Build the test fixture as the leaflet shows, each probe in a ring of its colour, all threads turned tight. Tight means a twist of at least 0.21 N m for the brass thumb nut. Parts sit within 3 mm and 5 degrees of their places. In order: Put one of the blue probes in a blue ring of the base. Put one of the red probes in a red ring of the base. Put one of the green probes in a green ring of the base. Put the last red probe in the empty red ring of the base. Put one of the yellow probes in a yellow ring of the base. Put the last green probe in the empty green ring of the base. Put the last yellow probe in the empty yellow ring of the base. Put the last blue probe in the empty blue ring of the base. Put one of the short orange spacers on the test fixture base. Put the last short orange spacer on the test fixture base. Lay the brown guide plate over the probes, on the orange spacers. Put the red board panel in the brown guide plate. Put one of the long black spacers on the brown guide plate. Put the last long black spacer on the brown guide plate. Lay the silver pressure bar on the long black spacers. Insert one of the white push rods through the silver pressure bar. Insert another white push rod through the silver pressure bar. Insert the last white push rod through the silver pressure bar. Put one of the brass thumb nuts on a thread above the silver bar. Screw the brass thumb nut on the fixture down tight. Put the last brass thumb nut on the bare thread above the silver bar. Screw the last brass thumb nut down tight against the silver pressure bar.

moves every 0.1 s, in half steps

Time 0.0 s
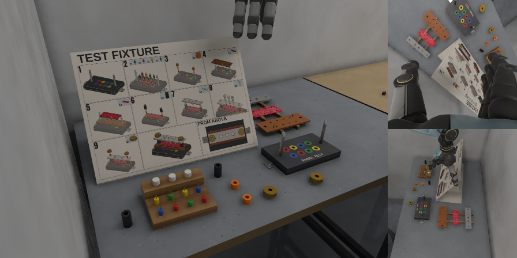C530 R534532431500600500465500406152t500408676i530590678m500590678r470590678e614415362

hold
Ri500503499r500503499
Ri500513494r500513494
Ri500520490r500520490
Ri500528483r500528483
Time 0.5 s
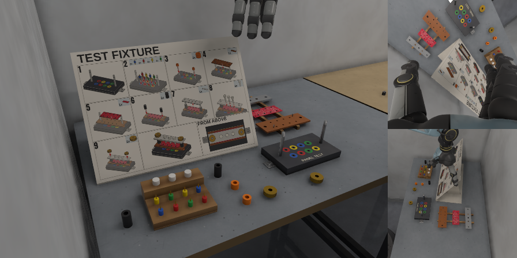C530 R534532431500600500465500406152t500408676i530606671m500590678r470606671e614415362

Ri500521485r500521485
Ri500511491r500511491
Ri500505496r500505496
hold
Ri500507494r500507494
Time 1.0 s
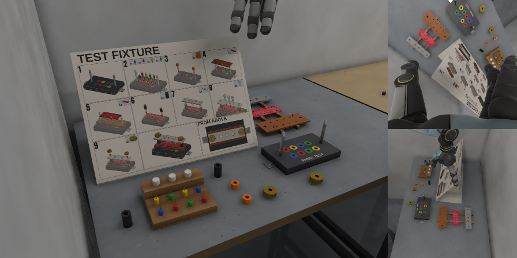C530 R534532431500600500465500406152t500407676i530620661m500590678r470620661e614415362

R497496492501502501500t500504500m500497500
R489490479500504503500t500507500m500493500
R477490460500508506500t500510500m500490500
R466494442500510508500t500510499m500490499
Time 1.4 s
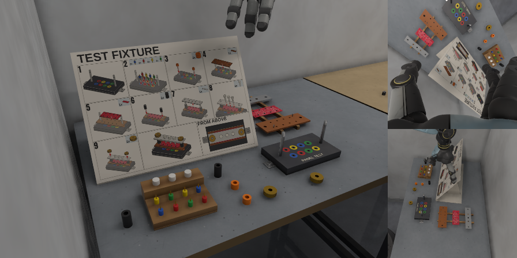C530 R532531426498600500462500407145t500414676i530625657m500583679r470625657e615414359

R459498428502512510500t500510499m500490499
R458498424503512508500t500508500m500490500
R458500424502512507500t500507500m500490500
R458500427500512508500t500506500m500489500
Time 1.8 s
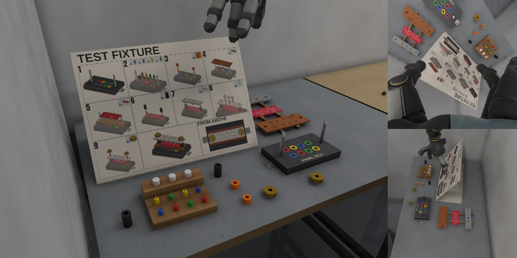C530 R522531411492600503454499411122t500425676i530625657m500570678r470625657e614410351

R458500427502512510500t500507500m500489500
R458502424502512510500t500507500m500489500
R458508424502512510500t500508500m500489500
R459516428503512508500t500508500m500489500
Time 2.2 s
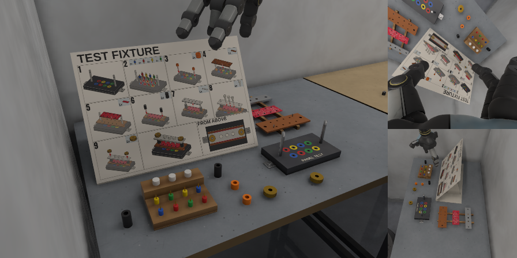C530 R513532394486599506446497416101t500432676i530625657m500556678r470625657e613408343

R461528433503512508500t500509499m500488500
R463540437503512508500t500509499m500488500
R469552445503512508500t500509500m500488500
R473560449503512508500t500509500m500488500
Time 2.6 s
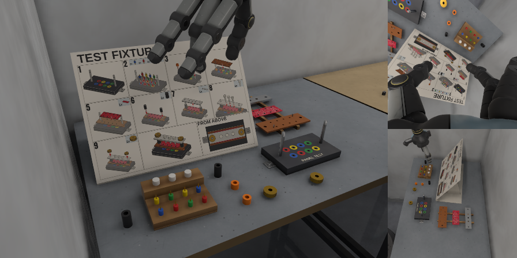C530 R505540381481598510438496422077t500442676i530625657m500542678r470625657e608408339

R478568456505512510500t500509500m500489500
R480574463505512510500t500510500m500489500
R484578470505512510500t500511500m500488500
R487580475505512507500t500512500m500488500
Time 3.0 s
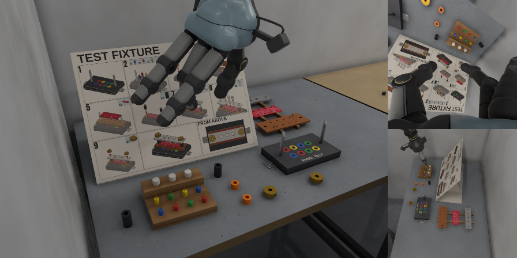C530 R500556373476596515431494428053t500453676i530625657m500529678r470625657e598411336

R490582481506512508500t500512500m500488500
R492584485506512508500t500512500m500495500
R495580488506512508500t500512500m500496500
R497574492506510505500t500512500m500498500
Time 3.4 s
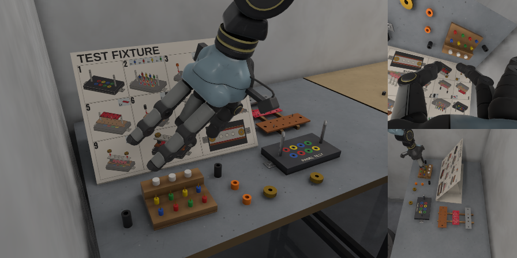C530 R498574369473594521425493435029t500466676i530625657m500519678r470625657e584418329

R497570494506510505500t500512500e434536454
R500572497506510505500t500505500m500498500e431542448
R501568499506510505500t500506498i500498501m500489496r500498501e430544437
R500552497504508504500t500502500i500500499m500499500r500500499
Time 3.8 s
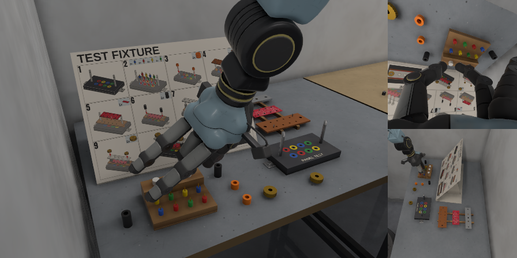C530 R498589368471592527420492440015t500476676i530624658m500515677r470624658e569426319

R501534499503504503500t500504500i500501499r500501499
R501516501t500503501m500505502
Rt500502499i500500501m500498499r500500501
Rt500507497i500493506m500488495r500493506
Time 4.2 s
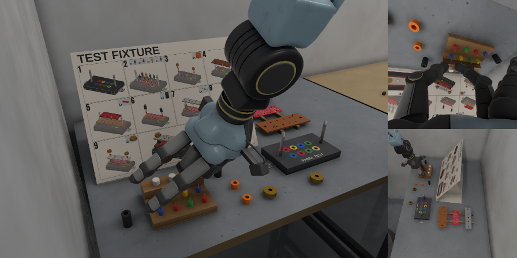C530 R498594368470591528419492442013t500480676i530625656m500515678r470625656e564430314

Rt500502500i500499501m500502500r500499501
R501502501t500500501i500502498r500502498
R501512501i500505496r500505496
R503522500501500501500i500504496m500503501r500504496
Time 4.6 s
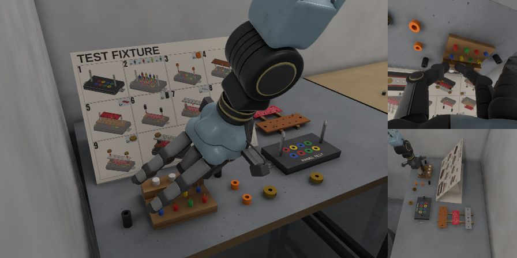C530 R498595368470591528419492442011t500481675i530622659m500516677r470622659e563431314

R501528499i500502498r500502498
R501524499
hold
hold
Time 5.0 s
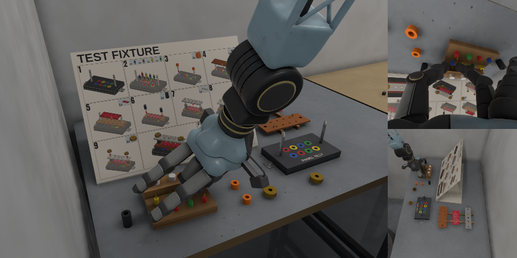C530 R498599368470591529419492442012t500481676i530624657m500517678r470624657e559435311

R500498500
hold
Rt500501500m500499500
R500500500t500504500m500496500
hold
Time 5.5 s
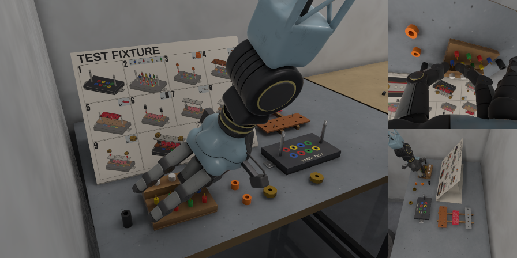C530 R498599368470591529419492442010t500482676i530624657m500515678r470624657e559435311

Rt500504500m500496500
Rt500504500m500496500
Rt500504500m500496500
Rt500504500m500495500
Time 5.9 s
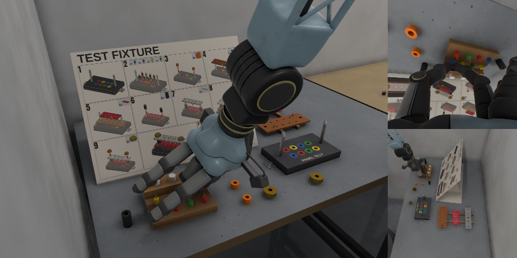C530 R498599368470591529419492442002t500486676i530624657m500511678r470624657e559435311

Rt500501500m500498499
Rt500502498i500495504m500495497r500495504
Ri500493506r500493506
Rt500504499i500492506m500494498r500492506
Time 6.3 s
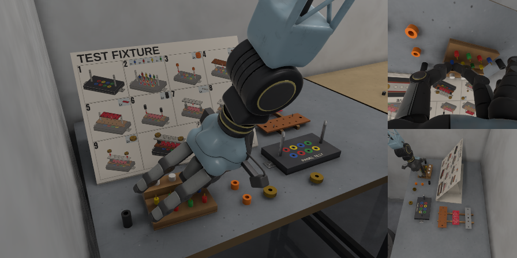C530 R498599368470591529419492442000t500487675i530621660m500510677r470621660e559435311

R500498500i500492506r500492506
Ri500492505m500496499r500492505
R500496500i500494504r500494504
R500492500
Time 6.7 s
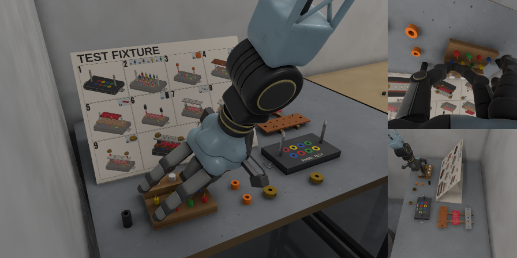C530 R498599368470591529419492442000t500488676i530611667m500510678r470611667e560434311

R500486500i500499501r500499501
R501480501
R501478501
R500478500
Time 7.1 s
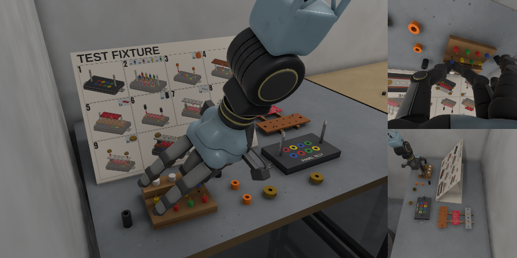C530 R498595368470591529419492442000t500488676i530610668m500510678r470610668e563431312

hold
R500496500
R500500500
hold
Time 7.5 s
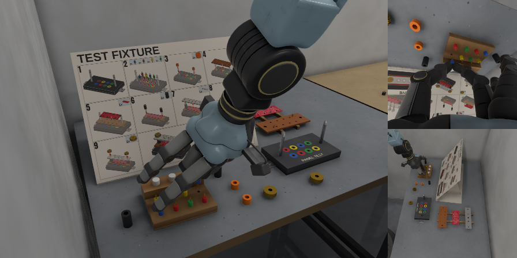C530 R498593368470591529419492442000t500488676i530610668m500510678r470610668e564430313

R500496500
R501480501500498500500
R503458503500494500500
R508432510500492500500
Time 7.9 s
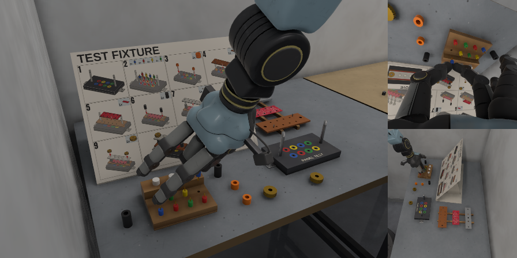C530 R499587369469591528421492439000t500488676i530610668m500510678r470610668e568426315

R514420515499490499500
R520428523499490499500
R526446534500492500500i500499501m500495498r500499501
R529458537500492500500t500504498i500497502m500494498r500497502
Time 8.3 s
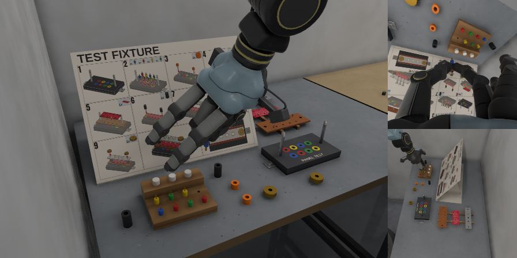C530 R503573374467591526425492434000t500488676i530610668m500510678r470610668e584416326

R535470539500492500500i500495503m500493498r500495503
R543484544499492499500t500505498i500494503r500494503
R546496547499492499500i500494503m500493497r500494503
R551498548499492501500i500495503r500495503
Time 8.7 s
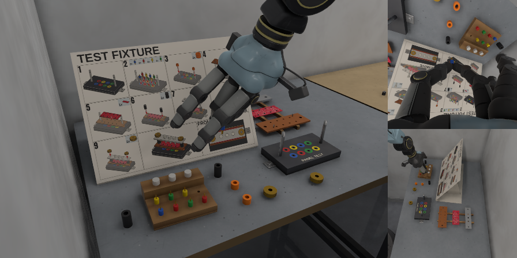C530 R512570384466591524430492429000t500488676i530603672m500509678r470603672e595413337

R557498541499492501500
R563500538500492500500e546492533
R563502532500492500500e544492526
R558500525500492500500t500504498e544492526
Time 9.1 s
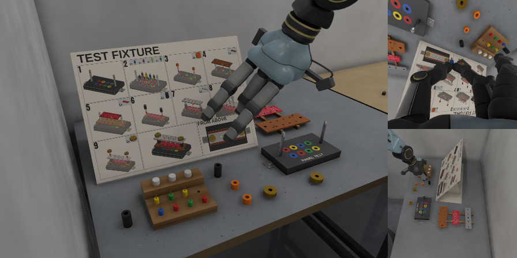C530 R526570391464591522434492425000t500488676i530601673m500509678r470601673e605411344

R556500521500494500500i500501500m500495498r500501500
R553500518499494499500i500502499m500494497r500502499
R553502516499494499500m500495498
R559506515500492500500m500494498
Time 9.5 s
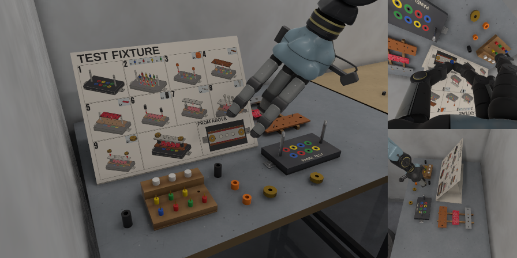C530 R538570395464591520438492422000t500488675i530603673m500510678r470603673e615409350

R560510514500492500500t500502499i500502498m500496498r500502498
R560514514500492500500t500503499i500504498m500495498r500504498
R566536516500490500500m500494498
R567564515499490499500t500504499i500501500r500501500
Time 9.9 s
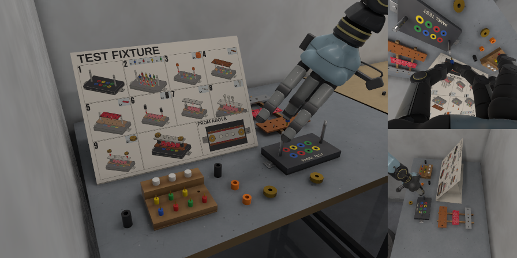C530 R552576398462591517444492418000t500488676i530607670m500509678r470607670e624410357

R550580513499490499500
R529582507500490500500i500499500r500499500
R513564504501492501500t500505498i500499500m500493497r500499500
R504544501501496499500i500498501r500498501
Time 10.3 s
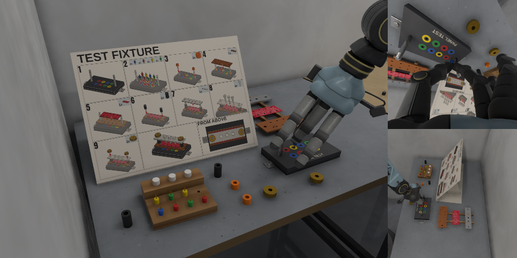C530 R557591399461591514449492414000t500488676i530605671m500509678r470605671e617418369

R503522500501498499500t500504498i500497502m500494497r500497502
Rt500503499i500498501m500495498r500498501
R500500500t500502499i500502499m500496498r500502499
Ri500505497r500505497
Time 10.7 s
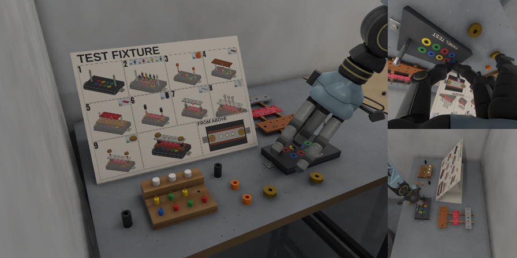C530 R557593399461591514450492414000t500488676i530604672m500510678r470604672e614420370

Ri500506497r500506497
Ri500504497r500504497
hold
hold
R501504499
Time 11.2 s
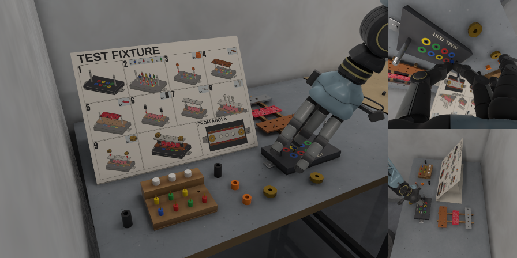C530 R557593399461591514450492414000t500488676i530609669m500510678r470609669e613420370

R501510499
R500516500
R500514500t500503499i500501499r500501499
R500510500
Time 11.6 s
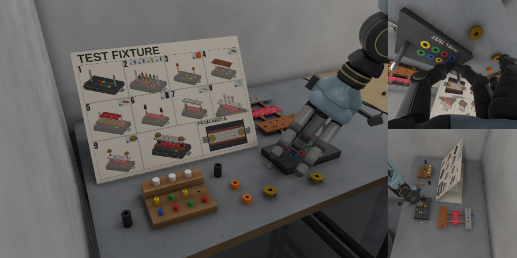C530 R557596399461591514450492414000t500488676i530609668m500510678r470609668e611422371

hold
hold
hold
R500508500
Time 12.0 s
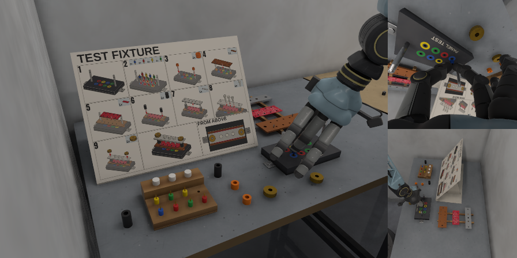C530 R557597399461591514450492414000t500488676i530610668m500510678r470610668e610422371

R500516500
hold
hold
hold
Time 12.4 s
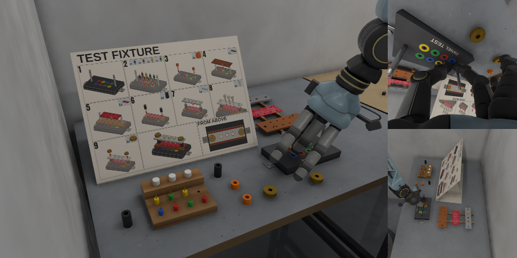C530 R557599399461591514450492414000t500488676i530610668m500510678r470610668e608424372

R500502500
Rt500502499m500497499
Rt500501500m500499500
R500500500t500499500m500501500
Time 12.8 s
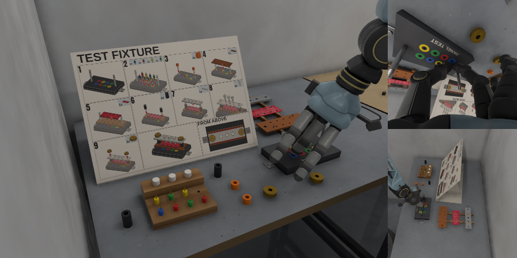C530 R557599399461591515450492414000t500488676i530610668m500510678r470610668e608424372

hold
Rt500498500m500501500
Rm500501500
Rt500496500m500503500
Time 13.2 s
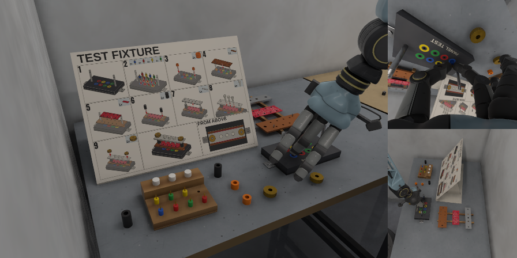C530 R557599399461591514450492414002t500487676i530610668m500511678r470610668e608424372

Rt500494500i500505497m500505500r500505497
Rt500495500i500509494r500509494
Rt500497500i500511492r500511492
R500496500i500509494r500509494
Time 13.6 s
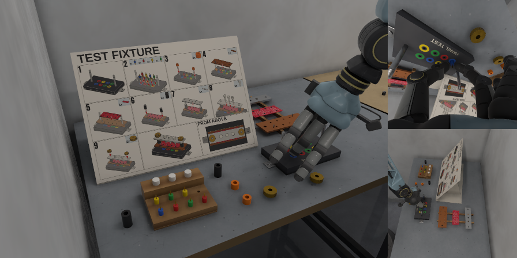C530 R557599399461591514450492414012t500481676i530618662m500516678r470618662e608424372

R499482499499500499500i500506495r500506495
R497466492497500497500i500503497r500503497
R481464464495498493500i500502498r500502498
R461472435492496488500
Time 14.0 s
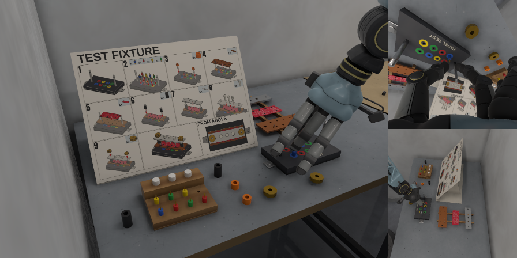C530 R556593396463592513450492414012t500481676i530623658m500516678r470623658e612420368

R435486425492494485500
R419496432491494483500
R408502438489496485500
R404500446489496485500
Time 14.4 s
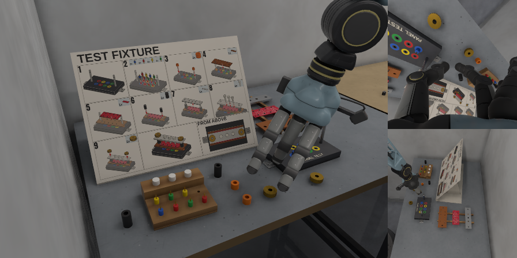C530 R540591381474596505452492413012t500481676i530625657m500516678r470625657e604420363

R401498448489496485500e449528505
R401500451491496483500e444532506
R400500450492494485500e441538509
R401500454491494486500e439542507
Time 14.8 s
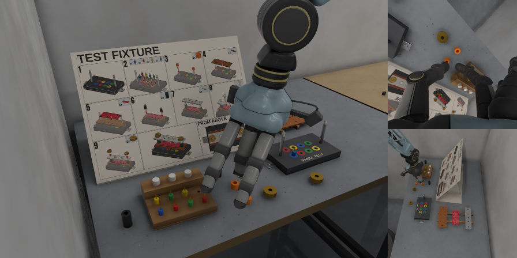C530 R518591370486599498454492411012t500481676i530625657m500516678r470625657e592427364

R410500459491496486500e442542504
R423502463494496489500e448540504
R446508473497498492500
R470514486497500494500
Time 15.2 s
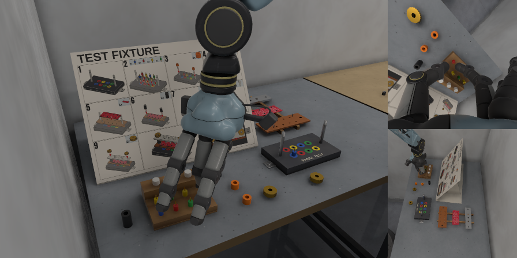C530 R502592362496600493456492411012t500481676i530625657m500516678r470625657e580435365

R486512495
hold
hold
hold
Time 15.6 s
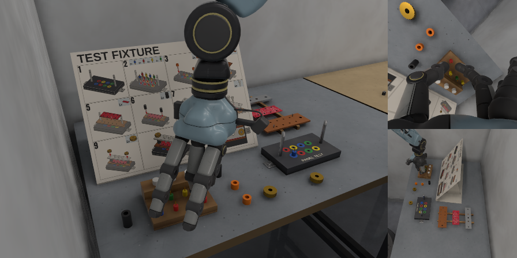C530 R500594362496600492456491411012t500481676i530625657m500516678r470625657e578437366

R501510501
R503520500
R503524500
R501522501
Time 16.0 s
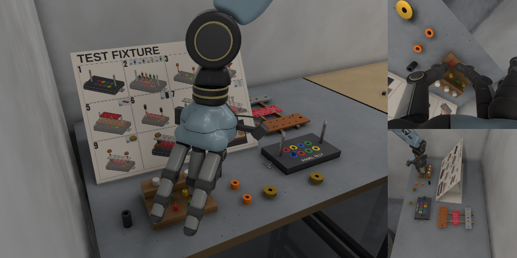C530 R501597362496600492456491411012t500481676i530625657m500516678r470625657e577439366

hold
hold
hold
R500500500
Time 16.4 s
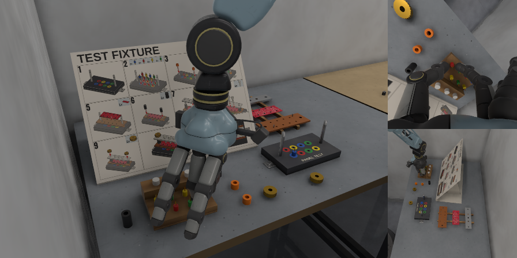C530 R501599362496600492456491411012t500481676i530625657m500516678r470625657e576440366

Rt500502500m500498500
Rt500505500m500495500
Rm500495500
Rt500505500m500495500
Rt500505500m500494500
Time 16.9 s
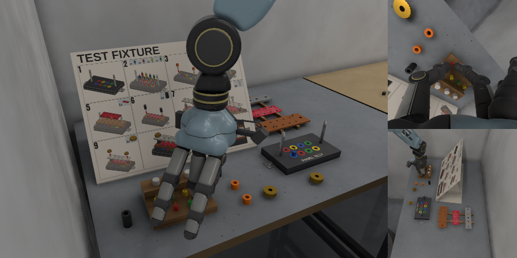C530 R501599362496600492456491411003t500485676i530625657m500512678r470625657e576440366

Rt500505500
Rt500501500m500498499
R500498500t500503498i500497503m500494496r500497503
Rt500504498i500493506m500492496r500493506
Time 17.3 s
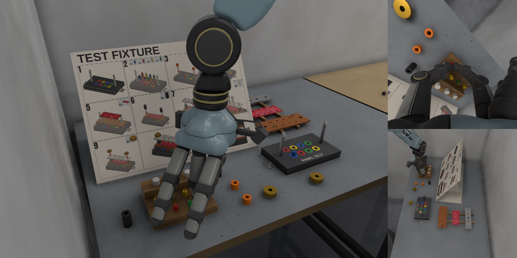C530 R501598362496600492456491411000t500487676i530624657m500509678r470624657e576440366

R500496500t500505498i500493506m500492497r500493506
R500492500i500492506r500492506
R500486500i500492506r500492506
R500480500i500492506m500494498r500492506
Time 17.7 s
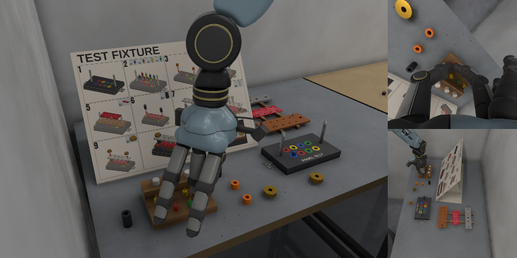C530 R500597362496600492456491411000t500488676i530615665m500508678r470615665e577439366

R500478500500498500500t500503499i500492505m500496499r500492505
R500478500
R500486500500500500500i500498501r500498501
Ri500502499m500495498r500502499
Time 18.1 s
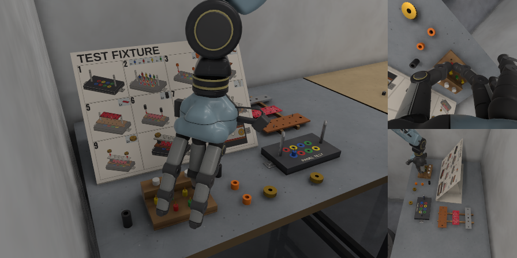C530 R500592362496600492456491410000t500488676i530607670m500509678r470607670e579437365

hold
hold
R510488504
R523478510
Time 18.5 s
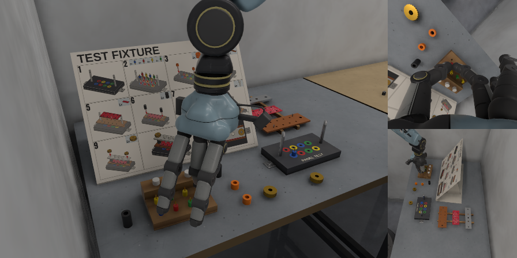C530 R502591362496600492456491411000t500488676i530610668m500509678r470610668e580436365

R548478522500498500500
R568488535500496500500
R583496542500496500500
R590498543500496500500
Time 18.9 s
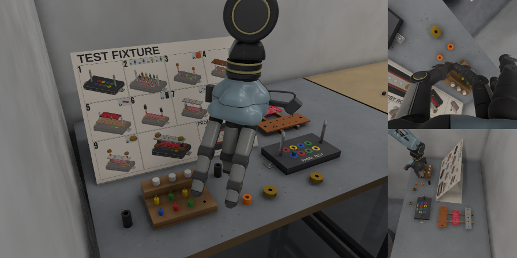C530 R517589370496600492459491409000t500488676i530610668m500509678r470610668e590430368

R590500543499496499500
R590500546499496499500
R589500548500496500500
R590500546500496500500
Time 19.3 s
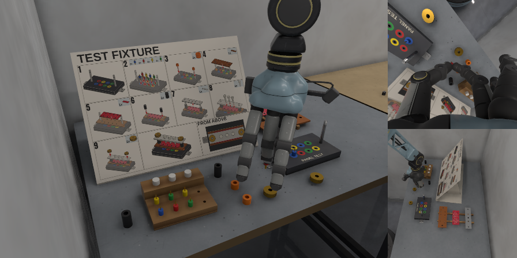C530 R537589380496600492461491408000t500488676i530610668m500509678r470610668e604426372

R588500549501496499500t500504498i500499501m500493497r500499501
R584500554i500497502r500497502
R578500560499496499500t500505498i500495503m500492497r500495503
R573502566499496499500
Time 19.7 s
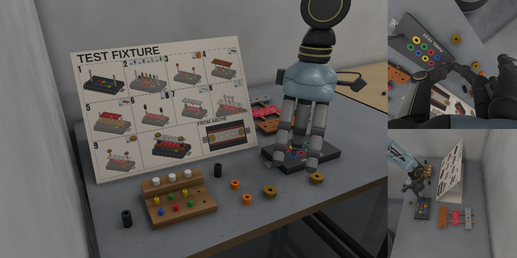C530 R555589392496600491464491407000t500488676i530606671m500508678r470606671e617424377

R557510565i500495502r500495502
R538518556501498499500i500496502r500496502
R520524534i500496502r500496502
R508526515t500503499i500500501m500495498r500500501
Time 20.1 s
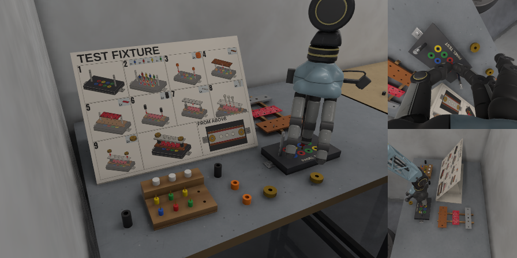C530 R562593402497600491465491407000t500488676i530601673m500508678r470601673e623427383

R502516504i500504498m500496498r500504498
Ri500506497r500506497
Ri500506496r500506496
hold
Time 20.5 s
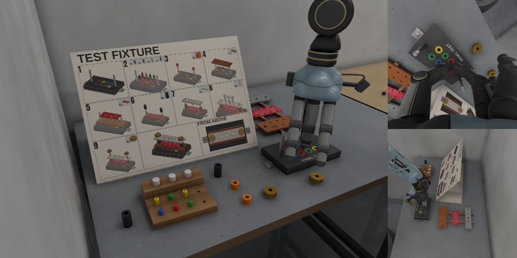C530 R562594402497600492465491407000t500488676i530607670m500509678r470607670e622428384

hold
R499500501500498500500
R497502503
R499506501i500501499r500501499
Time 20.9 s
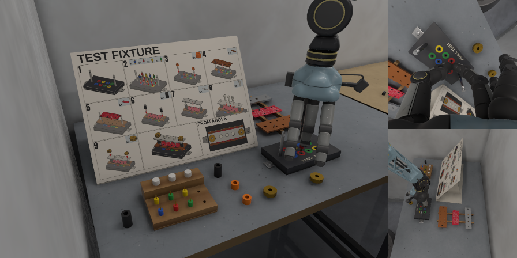C530 R562594402497600492466491406000t500488676i530609669m500509678r470609669e622428385

R500510500
R500510500
R500508500
hold
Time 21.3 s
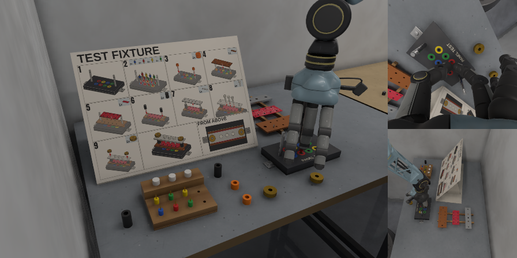C530 R562596402497600492466491406000t500488676i530610668m500509678r470610668e621429386

hold
hold
R500508500
R500514500
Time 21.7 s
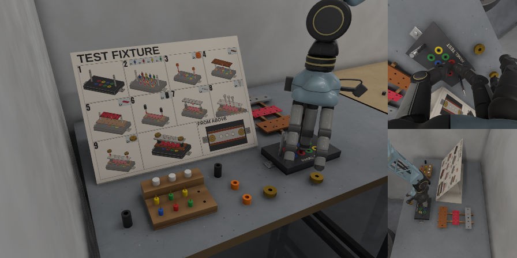C530 R562598402497600492466491406000t500488676i530610668m500509678r470610668e620430386

R500512500
hold
hold
Rt500501499m500497499
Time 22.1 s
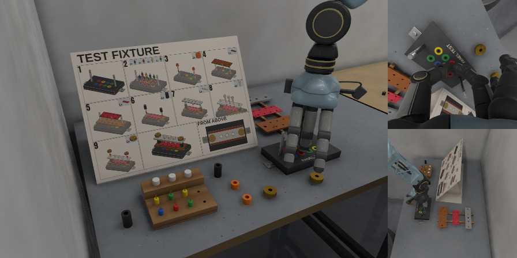C530 R562598402497600492466491406000t500488676i530610668m500509678r470610668e620430386

Rt500499500m500499500
Rm500501500
Rt500499500
Rt500499500m500501500
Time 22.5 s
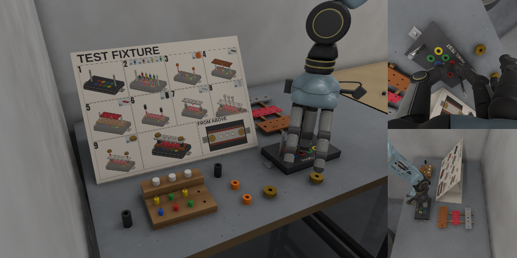C530 R562598402497600492466491406000t500487676i530610668m500510678r470610668e620430386

R500500500t500498500m500501500
Rt500494500i500501499m500506500r500501499
Rt500493500i500508495m500508500r500508495
Rt500496500i500510493m500506500r500510493
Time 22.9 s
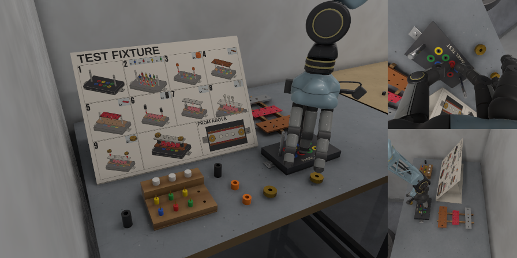C530 R562598402497600492466491406011t500482676i530614665m500516678r470614665e620430386

Ri500510493m500502500r500510493
R500490500i500507494r500507494
R500474500i500505496r500505496
R498460485500502500500i500503497r500503497
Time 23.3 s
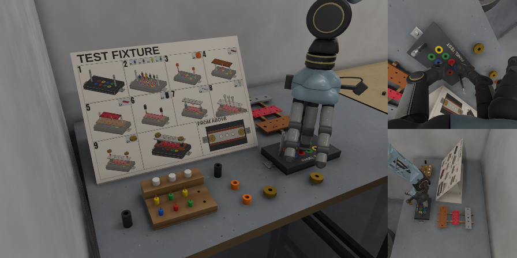C530 R562595402497600492466491406013t500481676i530623658m500517678r470623658e621429385

R491454459
R473462441500502500500i500501499r500501499
R448480432500504500500
R427496434500504500500
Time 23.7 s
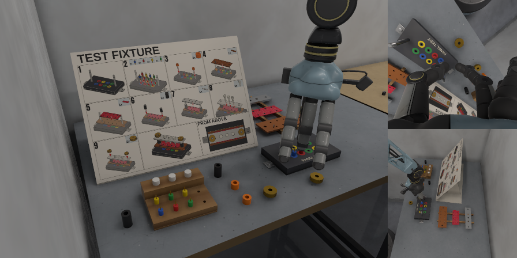C530 R554588389497600492463492407013t500481676i530625657m500517678r470625657e619423377

R416500441499504499500
R412500448
R410500451499502501500
R407500454500504503500
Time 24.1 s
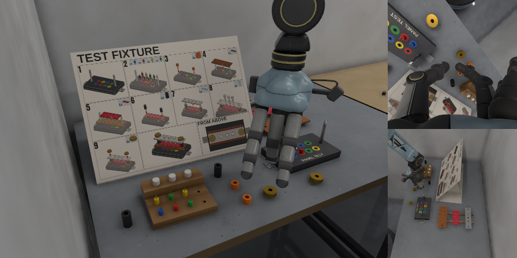C530 R535588378497600492461491408013t500481676i530625657m500517678r470625657e605425372

R408500455
R408500455500502500500
R407500454500504500500
R408500455
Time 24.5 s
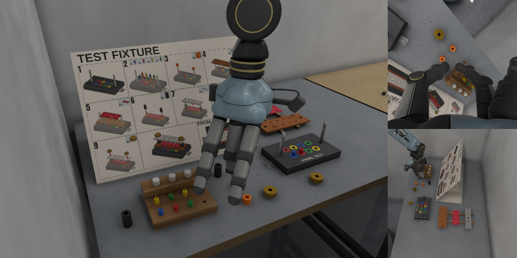C530 R514588368497600492459492409013t500481676i530625657m500517678r470625657e591430368

R408500455499504501500
R414502461
R425508464500502503500
R443516473501502501500
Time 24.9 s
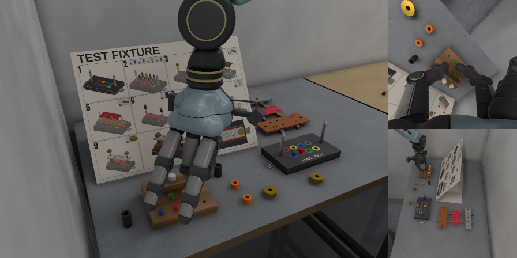C530 R497590360496600492457491410013t500481676i530625657m500517678r470625657e579436364

R468524485
R488520495
R499510499
hold
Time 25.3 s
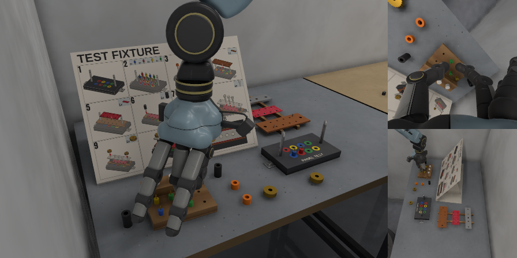C530 R494593359496600492456492410013t500481676i530625657m500517678r470625657e575439364

hold
hold
R500510503
R497522503
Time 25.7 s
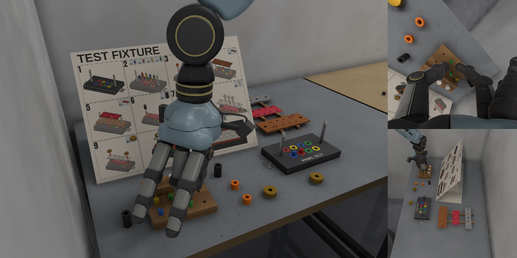C530 R494595359496600492456491410013t500481676i530625657m500517678r470625657e574440364

R499528501
R500524500
R500514500
hold
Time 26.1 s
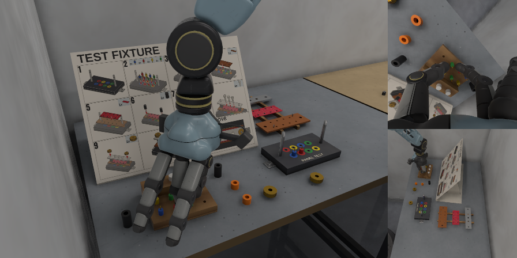C530 R493599359496600492456491410013t500481676i530625657m500517678r470625657e572443365

hold
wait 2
Rt500501500m500498500
Rt500504500m500495500
Rm500495500
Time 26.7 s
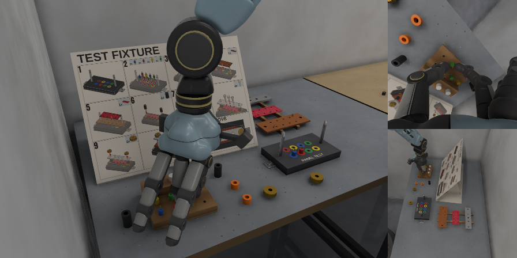C530 R493599359496600492456491410008t500483676i530625657m500514678r470625657e572443365

Rt500504500m500495500
Rt500504500m500495500
Rt500504500m500495500
Rt500504500m500496500
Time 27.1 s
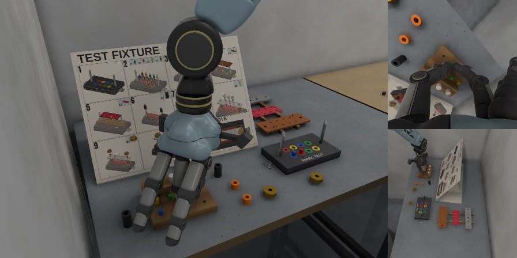C530 R493599359496600492456491410000t500487676i530625657m500510679r470625657e572443365

Rt500501499m500497498
R500498500t500503498i500495505m500492496r500495505
R500496500t500504498i500493506r500493506
R500492500t500505498i500493506r500493506
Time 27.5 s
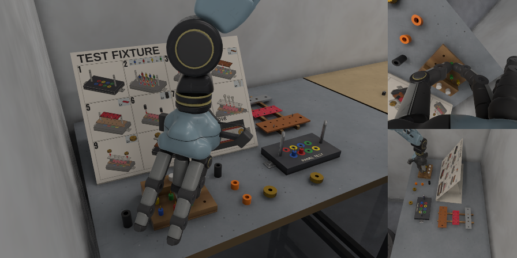C530 R493598359496600492456491410000t500487675i530620661m500508678r470620661e572442365

R500486500i500492506r500492506
R500480500i500492506r500492506
R500478500i500492506r500492506
R500478500i500492505r500492505
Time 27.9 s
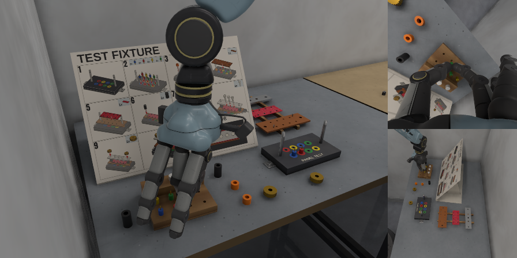C530 R493594359496600492457491410000t500487675i530611668m500508678r470611668e574440364

R500486500
Ri500496503r500496503
Ri500495503r500495503
Ri500496502r500496502
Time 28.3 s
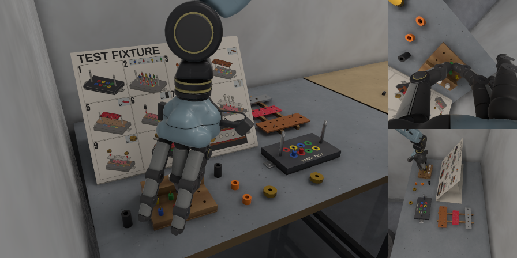C530 R493593359496600492456491410000t500487675i530604672m500508678r470604672e575439364

R503498500i500500499r500500499
R506484503i500499500r500499500
R516470506i500497501r500497501
R542466519
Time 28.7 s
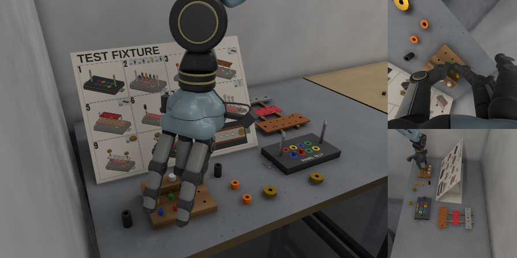C530 R496589360496600492456492410000t500487675i530601673m500508678r470601673e577437363

R567470531
R583482537
R590492541
R591498542
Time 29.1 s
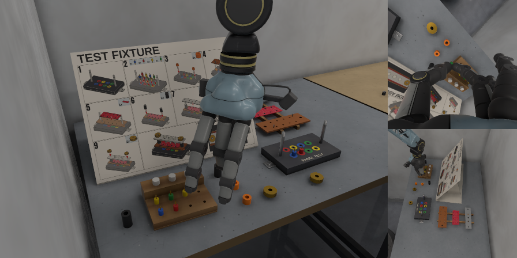C530 R514585368496600493456491410000t500487675i530600673m500508678r470600673e590429366

R593500543
R592500545
R589500548
R585500552
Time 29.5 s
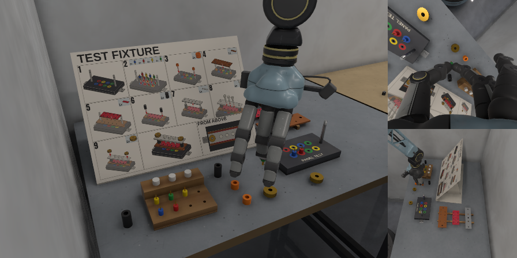C530 R534585378496600492457491410000t500487675i530600673m500508678r470600673e603424369

R584502557
R582500561
R578500565
R573500568
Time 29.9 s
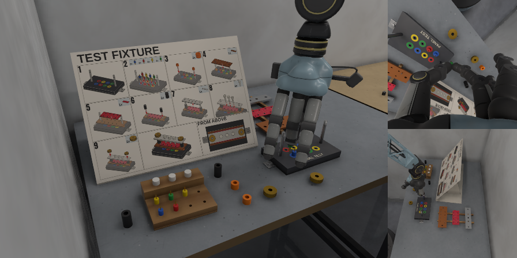C530 R551585392496600492457491410000t500487675i530600673m500508678r470600673e616422374

R569502573
R566504576
R563510576
R554522565
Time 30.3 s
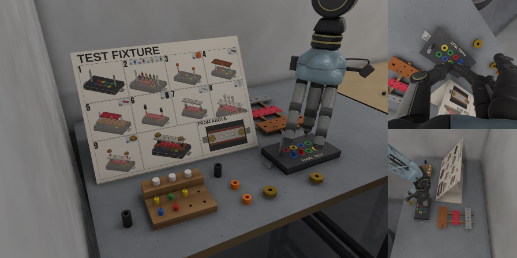C530 R566587408496600492457491410000t500487675i530600673m500508678r470600673e627424381

R541534550
R523536529
R508530512
R501516501
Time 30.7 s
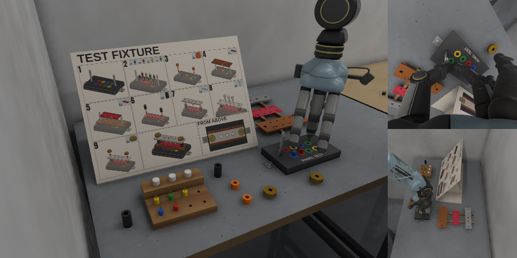C530 R570594413496600492457491410000t500487675i530600673m500508678r470600673e628429387

hold
hold
R500500500
hold
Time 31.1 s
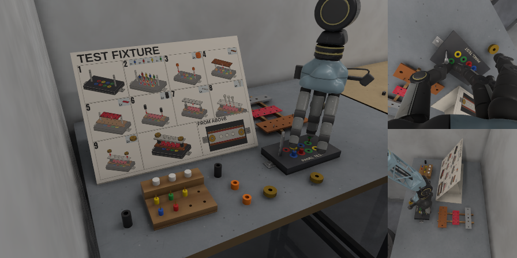C530 R570594413496600492456491410000t500487675i530600673m500508678r470600673e628429387

hold
R499500499
R497504500
R497508500
R499510499
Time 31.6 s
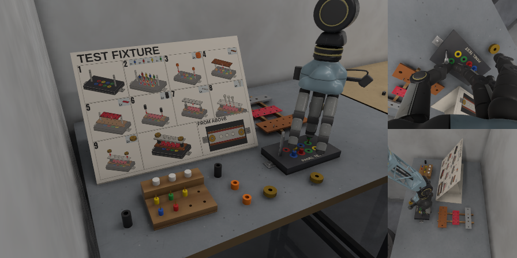C530 R570595413496600492456491410000t500487675i530600673m500508678r470600673e627429388

R501508499
R501506499
hold
hold
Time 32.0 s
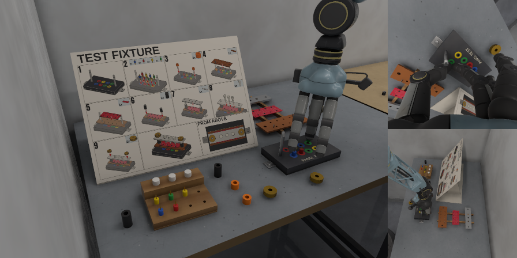C530 R570597413496600492456491410000t500487675i530600673m500508678r470600673e627430388

R500500500
hold
R500504500
R500512500
R500514500
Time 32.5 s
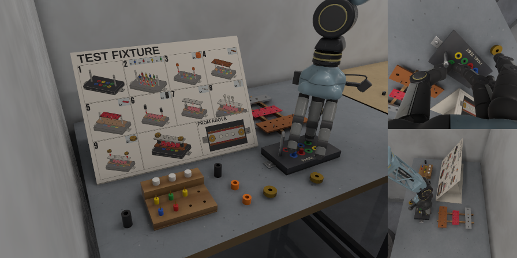C530 R570598413496600492457491410000t500487675i530600673m500508678r470600673e626431389

hold
hold
R500502500500502500500
hold
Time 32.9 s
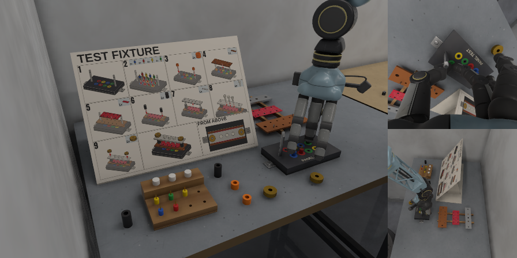C530 R570598413496600492456491411000t500487675i530600673m500508678r470600673e626431389

hold
Rt500502499m500497499
Rt500501500m500499500
Rt500499500m500501500
hold
Rt500498500m500501500
Rt500498500m500501500
Rt500494500i500502499m500506500r500502499
Rt500493500i500512493m500508500r500512493
Rt500493500i500515491m500506500r500515491
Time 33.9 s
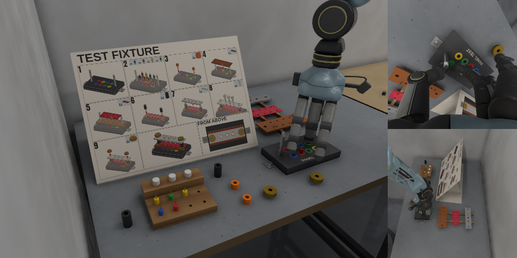C530 R570599413496600492456491411009t500482675i530604672m500514678r470604672e625431389

Rt500498500i500515490r500515490
R499488499i500512491r500512491
R497472497t500502500i500510493r500510493
R486464479i500507495r500507495
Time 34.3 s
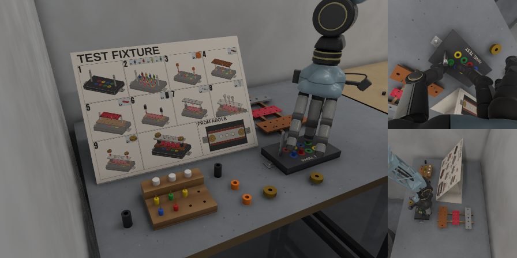C530 R569596413496600492456491411014t500480675i530621660m500517678r470621660e626430388

R466468448500502500500
R446480422i500501499r500501499
R440492411500502500500
R439498410500504500500
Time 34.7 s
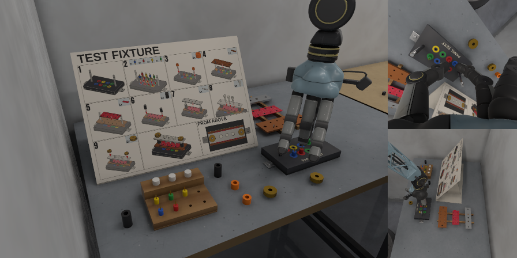C530 R560591398496600493454492411013t500481675i530623659m500517678r470623659e619425379

R439500410t500500501i500503497r500503497
R435498411499502501500
R429498417499502501500
R425500422497504500500
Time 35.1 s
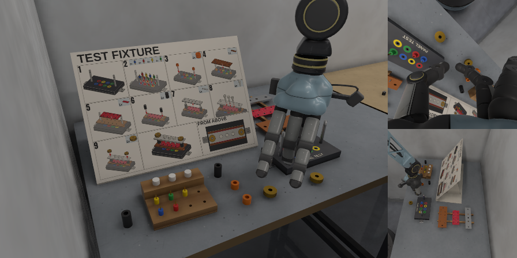C530 R545591380495600493452491412013t500481676i530622659m500517678r470622659e607423371

R418500426
R412500437500502500500
R407500445500502500500
R400500456499504501500
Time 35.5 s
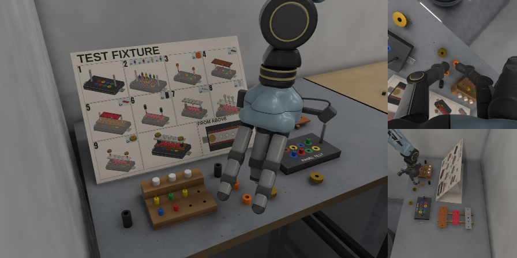C530 R526591365496600493450492414013t500481676i530622659m500517678r470622659e593426364

R396498466
R395498473500502500500
R393500479501502501500
R397500483500502503500
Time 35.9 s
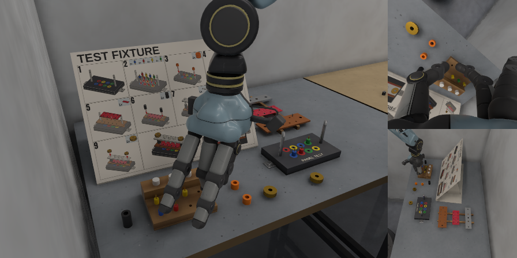C530 R503591359496600493448492415013t500481676i530622659m500517678r470622659e580433361

R409500485500502503500
R429504487
R454512491500502500500
R479514497
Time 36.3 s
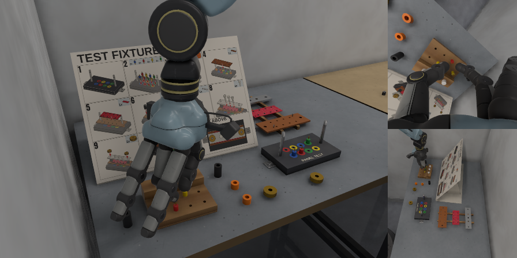C530 R487592356496600492447491415013t500481676i530622659m500517678r470622659e570440359

R493508502
R499500499500500503500
hold
hold
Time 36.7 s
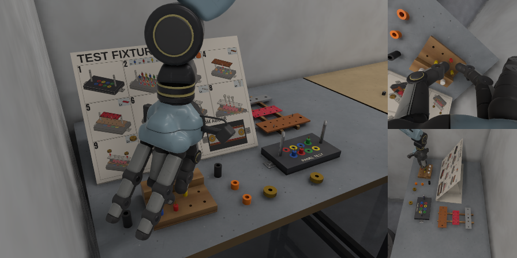C530 R486593356495600492447491416013t500481676i530622659m500517678r470622659e570441359

R500512500
R500524500
R500528500
R500522500
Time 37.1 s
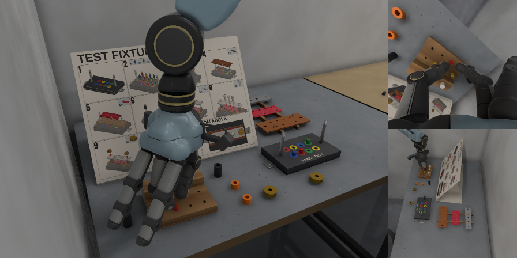C530 R486597356495600492447491416013t500481676i530622659m500517678r470622659e568443360

R500512500
hold
hold
R501500501
hold
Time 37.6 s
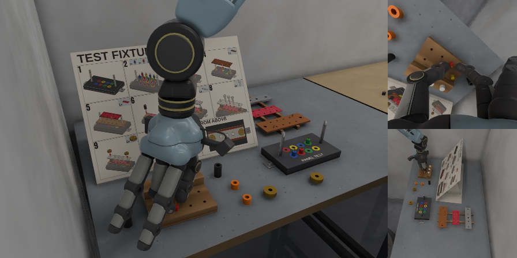C530 R486599356495600492447491416013t500481676i530622659m500517678r470622659e567444360

hold
Rt500504500i500502498m500497501r500502498
Rt500506500m500496501
Rm500495500
Rt500506500i500503497m500494500r500503497
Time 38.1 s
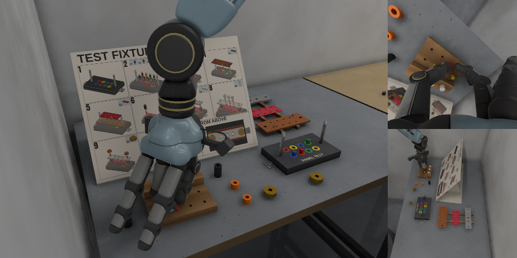C530 R486599356495600492447491416004t500486676i530621660m500513678r470621660e567444360

Rt500506500m500494500
Rm500494500
Rt500502498i500503497m500495497r500503497
R500498500t500504497i500499500m500492495r500499500
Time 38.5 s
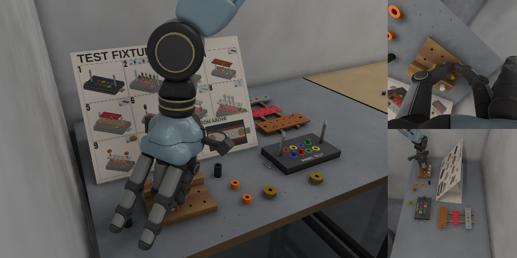C530 R486599357495600492447491416000t500488676i530620661m500511679r470620661e567444360

R500496500i500496503r500496503
R500494500t500507498i500495504m500492497r500495504
R500490500i500497502r500497502
R500484500
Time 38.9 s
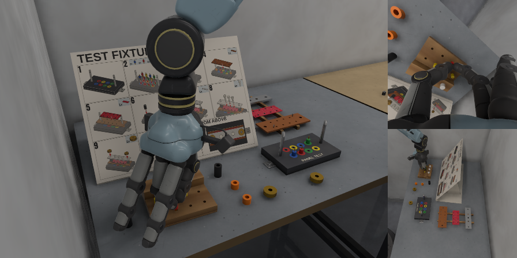C530 R486597357495600492447491416000t500489676i530610669m500511678r470610669e568444360

R501478499t500505498i500500499r500500499
R501476499
R500482500
R500492500i500504497r500504497
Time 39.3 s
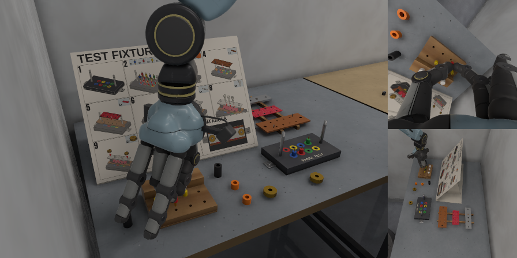C530 R486593357495600493447491416000t500490676i530606671m500511678r470606671e570441359

hold
hold
R506484503500504500500
R516470509500510500500
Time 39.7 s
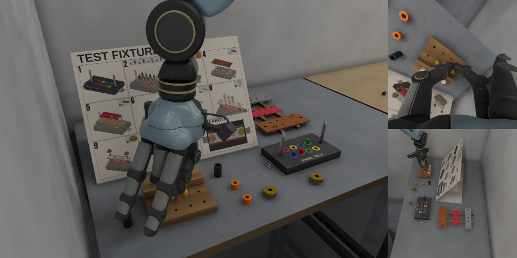C530 R487591357495600493445491417000t500490676i530606672m500511678r470606672e571440359

R541464521500518500500
R564470536500524500500
R580482545500526500500
R587492546499528499500
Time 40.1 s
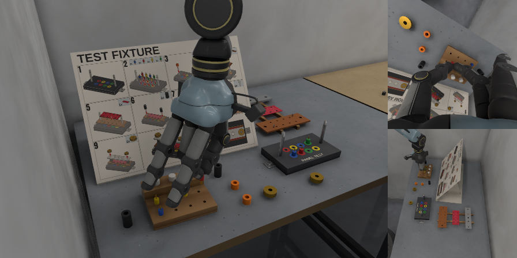C530 R501586365493600494431491428000t500490676i530606672m500511678r470606672e581431359

R590498549499528499500
R590500549500528500500
R590500549501528499500
R589500548500528497500
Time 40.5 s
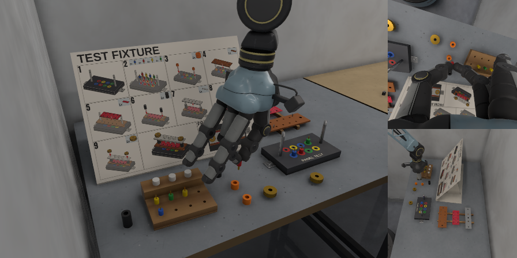C530 R521585375492600495417491444000t500490676i530606672m500511678r470606672e592424360

R589500548499528499500
R590500552500528500500
R590500552501526499500
R586500551500526497500
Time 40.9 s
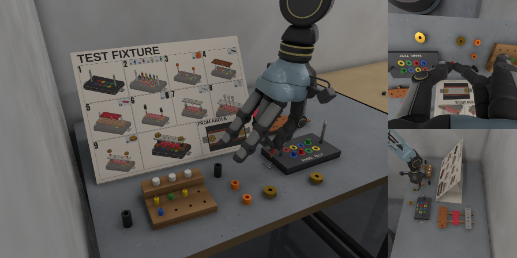C530 R541585386491600497408491463000t500490676i530606672m500511678r470606672e602420361

R586500554499528499500
R581500560500528500500
R561500566501528499500
R536504568500528497500
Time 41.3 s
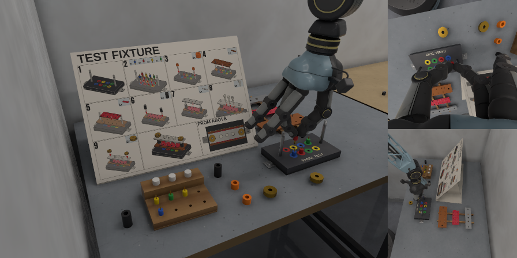C530 R556585399491600499402491483000t500490676i530606672m500511678r470606672e611418365

R504522555499522499500
R481538536500516500500
R481540518
R492532503
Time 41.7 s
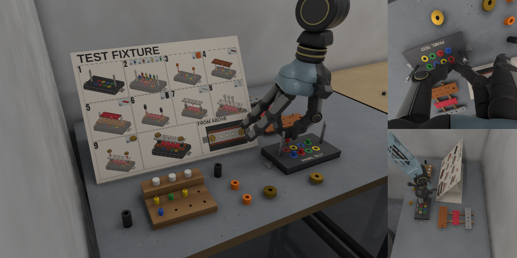C530 R554593406491600499401491493000t500490676i530606672m500511678r470606672e607423371

R501518499
hold
hold
hold
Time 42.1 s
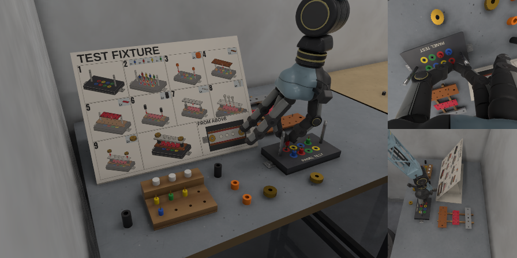C530 R554594406491600499401491493000t500490676i530606672m500511678r470606672e606425372

R500500500500502500500
R500502503
R500504503
R500508500
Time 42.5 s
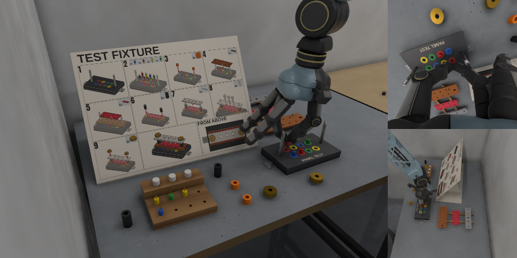C530 R554595406491600499401491494000t500490676i530606672m500511678r470606672e605425372

R500508500
R500506500
R500504500
hold
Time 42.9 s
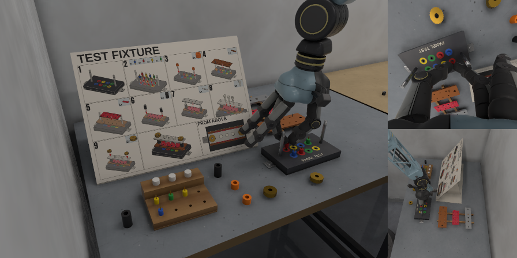C530 R554596406491600499401491494000t500490676i530606672m500511678r470606672e605426373

hold
hold
R500508500
R500514500
R500510500
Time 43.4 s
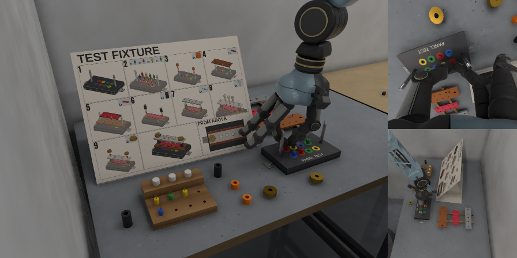C530 R554598406491600499401491494000t500490676i530606672m500511678r470606672e604427374

hold
R501500499
hold
Rt500504499i500504497m500493498r500504497
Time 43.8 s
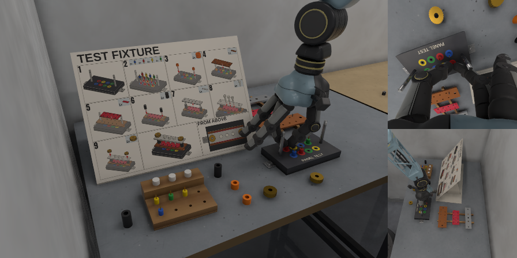C530 R554598406491600499401491494000t500490676i530606672m500511678r470606672e603427374

R500500500t500501499i500502499m500498499r500502499
Rt500499500i500501500m500501500r500501500
hold
Rt500499500m500501500
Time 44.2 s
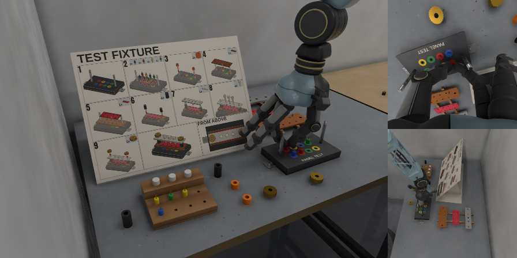C530 R554598406491600499401491494000t500489676i530606672m500512679r470606672e603427374

Rt500499500i500499501r500499501
Rt500496500i500500501m500503500r500500501
Rt500491500i500507495m500506499r500507495
Rt500492500i500512491r500512491
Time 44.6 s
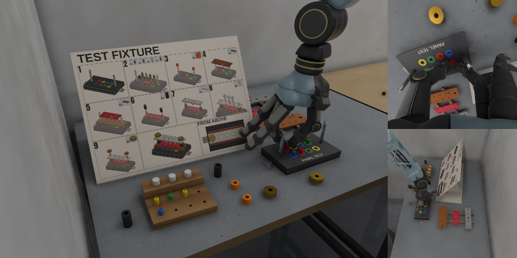C530 R554598406491600499401491494007t500485676i530604673m500515678r470604673e603427374

Rt500496500i500512491m500502500r500513491
R500496500i500516487r500516487
R500480500m500499500r500511491
R500460500i500511491r500509492
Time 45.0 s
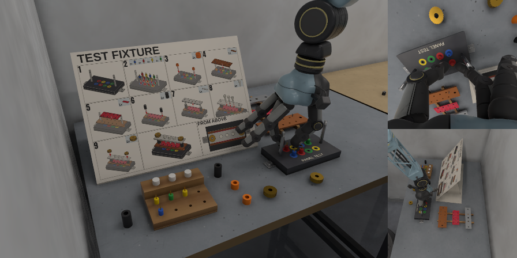C530 R554597406491600499401491494013t500481676i530616665m500517678r470618663e604426373

R496432496r500508493
R487414488500502500500i500507494r500505496
R464420471i500505496r500505496
R440440454500502500500i500504496r500502498
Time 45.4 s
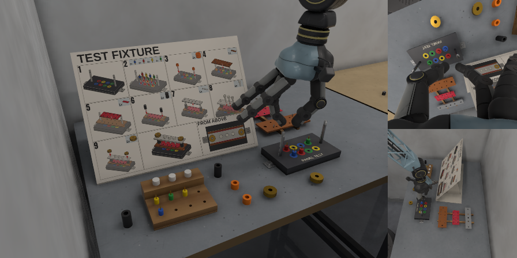C530 R550580403491600500401491495013t500481676i530623659m500517678r470624658e610417363

R421468442499504499500
R413490438499504499500
R410500438500504500500r500503497
R408500441r500503497
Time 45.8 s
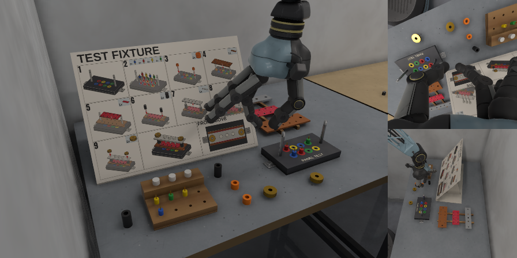C530 R532576391491600500400491498013t500481676i530625657m500517678r470622659e601417355

R408500441500502500500
R405500444500504500500
R405504444
R404506446500504503500
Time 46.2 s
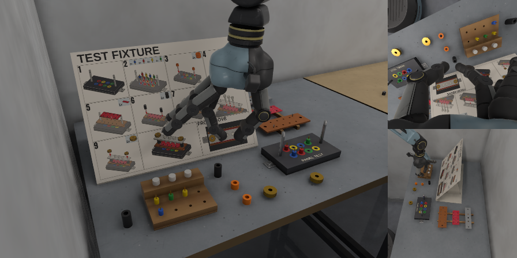C530 R511577378492600500400492500013t500481676i530625657m500517678r470622659e588421349

R408520447
R414534452499504501500
R434554462
R456564477501502501500
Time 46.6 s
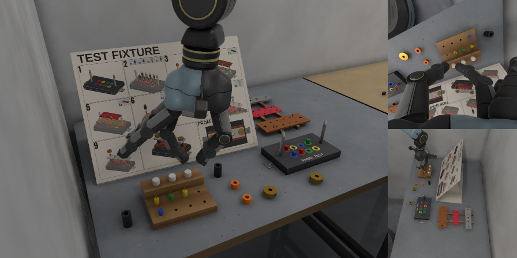C530 R493584368492600500400492503013t500481676i530625657m500517678r470622659e574430345

R478558488
R494542495
R500520500
hold
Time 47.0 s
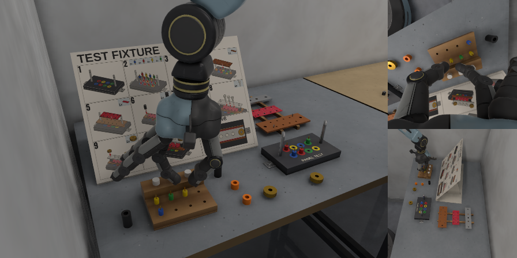C530 R490593366492600501400491503013t500481676i530625657m500517678r470622659e567436345

hold
R501512501
R501522501500502500500
R501526501
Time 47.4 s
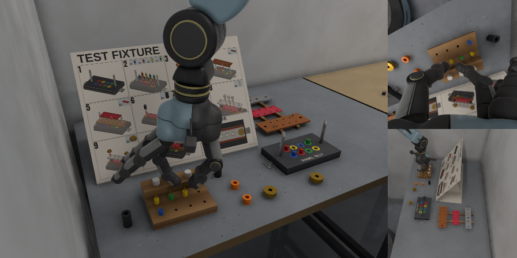C530 R490596367491600501400491504013t500481676i530625657m500517678r470622659e566437346

R500524500
R500514500
hold
hold
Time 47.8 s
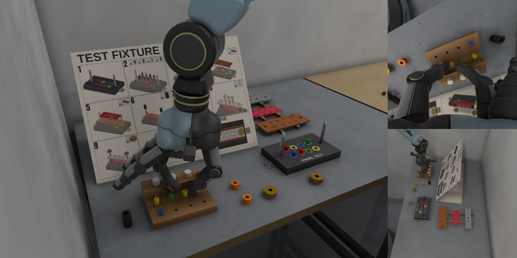C530 R490599367491600501400491504013t500481676i530625657m500517678r470622659e565439346

Rt500502500m500498500r500503497
Rt500506500m500495500
hold
Rt500506500m500495500r500503497
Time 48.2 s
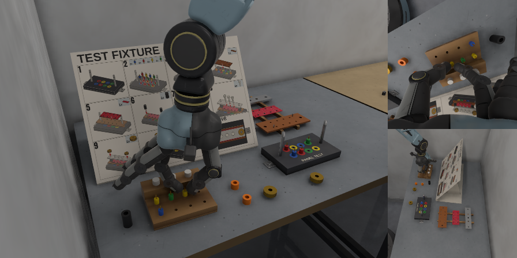C530 R490599367491600501400491504004t500486676i530625657m500513678r470622660e565439346

Rt500506500m500495500
Rt500505500m500495500
Rt500502499i500499501m500497499
Rt500504497i500495505m500492496r500501499
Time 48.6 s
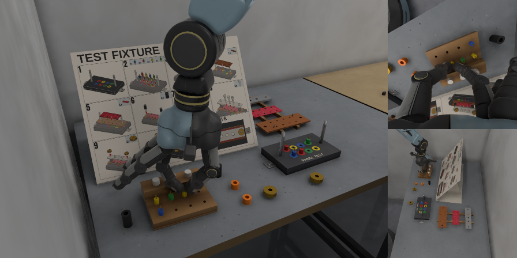C530 R490599367491600501400491504000t500488676i530624657m500511679r470621660e565439346

Ri500493506r500497503
Rt500506498i500493506m500491497r500494505
R500498500i500492506m500492497r500494505
R500494500i500492506r500494504
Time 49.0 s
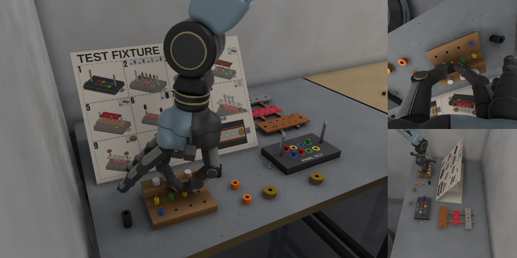C530 R490599367491600501400491504000t500489676i530615665m500510678r470615666e565439346

R500492500i500492506r500496503
R501486501i500492505r500497502
R501480501r500496503
R500476500i500496502r500498501
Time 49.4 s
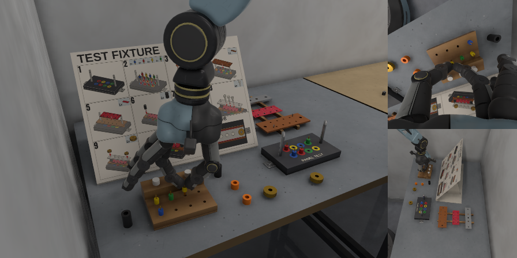C530 R490595367491600501400491504000t500489676i530606671m500510678r470610669e566437346

R500478500i500495502r500499501
R500488500
Ri500495502r500499501
Rr500501499
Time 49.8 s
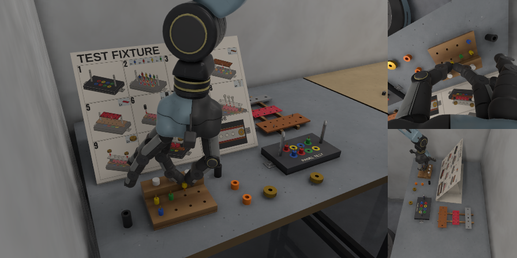C530 R490593367491600501400491504000t500489676i530601673m500510678r470610669e568435345

hold
R500496500
R504482501
R513466506499502501500
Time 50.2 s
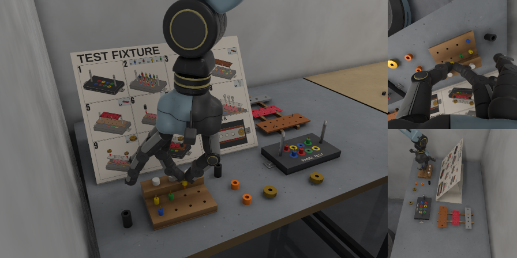C530 R491590367491600501401491504000t500489676i530600673m500510678r470607671e569434345

R538456518499504501500
R564456528499506499500
R583466537499508499500
R591480542500508500500
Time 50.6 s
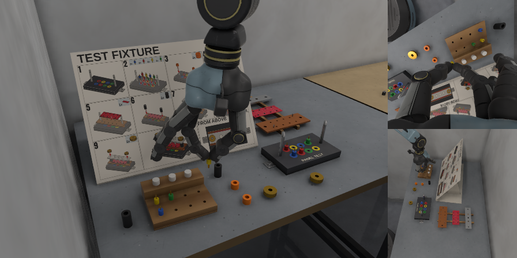C530 R506582373491600501401491509000t500489676i530600673m500510678r470607671e580426346

R594492545500506500500
R594498545500508497500
R594500545500508497500
R594500545500508500500
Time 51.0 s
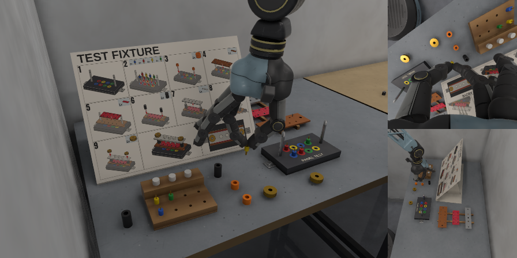C530 R526582383491600501402491515000t500489676i530600673m500510678r470607671e591420350

R597500545500508500500
R596500546501506499500
R593500546500506497500
R594500545499508499500
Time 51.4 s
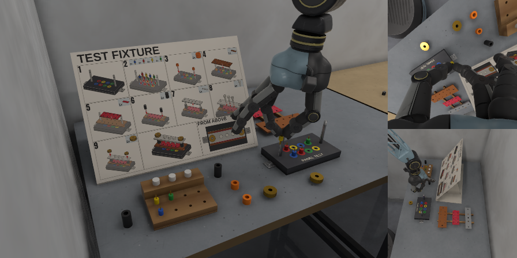C530 R547582393491600502402491520000t500489676i530600673m500510678r470607671e603416354

R596502546500508500500
R595500548501508499500
R590500549500508497500
R583508548499508499500
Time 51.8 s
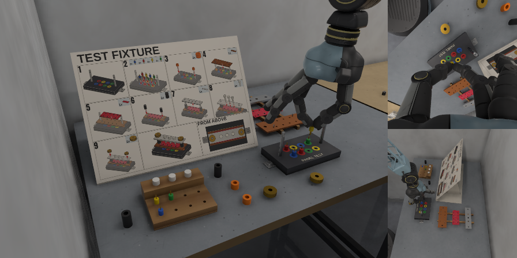C530 R567582403491600502404491526000t500489676i530600673m500510678r470607671e614414359

R557534538500506500500
R527560521501506499500
R505558507
R499540501
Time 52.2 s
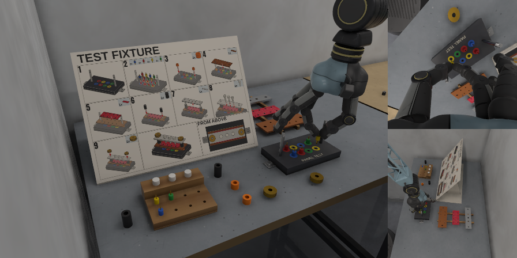C530 R573593407492600502405491529000t500489676i530600673m500510678r470607671e614419368

R501518499
R500506500
hold
hold
R501500501
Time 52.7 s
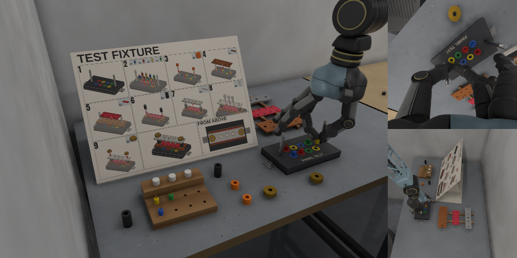C530 R573594407492600503405491529000t500489676i530600673m500510678r470607671e612420369

R501502501
R501506501
R500508500
R500508500
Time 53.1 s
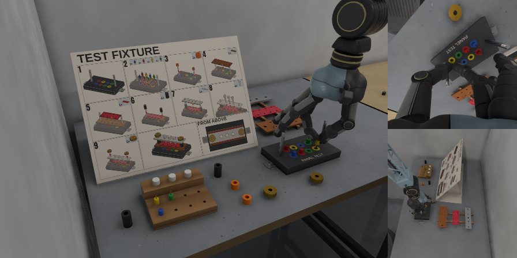C530 R573595407492600503405491529000t500489676i530600673m500510678r470607671e611421370

R500508500
hold
hold
hold
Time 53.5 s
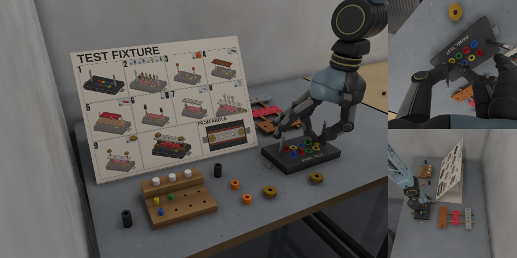C530 R573596407492600503405491529000t500489676i530600673m500510678r470607671e611422371

R500508500
R500514500
R500512500
hold
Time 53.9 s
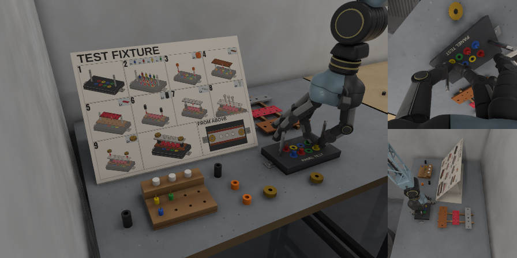C530 R573598407492600503405491529000t500489676i530600673m500510678r470607671e610423372

hold
R500502500t500503499m500496498r500502499
Rt500499500m500499500r500501500
Rm500501500
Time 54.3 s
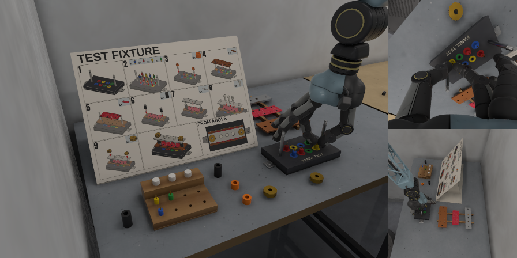C530 R573598407492600503405491529000t500489676i530600673m500511678r470607671e610423372

Rt500499500
Rt500499500m500501500
Rt500498500m500501500
Rt500494500i500502499m500505500r500502499
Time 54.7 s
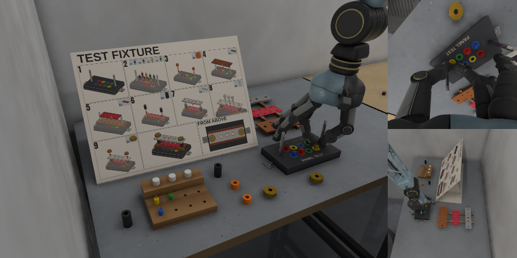C530 R573598407492600503405491529001t500488676i530600673m500512678r470606672e610423372

Rt500491500i500512493m500507500r500509494
Ri500515491r500507495
Rt500497500i500514491m500502500r500512491
Ri500511493m500499500r500511491
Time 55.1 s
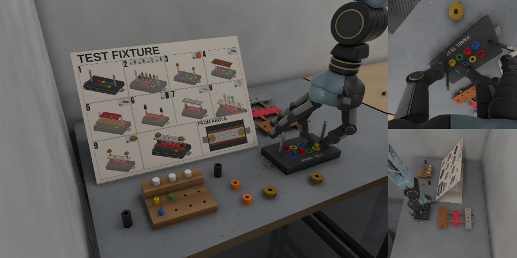C530 R573599407492600503405491529015t500480676i530613665m500518678r470614666e610423372

Rt500501500i500508494r500508493
R499490499i500507494r500505495
R498472496499500501500r500505496
R488464478499498501500r500503497
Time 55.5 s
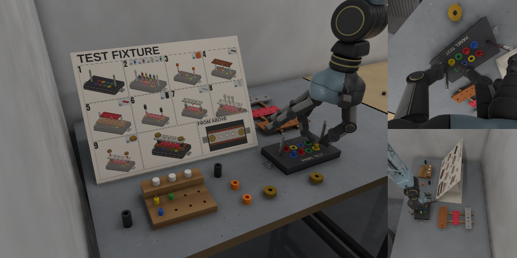C530 R573596407491600502405491529013t500481676i530623658m500517678r470619662e612421371

R466468451496494502500i500502499r500503497
R448482426494490500500r500505496
R440492417494490500500r500503497
R435498417493490502500
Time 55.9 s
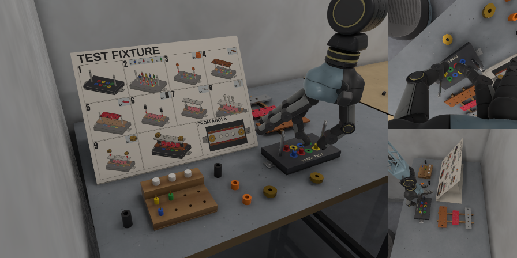C530 R563591393490600499403491524013t500481676i530625657m500517678r470620661e609418363

R425500425493490502500r500505496
R416500435493488502500r500503497
R408500444493488502500
R404500454493490502500r500505496
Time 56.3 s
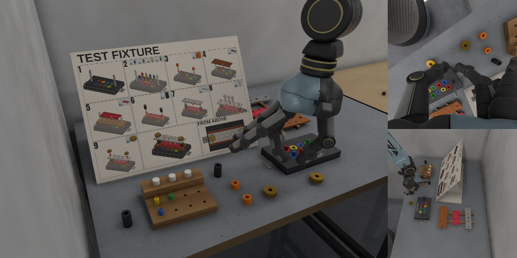C530 R545591378490599493402491516013t500481676i530625657m500517678r470618663e600420359

R400498461493490502500r500503497
R398500467493490502500
R397500474493490502500r500505496
R396500479493490502500r500504497
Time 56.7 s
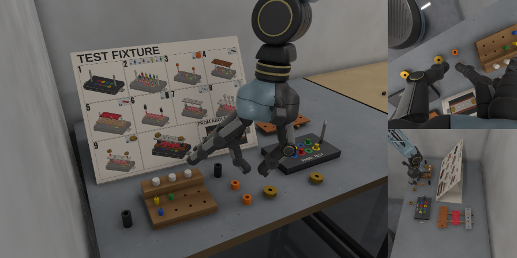C530 R523591371491599488401492509013t500481676i530625657m500517678r470617664e589426359

R393498481493488502500
R394500483493488502500r500505496
R394500483494490503500r500504496
R400500483496492502500
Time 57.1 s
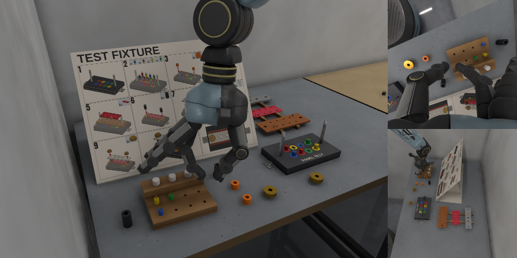C530 R500591367492598482400492501013t500481676i530625657m500517678r470622660e578435361

R410500483496492502500r500504497
R429506490496492502500
R456512495r500503497
R479512497499498501500
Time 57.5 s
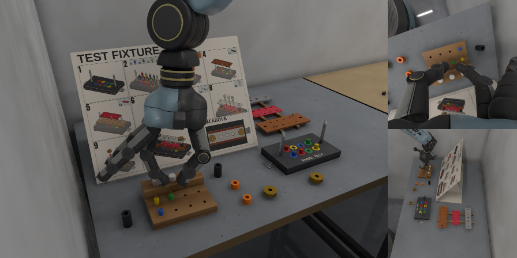C530 R484592365493598479400492495013t500481676i530625657m500517678r470624657e569443362

hold
hold
R501500501
hold
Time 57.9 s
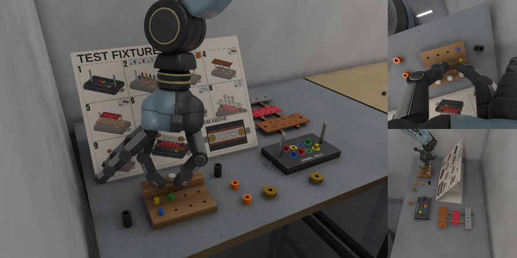C530 R483593364492597479401491495013t500481676i530625657m500517678r470625657e569444362

R500506500
R503518500
R501526501
R501528501
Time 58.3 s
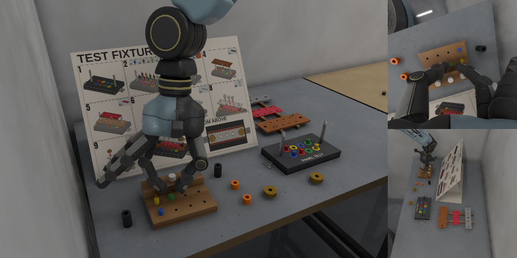C530 R483597364493597479400491495013t500481676i530625657m500517678r470625657e567446363

R500520500
hold
hold
hold
Rt500504500m500496500
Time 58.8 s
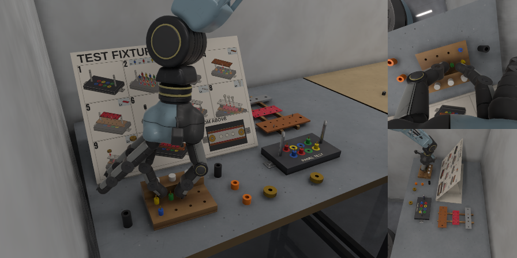C530 R483599364492597479401491495013t500481676i530625657m500517678r470625657e566448364

Rt500505500m500494500
Rt500505500m500494500
Rt500505500m500494500
Rt500505500m500495500
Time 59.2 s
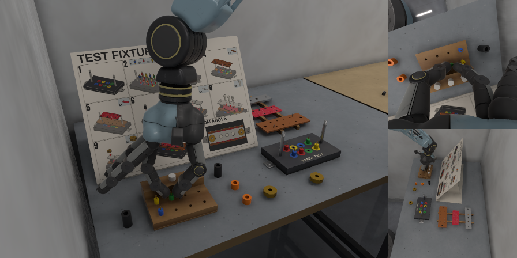C530 R483599364492597479401491495002t500486676i530625657m500511679r470625657e566448364

Rt500501499m500498499
Rt500503498i500498501m500494497r500498502
Rt500505497i500494505m500491495r500493506
Ri500493506m500492496r500493506
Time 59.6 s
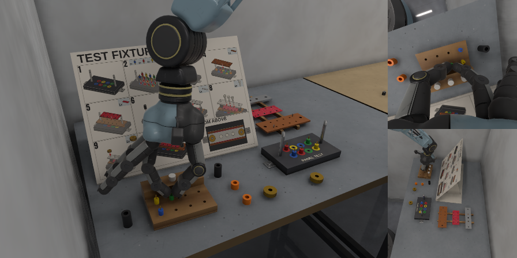C530 R483599364492597479401491495000t500487675i530622659m500509678r470622659e567448364

R500498500i500492506m500493497r500492506
R500496500i500492506r500492506
R500494500i500492506r500492506
R500490500i500492505r500492505
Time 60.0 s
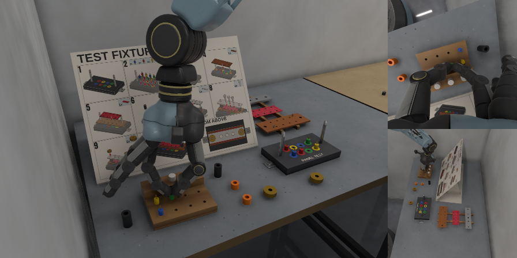C530 R483598364492597479401491495000t500487675i530613666m500509678r470613667e567447363

R500484500i500492505r500492505
R500478500
R500476500i500494504r500494504
R500482500
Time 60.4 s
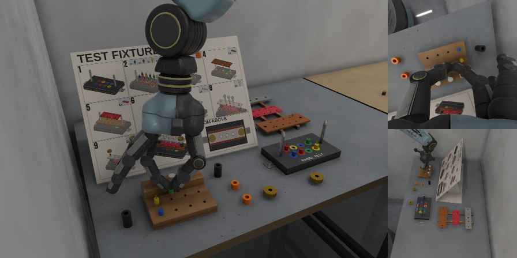C530 R483594364492597479401491495000t500487675i530605672m500509678r470605672e568445362

R500492500
hold
Ri500500499r500500499
hold
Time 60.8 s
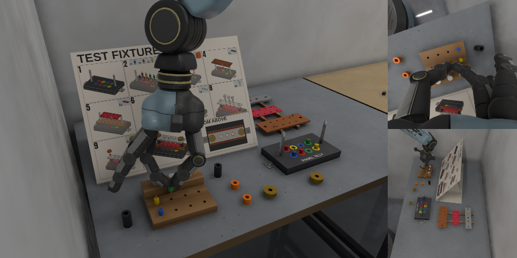C530 R483593364492597479401491495000t500487675i530601674m500509678r470601674e569444362

R504490501500504500500
R507474504500510500500i500499501r500499501
R525460511500518500500
R551454521500526500500
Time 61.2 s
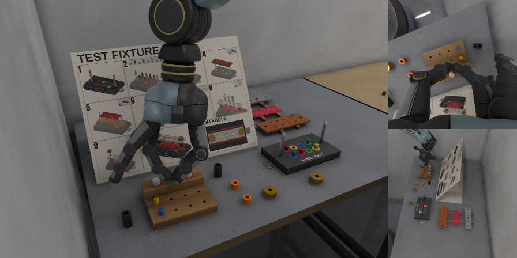C530 R486588365491597480400491503000t500487675i530601674m500509678r470601673e572440361

R575460530500532500500
R588472536499536499500
R594486539499536499500
R597494542499536499500
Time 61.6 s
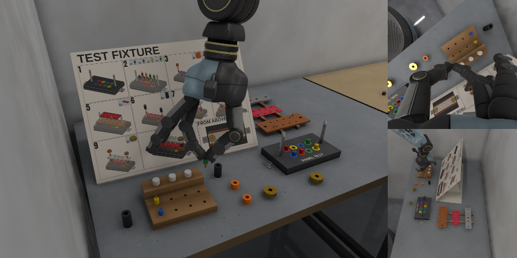C530 R504582373486597482405491528000t500487675i530600674m500509678r470600674e586428360

R598498540500536500500
R598500540500538500500
R597500539499538499500
R597500542499536499500
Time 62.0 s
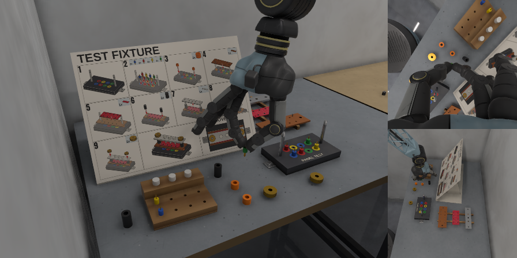C530 R522582381481597486415491551000t500487675i530600674m500509678r470600674e598421360

R596502543501536499500
R597502542501536499500
R594500542499536499500
R594500545499536499500
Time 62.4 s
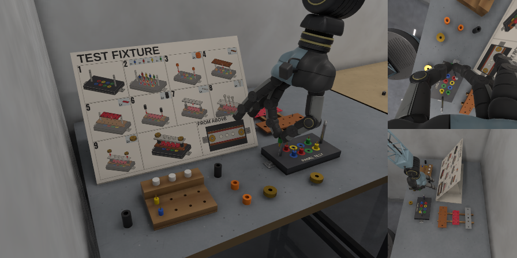C530 R546582391478597492435491575000t500487675i530600674m500509678r470600674e610416361

R592504550500536497500
R586506554501536499500
R572522549500534500500
R550548534500532500500
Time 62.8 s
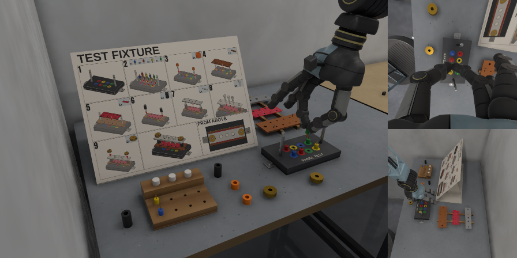C530 R564584402477597498457491590000t500487675i530600674m500509678r470600674e619415364

R525558520501524499500
R507548507501516499500
R500528500500508500500
hold
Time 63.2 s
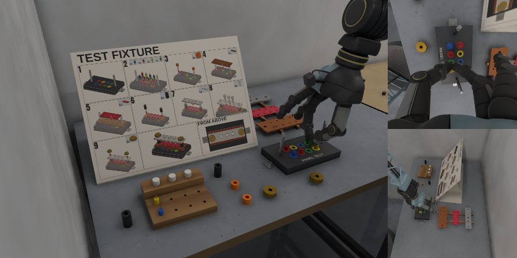C530 R568594404477597501470491595000t500488675i530600674m500509678r470600674e617421373

R500502500
hold
hold
hold
R501502501
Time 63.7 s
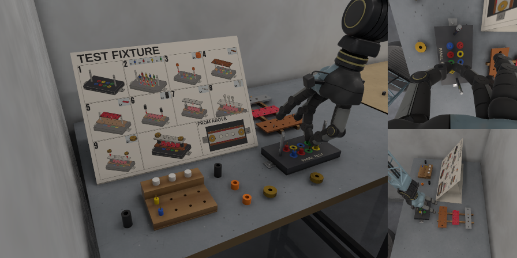C530 R568594404477597501470491595000t500488675i530600674m500509678r470600674e617421373

R501506501
R500508500
R500508500
R500508500501500499500
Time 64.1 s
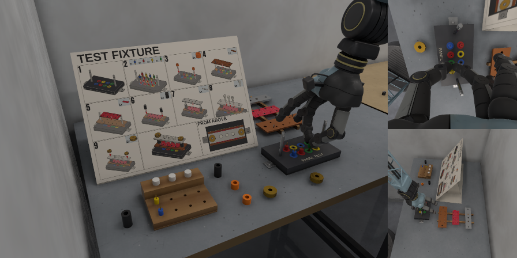C530 R568596404477597501470492595000t500488675i530600674m500509678r470600674e617422374

hold
hold
hold
R501508499
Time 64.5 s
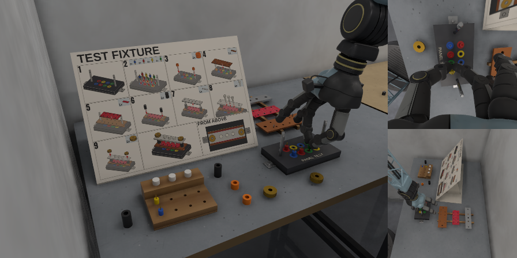C530 R568597405477597502470491595000t500488675i530600674m500509678r470600674e616422374

R500514500
R500512500
hold
hold
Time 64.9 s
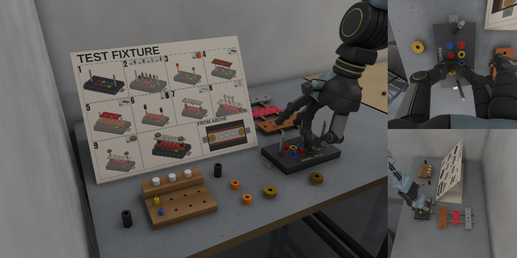C530 R568598404477597502469491595000t500488675i530600674m500509678r470600674e616423376

hold
Rt500503499m500495498
Rt500501500m500498500
Rt500499500m500501500
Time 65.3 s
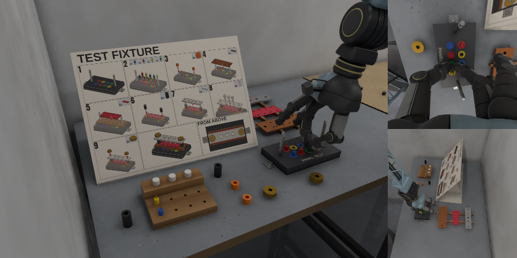C530 R568599404477597502469491595000t500488675i530600674m500509678r470600674e616423376

hold
Rt500499500
R500500500t500498500m500501500
Rt500496500m500503500
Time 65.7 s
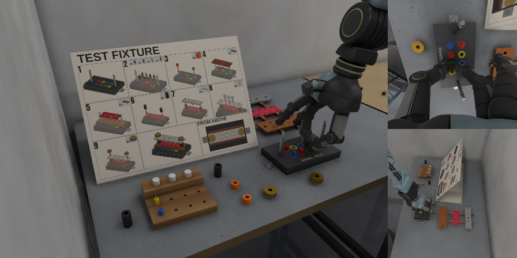C530 R568599404477597502469491595001t500486675i530600674m500511678r470600674e616423376

Rt500494500m500505500
Rt500496500i500502499r500502499
Rt500498500i500513492m500503500r500513492
R500498500i500516490m500502500r500516490
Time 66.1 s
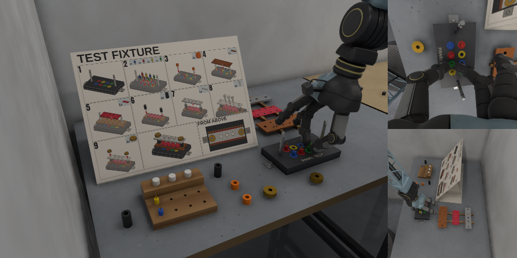C530 R568599404477597502469491595011t500482675i530604672m500515678r470604672e616424376

R500484500500502500500i500515489r500515490
R497468494500508500500i500513490r500512490
R481458470500520500500r500509493e491468444
R463458448500532500500i500506495e478466429
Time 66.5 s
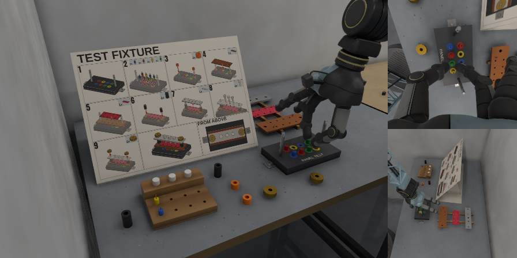C530 R566593402477597503477491597012t500482675i530622659m500516678r470621660e616419369

R457472443500534500500r500504497e464474432
R460490443500530500500e456486444
R462498447500528500500i500501499e454492450
R462498452500526500500e454494450
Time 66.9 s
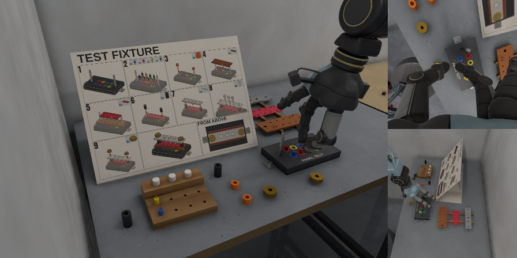C530 R558589390479597509501491600012t500482675i530624657m500516678r470625657e607415356

R461498457500524500500e455498451
R463500461500522500500e456500450
R463500464500522500500
R460500467500522500500
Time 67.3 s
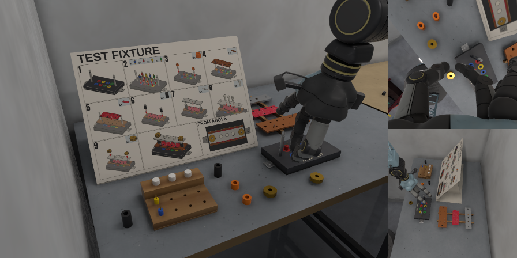C530 R549589382481597512518491598012t500482675i530624657m500516678r470625657e597415345

R457500470500522500500
R455500473500522500500e458506448
R455500473500520500500e459508450
R452500476500522500500e456512444
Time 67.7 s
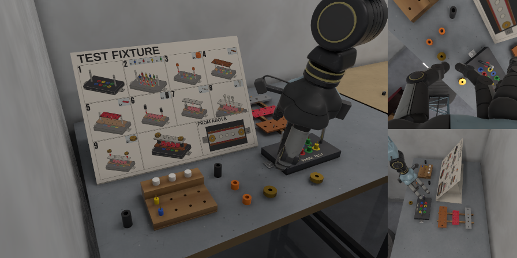C530 R540589376483597515534492594012t500482675i530624657m500516678r470625657e588416334

R446500476500526500500e454514440
R444500476500526500500e456516441
R435500476500528500500e453520439
R425500476500534500500e449528438
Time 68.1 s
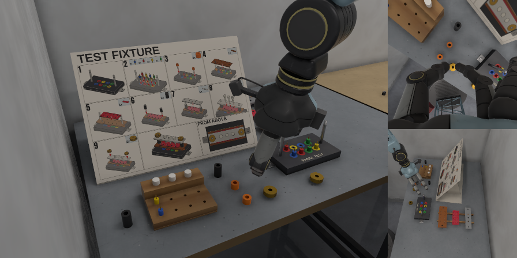C530 R527589371486597518552492585012t500482675i530624657m500516678r470625657e578420321

R414500476500538500500e446534435
R405500479500542500500e440542429
R401500481500542500500e438550425
R398500481500542500500e438558428
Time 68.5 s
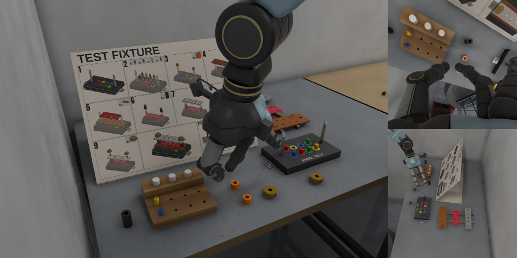C530 R507589366493598520576492565012t500482675i530624657m500516678r470625657e565429306

R398500481501544501500e440562435
R398500481501544501500
R404504484500542500500
R416510486500536500500
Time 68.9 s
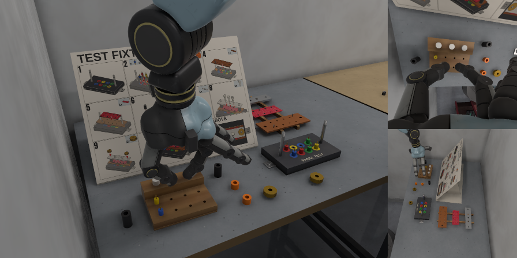C530 R486589362500598522593491536012t500482675i530624657m500516678r470625657e552443294

R434516489501530501500
R462522495501520501500
R483522498500510503500
R496512502
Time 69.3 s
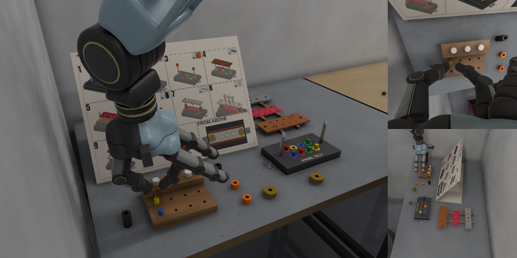C530 R476593361504597522598491520012t500482675i530624657m500516678r470625657e545453290

hold
R501500499500500500500
hold
hold
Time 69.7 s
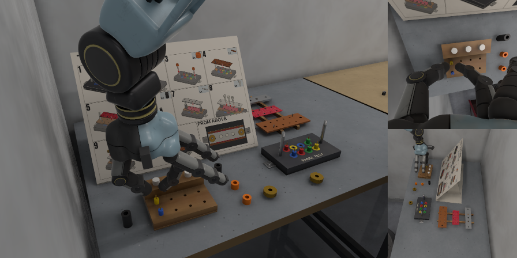C530 R476594361504597522598492520012t500482675i530624657m500516678r470625657e545454290

R501510501
R501522501
R500526500
R500522500
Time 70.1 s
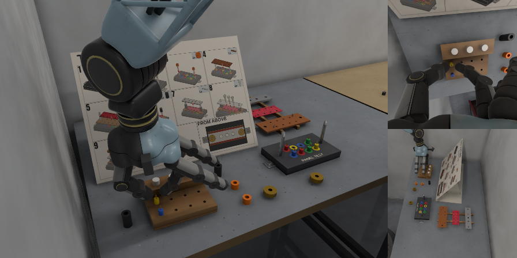C530 R476597361504597522598492520012t500482675i530624657m500516678r470625657e544456290

R500512500
hold
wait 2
Rt500502500m500497500
Rt500504500m500495500
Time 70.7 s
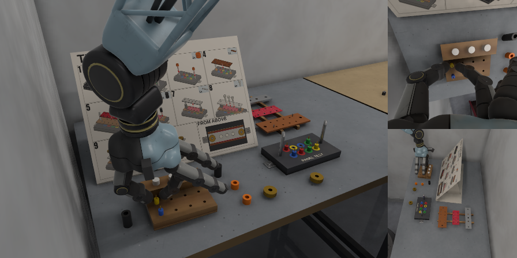C530 R476599361504597522598492520011t500482675i530624657m500516678r470625657e543457291

hold
Rt500504501m500495500
Rt500504501m500495500
Rt500504500m500495500
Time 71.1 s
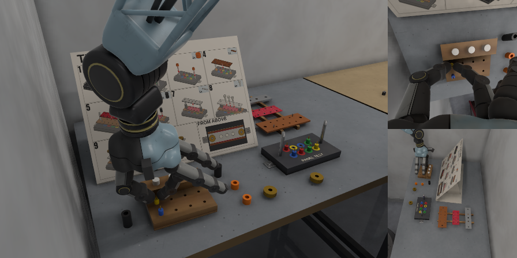C530 R476599361504597522598492520002t500486676i530624657m500511678r470625657e543457291

Rt500501499m500497499
Rt500503497i500494505m500493496r500497503
Ri500493506r500492506
R500500500t500505498i500492506m500493497r500491508
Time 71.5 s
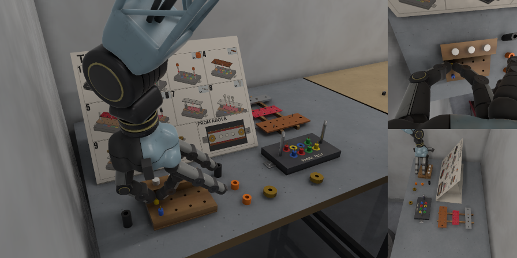C530 R476599361504597522598492520000t500486675i530620661m500508677r470621660e543457291

R500496500i500492506r500492506
R500494500i500492506r500492506
R500490500i500492505r500492505
R500484500t500503500i500492505m500496499r500494504
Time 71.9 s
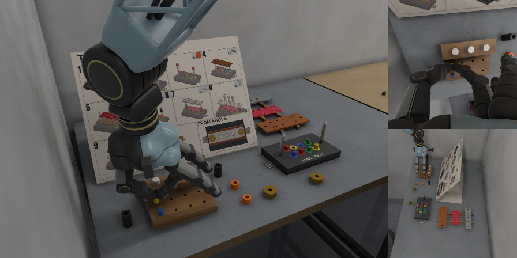C530 R476598361504597522598492520000t500487675i530611668m500509677r470611668e544456290

R501478501i500495503
R500476500i500500501
R500482500i500502499r500501499
R500492500i500502498
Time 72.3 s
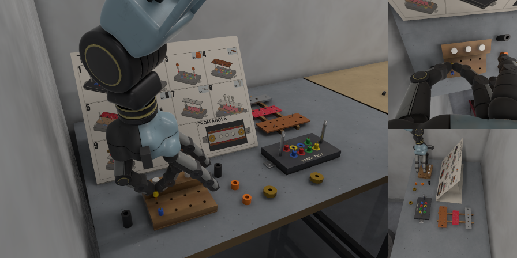C530 R476593361503597522598492520000t500487676i530608670m500509678r470608670e545453290

hold
hold
R501482501500504500500
R506462505500508500500i500502499r500501499
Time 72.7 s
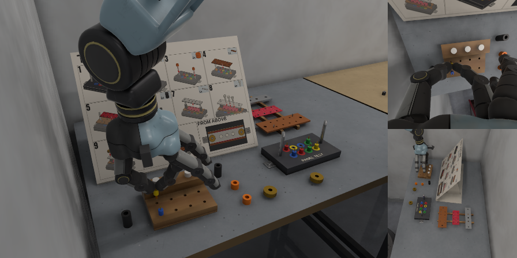C530 R476592361504597522598492519000t500487676i530609668m500509678r470609669e546453290

R518442516500512500500
R531434531499516499500
R546444550499518499500
R561462563500520500500
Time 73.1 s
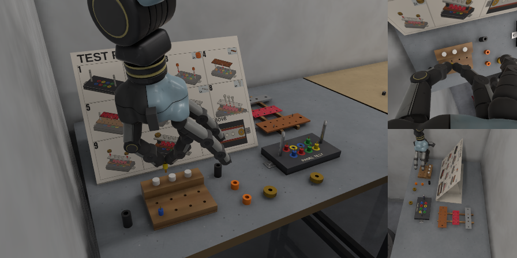C530 R483579367506598521599492508000t500487676i530611667m500509678r470610668e551445291

R569482570500520500500
R573492568501520499500
R579498568501520499500
R581500562500520500500
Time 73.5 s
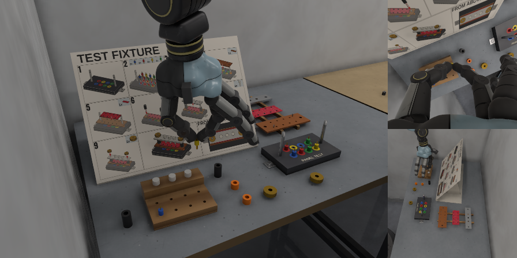C530 R499577382509597520599492493000t500487676i530611667m500509678r470610668e554441297

R585500558500520500500e515480535
R586500554500520497500e516482533
R589498548500520497500e516482528
R590498543500520500500
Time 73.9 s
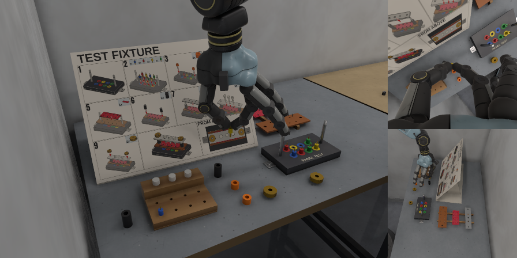C530 R518577393513598518597492478000t500487676i530611667m500509678r470610668e558436305

R594500539500520500500
R597502536501520499500
R595506535501520499500
R592512532499520499500
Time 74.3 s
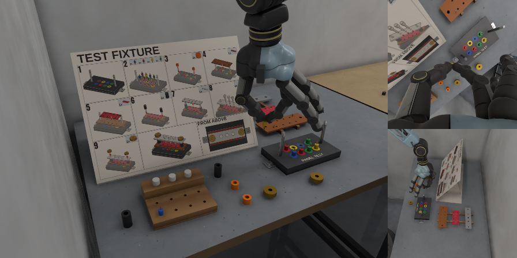C530 R538578401515598517593492463000t500487676i530611667m500509678r470610668e561432310

R591526534499520499500
R584540530501520499500
R562554521501518499500
R537560512500516500500
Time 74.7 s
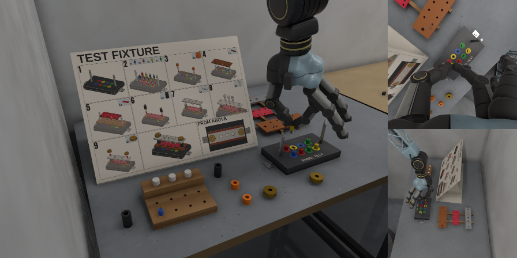C530 R556586407517598514586492450000t500487676i530611667m500509678r470610668e560434319

R520552507500512500500
R506536503
R501518499500502500500
hold
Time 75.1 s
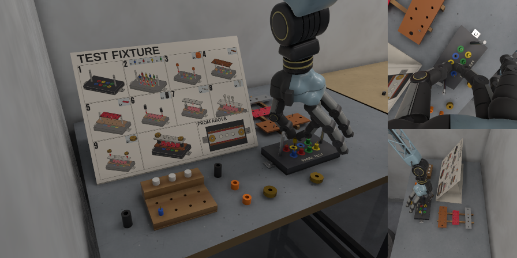C530 R558594408518598513583492445000t500487676i530611667m500509678r470610668e557439324

hold
hold
R497500500
hold
R500504500
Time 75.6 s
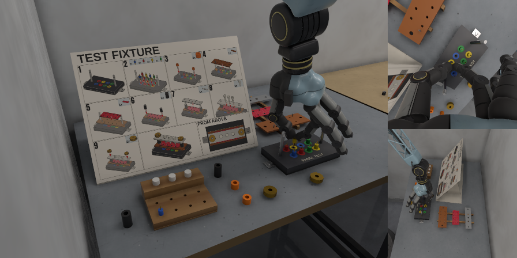C530 R558594408518598513583492445000t500487676i530611667m500509678r470610668e557439324

R500508500
R500508500
R500506500
hold
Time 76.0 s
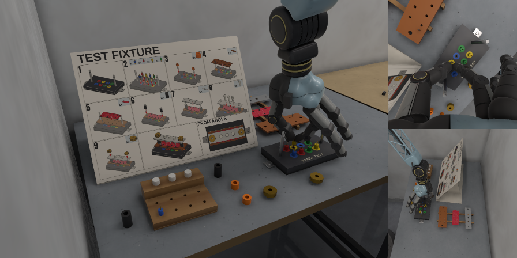C530 R558596408518598513583492445000t500487676i530611667m500509678r470610668e556440324

hold
hold
R500508500
R500516500
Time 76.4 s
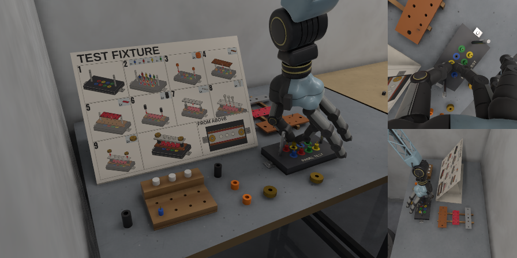C530 R558597408518598513583492445000t500487676i530611667m500509678r470610668e556441325

hold
R500504500
hold
R500500500
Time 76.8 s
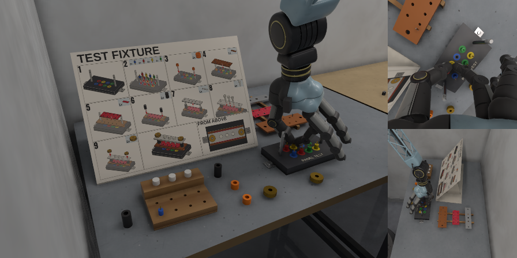C530 R558598408518598513583492445000t500487676i530611667m500509678r470610668e555442325

Rt500502499m500497499
Rt500501500m500499500
Rt500499500m500501500
hold
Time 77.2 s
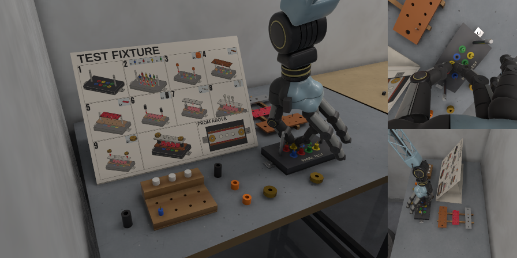C530 R558598408518598513583492445000t500487676i530611667m500511679r470610668e555442325

Rt500499500
Rt500498500m500501500
Rt500496500m500503500
Rt500493500i500505497m500506500r500505497
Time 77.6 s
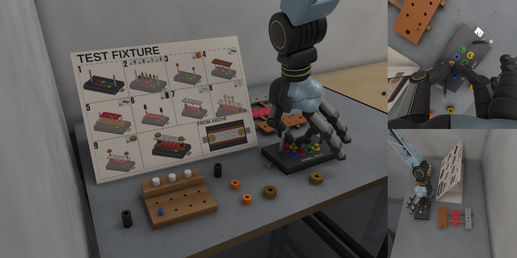C530 R558598408518598513583492445005t500484676i530611667m500512678r470610668e555442325

Rt500496500i500509494r500510493
Ri500510492r500511492
Ri500508494r500509493
Ri500506495
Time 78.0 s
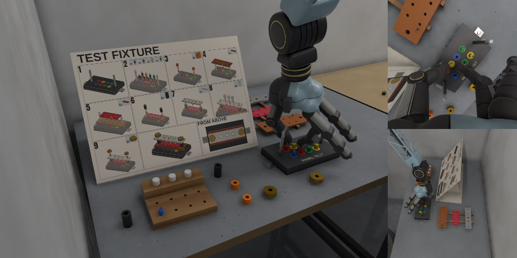C530 R558598408518598513583492445013t500481676i530623659m500517679r470622659e555442325

R500496500r500503497
R500482500r500502498
R497464497500498500500i500502498
R485442489497496500500
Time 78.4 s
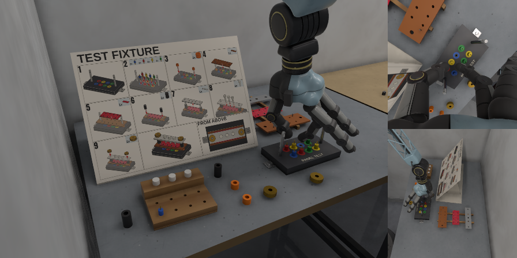C530 R558593408518598513584492446013t500481676i530622660m500517679r470624657e557439323

R471430479496492502500
R450434466496490502500
R434448454496492502500e522474455
R421464447496492502500
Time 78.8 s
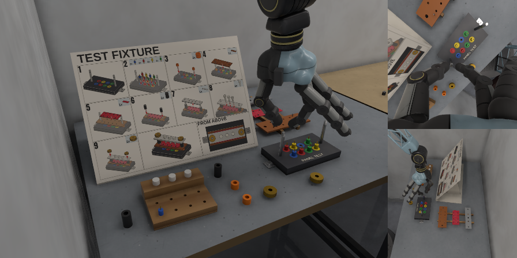C530 R545580399515598511587492452013t500481676i530622660m500517679r470624657e562432314

R418474445494490503500
R418484442494490503500
R418492442493490502500
R415496442493490502500
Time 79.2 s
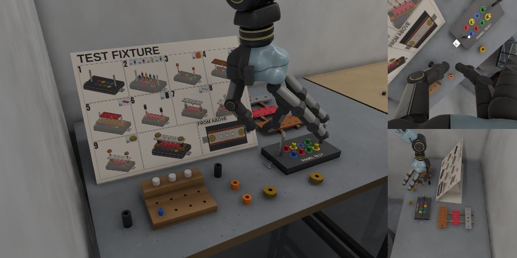C530 R527576387513599508591491459013t500481676i530622660m500517679r470624657e562432306

R415500442494490503500
R418500442494490503500
R418500442494490503500
R416502443494490503500
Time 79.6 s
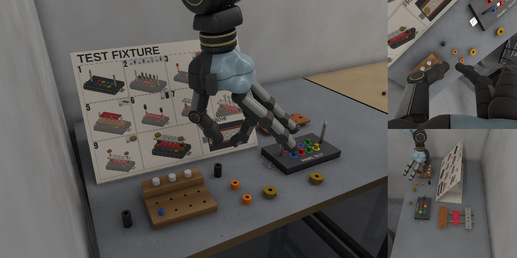C530 R509576374511599505594491466013t500481676i530622660m500517679r470624657e559435301

R416504443494490503500
R415510442494490503500
R418516442494490503500
R421526445493490502500
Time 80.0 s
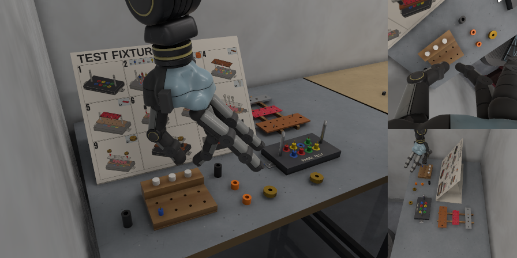C530 R490579362510599502596491474013t500481676i530622660m500517679r470624657e554441297

R427538450493492502500
R443550462494492503500
R462556474496492504500
R479548487
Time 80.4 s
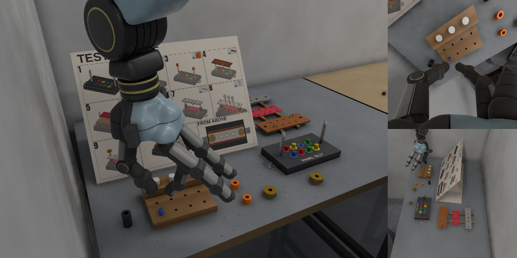C530 R479590354509600499598491480013t500481676i530622660m500517679r470624657e546451297

R493536496499498501500
R499518499499498501500
hold
R501500501
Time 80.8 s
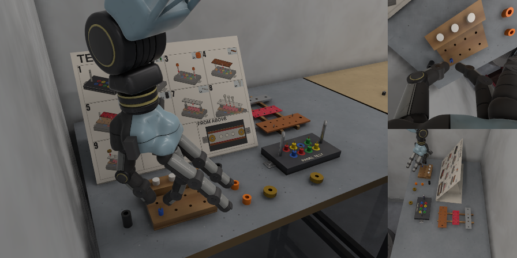C530 R479593354509600499598491481013t500481676i530622660m500517679r470624657e545454297

hold
R500502500
R501510501
R501522501
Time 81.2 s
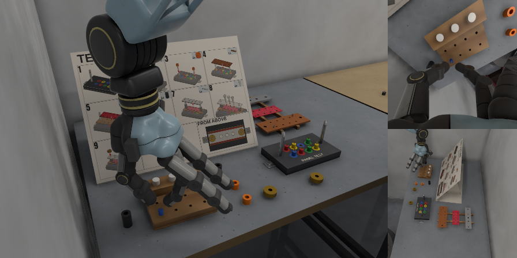C530 R479595354509600499598491481013t500481676i530622660m500517679r470624657e544454298

R501526501
R500522503
R500512500
hold
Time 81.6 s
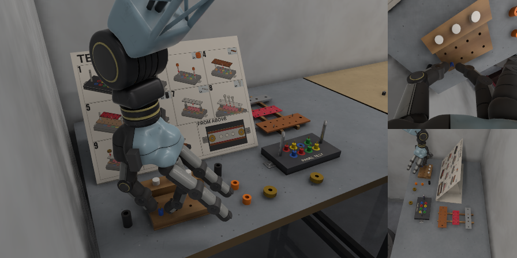C530 R479599354509600499598491481013t500481676i530622660m500517679r470624657e543457298

hold
hold
Rt500502500m500497500
Rt500506500m500494500
hold
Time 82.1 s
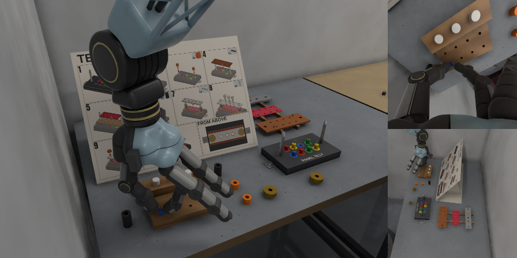C530 R479599354509600499598491481006t500484676i530622660m500513679r470624657e543457298

Rt500506500m500494500
Rt500506500m500494500
Rt500502499i500502498m500495498
R500498500t500504497i500499500m500491495r500495504
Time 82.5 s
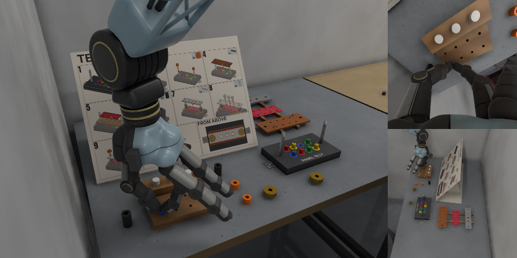C530 R479599354508600499598491481000t500487677i530621660m500511679r470624657e543456298

R500496500i500495504r500493506
R501494501t500506498i500494505m500491497r500492506
R501486501i500496503m500493498r500492506
R499480501i500498502r500492506
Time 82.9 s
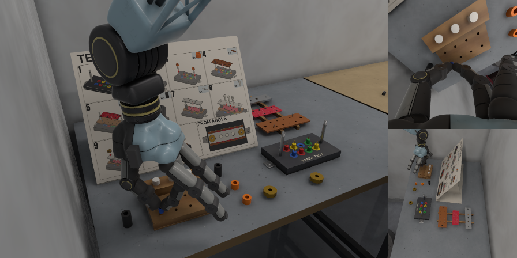C530 R479597354509600499598491481000t500488676i530613667m500509678r470615665e543455298

R500476500t500506498i500498501m500492497r500492505
R500478500i500498501r500492505
R500486500r500492505
hold
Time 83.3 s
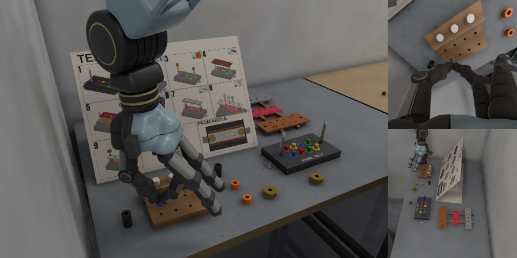C530 R479593354508600499598492481000t500488676i530606671m500509678r470605671e545453298

Ri500504497r500494504
hold
R501498501
R507484504499502499500
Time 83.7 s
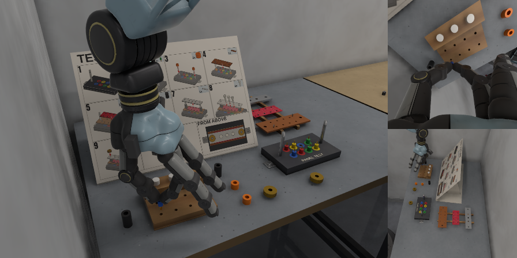C530 R479593354509600499598491481000t500488676i530606672m500509678r470600674e545453298

R519470506499504499500
R545466516500506500500
R571470526500508500500
R588480531500510500500
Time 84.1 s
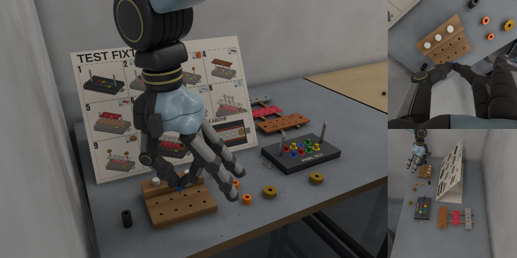C530 R490586358508600498597491475000t500488676i530606672m500509678r470600674e550446298

R595492535500512500500
R600498536500512500500
R600500536500510500500
R598498535500510497500
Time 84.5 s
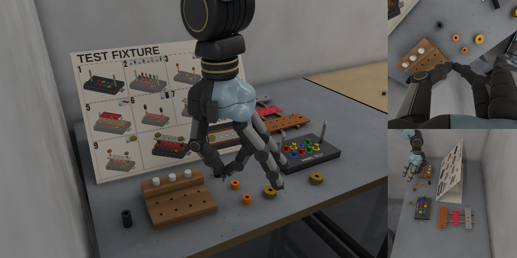C530 R512586365507600497594492468000t500488676i530606672m500509678r470600674e558436303

R597500536500510497500
R597500539500510497500
R596498540501512499500
R594500542501512499500
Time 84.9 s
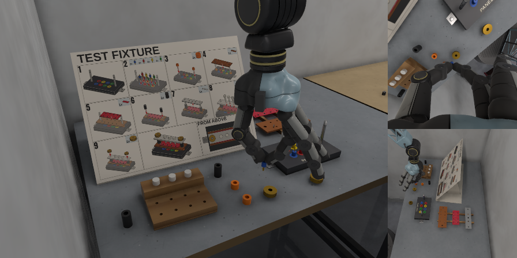C530 R533585374507600497591492460000t500488676i530606672m500509678r470600674e564430309

R593500543499510499500
R593500552499510499500
R589498556501510499500
R580500564501510499500
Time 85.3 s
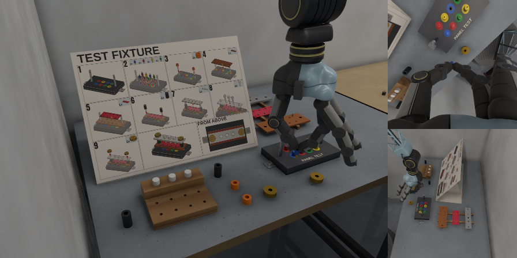C530 R553585385507600496588492453000t500488676i530606672m500509678r470600674e570426318

R568500574501512499500
R551502589500512500500
R533506595500510500500
R520520585500510497500
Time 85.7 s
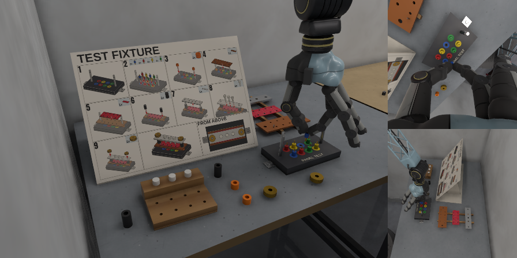C530 R563587404507600495584491446000t500488676i530606672m500509678r470600674e570428331

R512534567501508499500
R506538538501506499500
R504532514
R500518503501502501500
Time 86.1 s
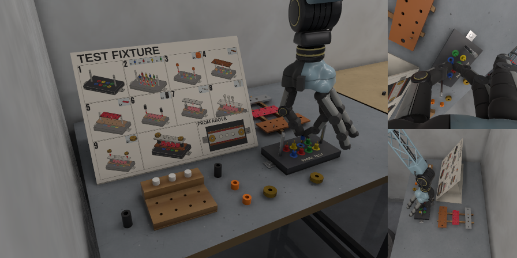C530 R564594411508600495581490443000t500488676i530606672m500509678r470600674e565436340

hold
R500498500
hold
hold
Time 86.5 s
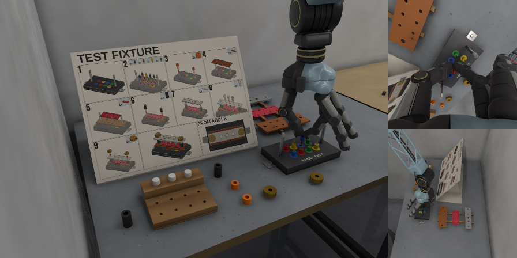C530 R564594411507600495581491442000t500488676i530606672m500509678r470600674e565436341

hold
hold
R499502501
R499506501
R500508500
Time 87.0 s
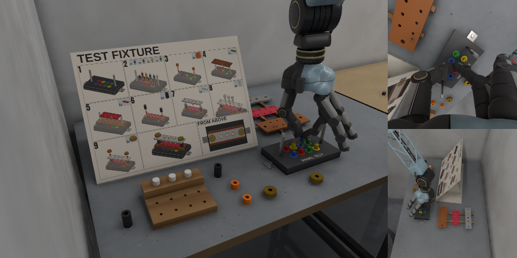C530 R564595411507600495581491442000t500488676i530606672m500509678r470600674e565436341

R500508500
R500506500
R500504500
hold
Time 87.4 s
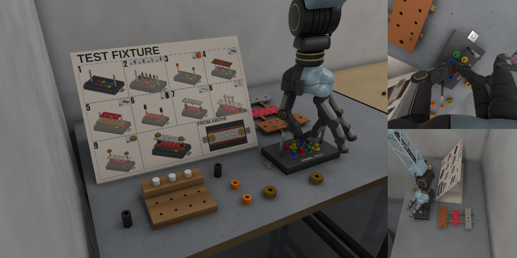C530 R564596411507600495581491442000t500488676i530606672m500509678r470600674e564437342

hold
R500508500
R500514500
R500512500
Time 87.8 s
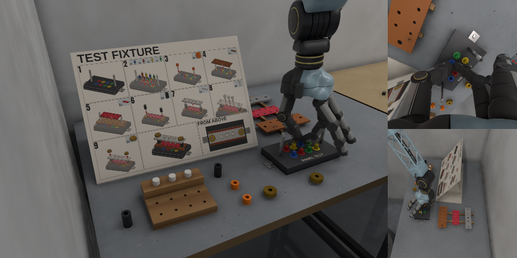C530 R564598411507600495581491442000t500488676i530606672m500509678r470600674e564438342

hold
hold
Rt500504498i500504497m500493497
R500498500t500501499i500502499m500498499
R500496500t500499500i500501500m500501500
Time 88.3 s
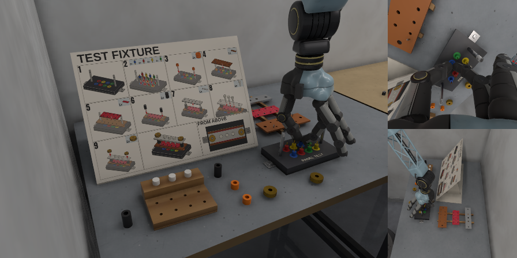C530 R564598411507600495581491442000t500488676i530605672m500510679r470600674e564438343

hold
R500498500t500499500m500501500
R500496500t500499500i500499501
R500484500500498500500t500496500i500500501m500503500r500502499
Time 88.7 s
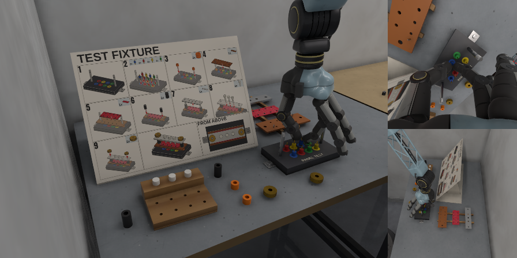C530 R564597411507600495581491442002t500486676i530606672m500512679r470600674e564438342

R499470499500496500500t500493500i500507495m500506499r500509495
R488448489500490500500t500491500i500510493m500509499r500516490
R472432477501486501500t500489500i500515489m500511500r500515490
R453436463501482501500t500491500i500512491m500509500r500513490
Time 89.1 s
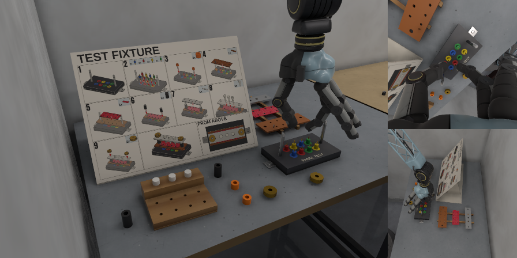C530 R560585408507600496586492449022t500477676i530616665m500522678r470616665e568431335

R437452451500480500500i500506495r500510492
R425470446500480500500i500505496
R421482442500480500500i500505495r500504497
R420492439499480501500
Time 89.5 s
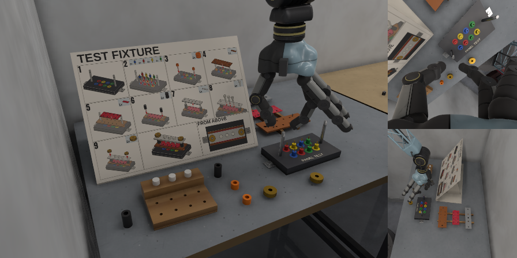C530 R543579396507600498593493463029t500473676i530622659m500525678r470624658e569428323

R419502438499482501500i500503497
R420512439500482503500r500501498
R423522442500480503500e482514475
R429538447500480503500r500503497e472522486
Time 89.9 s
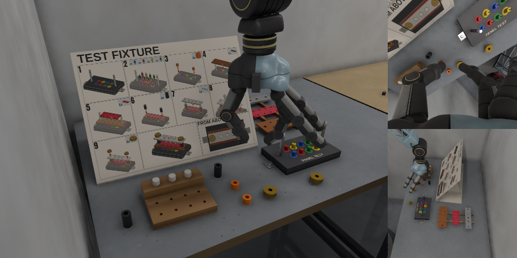C530 R526582383506600499597494477030t500472676i530624657m500525678r470620661e565430315

R437554454500480503500r500503497e464532492
R454564467500482503500r500503497e465536503
R475564480499486501500r500503497e470536513
R491552492499490501500r500503497e478526515
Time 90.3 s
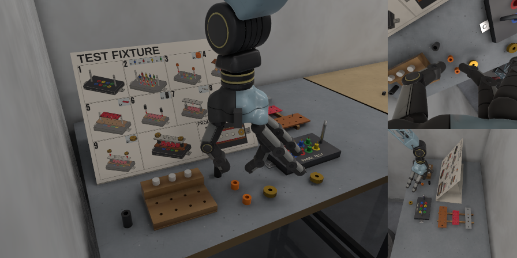C530 R518596377506600499599494489030t500472676i530624657m500525678r470619662e557438315

R497536497500494503500r500503497e487516515
R500518500e495506509
Rr500503497e499502504
R501498501500500500500r500503497
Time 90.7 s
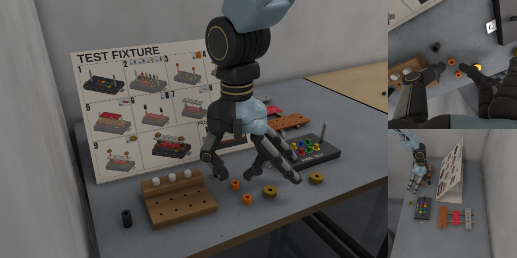C530 R517599377505600499599495491030t500472676i530624657m500525678r470617664e555440317

hold
R500502500
R499514501
R499524501r500506495
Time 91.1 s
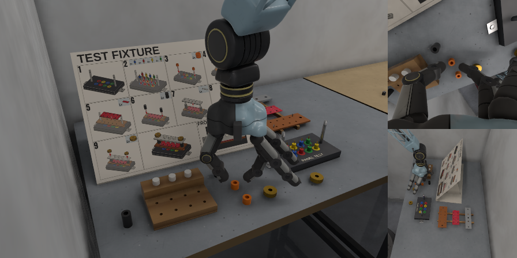C530 R517601377505600499599495491030t500472676i530624657m500525678r470616665e554441317

R500528503
R501526501
R501516499r500505496
Rr500505496
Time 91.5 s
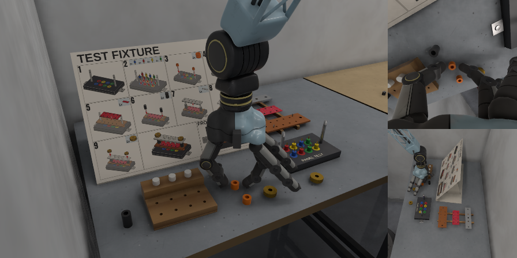C530 R517605377505600500599495491029t500473675i530624657m500525678r470620662e552443319

R501506499r500505496
Rr500504496
Rt500500501m500498500
Rt500504501m500495500
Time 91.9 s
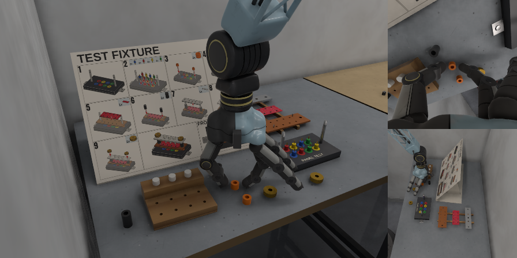C530 R517605377504600500599496491028t500474675i530624657m500524678r470624658e552443319

hold
Rt500504500m500495500
Rt500505500m500495500
Rt500506500m500495500
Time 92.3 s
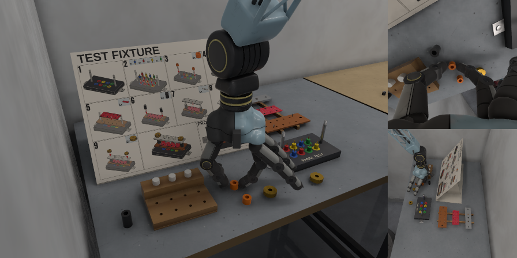C530 R517605377504600500600496491019t500476676i530624657m500518678r470624657e553443319

Rm500495500
Rt500506500m500495500
Rt500502499m500498499
Rt500505498i500498502m500494497r500498502
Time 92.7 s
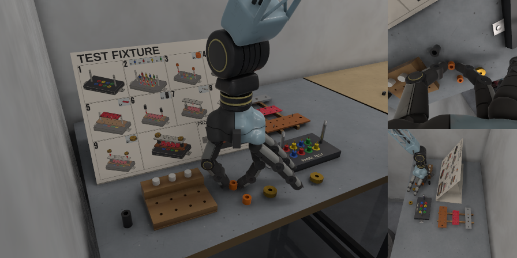C530 R517605377504600500600496491015t500477676i530624657m500516678r470624657e553443319

Rt500509497i500493506m500488495r500493506
Rt500511496m500486494r500493506
R504504498i500492506m500488495r500492506
R504494498i500492506m500488495r500492506
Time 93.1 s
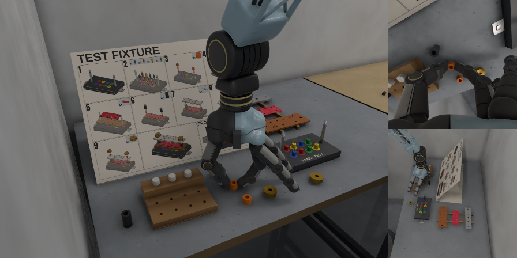C530 R517605377504600500599496491012t500479676i530616664m500514677r470616664e553443319

R503480500i500492506r500492506
R500472500i500492505r500492505
R500474500i500492505r500492505
R500486500i500492505r500492505
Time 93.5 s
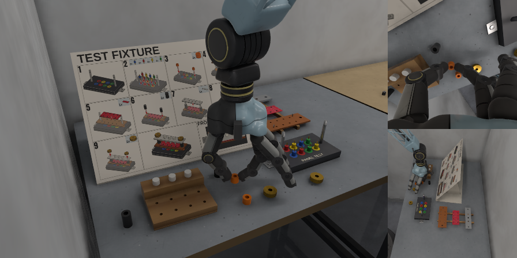C530 R517600377505600499599495491012t500479676i530606670m500514677r470606670e554441317

Ri500492505r500492505
Ri500492504r500492504
hold
R500498500500498500500
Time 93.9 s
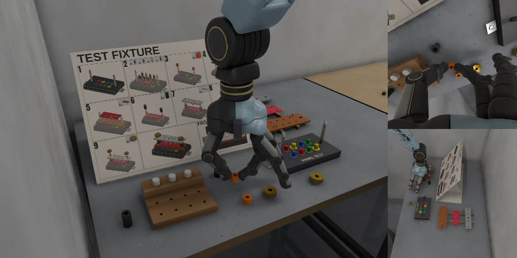C530 R517599377505600499599495491012t500479676i530598675m500514677r470597675e555440317

R501484501500486500500i500497501r500497501
R503466503500472500500
R509444505500452500500
R518432510500436500500
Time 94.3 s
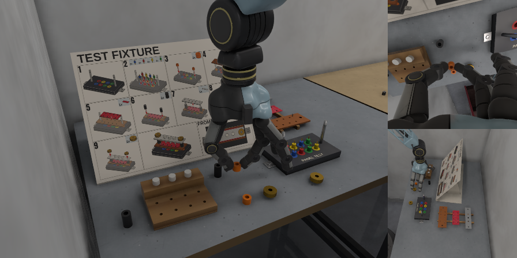C530 R519591378505600501598495519012t500479676i530595676m500514677r470595676e560435317

R532432524500428500500
R547440534500426500500
R558458547501424499500
R566478552501424499500
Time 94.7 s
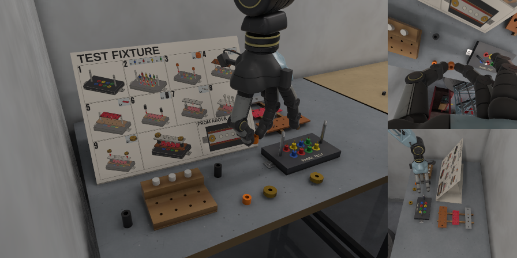C530 R529579386504600504572494569012t500479676i530595676m500514677r470595676e574423324

R568492553499424499500
R568498553499428499500
R565500548500432500500
R555502541500438500500
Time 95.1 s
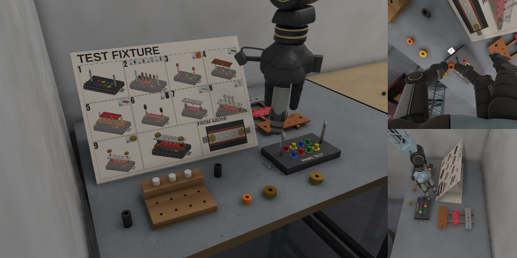C530 R543579397501600505527495596012t500479676i530595676m500514677r470595676e585418337

R538508529500456500500
R522516517500474500500
R509512505500488500500
hold
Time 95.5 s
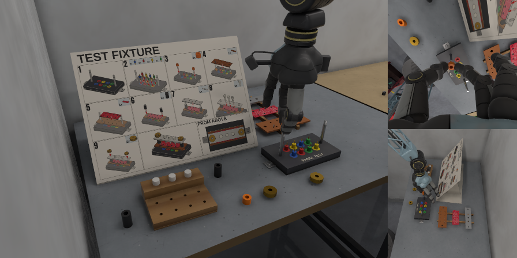C530 R548581400500600505509495599012t500479676i530595676m500514677r470595676e589418343

R500500500
hold
hold
hold
R500502500
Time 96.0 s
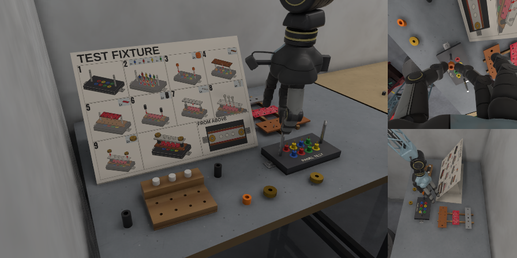C530 R548581400500600505509495599012t500479676i530595676m500514677r470595676e589418343

R499506501
R499510501
R500512500
R500510500
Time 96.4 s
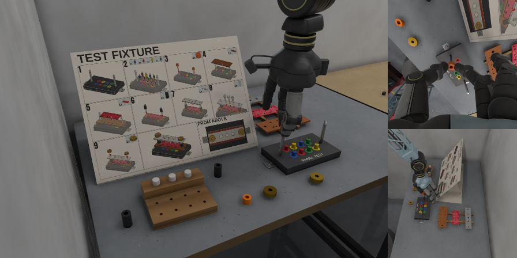C530 R548584400500600505509495599012t500479676i530595676m500514677r470595676e588419344

R500506500
hold
hold
hold
R500516500
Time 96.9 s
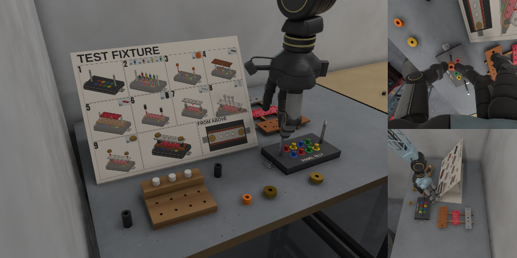C530 R548584400500600505509495599012t500479676i530595676m500514677r470595676e587420344

R500536500
R500556500
R500562500
R500554500
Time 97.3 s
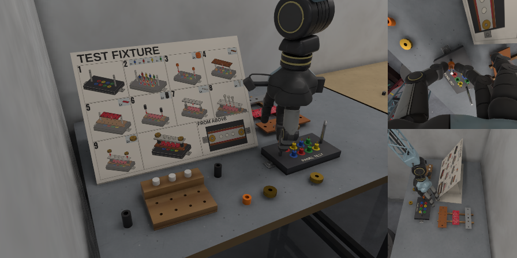C530 R548595400501600505510495599012t500479676i530595676m500514677r470595676e582426350

R500538500
R500518500
hold
hold
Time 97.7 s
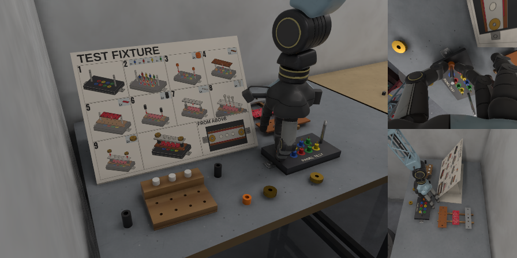C530 R547600400500600505509495599012t500479676i530595676m500514677r470595676e579429352

Rt500508498m500491497
Rt500503499m500497499
Rt500499500m500500499
Rm500500499
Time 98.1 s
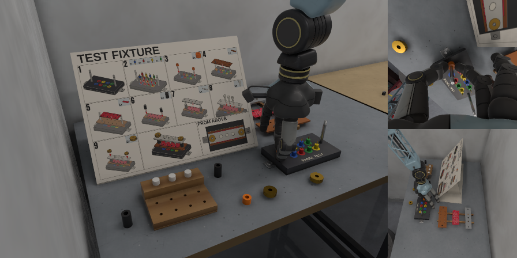C530 R547600400500600505509495599014t500479676i530595676m500516678r470595676e579429352

Rt500499500m500500499
Rt500499500
Rt500496500m500502500
Rt500492500i500510495m500509501r500510495
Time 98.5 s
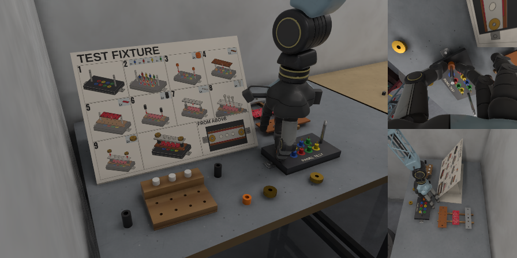C530 R547600400500600505509495599017t500477676i530595676m500517677r470595676e579429352

Rt500491500i500517491m500510501r500519489
Rt500492500i500517490m500507500r500520488
Rt500493500i500516489r500518488
Ri500513490r500511492
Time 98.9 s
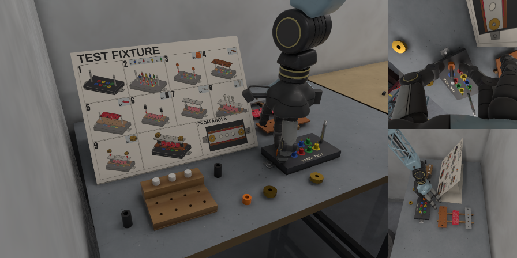C530 R547600400500600505509495599034t500469675i530613666m500525678r470616664e579429352

Ri500510492r500508494
Rt500499500i500506495
hold
Rt500501501i500502499r500501499
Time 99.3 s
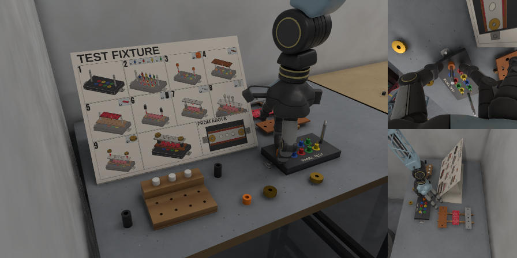C530 R547600400500600505509495599036t500467675i530624657m500526678r470624657e579429352

Rt500502501
hold
Rt500503500
hold
R501500501501498499500t500503500
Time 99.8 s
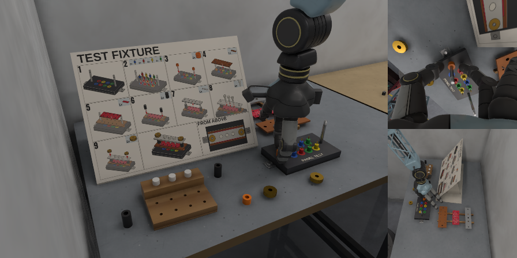C530 R547599400500600505509495599034t500469676i530625657m500526678r470625657e580429352

hold
hold
hold
R500498500
R500484500
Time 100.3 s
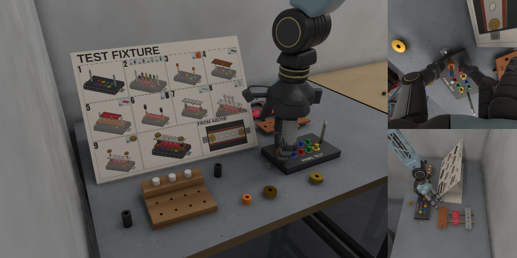C530 R548599400501600505509495599032t500471676i530625657m500526678r470625657e579428352

R500464500
R500438497t500501500e537462474
R495420493t500502500e545454462
R480428471
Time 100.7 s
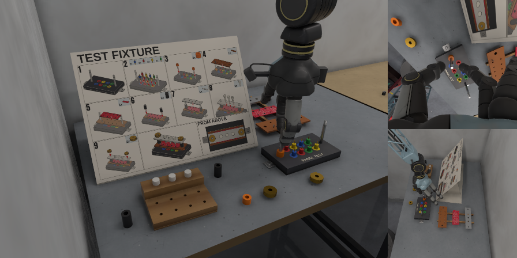C530 R547585399500600506509494599031t500472676i530625657m500526678r470625657e586421346

R459450444
R444476425
R442494418
R440506417
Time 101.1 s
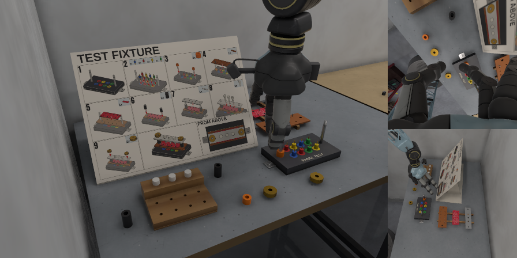C530 R535581383501600506509494599030t500472676i530625657m500526678r470625657e585418334

R442514418
R445532424
R453550433
R465562452499500501500
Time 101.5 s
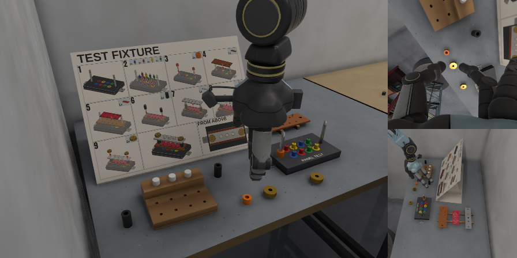C530 R524589368501600506509494599030t500472676i530625657m500526678r470625657e576422326

R479564473
R491554489
R499538499
R503518500
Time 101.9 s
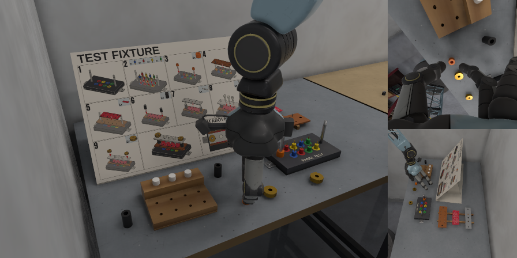C530 R522599365501600505509495599030t500472676i530625657m500526678r470625657e568429327

R501506499
hold
hold
R500510503
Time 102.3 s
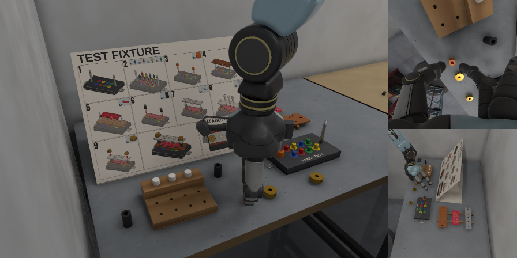C530 R522600365501600505509495599030t500472676i530625657m500526678r470625657e567429327

R500522503
R499528501
R500526500
R500514500
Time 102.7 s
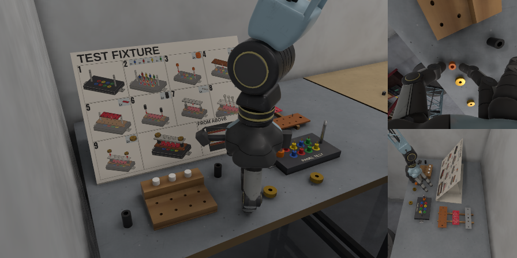C530 R522605365501600505508495600030t500473676i530625657m500526678r470625657e564433329

R501506501
Rt500499500
hold
Rt500501500
Rt500504500m500496500
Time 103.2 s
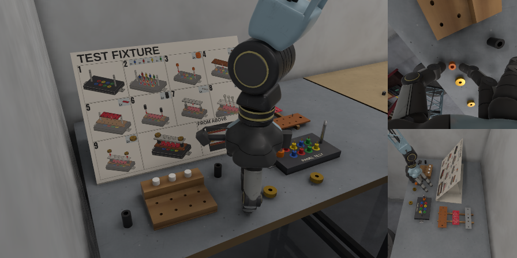C530 R522605365500600505509495600030t500473676i530625657m500526678r470625657e564433330

hold
Rt500504500
Rt500505500m500496500
hold
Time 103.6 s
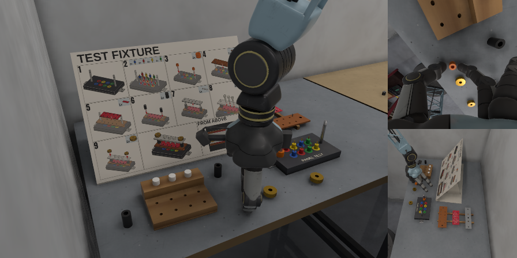C530 R522605365500600504509496600024t500475676i530625657m500522678r470625657e564433330

Rt500505500m500496500
Rt500505500m500496500
Rt500505500m500496500
Rt500505500m500496501
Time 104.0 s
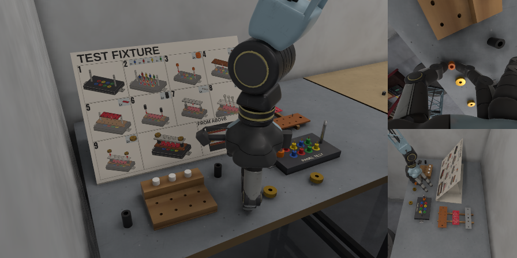C530 R522605365500600504509496600016t500478676i530625657m500517678r470625657e564433330

Rt500501500m500500501
Rt500504499i500499501m500495498r500498502
Rt500508497i500495504m500489495r500493506
Rt500510496i500491508m500486494
R500502503m500488495r500492506
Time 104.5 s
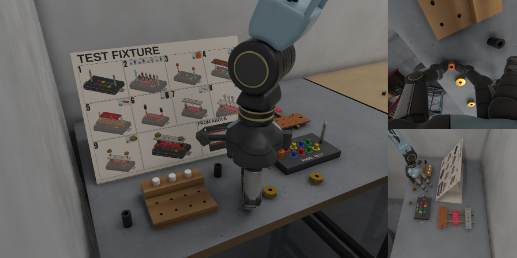C530 R522605365500600505509495600013t500479676i530620661m500515677r470619662e564433330

R500492503t500510497i500492506m500487495r500492506
R500480500i500492506r500492506
R501472499i500492505r500492505
R500474500i500493505r500492505
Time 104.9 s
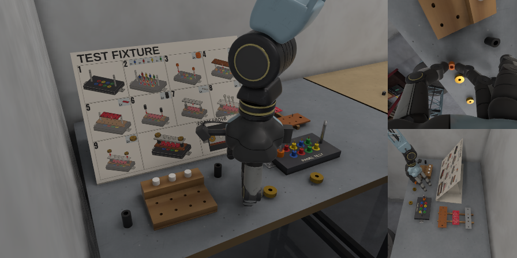C530 R522601365500600505509495599013t500479676i530610669m500515677r470610668e566431328

R500484500i500495503r500492505
Ri500495503r500492505
Ri500499501r500493504
Ri500498501r500496502
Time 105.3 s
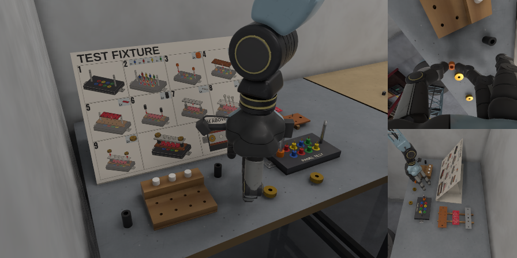C530 R522599365500600505509495599013t500479676i530605672m500515677r470601674e567429327

R500498500
R501482501i500500499r500498500
R506462505500498500500i500499500
R521442516500496500500i500497501r500497501
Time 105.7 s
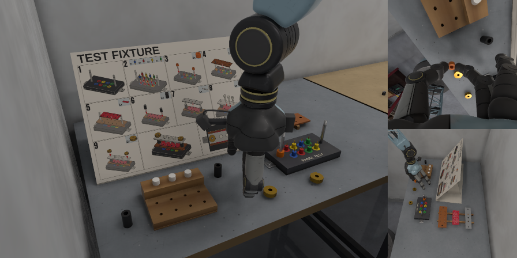C530 R522595366500600505508495600013t500479676i530603672m500515677r470597675e570427327

R534430531500494500500i500494503r500497501
R552436547500492500500
R568450559500492500500i500495502
R574466564499494499500
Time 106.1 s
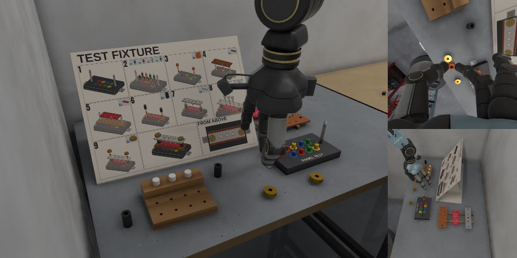C530 R533582375499600506503494600013t500479676i530597675m500515677r470594676e584417329

R579478568500494497500
R579490571501492499500
R580496569500492500500
R580498569500492500500
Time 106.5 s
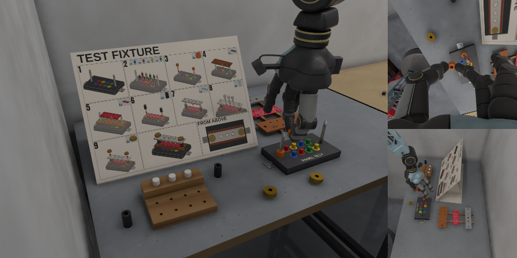C530 R550579390499600505497495600013t500479676i530595676m500515677r470594676e594414338

R580500570501492499500
R580500569501494499500
R579498568501494499500
R573500563500494500500
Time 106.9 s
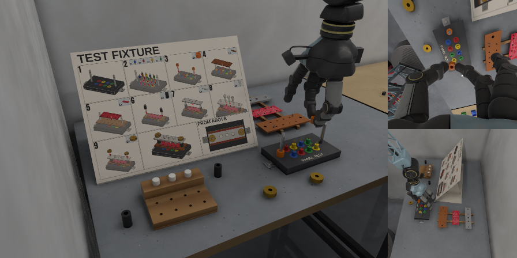C530 R568579405499600506492494599013t500479676i530595676m500515677r470594676e602413347

R561502552500494500500
R542510537
R522516520501498499500
R507512507
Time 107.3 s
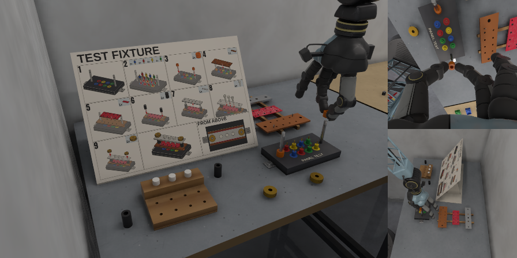C530 R578581413499600505488495599013t500479676i530595676m500515677r470594676e606414354

R501504501
hold
hold
hold
R501502499
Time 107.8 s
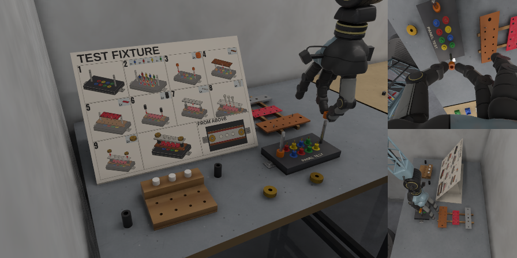C530 R578581413499600506488494599013t500479676i530595676m500515677r470594676e606414354

R501508499
R500512500
R500514500
R500510500
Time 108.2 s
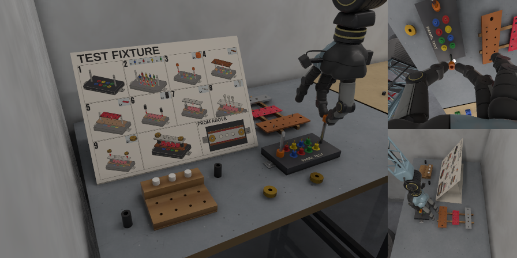C530 R578584413500600506488494599013t500479676i530595676m500515677r470594676e605416355

R500506500
hold
hold
hold
R500516500
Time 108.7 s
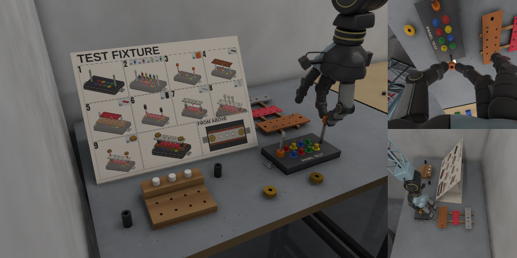C530 R578584413499600506488494599013t500479676i530595676m500515677r470594676e604416356

R500536500
R500556500
R500562500
R500552500
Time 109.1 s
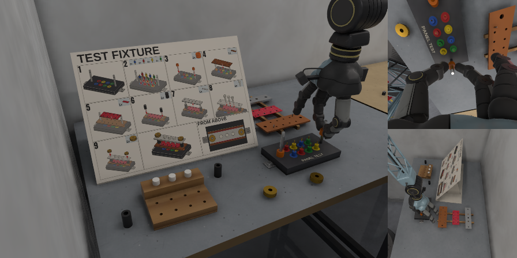C530 R578595413500600506488494599013t500480676i530595676m500515677r470594676e600422363

R500538500
R500518500
R500504500
hold
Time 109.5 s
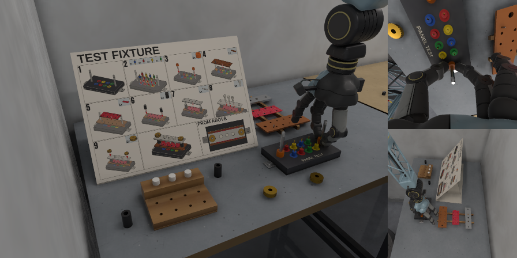C530 R578600413500600506488494599013t500480676i530595676m500516678r470594676e598425367

hold
Rt500505498m500493497
Rt500499500m500499500
R500498500m500501500
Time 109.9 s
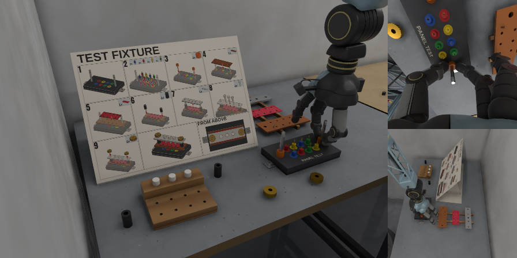C530 R578600413499600506488494599015t500479675i530595676m500517678r470594676e598425367

Rt500499500
R500498500t500499500
R501496501t500499500i500502499m500501500r500502499
R503484503t500495500i500504498m500506500r500504498
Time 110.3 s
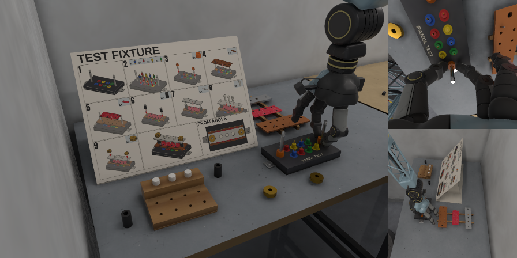C530 R578599414500600506488494599018t500477676i530596676m500518678r470595676e598425366

R508476510500498500500t500490500i500515492m500510500r500517491
R523480534500492500500t500488500i500520488m500512500r500520489
R537492563497488500500t500488500i500519488m500512500r500516490
R545498581497486500500t500489500i500514490m500512500r500513490
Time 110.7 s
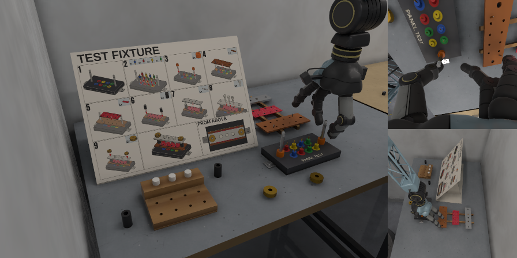C530 R584596423499600505482495598044t500465676i530617663m500532678r470614665e604423369

R538500586499484499500t500489500i500509493m500512500r500510492e547518556
R501498582500484500500t500489500i500506495m500511500e524524548
R461500573499484501500t500493500m500507500r500505497
R426500552500484500500
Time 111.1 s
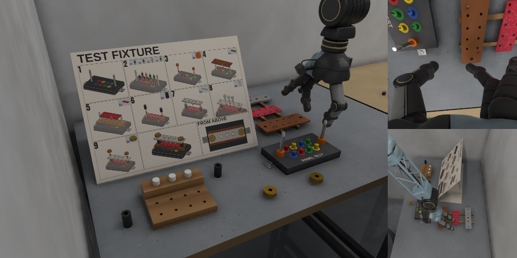C530 R581596440499600503470497595065t500455676i530624657m500543678r470625657e609428379

R412500531500486500500
R415500520500486500500
R427506515500488500500
R451514510500492500500r500501499
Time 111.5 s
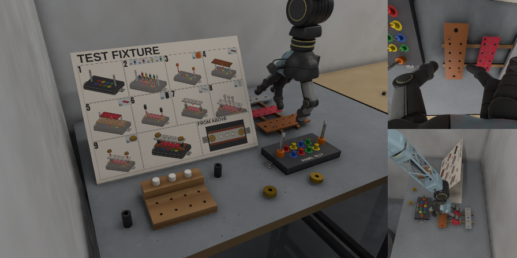C530 R564596444499600502461498592067t500454676i530624657m500544678r470623658e601434382

R475518504500496500500
R492512500501498501500
Rr500502498
hold
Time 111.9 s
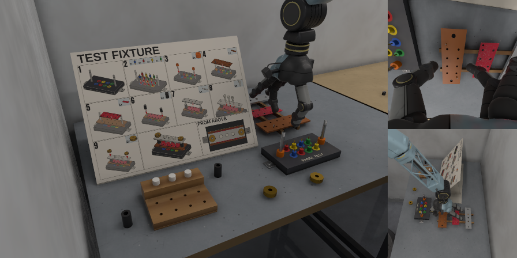C530 R562599445499600503459497591067t500454676i530624657m500544678r470623659e598437383

R500500500
R500502500
R497512500r500503497
R497520500
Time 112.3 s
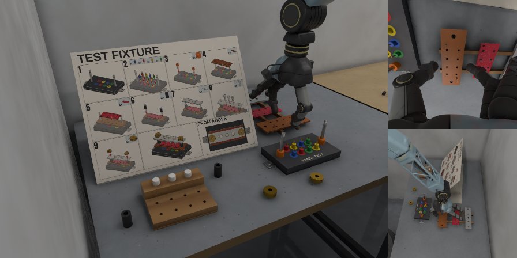C530 R562600445499600503459497591067t500454676i530624657m500544678r470623659e598438383

R497524500
R500522500
R500514500
hold
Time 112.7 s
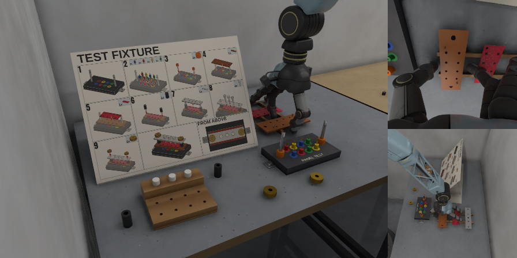C530 R562604445499600503459497591067t500454676i530624657m500544678r470622659e596440385

hold
hold
Rt500502500m500498500r500502498
Rt500505500m500495500
R501500499
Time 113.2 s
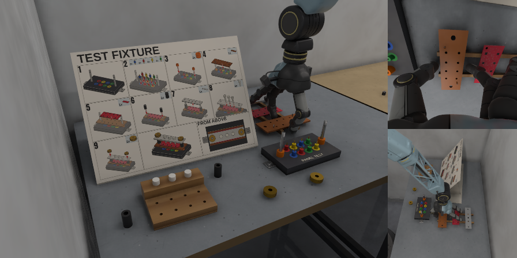C530 R562604445499600503459497591062t500456676i530624657m500541678r470622660e597440385

Rt500505500m500495500
Rt500505500m500495500
Rt500503499i500499500m500496499
Rt500506499i500496503m500491498r500500499
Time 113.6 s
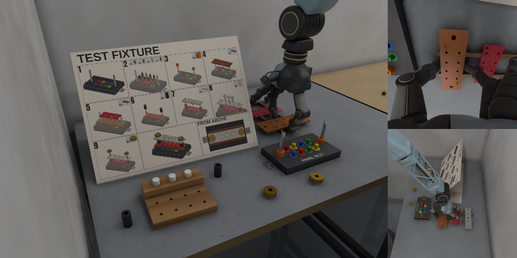C530 R562604445499600503459497591054t500460676i530623658m500537678r470621660e597440385

Rt500508498i500493506m500488497r500496504
R500498500i500492506r500493506
R500486500t500509499i500492506m500489498r500493505
R500476500t500508499i500492506r500493505
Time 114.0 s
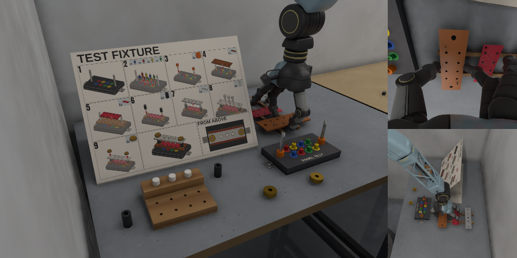C530 R562602445499600503459497591051t500461676i530614665m500536678r470613667e597440385

R500472500i500492505r500493505
R500474500i500492505r500493505
R500484500t500507499i500492505r500495503
Rt500506499i500492505m500490498r500499500
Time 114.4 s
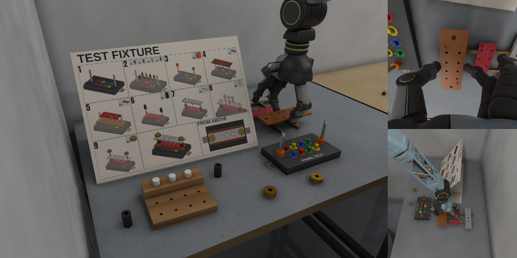C530 R562598445499600503459497591051t500461676i530605671m500536678r470605672e598437382

R500500500i500492505
Ri500493504
R500496500t500508498i500496502m500487497r500507495
R500482497t500514496i500500499m500478494r500509494
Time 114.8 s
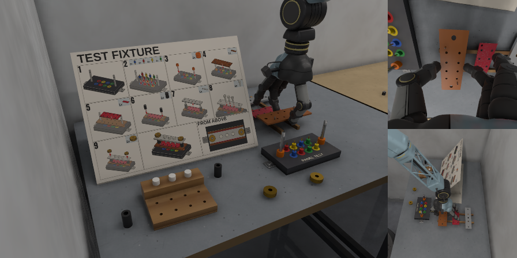C530 R562597445499600503459497591051t500462676i530597676m500536678r470602674e598437382

R501464493t500519495i500500499m500471491r500508495
R502442477t500519495i500499500m500470491r500506496
R501430457t500519495i500498501
R502440432
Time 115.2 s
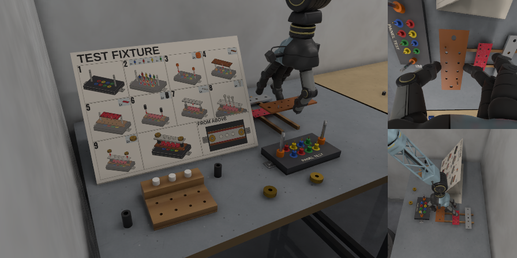C530 R562585438498600503460496591050t500462675i530596675m500535677r470605672e601428375

R502460411i500498501r500503498
R503482401
R503494398
R504500406
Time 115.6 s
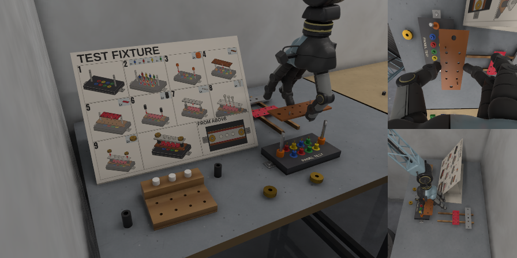C530 R563581417498600503460496591050t500462675i530595676m500535677r470605672e603419361

R502502421
R502510448
R501516472
R501514490499500499500
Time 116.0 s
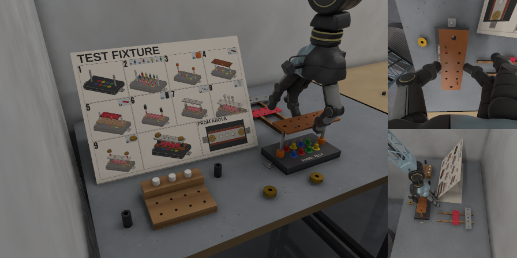C530 R563584407499600503460497591050t500462675i530595676m500535677r470605672e602417356

hold
hold
R500498500
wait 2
R500502500
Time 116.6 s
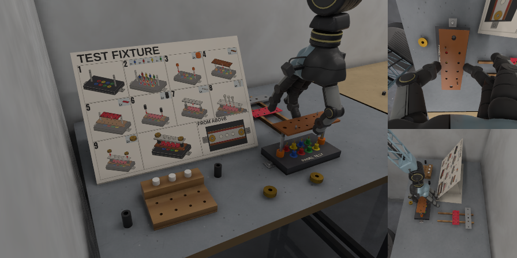C530 R563584406499600503460497591050t500462675i530595676m500535677r470605672e602417356

R500506500
R500512500
R500512500
R500510500
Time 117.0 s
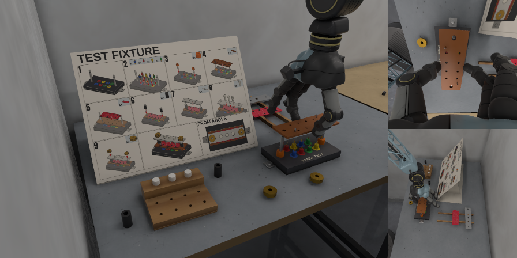C530 R563586407499600503460497591050t500462675i530595676m500535677r470605672e601418357

hold
hold
hold
R500506500
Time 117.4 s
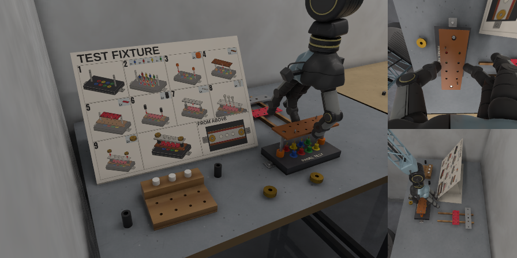C530 R563587407499600503460497591050t500462675i530595676m500535677r470605672e600418358

R499512499499498501500
R499514499
R500510500
hold
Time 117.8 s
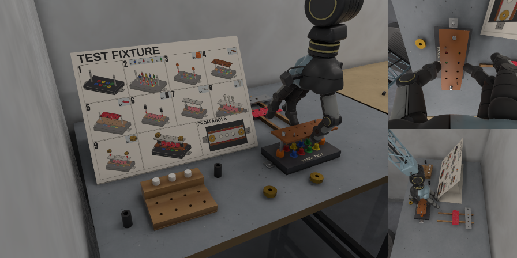C530 R563589406498600502459497591050t500462675i530595676m500535677r470605672e600420360

R500502500
R501500501
hold
R500500500
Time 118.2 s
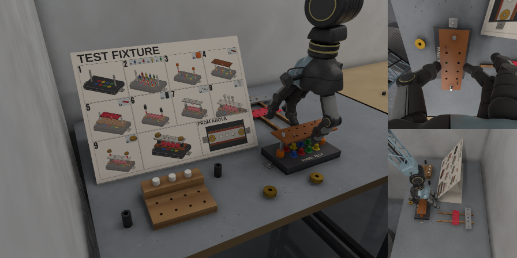C530 R563590407498600502459497591050t500462675i530595676m500535677r470605672e600420360

R500510500
R500522500501500499500
R500532500
R499536499
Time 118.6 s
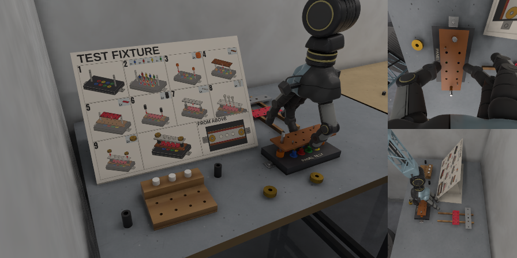C530 R563595406499600503459497591050t500462675i530595676m500535677r470605672e597423362

R500530500
R500522500
R500510500
hold
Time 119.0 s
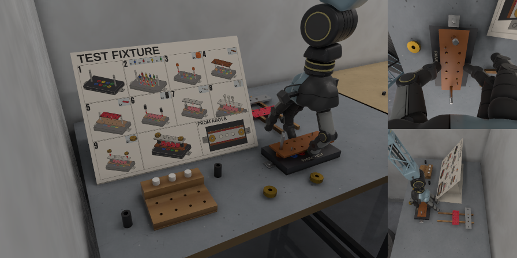C530 R563599406499600503459497591050t500462675i530595676m500535677r470606672e594426365

hold
R500502500t500518496m500473492
Rt500508498m500488497r500501499
Rt500499500m500500501r500501500
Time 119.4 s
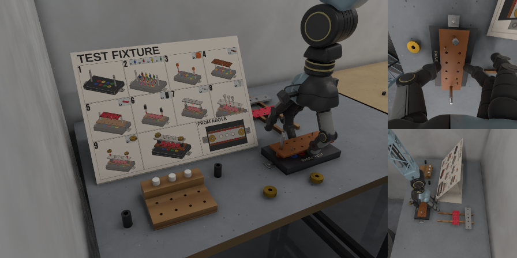C530 R563599406499600503459497591051t500462675i530595676m500536678r470604673e594426365

Rm500501500r500501500
Rt500499500
Rm500500499
Rt500498500m500501500
Rt500494500i500505497m500505500r500504497
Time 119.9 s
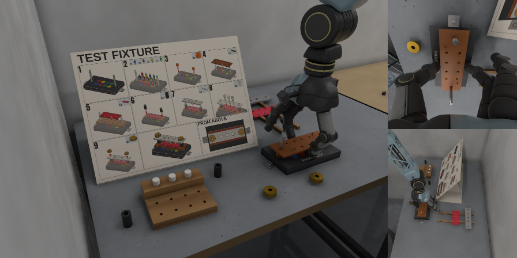C530 R563599406499600503459497591056t500459675i530595676m500538678r470605672e594426365

Rt500492500i500516492m500508500r500508495
Rt500495500i500517491m500506500r500514490
Ri500519488m500503500r500512491
Ri500514489r500507495
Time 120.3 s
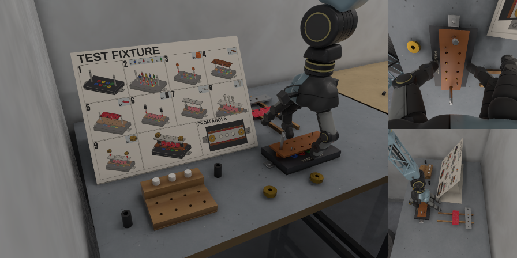C530 R563599407499600503459497591067t500454675i530615665m500544678r470616665e594426365

R500498500i500511491r500509492
R501490499r500508493
R501480499i500504497
R500476500
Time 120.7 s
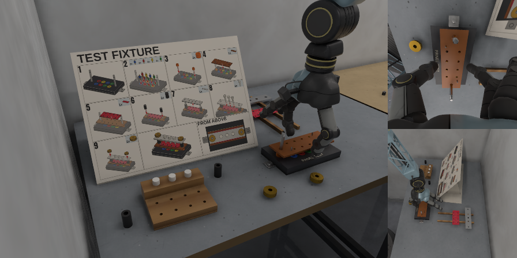C530 R563596406499600503459497591067t500454675i530625657m500544678r470624658e595424363

R500476500
R500484500r500501499
hold
hold
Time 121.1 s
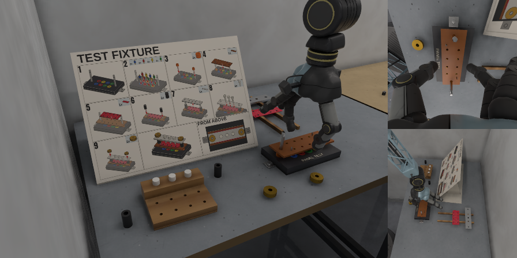C530 R563594406499600503459497591067t500454675i530625657m500544678r470624657e597422361

R500500500
Rt500496502m500504502
Rt500483505m500516504
Rt500470504m500532503
Rt500462500m500534500
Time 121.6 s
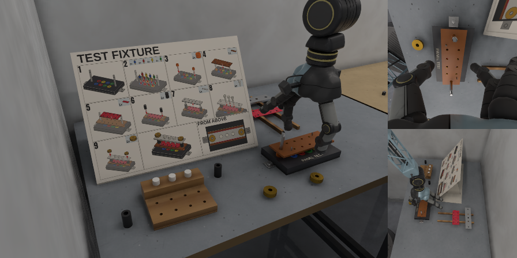C530 R563594406499600503459497591099t500439680i530625657m500561682r470625657e597422361

Rt500469496m500530496
Rt500482496
hold
Rt500495498
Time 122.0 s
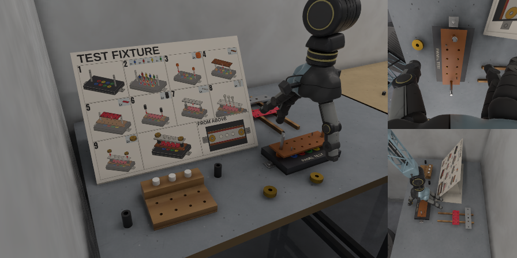C530 R563594406499600503459497591152t500411677i530625657m500590678r470625657e597422361

Rt500497499m500499500
R504496504500492500500t500502499m500496500
R511490512500480500500t500506500m500492500
R522490523500462500500t500509500m500491500
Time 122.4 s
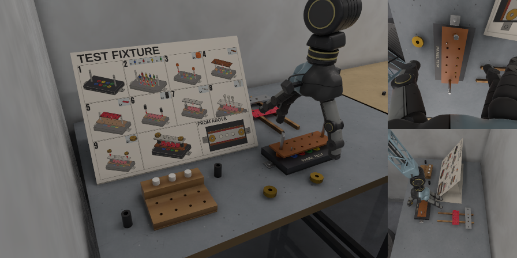C530 R564593408499600503452497588150t500412676i530625657m500585678r470625657e599422362

R534494534500446500500t500510500m500490500
R543498542500434500500t500510500m500490500
R548500546500430500500t500508500m500489500
R546500547500428500500t500506499m500489499
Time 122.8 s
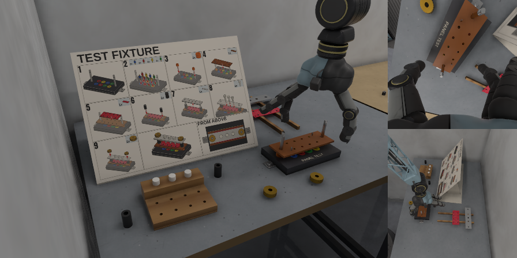C530 R572592416498600502418497556126t500423677i530625657m500572678r470625657e610422371

R544500550500428500500t500506499m500489499
R537500555500428500500t500507499m500489500
R526500558500428500500t500508500m500489501e565522553
R509500562500428500500t500508500m500489500
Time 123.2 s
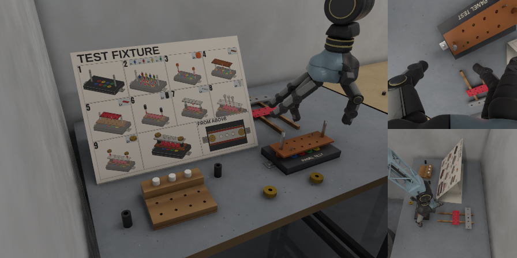C530 R580592427498600500400498504105t500431676i530625657m500559678r470625657e625425382

R496500564500428500500t500509500m500489500
R482500562500428500500t500509500m500489496
R470500557500428500500t500509500m500489491
R463500553500428500500t500509500m500489486
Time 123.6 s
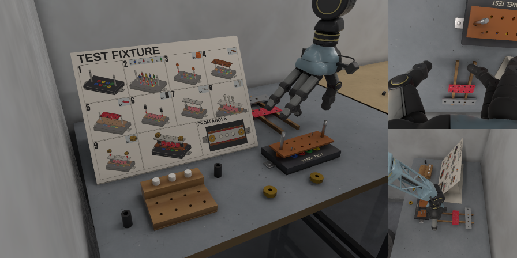C530 R577592441498600498413497451080t500440676i530625657m500544674r470625657e633433393

R457500550501428501500t500509500m500495493
R454500548501428501500t500509499m500496493
R453502546503428500500t500510494m500497494
R451504545503428500500t500511489m500497495
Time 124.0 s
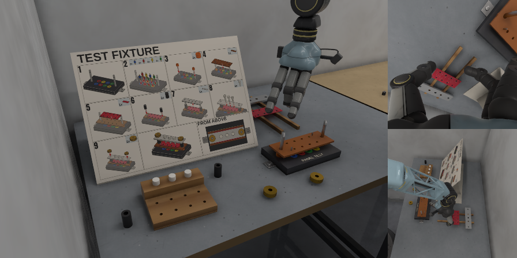C530 R568592452499600498452498412062t500451675i530625657m500536663r470625657e635443403

R451506542501428501500t500511485m500499498
R454510542500428500500t500510492m500497499r500499501
R456518543500428500500t500498502m500501500r500500501
R462526536501434501500t500498500m500501500
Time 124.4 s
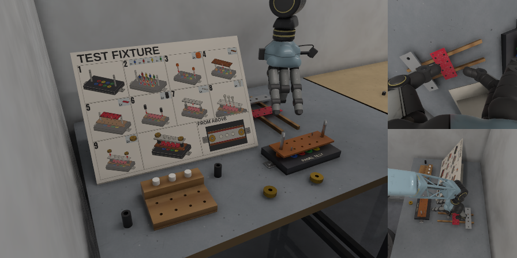C530 R557594461501600497506497400048t500463663i530625657m500533660r470625657e634456412

R472534526501442501500t500501496m500501500e497556530
R482532514501456501500t500504499i500498502m500494498r500498502e500546524
R492528506503472500500t500500499i500500499m500501500r500501499
R499514501503486500500t500500498m500501501
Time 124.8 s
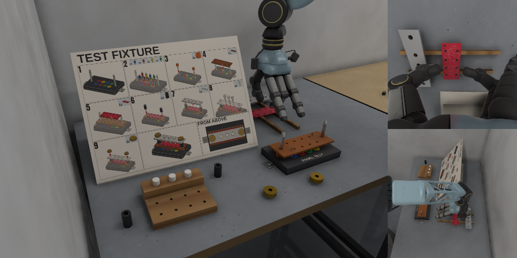C530 R553601465501600498539497408046t500463662i530623658m500532659r470623658e633466417

R501506499501496501500i500502498m500503501
Ri500503497
R500500500t500500499i500503497
Ri500505496
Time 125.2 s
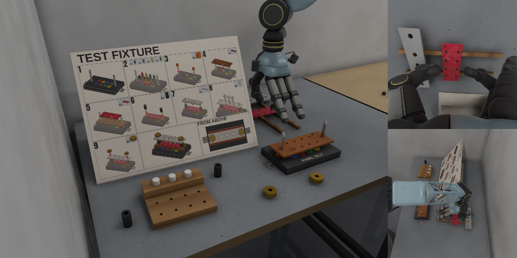C530 R553602465501600498541498409048t500463659i530621661m500535660r470623658e633467417

hold
R500502500
R499514499i500503497
R496524499
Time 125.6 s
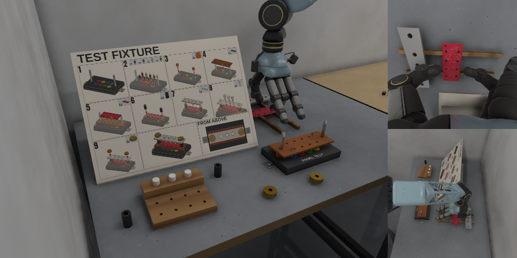C530 R553603465501600498541498409048t500463659i530624658m500535660r470623658e633467417

R497526500
R500520500
R500512500
hold
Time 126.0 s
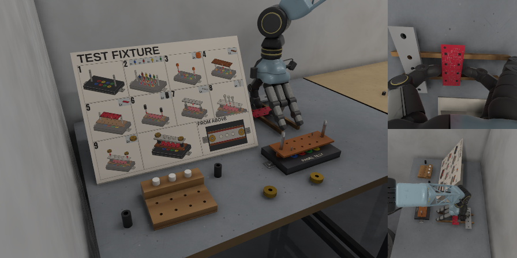C530 R553607465501600499541499409048t500463658i530622659m500535660r470623658e632470418

hold
Ri500502498m500499500
R501502499t500503500m500496500
Rt500504500m500495500
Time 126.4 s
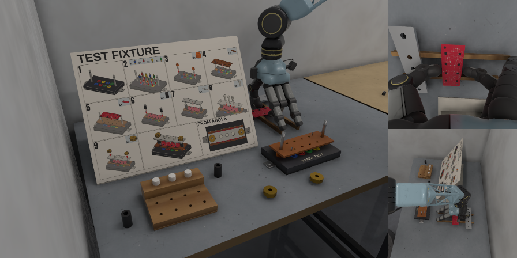C530 R553608465500600499541499409045t500465658i530622660m500533660r470623658e632469418

Ri500503497m500495500
Rm500495500
Rt500505500m500495500
Rt500503499i500503497m500498499r500501499
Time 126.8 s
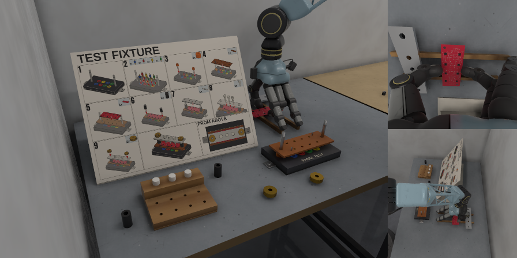C530 R553608465501600498541498409038t500467659i530621660m500529661r470623658e632470418

Rt500504498i500499500m500495497r500497502
Ri500496503r500494505
R500494500t500503499i500495504m500496499r500493506
R499482501i500495504r500495504
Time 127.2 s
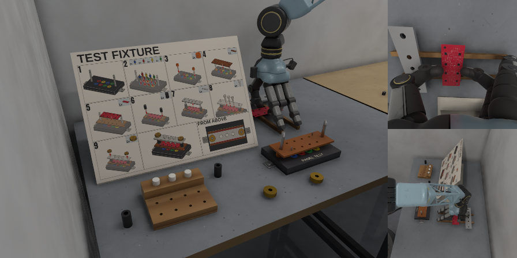C530 R553606465501600498541498409035t500469657i530614666m500527659r470615665e632470418

R499474501i500496503r500496503
R500472500t500503499m500496499r500497502
R501480499
R501492499t500504499i500501499r500498501
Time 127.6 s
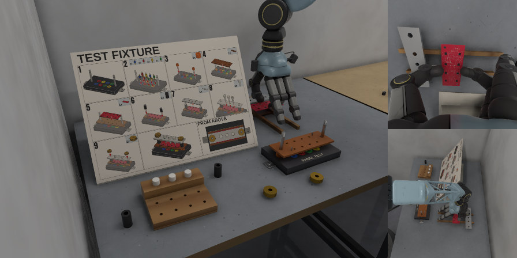C530 R553602465501600498541498409035t500469658i530609669m500527660r470612668e633466417

Rm500495498r500497502
Rr500496503
R499498499r500495503
R499486499r500498501
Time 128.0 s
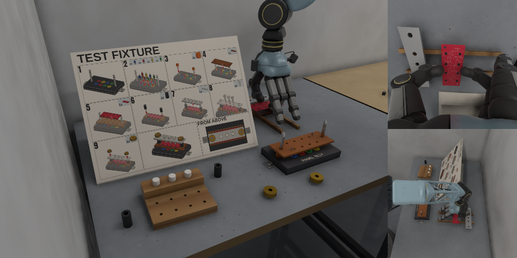C530 R553601465501600498541498409034t500470658i530607671m500527660r470606671e633466417

R499468499
R496442496r500499500
R488420489
R478428464r500497502e502456474
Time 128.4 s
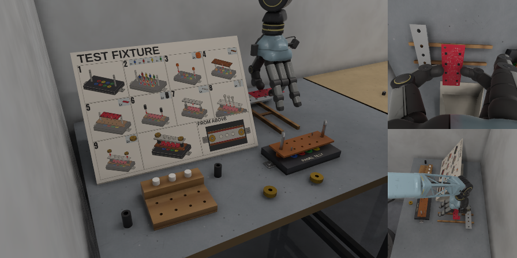C530 R551588463500600499541499409034t500470658i530606671m500527660r470605671e634459413

R467454435r500496502e493460475
R480480415
R503494401500500500500
R524498395r500498501
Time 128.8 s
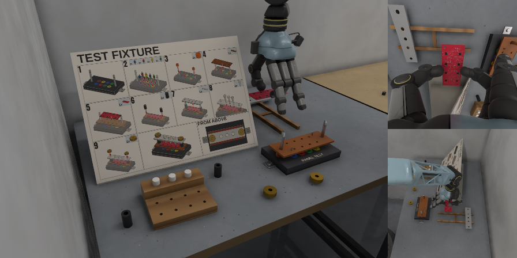C530 R549584444501600499541499409034t500470658i530606671m500527660r470601673e633449407

R531498396
R534500399
R539500400500500500500
R540504402e514456461
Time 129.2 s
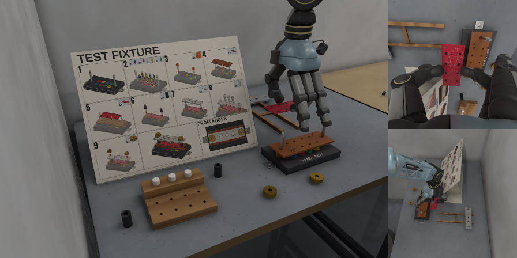C530 R557584422500600501540500409034t500470658i530606671m500527660r470600674e636437397

R539508403
R531528420
R521548447
R511554473
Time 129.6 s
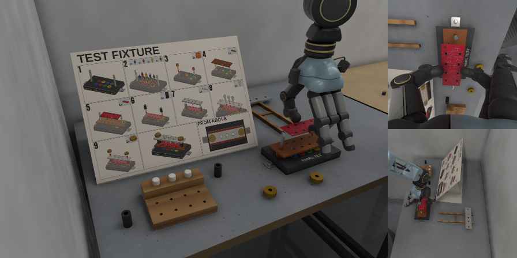C530 R562591407500600500540500409034t500470658i530606671m500527660r470600674e634432392

R504544490
R501526499
hold
hold
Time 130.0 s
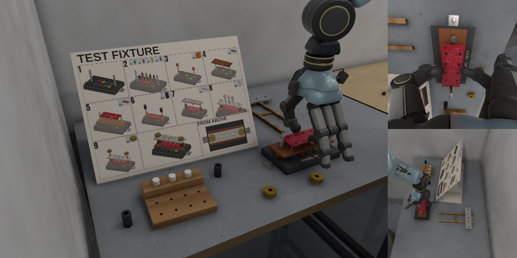C530 R563596406500600500540500409034t500470658i530606671m500527660r470600674e631435394

hold
R499500501500498500500
R499502501500496497500
R500508500
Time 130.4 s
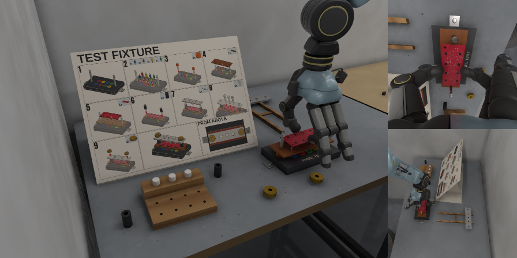C530 R563597406501600500542499409034t500470658i530606671m500527660r470600674e631435395

R500512500
R500512500
R500510500
hold
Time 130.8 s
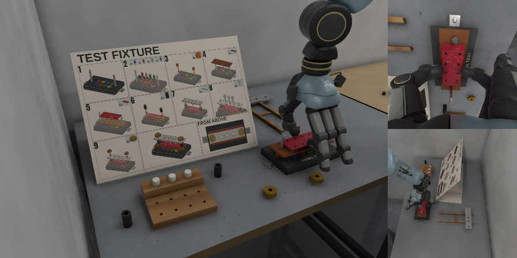C530 R563599406501600499542499409034t500470658i530606671m500527660r470600674e629437396

hold
hold
R500502500
R500504500
hold
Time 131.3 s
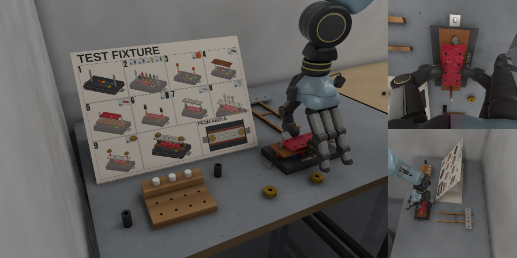C530 R563600406501600500542499409034t500470658i530606671m500527660r470600674e629437396

hold
hold
Rt500502499i500502499m500497499
Rt500501500i500501500m500499500
Rt500499500m500501500
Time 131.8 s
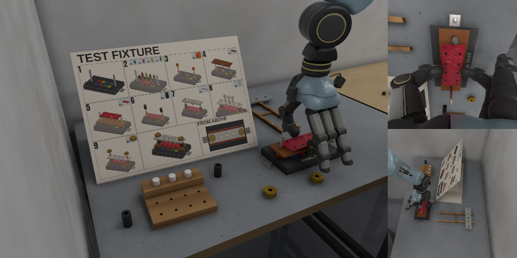C530 R563600406501600500542499409034t500470658i530607671m500527660r470600674e629437396

hold
Rt500498500m500502500
Rt500497500m500502500
Rt500493500i500502499m500506500r500502499
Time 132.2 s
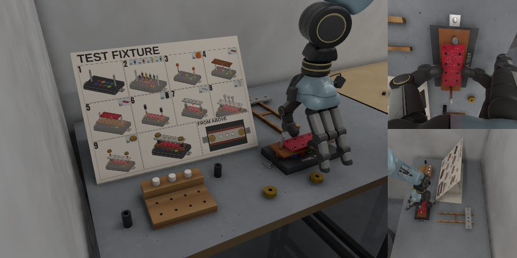C530 R563600406501600500542499409039t500468658i530606672m500529660r470600674e629437396

Ri500509494m500506500r500513492
Ri500507495r500516490
Rt500499500i500512491r500516489
R500494500i500512491r500513490
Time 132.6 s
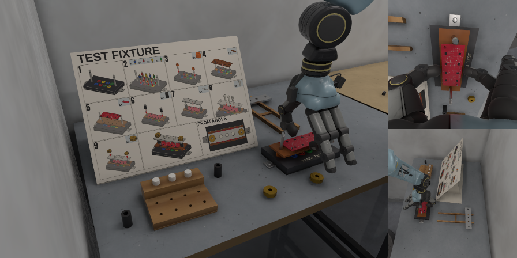C530 R563600406502600500542499409049t500463658i530617664m500535660r470617663e629437396

R500484500i500508493r500509493
R501476499i500506495r500506495
R500474500i500504496
R500482500
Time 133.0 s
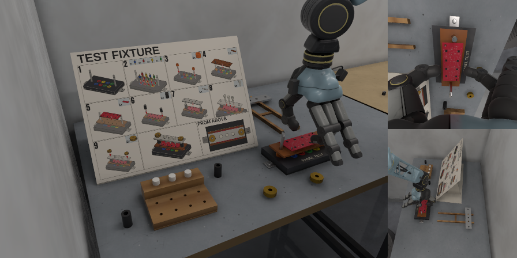C530 R563595406501600500542499409049t500463658i530621660m500535660r470624657e631435394

R500492500i500504496
Ri500503497
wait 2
Rt500498503i500503497m500502502
Rt500491511m500514512
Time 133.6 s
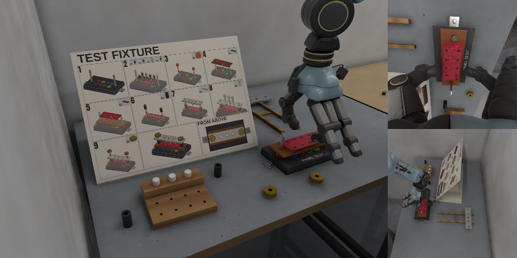C530 R563594406501600500542499409051t500462659i530620661m500536662r470624657e632434394

Rt500468520m500534519
Rt500452516i500503497m500541515
Rt500460508m500534506
Rt500476500i500503497
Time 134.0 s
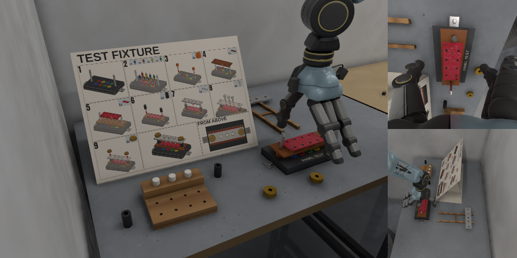C530 R563594406501600500542499409143t500416678i530618663m500582679r470624657e632434394

Rt500488497i500503497m500512498
Rt500494498i500503497m500507499
hold
R494496495t500501499i500509492m500495500
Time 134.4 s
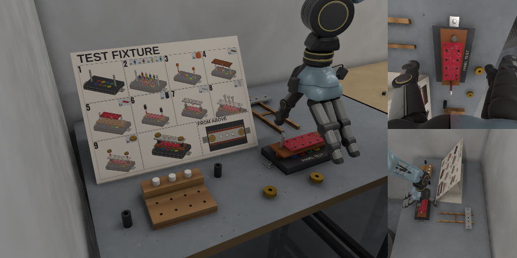C530 R563594406502600500542499409152t500408676i530615665m500591678r470624657e632434394

R485492487t500506500i500509492m500490500
R475490477t500509500m500489500
R469494469t500510500m500490500
R466498466t500510500m500490500
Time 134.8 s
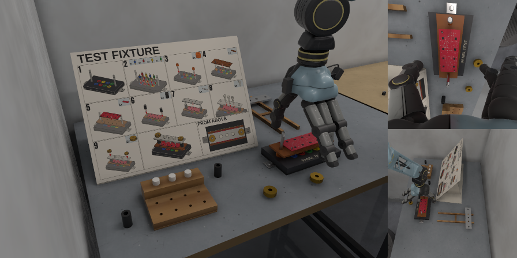C530 R557593401502600500542499409134t500419676i530620661m500576679r470624657e628433392

R464500468497500500500t500508499m500489499
R462500471t500507499m500489499
R459500474t500506500m500489500e473510503
R455500475t500507500m500490500e472512504
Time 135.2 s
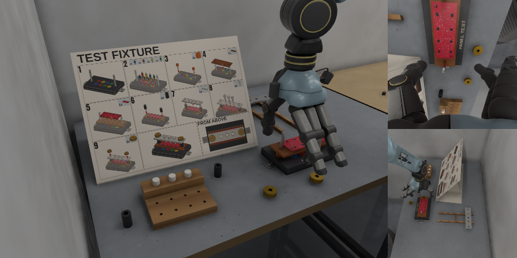C530 R548593395502600499542498409112t500427676i530620661m500563678r470624657e622434391

R455500481t500508500m500489501
R452500484t500509500m500489500
R451500486t500509500m500489500
R451500488499500501500t500509500m500488500
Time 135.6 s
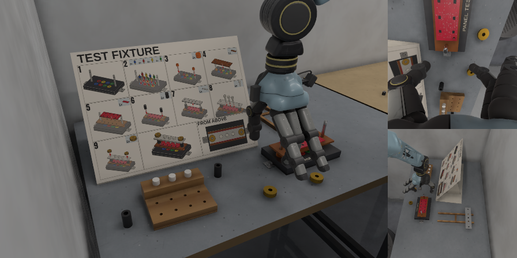C530 R538593391502600498542498409090t500437676i530620661m500549678r470624657e615437392

R453500490t500509500m500488500
R453500493t500510500m500488500
R451500491499500499500t500510500m500489500
R451500491t500509500m500489500
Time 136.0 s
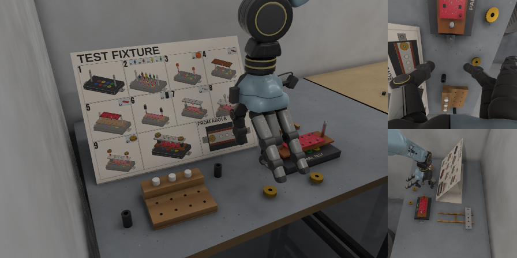C530 R527593390502600497542496409065t500447676i530620661m500535678r470624657e608441393

R452500494t500510500m500489500
R452498494t500510500m500495500
R452500494499500501500t500512500m500495500
R450502496t500512500
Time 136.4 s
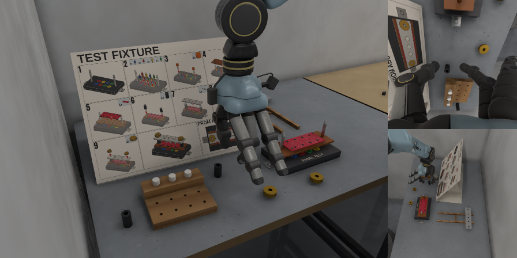C530 R517593388502600496542496409045t500459676i530620661m500527678r470624657e601445393

R453504495t500512500
R459512495
R473520497t500505498i500504497m500492497r500498502
R487518499t500502500i500505495m500500499r500501500
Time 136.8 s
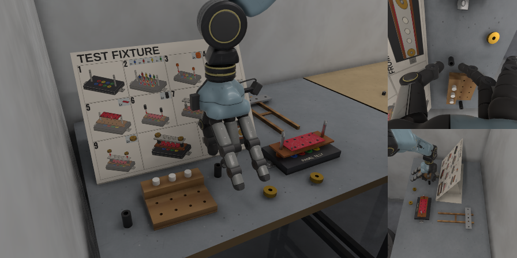C530 R509596388502600496542496409030t500468676i530621660m500522677r470624658e595450393

R496508499t500504500m500502501
Rt500504499i500501499m500497499r500499501
Rt500509498i500494505m500488497r500495504
Rt500502500i500501499m500502500r500501499
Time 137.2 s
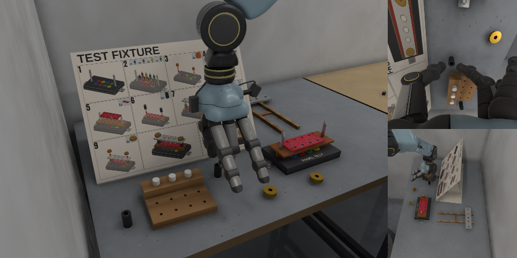C530 R509596388502600496542496409020t500474675i530621660m500517676r470620661e594451393

R500506500m500506502
R499516501r500505496
R499524501r500504496
R500524503r500502498
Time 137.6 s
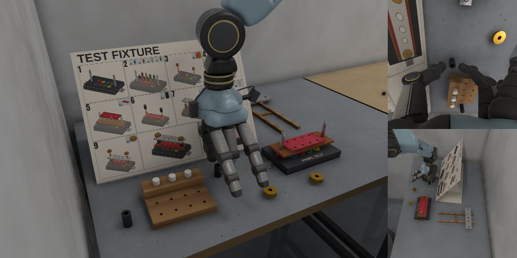C530 R509600388502600496542496409029t500473676i530625657m500525678r470624658e593453394

R501518501
hold
hold
R500500500
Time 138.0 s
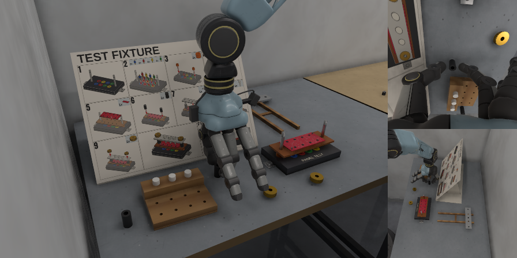C530 R509602388502600496542496409029t500473676i530625657m500525678r470625657e592454394

hold
Rt500503500m500497500
Rt500504500m500495500
Rt500504500
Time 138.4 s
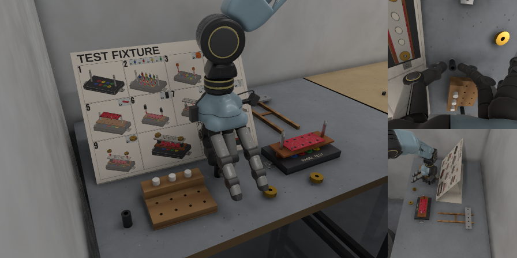C530 R509602388502600496542496409023t500475676i530625657m500522678r470625657e592454394

Rt500504500m500495500
Rt500504500m500495500
Rt500504500m500495500
Rt500504500m500495500
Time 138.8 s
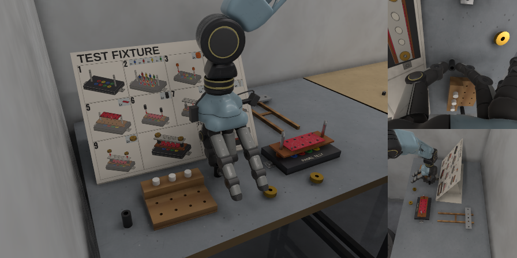C530 R509602388502600496542496409015t500479676i530625657m500517678r470625657e592454394

Rt500501500m500498499
Rt500503499i500497503m500493497r500497502
Rt500507497i500494505m500488495r500493506
Rt500509496i500493506m500486494r500493506
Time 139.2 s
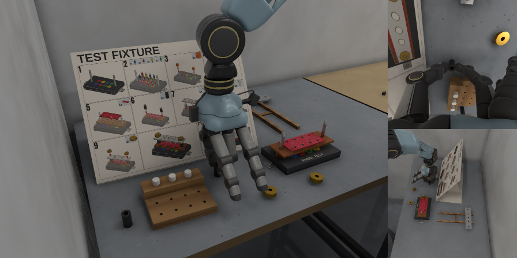C530 R509602388502600496542496409012t500480675i530621660m500516678r470621660e592454394

Ri500492506r500492506
R500492500t500509497i500492506m500486495r500492506
R500480500i500492506r500492506e513496504
R501472499i500492505r500492505e516492503
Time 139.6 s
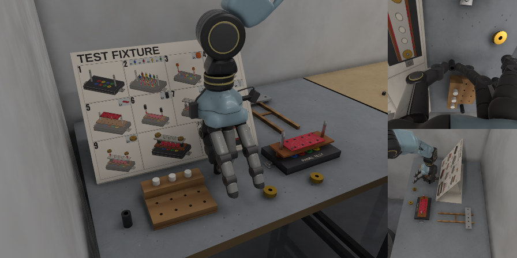C530 R509599388502600497542496409012t500481675i530612667m500516678r470611668e593453394

R501474499i500492505r500492505e513488498
R499480499i500492505m500486494r500492505e507490495
Ri500492505r500492505e503496497
Ri500492504r500492504
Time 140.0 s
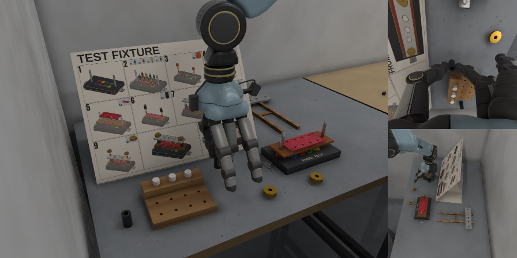C530 R509596388502600497542496409012t500481675i530602673m500515678r470601674e595451394

Ri500493503r500495502
Ri500494502r500497501
R500490500r500497501
R501476501
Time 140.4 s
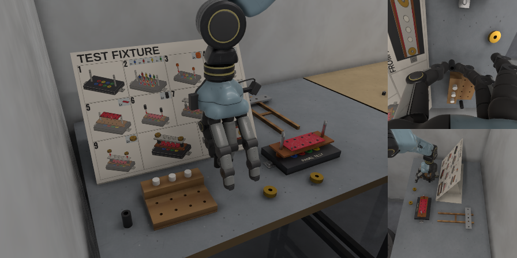C530 R509595388502600496542496409012t500481675i530595676m500515678r470596676e595451394

R509456502
R517438505499500499500
R534430510
R556436516
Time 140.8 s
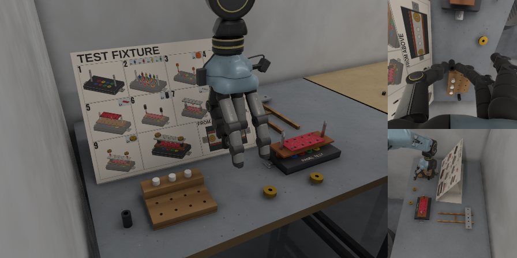C530 R514581390502600496542496409012t500481675i530594676m500515678r470595676e602443391

R573452523
R584472527
R588488528
R591496528
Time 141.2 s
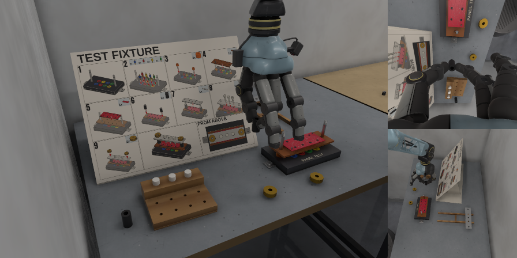C530 R532576395502600496542496409012t500481675i530594676m500515678r470595676e618434389

R586500527
R573502523
R555508517
R532514510500500500500
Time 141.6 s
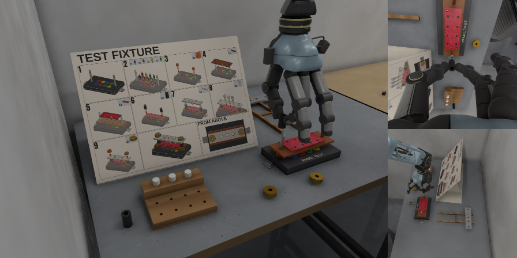C530 R547577399502600496542496409012t500481675i530594676m500515678r470595676e629430389

R516514503
R504508501
hold
hold
hold
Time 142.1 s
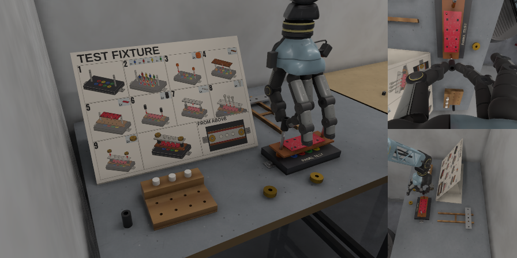C530 R548579400502600496542495409012t500481675i530594676m500515678r470595676e630430389

hold
R499502501
R499506501e499508510
R500510500
R500512500
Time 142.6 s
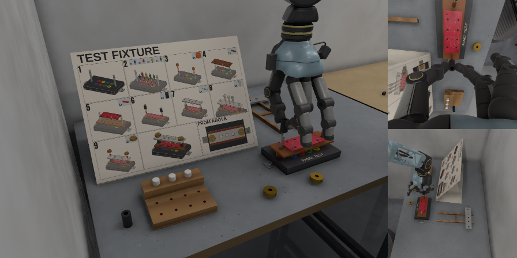C530 R548580400502600496542495409012t500481675i530594676m500515678r470595676e629431390

R500510500
R500506500
hold
hold
hold
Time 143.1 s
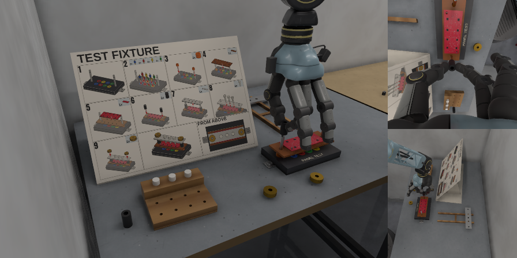C530 R548581400502600496542495409012t500481675i530594676m500515678r470595676e629432391

R500512500
R500524500
R500538500
R500544500
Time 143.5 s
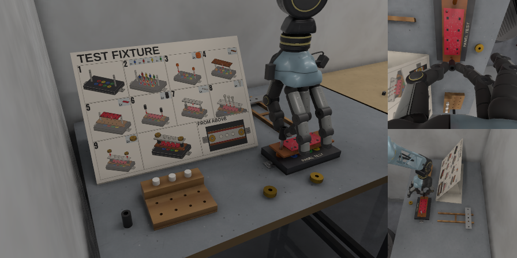C530 R548586400502600496542495409011t500481675i530594676m500515678r470595676e627435393

R500538500
R500524500
R500512500
hold
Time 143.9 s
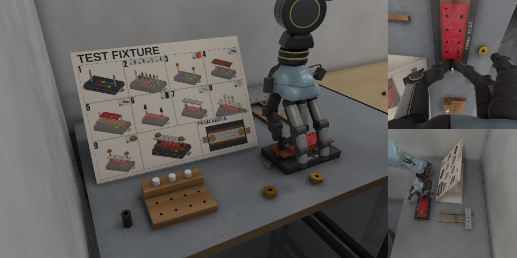C530 R548592400502600496542495409011t500481675i530594676m500516678r470595676e624438395

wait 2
Rt500504499m500493498
Rt500501500m500499500
Rt500499500m500501500
hold
Rt500499499m500500499
Rt500498500i500502499m500501500r500502499
Rt500494500i500506498m500506500r500505497
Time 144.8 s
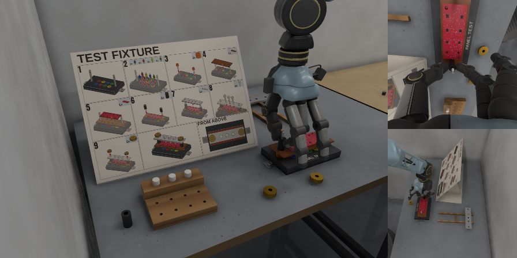C530 R548592400502600496542496409016t500479675i530595676m500518678r470595676e624438395

Rt500492501i500517491m500509500r500515492
Rt500494500i500520489m500507500r500517490
Rt500497500i500519488m500503500r500520487
Ri500513490r500515489
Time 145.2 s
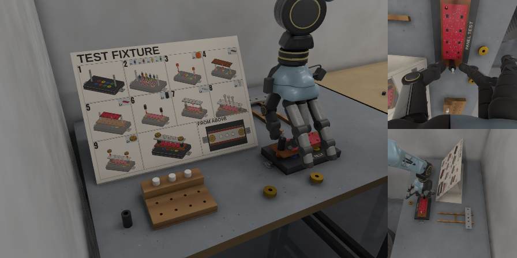C530 R548592400502600496542496409030t500472676i530616664m500526678r470613666e624438395

Ri500508493
R499490499r500505496
R496476496r500503498
R478472486499500501500r500502498
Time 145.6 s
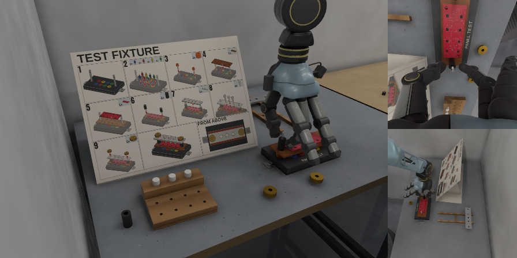C530 R547590400502600496542496409030t500472676i530620661m500526678r470624658e624436394

R447484469499500504500i500505496
R423496457499500504500
R414500449497500506500i500505496
R412498448497500506500i500502498r500503497
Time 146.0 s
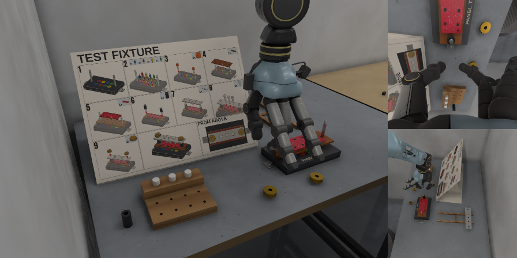C530 R533588391498600495542496409030t500472676i530624657m500526678r470619662e616438393

R412498448497500506500r500503497e446524500
R410500448497500506500i500501499r500503497e446526500
R412502448496500507500r500503497e443524494
R412500448496500507500r500503497e443522489
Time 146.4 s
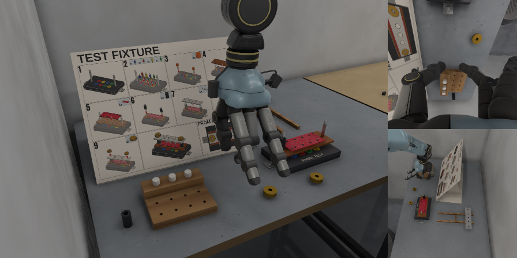C530 R513588380495600492542495409030t500472676i530623659m500526678r470617663e603443392

R412498448497500506500e444524487
R411498449497500506500r500505496
R411500449498500509500
R414500449498500509500r500505496
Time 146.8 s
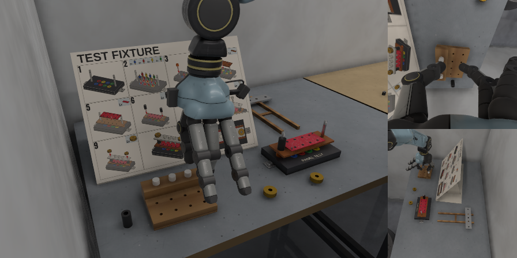C530 R496588370491599491542495409030t500472676i530623658m500526678r470617663e591449389

R414500449497500506500r500505496
R412502448497500506500r500504496
R411506449499500507500
R421514453499500507500r500504496
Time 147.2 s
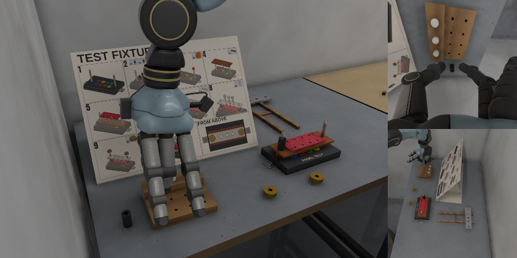C530 R474588358487598489542495409030t500472676i530623658m500526678r470621660e577456384

R433526461497500506500r500503497
R453534474497500506500
R477534487
R496524496r500503497
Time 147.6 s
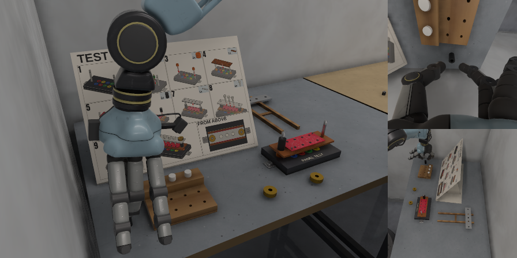C530 R464595352484598487542495410030t500472676i530623658m500526678r470620661e568463381

R500510500500500503500
Rr500503497
Rr500503497
Rr500503497
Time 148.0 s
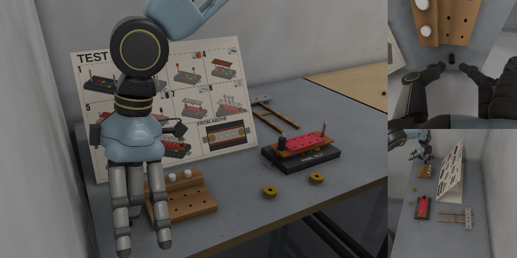C530 R463596352483598487542496410030t500472676i530623658m500526678r470618663e568463381

R500506500r500503497
R501518501
R501526501r500505496
R501524501
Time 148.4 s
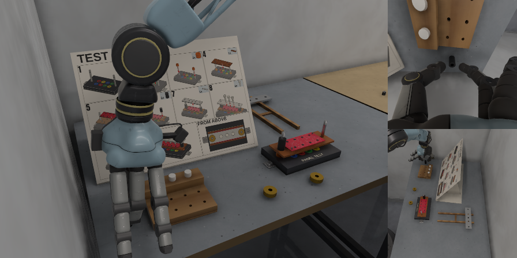C530 R464600352483598487542496410030t500472676i530623658m500526678r470616664e567465381

R501518501
Rr500505496
R500502500r500504496
hold
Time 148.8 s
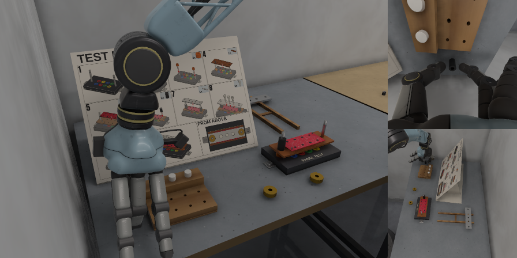C530 R464602352483598487542496410030t500472676i530623658m500526678r470621660e566466382

Rr500504496
Rt500503500m500496500r500504496
Rt500505500m500495500
Rm500495500
Rt500505500m500495500
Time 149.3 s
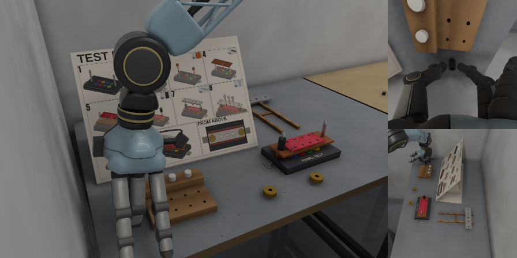C530 R464602352483598487542496410022t500476676i530623658m500521678r470620661e566466381

Rt500505500m500495500
Rm500495500
Rt500504500m500495500
Rt500501500i500501499m500497499
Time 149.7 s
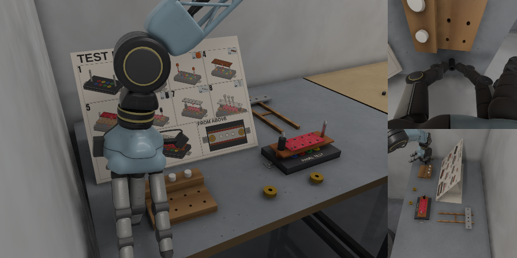C530 R464602352483598487542496410015t500480676i530623658m500517679r470620661e566466381

Rt500504498i500499501m500492496r500502498
Rt500508497i500495504m500487494r500498502
R500494500t500509496i500492507m500486494r500494504
R500480500t500510496i500492507r500493505
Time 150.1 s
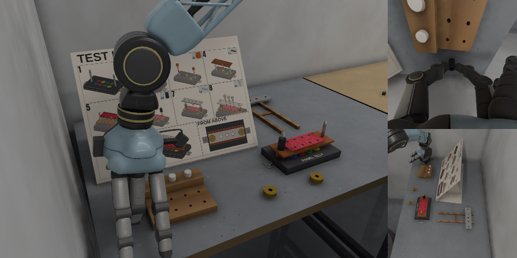C530 R464602352483598487542496410012t500480676i530618662m500516677r470617664e567466381

R500472500i500492506r500493505
R500472500t500509497i500493505r500492505
R500480500i500495503r500492505
Rr500492505
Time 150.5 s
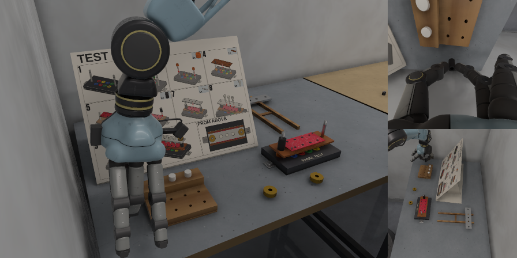C530 R464596352483598488542496410012t500481675i530606671m500516677r470607670e568463381

Rr500493504
hold
hold
R503482500i500505497r500497501
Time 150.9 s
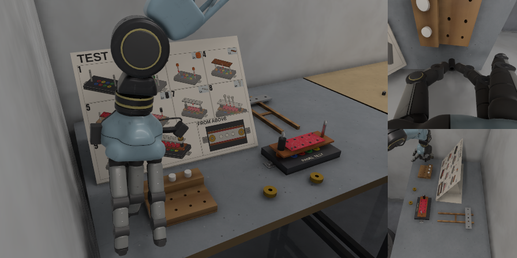C530 R464596352483598487542496410012t500481675i530602674m500516677r470600674e568463381

R507462504e522482509
R525442514m500487495r500497501e540466515
R545434525r500496501e556452516
R566440535e569446519
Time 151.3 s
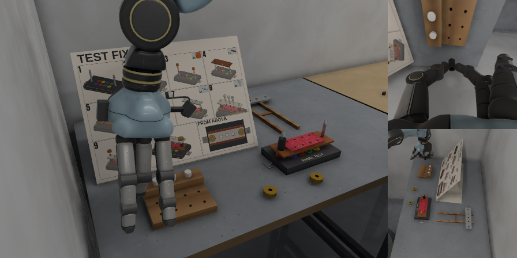C530 R469585355483598488542496409012t500481675i530607671m500516677r470596676e576456383

R577454543e578450521
R586468548e581456524
R590478549e581462524
R590486549
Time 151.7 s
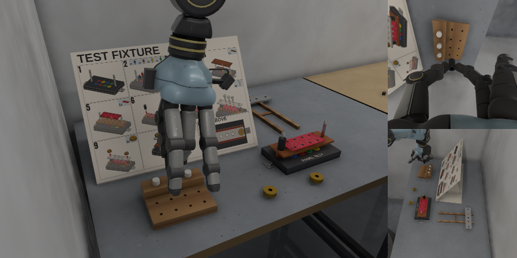C530 R487577365482598488542496409012t500481675i530607671m500516677r470594676e594445388

R592494550
R590496549
R592498550
R592500550
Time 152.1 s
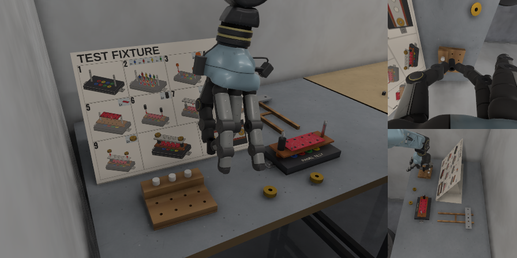C530 R507576375482598488542496410012t500481675i530607671m500516677r470594676e611439392

R590500549
R590500549
R592500550
R592502550
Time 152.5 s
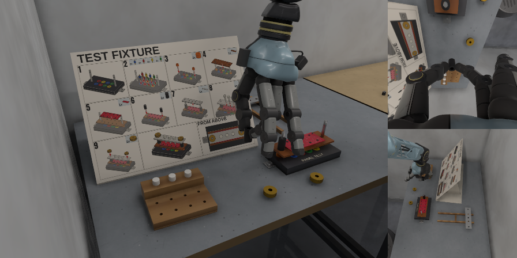C530 R527576386483598488542496410012t500481675i530607671m500516677r470594676e628435394

R590500549
R590500549
R592500550
R593502549
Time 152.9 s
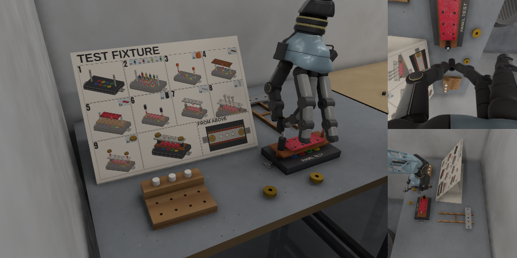C530 R547576397483598487542496410012t500481675i530607671m500516677r470594676e646433395

R590500549
R590500549
R590500549
R582502544
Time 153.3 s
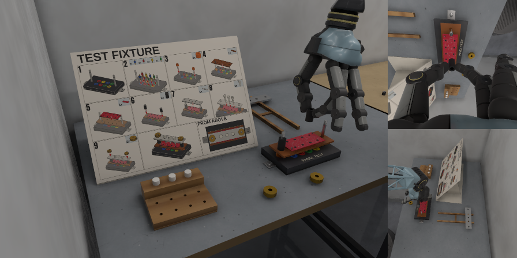C530 R567576407483598487543496410012t500481675i530607671m500516677r470594676e664433393

R570504536
R547510526e540512504
R525516514e519512509
R509512505
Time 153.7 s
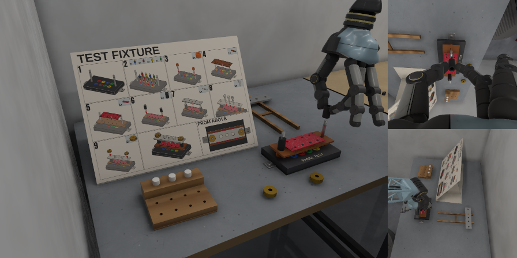C530 R578578413483598487543496410012t500481675i530607671m500516677r470594676e673436394

hold
R501500499
hold
hold
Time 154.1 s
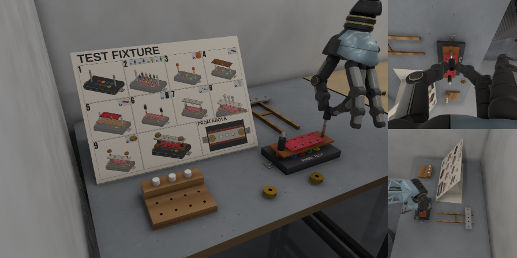C530 R579579413483598487542495410012t500481675i530607671m500516677r470594676e673436394

hold
R499502501
R499506501
R500512500
R500512500
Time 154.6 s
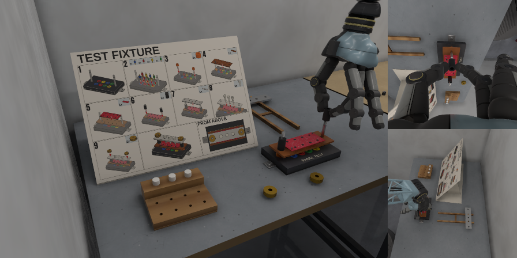C530 R579580414483598487542495410012t500481675i530607671m500516677r470594676e672436395

R500510500
hold
hold
R500500500
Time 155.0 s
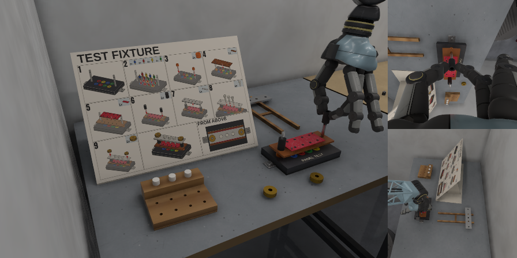C530 R579582414483598487542496410012t500481675i530607671m500516677r470594676e672437395

hold
R500502500
R500512500
R500524500
R500536500
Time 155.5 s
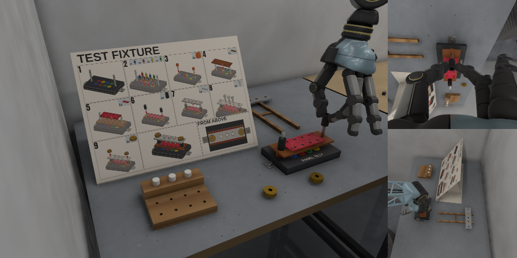C530 R578584414483598487542495410012t500481675i530607671m500516677r470594676e671438397

R500542500
R499538499
R500526500
R499512499
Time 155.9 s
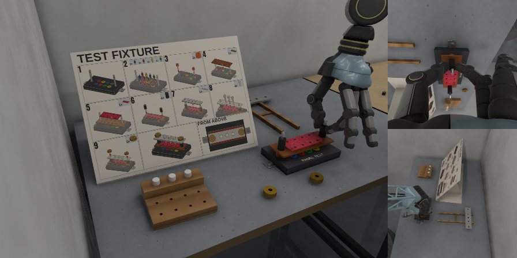C530 R578592414483598487543495410012t500481675i530607671m500516677r470594676e668442401

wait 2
R500500500t500505498m500494498
Rt500501500m500499500
R500498500t500499500m500501500
hold
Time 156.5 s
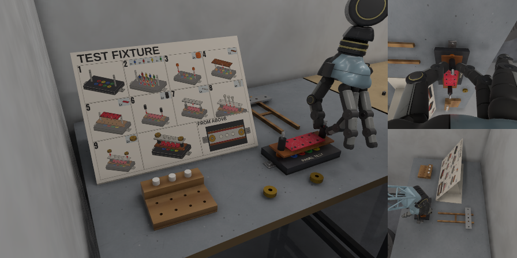C530 R578592414483598487542496410015t500480676i530607671m500518678r470594676e668442401

R500498500t500499500
R500496500t500498500i500501499m500501500r500502499
R503484503t500494500i500503498m500505500r500506498
R510476509t500491500i500507495m500511500r500517491
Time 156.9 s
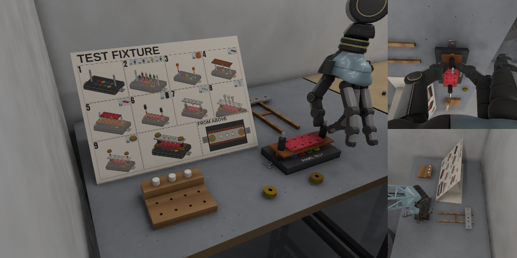C530 R579590414483598487542495410021t500476676i530607671m500521678r470598674e669441400

R529480534503500497500t500489500i500514490m500512500r500520489
R541492562503500494500t500488500i500510492m500512500r500519488
R524498584503500494500t500490500m500509500r500514490
R494500594503500494500i500505496r500508493
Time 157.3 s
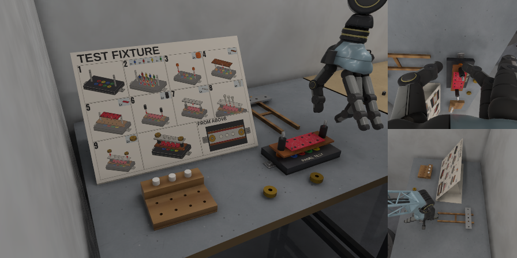C530 R585588428486598489542496410047t500464676i530614666m500534678r470621660e673443400

R465500595504500493500i500506495r500505496
R450500592504500493500r500503497
R442500588505500494500i500505496
R438500587505502494500i500505496
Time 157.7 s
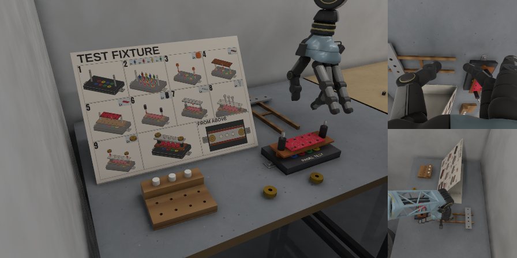C530 R574588448491599491542495410051t500462676i530618663m500536678r470624657e664451408

R435500584505502494500i500505496e437544534
R433502583505500494500i500505495e435548533
R435502581505500494500i500504496e429548531
R432502581505502494500i500504496e425548527
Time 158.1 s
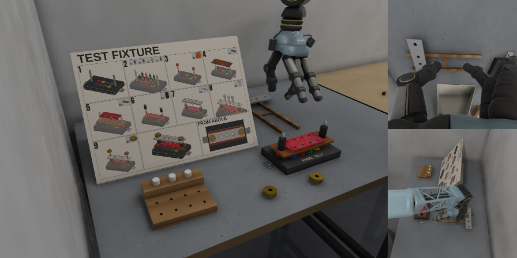C530 R561588467496600493542495409051t500462676i530621661m500536678r470625657e650462416

R432506581505502494500e422554524
R436516580505500494500e419560521
R445530567507500495500e429562519
R457540550507500495500
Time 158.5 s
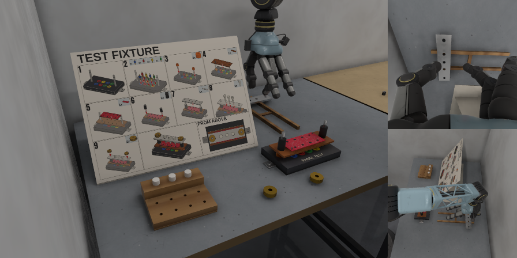C530 R549593482500600495541495409051t500462676i530621660m500536678r470625657e634475421

R476542530i500505496
R489534512504500498500
R497518503i500503497
hold
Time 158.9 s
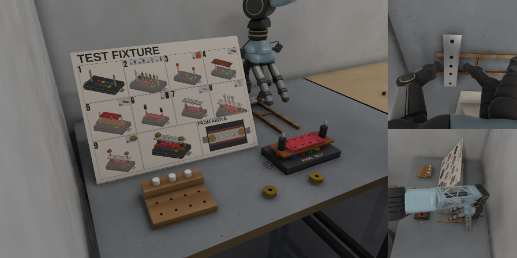C530 R546599485501600496541496409051t500462676i530625657m500536678r470625657e628482423

hold
hold
R497512500
R494524500500502500500
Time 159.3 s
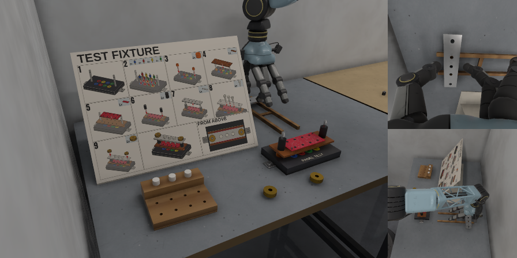C530 R546600485501600497541497409051t500462676i530625657m500536678r470625657e628482423

R494528500
R497524500
R500516500
hold
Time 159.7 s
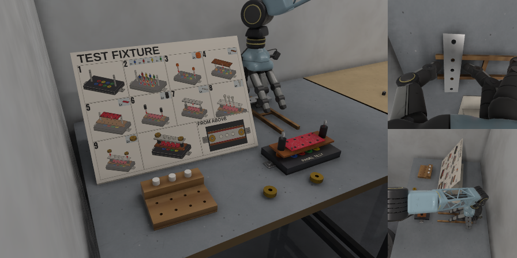C530 R545605486501600497540496409051t500462676i530625657m500536678r470625657e626486423

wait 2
Rt500503500m500496500
Rt500504500m500495500
Rt500504500m500495500
Rt500504500m500495500
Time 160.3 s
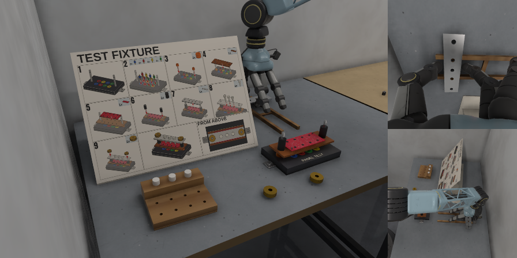C530 R545605486501600497540497409044t500465676i530625657m500532678r470625657e626486423

Rt500504500m500495500
Rt500504500m500495500
Rt500504500m500499500
Rt500503499i500499501m500494498r500499501
Rt500510497i500493506m500483494r500494505
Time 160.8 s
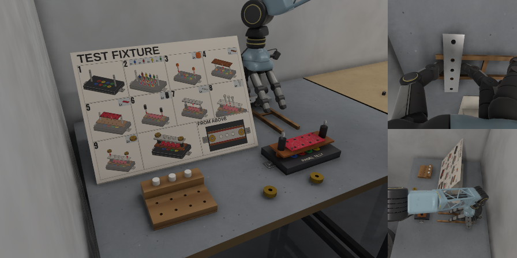C530 R545605486501600497540496409036t500469676i530624657m500528678r470624657e626486423

Rt500517494m500472489r500493506
R500492497t500518494i500492506m500471489r500492506
R500480497t500519494i500492506r500492506
R500472500i500492506r500492506
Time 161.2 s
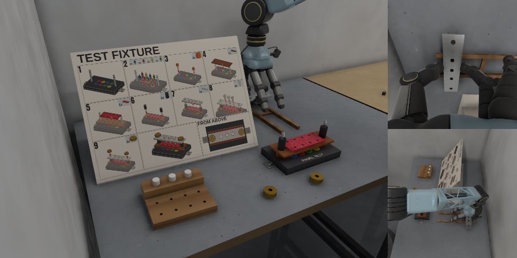C530 R545602485501600497540497409034t500469675i530614665m500526677r470614665e626484423

R500470500i500492505r500492505
R500478500i500492505r500492505
Ri500492505r500492505
R500498500i500492505r500492505
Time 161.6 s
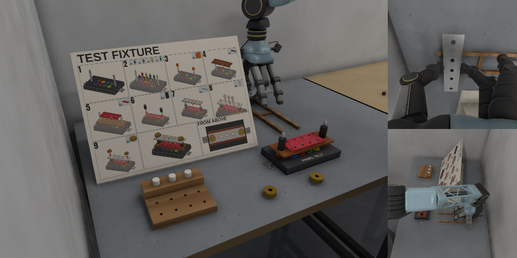C530 R545599485501600497540497409034t500470675i530605671m500527677r470605671e627482422

Ri500492505r500492505
Ri500493503r500493504
R501490499
R501474499
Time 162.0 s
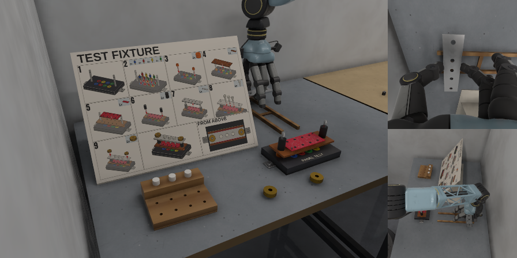C530 R546597485501600497540496409034t500470675i530596675m500527677r470597676e627481422

R506452487i500498501r500499500
R514436470e530448484
R524434449
R535448429r500498500
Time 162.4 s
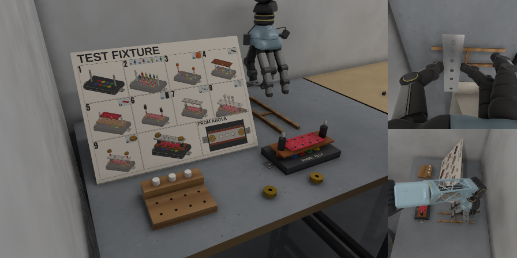C530 R549585477501600497540497408034t500470675i530595676m500527677r470596676e633470419

R539466414499500501500
R545482408
R543492407
R539498406
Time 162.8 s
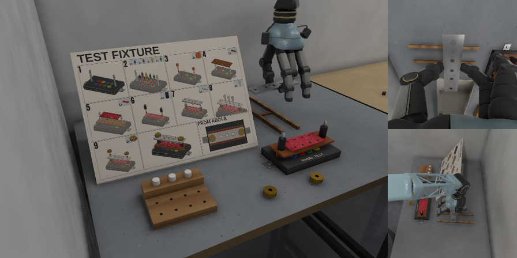C530 R558582457500600498540498408034t500470675i530595676m500527677r470594676e643454411

R536500403497498500500e537454471
R535500402
R527500401496500502500
R516498399
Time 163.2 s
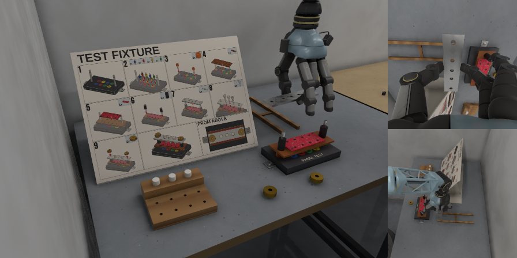C530 R565582436499600497541498409034t500470675i530595676m500527677r470594676e649443403

R509498398
R503498398
R498500404
R496500415497500500500e490478478
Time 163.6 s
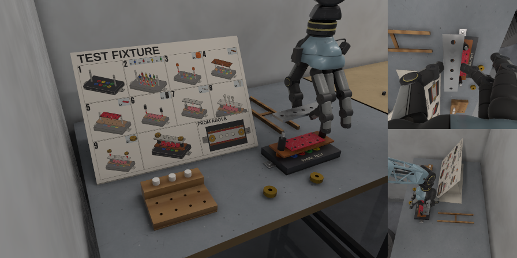C530 R565582415499600497541497409034t500470675i530595676m500527677r470594676e647434395

R497506435
R499514462
R498514482
hold
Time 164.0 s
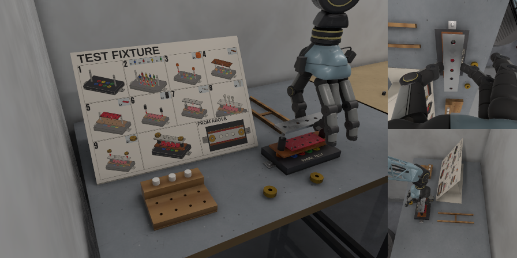C530 R565584407499600496540497409034t500470675i530595676m500527677r470594676e645432393

hold
hold
hold
R500500500499500501500
R497502500
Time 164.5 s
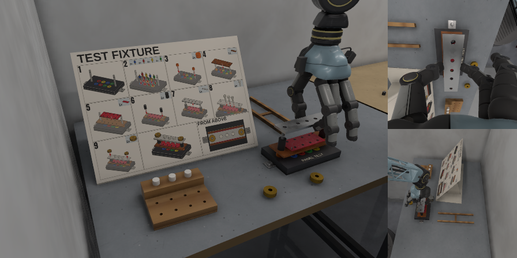C530 R565584407498600495540496409034t500470675i530595676m500527677r470594676e645433394

R499508501
R500514500
R500514500
R499510499
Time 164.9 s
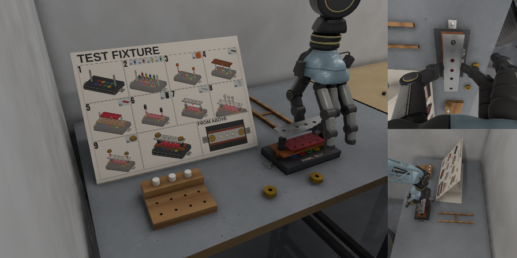C530 R564587407498600495541496409034t500470675i530595676m500527677r470594676e644434395

hold
hold
hold
R500508500
R500514500
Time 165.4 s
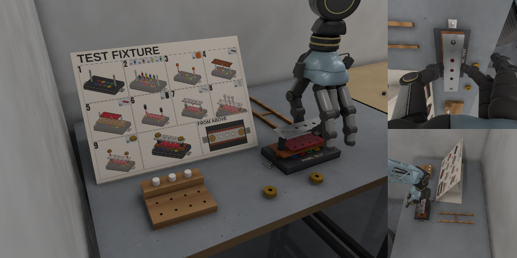C530 R564588407498600495541496409034t500470675i530595676m500527677r470594676e643435396

R500516500
R500514500
hold
hold
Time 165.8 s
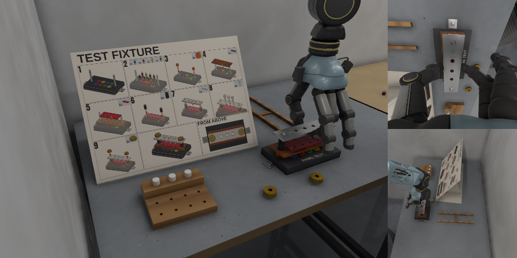C530 R564590407498600495541496409034t500470675i530595676m500527677r470594676e642436397

hold
R501502499
R500494500
R500490500
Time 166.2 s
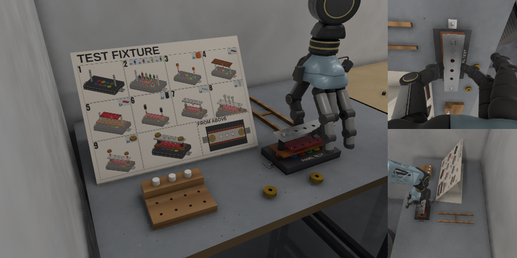C530 R564589407498600495540496409034t500470675i530595676m500527677r470594676e643436396

R499484499
hold
hold
R500500500
hold
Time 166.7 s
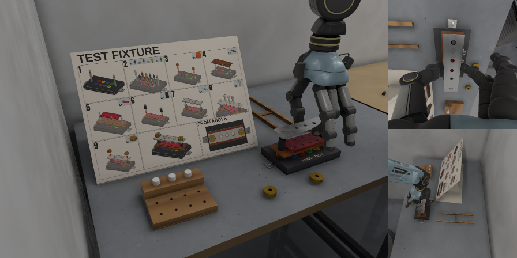C530 R564587407498600495540496409034t500470675i530595676m500527677r470594676e643435395

hold
R500506500
R501512499500500503500
R501514499
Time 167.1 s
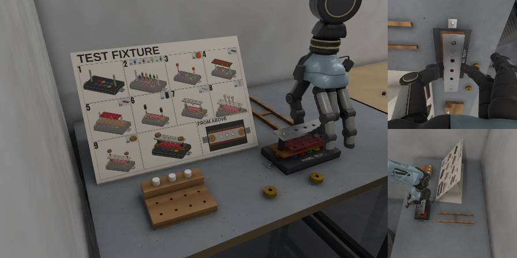C530 R565589407497600495540497409034t500470675i530595676m500527677r470594676e643435396

R500514500
hold
R500508500
hold
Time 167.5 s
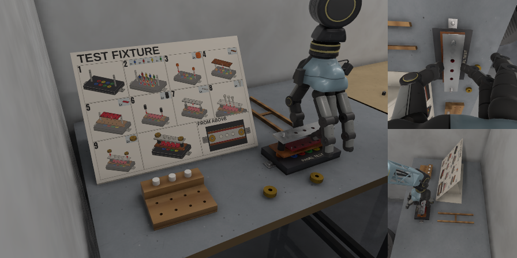C530 R564591407497600495541497409034t500470675i530595676m500527677r470594676e643436397

hold
hold
Rt500514497i500502499m500477493r500502500
Rt500498504i500509495m500497503r500510496
Rt500468508i500519490m500530507r500520489
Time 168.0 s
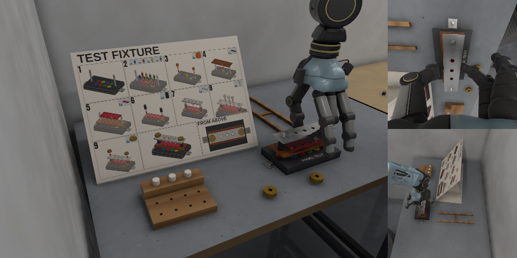C530 R565591407497600495541497409035t500469676i530597675m500527678r470598675e643436397

Rt500448503i500523486m500547504r500524485
Rt500446497m500558497r500519486
Rt500462493i500508494r500512490
Rt500481494i500505496m500520494
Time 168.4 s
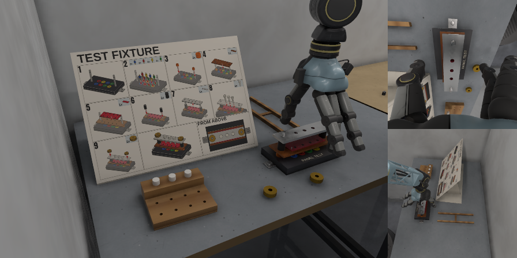C530 R565591407497600495541497409145t500415679i530618663m500584681r470622659e643436397

Ri500505496m500507497
Rt500496498i500505496
R499490499t500501499m500498500
R499476499t500505499m500493500
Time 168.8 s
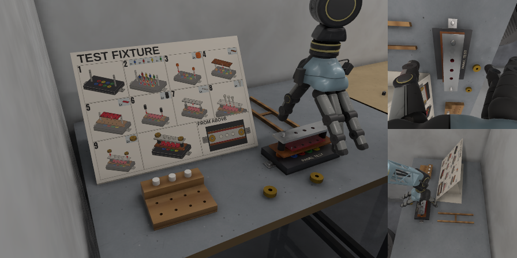C530 R564590407497600495541497409152t500409676i530623658m500590678r470625657e643436397

R484472494t500509500m500490500
R462480485t500510499m500490499
R448492477t500510500m500490500
R444498476501498499500t500508500m500490500
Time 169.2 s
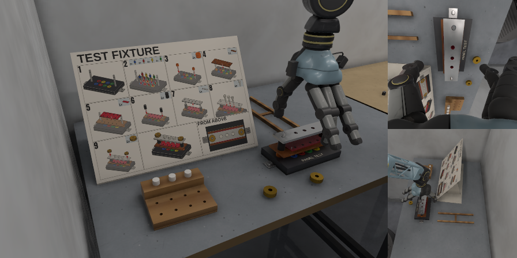C530 R558586404497600495540497409133t500421676i530623659m500576678r470625657e639434395

R444500476t500507500m500490500
R444500476t500506500m500489500e458512505
R445500477t500506499m500489500e458514505
R445500477t500507499m500489500e456512501
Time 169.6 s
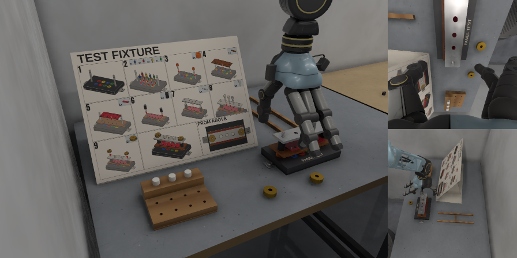C530 R545586399498600496541497409112t500428676i530623659m500563678r470625657e629436395

R443500473501500499500t500508499m500489500e453512498
R445500475t500508500m500489500e453512498
R444500476t500509500m500488498
R445500477t500509500m500488492
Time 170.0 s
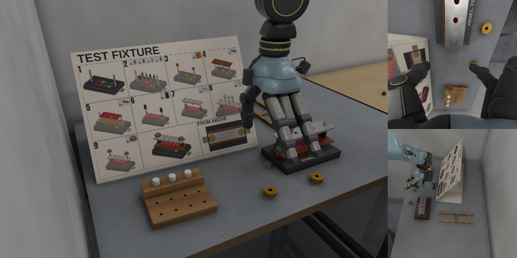C530 R533586394499600496541497409090t500437676i530623659m500550678r470625657e619439395

R445500475t500509500m500488488
R444500476t500509500m500490485
R444500476501498499500t500509500m500491489
R444498476t500510495m500491494
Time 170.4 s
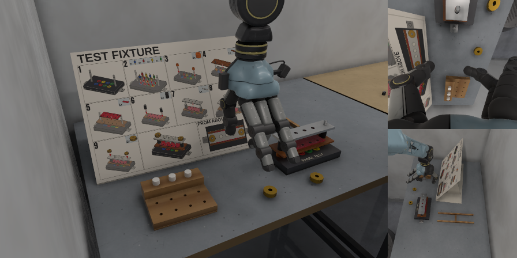C530 R521586389500600497542497409064t500447676i530623659m500534662r470625657e609442394

R444498476t500511490m500490498
R446500476t500511486m500495500
R445502477501500501500t500510486m500495500
R444502476t500510491
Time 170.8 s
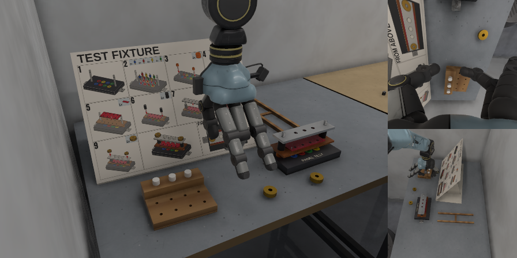C530 R509586384500600497542498409041t500462662i530623659m500526660r470625657e599446392

R445506475501500499500t500508495
R446512476t500507499
R448520477t500506500
R454528480t500503501e457534497
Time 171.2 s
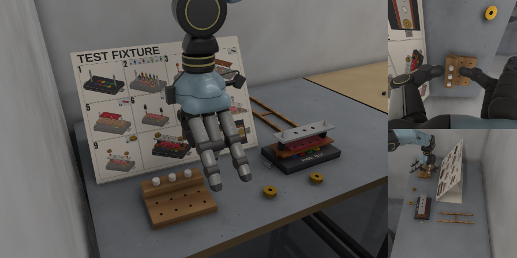C530 R497589379501600498542497409030t500471657i530623659m500524660r470625657e589451390

R467532486501500501500t500503500i500501499m500497499r500498502e465532500
R483534492t500500501i500502498m500499500r500500501
R493524496t500501500
R499512499t500502500i500503497m500501500
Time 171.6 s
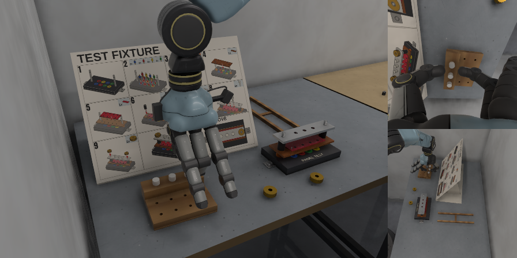C530 R492595377501600498542498409027t500472658i530622659m500523660r470625657e583457390

hold
Rm500501500r500501499
Rr500502498
R500506500i500504496
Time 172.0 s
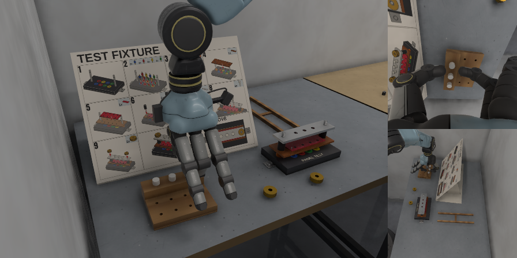C530 R492596377500600498542498409026t500474658i530622659m500523660r470623659e583457390

R500516500
R500524500
R499524499
R500518500
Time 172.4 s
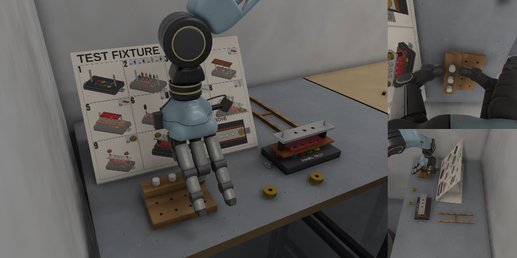C530 R492600377500600498542498409026t500474658i530622659m500523660r470623659e581459390

hold
hold
R501500499
hold
Rt500503500i500503498m500497500r500502498
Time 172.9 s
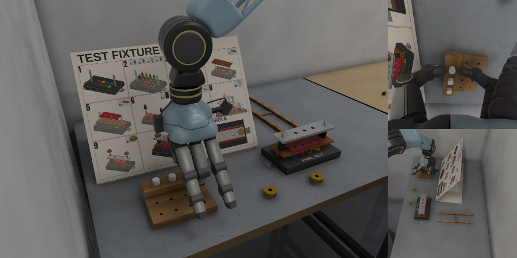C530 R492601377500600498542498409026t500474658i530622659m500523660r470623659e581460390

Rt500505500m500495500
hold
Rt500504500m500495500
Rt500503500m500495500
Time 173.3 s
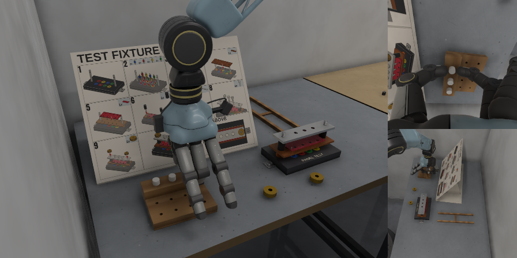C530 R492601377500600498542498409017t500479658i530624657m500519660r470622660e581460390

Rt500503500
Rt500503500m500495500
Rt500499500m500499500
Rt500501499i500495504m500497498r500499500
Ri500493506r500497503
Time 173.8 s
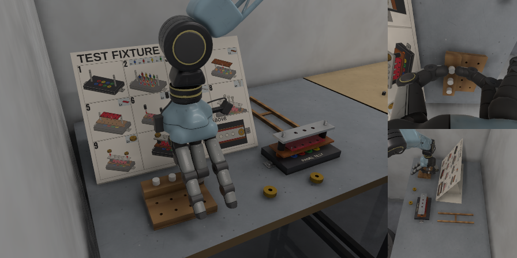C530 R492601377500600498542498409012t500480658i530624658m500515660r470621660e581460390

R500494500t500503499i500492506m500496498r500496503
R500482500i500492506r500497502
R500468500i500492506r500497502
R500460500i500493505r500494504
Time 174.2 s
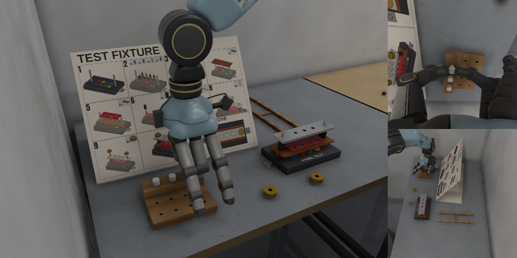C530 R492597376500600498542498409011t500480658i530614665m500515660r470615665e582458390

R499460501i500493505r500494504
R500466500i500494504r500494504
R500478500r500495503
R500490500
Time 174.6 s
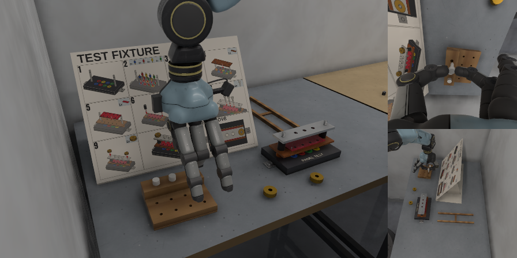C530 R492590377500600498542498409011t500480658i530607670m500515660r470609669e585454389

Rr500497502
hold
hold
R504482501
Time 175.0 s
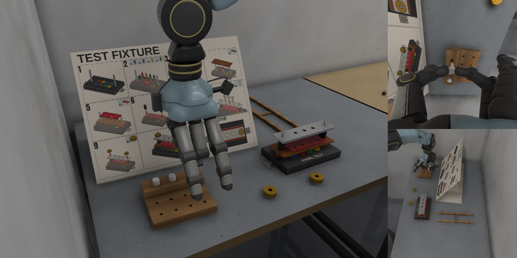C530 R492590377500600498542498409011t500480658i530606671m500515660r470606671e585454389

R514464502
R541454508e544464499
R567456515501500499500e564452501
R589466521e574448502
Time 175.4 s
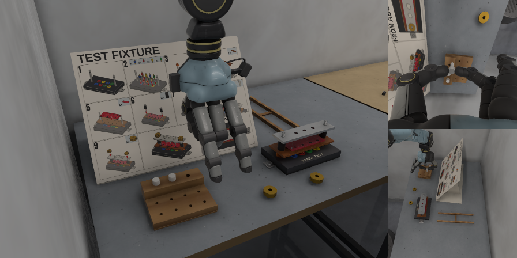C530 R502580379500600499542499409011t500480658i530606671m500515660r470606671e594446388

R597480520500500500500e577450502
R602492522500500500500e578458500
R603498526e576462499
R603500529501500499500e574466499
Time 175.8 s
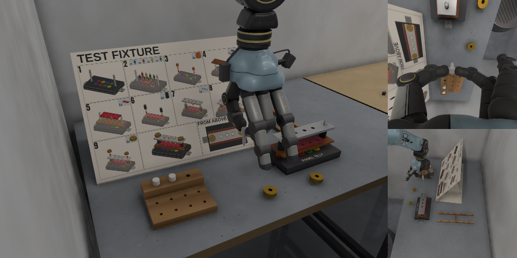C530 R525579384500600500542500409011t500480658i530606671m500515660r470606671e611435388

R599500533
R597500539500500500500
R595500547
R591500555501500499500
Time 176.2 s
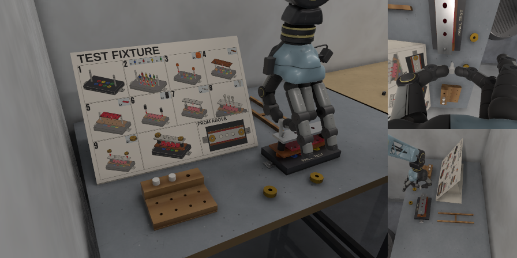C530 R546579393499600500542501409011t500480658i530606671m500515660r470606671e627429387

R585500561
R574500558
R564502552500500500500
R543510536
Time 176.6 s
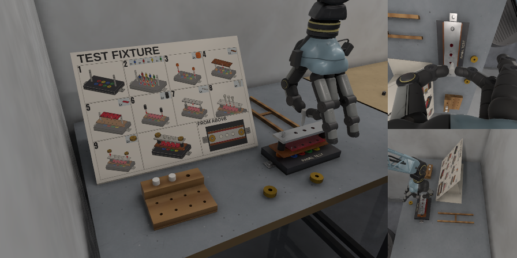C530 R561579405499600501542501409011t500480658i530606671m500515660r470606671e640427388

R522516520
R506512508501500499500
R501504501
hold
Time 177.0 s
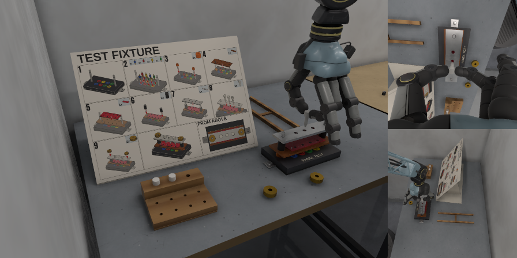C530 R563581406499600501542501409011t500480658i530606671m500515660r470606671e641428389

hold
hold
R499502499
R500506500
R500512500
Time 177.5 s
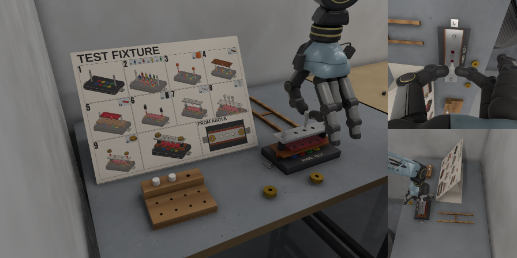C530 R563582406500600501542501409011t500480658i530606671m500515660r470606671e640428389

R500514500
R500512500
R499510499
R499508499
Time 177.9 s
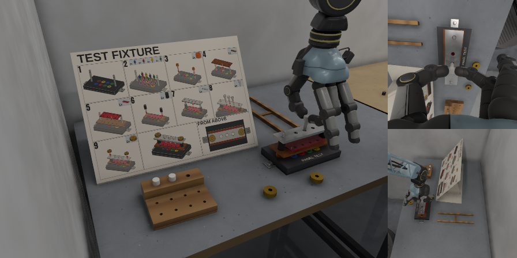C530 R563585406500600501542501409011t500480658i530606671m500515660r470606671e639430390

hold
hold
hold
R501512501
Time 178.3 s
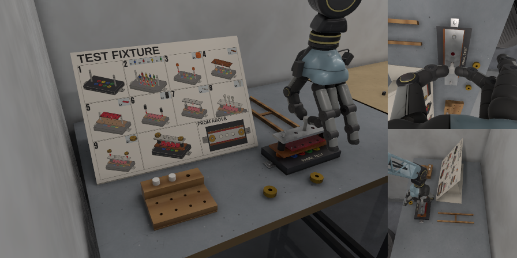C530 R563585406500600501542501409011t500480658i530606671m500515660r470606671e639430391

R501524501e494516516
R500530500
R500526500
R499514499
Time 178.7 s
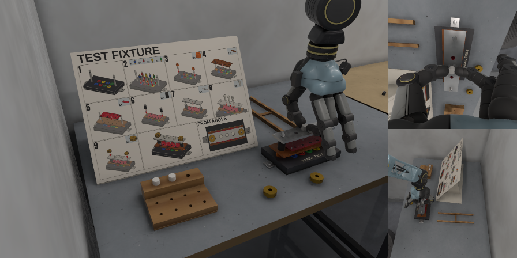C530 R563591407500600501542501409011t500480658i530606671m500515660r470606671e637433394

hold
hold
hold
Rt500501499m500498499
Rt500501500m500499500
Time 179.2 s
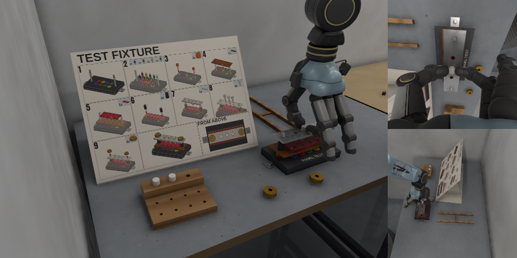C530 R563591406500600501542501409011t500480658i530606671m500515660r470606671e636434394

Rt500499500m500501500
hold
Rt500498500m500501500
Rt500498500m500501500
Rt500495500i500501499m500506500r500501499
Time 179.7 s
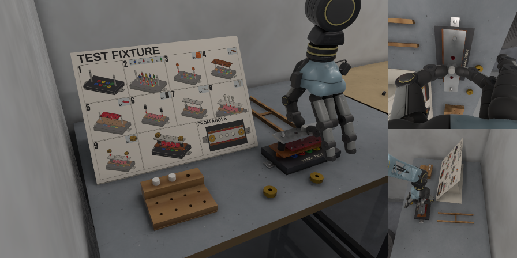C530 R563591406500600501542501409015t500478658i530606671m500517660r470606671e636434394

Rt500495500i500510494m500507500r500510494
Ri500514490r500514490
Ri500513490r500513490
Ri500505495r500505496
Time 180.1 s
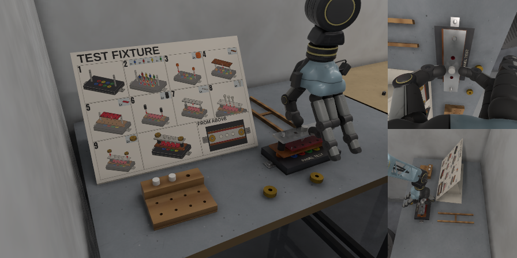C530 R563591406500600501542501409026t500474658i530616664m500523660r470616664e636434394

Ri500505495r500505496
R500490500r500505496
R499476499i500506495r500505496
R477472490t500501500r500504496
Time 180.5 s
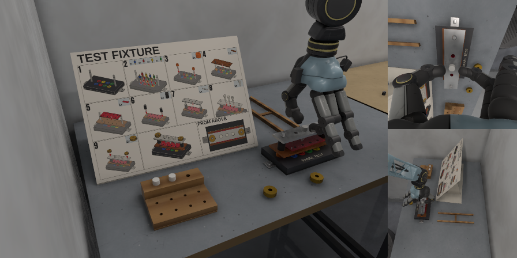C530 R562588406499600501542501409027t500474658i530617664m500523660r470622660e637432393

R444480476
R418492466i500505496r500504496
R407498460499500499500i500505496r500503497
R404500460i500505496
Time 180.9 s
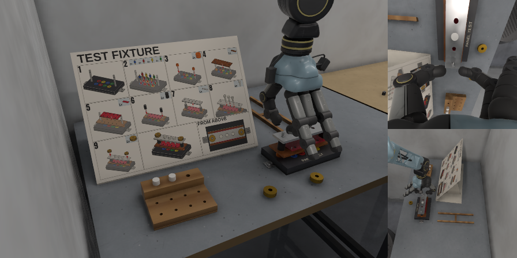C530 R544586399500600501542501409026t500474658i530622660m500523660r470620661e627434392

R404502460i500504496e432526506
R406500458i500502498r500503497
R406500458499500501500i500503497
R404500460r500503497
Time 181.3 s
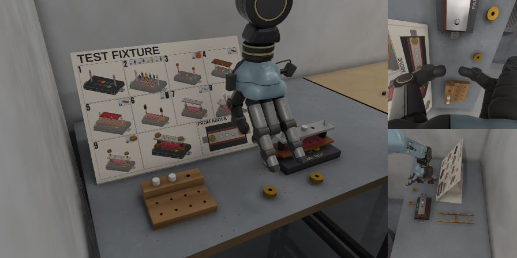C530 R524586390500600500542500409026t500474658i530622659m500523660r470619662e611440393

R404500460r500503497
R404500460500500500500r500506494
R406500458
R404502460499500501500
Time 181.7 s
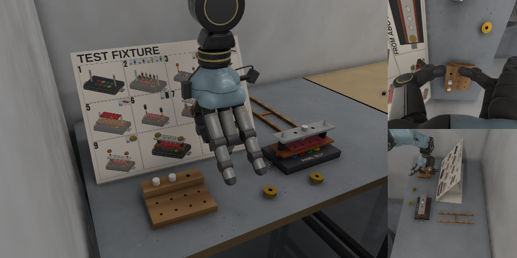C530 R503586381501600500542499409026t500474658i530622659m500523660r470619662e595446390

R406506461499500501500e433544491
R415518463
R429532471
R452536478499500501500
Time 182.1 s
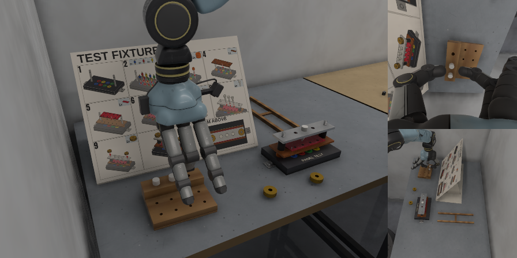C530 R485591374501600499542499409026t500474658i530622659m500523660r470619662e581456388

R475534489
R493524499
R500512500
hold
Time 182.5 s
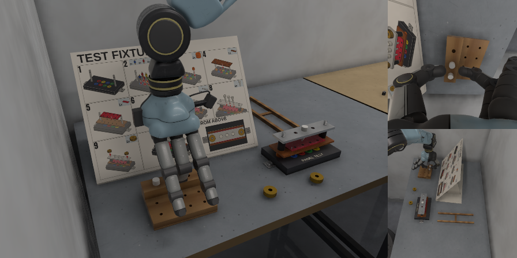C530 R483596373501600498542498409026t500474658i530622659m500523660r470619662e577461388

hold
hold
R500510500
R500520500
R500526500
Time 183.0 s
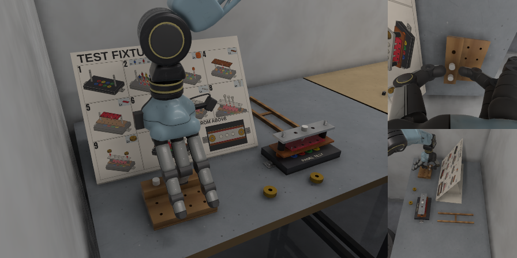C530 R483598373501600498542498409026t500474658i530622659m500523660r470619662e576462388

R500522500
R500514500
hold
hold
Rt500501500i500502498m500498500
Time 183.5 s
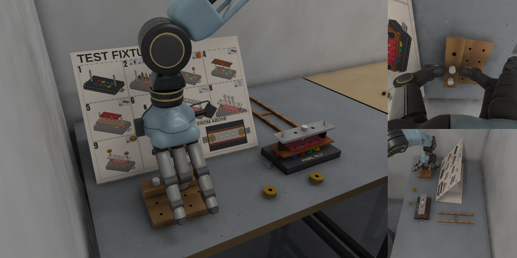C530 R483601373500600498542498409026t500475658i530622659m500523660r470619662e575463388

Rt500505500m500495500
hold
Rm500495500
Rt500503500m500495500
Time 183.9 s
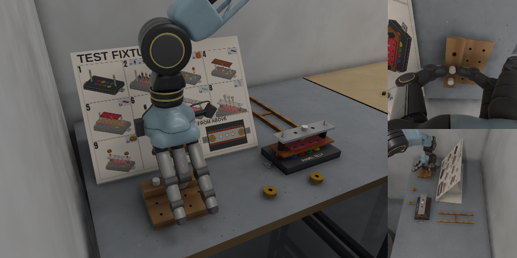C530 R483601373500600498542498409017t500479658i530621660m500518660r470619662e575463388

Rt500503500m500495500
Rt500503500m500495500
Rt500501500m500501500
Rt500500499i500502498m500497498r500505496
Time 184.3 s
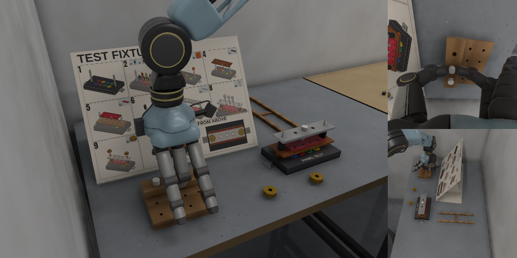C530 R483601373500600498542498409012t500480658i530621660m500516661r470619662e575463388

Rt500501499i500499501m500496498r500501499
R500500500i500496503m500495498r500498501
R500488500t500502499i500496503r500496503
R500474500i500496503r500498502
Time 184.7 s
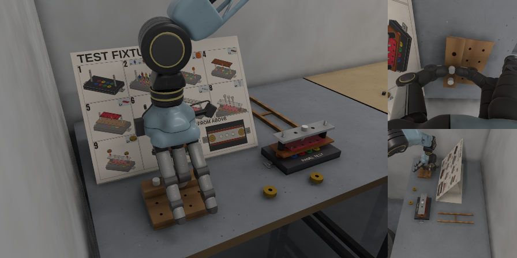C530 R483600373500600498542498409011t500480658i530617663m500515660r470614666e575463388

R500462500i500494504
R500458500i500494504r500501499
R500462500i500494504
R501472499i500494504r500499501e510490501
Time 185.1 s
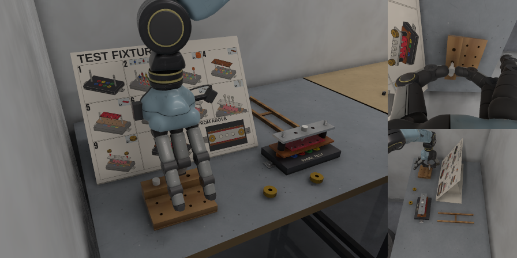C530 R483592374500600498542499409011t500480657i530611668m500515660r470614666e578458387

R500486500i500495503r500497502
R500496500
Ri500498501r500499500
Rr500499501
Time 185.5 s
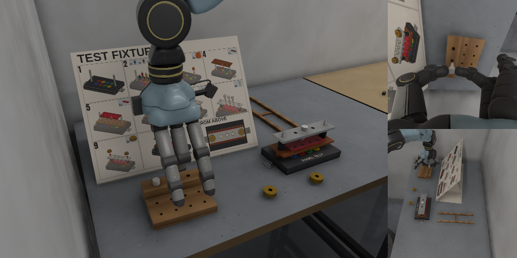C530 R484590373500600498542498409011t500480657i530606671m500515660r470611668e579458387

R500496500r500497501
R504482501
R512464505501500499500r500499500
R538450515r500498501
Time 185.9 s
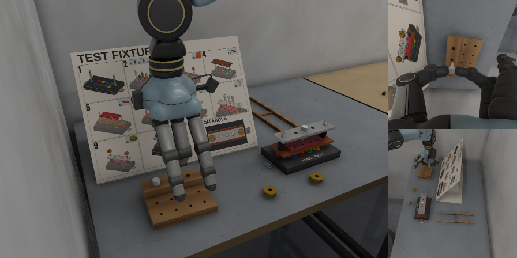C530 R485586374501600499542499409011t500480657i530606671m500515660r470608669e581455387

R562448527501500501500
R584456535501500501500
R594472539
R597486542500500500500e581460514
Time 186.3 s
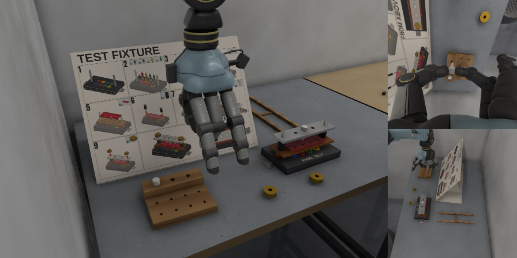C530 R501577381500600500542500409011t500480657i530606671m500515660r470606670e596443387

R600494544503500500500e581464511
R601498543e578466506
R600500539
R600500542500500500500
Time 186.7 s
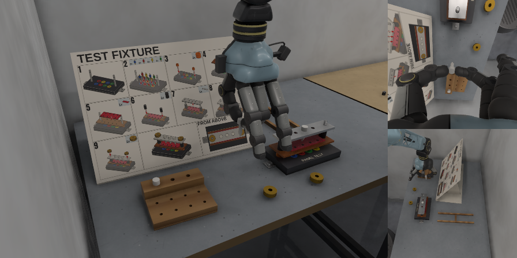C530 R523576390499600502542502409011t500480657i530606671m500515660r470606670e614435389

R601500543501500501500
R600498542
R597500542501500499500
R590506538501500499500
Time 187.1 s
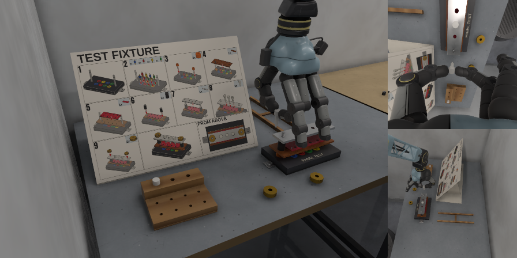C530 R545576399498600503542503409011t500480657i530606671m500515660r470606670e630429387

R577514531
R549522520501500499500
R523526510
R506518503
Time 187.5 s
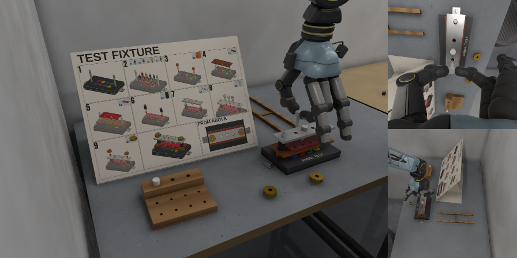C530 R556581403498600503542504409011t500480657i530606671m500515660r470606670e636428388

hold
hold
hold
hold
R499502499
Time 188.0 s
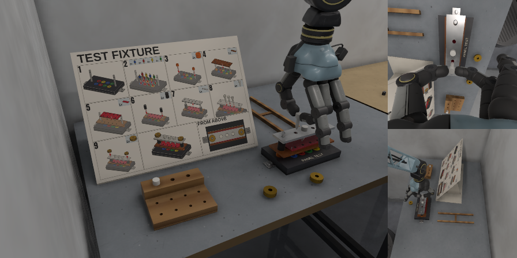C530 R557581404499600503542504409011t500480657i530606671m500515660r470606670e636428388

R499506499
R500512500
R500512500
R500512500e498506509
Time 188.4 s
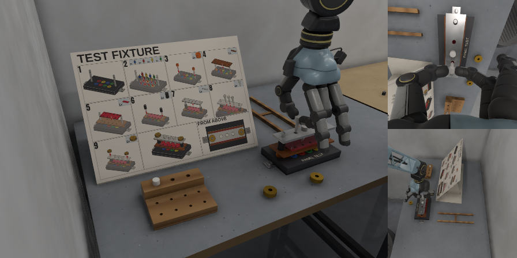C530 R556584404499600503542504409011t500480657i530606671m500515660r470606670e634429389

R500510500e498506509
R500508500e497504506
R500504500e499502501
hold
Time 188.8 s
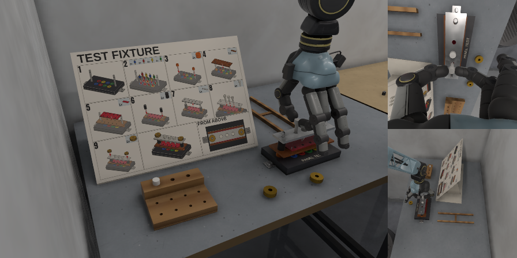C530 R556585404499600503542504409011t500480657i530606671m500515660r470606670e634430390

hold
hold
R500512500
R500524500
R500530500
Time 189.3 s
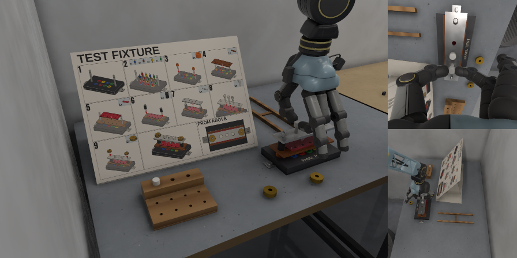C530 R557588404499600503542504410011t500480657i530606671m500515660r470606670e633432391

R501524499
R501514499501500501500
hold
hold
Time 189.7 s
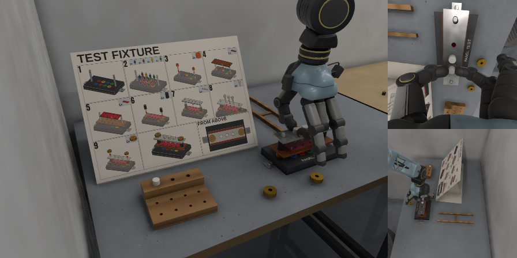C530 R557591403498600504542504409011t500480657i530606671m500515660r470606670e631433392

hold
Rm500497499
Rt500501500m500499500
Rt500499500m500501500
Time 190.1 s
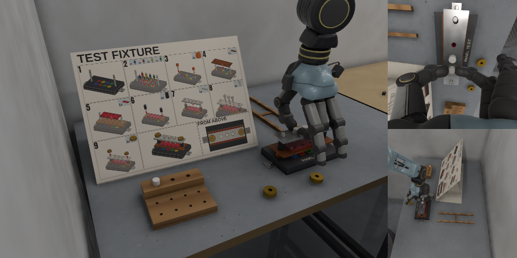C530 R557591403498600504542504409012t500480658i530606671m500515660r470606670e631433392

hold
Rt500499500m500501500
Rt500498500m500501500
Rt500496500m500504500
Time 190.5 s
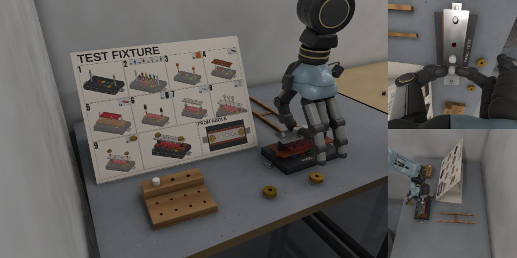C530 R557591404498600504542504409015t500478658i530606671m500516660r470606670e631433392

Rt500493500i500506496m500509500r500506496
Rt500496500i500512492m500509500r500512492
Ri500514490m500508500r500513491
Ri500512491m500503500r500511492
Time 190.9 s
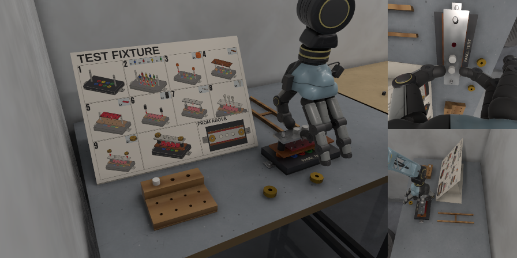C530 R557591403498600504542504409028t500474658i530618663m500525660r470618663e631433392

Ri500508494r500508494
R499496499i500505496r500505496
R496482499m500499501
R490470496r500501499
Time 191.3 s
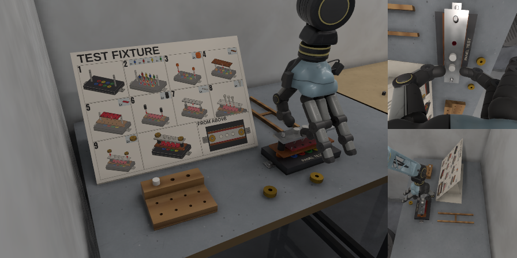C530 R556589403498600504542504409029t500474658i530624657m500525660r470624658e631432391

R461476484499500499500m500498500
R428490470
R406498461499500499500e438524509
R403498458
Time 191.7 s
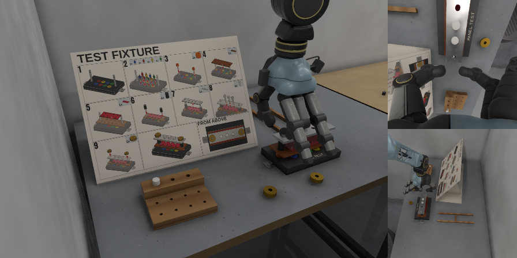C530 R540586397499600503542503409027t500474658i530625657m500524660r470625657e623434391

R404500460497500500500
R402500460
R402500460
R404500460500500500500
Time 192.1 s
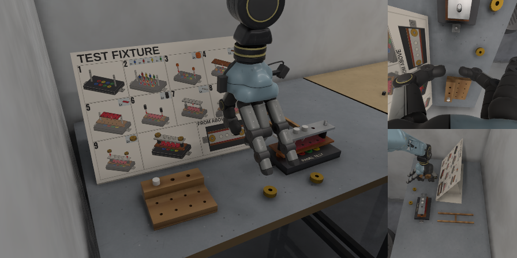C530 R519586388500600502542502409027t500474658i530625657m500524660r470625657e608440391

R404500460499500499500
R402500460497500500500
R402500460e433540494
R404500460499500501500
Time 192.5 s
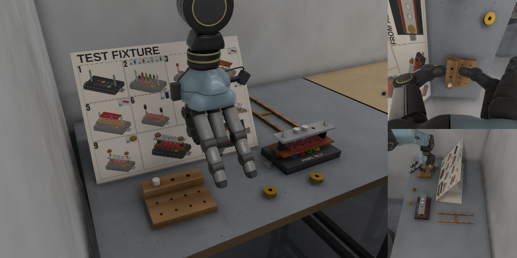C530 R498586380501600500542500409027t500474658i530625657m500524660r470625657e592448390

R404504460
R406512461500500500500
R418524466500500500500
R436534475499500501500
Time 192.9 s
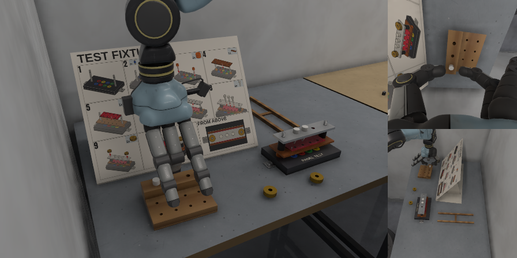C530 R479590372502600499542498409027t500474658i530625657m500524660r470625657e576458386

R462536485
R487532494
R499520499
R500506500
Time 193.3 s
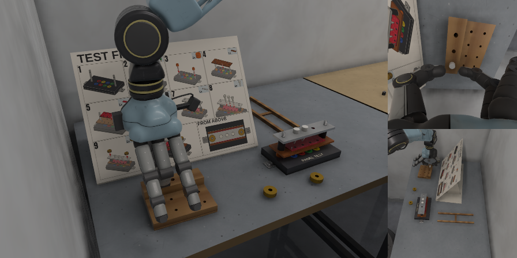C530 R475596370501600499542498409027t500474658i530625657m500524660r470625657e571464385

hold
hold
R501510499
R501522499
R500526500
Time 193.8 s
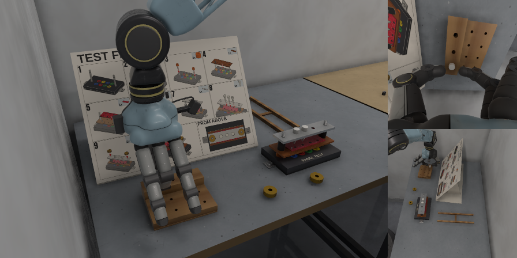C530 R475598370501600499542499409027t500474658i530625657m500524660r470625657e570465385

R501522501e496518507
R501514501
hold
hold
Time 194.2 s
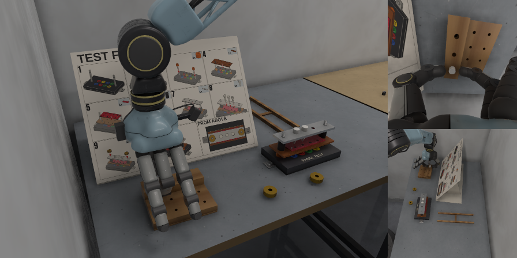C530 R475601370501600499542499409027t500474657i530624657m500524660r470625657e570468386

Rt500502500i500498501m500497499r500497502
Rt500502499i500494505m500495498r500493506
Ri500493506r500493506
Rt500502499i500492506m500497499r500492506
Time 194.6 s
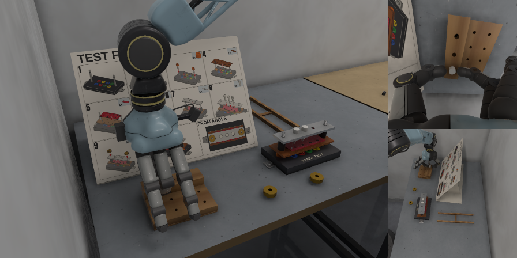C530 R475601370501600499542499409021t500475657i530619662m500520658r470618662e570468386

Rt500502500i500492506r500492506
Rt500500501i500507494m500501502r500508493
Rt500503501m500498502
Rt500504501m500497502
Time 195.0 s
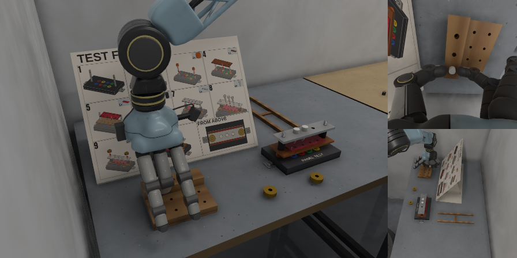C530 R475601370500600499542499409018t500477657i530622659m500519660r470623659e570468386

Rt500505501m500496501
Rt500504500m500495500r500501499
Rt500504500i500501499m500495500
Rt500499499m500499499
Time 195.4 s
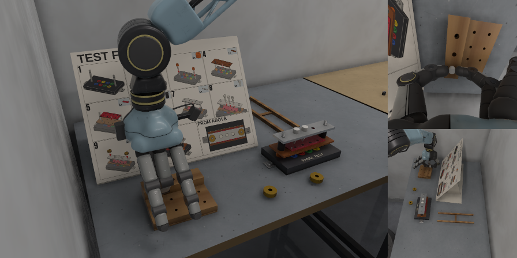C530 R475601370500600499542499409012t500481658i530624657m500515661r470624657e570467386

Rt500501499i500496503m500496498r500496504
R500500500i500493506r500493506
R500488500t500502499i500492506r500493506
R500474500i500492506r500492506
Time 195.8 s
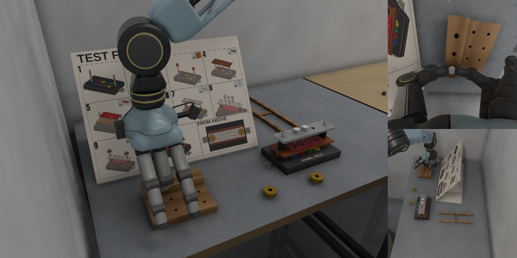C530 R475599370500600499542499409011t500480658i530617663m500515660r470618662e570467386

R500462500t500503499i500492506r500492506
R500458500i500493505r500492506
R500464500i500493505r500493505
R500472500
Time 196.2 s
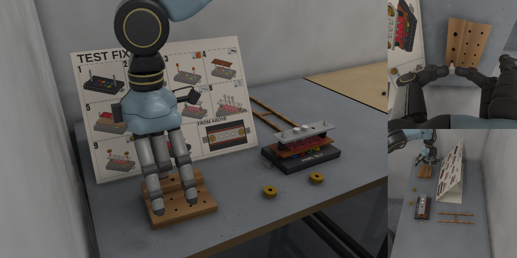C530 R475591370500600499542499409011t500481658i530609669m500515660r470609669e572462385

R500486500499500499500i500496502m500496498r500498501
hold
Rr500499500
Rr500498501
R501496501
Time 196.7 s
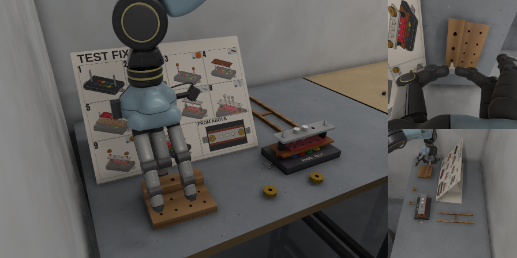C530 R475590370501600498542498409011t500481658i530605671m500515660r470607670e573462385

R504482501
R512464505
R535450515
R561446525
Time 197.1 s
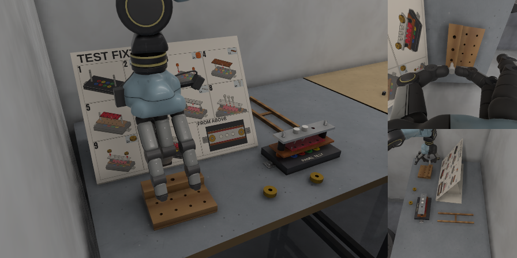C530 R479583372501600498542498409011t500481658i530605670m500515660r470606671e578456385

R582456534e576444517
R594472539500500500500e582450520
R599486543e580456518
R600492542501500499500e579462514
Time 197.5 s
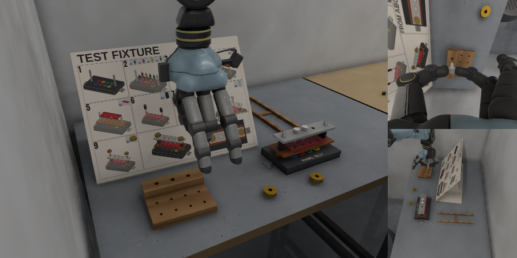C530 R498577380500600499542499409011t500481658i530605670m500515660r470606671e595445388

R598496540
R598500540
R599500543
R600500542
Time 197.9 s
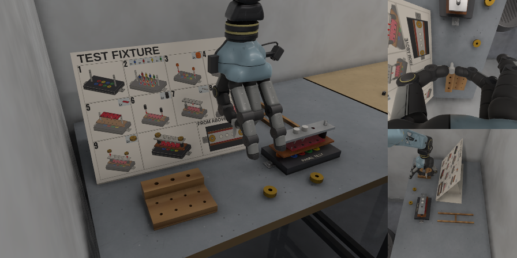C530 R520576389500600500542500409011t500481658i530605670m500515660r470606671e612437390

R600500542500500500500
R600500542
R599500543
R599500543e575480500
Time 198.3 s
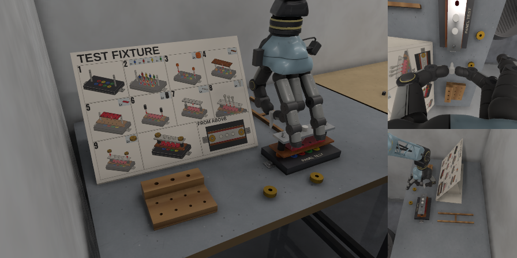C530 R542576398500600500542500409011t500481658i530605670m500515660r470606671e628431389

R600500542501500499500e575482498
R598500540
R588506537
R574512532
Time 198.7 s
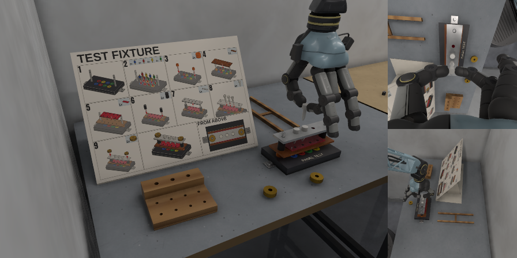C530 R563577406500600500542500409011t500481658i530605670m500515660r470606671e644427388

R546522520
R522526509
R506518503
hold
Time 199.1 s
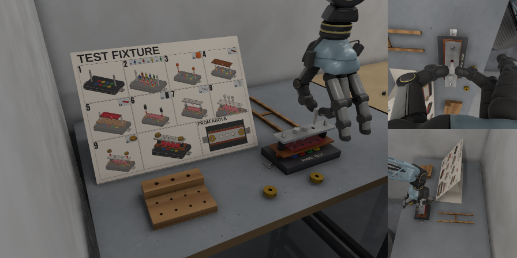C530 R569581409500600500542500409011t500481658i530605670m500515660r470606671e647429390

hold
hold
hold
R500502500
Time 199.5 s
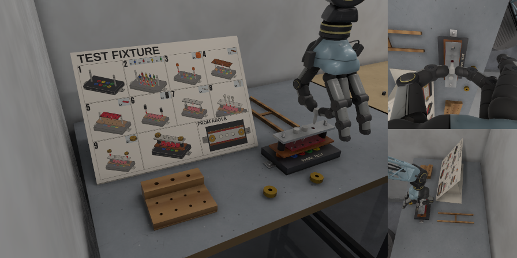C530 R569581409500600500542500409011t500481658i530605670m500515660r470606671e647429390

R500506500
R499512499
R500512497
R501510499
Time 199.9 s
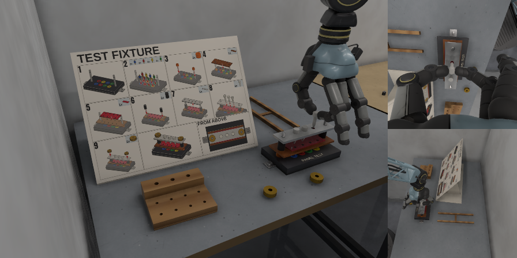C530 R569583409500600500542500409011t500481658i530605670m500515660r470606671e646429391

R501508501
R500508500
hold
hold
R500500500
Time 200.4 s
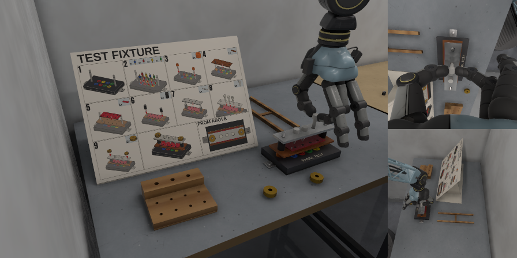C530 R569585409500600500542500409011t500481658i530605670m500515660r470606671e645430391

hold
R500502500
R500512500
R500524500
R500530500
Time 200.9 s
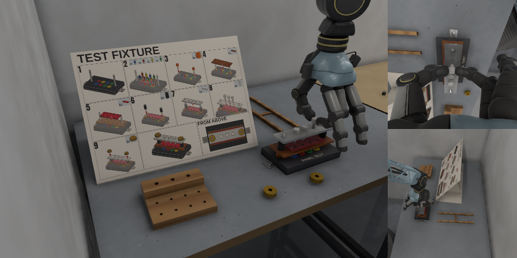C530 R569588409500600500542500409011t500481658i530605670m500515660r470606671e644432393

R500528500
R500516500
hold
hold
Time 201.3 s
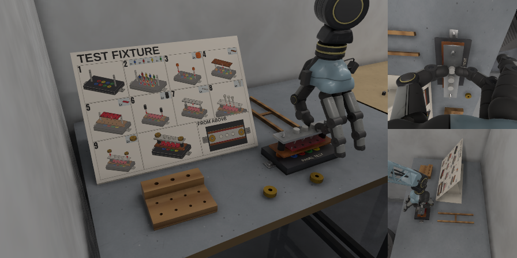C530 R569591409500600500542500409011t500481658i530605670m500515660r470606671e642434395

hold
R500498500t500502499m500497499
Rt500501500m500499500
R500496500t500499500m500501500
hold
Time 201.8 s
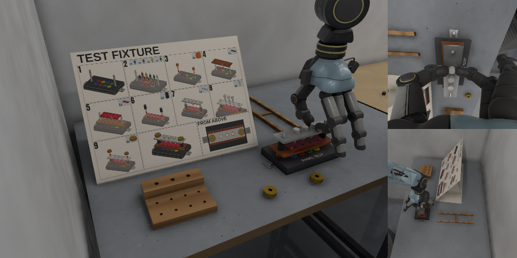C530 R569591409500600500542500409012t500480658i530605670m500516660r470606671e642433394

R500498500t500499500
R500496500t500498500m500501500
R500484500t500497500m500503500
R497474494500498500500t500493500i500505497m500508500r500505497
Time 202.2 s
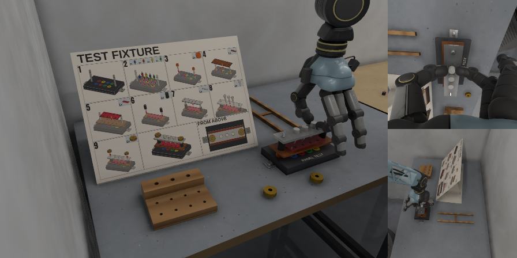C530 R569589409500600500542500409016t500478658i530605670m500517660r470606671e643432394

R479470473500494500500t500491501i500512493m500510500r500512492
R458472451500490500500t500491500i500513491m500510500r500514490e482490487
R441482434499488499500i500512491r500512491
R437494427499486499500t500497500i500505495r500508494
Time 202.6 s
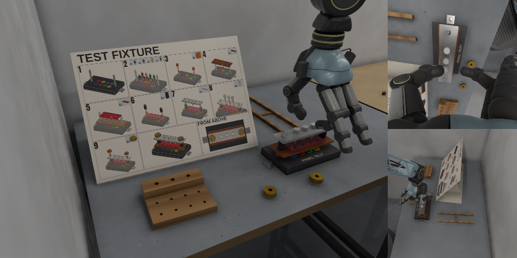C530 R561584400500600500548500412035t500469658i530617663m500528660r470619661e639430391

R434500424499486499500i500503497r500505496
R435504425497486500500i500505496r500502498
R437510427497486500500i500505496
R438520428500486500500i500505496r500501499
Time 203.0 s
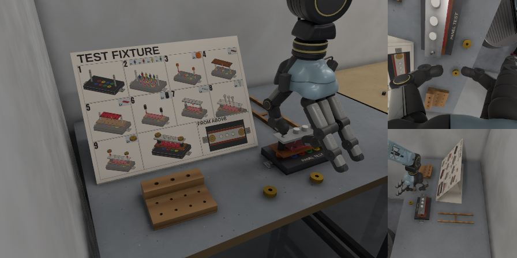C530 R547585384501600499557498418038t500468658i530620661m500529660r470622659e625432389

R441538434500486500500i500505496r500503497
R450554442497486500500r500504496e426544517
R467564459497488500500e437550522
R480566477499490501500i500503497e449546518
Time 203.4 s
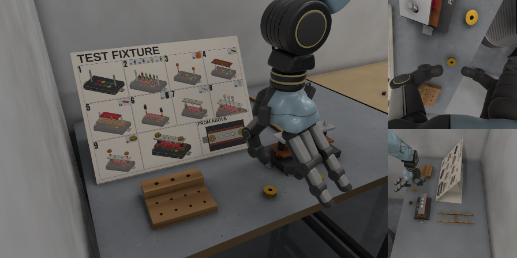C530 R537596372502600498565497424038t500468658i530622659m500529660r470622659e609440392

R491552489500492500500r500504496e464534513
R497534497r500503497e478522510
R500516500
hold
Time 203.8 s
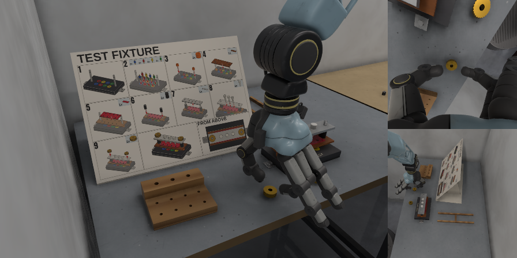C530 R535604370502600498568497426038t500468658i530622659m500529660r470621660e603446394

hold
R501512501
R500526503499498501500
R500530503r500503497
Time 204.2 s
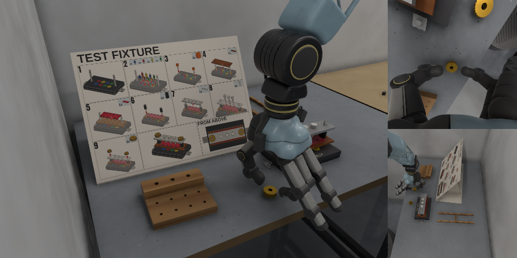C530 R535607370502600498568497427038t500468658i530622659m500529660r470621660e602447395

R501526501500500500500
R501514499
Rr500503497
hold
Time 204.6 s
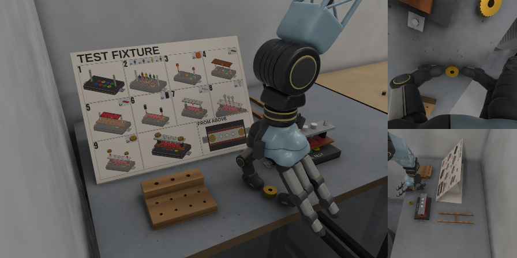C530 R535610371502600498568497427038t500468658i530622659m500529660r470620662e600449395

hold
Rt500503501i500502498m500496500r500505495
Rt500505500m500495499
Rm500495500
Rt500504500i500503497m500495500
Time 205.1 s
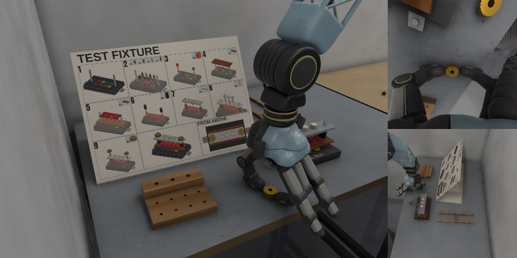C530 R535610371502600498568498427030t500472658i530621660m500525660r470619662e600449395

Rm500495500
Rt500503500m500495500
Rt500498500m500499500
R500502500t500500499i500503497m500497498r500505496
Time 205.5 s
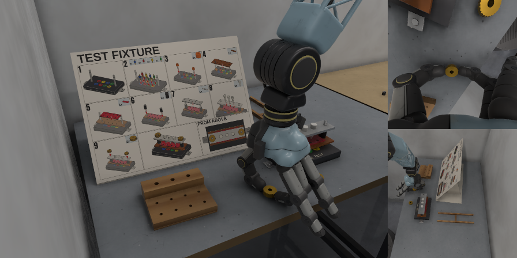C530 R535610370502600498568497427026t500473658i530621661m500522661r470619662e600449395

Rt500502499i500499500m500494497r500501499
Rt500504499i500495504m500493497r500496503
R500494500i500494505r500493506
R500482500t500505499i500495504m500493497r500494505
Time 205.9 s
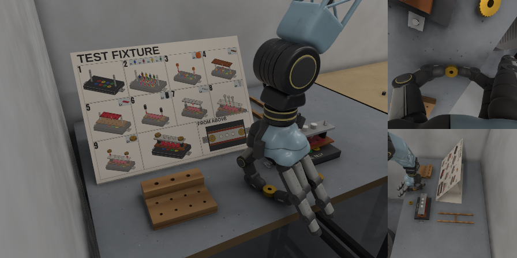C530 R535609371502600498568497427024t500473657i530613667m500520660r470613667e600449395

R500472500i500496503m500492497r500496503
R500470500r500496503
R500480500i500497502
R500492500
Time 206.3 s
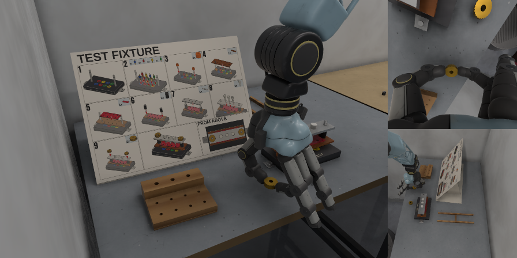C530 R535604371502600498568497427023t500474657i530609670m500520660r470609669e603446394

hold
hold
R500482500500496500500t500505498i500499501r500499501
R500462503500494500500
R506440511500490500500
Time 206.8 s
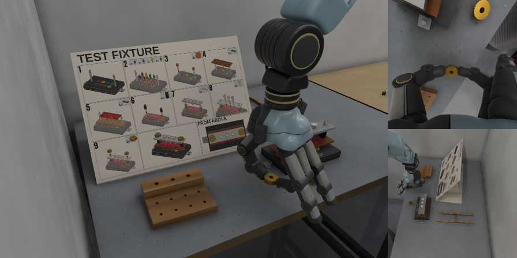C530 R535600371502600498570497428023t500474657i530608671m500520660r470608670e606443393

R510426522500486500500
R521428543500482500500e574472505
R527440562500482500500e579484514
R535464580500482500500
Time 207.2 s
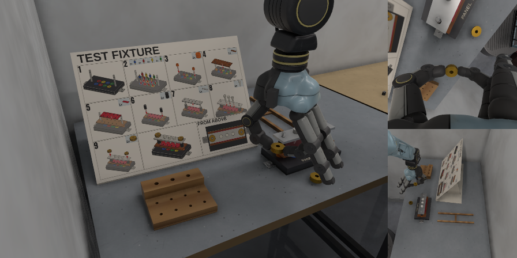C530 R539586379502600499578498438023t500474657i530606672m500520660r470608670e621437394

R538486586500482500500
R535500580500484500500
R529504569500486500500
R519510544500490500500
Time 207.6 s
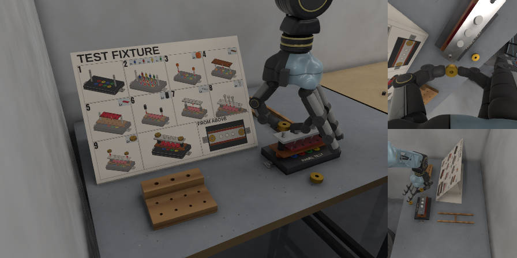C530 R547584396502600498585497448023t500474657i530606672m500520660r470608670e633439399

R511516523
R503512508501498499500
hold
hold
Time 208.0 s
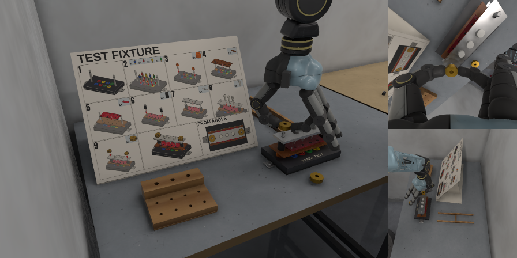C530 R548586399502600499587497450023t500474657i530606672m500520660r470608670e633441401

hold
R500500500
R499502501
R499508501
R500514500
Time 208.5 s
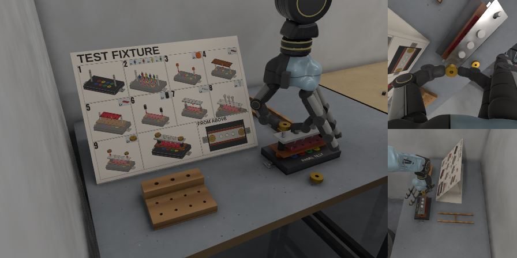C530 R548587400503600499587497450023t500474657i530606672m500520660r470608670e633442401

R501514499
R501510499
R499506499
hold
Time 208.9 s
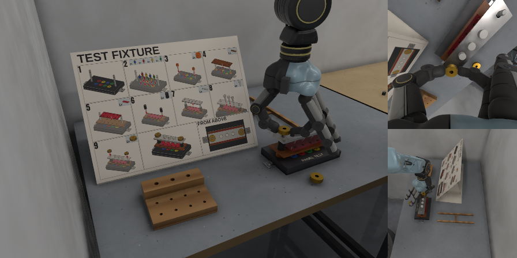C530 R548590400503600499587497450023t500474657i530606672m500520660r470608670e632443402

R500500500
hold
hold
R500502500
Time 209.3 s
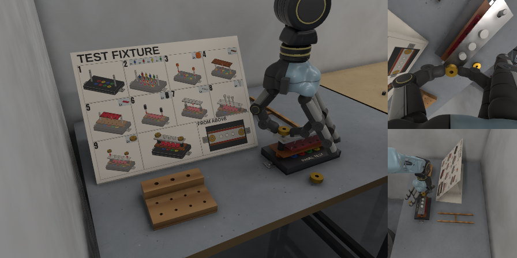C530 R548590400503600499587497450023t500474657i530606672m500520660r470608670e632443402

R500502500500504500500e503504503
R500502500500520500500e499498499
R500500500500538500500
R499500499500554500500
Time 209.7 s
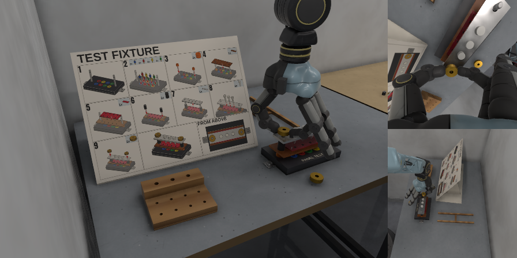C530 R548590400502600498578497438023t500474657i530606672m500520660r470608670e631442401

R499500499500564500500
R499500499500568500500
R499500499500566500500
R499498499500558500500e486484479
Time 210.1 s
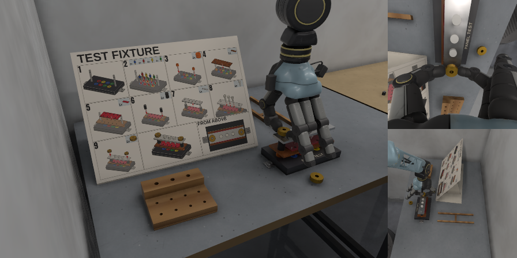C530 R548590399501600498539497408022t500474657i530606672m500520660r470608670e626437395

R500500500500548500500
R500500500500526500500
R500498500500508500500
hold
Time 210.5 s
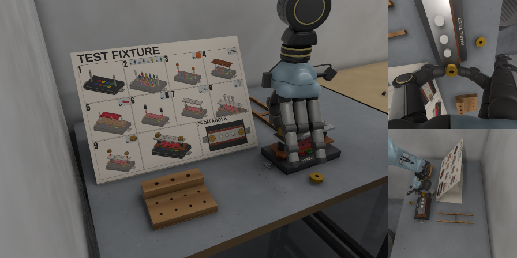C530 R548590399500600497517497402022t500474657i530606672m500520660r470608670e625436393

hold
Rt500502499m500496498
Rt500500499i500501500m500499500
Rt500499500m500501500
Rt500499500
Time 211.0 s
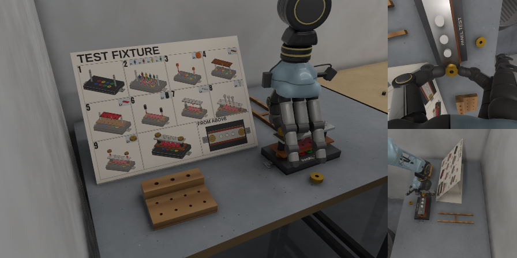C530 R548590399500600497518497402024t500473657i530605672m500521660r470608670e625436393

Rt500499500i500500501m500501500
Rt500499500i500498502
Rt500497500i500499501m500503500
Rm500503499
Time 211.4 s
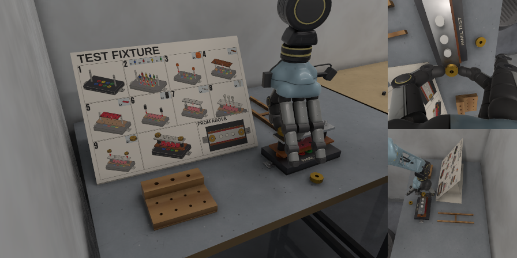C530 R548590399500600497518497402027t500472657i530605673m500522660r470608670e625436393

Rt500498500i500503498r500502499
Rt500500501i500508495m500502500r500509493
R503502500500494500500t500501500i500515489r500508494
R501502501500480500500t500502500i500511492
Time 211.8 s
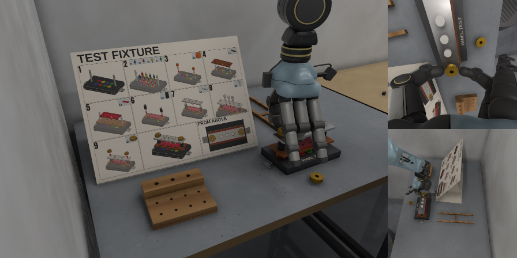C530 R548590399500600497519497402031t500471658i530612668m500525660r470611668e625436393

R501502501500470500500t500501500i500508494r500513490
R500502500500468500500i500507494
R494502497500476500500
R481500491500488500500i500505496
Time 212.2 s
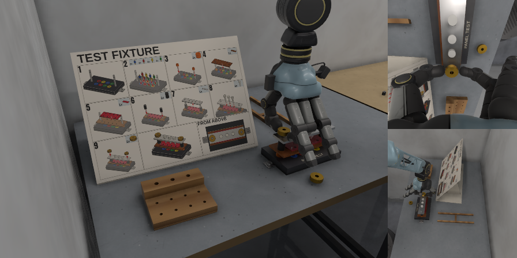C530 R548591399501600497539497408030t500472657i530621661m500525660r470622660e626438396

R479500481i500504496r500503497
R487500470r500503497
R499500475
R507500490r500504496
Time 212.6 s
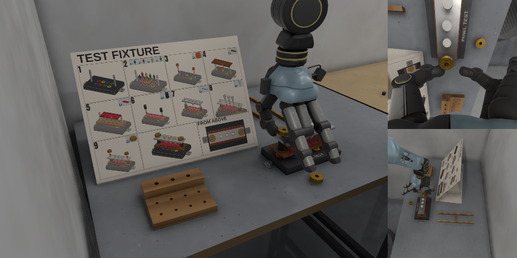C530 R545591395501600498541498409031t500471658i530624657m500525660r470622660e623437394

R512500505t500501500
R516500518t500502500
R522500523t500503500
R528500517
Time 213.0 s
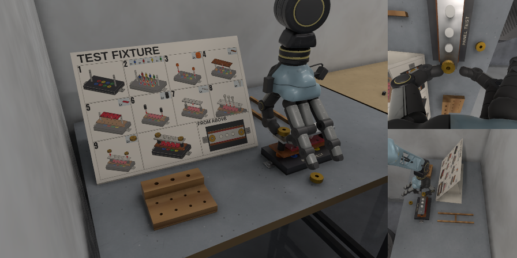C530 R547591397501600498541497409032t500470659i530624657m500525660r470622660e625437395

R530500508t500504499e524496503
R531500501t500505499e523492499
R520502510e517498502
R500500535t500505498e511512515
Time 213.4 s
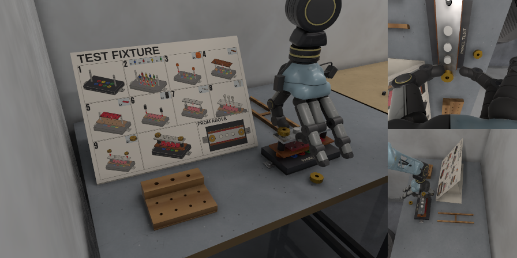C530 R553591399501600498541497409030t500472659i530624657m500525660r470622660e630436395

R488500543e505518518
R487502523t500499500
R487500496
R486498482
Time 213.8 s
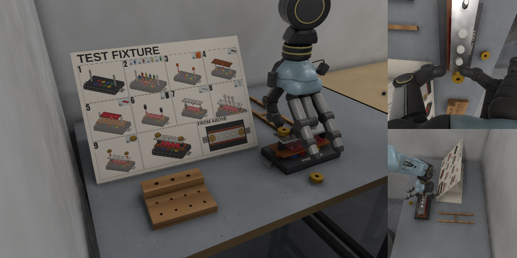C530 R550591404501600497541497409029t500473658i530624657m500526660r470622660e630439398

R482500481
R477500484
R473498492m500498499
R472498499m500497499
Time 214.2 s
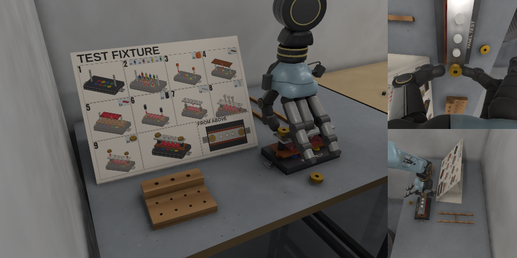C530 R546591401501600498541497409033t500473658i530624657m500529661r470622660e626439397

R481500488m500496498
R498500460m500494498
R509500454
R512498478m500500501
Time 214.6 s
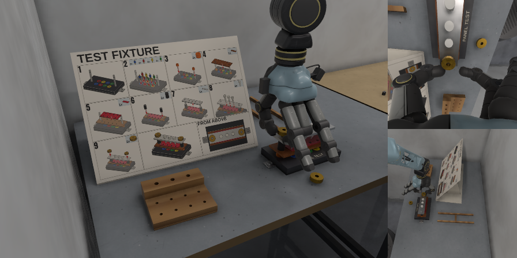C530 R545591395501600498541498409029t500472658i530624657m500524659r470622660e623437395

R513500504m500501501
R516500518
R522500520t500502499m500501500
R528502517
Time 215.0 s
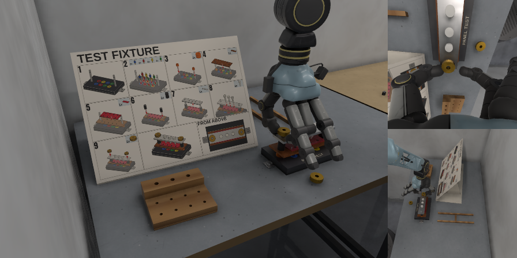C530 R547590397501600498541498409032t500470659i530624657m500525660r470622660e625437395

R532502510
R533500500t500504498
R520500510e520500505
R499500537t500505498e514514518
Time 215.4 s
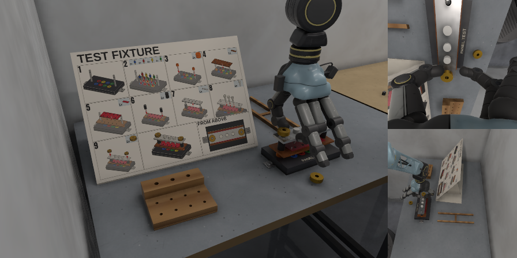C530 R553591399501600498541497409031t500471658i530624657m500526660r470622660e630436395

R487500545e505518518
R486500522t500500501e496512510
R488500495e492502500
R486500482
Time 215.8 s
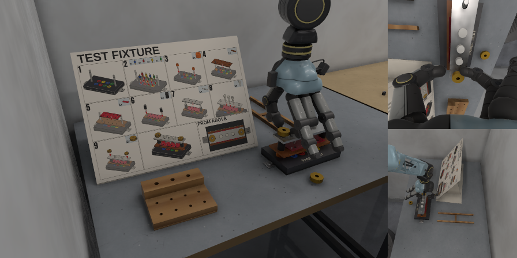C530 R550591404501600497541497409030t500473658i530624657m500526660r470622660e630439398

R482500481t500499500
R477498484
R473498492m500497499
R473500500
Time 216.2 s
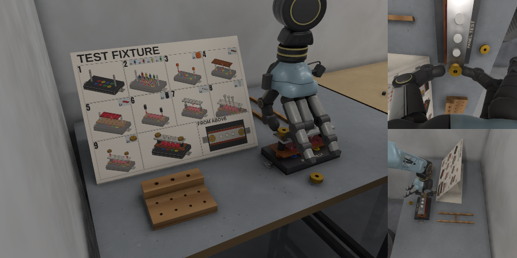C530 R546591401501600498541497409033t500473658i530624657m500528661r470622660e626439397

R481500488
R498500460m500494498
R509500454m500496499
R512500478m500499500
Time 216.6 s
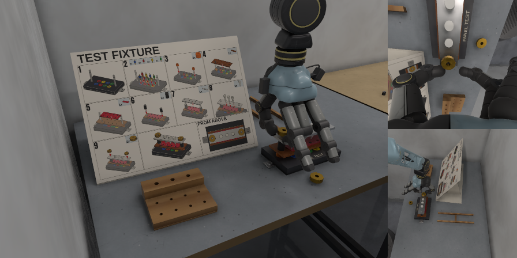C530 R545591395501600498541498409028t500473658i530624657m500524660r470622660e623437395

R512500505m500501500
R516500518
R522500520
R529502518
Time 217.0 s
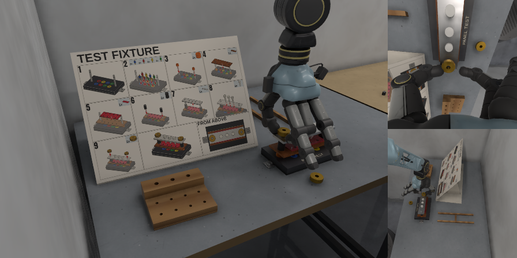C530 R547590397501600498541498409032t500470659i530624657m500525660r470622660e625437395

R532502510t500503499
R533500500t500504499
R520500510
R499500537e514516518
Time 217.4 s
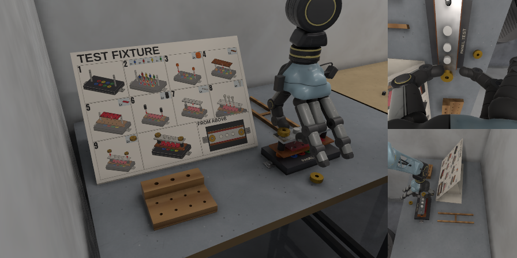C530 R553591399501600498541497409030t500471658i530624657m500525660r470622660e629436395

R485500543
R486500522t500500499
R488498495t500499500
R486500482
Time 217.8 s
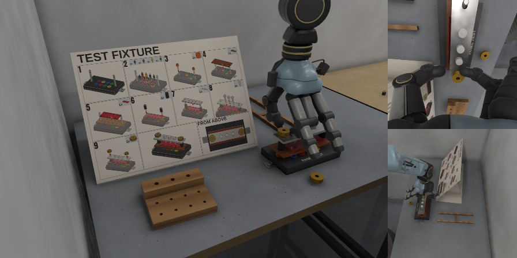C530 R550591404501600497541497409030t500473657i530624657m500526660r470622660e630439398

R482500481
R477500484m500499500
R473500492m500498500
R472500501
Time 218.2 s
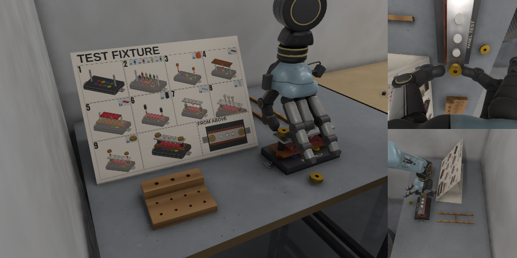C530 R546591401501600498541497409033t500472658i530624657m500528661r470622660e626439397

R481500488m500496499
R496500459
R509500454
R512498478m500499500
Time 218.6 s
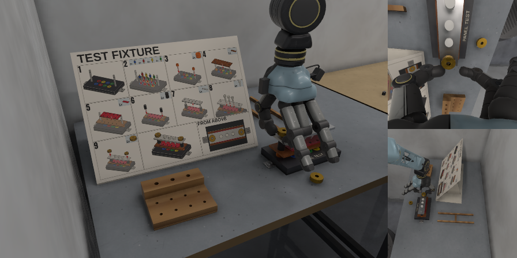C530 R544591395501600498541498409030t500472658i530624657m500525660r470622660e623437395

R513500504m500501500
R516500518
R524500521
R529502518t500503499
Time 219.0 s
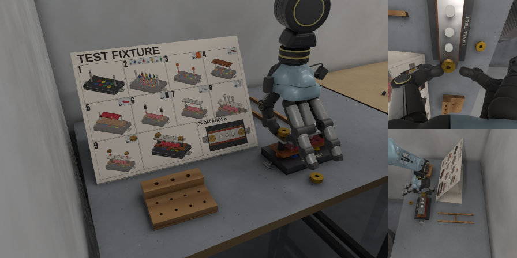C530 R547590397501600498541497409033t500470659i530624657m500526660r470622660e625437395

R523502510
R513500504t500504499
Rt500504499
Rt500504499
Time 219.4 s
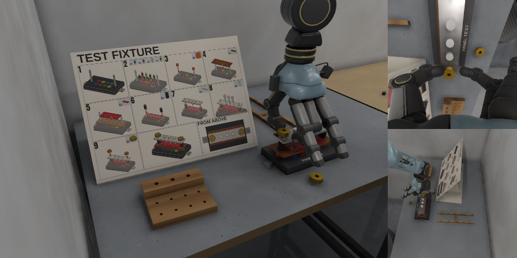C530 R550591399501600498541497409032t500471658i530624657m500526660r470622660e628437395

hold
R503500497t500504498
R514500494
R520500499
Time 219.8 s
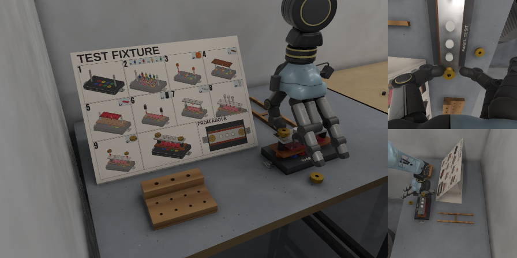C530 R551591399501600498541497409031t500471658i530624657m500526660r470622660e628436395

R508500524t500505498e516508512
R491498543e511520521
R485500532t500501500
R488500505t500498501
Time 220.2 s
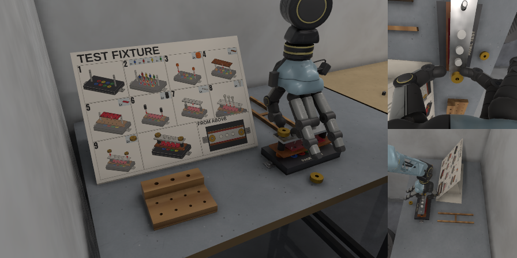C530 R551591405501600497541497409028t500475657i530624657m500526660r470622660e630439398

R488500486t500497501
R485500481
R479500484m500499500
R475498489m500498500
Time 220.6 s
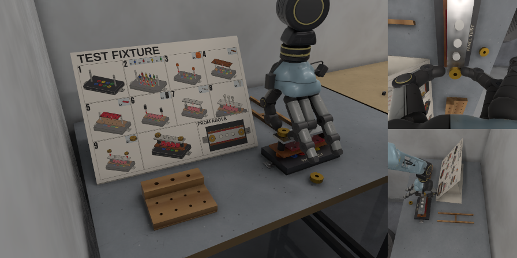C530 R548591402501600497541497409032t500473658i530624657m500528660r470622660e627439397

R471500496
R474500496m500496499
R490500472
R506500452m500495498
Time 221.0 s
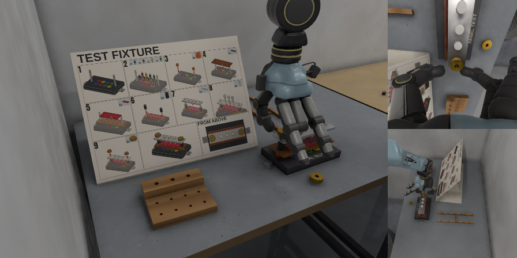C530 R544591399501600497541497409030t500472658i530624657m500526660r470622660e624439396

R512498465m500499499
R512498495m500501500
R515502516
R521502522
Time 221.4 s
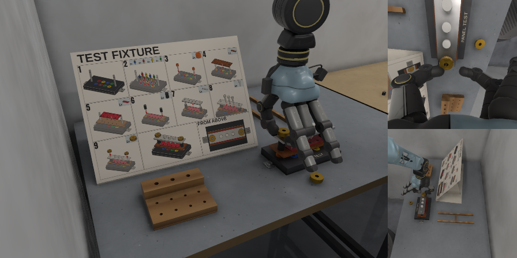C530 R546591396501600498541498409031t500470658i530624657m500525660r470622660e624437395

R526500518t500502499
R529500513t500503499
R531500504t500504499
R527500503t500505499
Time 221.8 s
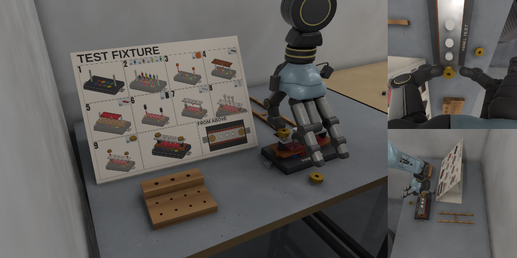C530 R551591399501600498541497409032t500470658i530624657m500525660r470622660e628436395

R508500524t500505499e516508512
R490500544
R486502533t500501499
R489500506t500499500
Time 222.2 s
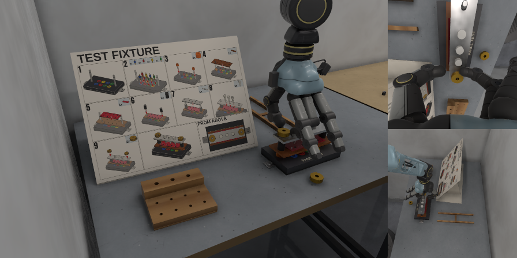C530 R551591405501600497541497409028t500474658i530624657m500525660r470622660e630439398

R488498486
R484500482
R478500483
R474498487
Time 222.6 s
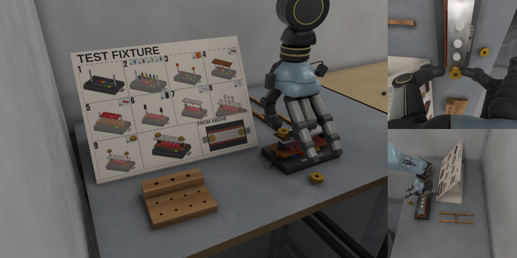C530 R548591402501600497541497409032t500473658i530624657m500528661r470622660e627439397

R471498496m500497499
R476500497
R490500472m500495499
R506500452
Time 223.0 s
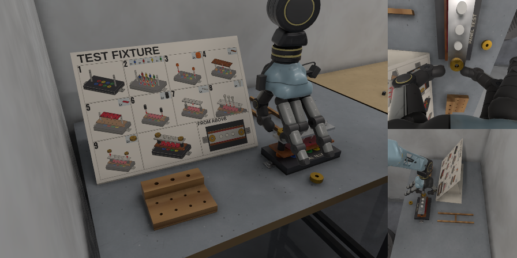C530 R544591399501600497541497409030t500473658i530624657m500526660r470622660e624439396

R512500465m500499499
R512500495m500501500
R514500515
R519500520
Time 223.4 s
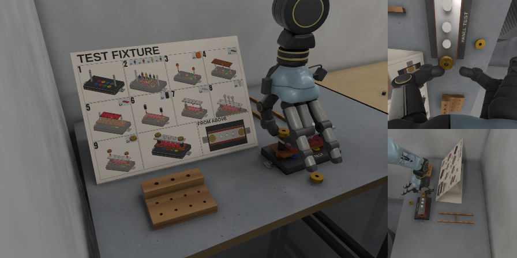C530 R545590396501600498541498409031t500471658i530624657m500525660r470622660e624437395

R526502518
R530502514
R531500504t500503499
R527500503t500504499
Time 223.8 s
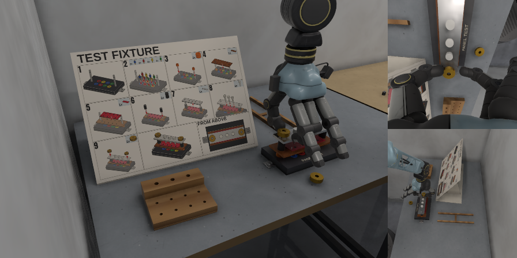C530 R551591399501600498541497409033t500470659i530624657m500525660r470622660e628436395

R510500525e518508510
R491500546t500504499e511520521
R486500533t500501499e502516515
R488500505e493506505
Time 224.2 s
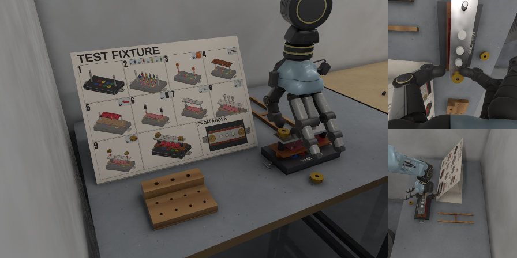C530 R551591405501600497541497409029t500473658i530624657m500525660r470622660e630439398

R486498485t500499500
R485500481
R478500483
R474500487
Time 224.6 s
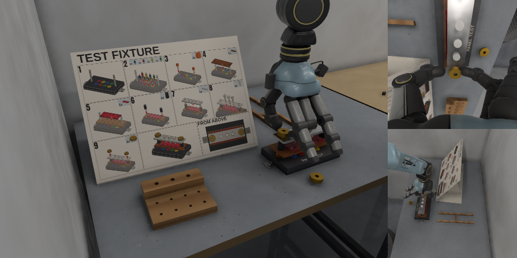C530 R548591402501600497541497409032t500473658i530624657m500528661r470622660e627439397

R471500496m500497499
R476500497
R492500474m500495499
R506500452
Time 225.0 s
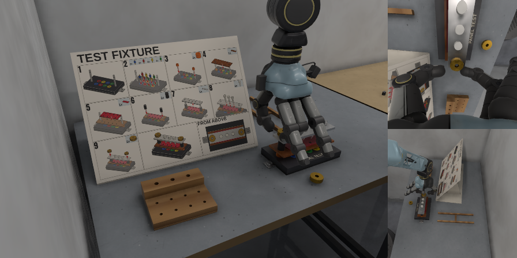C530 R544591399501600497541497409030t500472657i530624657m500526660r470622660e624439396

R512498465m500499499
R512498495m500501500
R514500515
R519500520
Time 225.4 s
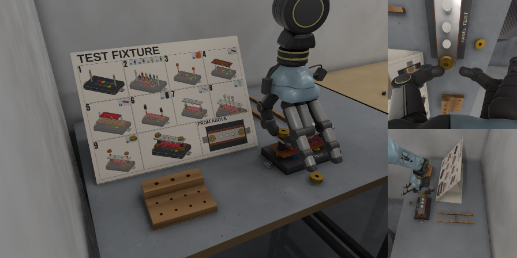C530 R545590396501600498541498409031t500471658i530624657m500525660r470622660e624437395

R526500518
R530502514t500503499
R531502504t500504499
R527500503
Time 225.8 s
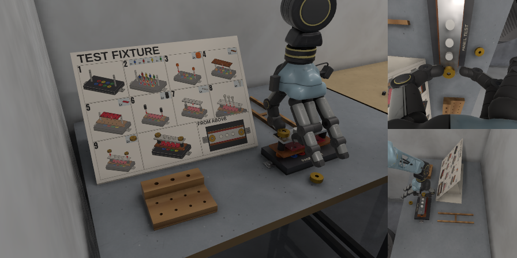C530 R551591399501600498541497409032t500470658i530624657m500525660r470622660e628436395

R510500525t500505499
R491500546
R486500533t500501499e504518517
R488500505t500499500e496508507
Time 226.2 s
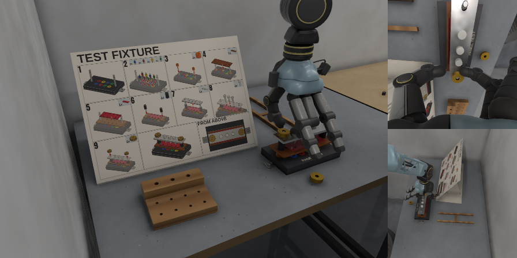C530 R551591405501600497541497409028t500474658i530624657m500525660r470622660e630439398

R488498486e489500498
R483500480e484498494
R478500483e483500495
R475500489
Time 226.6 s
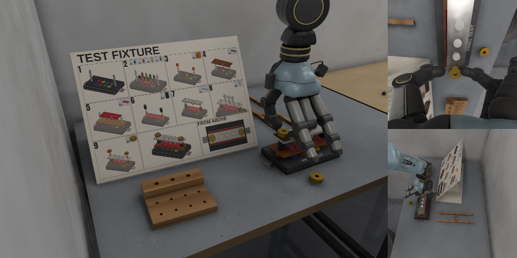C530 R548591402501600497541497409032t500473658i530624657m500528661r470622660e628439397

R473500497m500497499
R476500497
R490500472m500495499
R506500452
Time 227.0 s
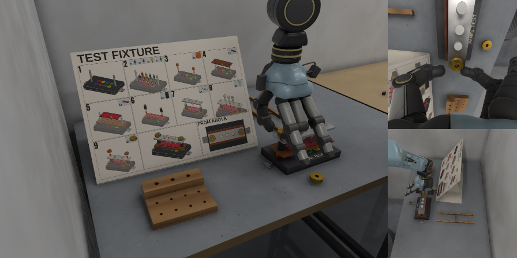C530 R544591399501600497541497409030t500473658i530624657m500526660r470622660e624439396

R512498465
R512498495m500501500
R514502515
R519502520
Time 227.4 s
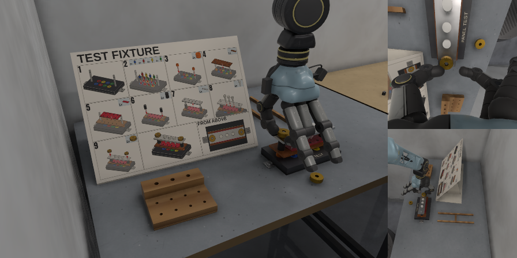C530 R545591396501600498541498409031t500471658i530624657m500525660r470622660e624437395

R526500518
R528500514t500503499
R519500506
Rt500504499
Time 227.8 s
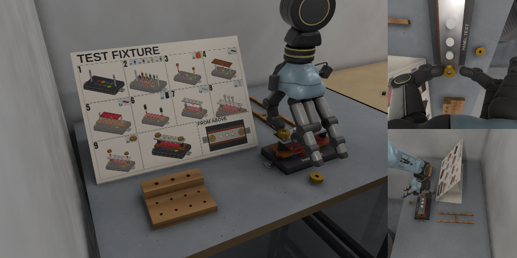C530 R550590399501600498541497409032t500470658i530624657m500526660r470622660e628437395

Rt500504499
Rt500504499
R506500497t500505499
R515502495t500505498
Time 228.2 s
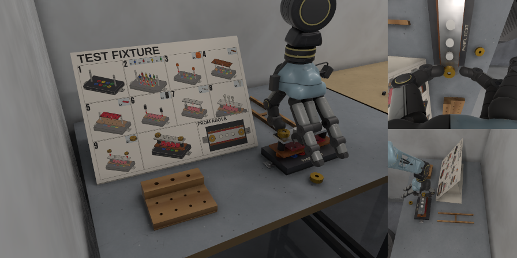C530 R550590399501600498541497409032t500471658i530624657m500526660r470622660e628437395

R521502500
R508500524
R491500543
R485500532t500501500
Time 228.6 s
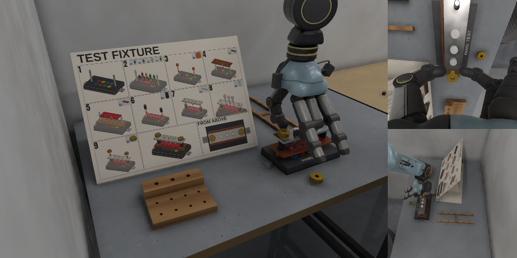C530 R552591403501600497541497409028t500475657i530624657m500526660r470622660e630438397

R486500506t500498501
R488498486
R485500481e489500498
R478500483e484502499
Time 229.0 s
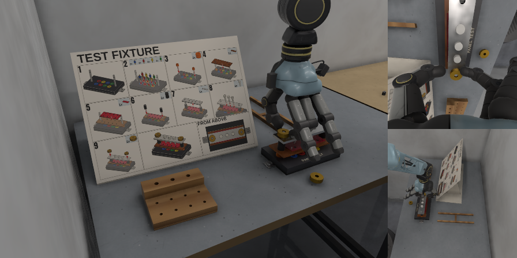C530 R549591403501600497541497409030t500473658i530624657m500527660r470622660e628439397

R474500487t500499500e482504500
R471500496m500497499e482506502
R476500497e483506501
R493500472m500495498e487494491
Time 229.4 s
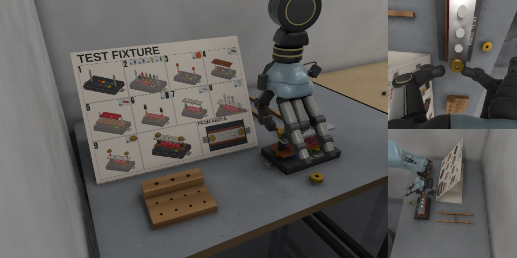C530 R544591401501600498541497409033t500473657i530624657m500529661r470622660e624440397

R506500452m500494498e492484482
R512498465m500498500e498486487
R512498495m500501500
R515502513t500501500m500502501
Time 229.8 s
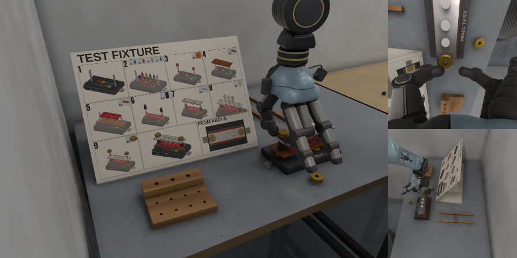C530 R545590395501600498541498409030t500471658i530624657m500524660r470622660e624437395

R521502522
R528500523
R533502517t500502499
R536502505t500504499
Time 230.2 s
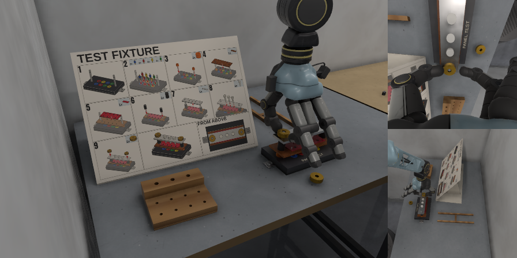C530 R549591399501600498541497409033t500470659i530624657m500525660r470622660e627437396

R527500503
R510500525
R492500544t500505498
R486502533t500501499
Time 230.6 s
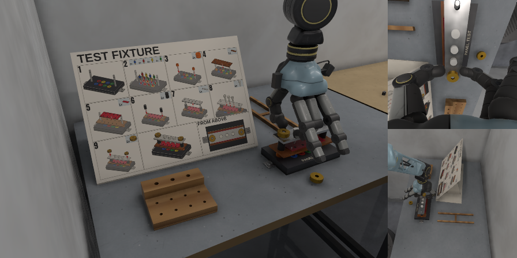C530 R552591404501600497541497409029t500473658i530624657m500525660r470622660e630438397

R488500505t500499500
R486498485
R483500480
R479500484
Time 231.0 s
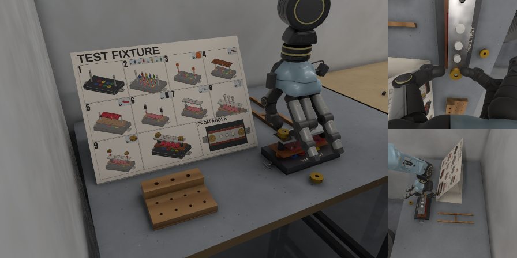C530 R549591403501600497541497409032t500473658i530624657m500527661r470622660e628439397

R475498489m500498499
R471498496m500496498
R476500500
R489500488m500494498
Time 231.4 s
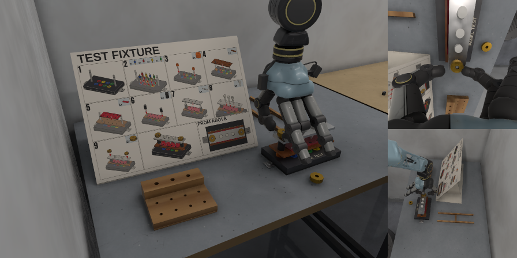C530 R544591401501600498541497409034t500472658i530624657m500530661r470622660e624439397

R505500480500498500500m500493498
R522500490500486500500e520498502
R529500504500470500500m500501500e535506512
R520500507500460500500m500502501
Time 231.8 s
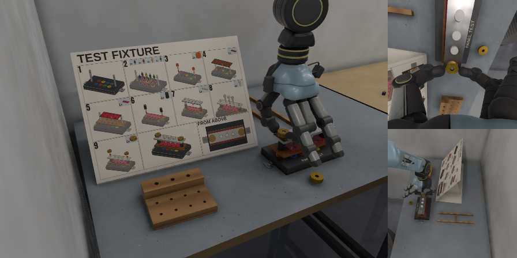C530 R547591399501600498551498414028t500472658i530624657m500524659r470622660e627439397

R506500503500454500500
R500502500500452500500
R501502501500452500500
R500502500500458500500
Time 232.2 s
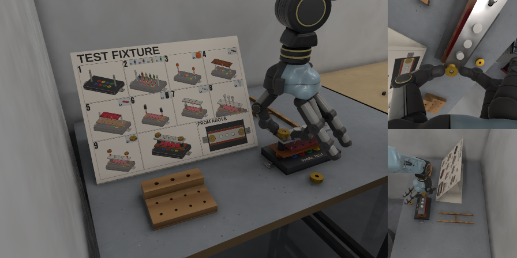C530 R548591400502600498578498437030t500472658i530624657m500525660r470622660e631442401

R499500499500468500500
R500500500500482500500
hold
hold
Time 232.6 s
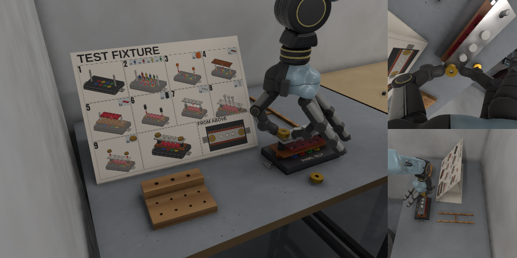C530 R548591400502600499587497450030t500472658i530624657m500525660r470622660e632444402

Rt500501500m500499500r500503497
Rt500504500m500496500
Rt500505500m500495500
Rt500500501m500495500
Rt500499500m500495500
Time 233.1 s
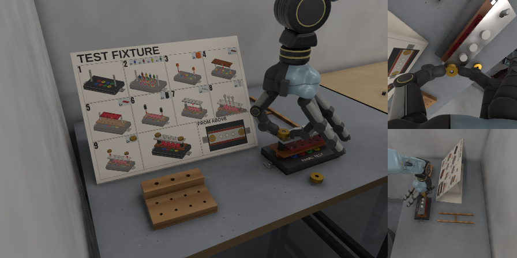C530 R548591400502600499587497450024t500473659i530624657m500520660r470621660e632444402

Rt500500499m500499499
Rt500506497i500496504m500492496r500501499
Rt500512494i500493506m500485491r500498502
Rt500514493i500493506m500480489r500494505
R500498500500510500500i500492506r500493506
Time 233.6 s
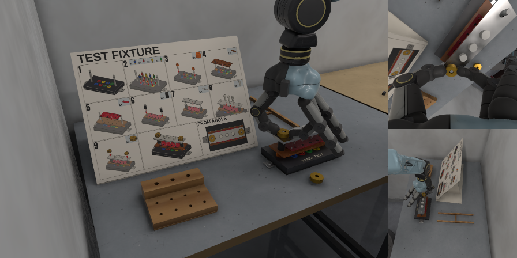C530 R548591400502600499587497450020t500475657i530619662m500519659r470618663e632444402

R500498500500526500500t500514494i500492506m500480489r500492506
R500498500500546500500i500492506r500494504e489486488
R500498500500564500500i500492505r500495503
R500498500500574500500i500492505r500495503
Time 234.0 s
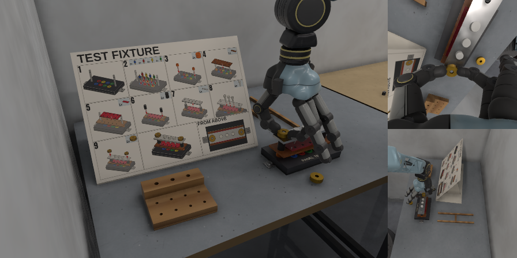C530 R548591400502600498566497425020t500476657i530610669m500519659r470609669e629441400

R499498499500578500500i500492505r500494504
R499500501500572500500i500492505r500494504e480480477
R499498501500558500500
R500498500500538500500i500497501r500499500
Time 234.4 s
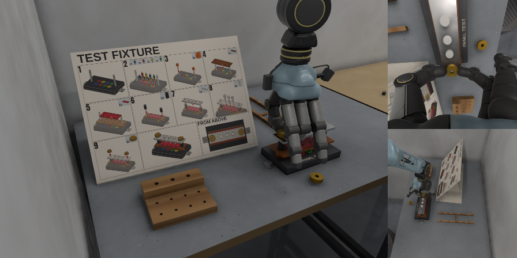C530 R548591400501600498521498402020t500476657i530600674m500519660r470603673e625436394

hold
Ri500499500r500500499
R500500500500502500500i500497501r500497501
Ri500496502r500495502
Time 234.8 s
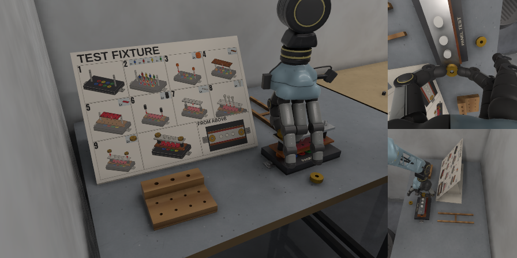C530 R548591400501600498515498401020t500476658i530597675m500519660r470601673e624436393

Rr500494503
R500498500500514500500
R500498500500530500500
R499500501500538500500
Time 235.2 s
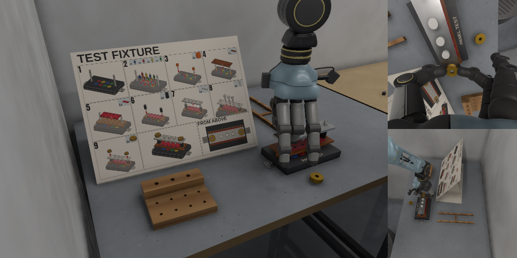C530 R548591400500600498502498400020t500476658i530595676m500520660r470596676e623435392

R499500501500536500500
R500500500500524500500
hold
hold
R500500500500504500500t500509495m500484492r500499500
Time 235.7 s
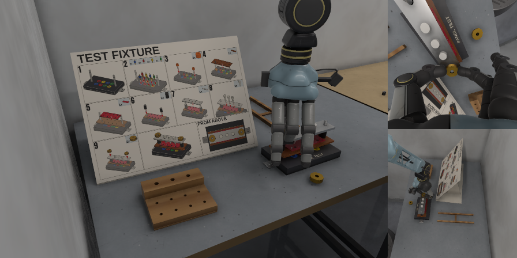C530 R548591400500600498489498401021t500476658i530595676m500520660r470596676e621434390

Rt500503499m500495498r500499500
Rt500499500m500499500r500501500
Rm500499500r500501500
R499500501t500499500m500500499
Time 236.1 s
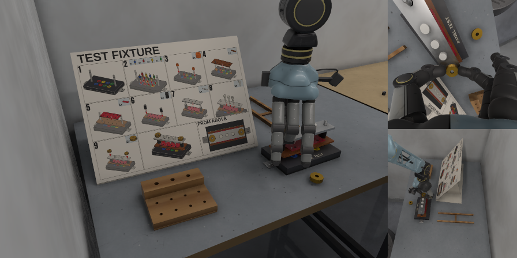C530 R548591400500600498488498401024t500474658i530595676m500521660r470596676e622433390

Rm500500499
Rt500497500m500502500
Rt500494500i500511494m500505500r500511494
Rt500495500i500517491m500506500r500517490
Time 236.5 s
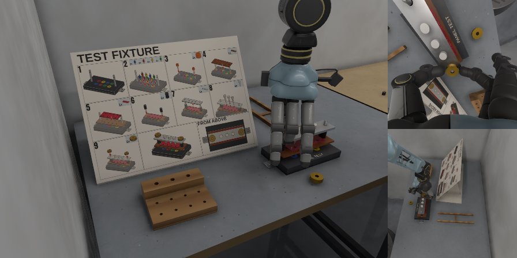C530 R548591400500600498488498401029t500472658i530597675m500524660r470598675e621433390

Rt500498500i500517490r500522486
Rt500501500i500516489m500501500r500516489
Rt500501500i500511491m500499500r500512491
Ri500510492
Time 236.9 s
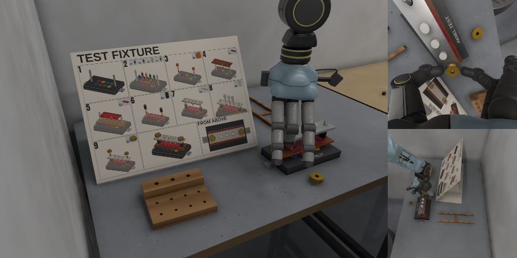C530 R548591400500600498488498401034t500470658i530619662m500528660r470622659e621433390

Ri500506495r500504496
Ri500504497
Rr500502498
Rr500505496
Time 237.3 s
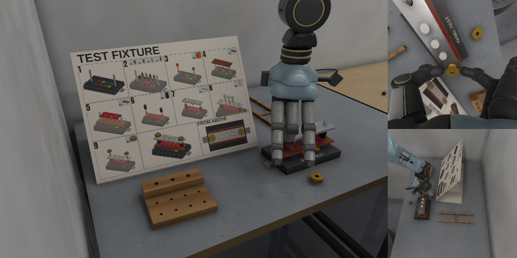C530 R548591400500600498488498401034t500470658i530624657m500527660r470621660e621433390

R500496500t500498500m500502500
R500482500r500502498
R505470494500504500500i500501499m500502500
R520470475500514500500
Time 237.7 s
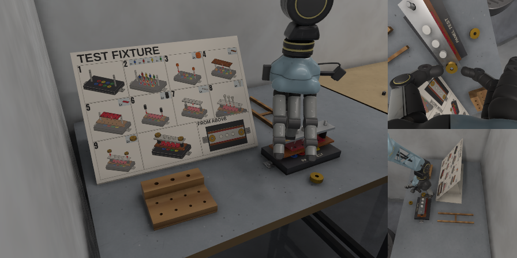C530 R549587399500600498485498401037t500469658i530624658m500529660r470624657e623431388

R539478454500528500500
R552492439500536500500
R557510433500540500500
R550540445500542500500i500502498
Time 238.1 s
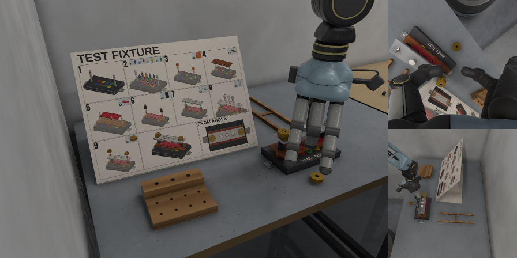C530 R560587386499600499458498409038t500469658i530623658m500529660r470624657e624422377

R537564458499540499500
R521572473497536500500
R511564488500530500500e442528510
R504548496500520500500e452524508
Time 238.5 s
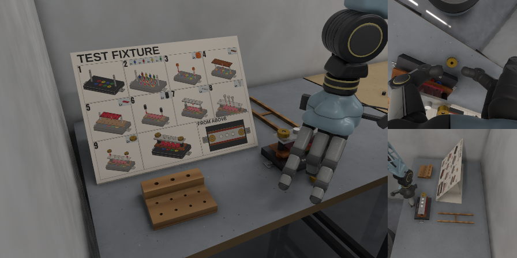C530 R564601381498600498437498423038t500468658i530623659m500529660r470624657e612425376

R501532499500510500500e465516503
R500514500500504500500
hold
hold
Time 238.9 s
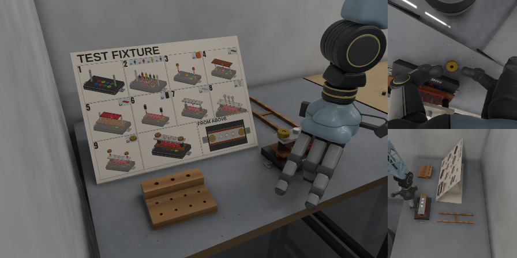C530 R564604381498600498434497425038t500468658i530623659m500529660r470624657e607428377

R500512500
R500526503
R499530501
R500526500
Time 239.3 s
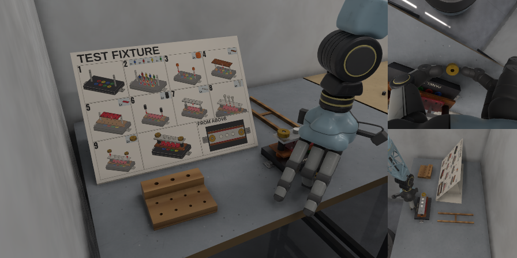C530 R564609381498600498434497425038t500468658i530623659m500529660r470624657e603430378

R500516500
hold
hold
Rt500501501i500502498m500499500
Rt500504501m500495500
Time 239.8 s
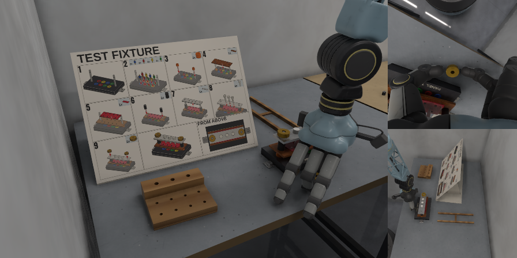C530 R564610381498600498434498425037t500469657i530623659m500529660r470624657e601431378

hold
hold
Rt500503501m500496500
Rm500496500
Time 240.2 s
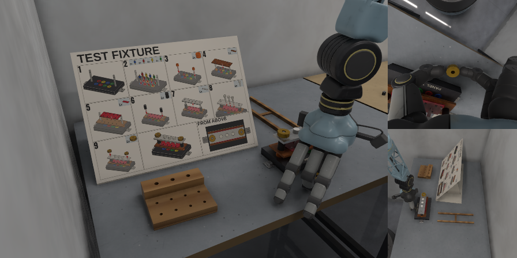C530 R564610381498600498434498425030t500472657i530622660m500525660r470624657e601431378

Rm500496500
Rt500503501m500496500
Rt500503501m500501500
Rt500500501i500502498m500498499
Rt500501500i500499500m500495498r500495504
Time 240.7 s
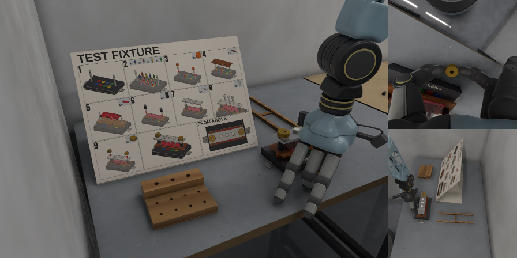C530 R564610382499600498434498425026t500473657i530622660m500522660r470624657e601431378

Rt500503499i500495504m500492497r500493506
R499502499i500493505r500492506
R499490499t500505499i500494504m500493497r500492506
R499478499i500496503r500492506
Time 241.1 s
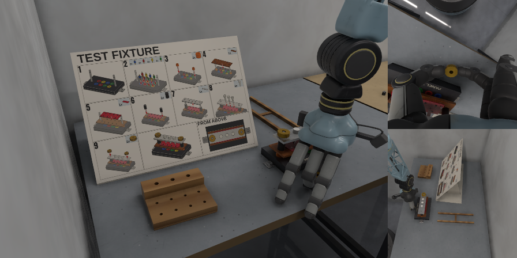C530 R564610381498600498434498425023t500473657i530610669m500520659r470616664e602431378

R500472500t500505499r500492505
R501474499500500500500i500501499r500492505
R500484500r500492505
Rr500492505
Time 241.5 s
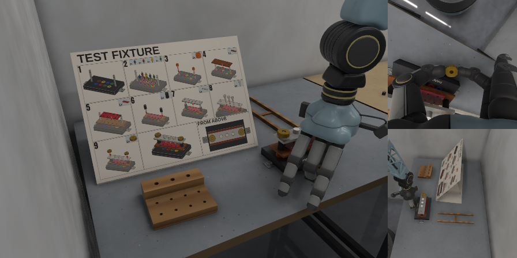C530 R564604381498600498434498425023t500474657i530606672m500520659r470606670e607428377

Rr500492505
Rr500493504
R501498499500502500500
R500484500500510500500
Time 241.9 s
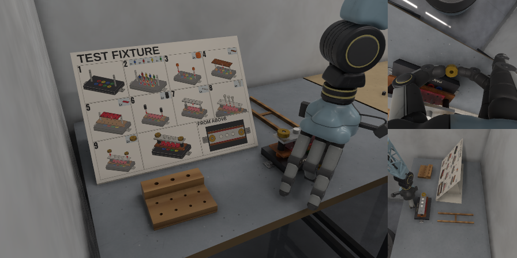C530 R564604381498600498434498425023t500474657i530603673m500520659r470598675e607428377

R500466503500520500500
R503440506500534500500
R506420511500544500500
R513412525500552500500
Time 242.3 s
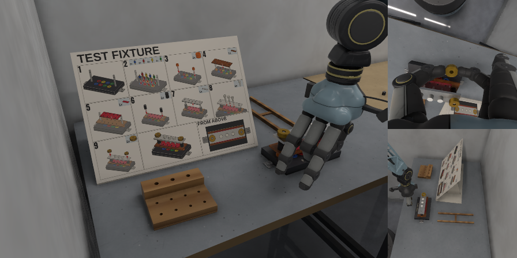C530 R564592383498600499418498443023t500474657i530603673m500520659r470597676e615420370

R518418540499556501500
R526438561497558500500
R532460578499556499500
R536484589500556500500
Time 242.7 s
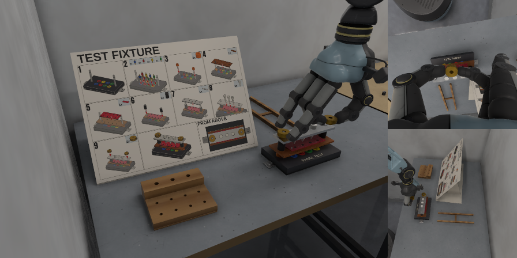C530 R570578395497600500402497482023t500474657i530603673m500520659r470597676e627413364

R537504587500556500500
R532522575500550500500
R524534560500542500500e493524537
R513534533501528499500e487522529
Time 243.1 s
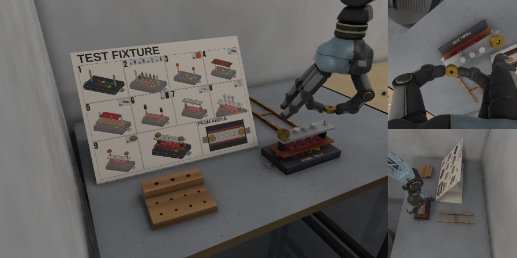C530 R577582411497600500402497520023t500474657i530603673m500520659r470597676e627416370

R508530512501516499500e483516519
R501516501
R499506499501502501500
hold
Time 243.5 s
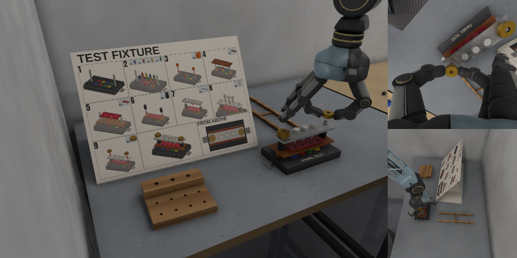C530 R577586413497600501404497528023t500474657i530603673m500520659r470597676e625419373

hold
hold
R501502499
R501508499
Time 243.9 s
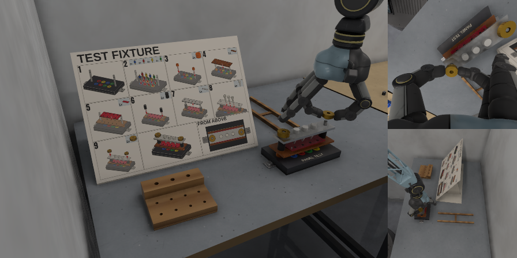C530 R578587413497600501404497528023t500474657i530603673m500520659r470597676e625419373

R500512500
R499512501
R500510500
R500506500t500505498i500505497m500493499
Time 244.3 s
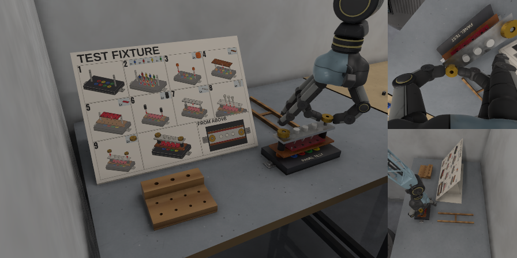C530 R578589413497600501404497528023t500474657i530603673m500520659r470597676e624420374

hold
hold
R500500497
hold
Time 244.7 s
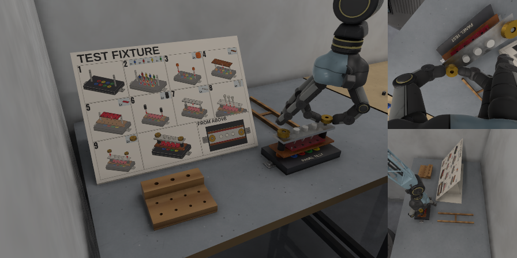C530 R577589413497600501404497528023t500475657i530608671m500521661r470597676e624420375

Rm500492496
hold
R500502500
R500504500500510500500
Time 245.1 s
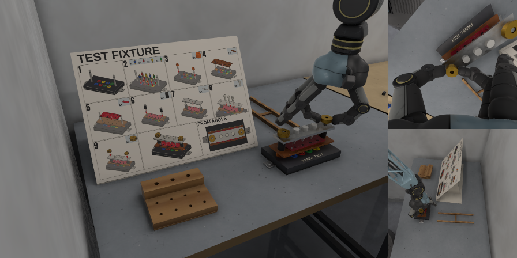C530 R577590413497600501404497529022t500475657i530608670m500520661r470597676e624420375

R500502500500530500500
R500500500500548500500
R501500499500560500500
R501500499500566500500
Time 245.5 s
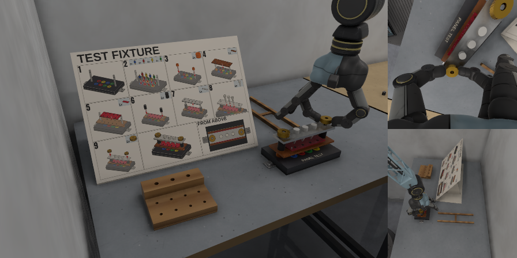C530 R577590413497600502422497562022t500475657i530608670m500521661r470597676e619420372

R501498499500568500500
R500498500500564500500
R500500500500556500500
R501498499501538499500
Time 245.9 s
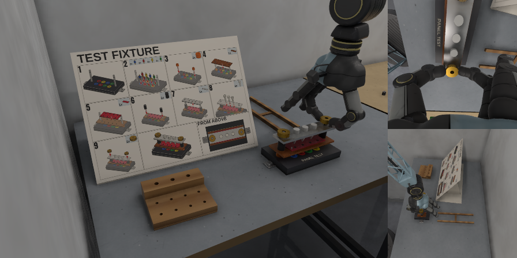C530 R577590413498600503456497590022t500475657i530608670m500521661r470597676e613419368

R501498499501518499500
hold
hold
Rt500503499m500494497
Rt500501500m500498499
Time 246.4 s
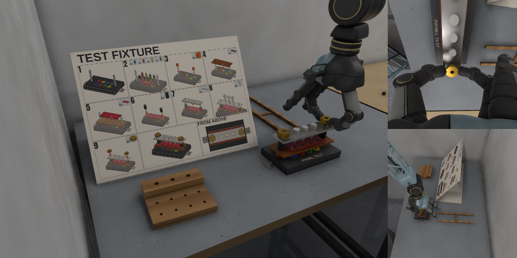C530 R578590413499600503460497592024t500475657i530608670m500522661r470597676e611419367

Rt500499500m500500501
Rm500501500
Rt500499500
Rt500498500m500501499
Rt500497500m500502499
hold
Rt500499500m500502500
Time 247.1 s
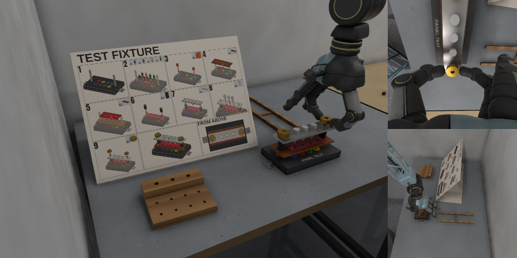C530 R578590413499600503460497591030t500472657i530608670m500525660r470597676e611419367

Ri500505497m500502500r500508496
R501500501i500510492m500501500r500516491
R513502506i500510492r500520487
R522504514t500500501i500508494r500516488
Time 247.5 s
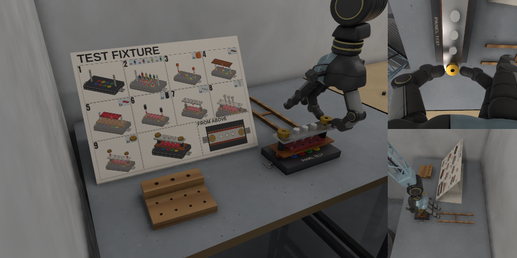C530 R579590414499600503460497591031t500472657i530612667m500526661r470614666e612419367

R518504525r500509492
R507500531i500512490r500509493
R497500519i500509492
R493500502i500505495r500507494
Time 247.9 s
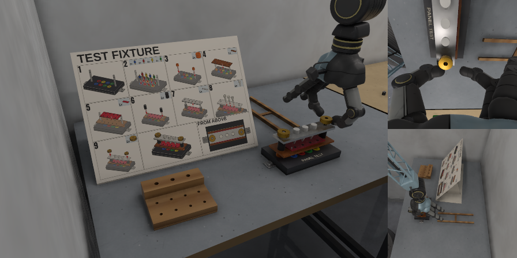C530 R581591418499600503460497591031t500472658i530623658m500526661r470620661e613420370

R487500488500500500500i500502498r500505496
R482500478t500501500r500505496
R475500480r500503497
R470500486
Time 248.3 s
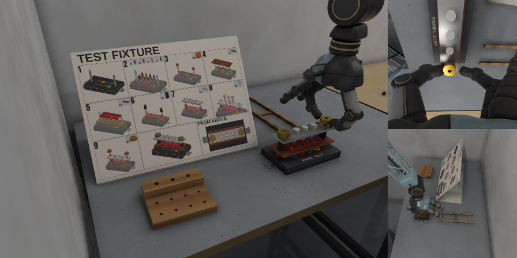C530 R577591415499600503459497591032t500471659i530625657m500526661r470623659e611420368

R469500496r500502498
R472498499t500503499
R490498478
R509500457t500504498
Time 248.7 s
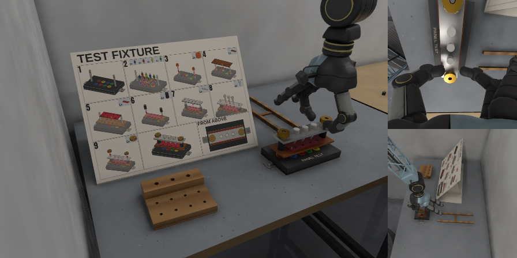C530 R574591411499600503460497591030t500472658i530625657m500526661r470622659e608420366

R515500465t500501499
R512500489
R512502511m500499499
R516500518
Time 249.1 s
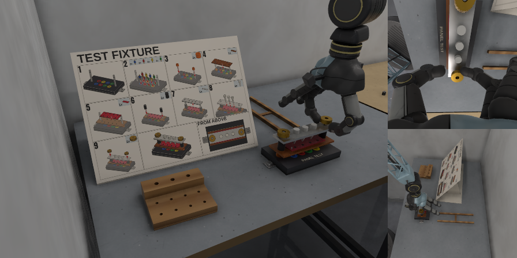C530 R576591410499600503459497591031t500473657i530625657m500528661r470622659e609419365

R522500517t500499501
R526500513m500497499
R529500504m500496499
R526500502m500495498r500503497
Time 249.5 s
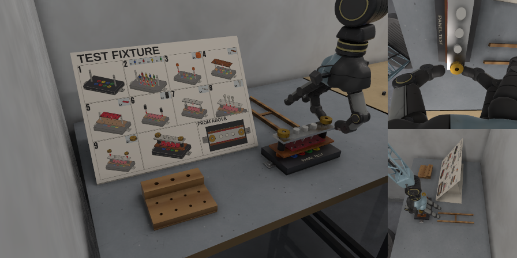C530 R581590412499600503459497591034t500472658i530625657m500529661r470622659e612419367

R513500525m500494498
R497500548m500494498
R489502536m500498500
R488500508m500501501
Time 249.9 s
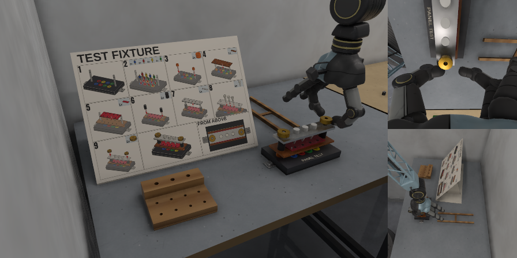C530 R581591419499600502460498591029t500472658i530624657m500524659r470622659e613420370

R486498485m500502501
R483500480t500501499
R476500481e493498493
R471498487e490500496
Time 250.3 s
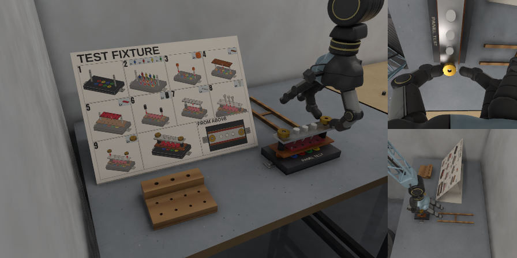C530 R577591415499600503460497591032t500470659i530624657m500525660r470622659e612420369

R469498496e484504497
R470500497t500503498
R489500477t500504498
R509500454t500504498
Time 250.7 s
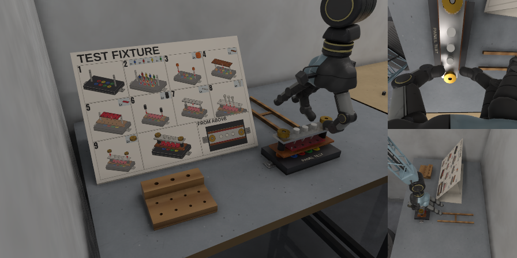C530 R574591411499600503460497591030t500472657i530624657m500525660r470622659e609420367

R515498465t500501500
R512500492
R513502512t500499501r500504496
R516500518
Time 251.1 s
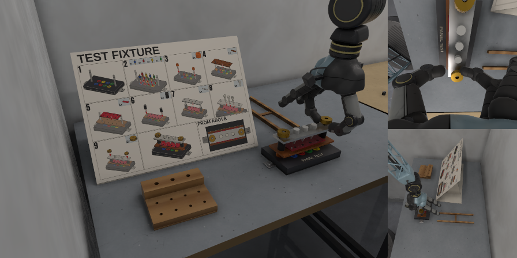C530 R576590410499600503459497591031t500473657i530624657m500527661r470622659e610419365

R522500517
R528502514m500497499
R529500504
R526500502m500495498
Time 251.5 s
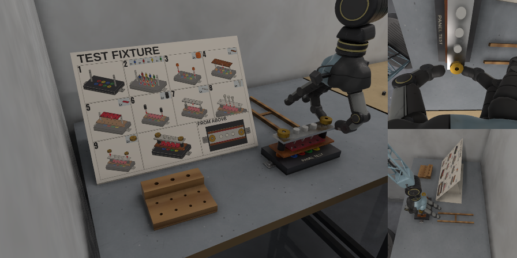C530 R581590412499600503460497591033t500472658i530624657m500529661r470622659e613419367

R511500523
R495500547m500494498
R489500536m500498499
R488500508m500501500
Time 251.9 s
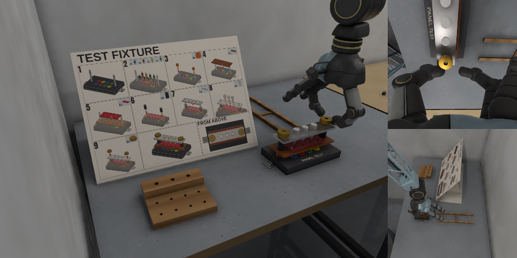C530 R581591419499600502460498591029t500472658i530624657m500524659r470622659e614420371

R485498487m500502501
R482500478
R476500481
R472500486t500502499
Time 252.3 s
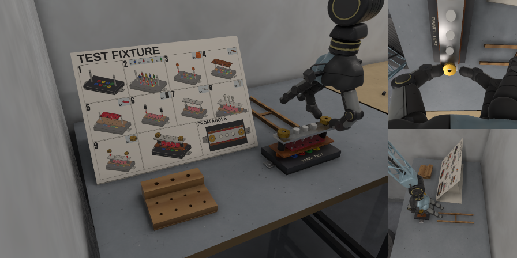C530 R577591415499600503459497591032t500470659i530624657m500525660r470622659e612420369

R469500496
R472500499t500503499
R490500478
R510500456t500504499
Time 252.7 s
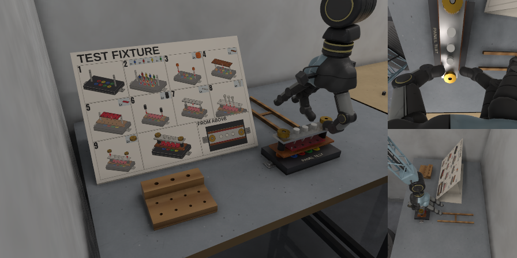C530 R574591411499600503460497591030t500472658i530624657m500525660r470622659e609420367

R515498465t500501500
R512498492
R512500511t500499500
R516500518
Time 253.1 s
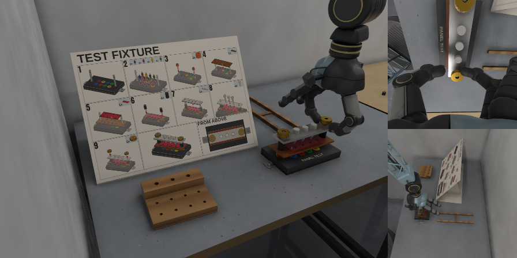C530 R576590409499600503459497591031t500473658i530624657m500527661r470622659e610419365

R522500517
R528502514m500497499
R529500504m500496498
R526500502m500495498
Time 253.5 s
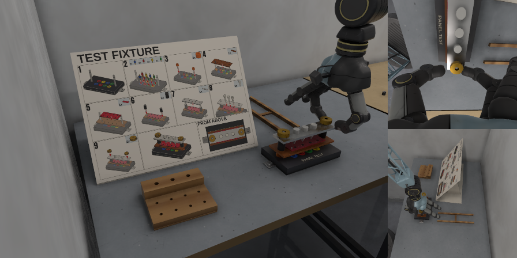C530 R581590412499600503460497591034t500472658i530624657m500529661r470622659e613419367

R513500525
R497500545m500494498
R489500536m500498499
R488500508m500501500
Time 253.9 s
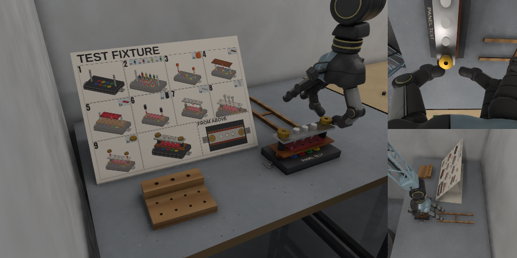C530 R581591418499600502460498591029t500472658i530624657m500524659r470622659e614420370

R485500487m500502501
R482500478
R476500481
R471500487
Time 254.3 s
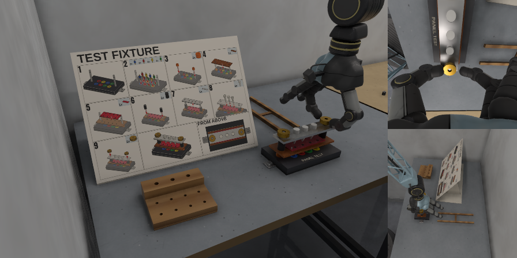C530 R577591415499600503459497591032t500471658i530624657m500525660r470622659e611420368

R469500496t500502499
R473500497t500503499
R490498478
R508500456
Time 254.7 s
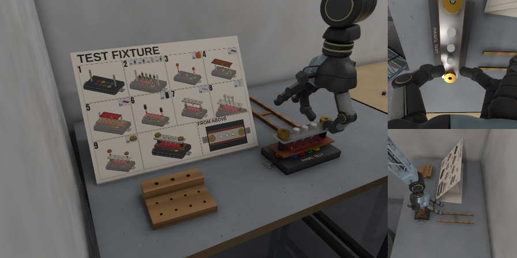C530 R574591411499600503460497591030t500472658i530624657m500525660r470622659e608420367

R512500463t500501500
hold
R500500500t500499500
hold
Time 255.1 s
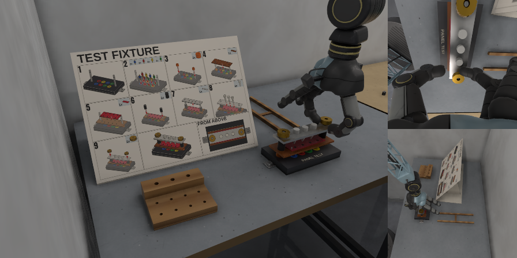C530 R575591408499600503460497591030t500473658i530624657m500526660r470622659e609419364

hold
R506500503
R510500507
R512500514
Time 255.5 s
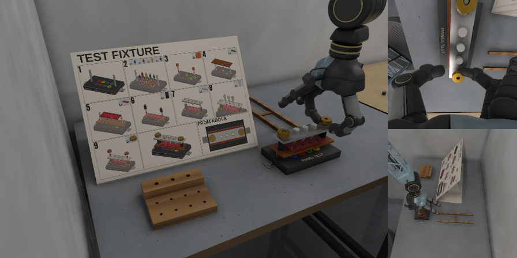C530 R575590409499600503459497591032t500472658i530624657m500527660r470622659e609419365

R516500518
R522500517
R526500513m500497499
R529500504
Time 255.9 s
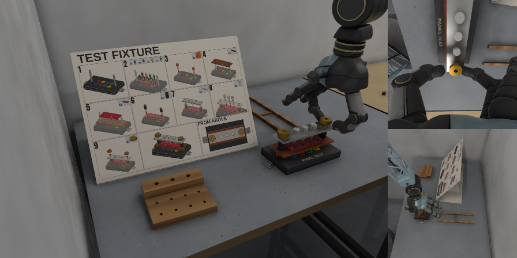C530 R580591412499600503459497591034t500472657i530624657m500529661r470622659e611419367

R526500502m500495498
R511500523m500494498
R495500547m500494498
R489500536m500498499
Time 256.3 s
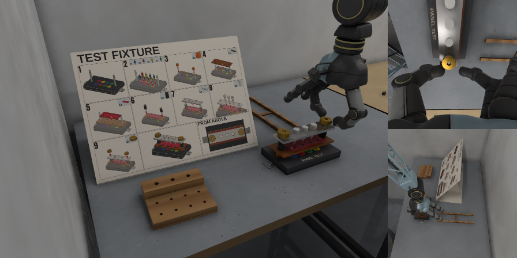C530 R581591418499600502460497591029t500472658i530624657m500524659r470622659e613420370

R490500508m500501500
R487498488m500502501
R481500480t500501500
R476500481t500502500
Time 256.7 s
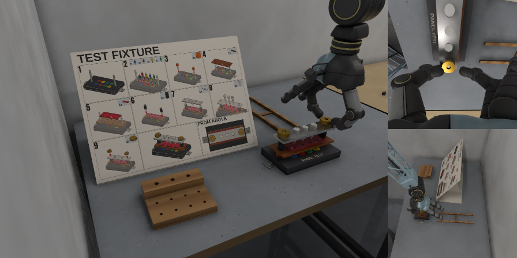C530 R579591416499600502459497591032t500470658i530624657m500525660r470622659e612420369

R472498486
R470500494
R472500499t500504499
R488500478
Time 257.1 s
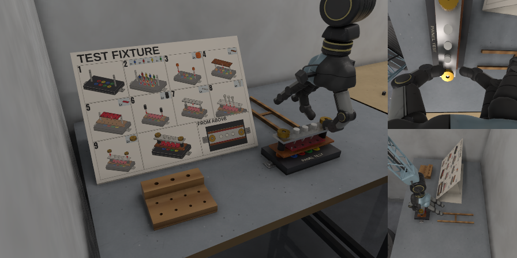C530 R573591414499600503460497591031t500471659i530624657m500525660r470622659e608420367

R508500456
R517498464t500501499
R514498491t500499500
R513500512e518502513
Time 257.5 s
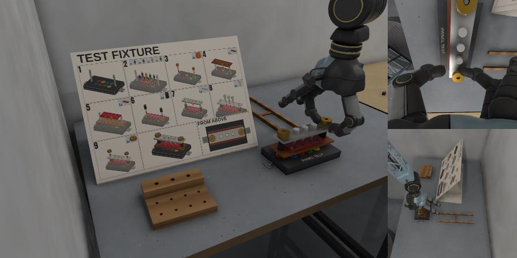C530 R575590409499600503459497591030t500473658i530624657m500526661r470622659e609418364

R515500519e519504517
R522500517e516502515
R526502513m500497499e516500509
R529502504e514498505
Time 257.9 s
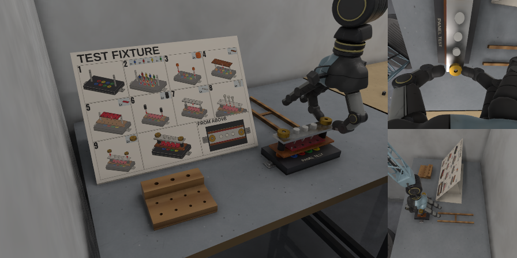C530 R580591412499600503459497591033t500472658i530624657m500529661r470622659e612419367

R526500502m500495498
R511500523
R495500547m500494498
R489500536m500498499
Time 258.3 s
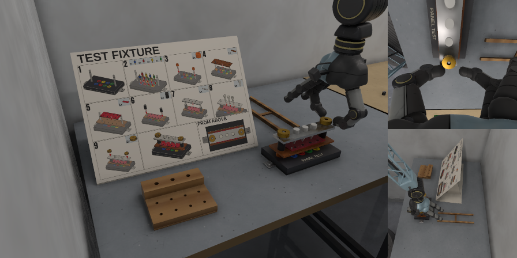C530 R581591418499600502460497591028t500472658i530624657m500524659r470622659e614420370

R488500508m500501501
R486498485m500502501
R482500478
R476500481
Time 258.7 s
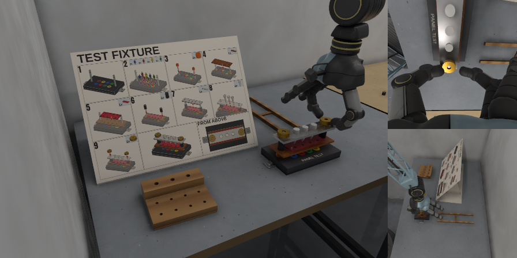C530 R579591415499600503460497591031t500471659i530624657m500525660r470622659e613420369

R471500487t500502499
R469500496
R472500499t500503499
R490498478
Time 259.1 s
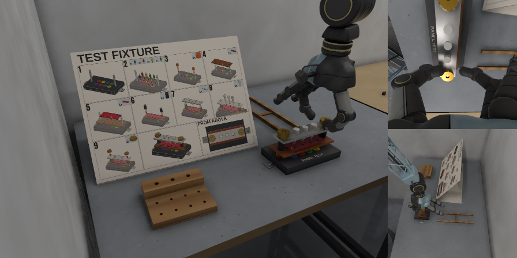C530 R573591414499600503460497591031t500471658i530624657m500525660r470622659e609421368

R509500454
R515498465
R512498492t500499500
R513502512t500499500
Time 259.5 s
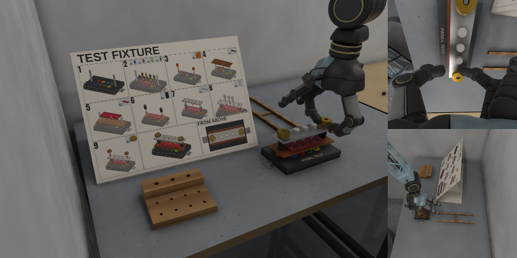C530 R575590409499600503459497591030t500473658i530624657m500526660r470622659e610419365

R516502518
R522500517
R528500514m500497499
R529500504
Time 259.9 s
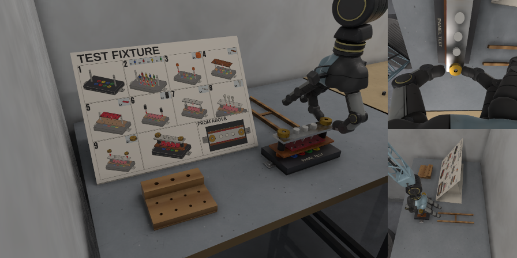C530 R580590412499600503459497591034t500472658i530624657m500529661r470622659e612419367

R526500502m500495498
R511500523
R497500545m500494498
R489502536m500498499
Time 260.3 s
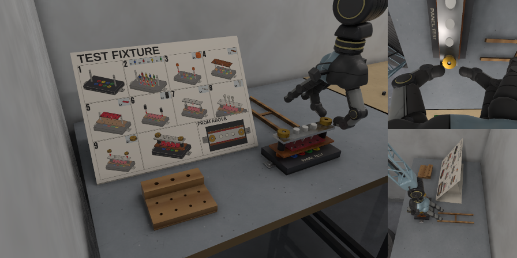C530 R581591418499600503460497591029t500472658i530624657m500524659r470622659e614420370

R489500509m500501500
R487498488m500502501
R482500478t500501500
R475500480
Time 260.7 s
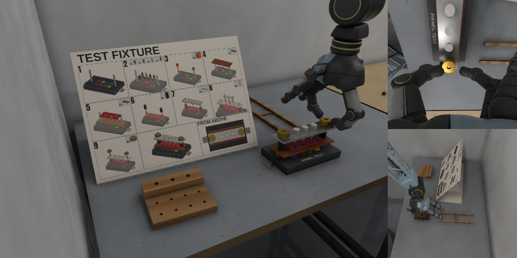C530 R579591415499600503460497591031t500471658i530624657m500525660r470622659e612420369

R472498486
R470498494t500503499
R472500499
R488500478
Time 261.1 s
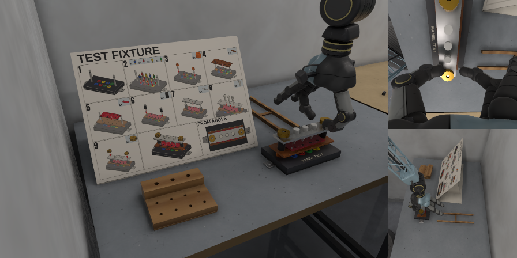C530 R573591414499600503460497591031t500471658i530624657m500525660r470622659e609420368

R509500457t500503499
R518498465t500501500
R514500491
R512502511t500499500
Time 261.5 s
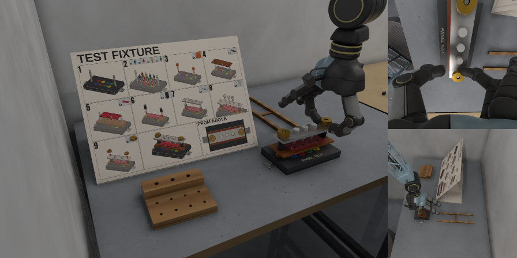C530 R575591409499600503459497591030t500473658i530624657m500527660r470622659e609419365

R516500518
R522500517
R528502514m500497499
R530500506m500496498
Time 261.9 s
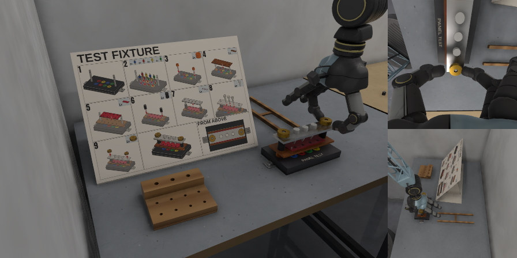C530 R580591412499600503459497591033t500472658i530624657m500529661r470622659e612419367

R526500502m500495498
R511500523m500494498
R495500547m500494498
R489500536m500498499
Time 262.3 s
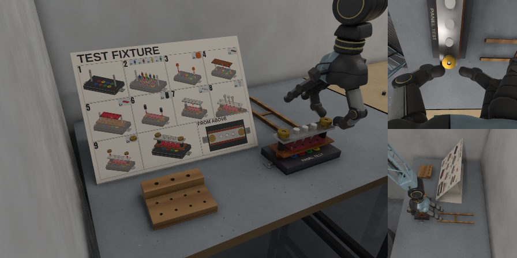C530 R581591418499600502460497591028t500472658i530624657m500524659r470622659e614420369

R490500508m500501500
R488500486m500502501
R482500478
R476500481t500501500
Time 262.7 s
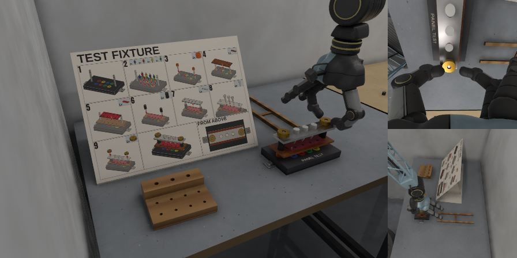C530 R579591415499600503460497591031t500471658i530624657m500525660r470622659e612420369

R471500487
R469500496
R472500499t500503499
R489498477
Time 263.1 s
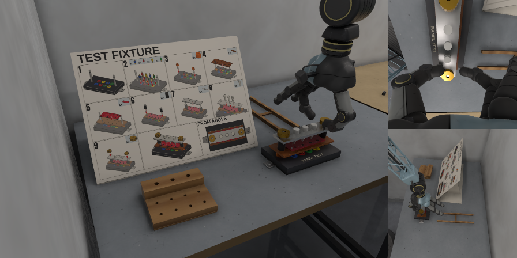C530 R573591414499600503460497591031t500471658i530624657m500525660r470622659e609421368

R509500454
R512500463
Rt500499500
R500500500t500499500
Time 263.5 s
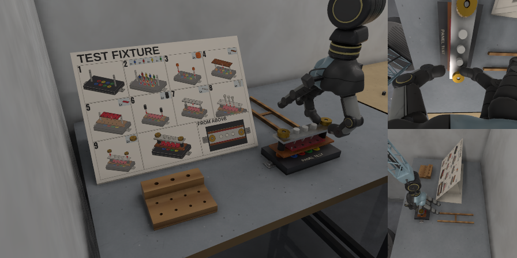C530 R575591408499600503460497591030t500473658i530624657m500526660r470622659e608419364

hold
hold
hold
R506500503
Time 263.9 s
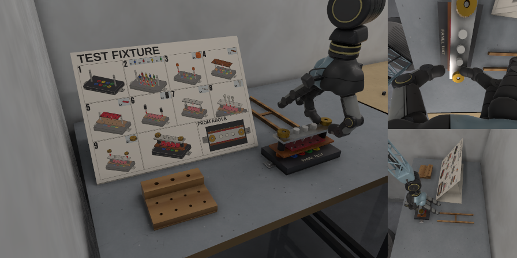C530 R575591408499600503460497591030t500472658i530624657m500526660r470622659e609419364

R509500505
R512500514
R517502520
R524500519
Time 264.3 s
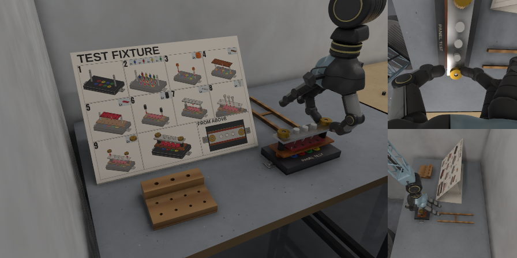C530 R577591411499600503459497591033t500472658i530624657m500528661r470622659e610419366

R527500511m500497499
R529500504
R526500502m500494498
R511500523m500494498
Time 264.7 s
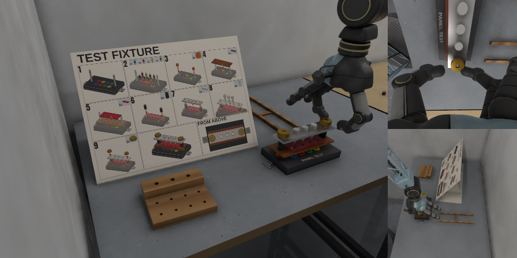C530 R582591413499600503460497591032t500472658i530624657m500527661r470622659e613419367

R495500547m500494498e510514528
R488500537m500498499e505512521
R489500509m500501500e499504504
R486498485m500502501e491498492
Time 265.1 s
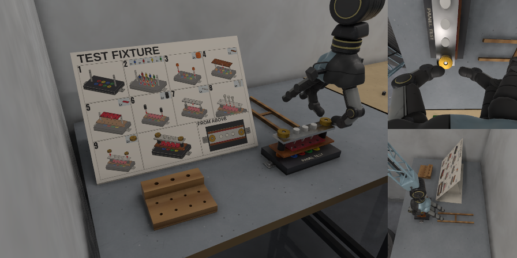C530 R581591418499600503460497591029t500471658i530624657m500524659r470622659e614421371

R482500478t500501500e487496488
R475500480e484498488
R469498483e481500488
R467498495t500503499e480504493
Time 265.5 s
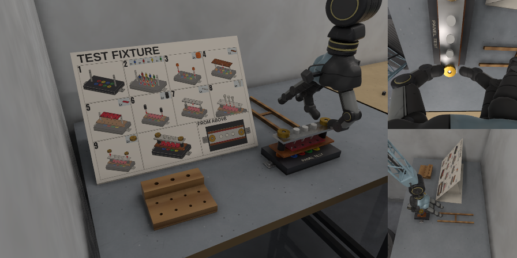C530 R576591414499600503459497591032t500470659i530624657m500525660r470622659e612420369

R472500499500500500500e481504497
R488500478t500504499
R508500456
R515498465t500501499
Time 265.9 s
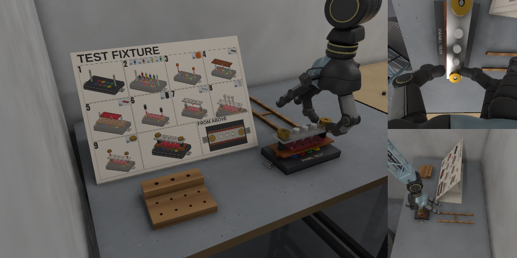C530 R575591408499600503459497591029t500473658i530624657m500525660r470622659e609419366

R514498491
R512502511t500499500
R516500518
R522500517
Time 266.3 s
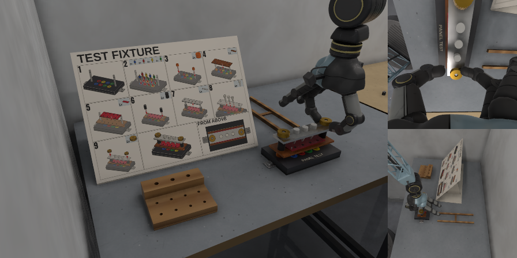C530 R577590411499600503459497591032t500473658i530624657m500528661r470622659e611419366

R528500514m500497499
R530500506
R525500499m500495498
R512500508m500494497
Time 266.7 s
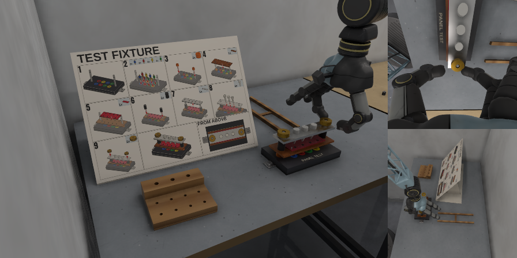C530 R582591412499600503459497591033t500472658i530624657m500528661r470622659e614418367

R497500519500498500500m500493497
R479502511500482500500
R471502496500462500500m500500501
R480500493500448500500m500502501
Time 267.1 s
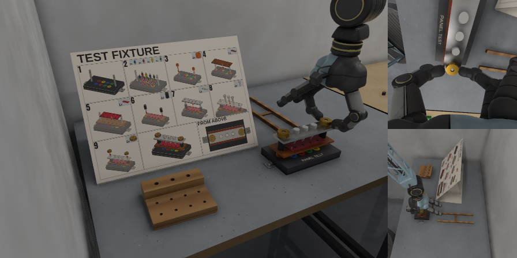C530 R578591413498600502442497582028t500472658i530624657m500523659r470622659e614420370

R493500496500438500500
R500500500500434500500
R501500499500436500500
R500500497500444500500
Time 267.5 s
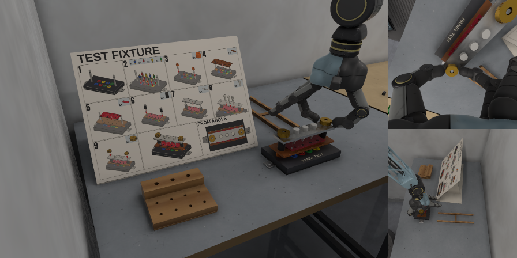C530 R577591413498600501411498545029t500472658i530624657m500525660r470622659e619420373

R500500500500456500500
R500500500500476500500
hold
hold
R500500500500500500500
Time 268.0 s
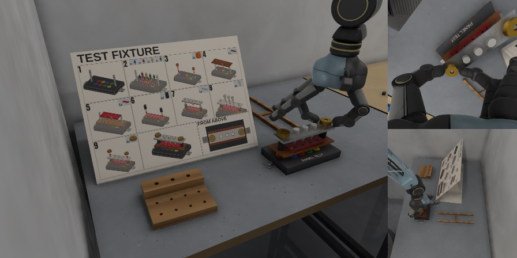C530 R577591413498600501405498531029t500472658i530624657m500525660r470622659e622421375

Rt500502500m500499500r500503498
Rt500505500m500496500
Rt500505500
Rt500504500m500496500
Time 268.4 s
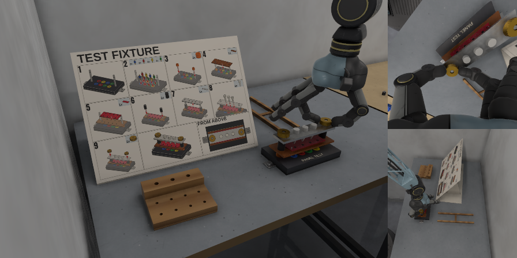C530 R578591413498600501405498531023t500476658i530624657m500522660r470624657e622421375

Rt500499500m500500501
Rt500503498i500497502m500493497r500497502
Rt500509495i500493506m500485492r500493506
Rt500513493i500493506m500479488r500492506
R500500500500502500500i500492506m500481490r500492506
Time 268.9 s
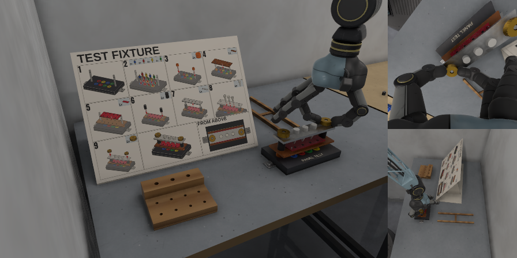C530 R577591413498600501405498531020t500476657i530618663m500520659r470617663e621421375

R500500500499518501500t500513494i500492506m500480490r500492506
R500500500499536501500i500492506r500492505
R500500500500558500500i500492505r500492505
R500500500500576500500i500492505r500492505
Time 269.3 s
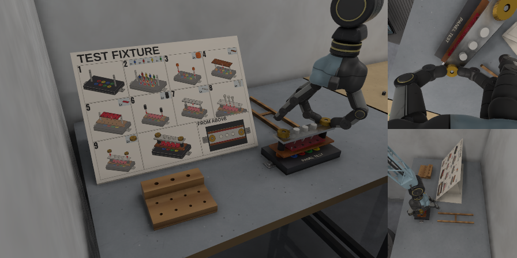C530 R577591413498600501420497561020t500477657i530608670m500520659r470608669e619421373

R500500500500584500500i500492505r500492504
R500500500500584500500i500492505r500492504e466498475
R500500500500572500500r500493504
R501500501500554500500
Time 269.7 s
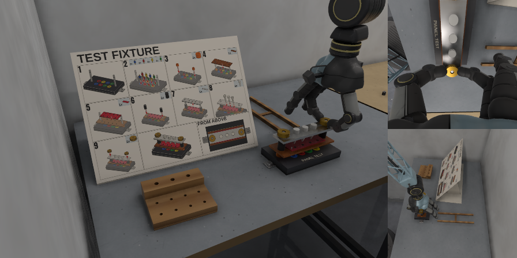C530 R577591413498600502466497594020t500477657i530600675m500520659r470599674e612420368

R501500501501530499500i500499500r500495503
R500500500501512499500
Ri500499500
R500500500i500497501
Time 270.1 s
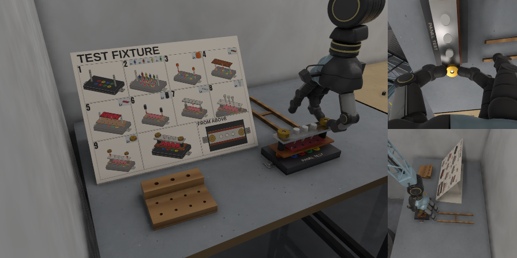C530 R578591413499600503474497596020t500477657i530598675m500520659r470595676e609420367

R500500500500504500500
R500500500500520500500
R500500500500538500500
R500500500500542500500
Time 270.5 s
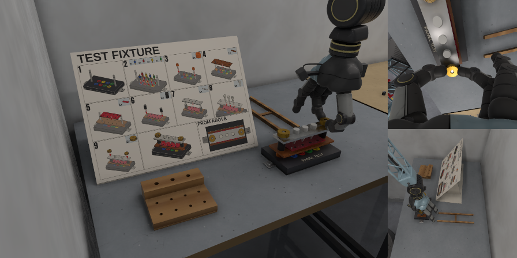C530 R578591413500600503491497600020t500477657i530596676m500520659r470595676e608420366

R500500500500536500500
R500500500500522500500
hold
hold
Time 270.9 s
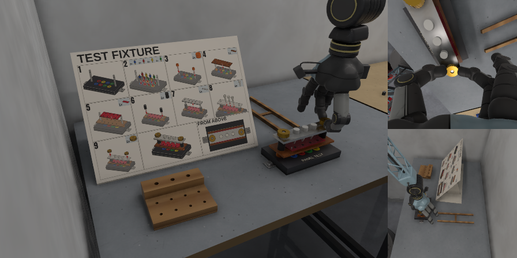C530 R578591413500600503503497600020t500477657i530596676m500520659r470595676e606420364

R500500500500522500500
R500500500500540500500
R500500500500542500500
R501500499500536500500
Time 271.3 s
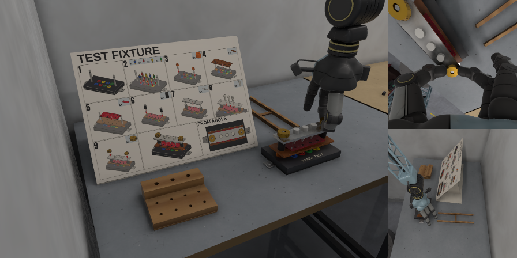C530 R577591414500600503526497596020t500477657i530596676m500520660r470595676e603420362

R504500498499522499500
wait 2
Rt500509496i500499500m500484492
Rt500503499m500494498
Rt500499500i500501500m500499500
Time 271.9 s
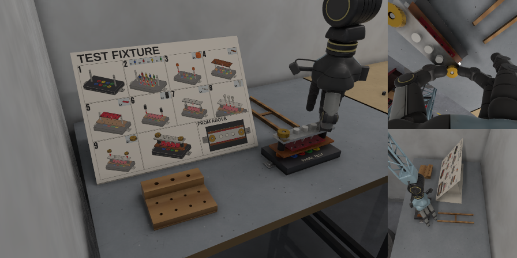C530 R577591414501600503532497595020t500477658i530595676m500521660r470595676e601420361

Ri500501500m500500499
Rt500499499m500500499
Rm500500499
Rt500497500m500501500
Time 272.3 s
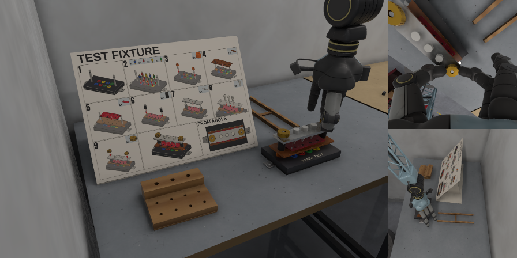C530 R578591413501600503532497595025t500475657i530596676m500523660r470595676e601420361

Rt500495501i500509495m500504500r500510495
Rt500494501i500517490m500505500r500517491
Rt500497500i500519488r500517490
Rt500499500i500518488m500501500r500516489
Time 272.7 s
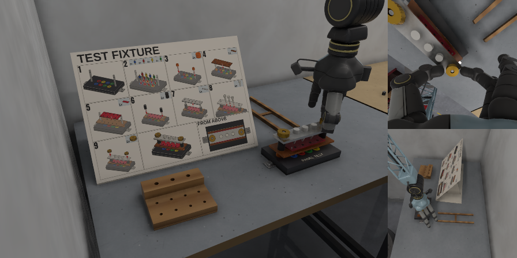C530 R578591413501600503532497595034t500470658i530611668m500527660r470609669e602420362

Rt500501500r500514490
Ri500508494r500510492
Rr500506495
Ri500502498
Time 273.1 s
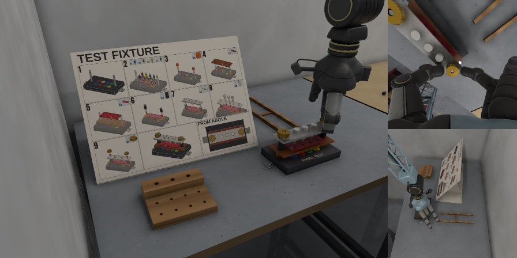C530 R578591413501600503532497595033t500471658i530623659m500527660r470623658e602420362

hold
Ri500502498r500501499
Ri500503497
R501500501500486500500
R500500503500470500500
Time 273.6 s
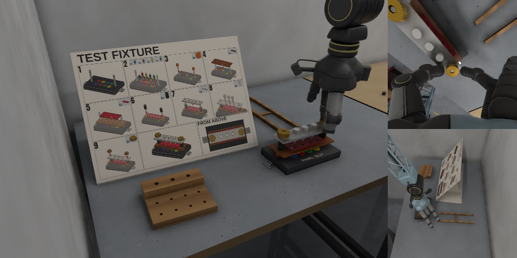C530 R578591413501600503525497597033t500471658i530622659m500527660r470625657e602420362

R500500503500458500500
R497500500500450500500
R500500500500446500500i500504496
R500500500500444500500
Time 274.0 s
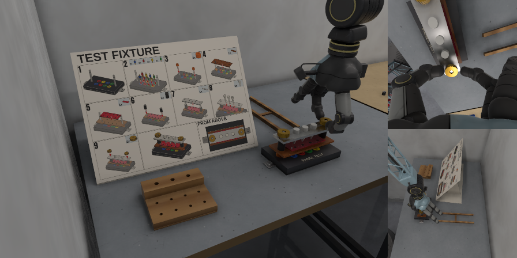C530 R578591414500600503487497599033t500471658i530622659m500527660r470625657e606420365

R500500500499444501500
R499498499499448501500e534498522
R501498499500456500500
R501500499500466500500
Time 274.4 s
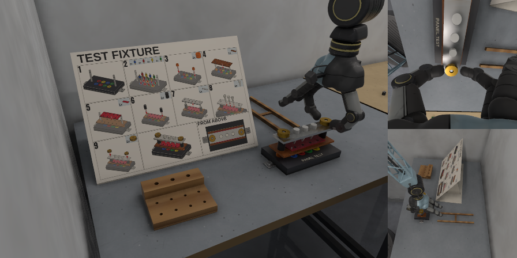C530 R578591414499600502452497588033t500471658i530622659m500527660r470625657e612420369

R499502499500480500500
hold
hold
hold
Rt500503500i500502498m500496500
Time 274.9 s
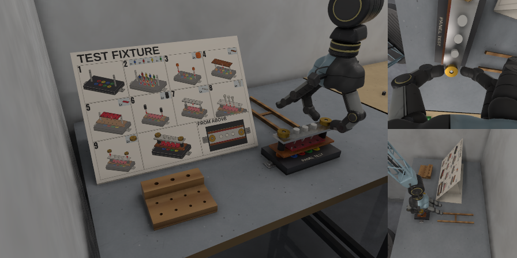C530 R577591414499600502447497585033t500471658i530622659m500527660r470625657e613420370

Rt500505500m500495500
Rm500495500
Rt500499500i500503497m500495500
Rm500495500
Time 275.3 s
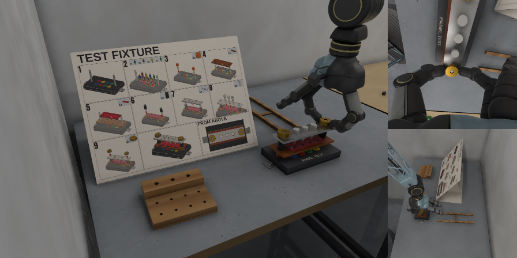C530 R577591413499600502447497585026t500473658i530621660m500522660r470625657e613420370

Rt500502498m500496498r500499501
Rt500508496i500500499m500489494r500494505
Rt500513494i500497503m500482490r500493506
R501498499500508500500t500513494i500494505m500481489r500492506
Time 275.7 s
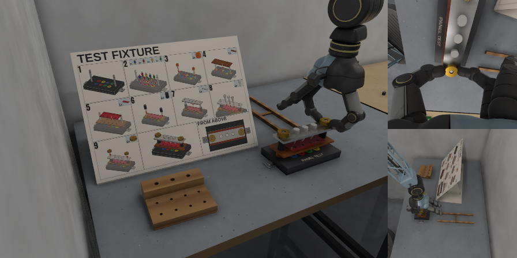C530 R577591414499600502447497585022t500474657i530617663m500520659r470620661e613420370

R501496499500520500500t500514494i500494505m500480489r500492506
R501498499500534500500i500493505r500492506
R501498499500546500500m500479489r500492505
R500496500500548500500i500496503r500492505
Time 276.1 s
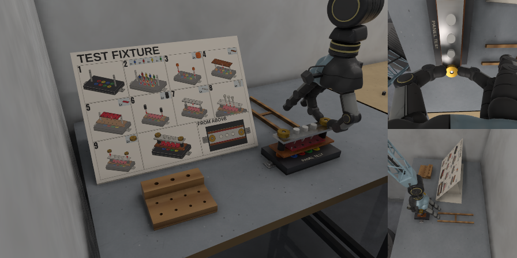C530 R577591413499600502469497595020t500476657i530610669m500520659r470611668e610420368

R503498500500542500500i500496503r500492505
R501498499500528500500r500492505
Ri500499500r500492505
Rr500493504
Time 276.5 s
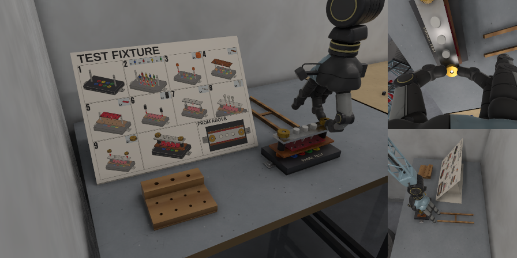C530 R578591413500600502489498599020t500476657i530607671m500519659r470601674e607420366

hold
Ri500496502r500498501
R500498500500508500500i500493504
R501498499500522500500
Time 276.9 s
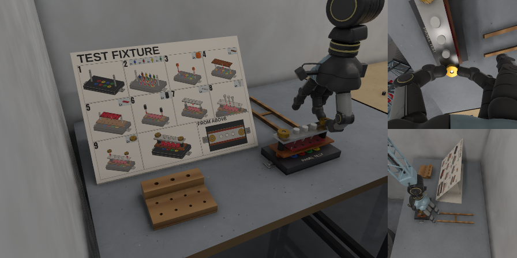C530 R578591414500600502491498600020t500476657i530604672m500519659r470597676e607420366

R501498499501534501500i500495503r500499500
R501498499500542500500
R501498499500542500500
R500500500500536500500i500499500r500498500
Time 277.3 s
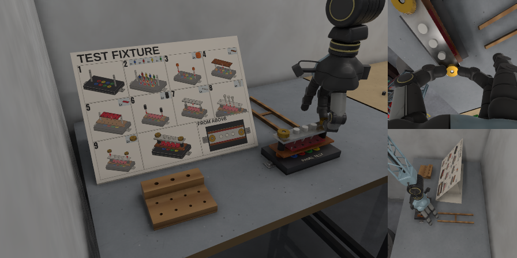C530 R578591413500600503518497598021t500476657i530599675m500520660r470596676e604420363

R501500499500524500500
R504500498500512500500
Ri500498501
hold
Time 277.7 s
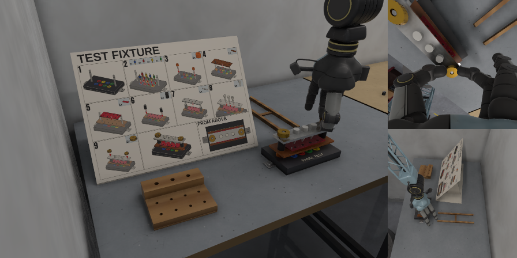C530 R577591414500600503528497596020t500477657i530597676m500519660r470594676e602420362

hold
Rt500506498m500489495
Rt500500501i500501499m500499500
Rt500499500m500500501
Rm500500499
Rt500499499m500500499
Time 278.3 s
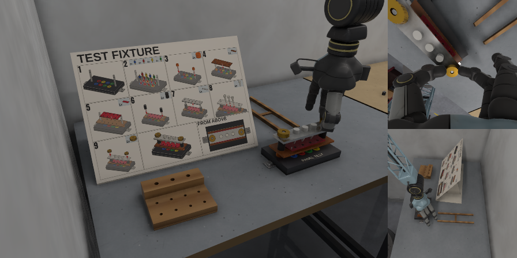C530 R577591414500600503528497596024t500475658i530597675m500522661r470594676e602420362

Rt500499499i500503499m500500499r500502499
Rt500495500i500504498m500504499r500504498
Rt500494500i500514492m500505499r500514493
Ri500516490m500505500r500522488
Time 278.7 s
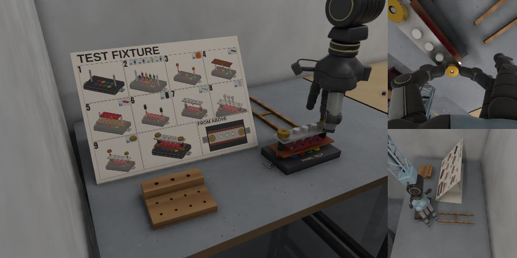C530 R578591413500600503529497596031t500471657i530603672m500525660r470599674e603420362

Rt500499500i500518488m500502500r500520488
Rt500501501i500513490r500514490
Ri500509493r500509493
Ri500505496r500506495
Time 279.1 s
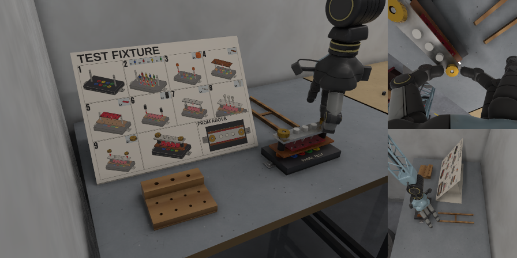C530 R578591413500600503529497596034t500470658i530622660m500527660r470621660e603420362

Ri500503498
Rr500502498
R500500500500492500500r500501499
R500500500500476500500i500502498
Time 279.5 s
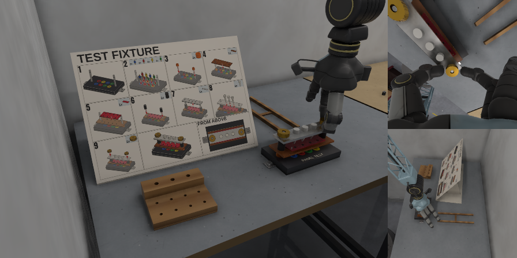C530 R578591413500600503524497597034t500470658i530623659m500527660r470624657e603420363

R500500500500462500500
R501498499500452500500
R500498500500444500500
R500500500500440500500
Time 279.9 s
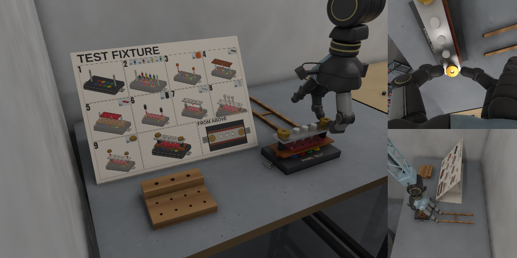C530 R578591413499600503486497599034t500470658i530623659m500527660r470624657e607420365

R500500500500436500500e534500522
R500500500500436500500
R500500500500440500500
R500500500500442500500
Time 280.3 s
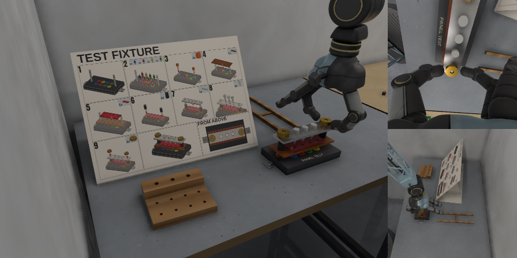C530 R577591413498600502442497581034t500470658i530623659m500527660r470624657e613420369

R500500500500448500500
R500500500500458500500
R500500500500472500500
R500500500500486500500
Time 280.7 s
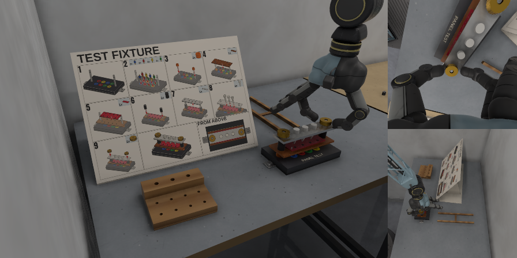C530 R577591413498600502421497562034t500470658i530623659m500527660r470624657e617420372

hold
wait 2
Rt500503500i500502498m500497501
Rt500505500m500495501
Rm500495500
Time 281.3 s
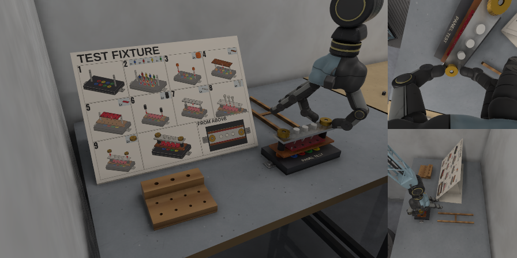C530 R577591413498600502421497561030t500473658i530622659m500525661r470624657e618420372

Rt500504500m500494500
Rt500498500m500494500
Rm500495500
Rt500502498i500502498m500496497r500499500
Rt500508496i500499501m500489493r500495504
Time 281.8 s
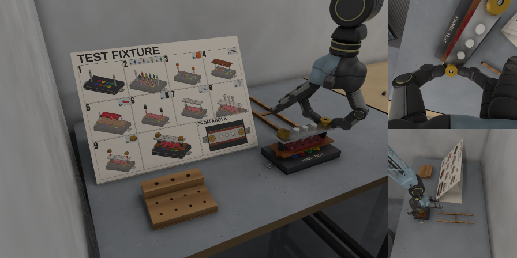C530 R577591413498600502421497561023t500473658i530622659m500520661r470624658e617420372

R501500499t500513494i500495504m500482489r500493506
Rt500513494i500492506m500480489r500492506
R501498499500508500500t500513494i500491507m500479489r500492506
R501498499500518500500i500492506r500492506
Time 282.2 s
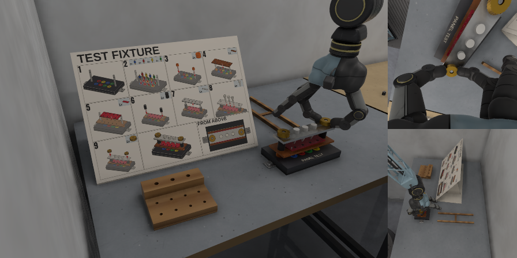C530 R577591413498600502423497563020t500476657i530614665m500519659r470615664e617420372

R501498499500530500500i500492505r500492505
R500498500500542500500i500495503r500492505
R500498500500544500500i500496503r500492505
R500498500500536500500i500494503r500492505
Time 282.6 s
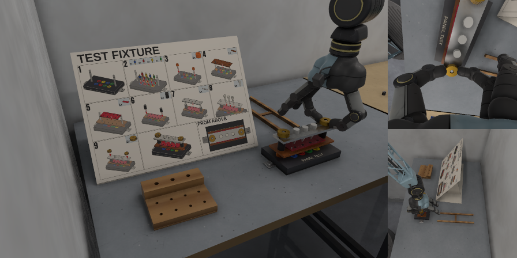C530 R577591413498600502442497581021t500476657i530607670m500520660r470606671e614420370

R500500500500524500500i500496502r500492504
R503500500500512500500i500499500r500493504
Ri500497501m500478488r500494503
R504498501500502500500
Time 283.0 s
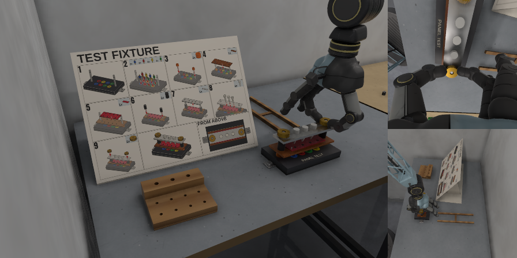C530 R577591413498600502451497587020t500476657i530603673m500519660r470597676e612420369

Ri500495503
R504500501500506500500i500495502
R506500503500516500500
R507498501500522500500
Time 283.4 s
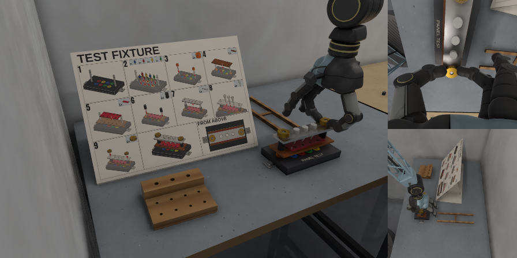C530 R577591413499600503455497590019t500476657i530596676m500519660r470595676e611420368

R507498501500522500500
R507500501500516500500
hold
R508498500499504501500
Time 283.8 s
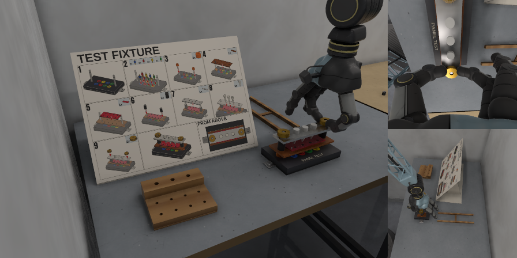C530 R576591413499600503465497594019t500477657i530595676m500519660r470595676e609420367

hold
hold
Rt500506498m500489495
Rt500500499m500499500
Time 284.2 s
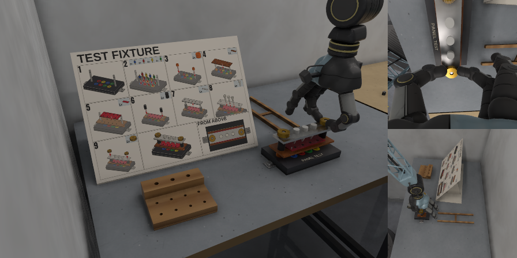C530 R576591413499600503466497594020t500476657i530595676m500520660r470595676e610420367

Rt500499500m500499500
R507500501500500500500m500499500
Rt500499500m500499499
Rt500499500m500500499
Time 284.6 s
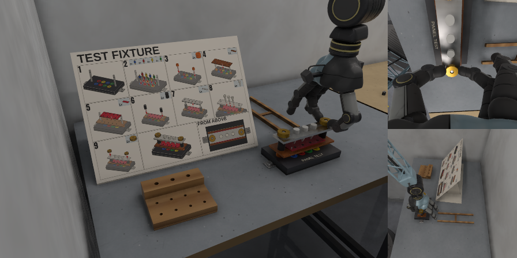C530 R577591413499600503466497594024t500475657i530595676m500522661r470595676e610420367

Rt500495500i500502499m500504498r500502499
Rt500493501i500515492m500506499r500515492
Rt500494500i500517491m500506499r500522487
Rt500499500i500516490m500503500r500522486
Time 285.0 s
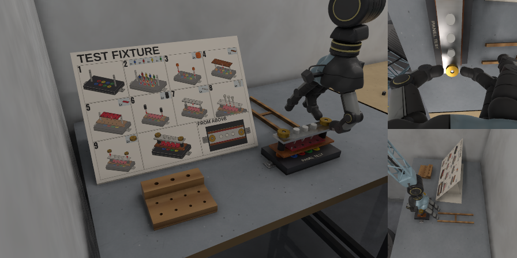C530 R578591413499600503466497594036t500469657i530610669m500528660r470612667e610420367

Ri500515489r500514490
Ri500512491m500499500r500508493
Ri500509493r500505496
Rr500504496
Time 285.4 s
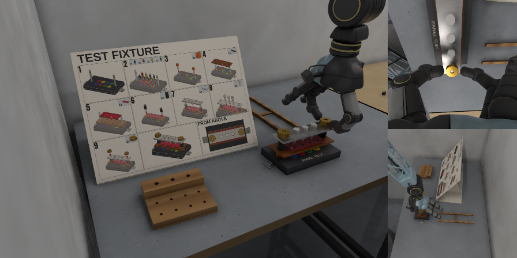C530 R577591413499600503466497594034t500470657i530624658m500527660r470621660e610420367

hold
Ri500501499r500505496
hold
R500490500r500503497
R500472500
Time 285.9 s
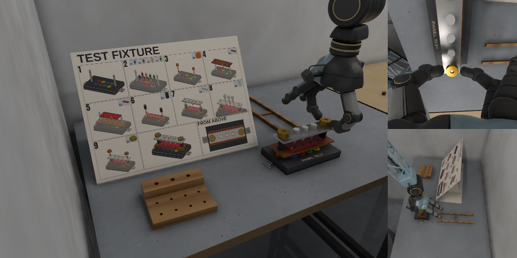C530 R577590413499600503466497594034t500470657i530624657m500527660r470625657e611419367

R505446494
R512424484
R517412478
R519414476e553456435
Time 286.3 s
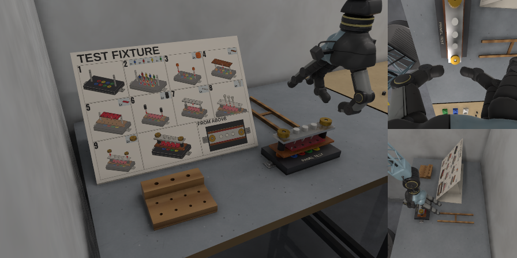C530 R580575410498600503466496594034t500470657i530624657m500527660r470625657e619411355

R515430481e545466447
R511452488e529480459
R507472493e514490475
R503488497
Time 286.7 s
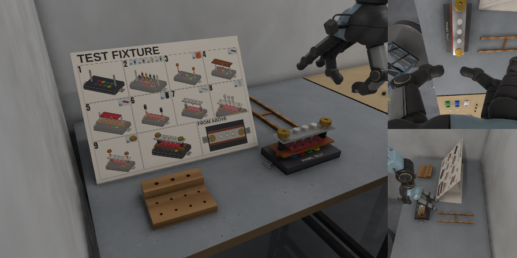C530 R582564407498600503466497594034t500470657i530625657m500527660r470625657e626405345

hold
hold
hold
hold
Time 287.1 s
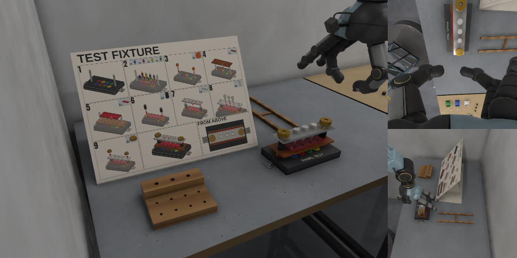C530 R582563407499600503466497594034t500470657i530625657m500527660r470625657e626405345

hold
hold
hold
hold
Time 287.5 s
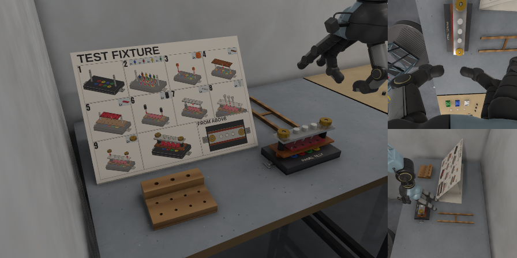C530 R582563407499600503466497594034t500470657i530625657m500527660r470625657e626405345

hold
hold
hold
hold
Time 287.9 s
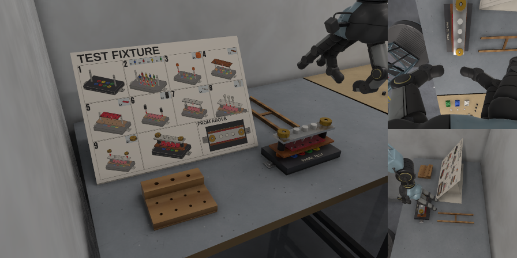C530 R582564407499600503466497594034t500470657i530625657m500527660r470625657e626405345

done
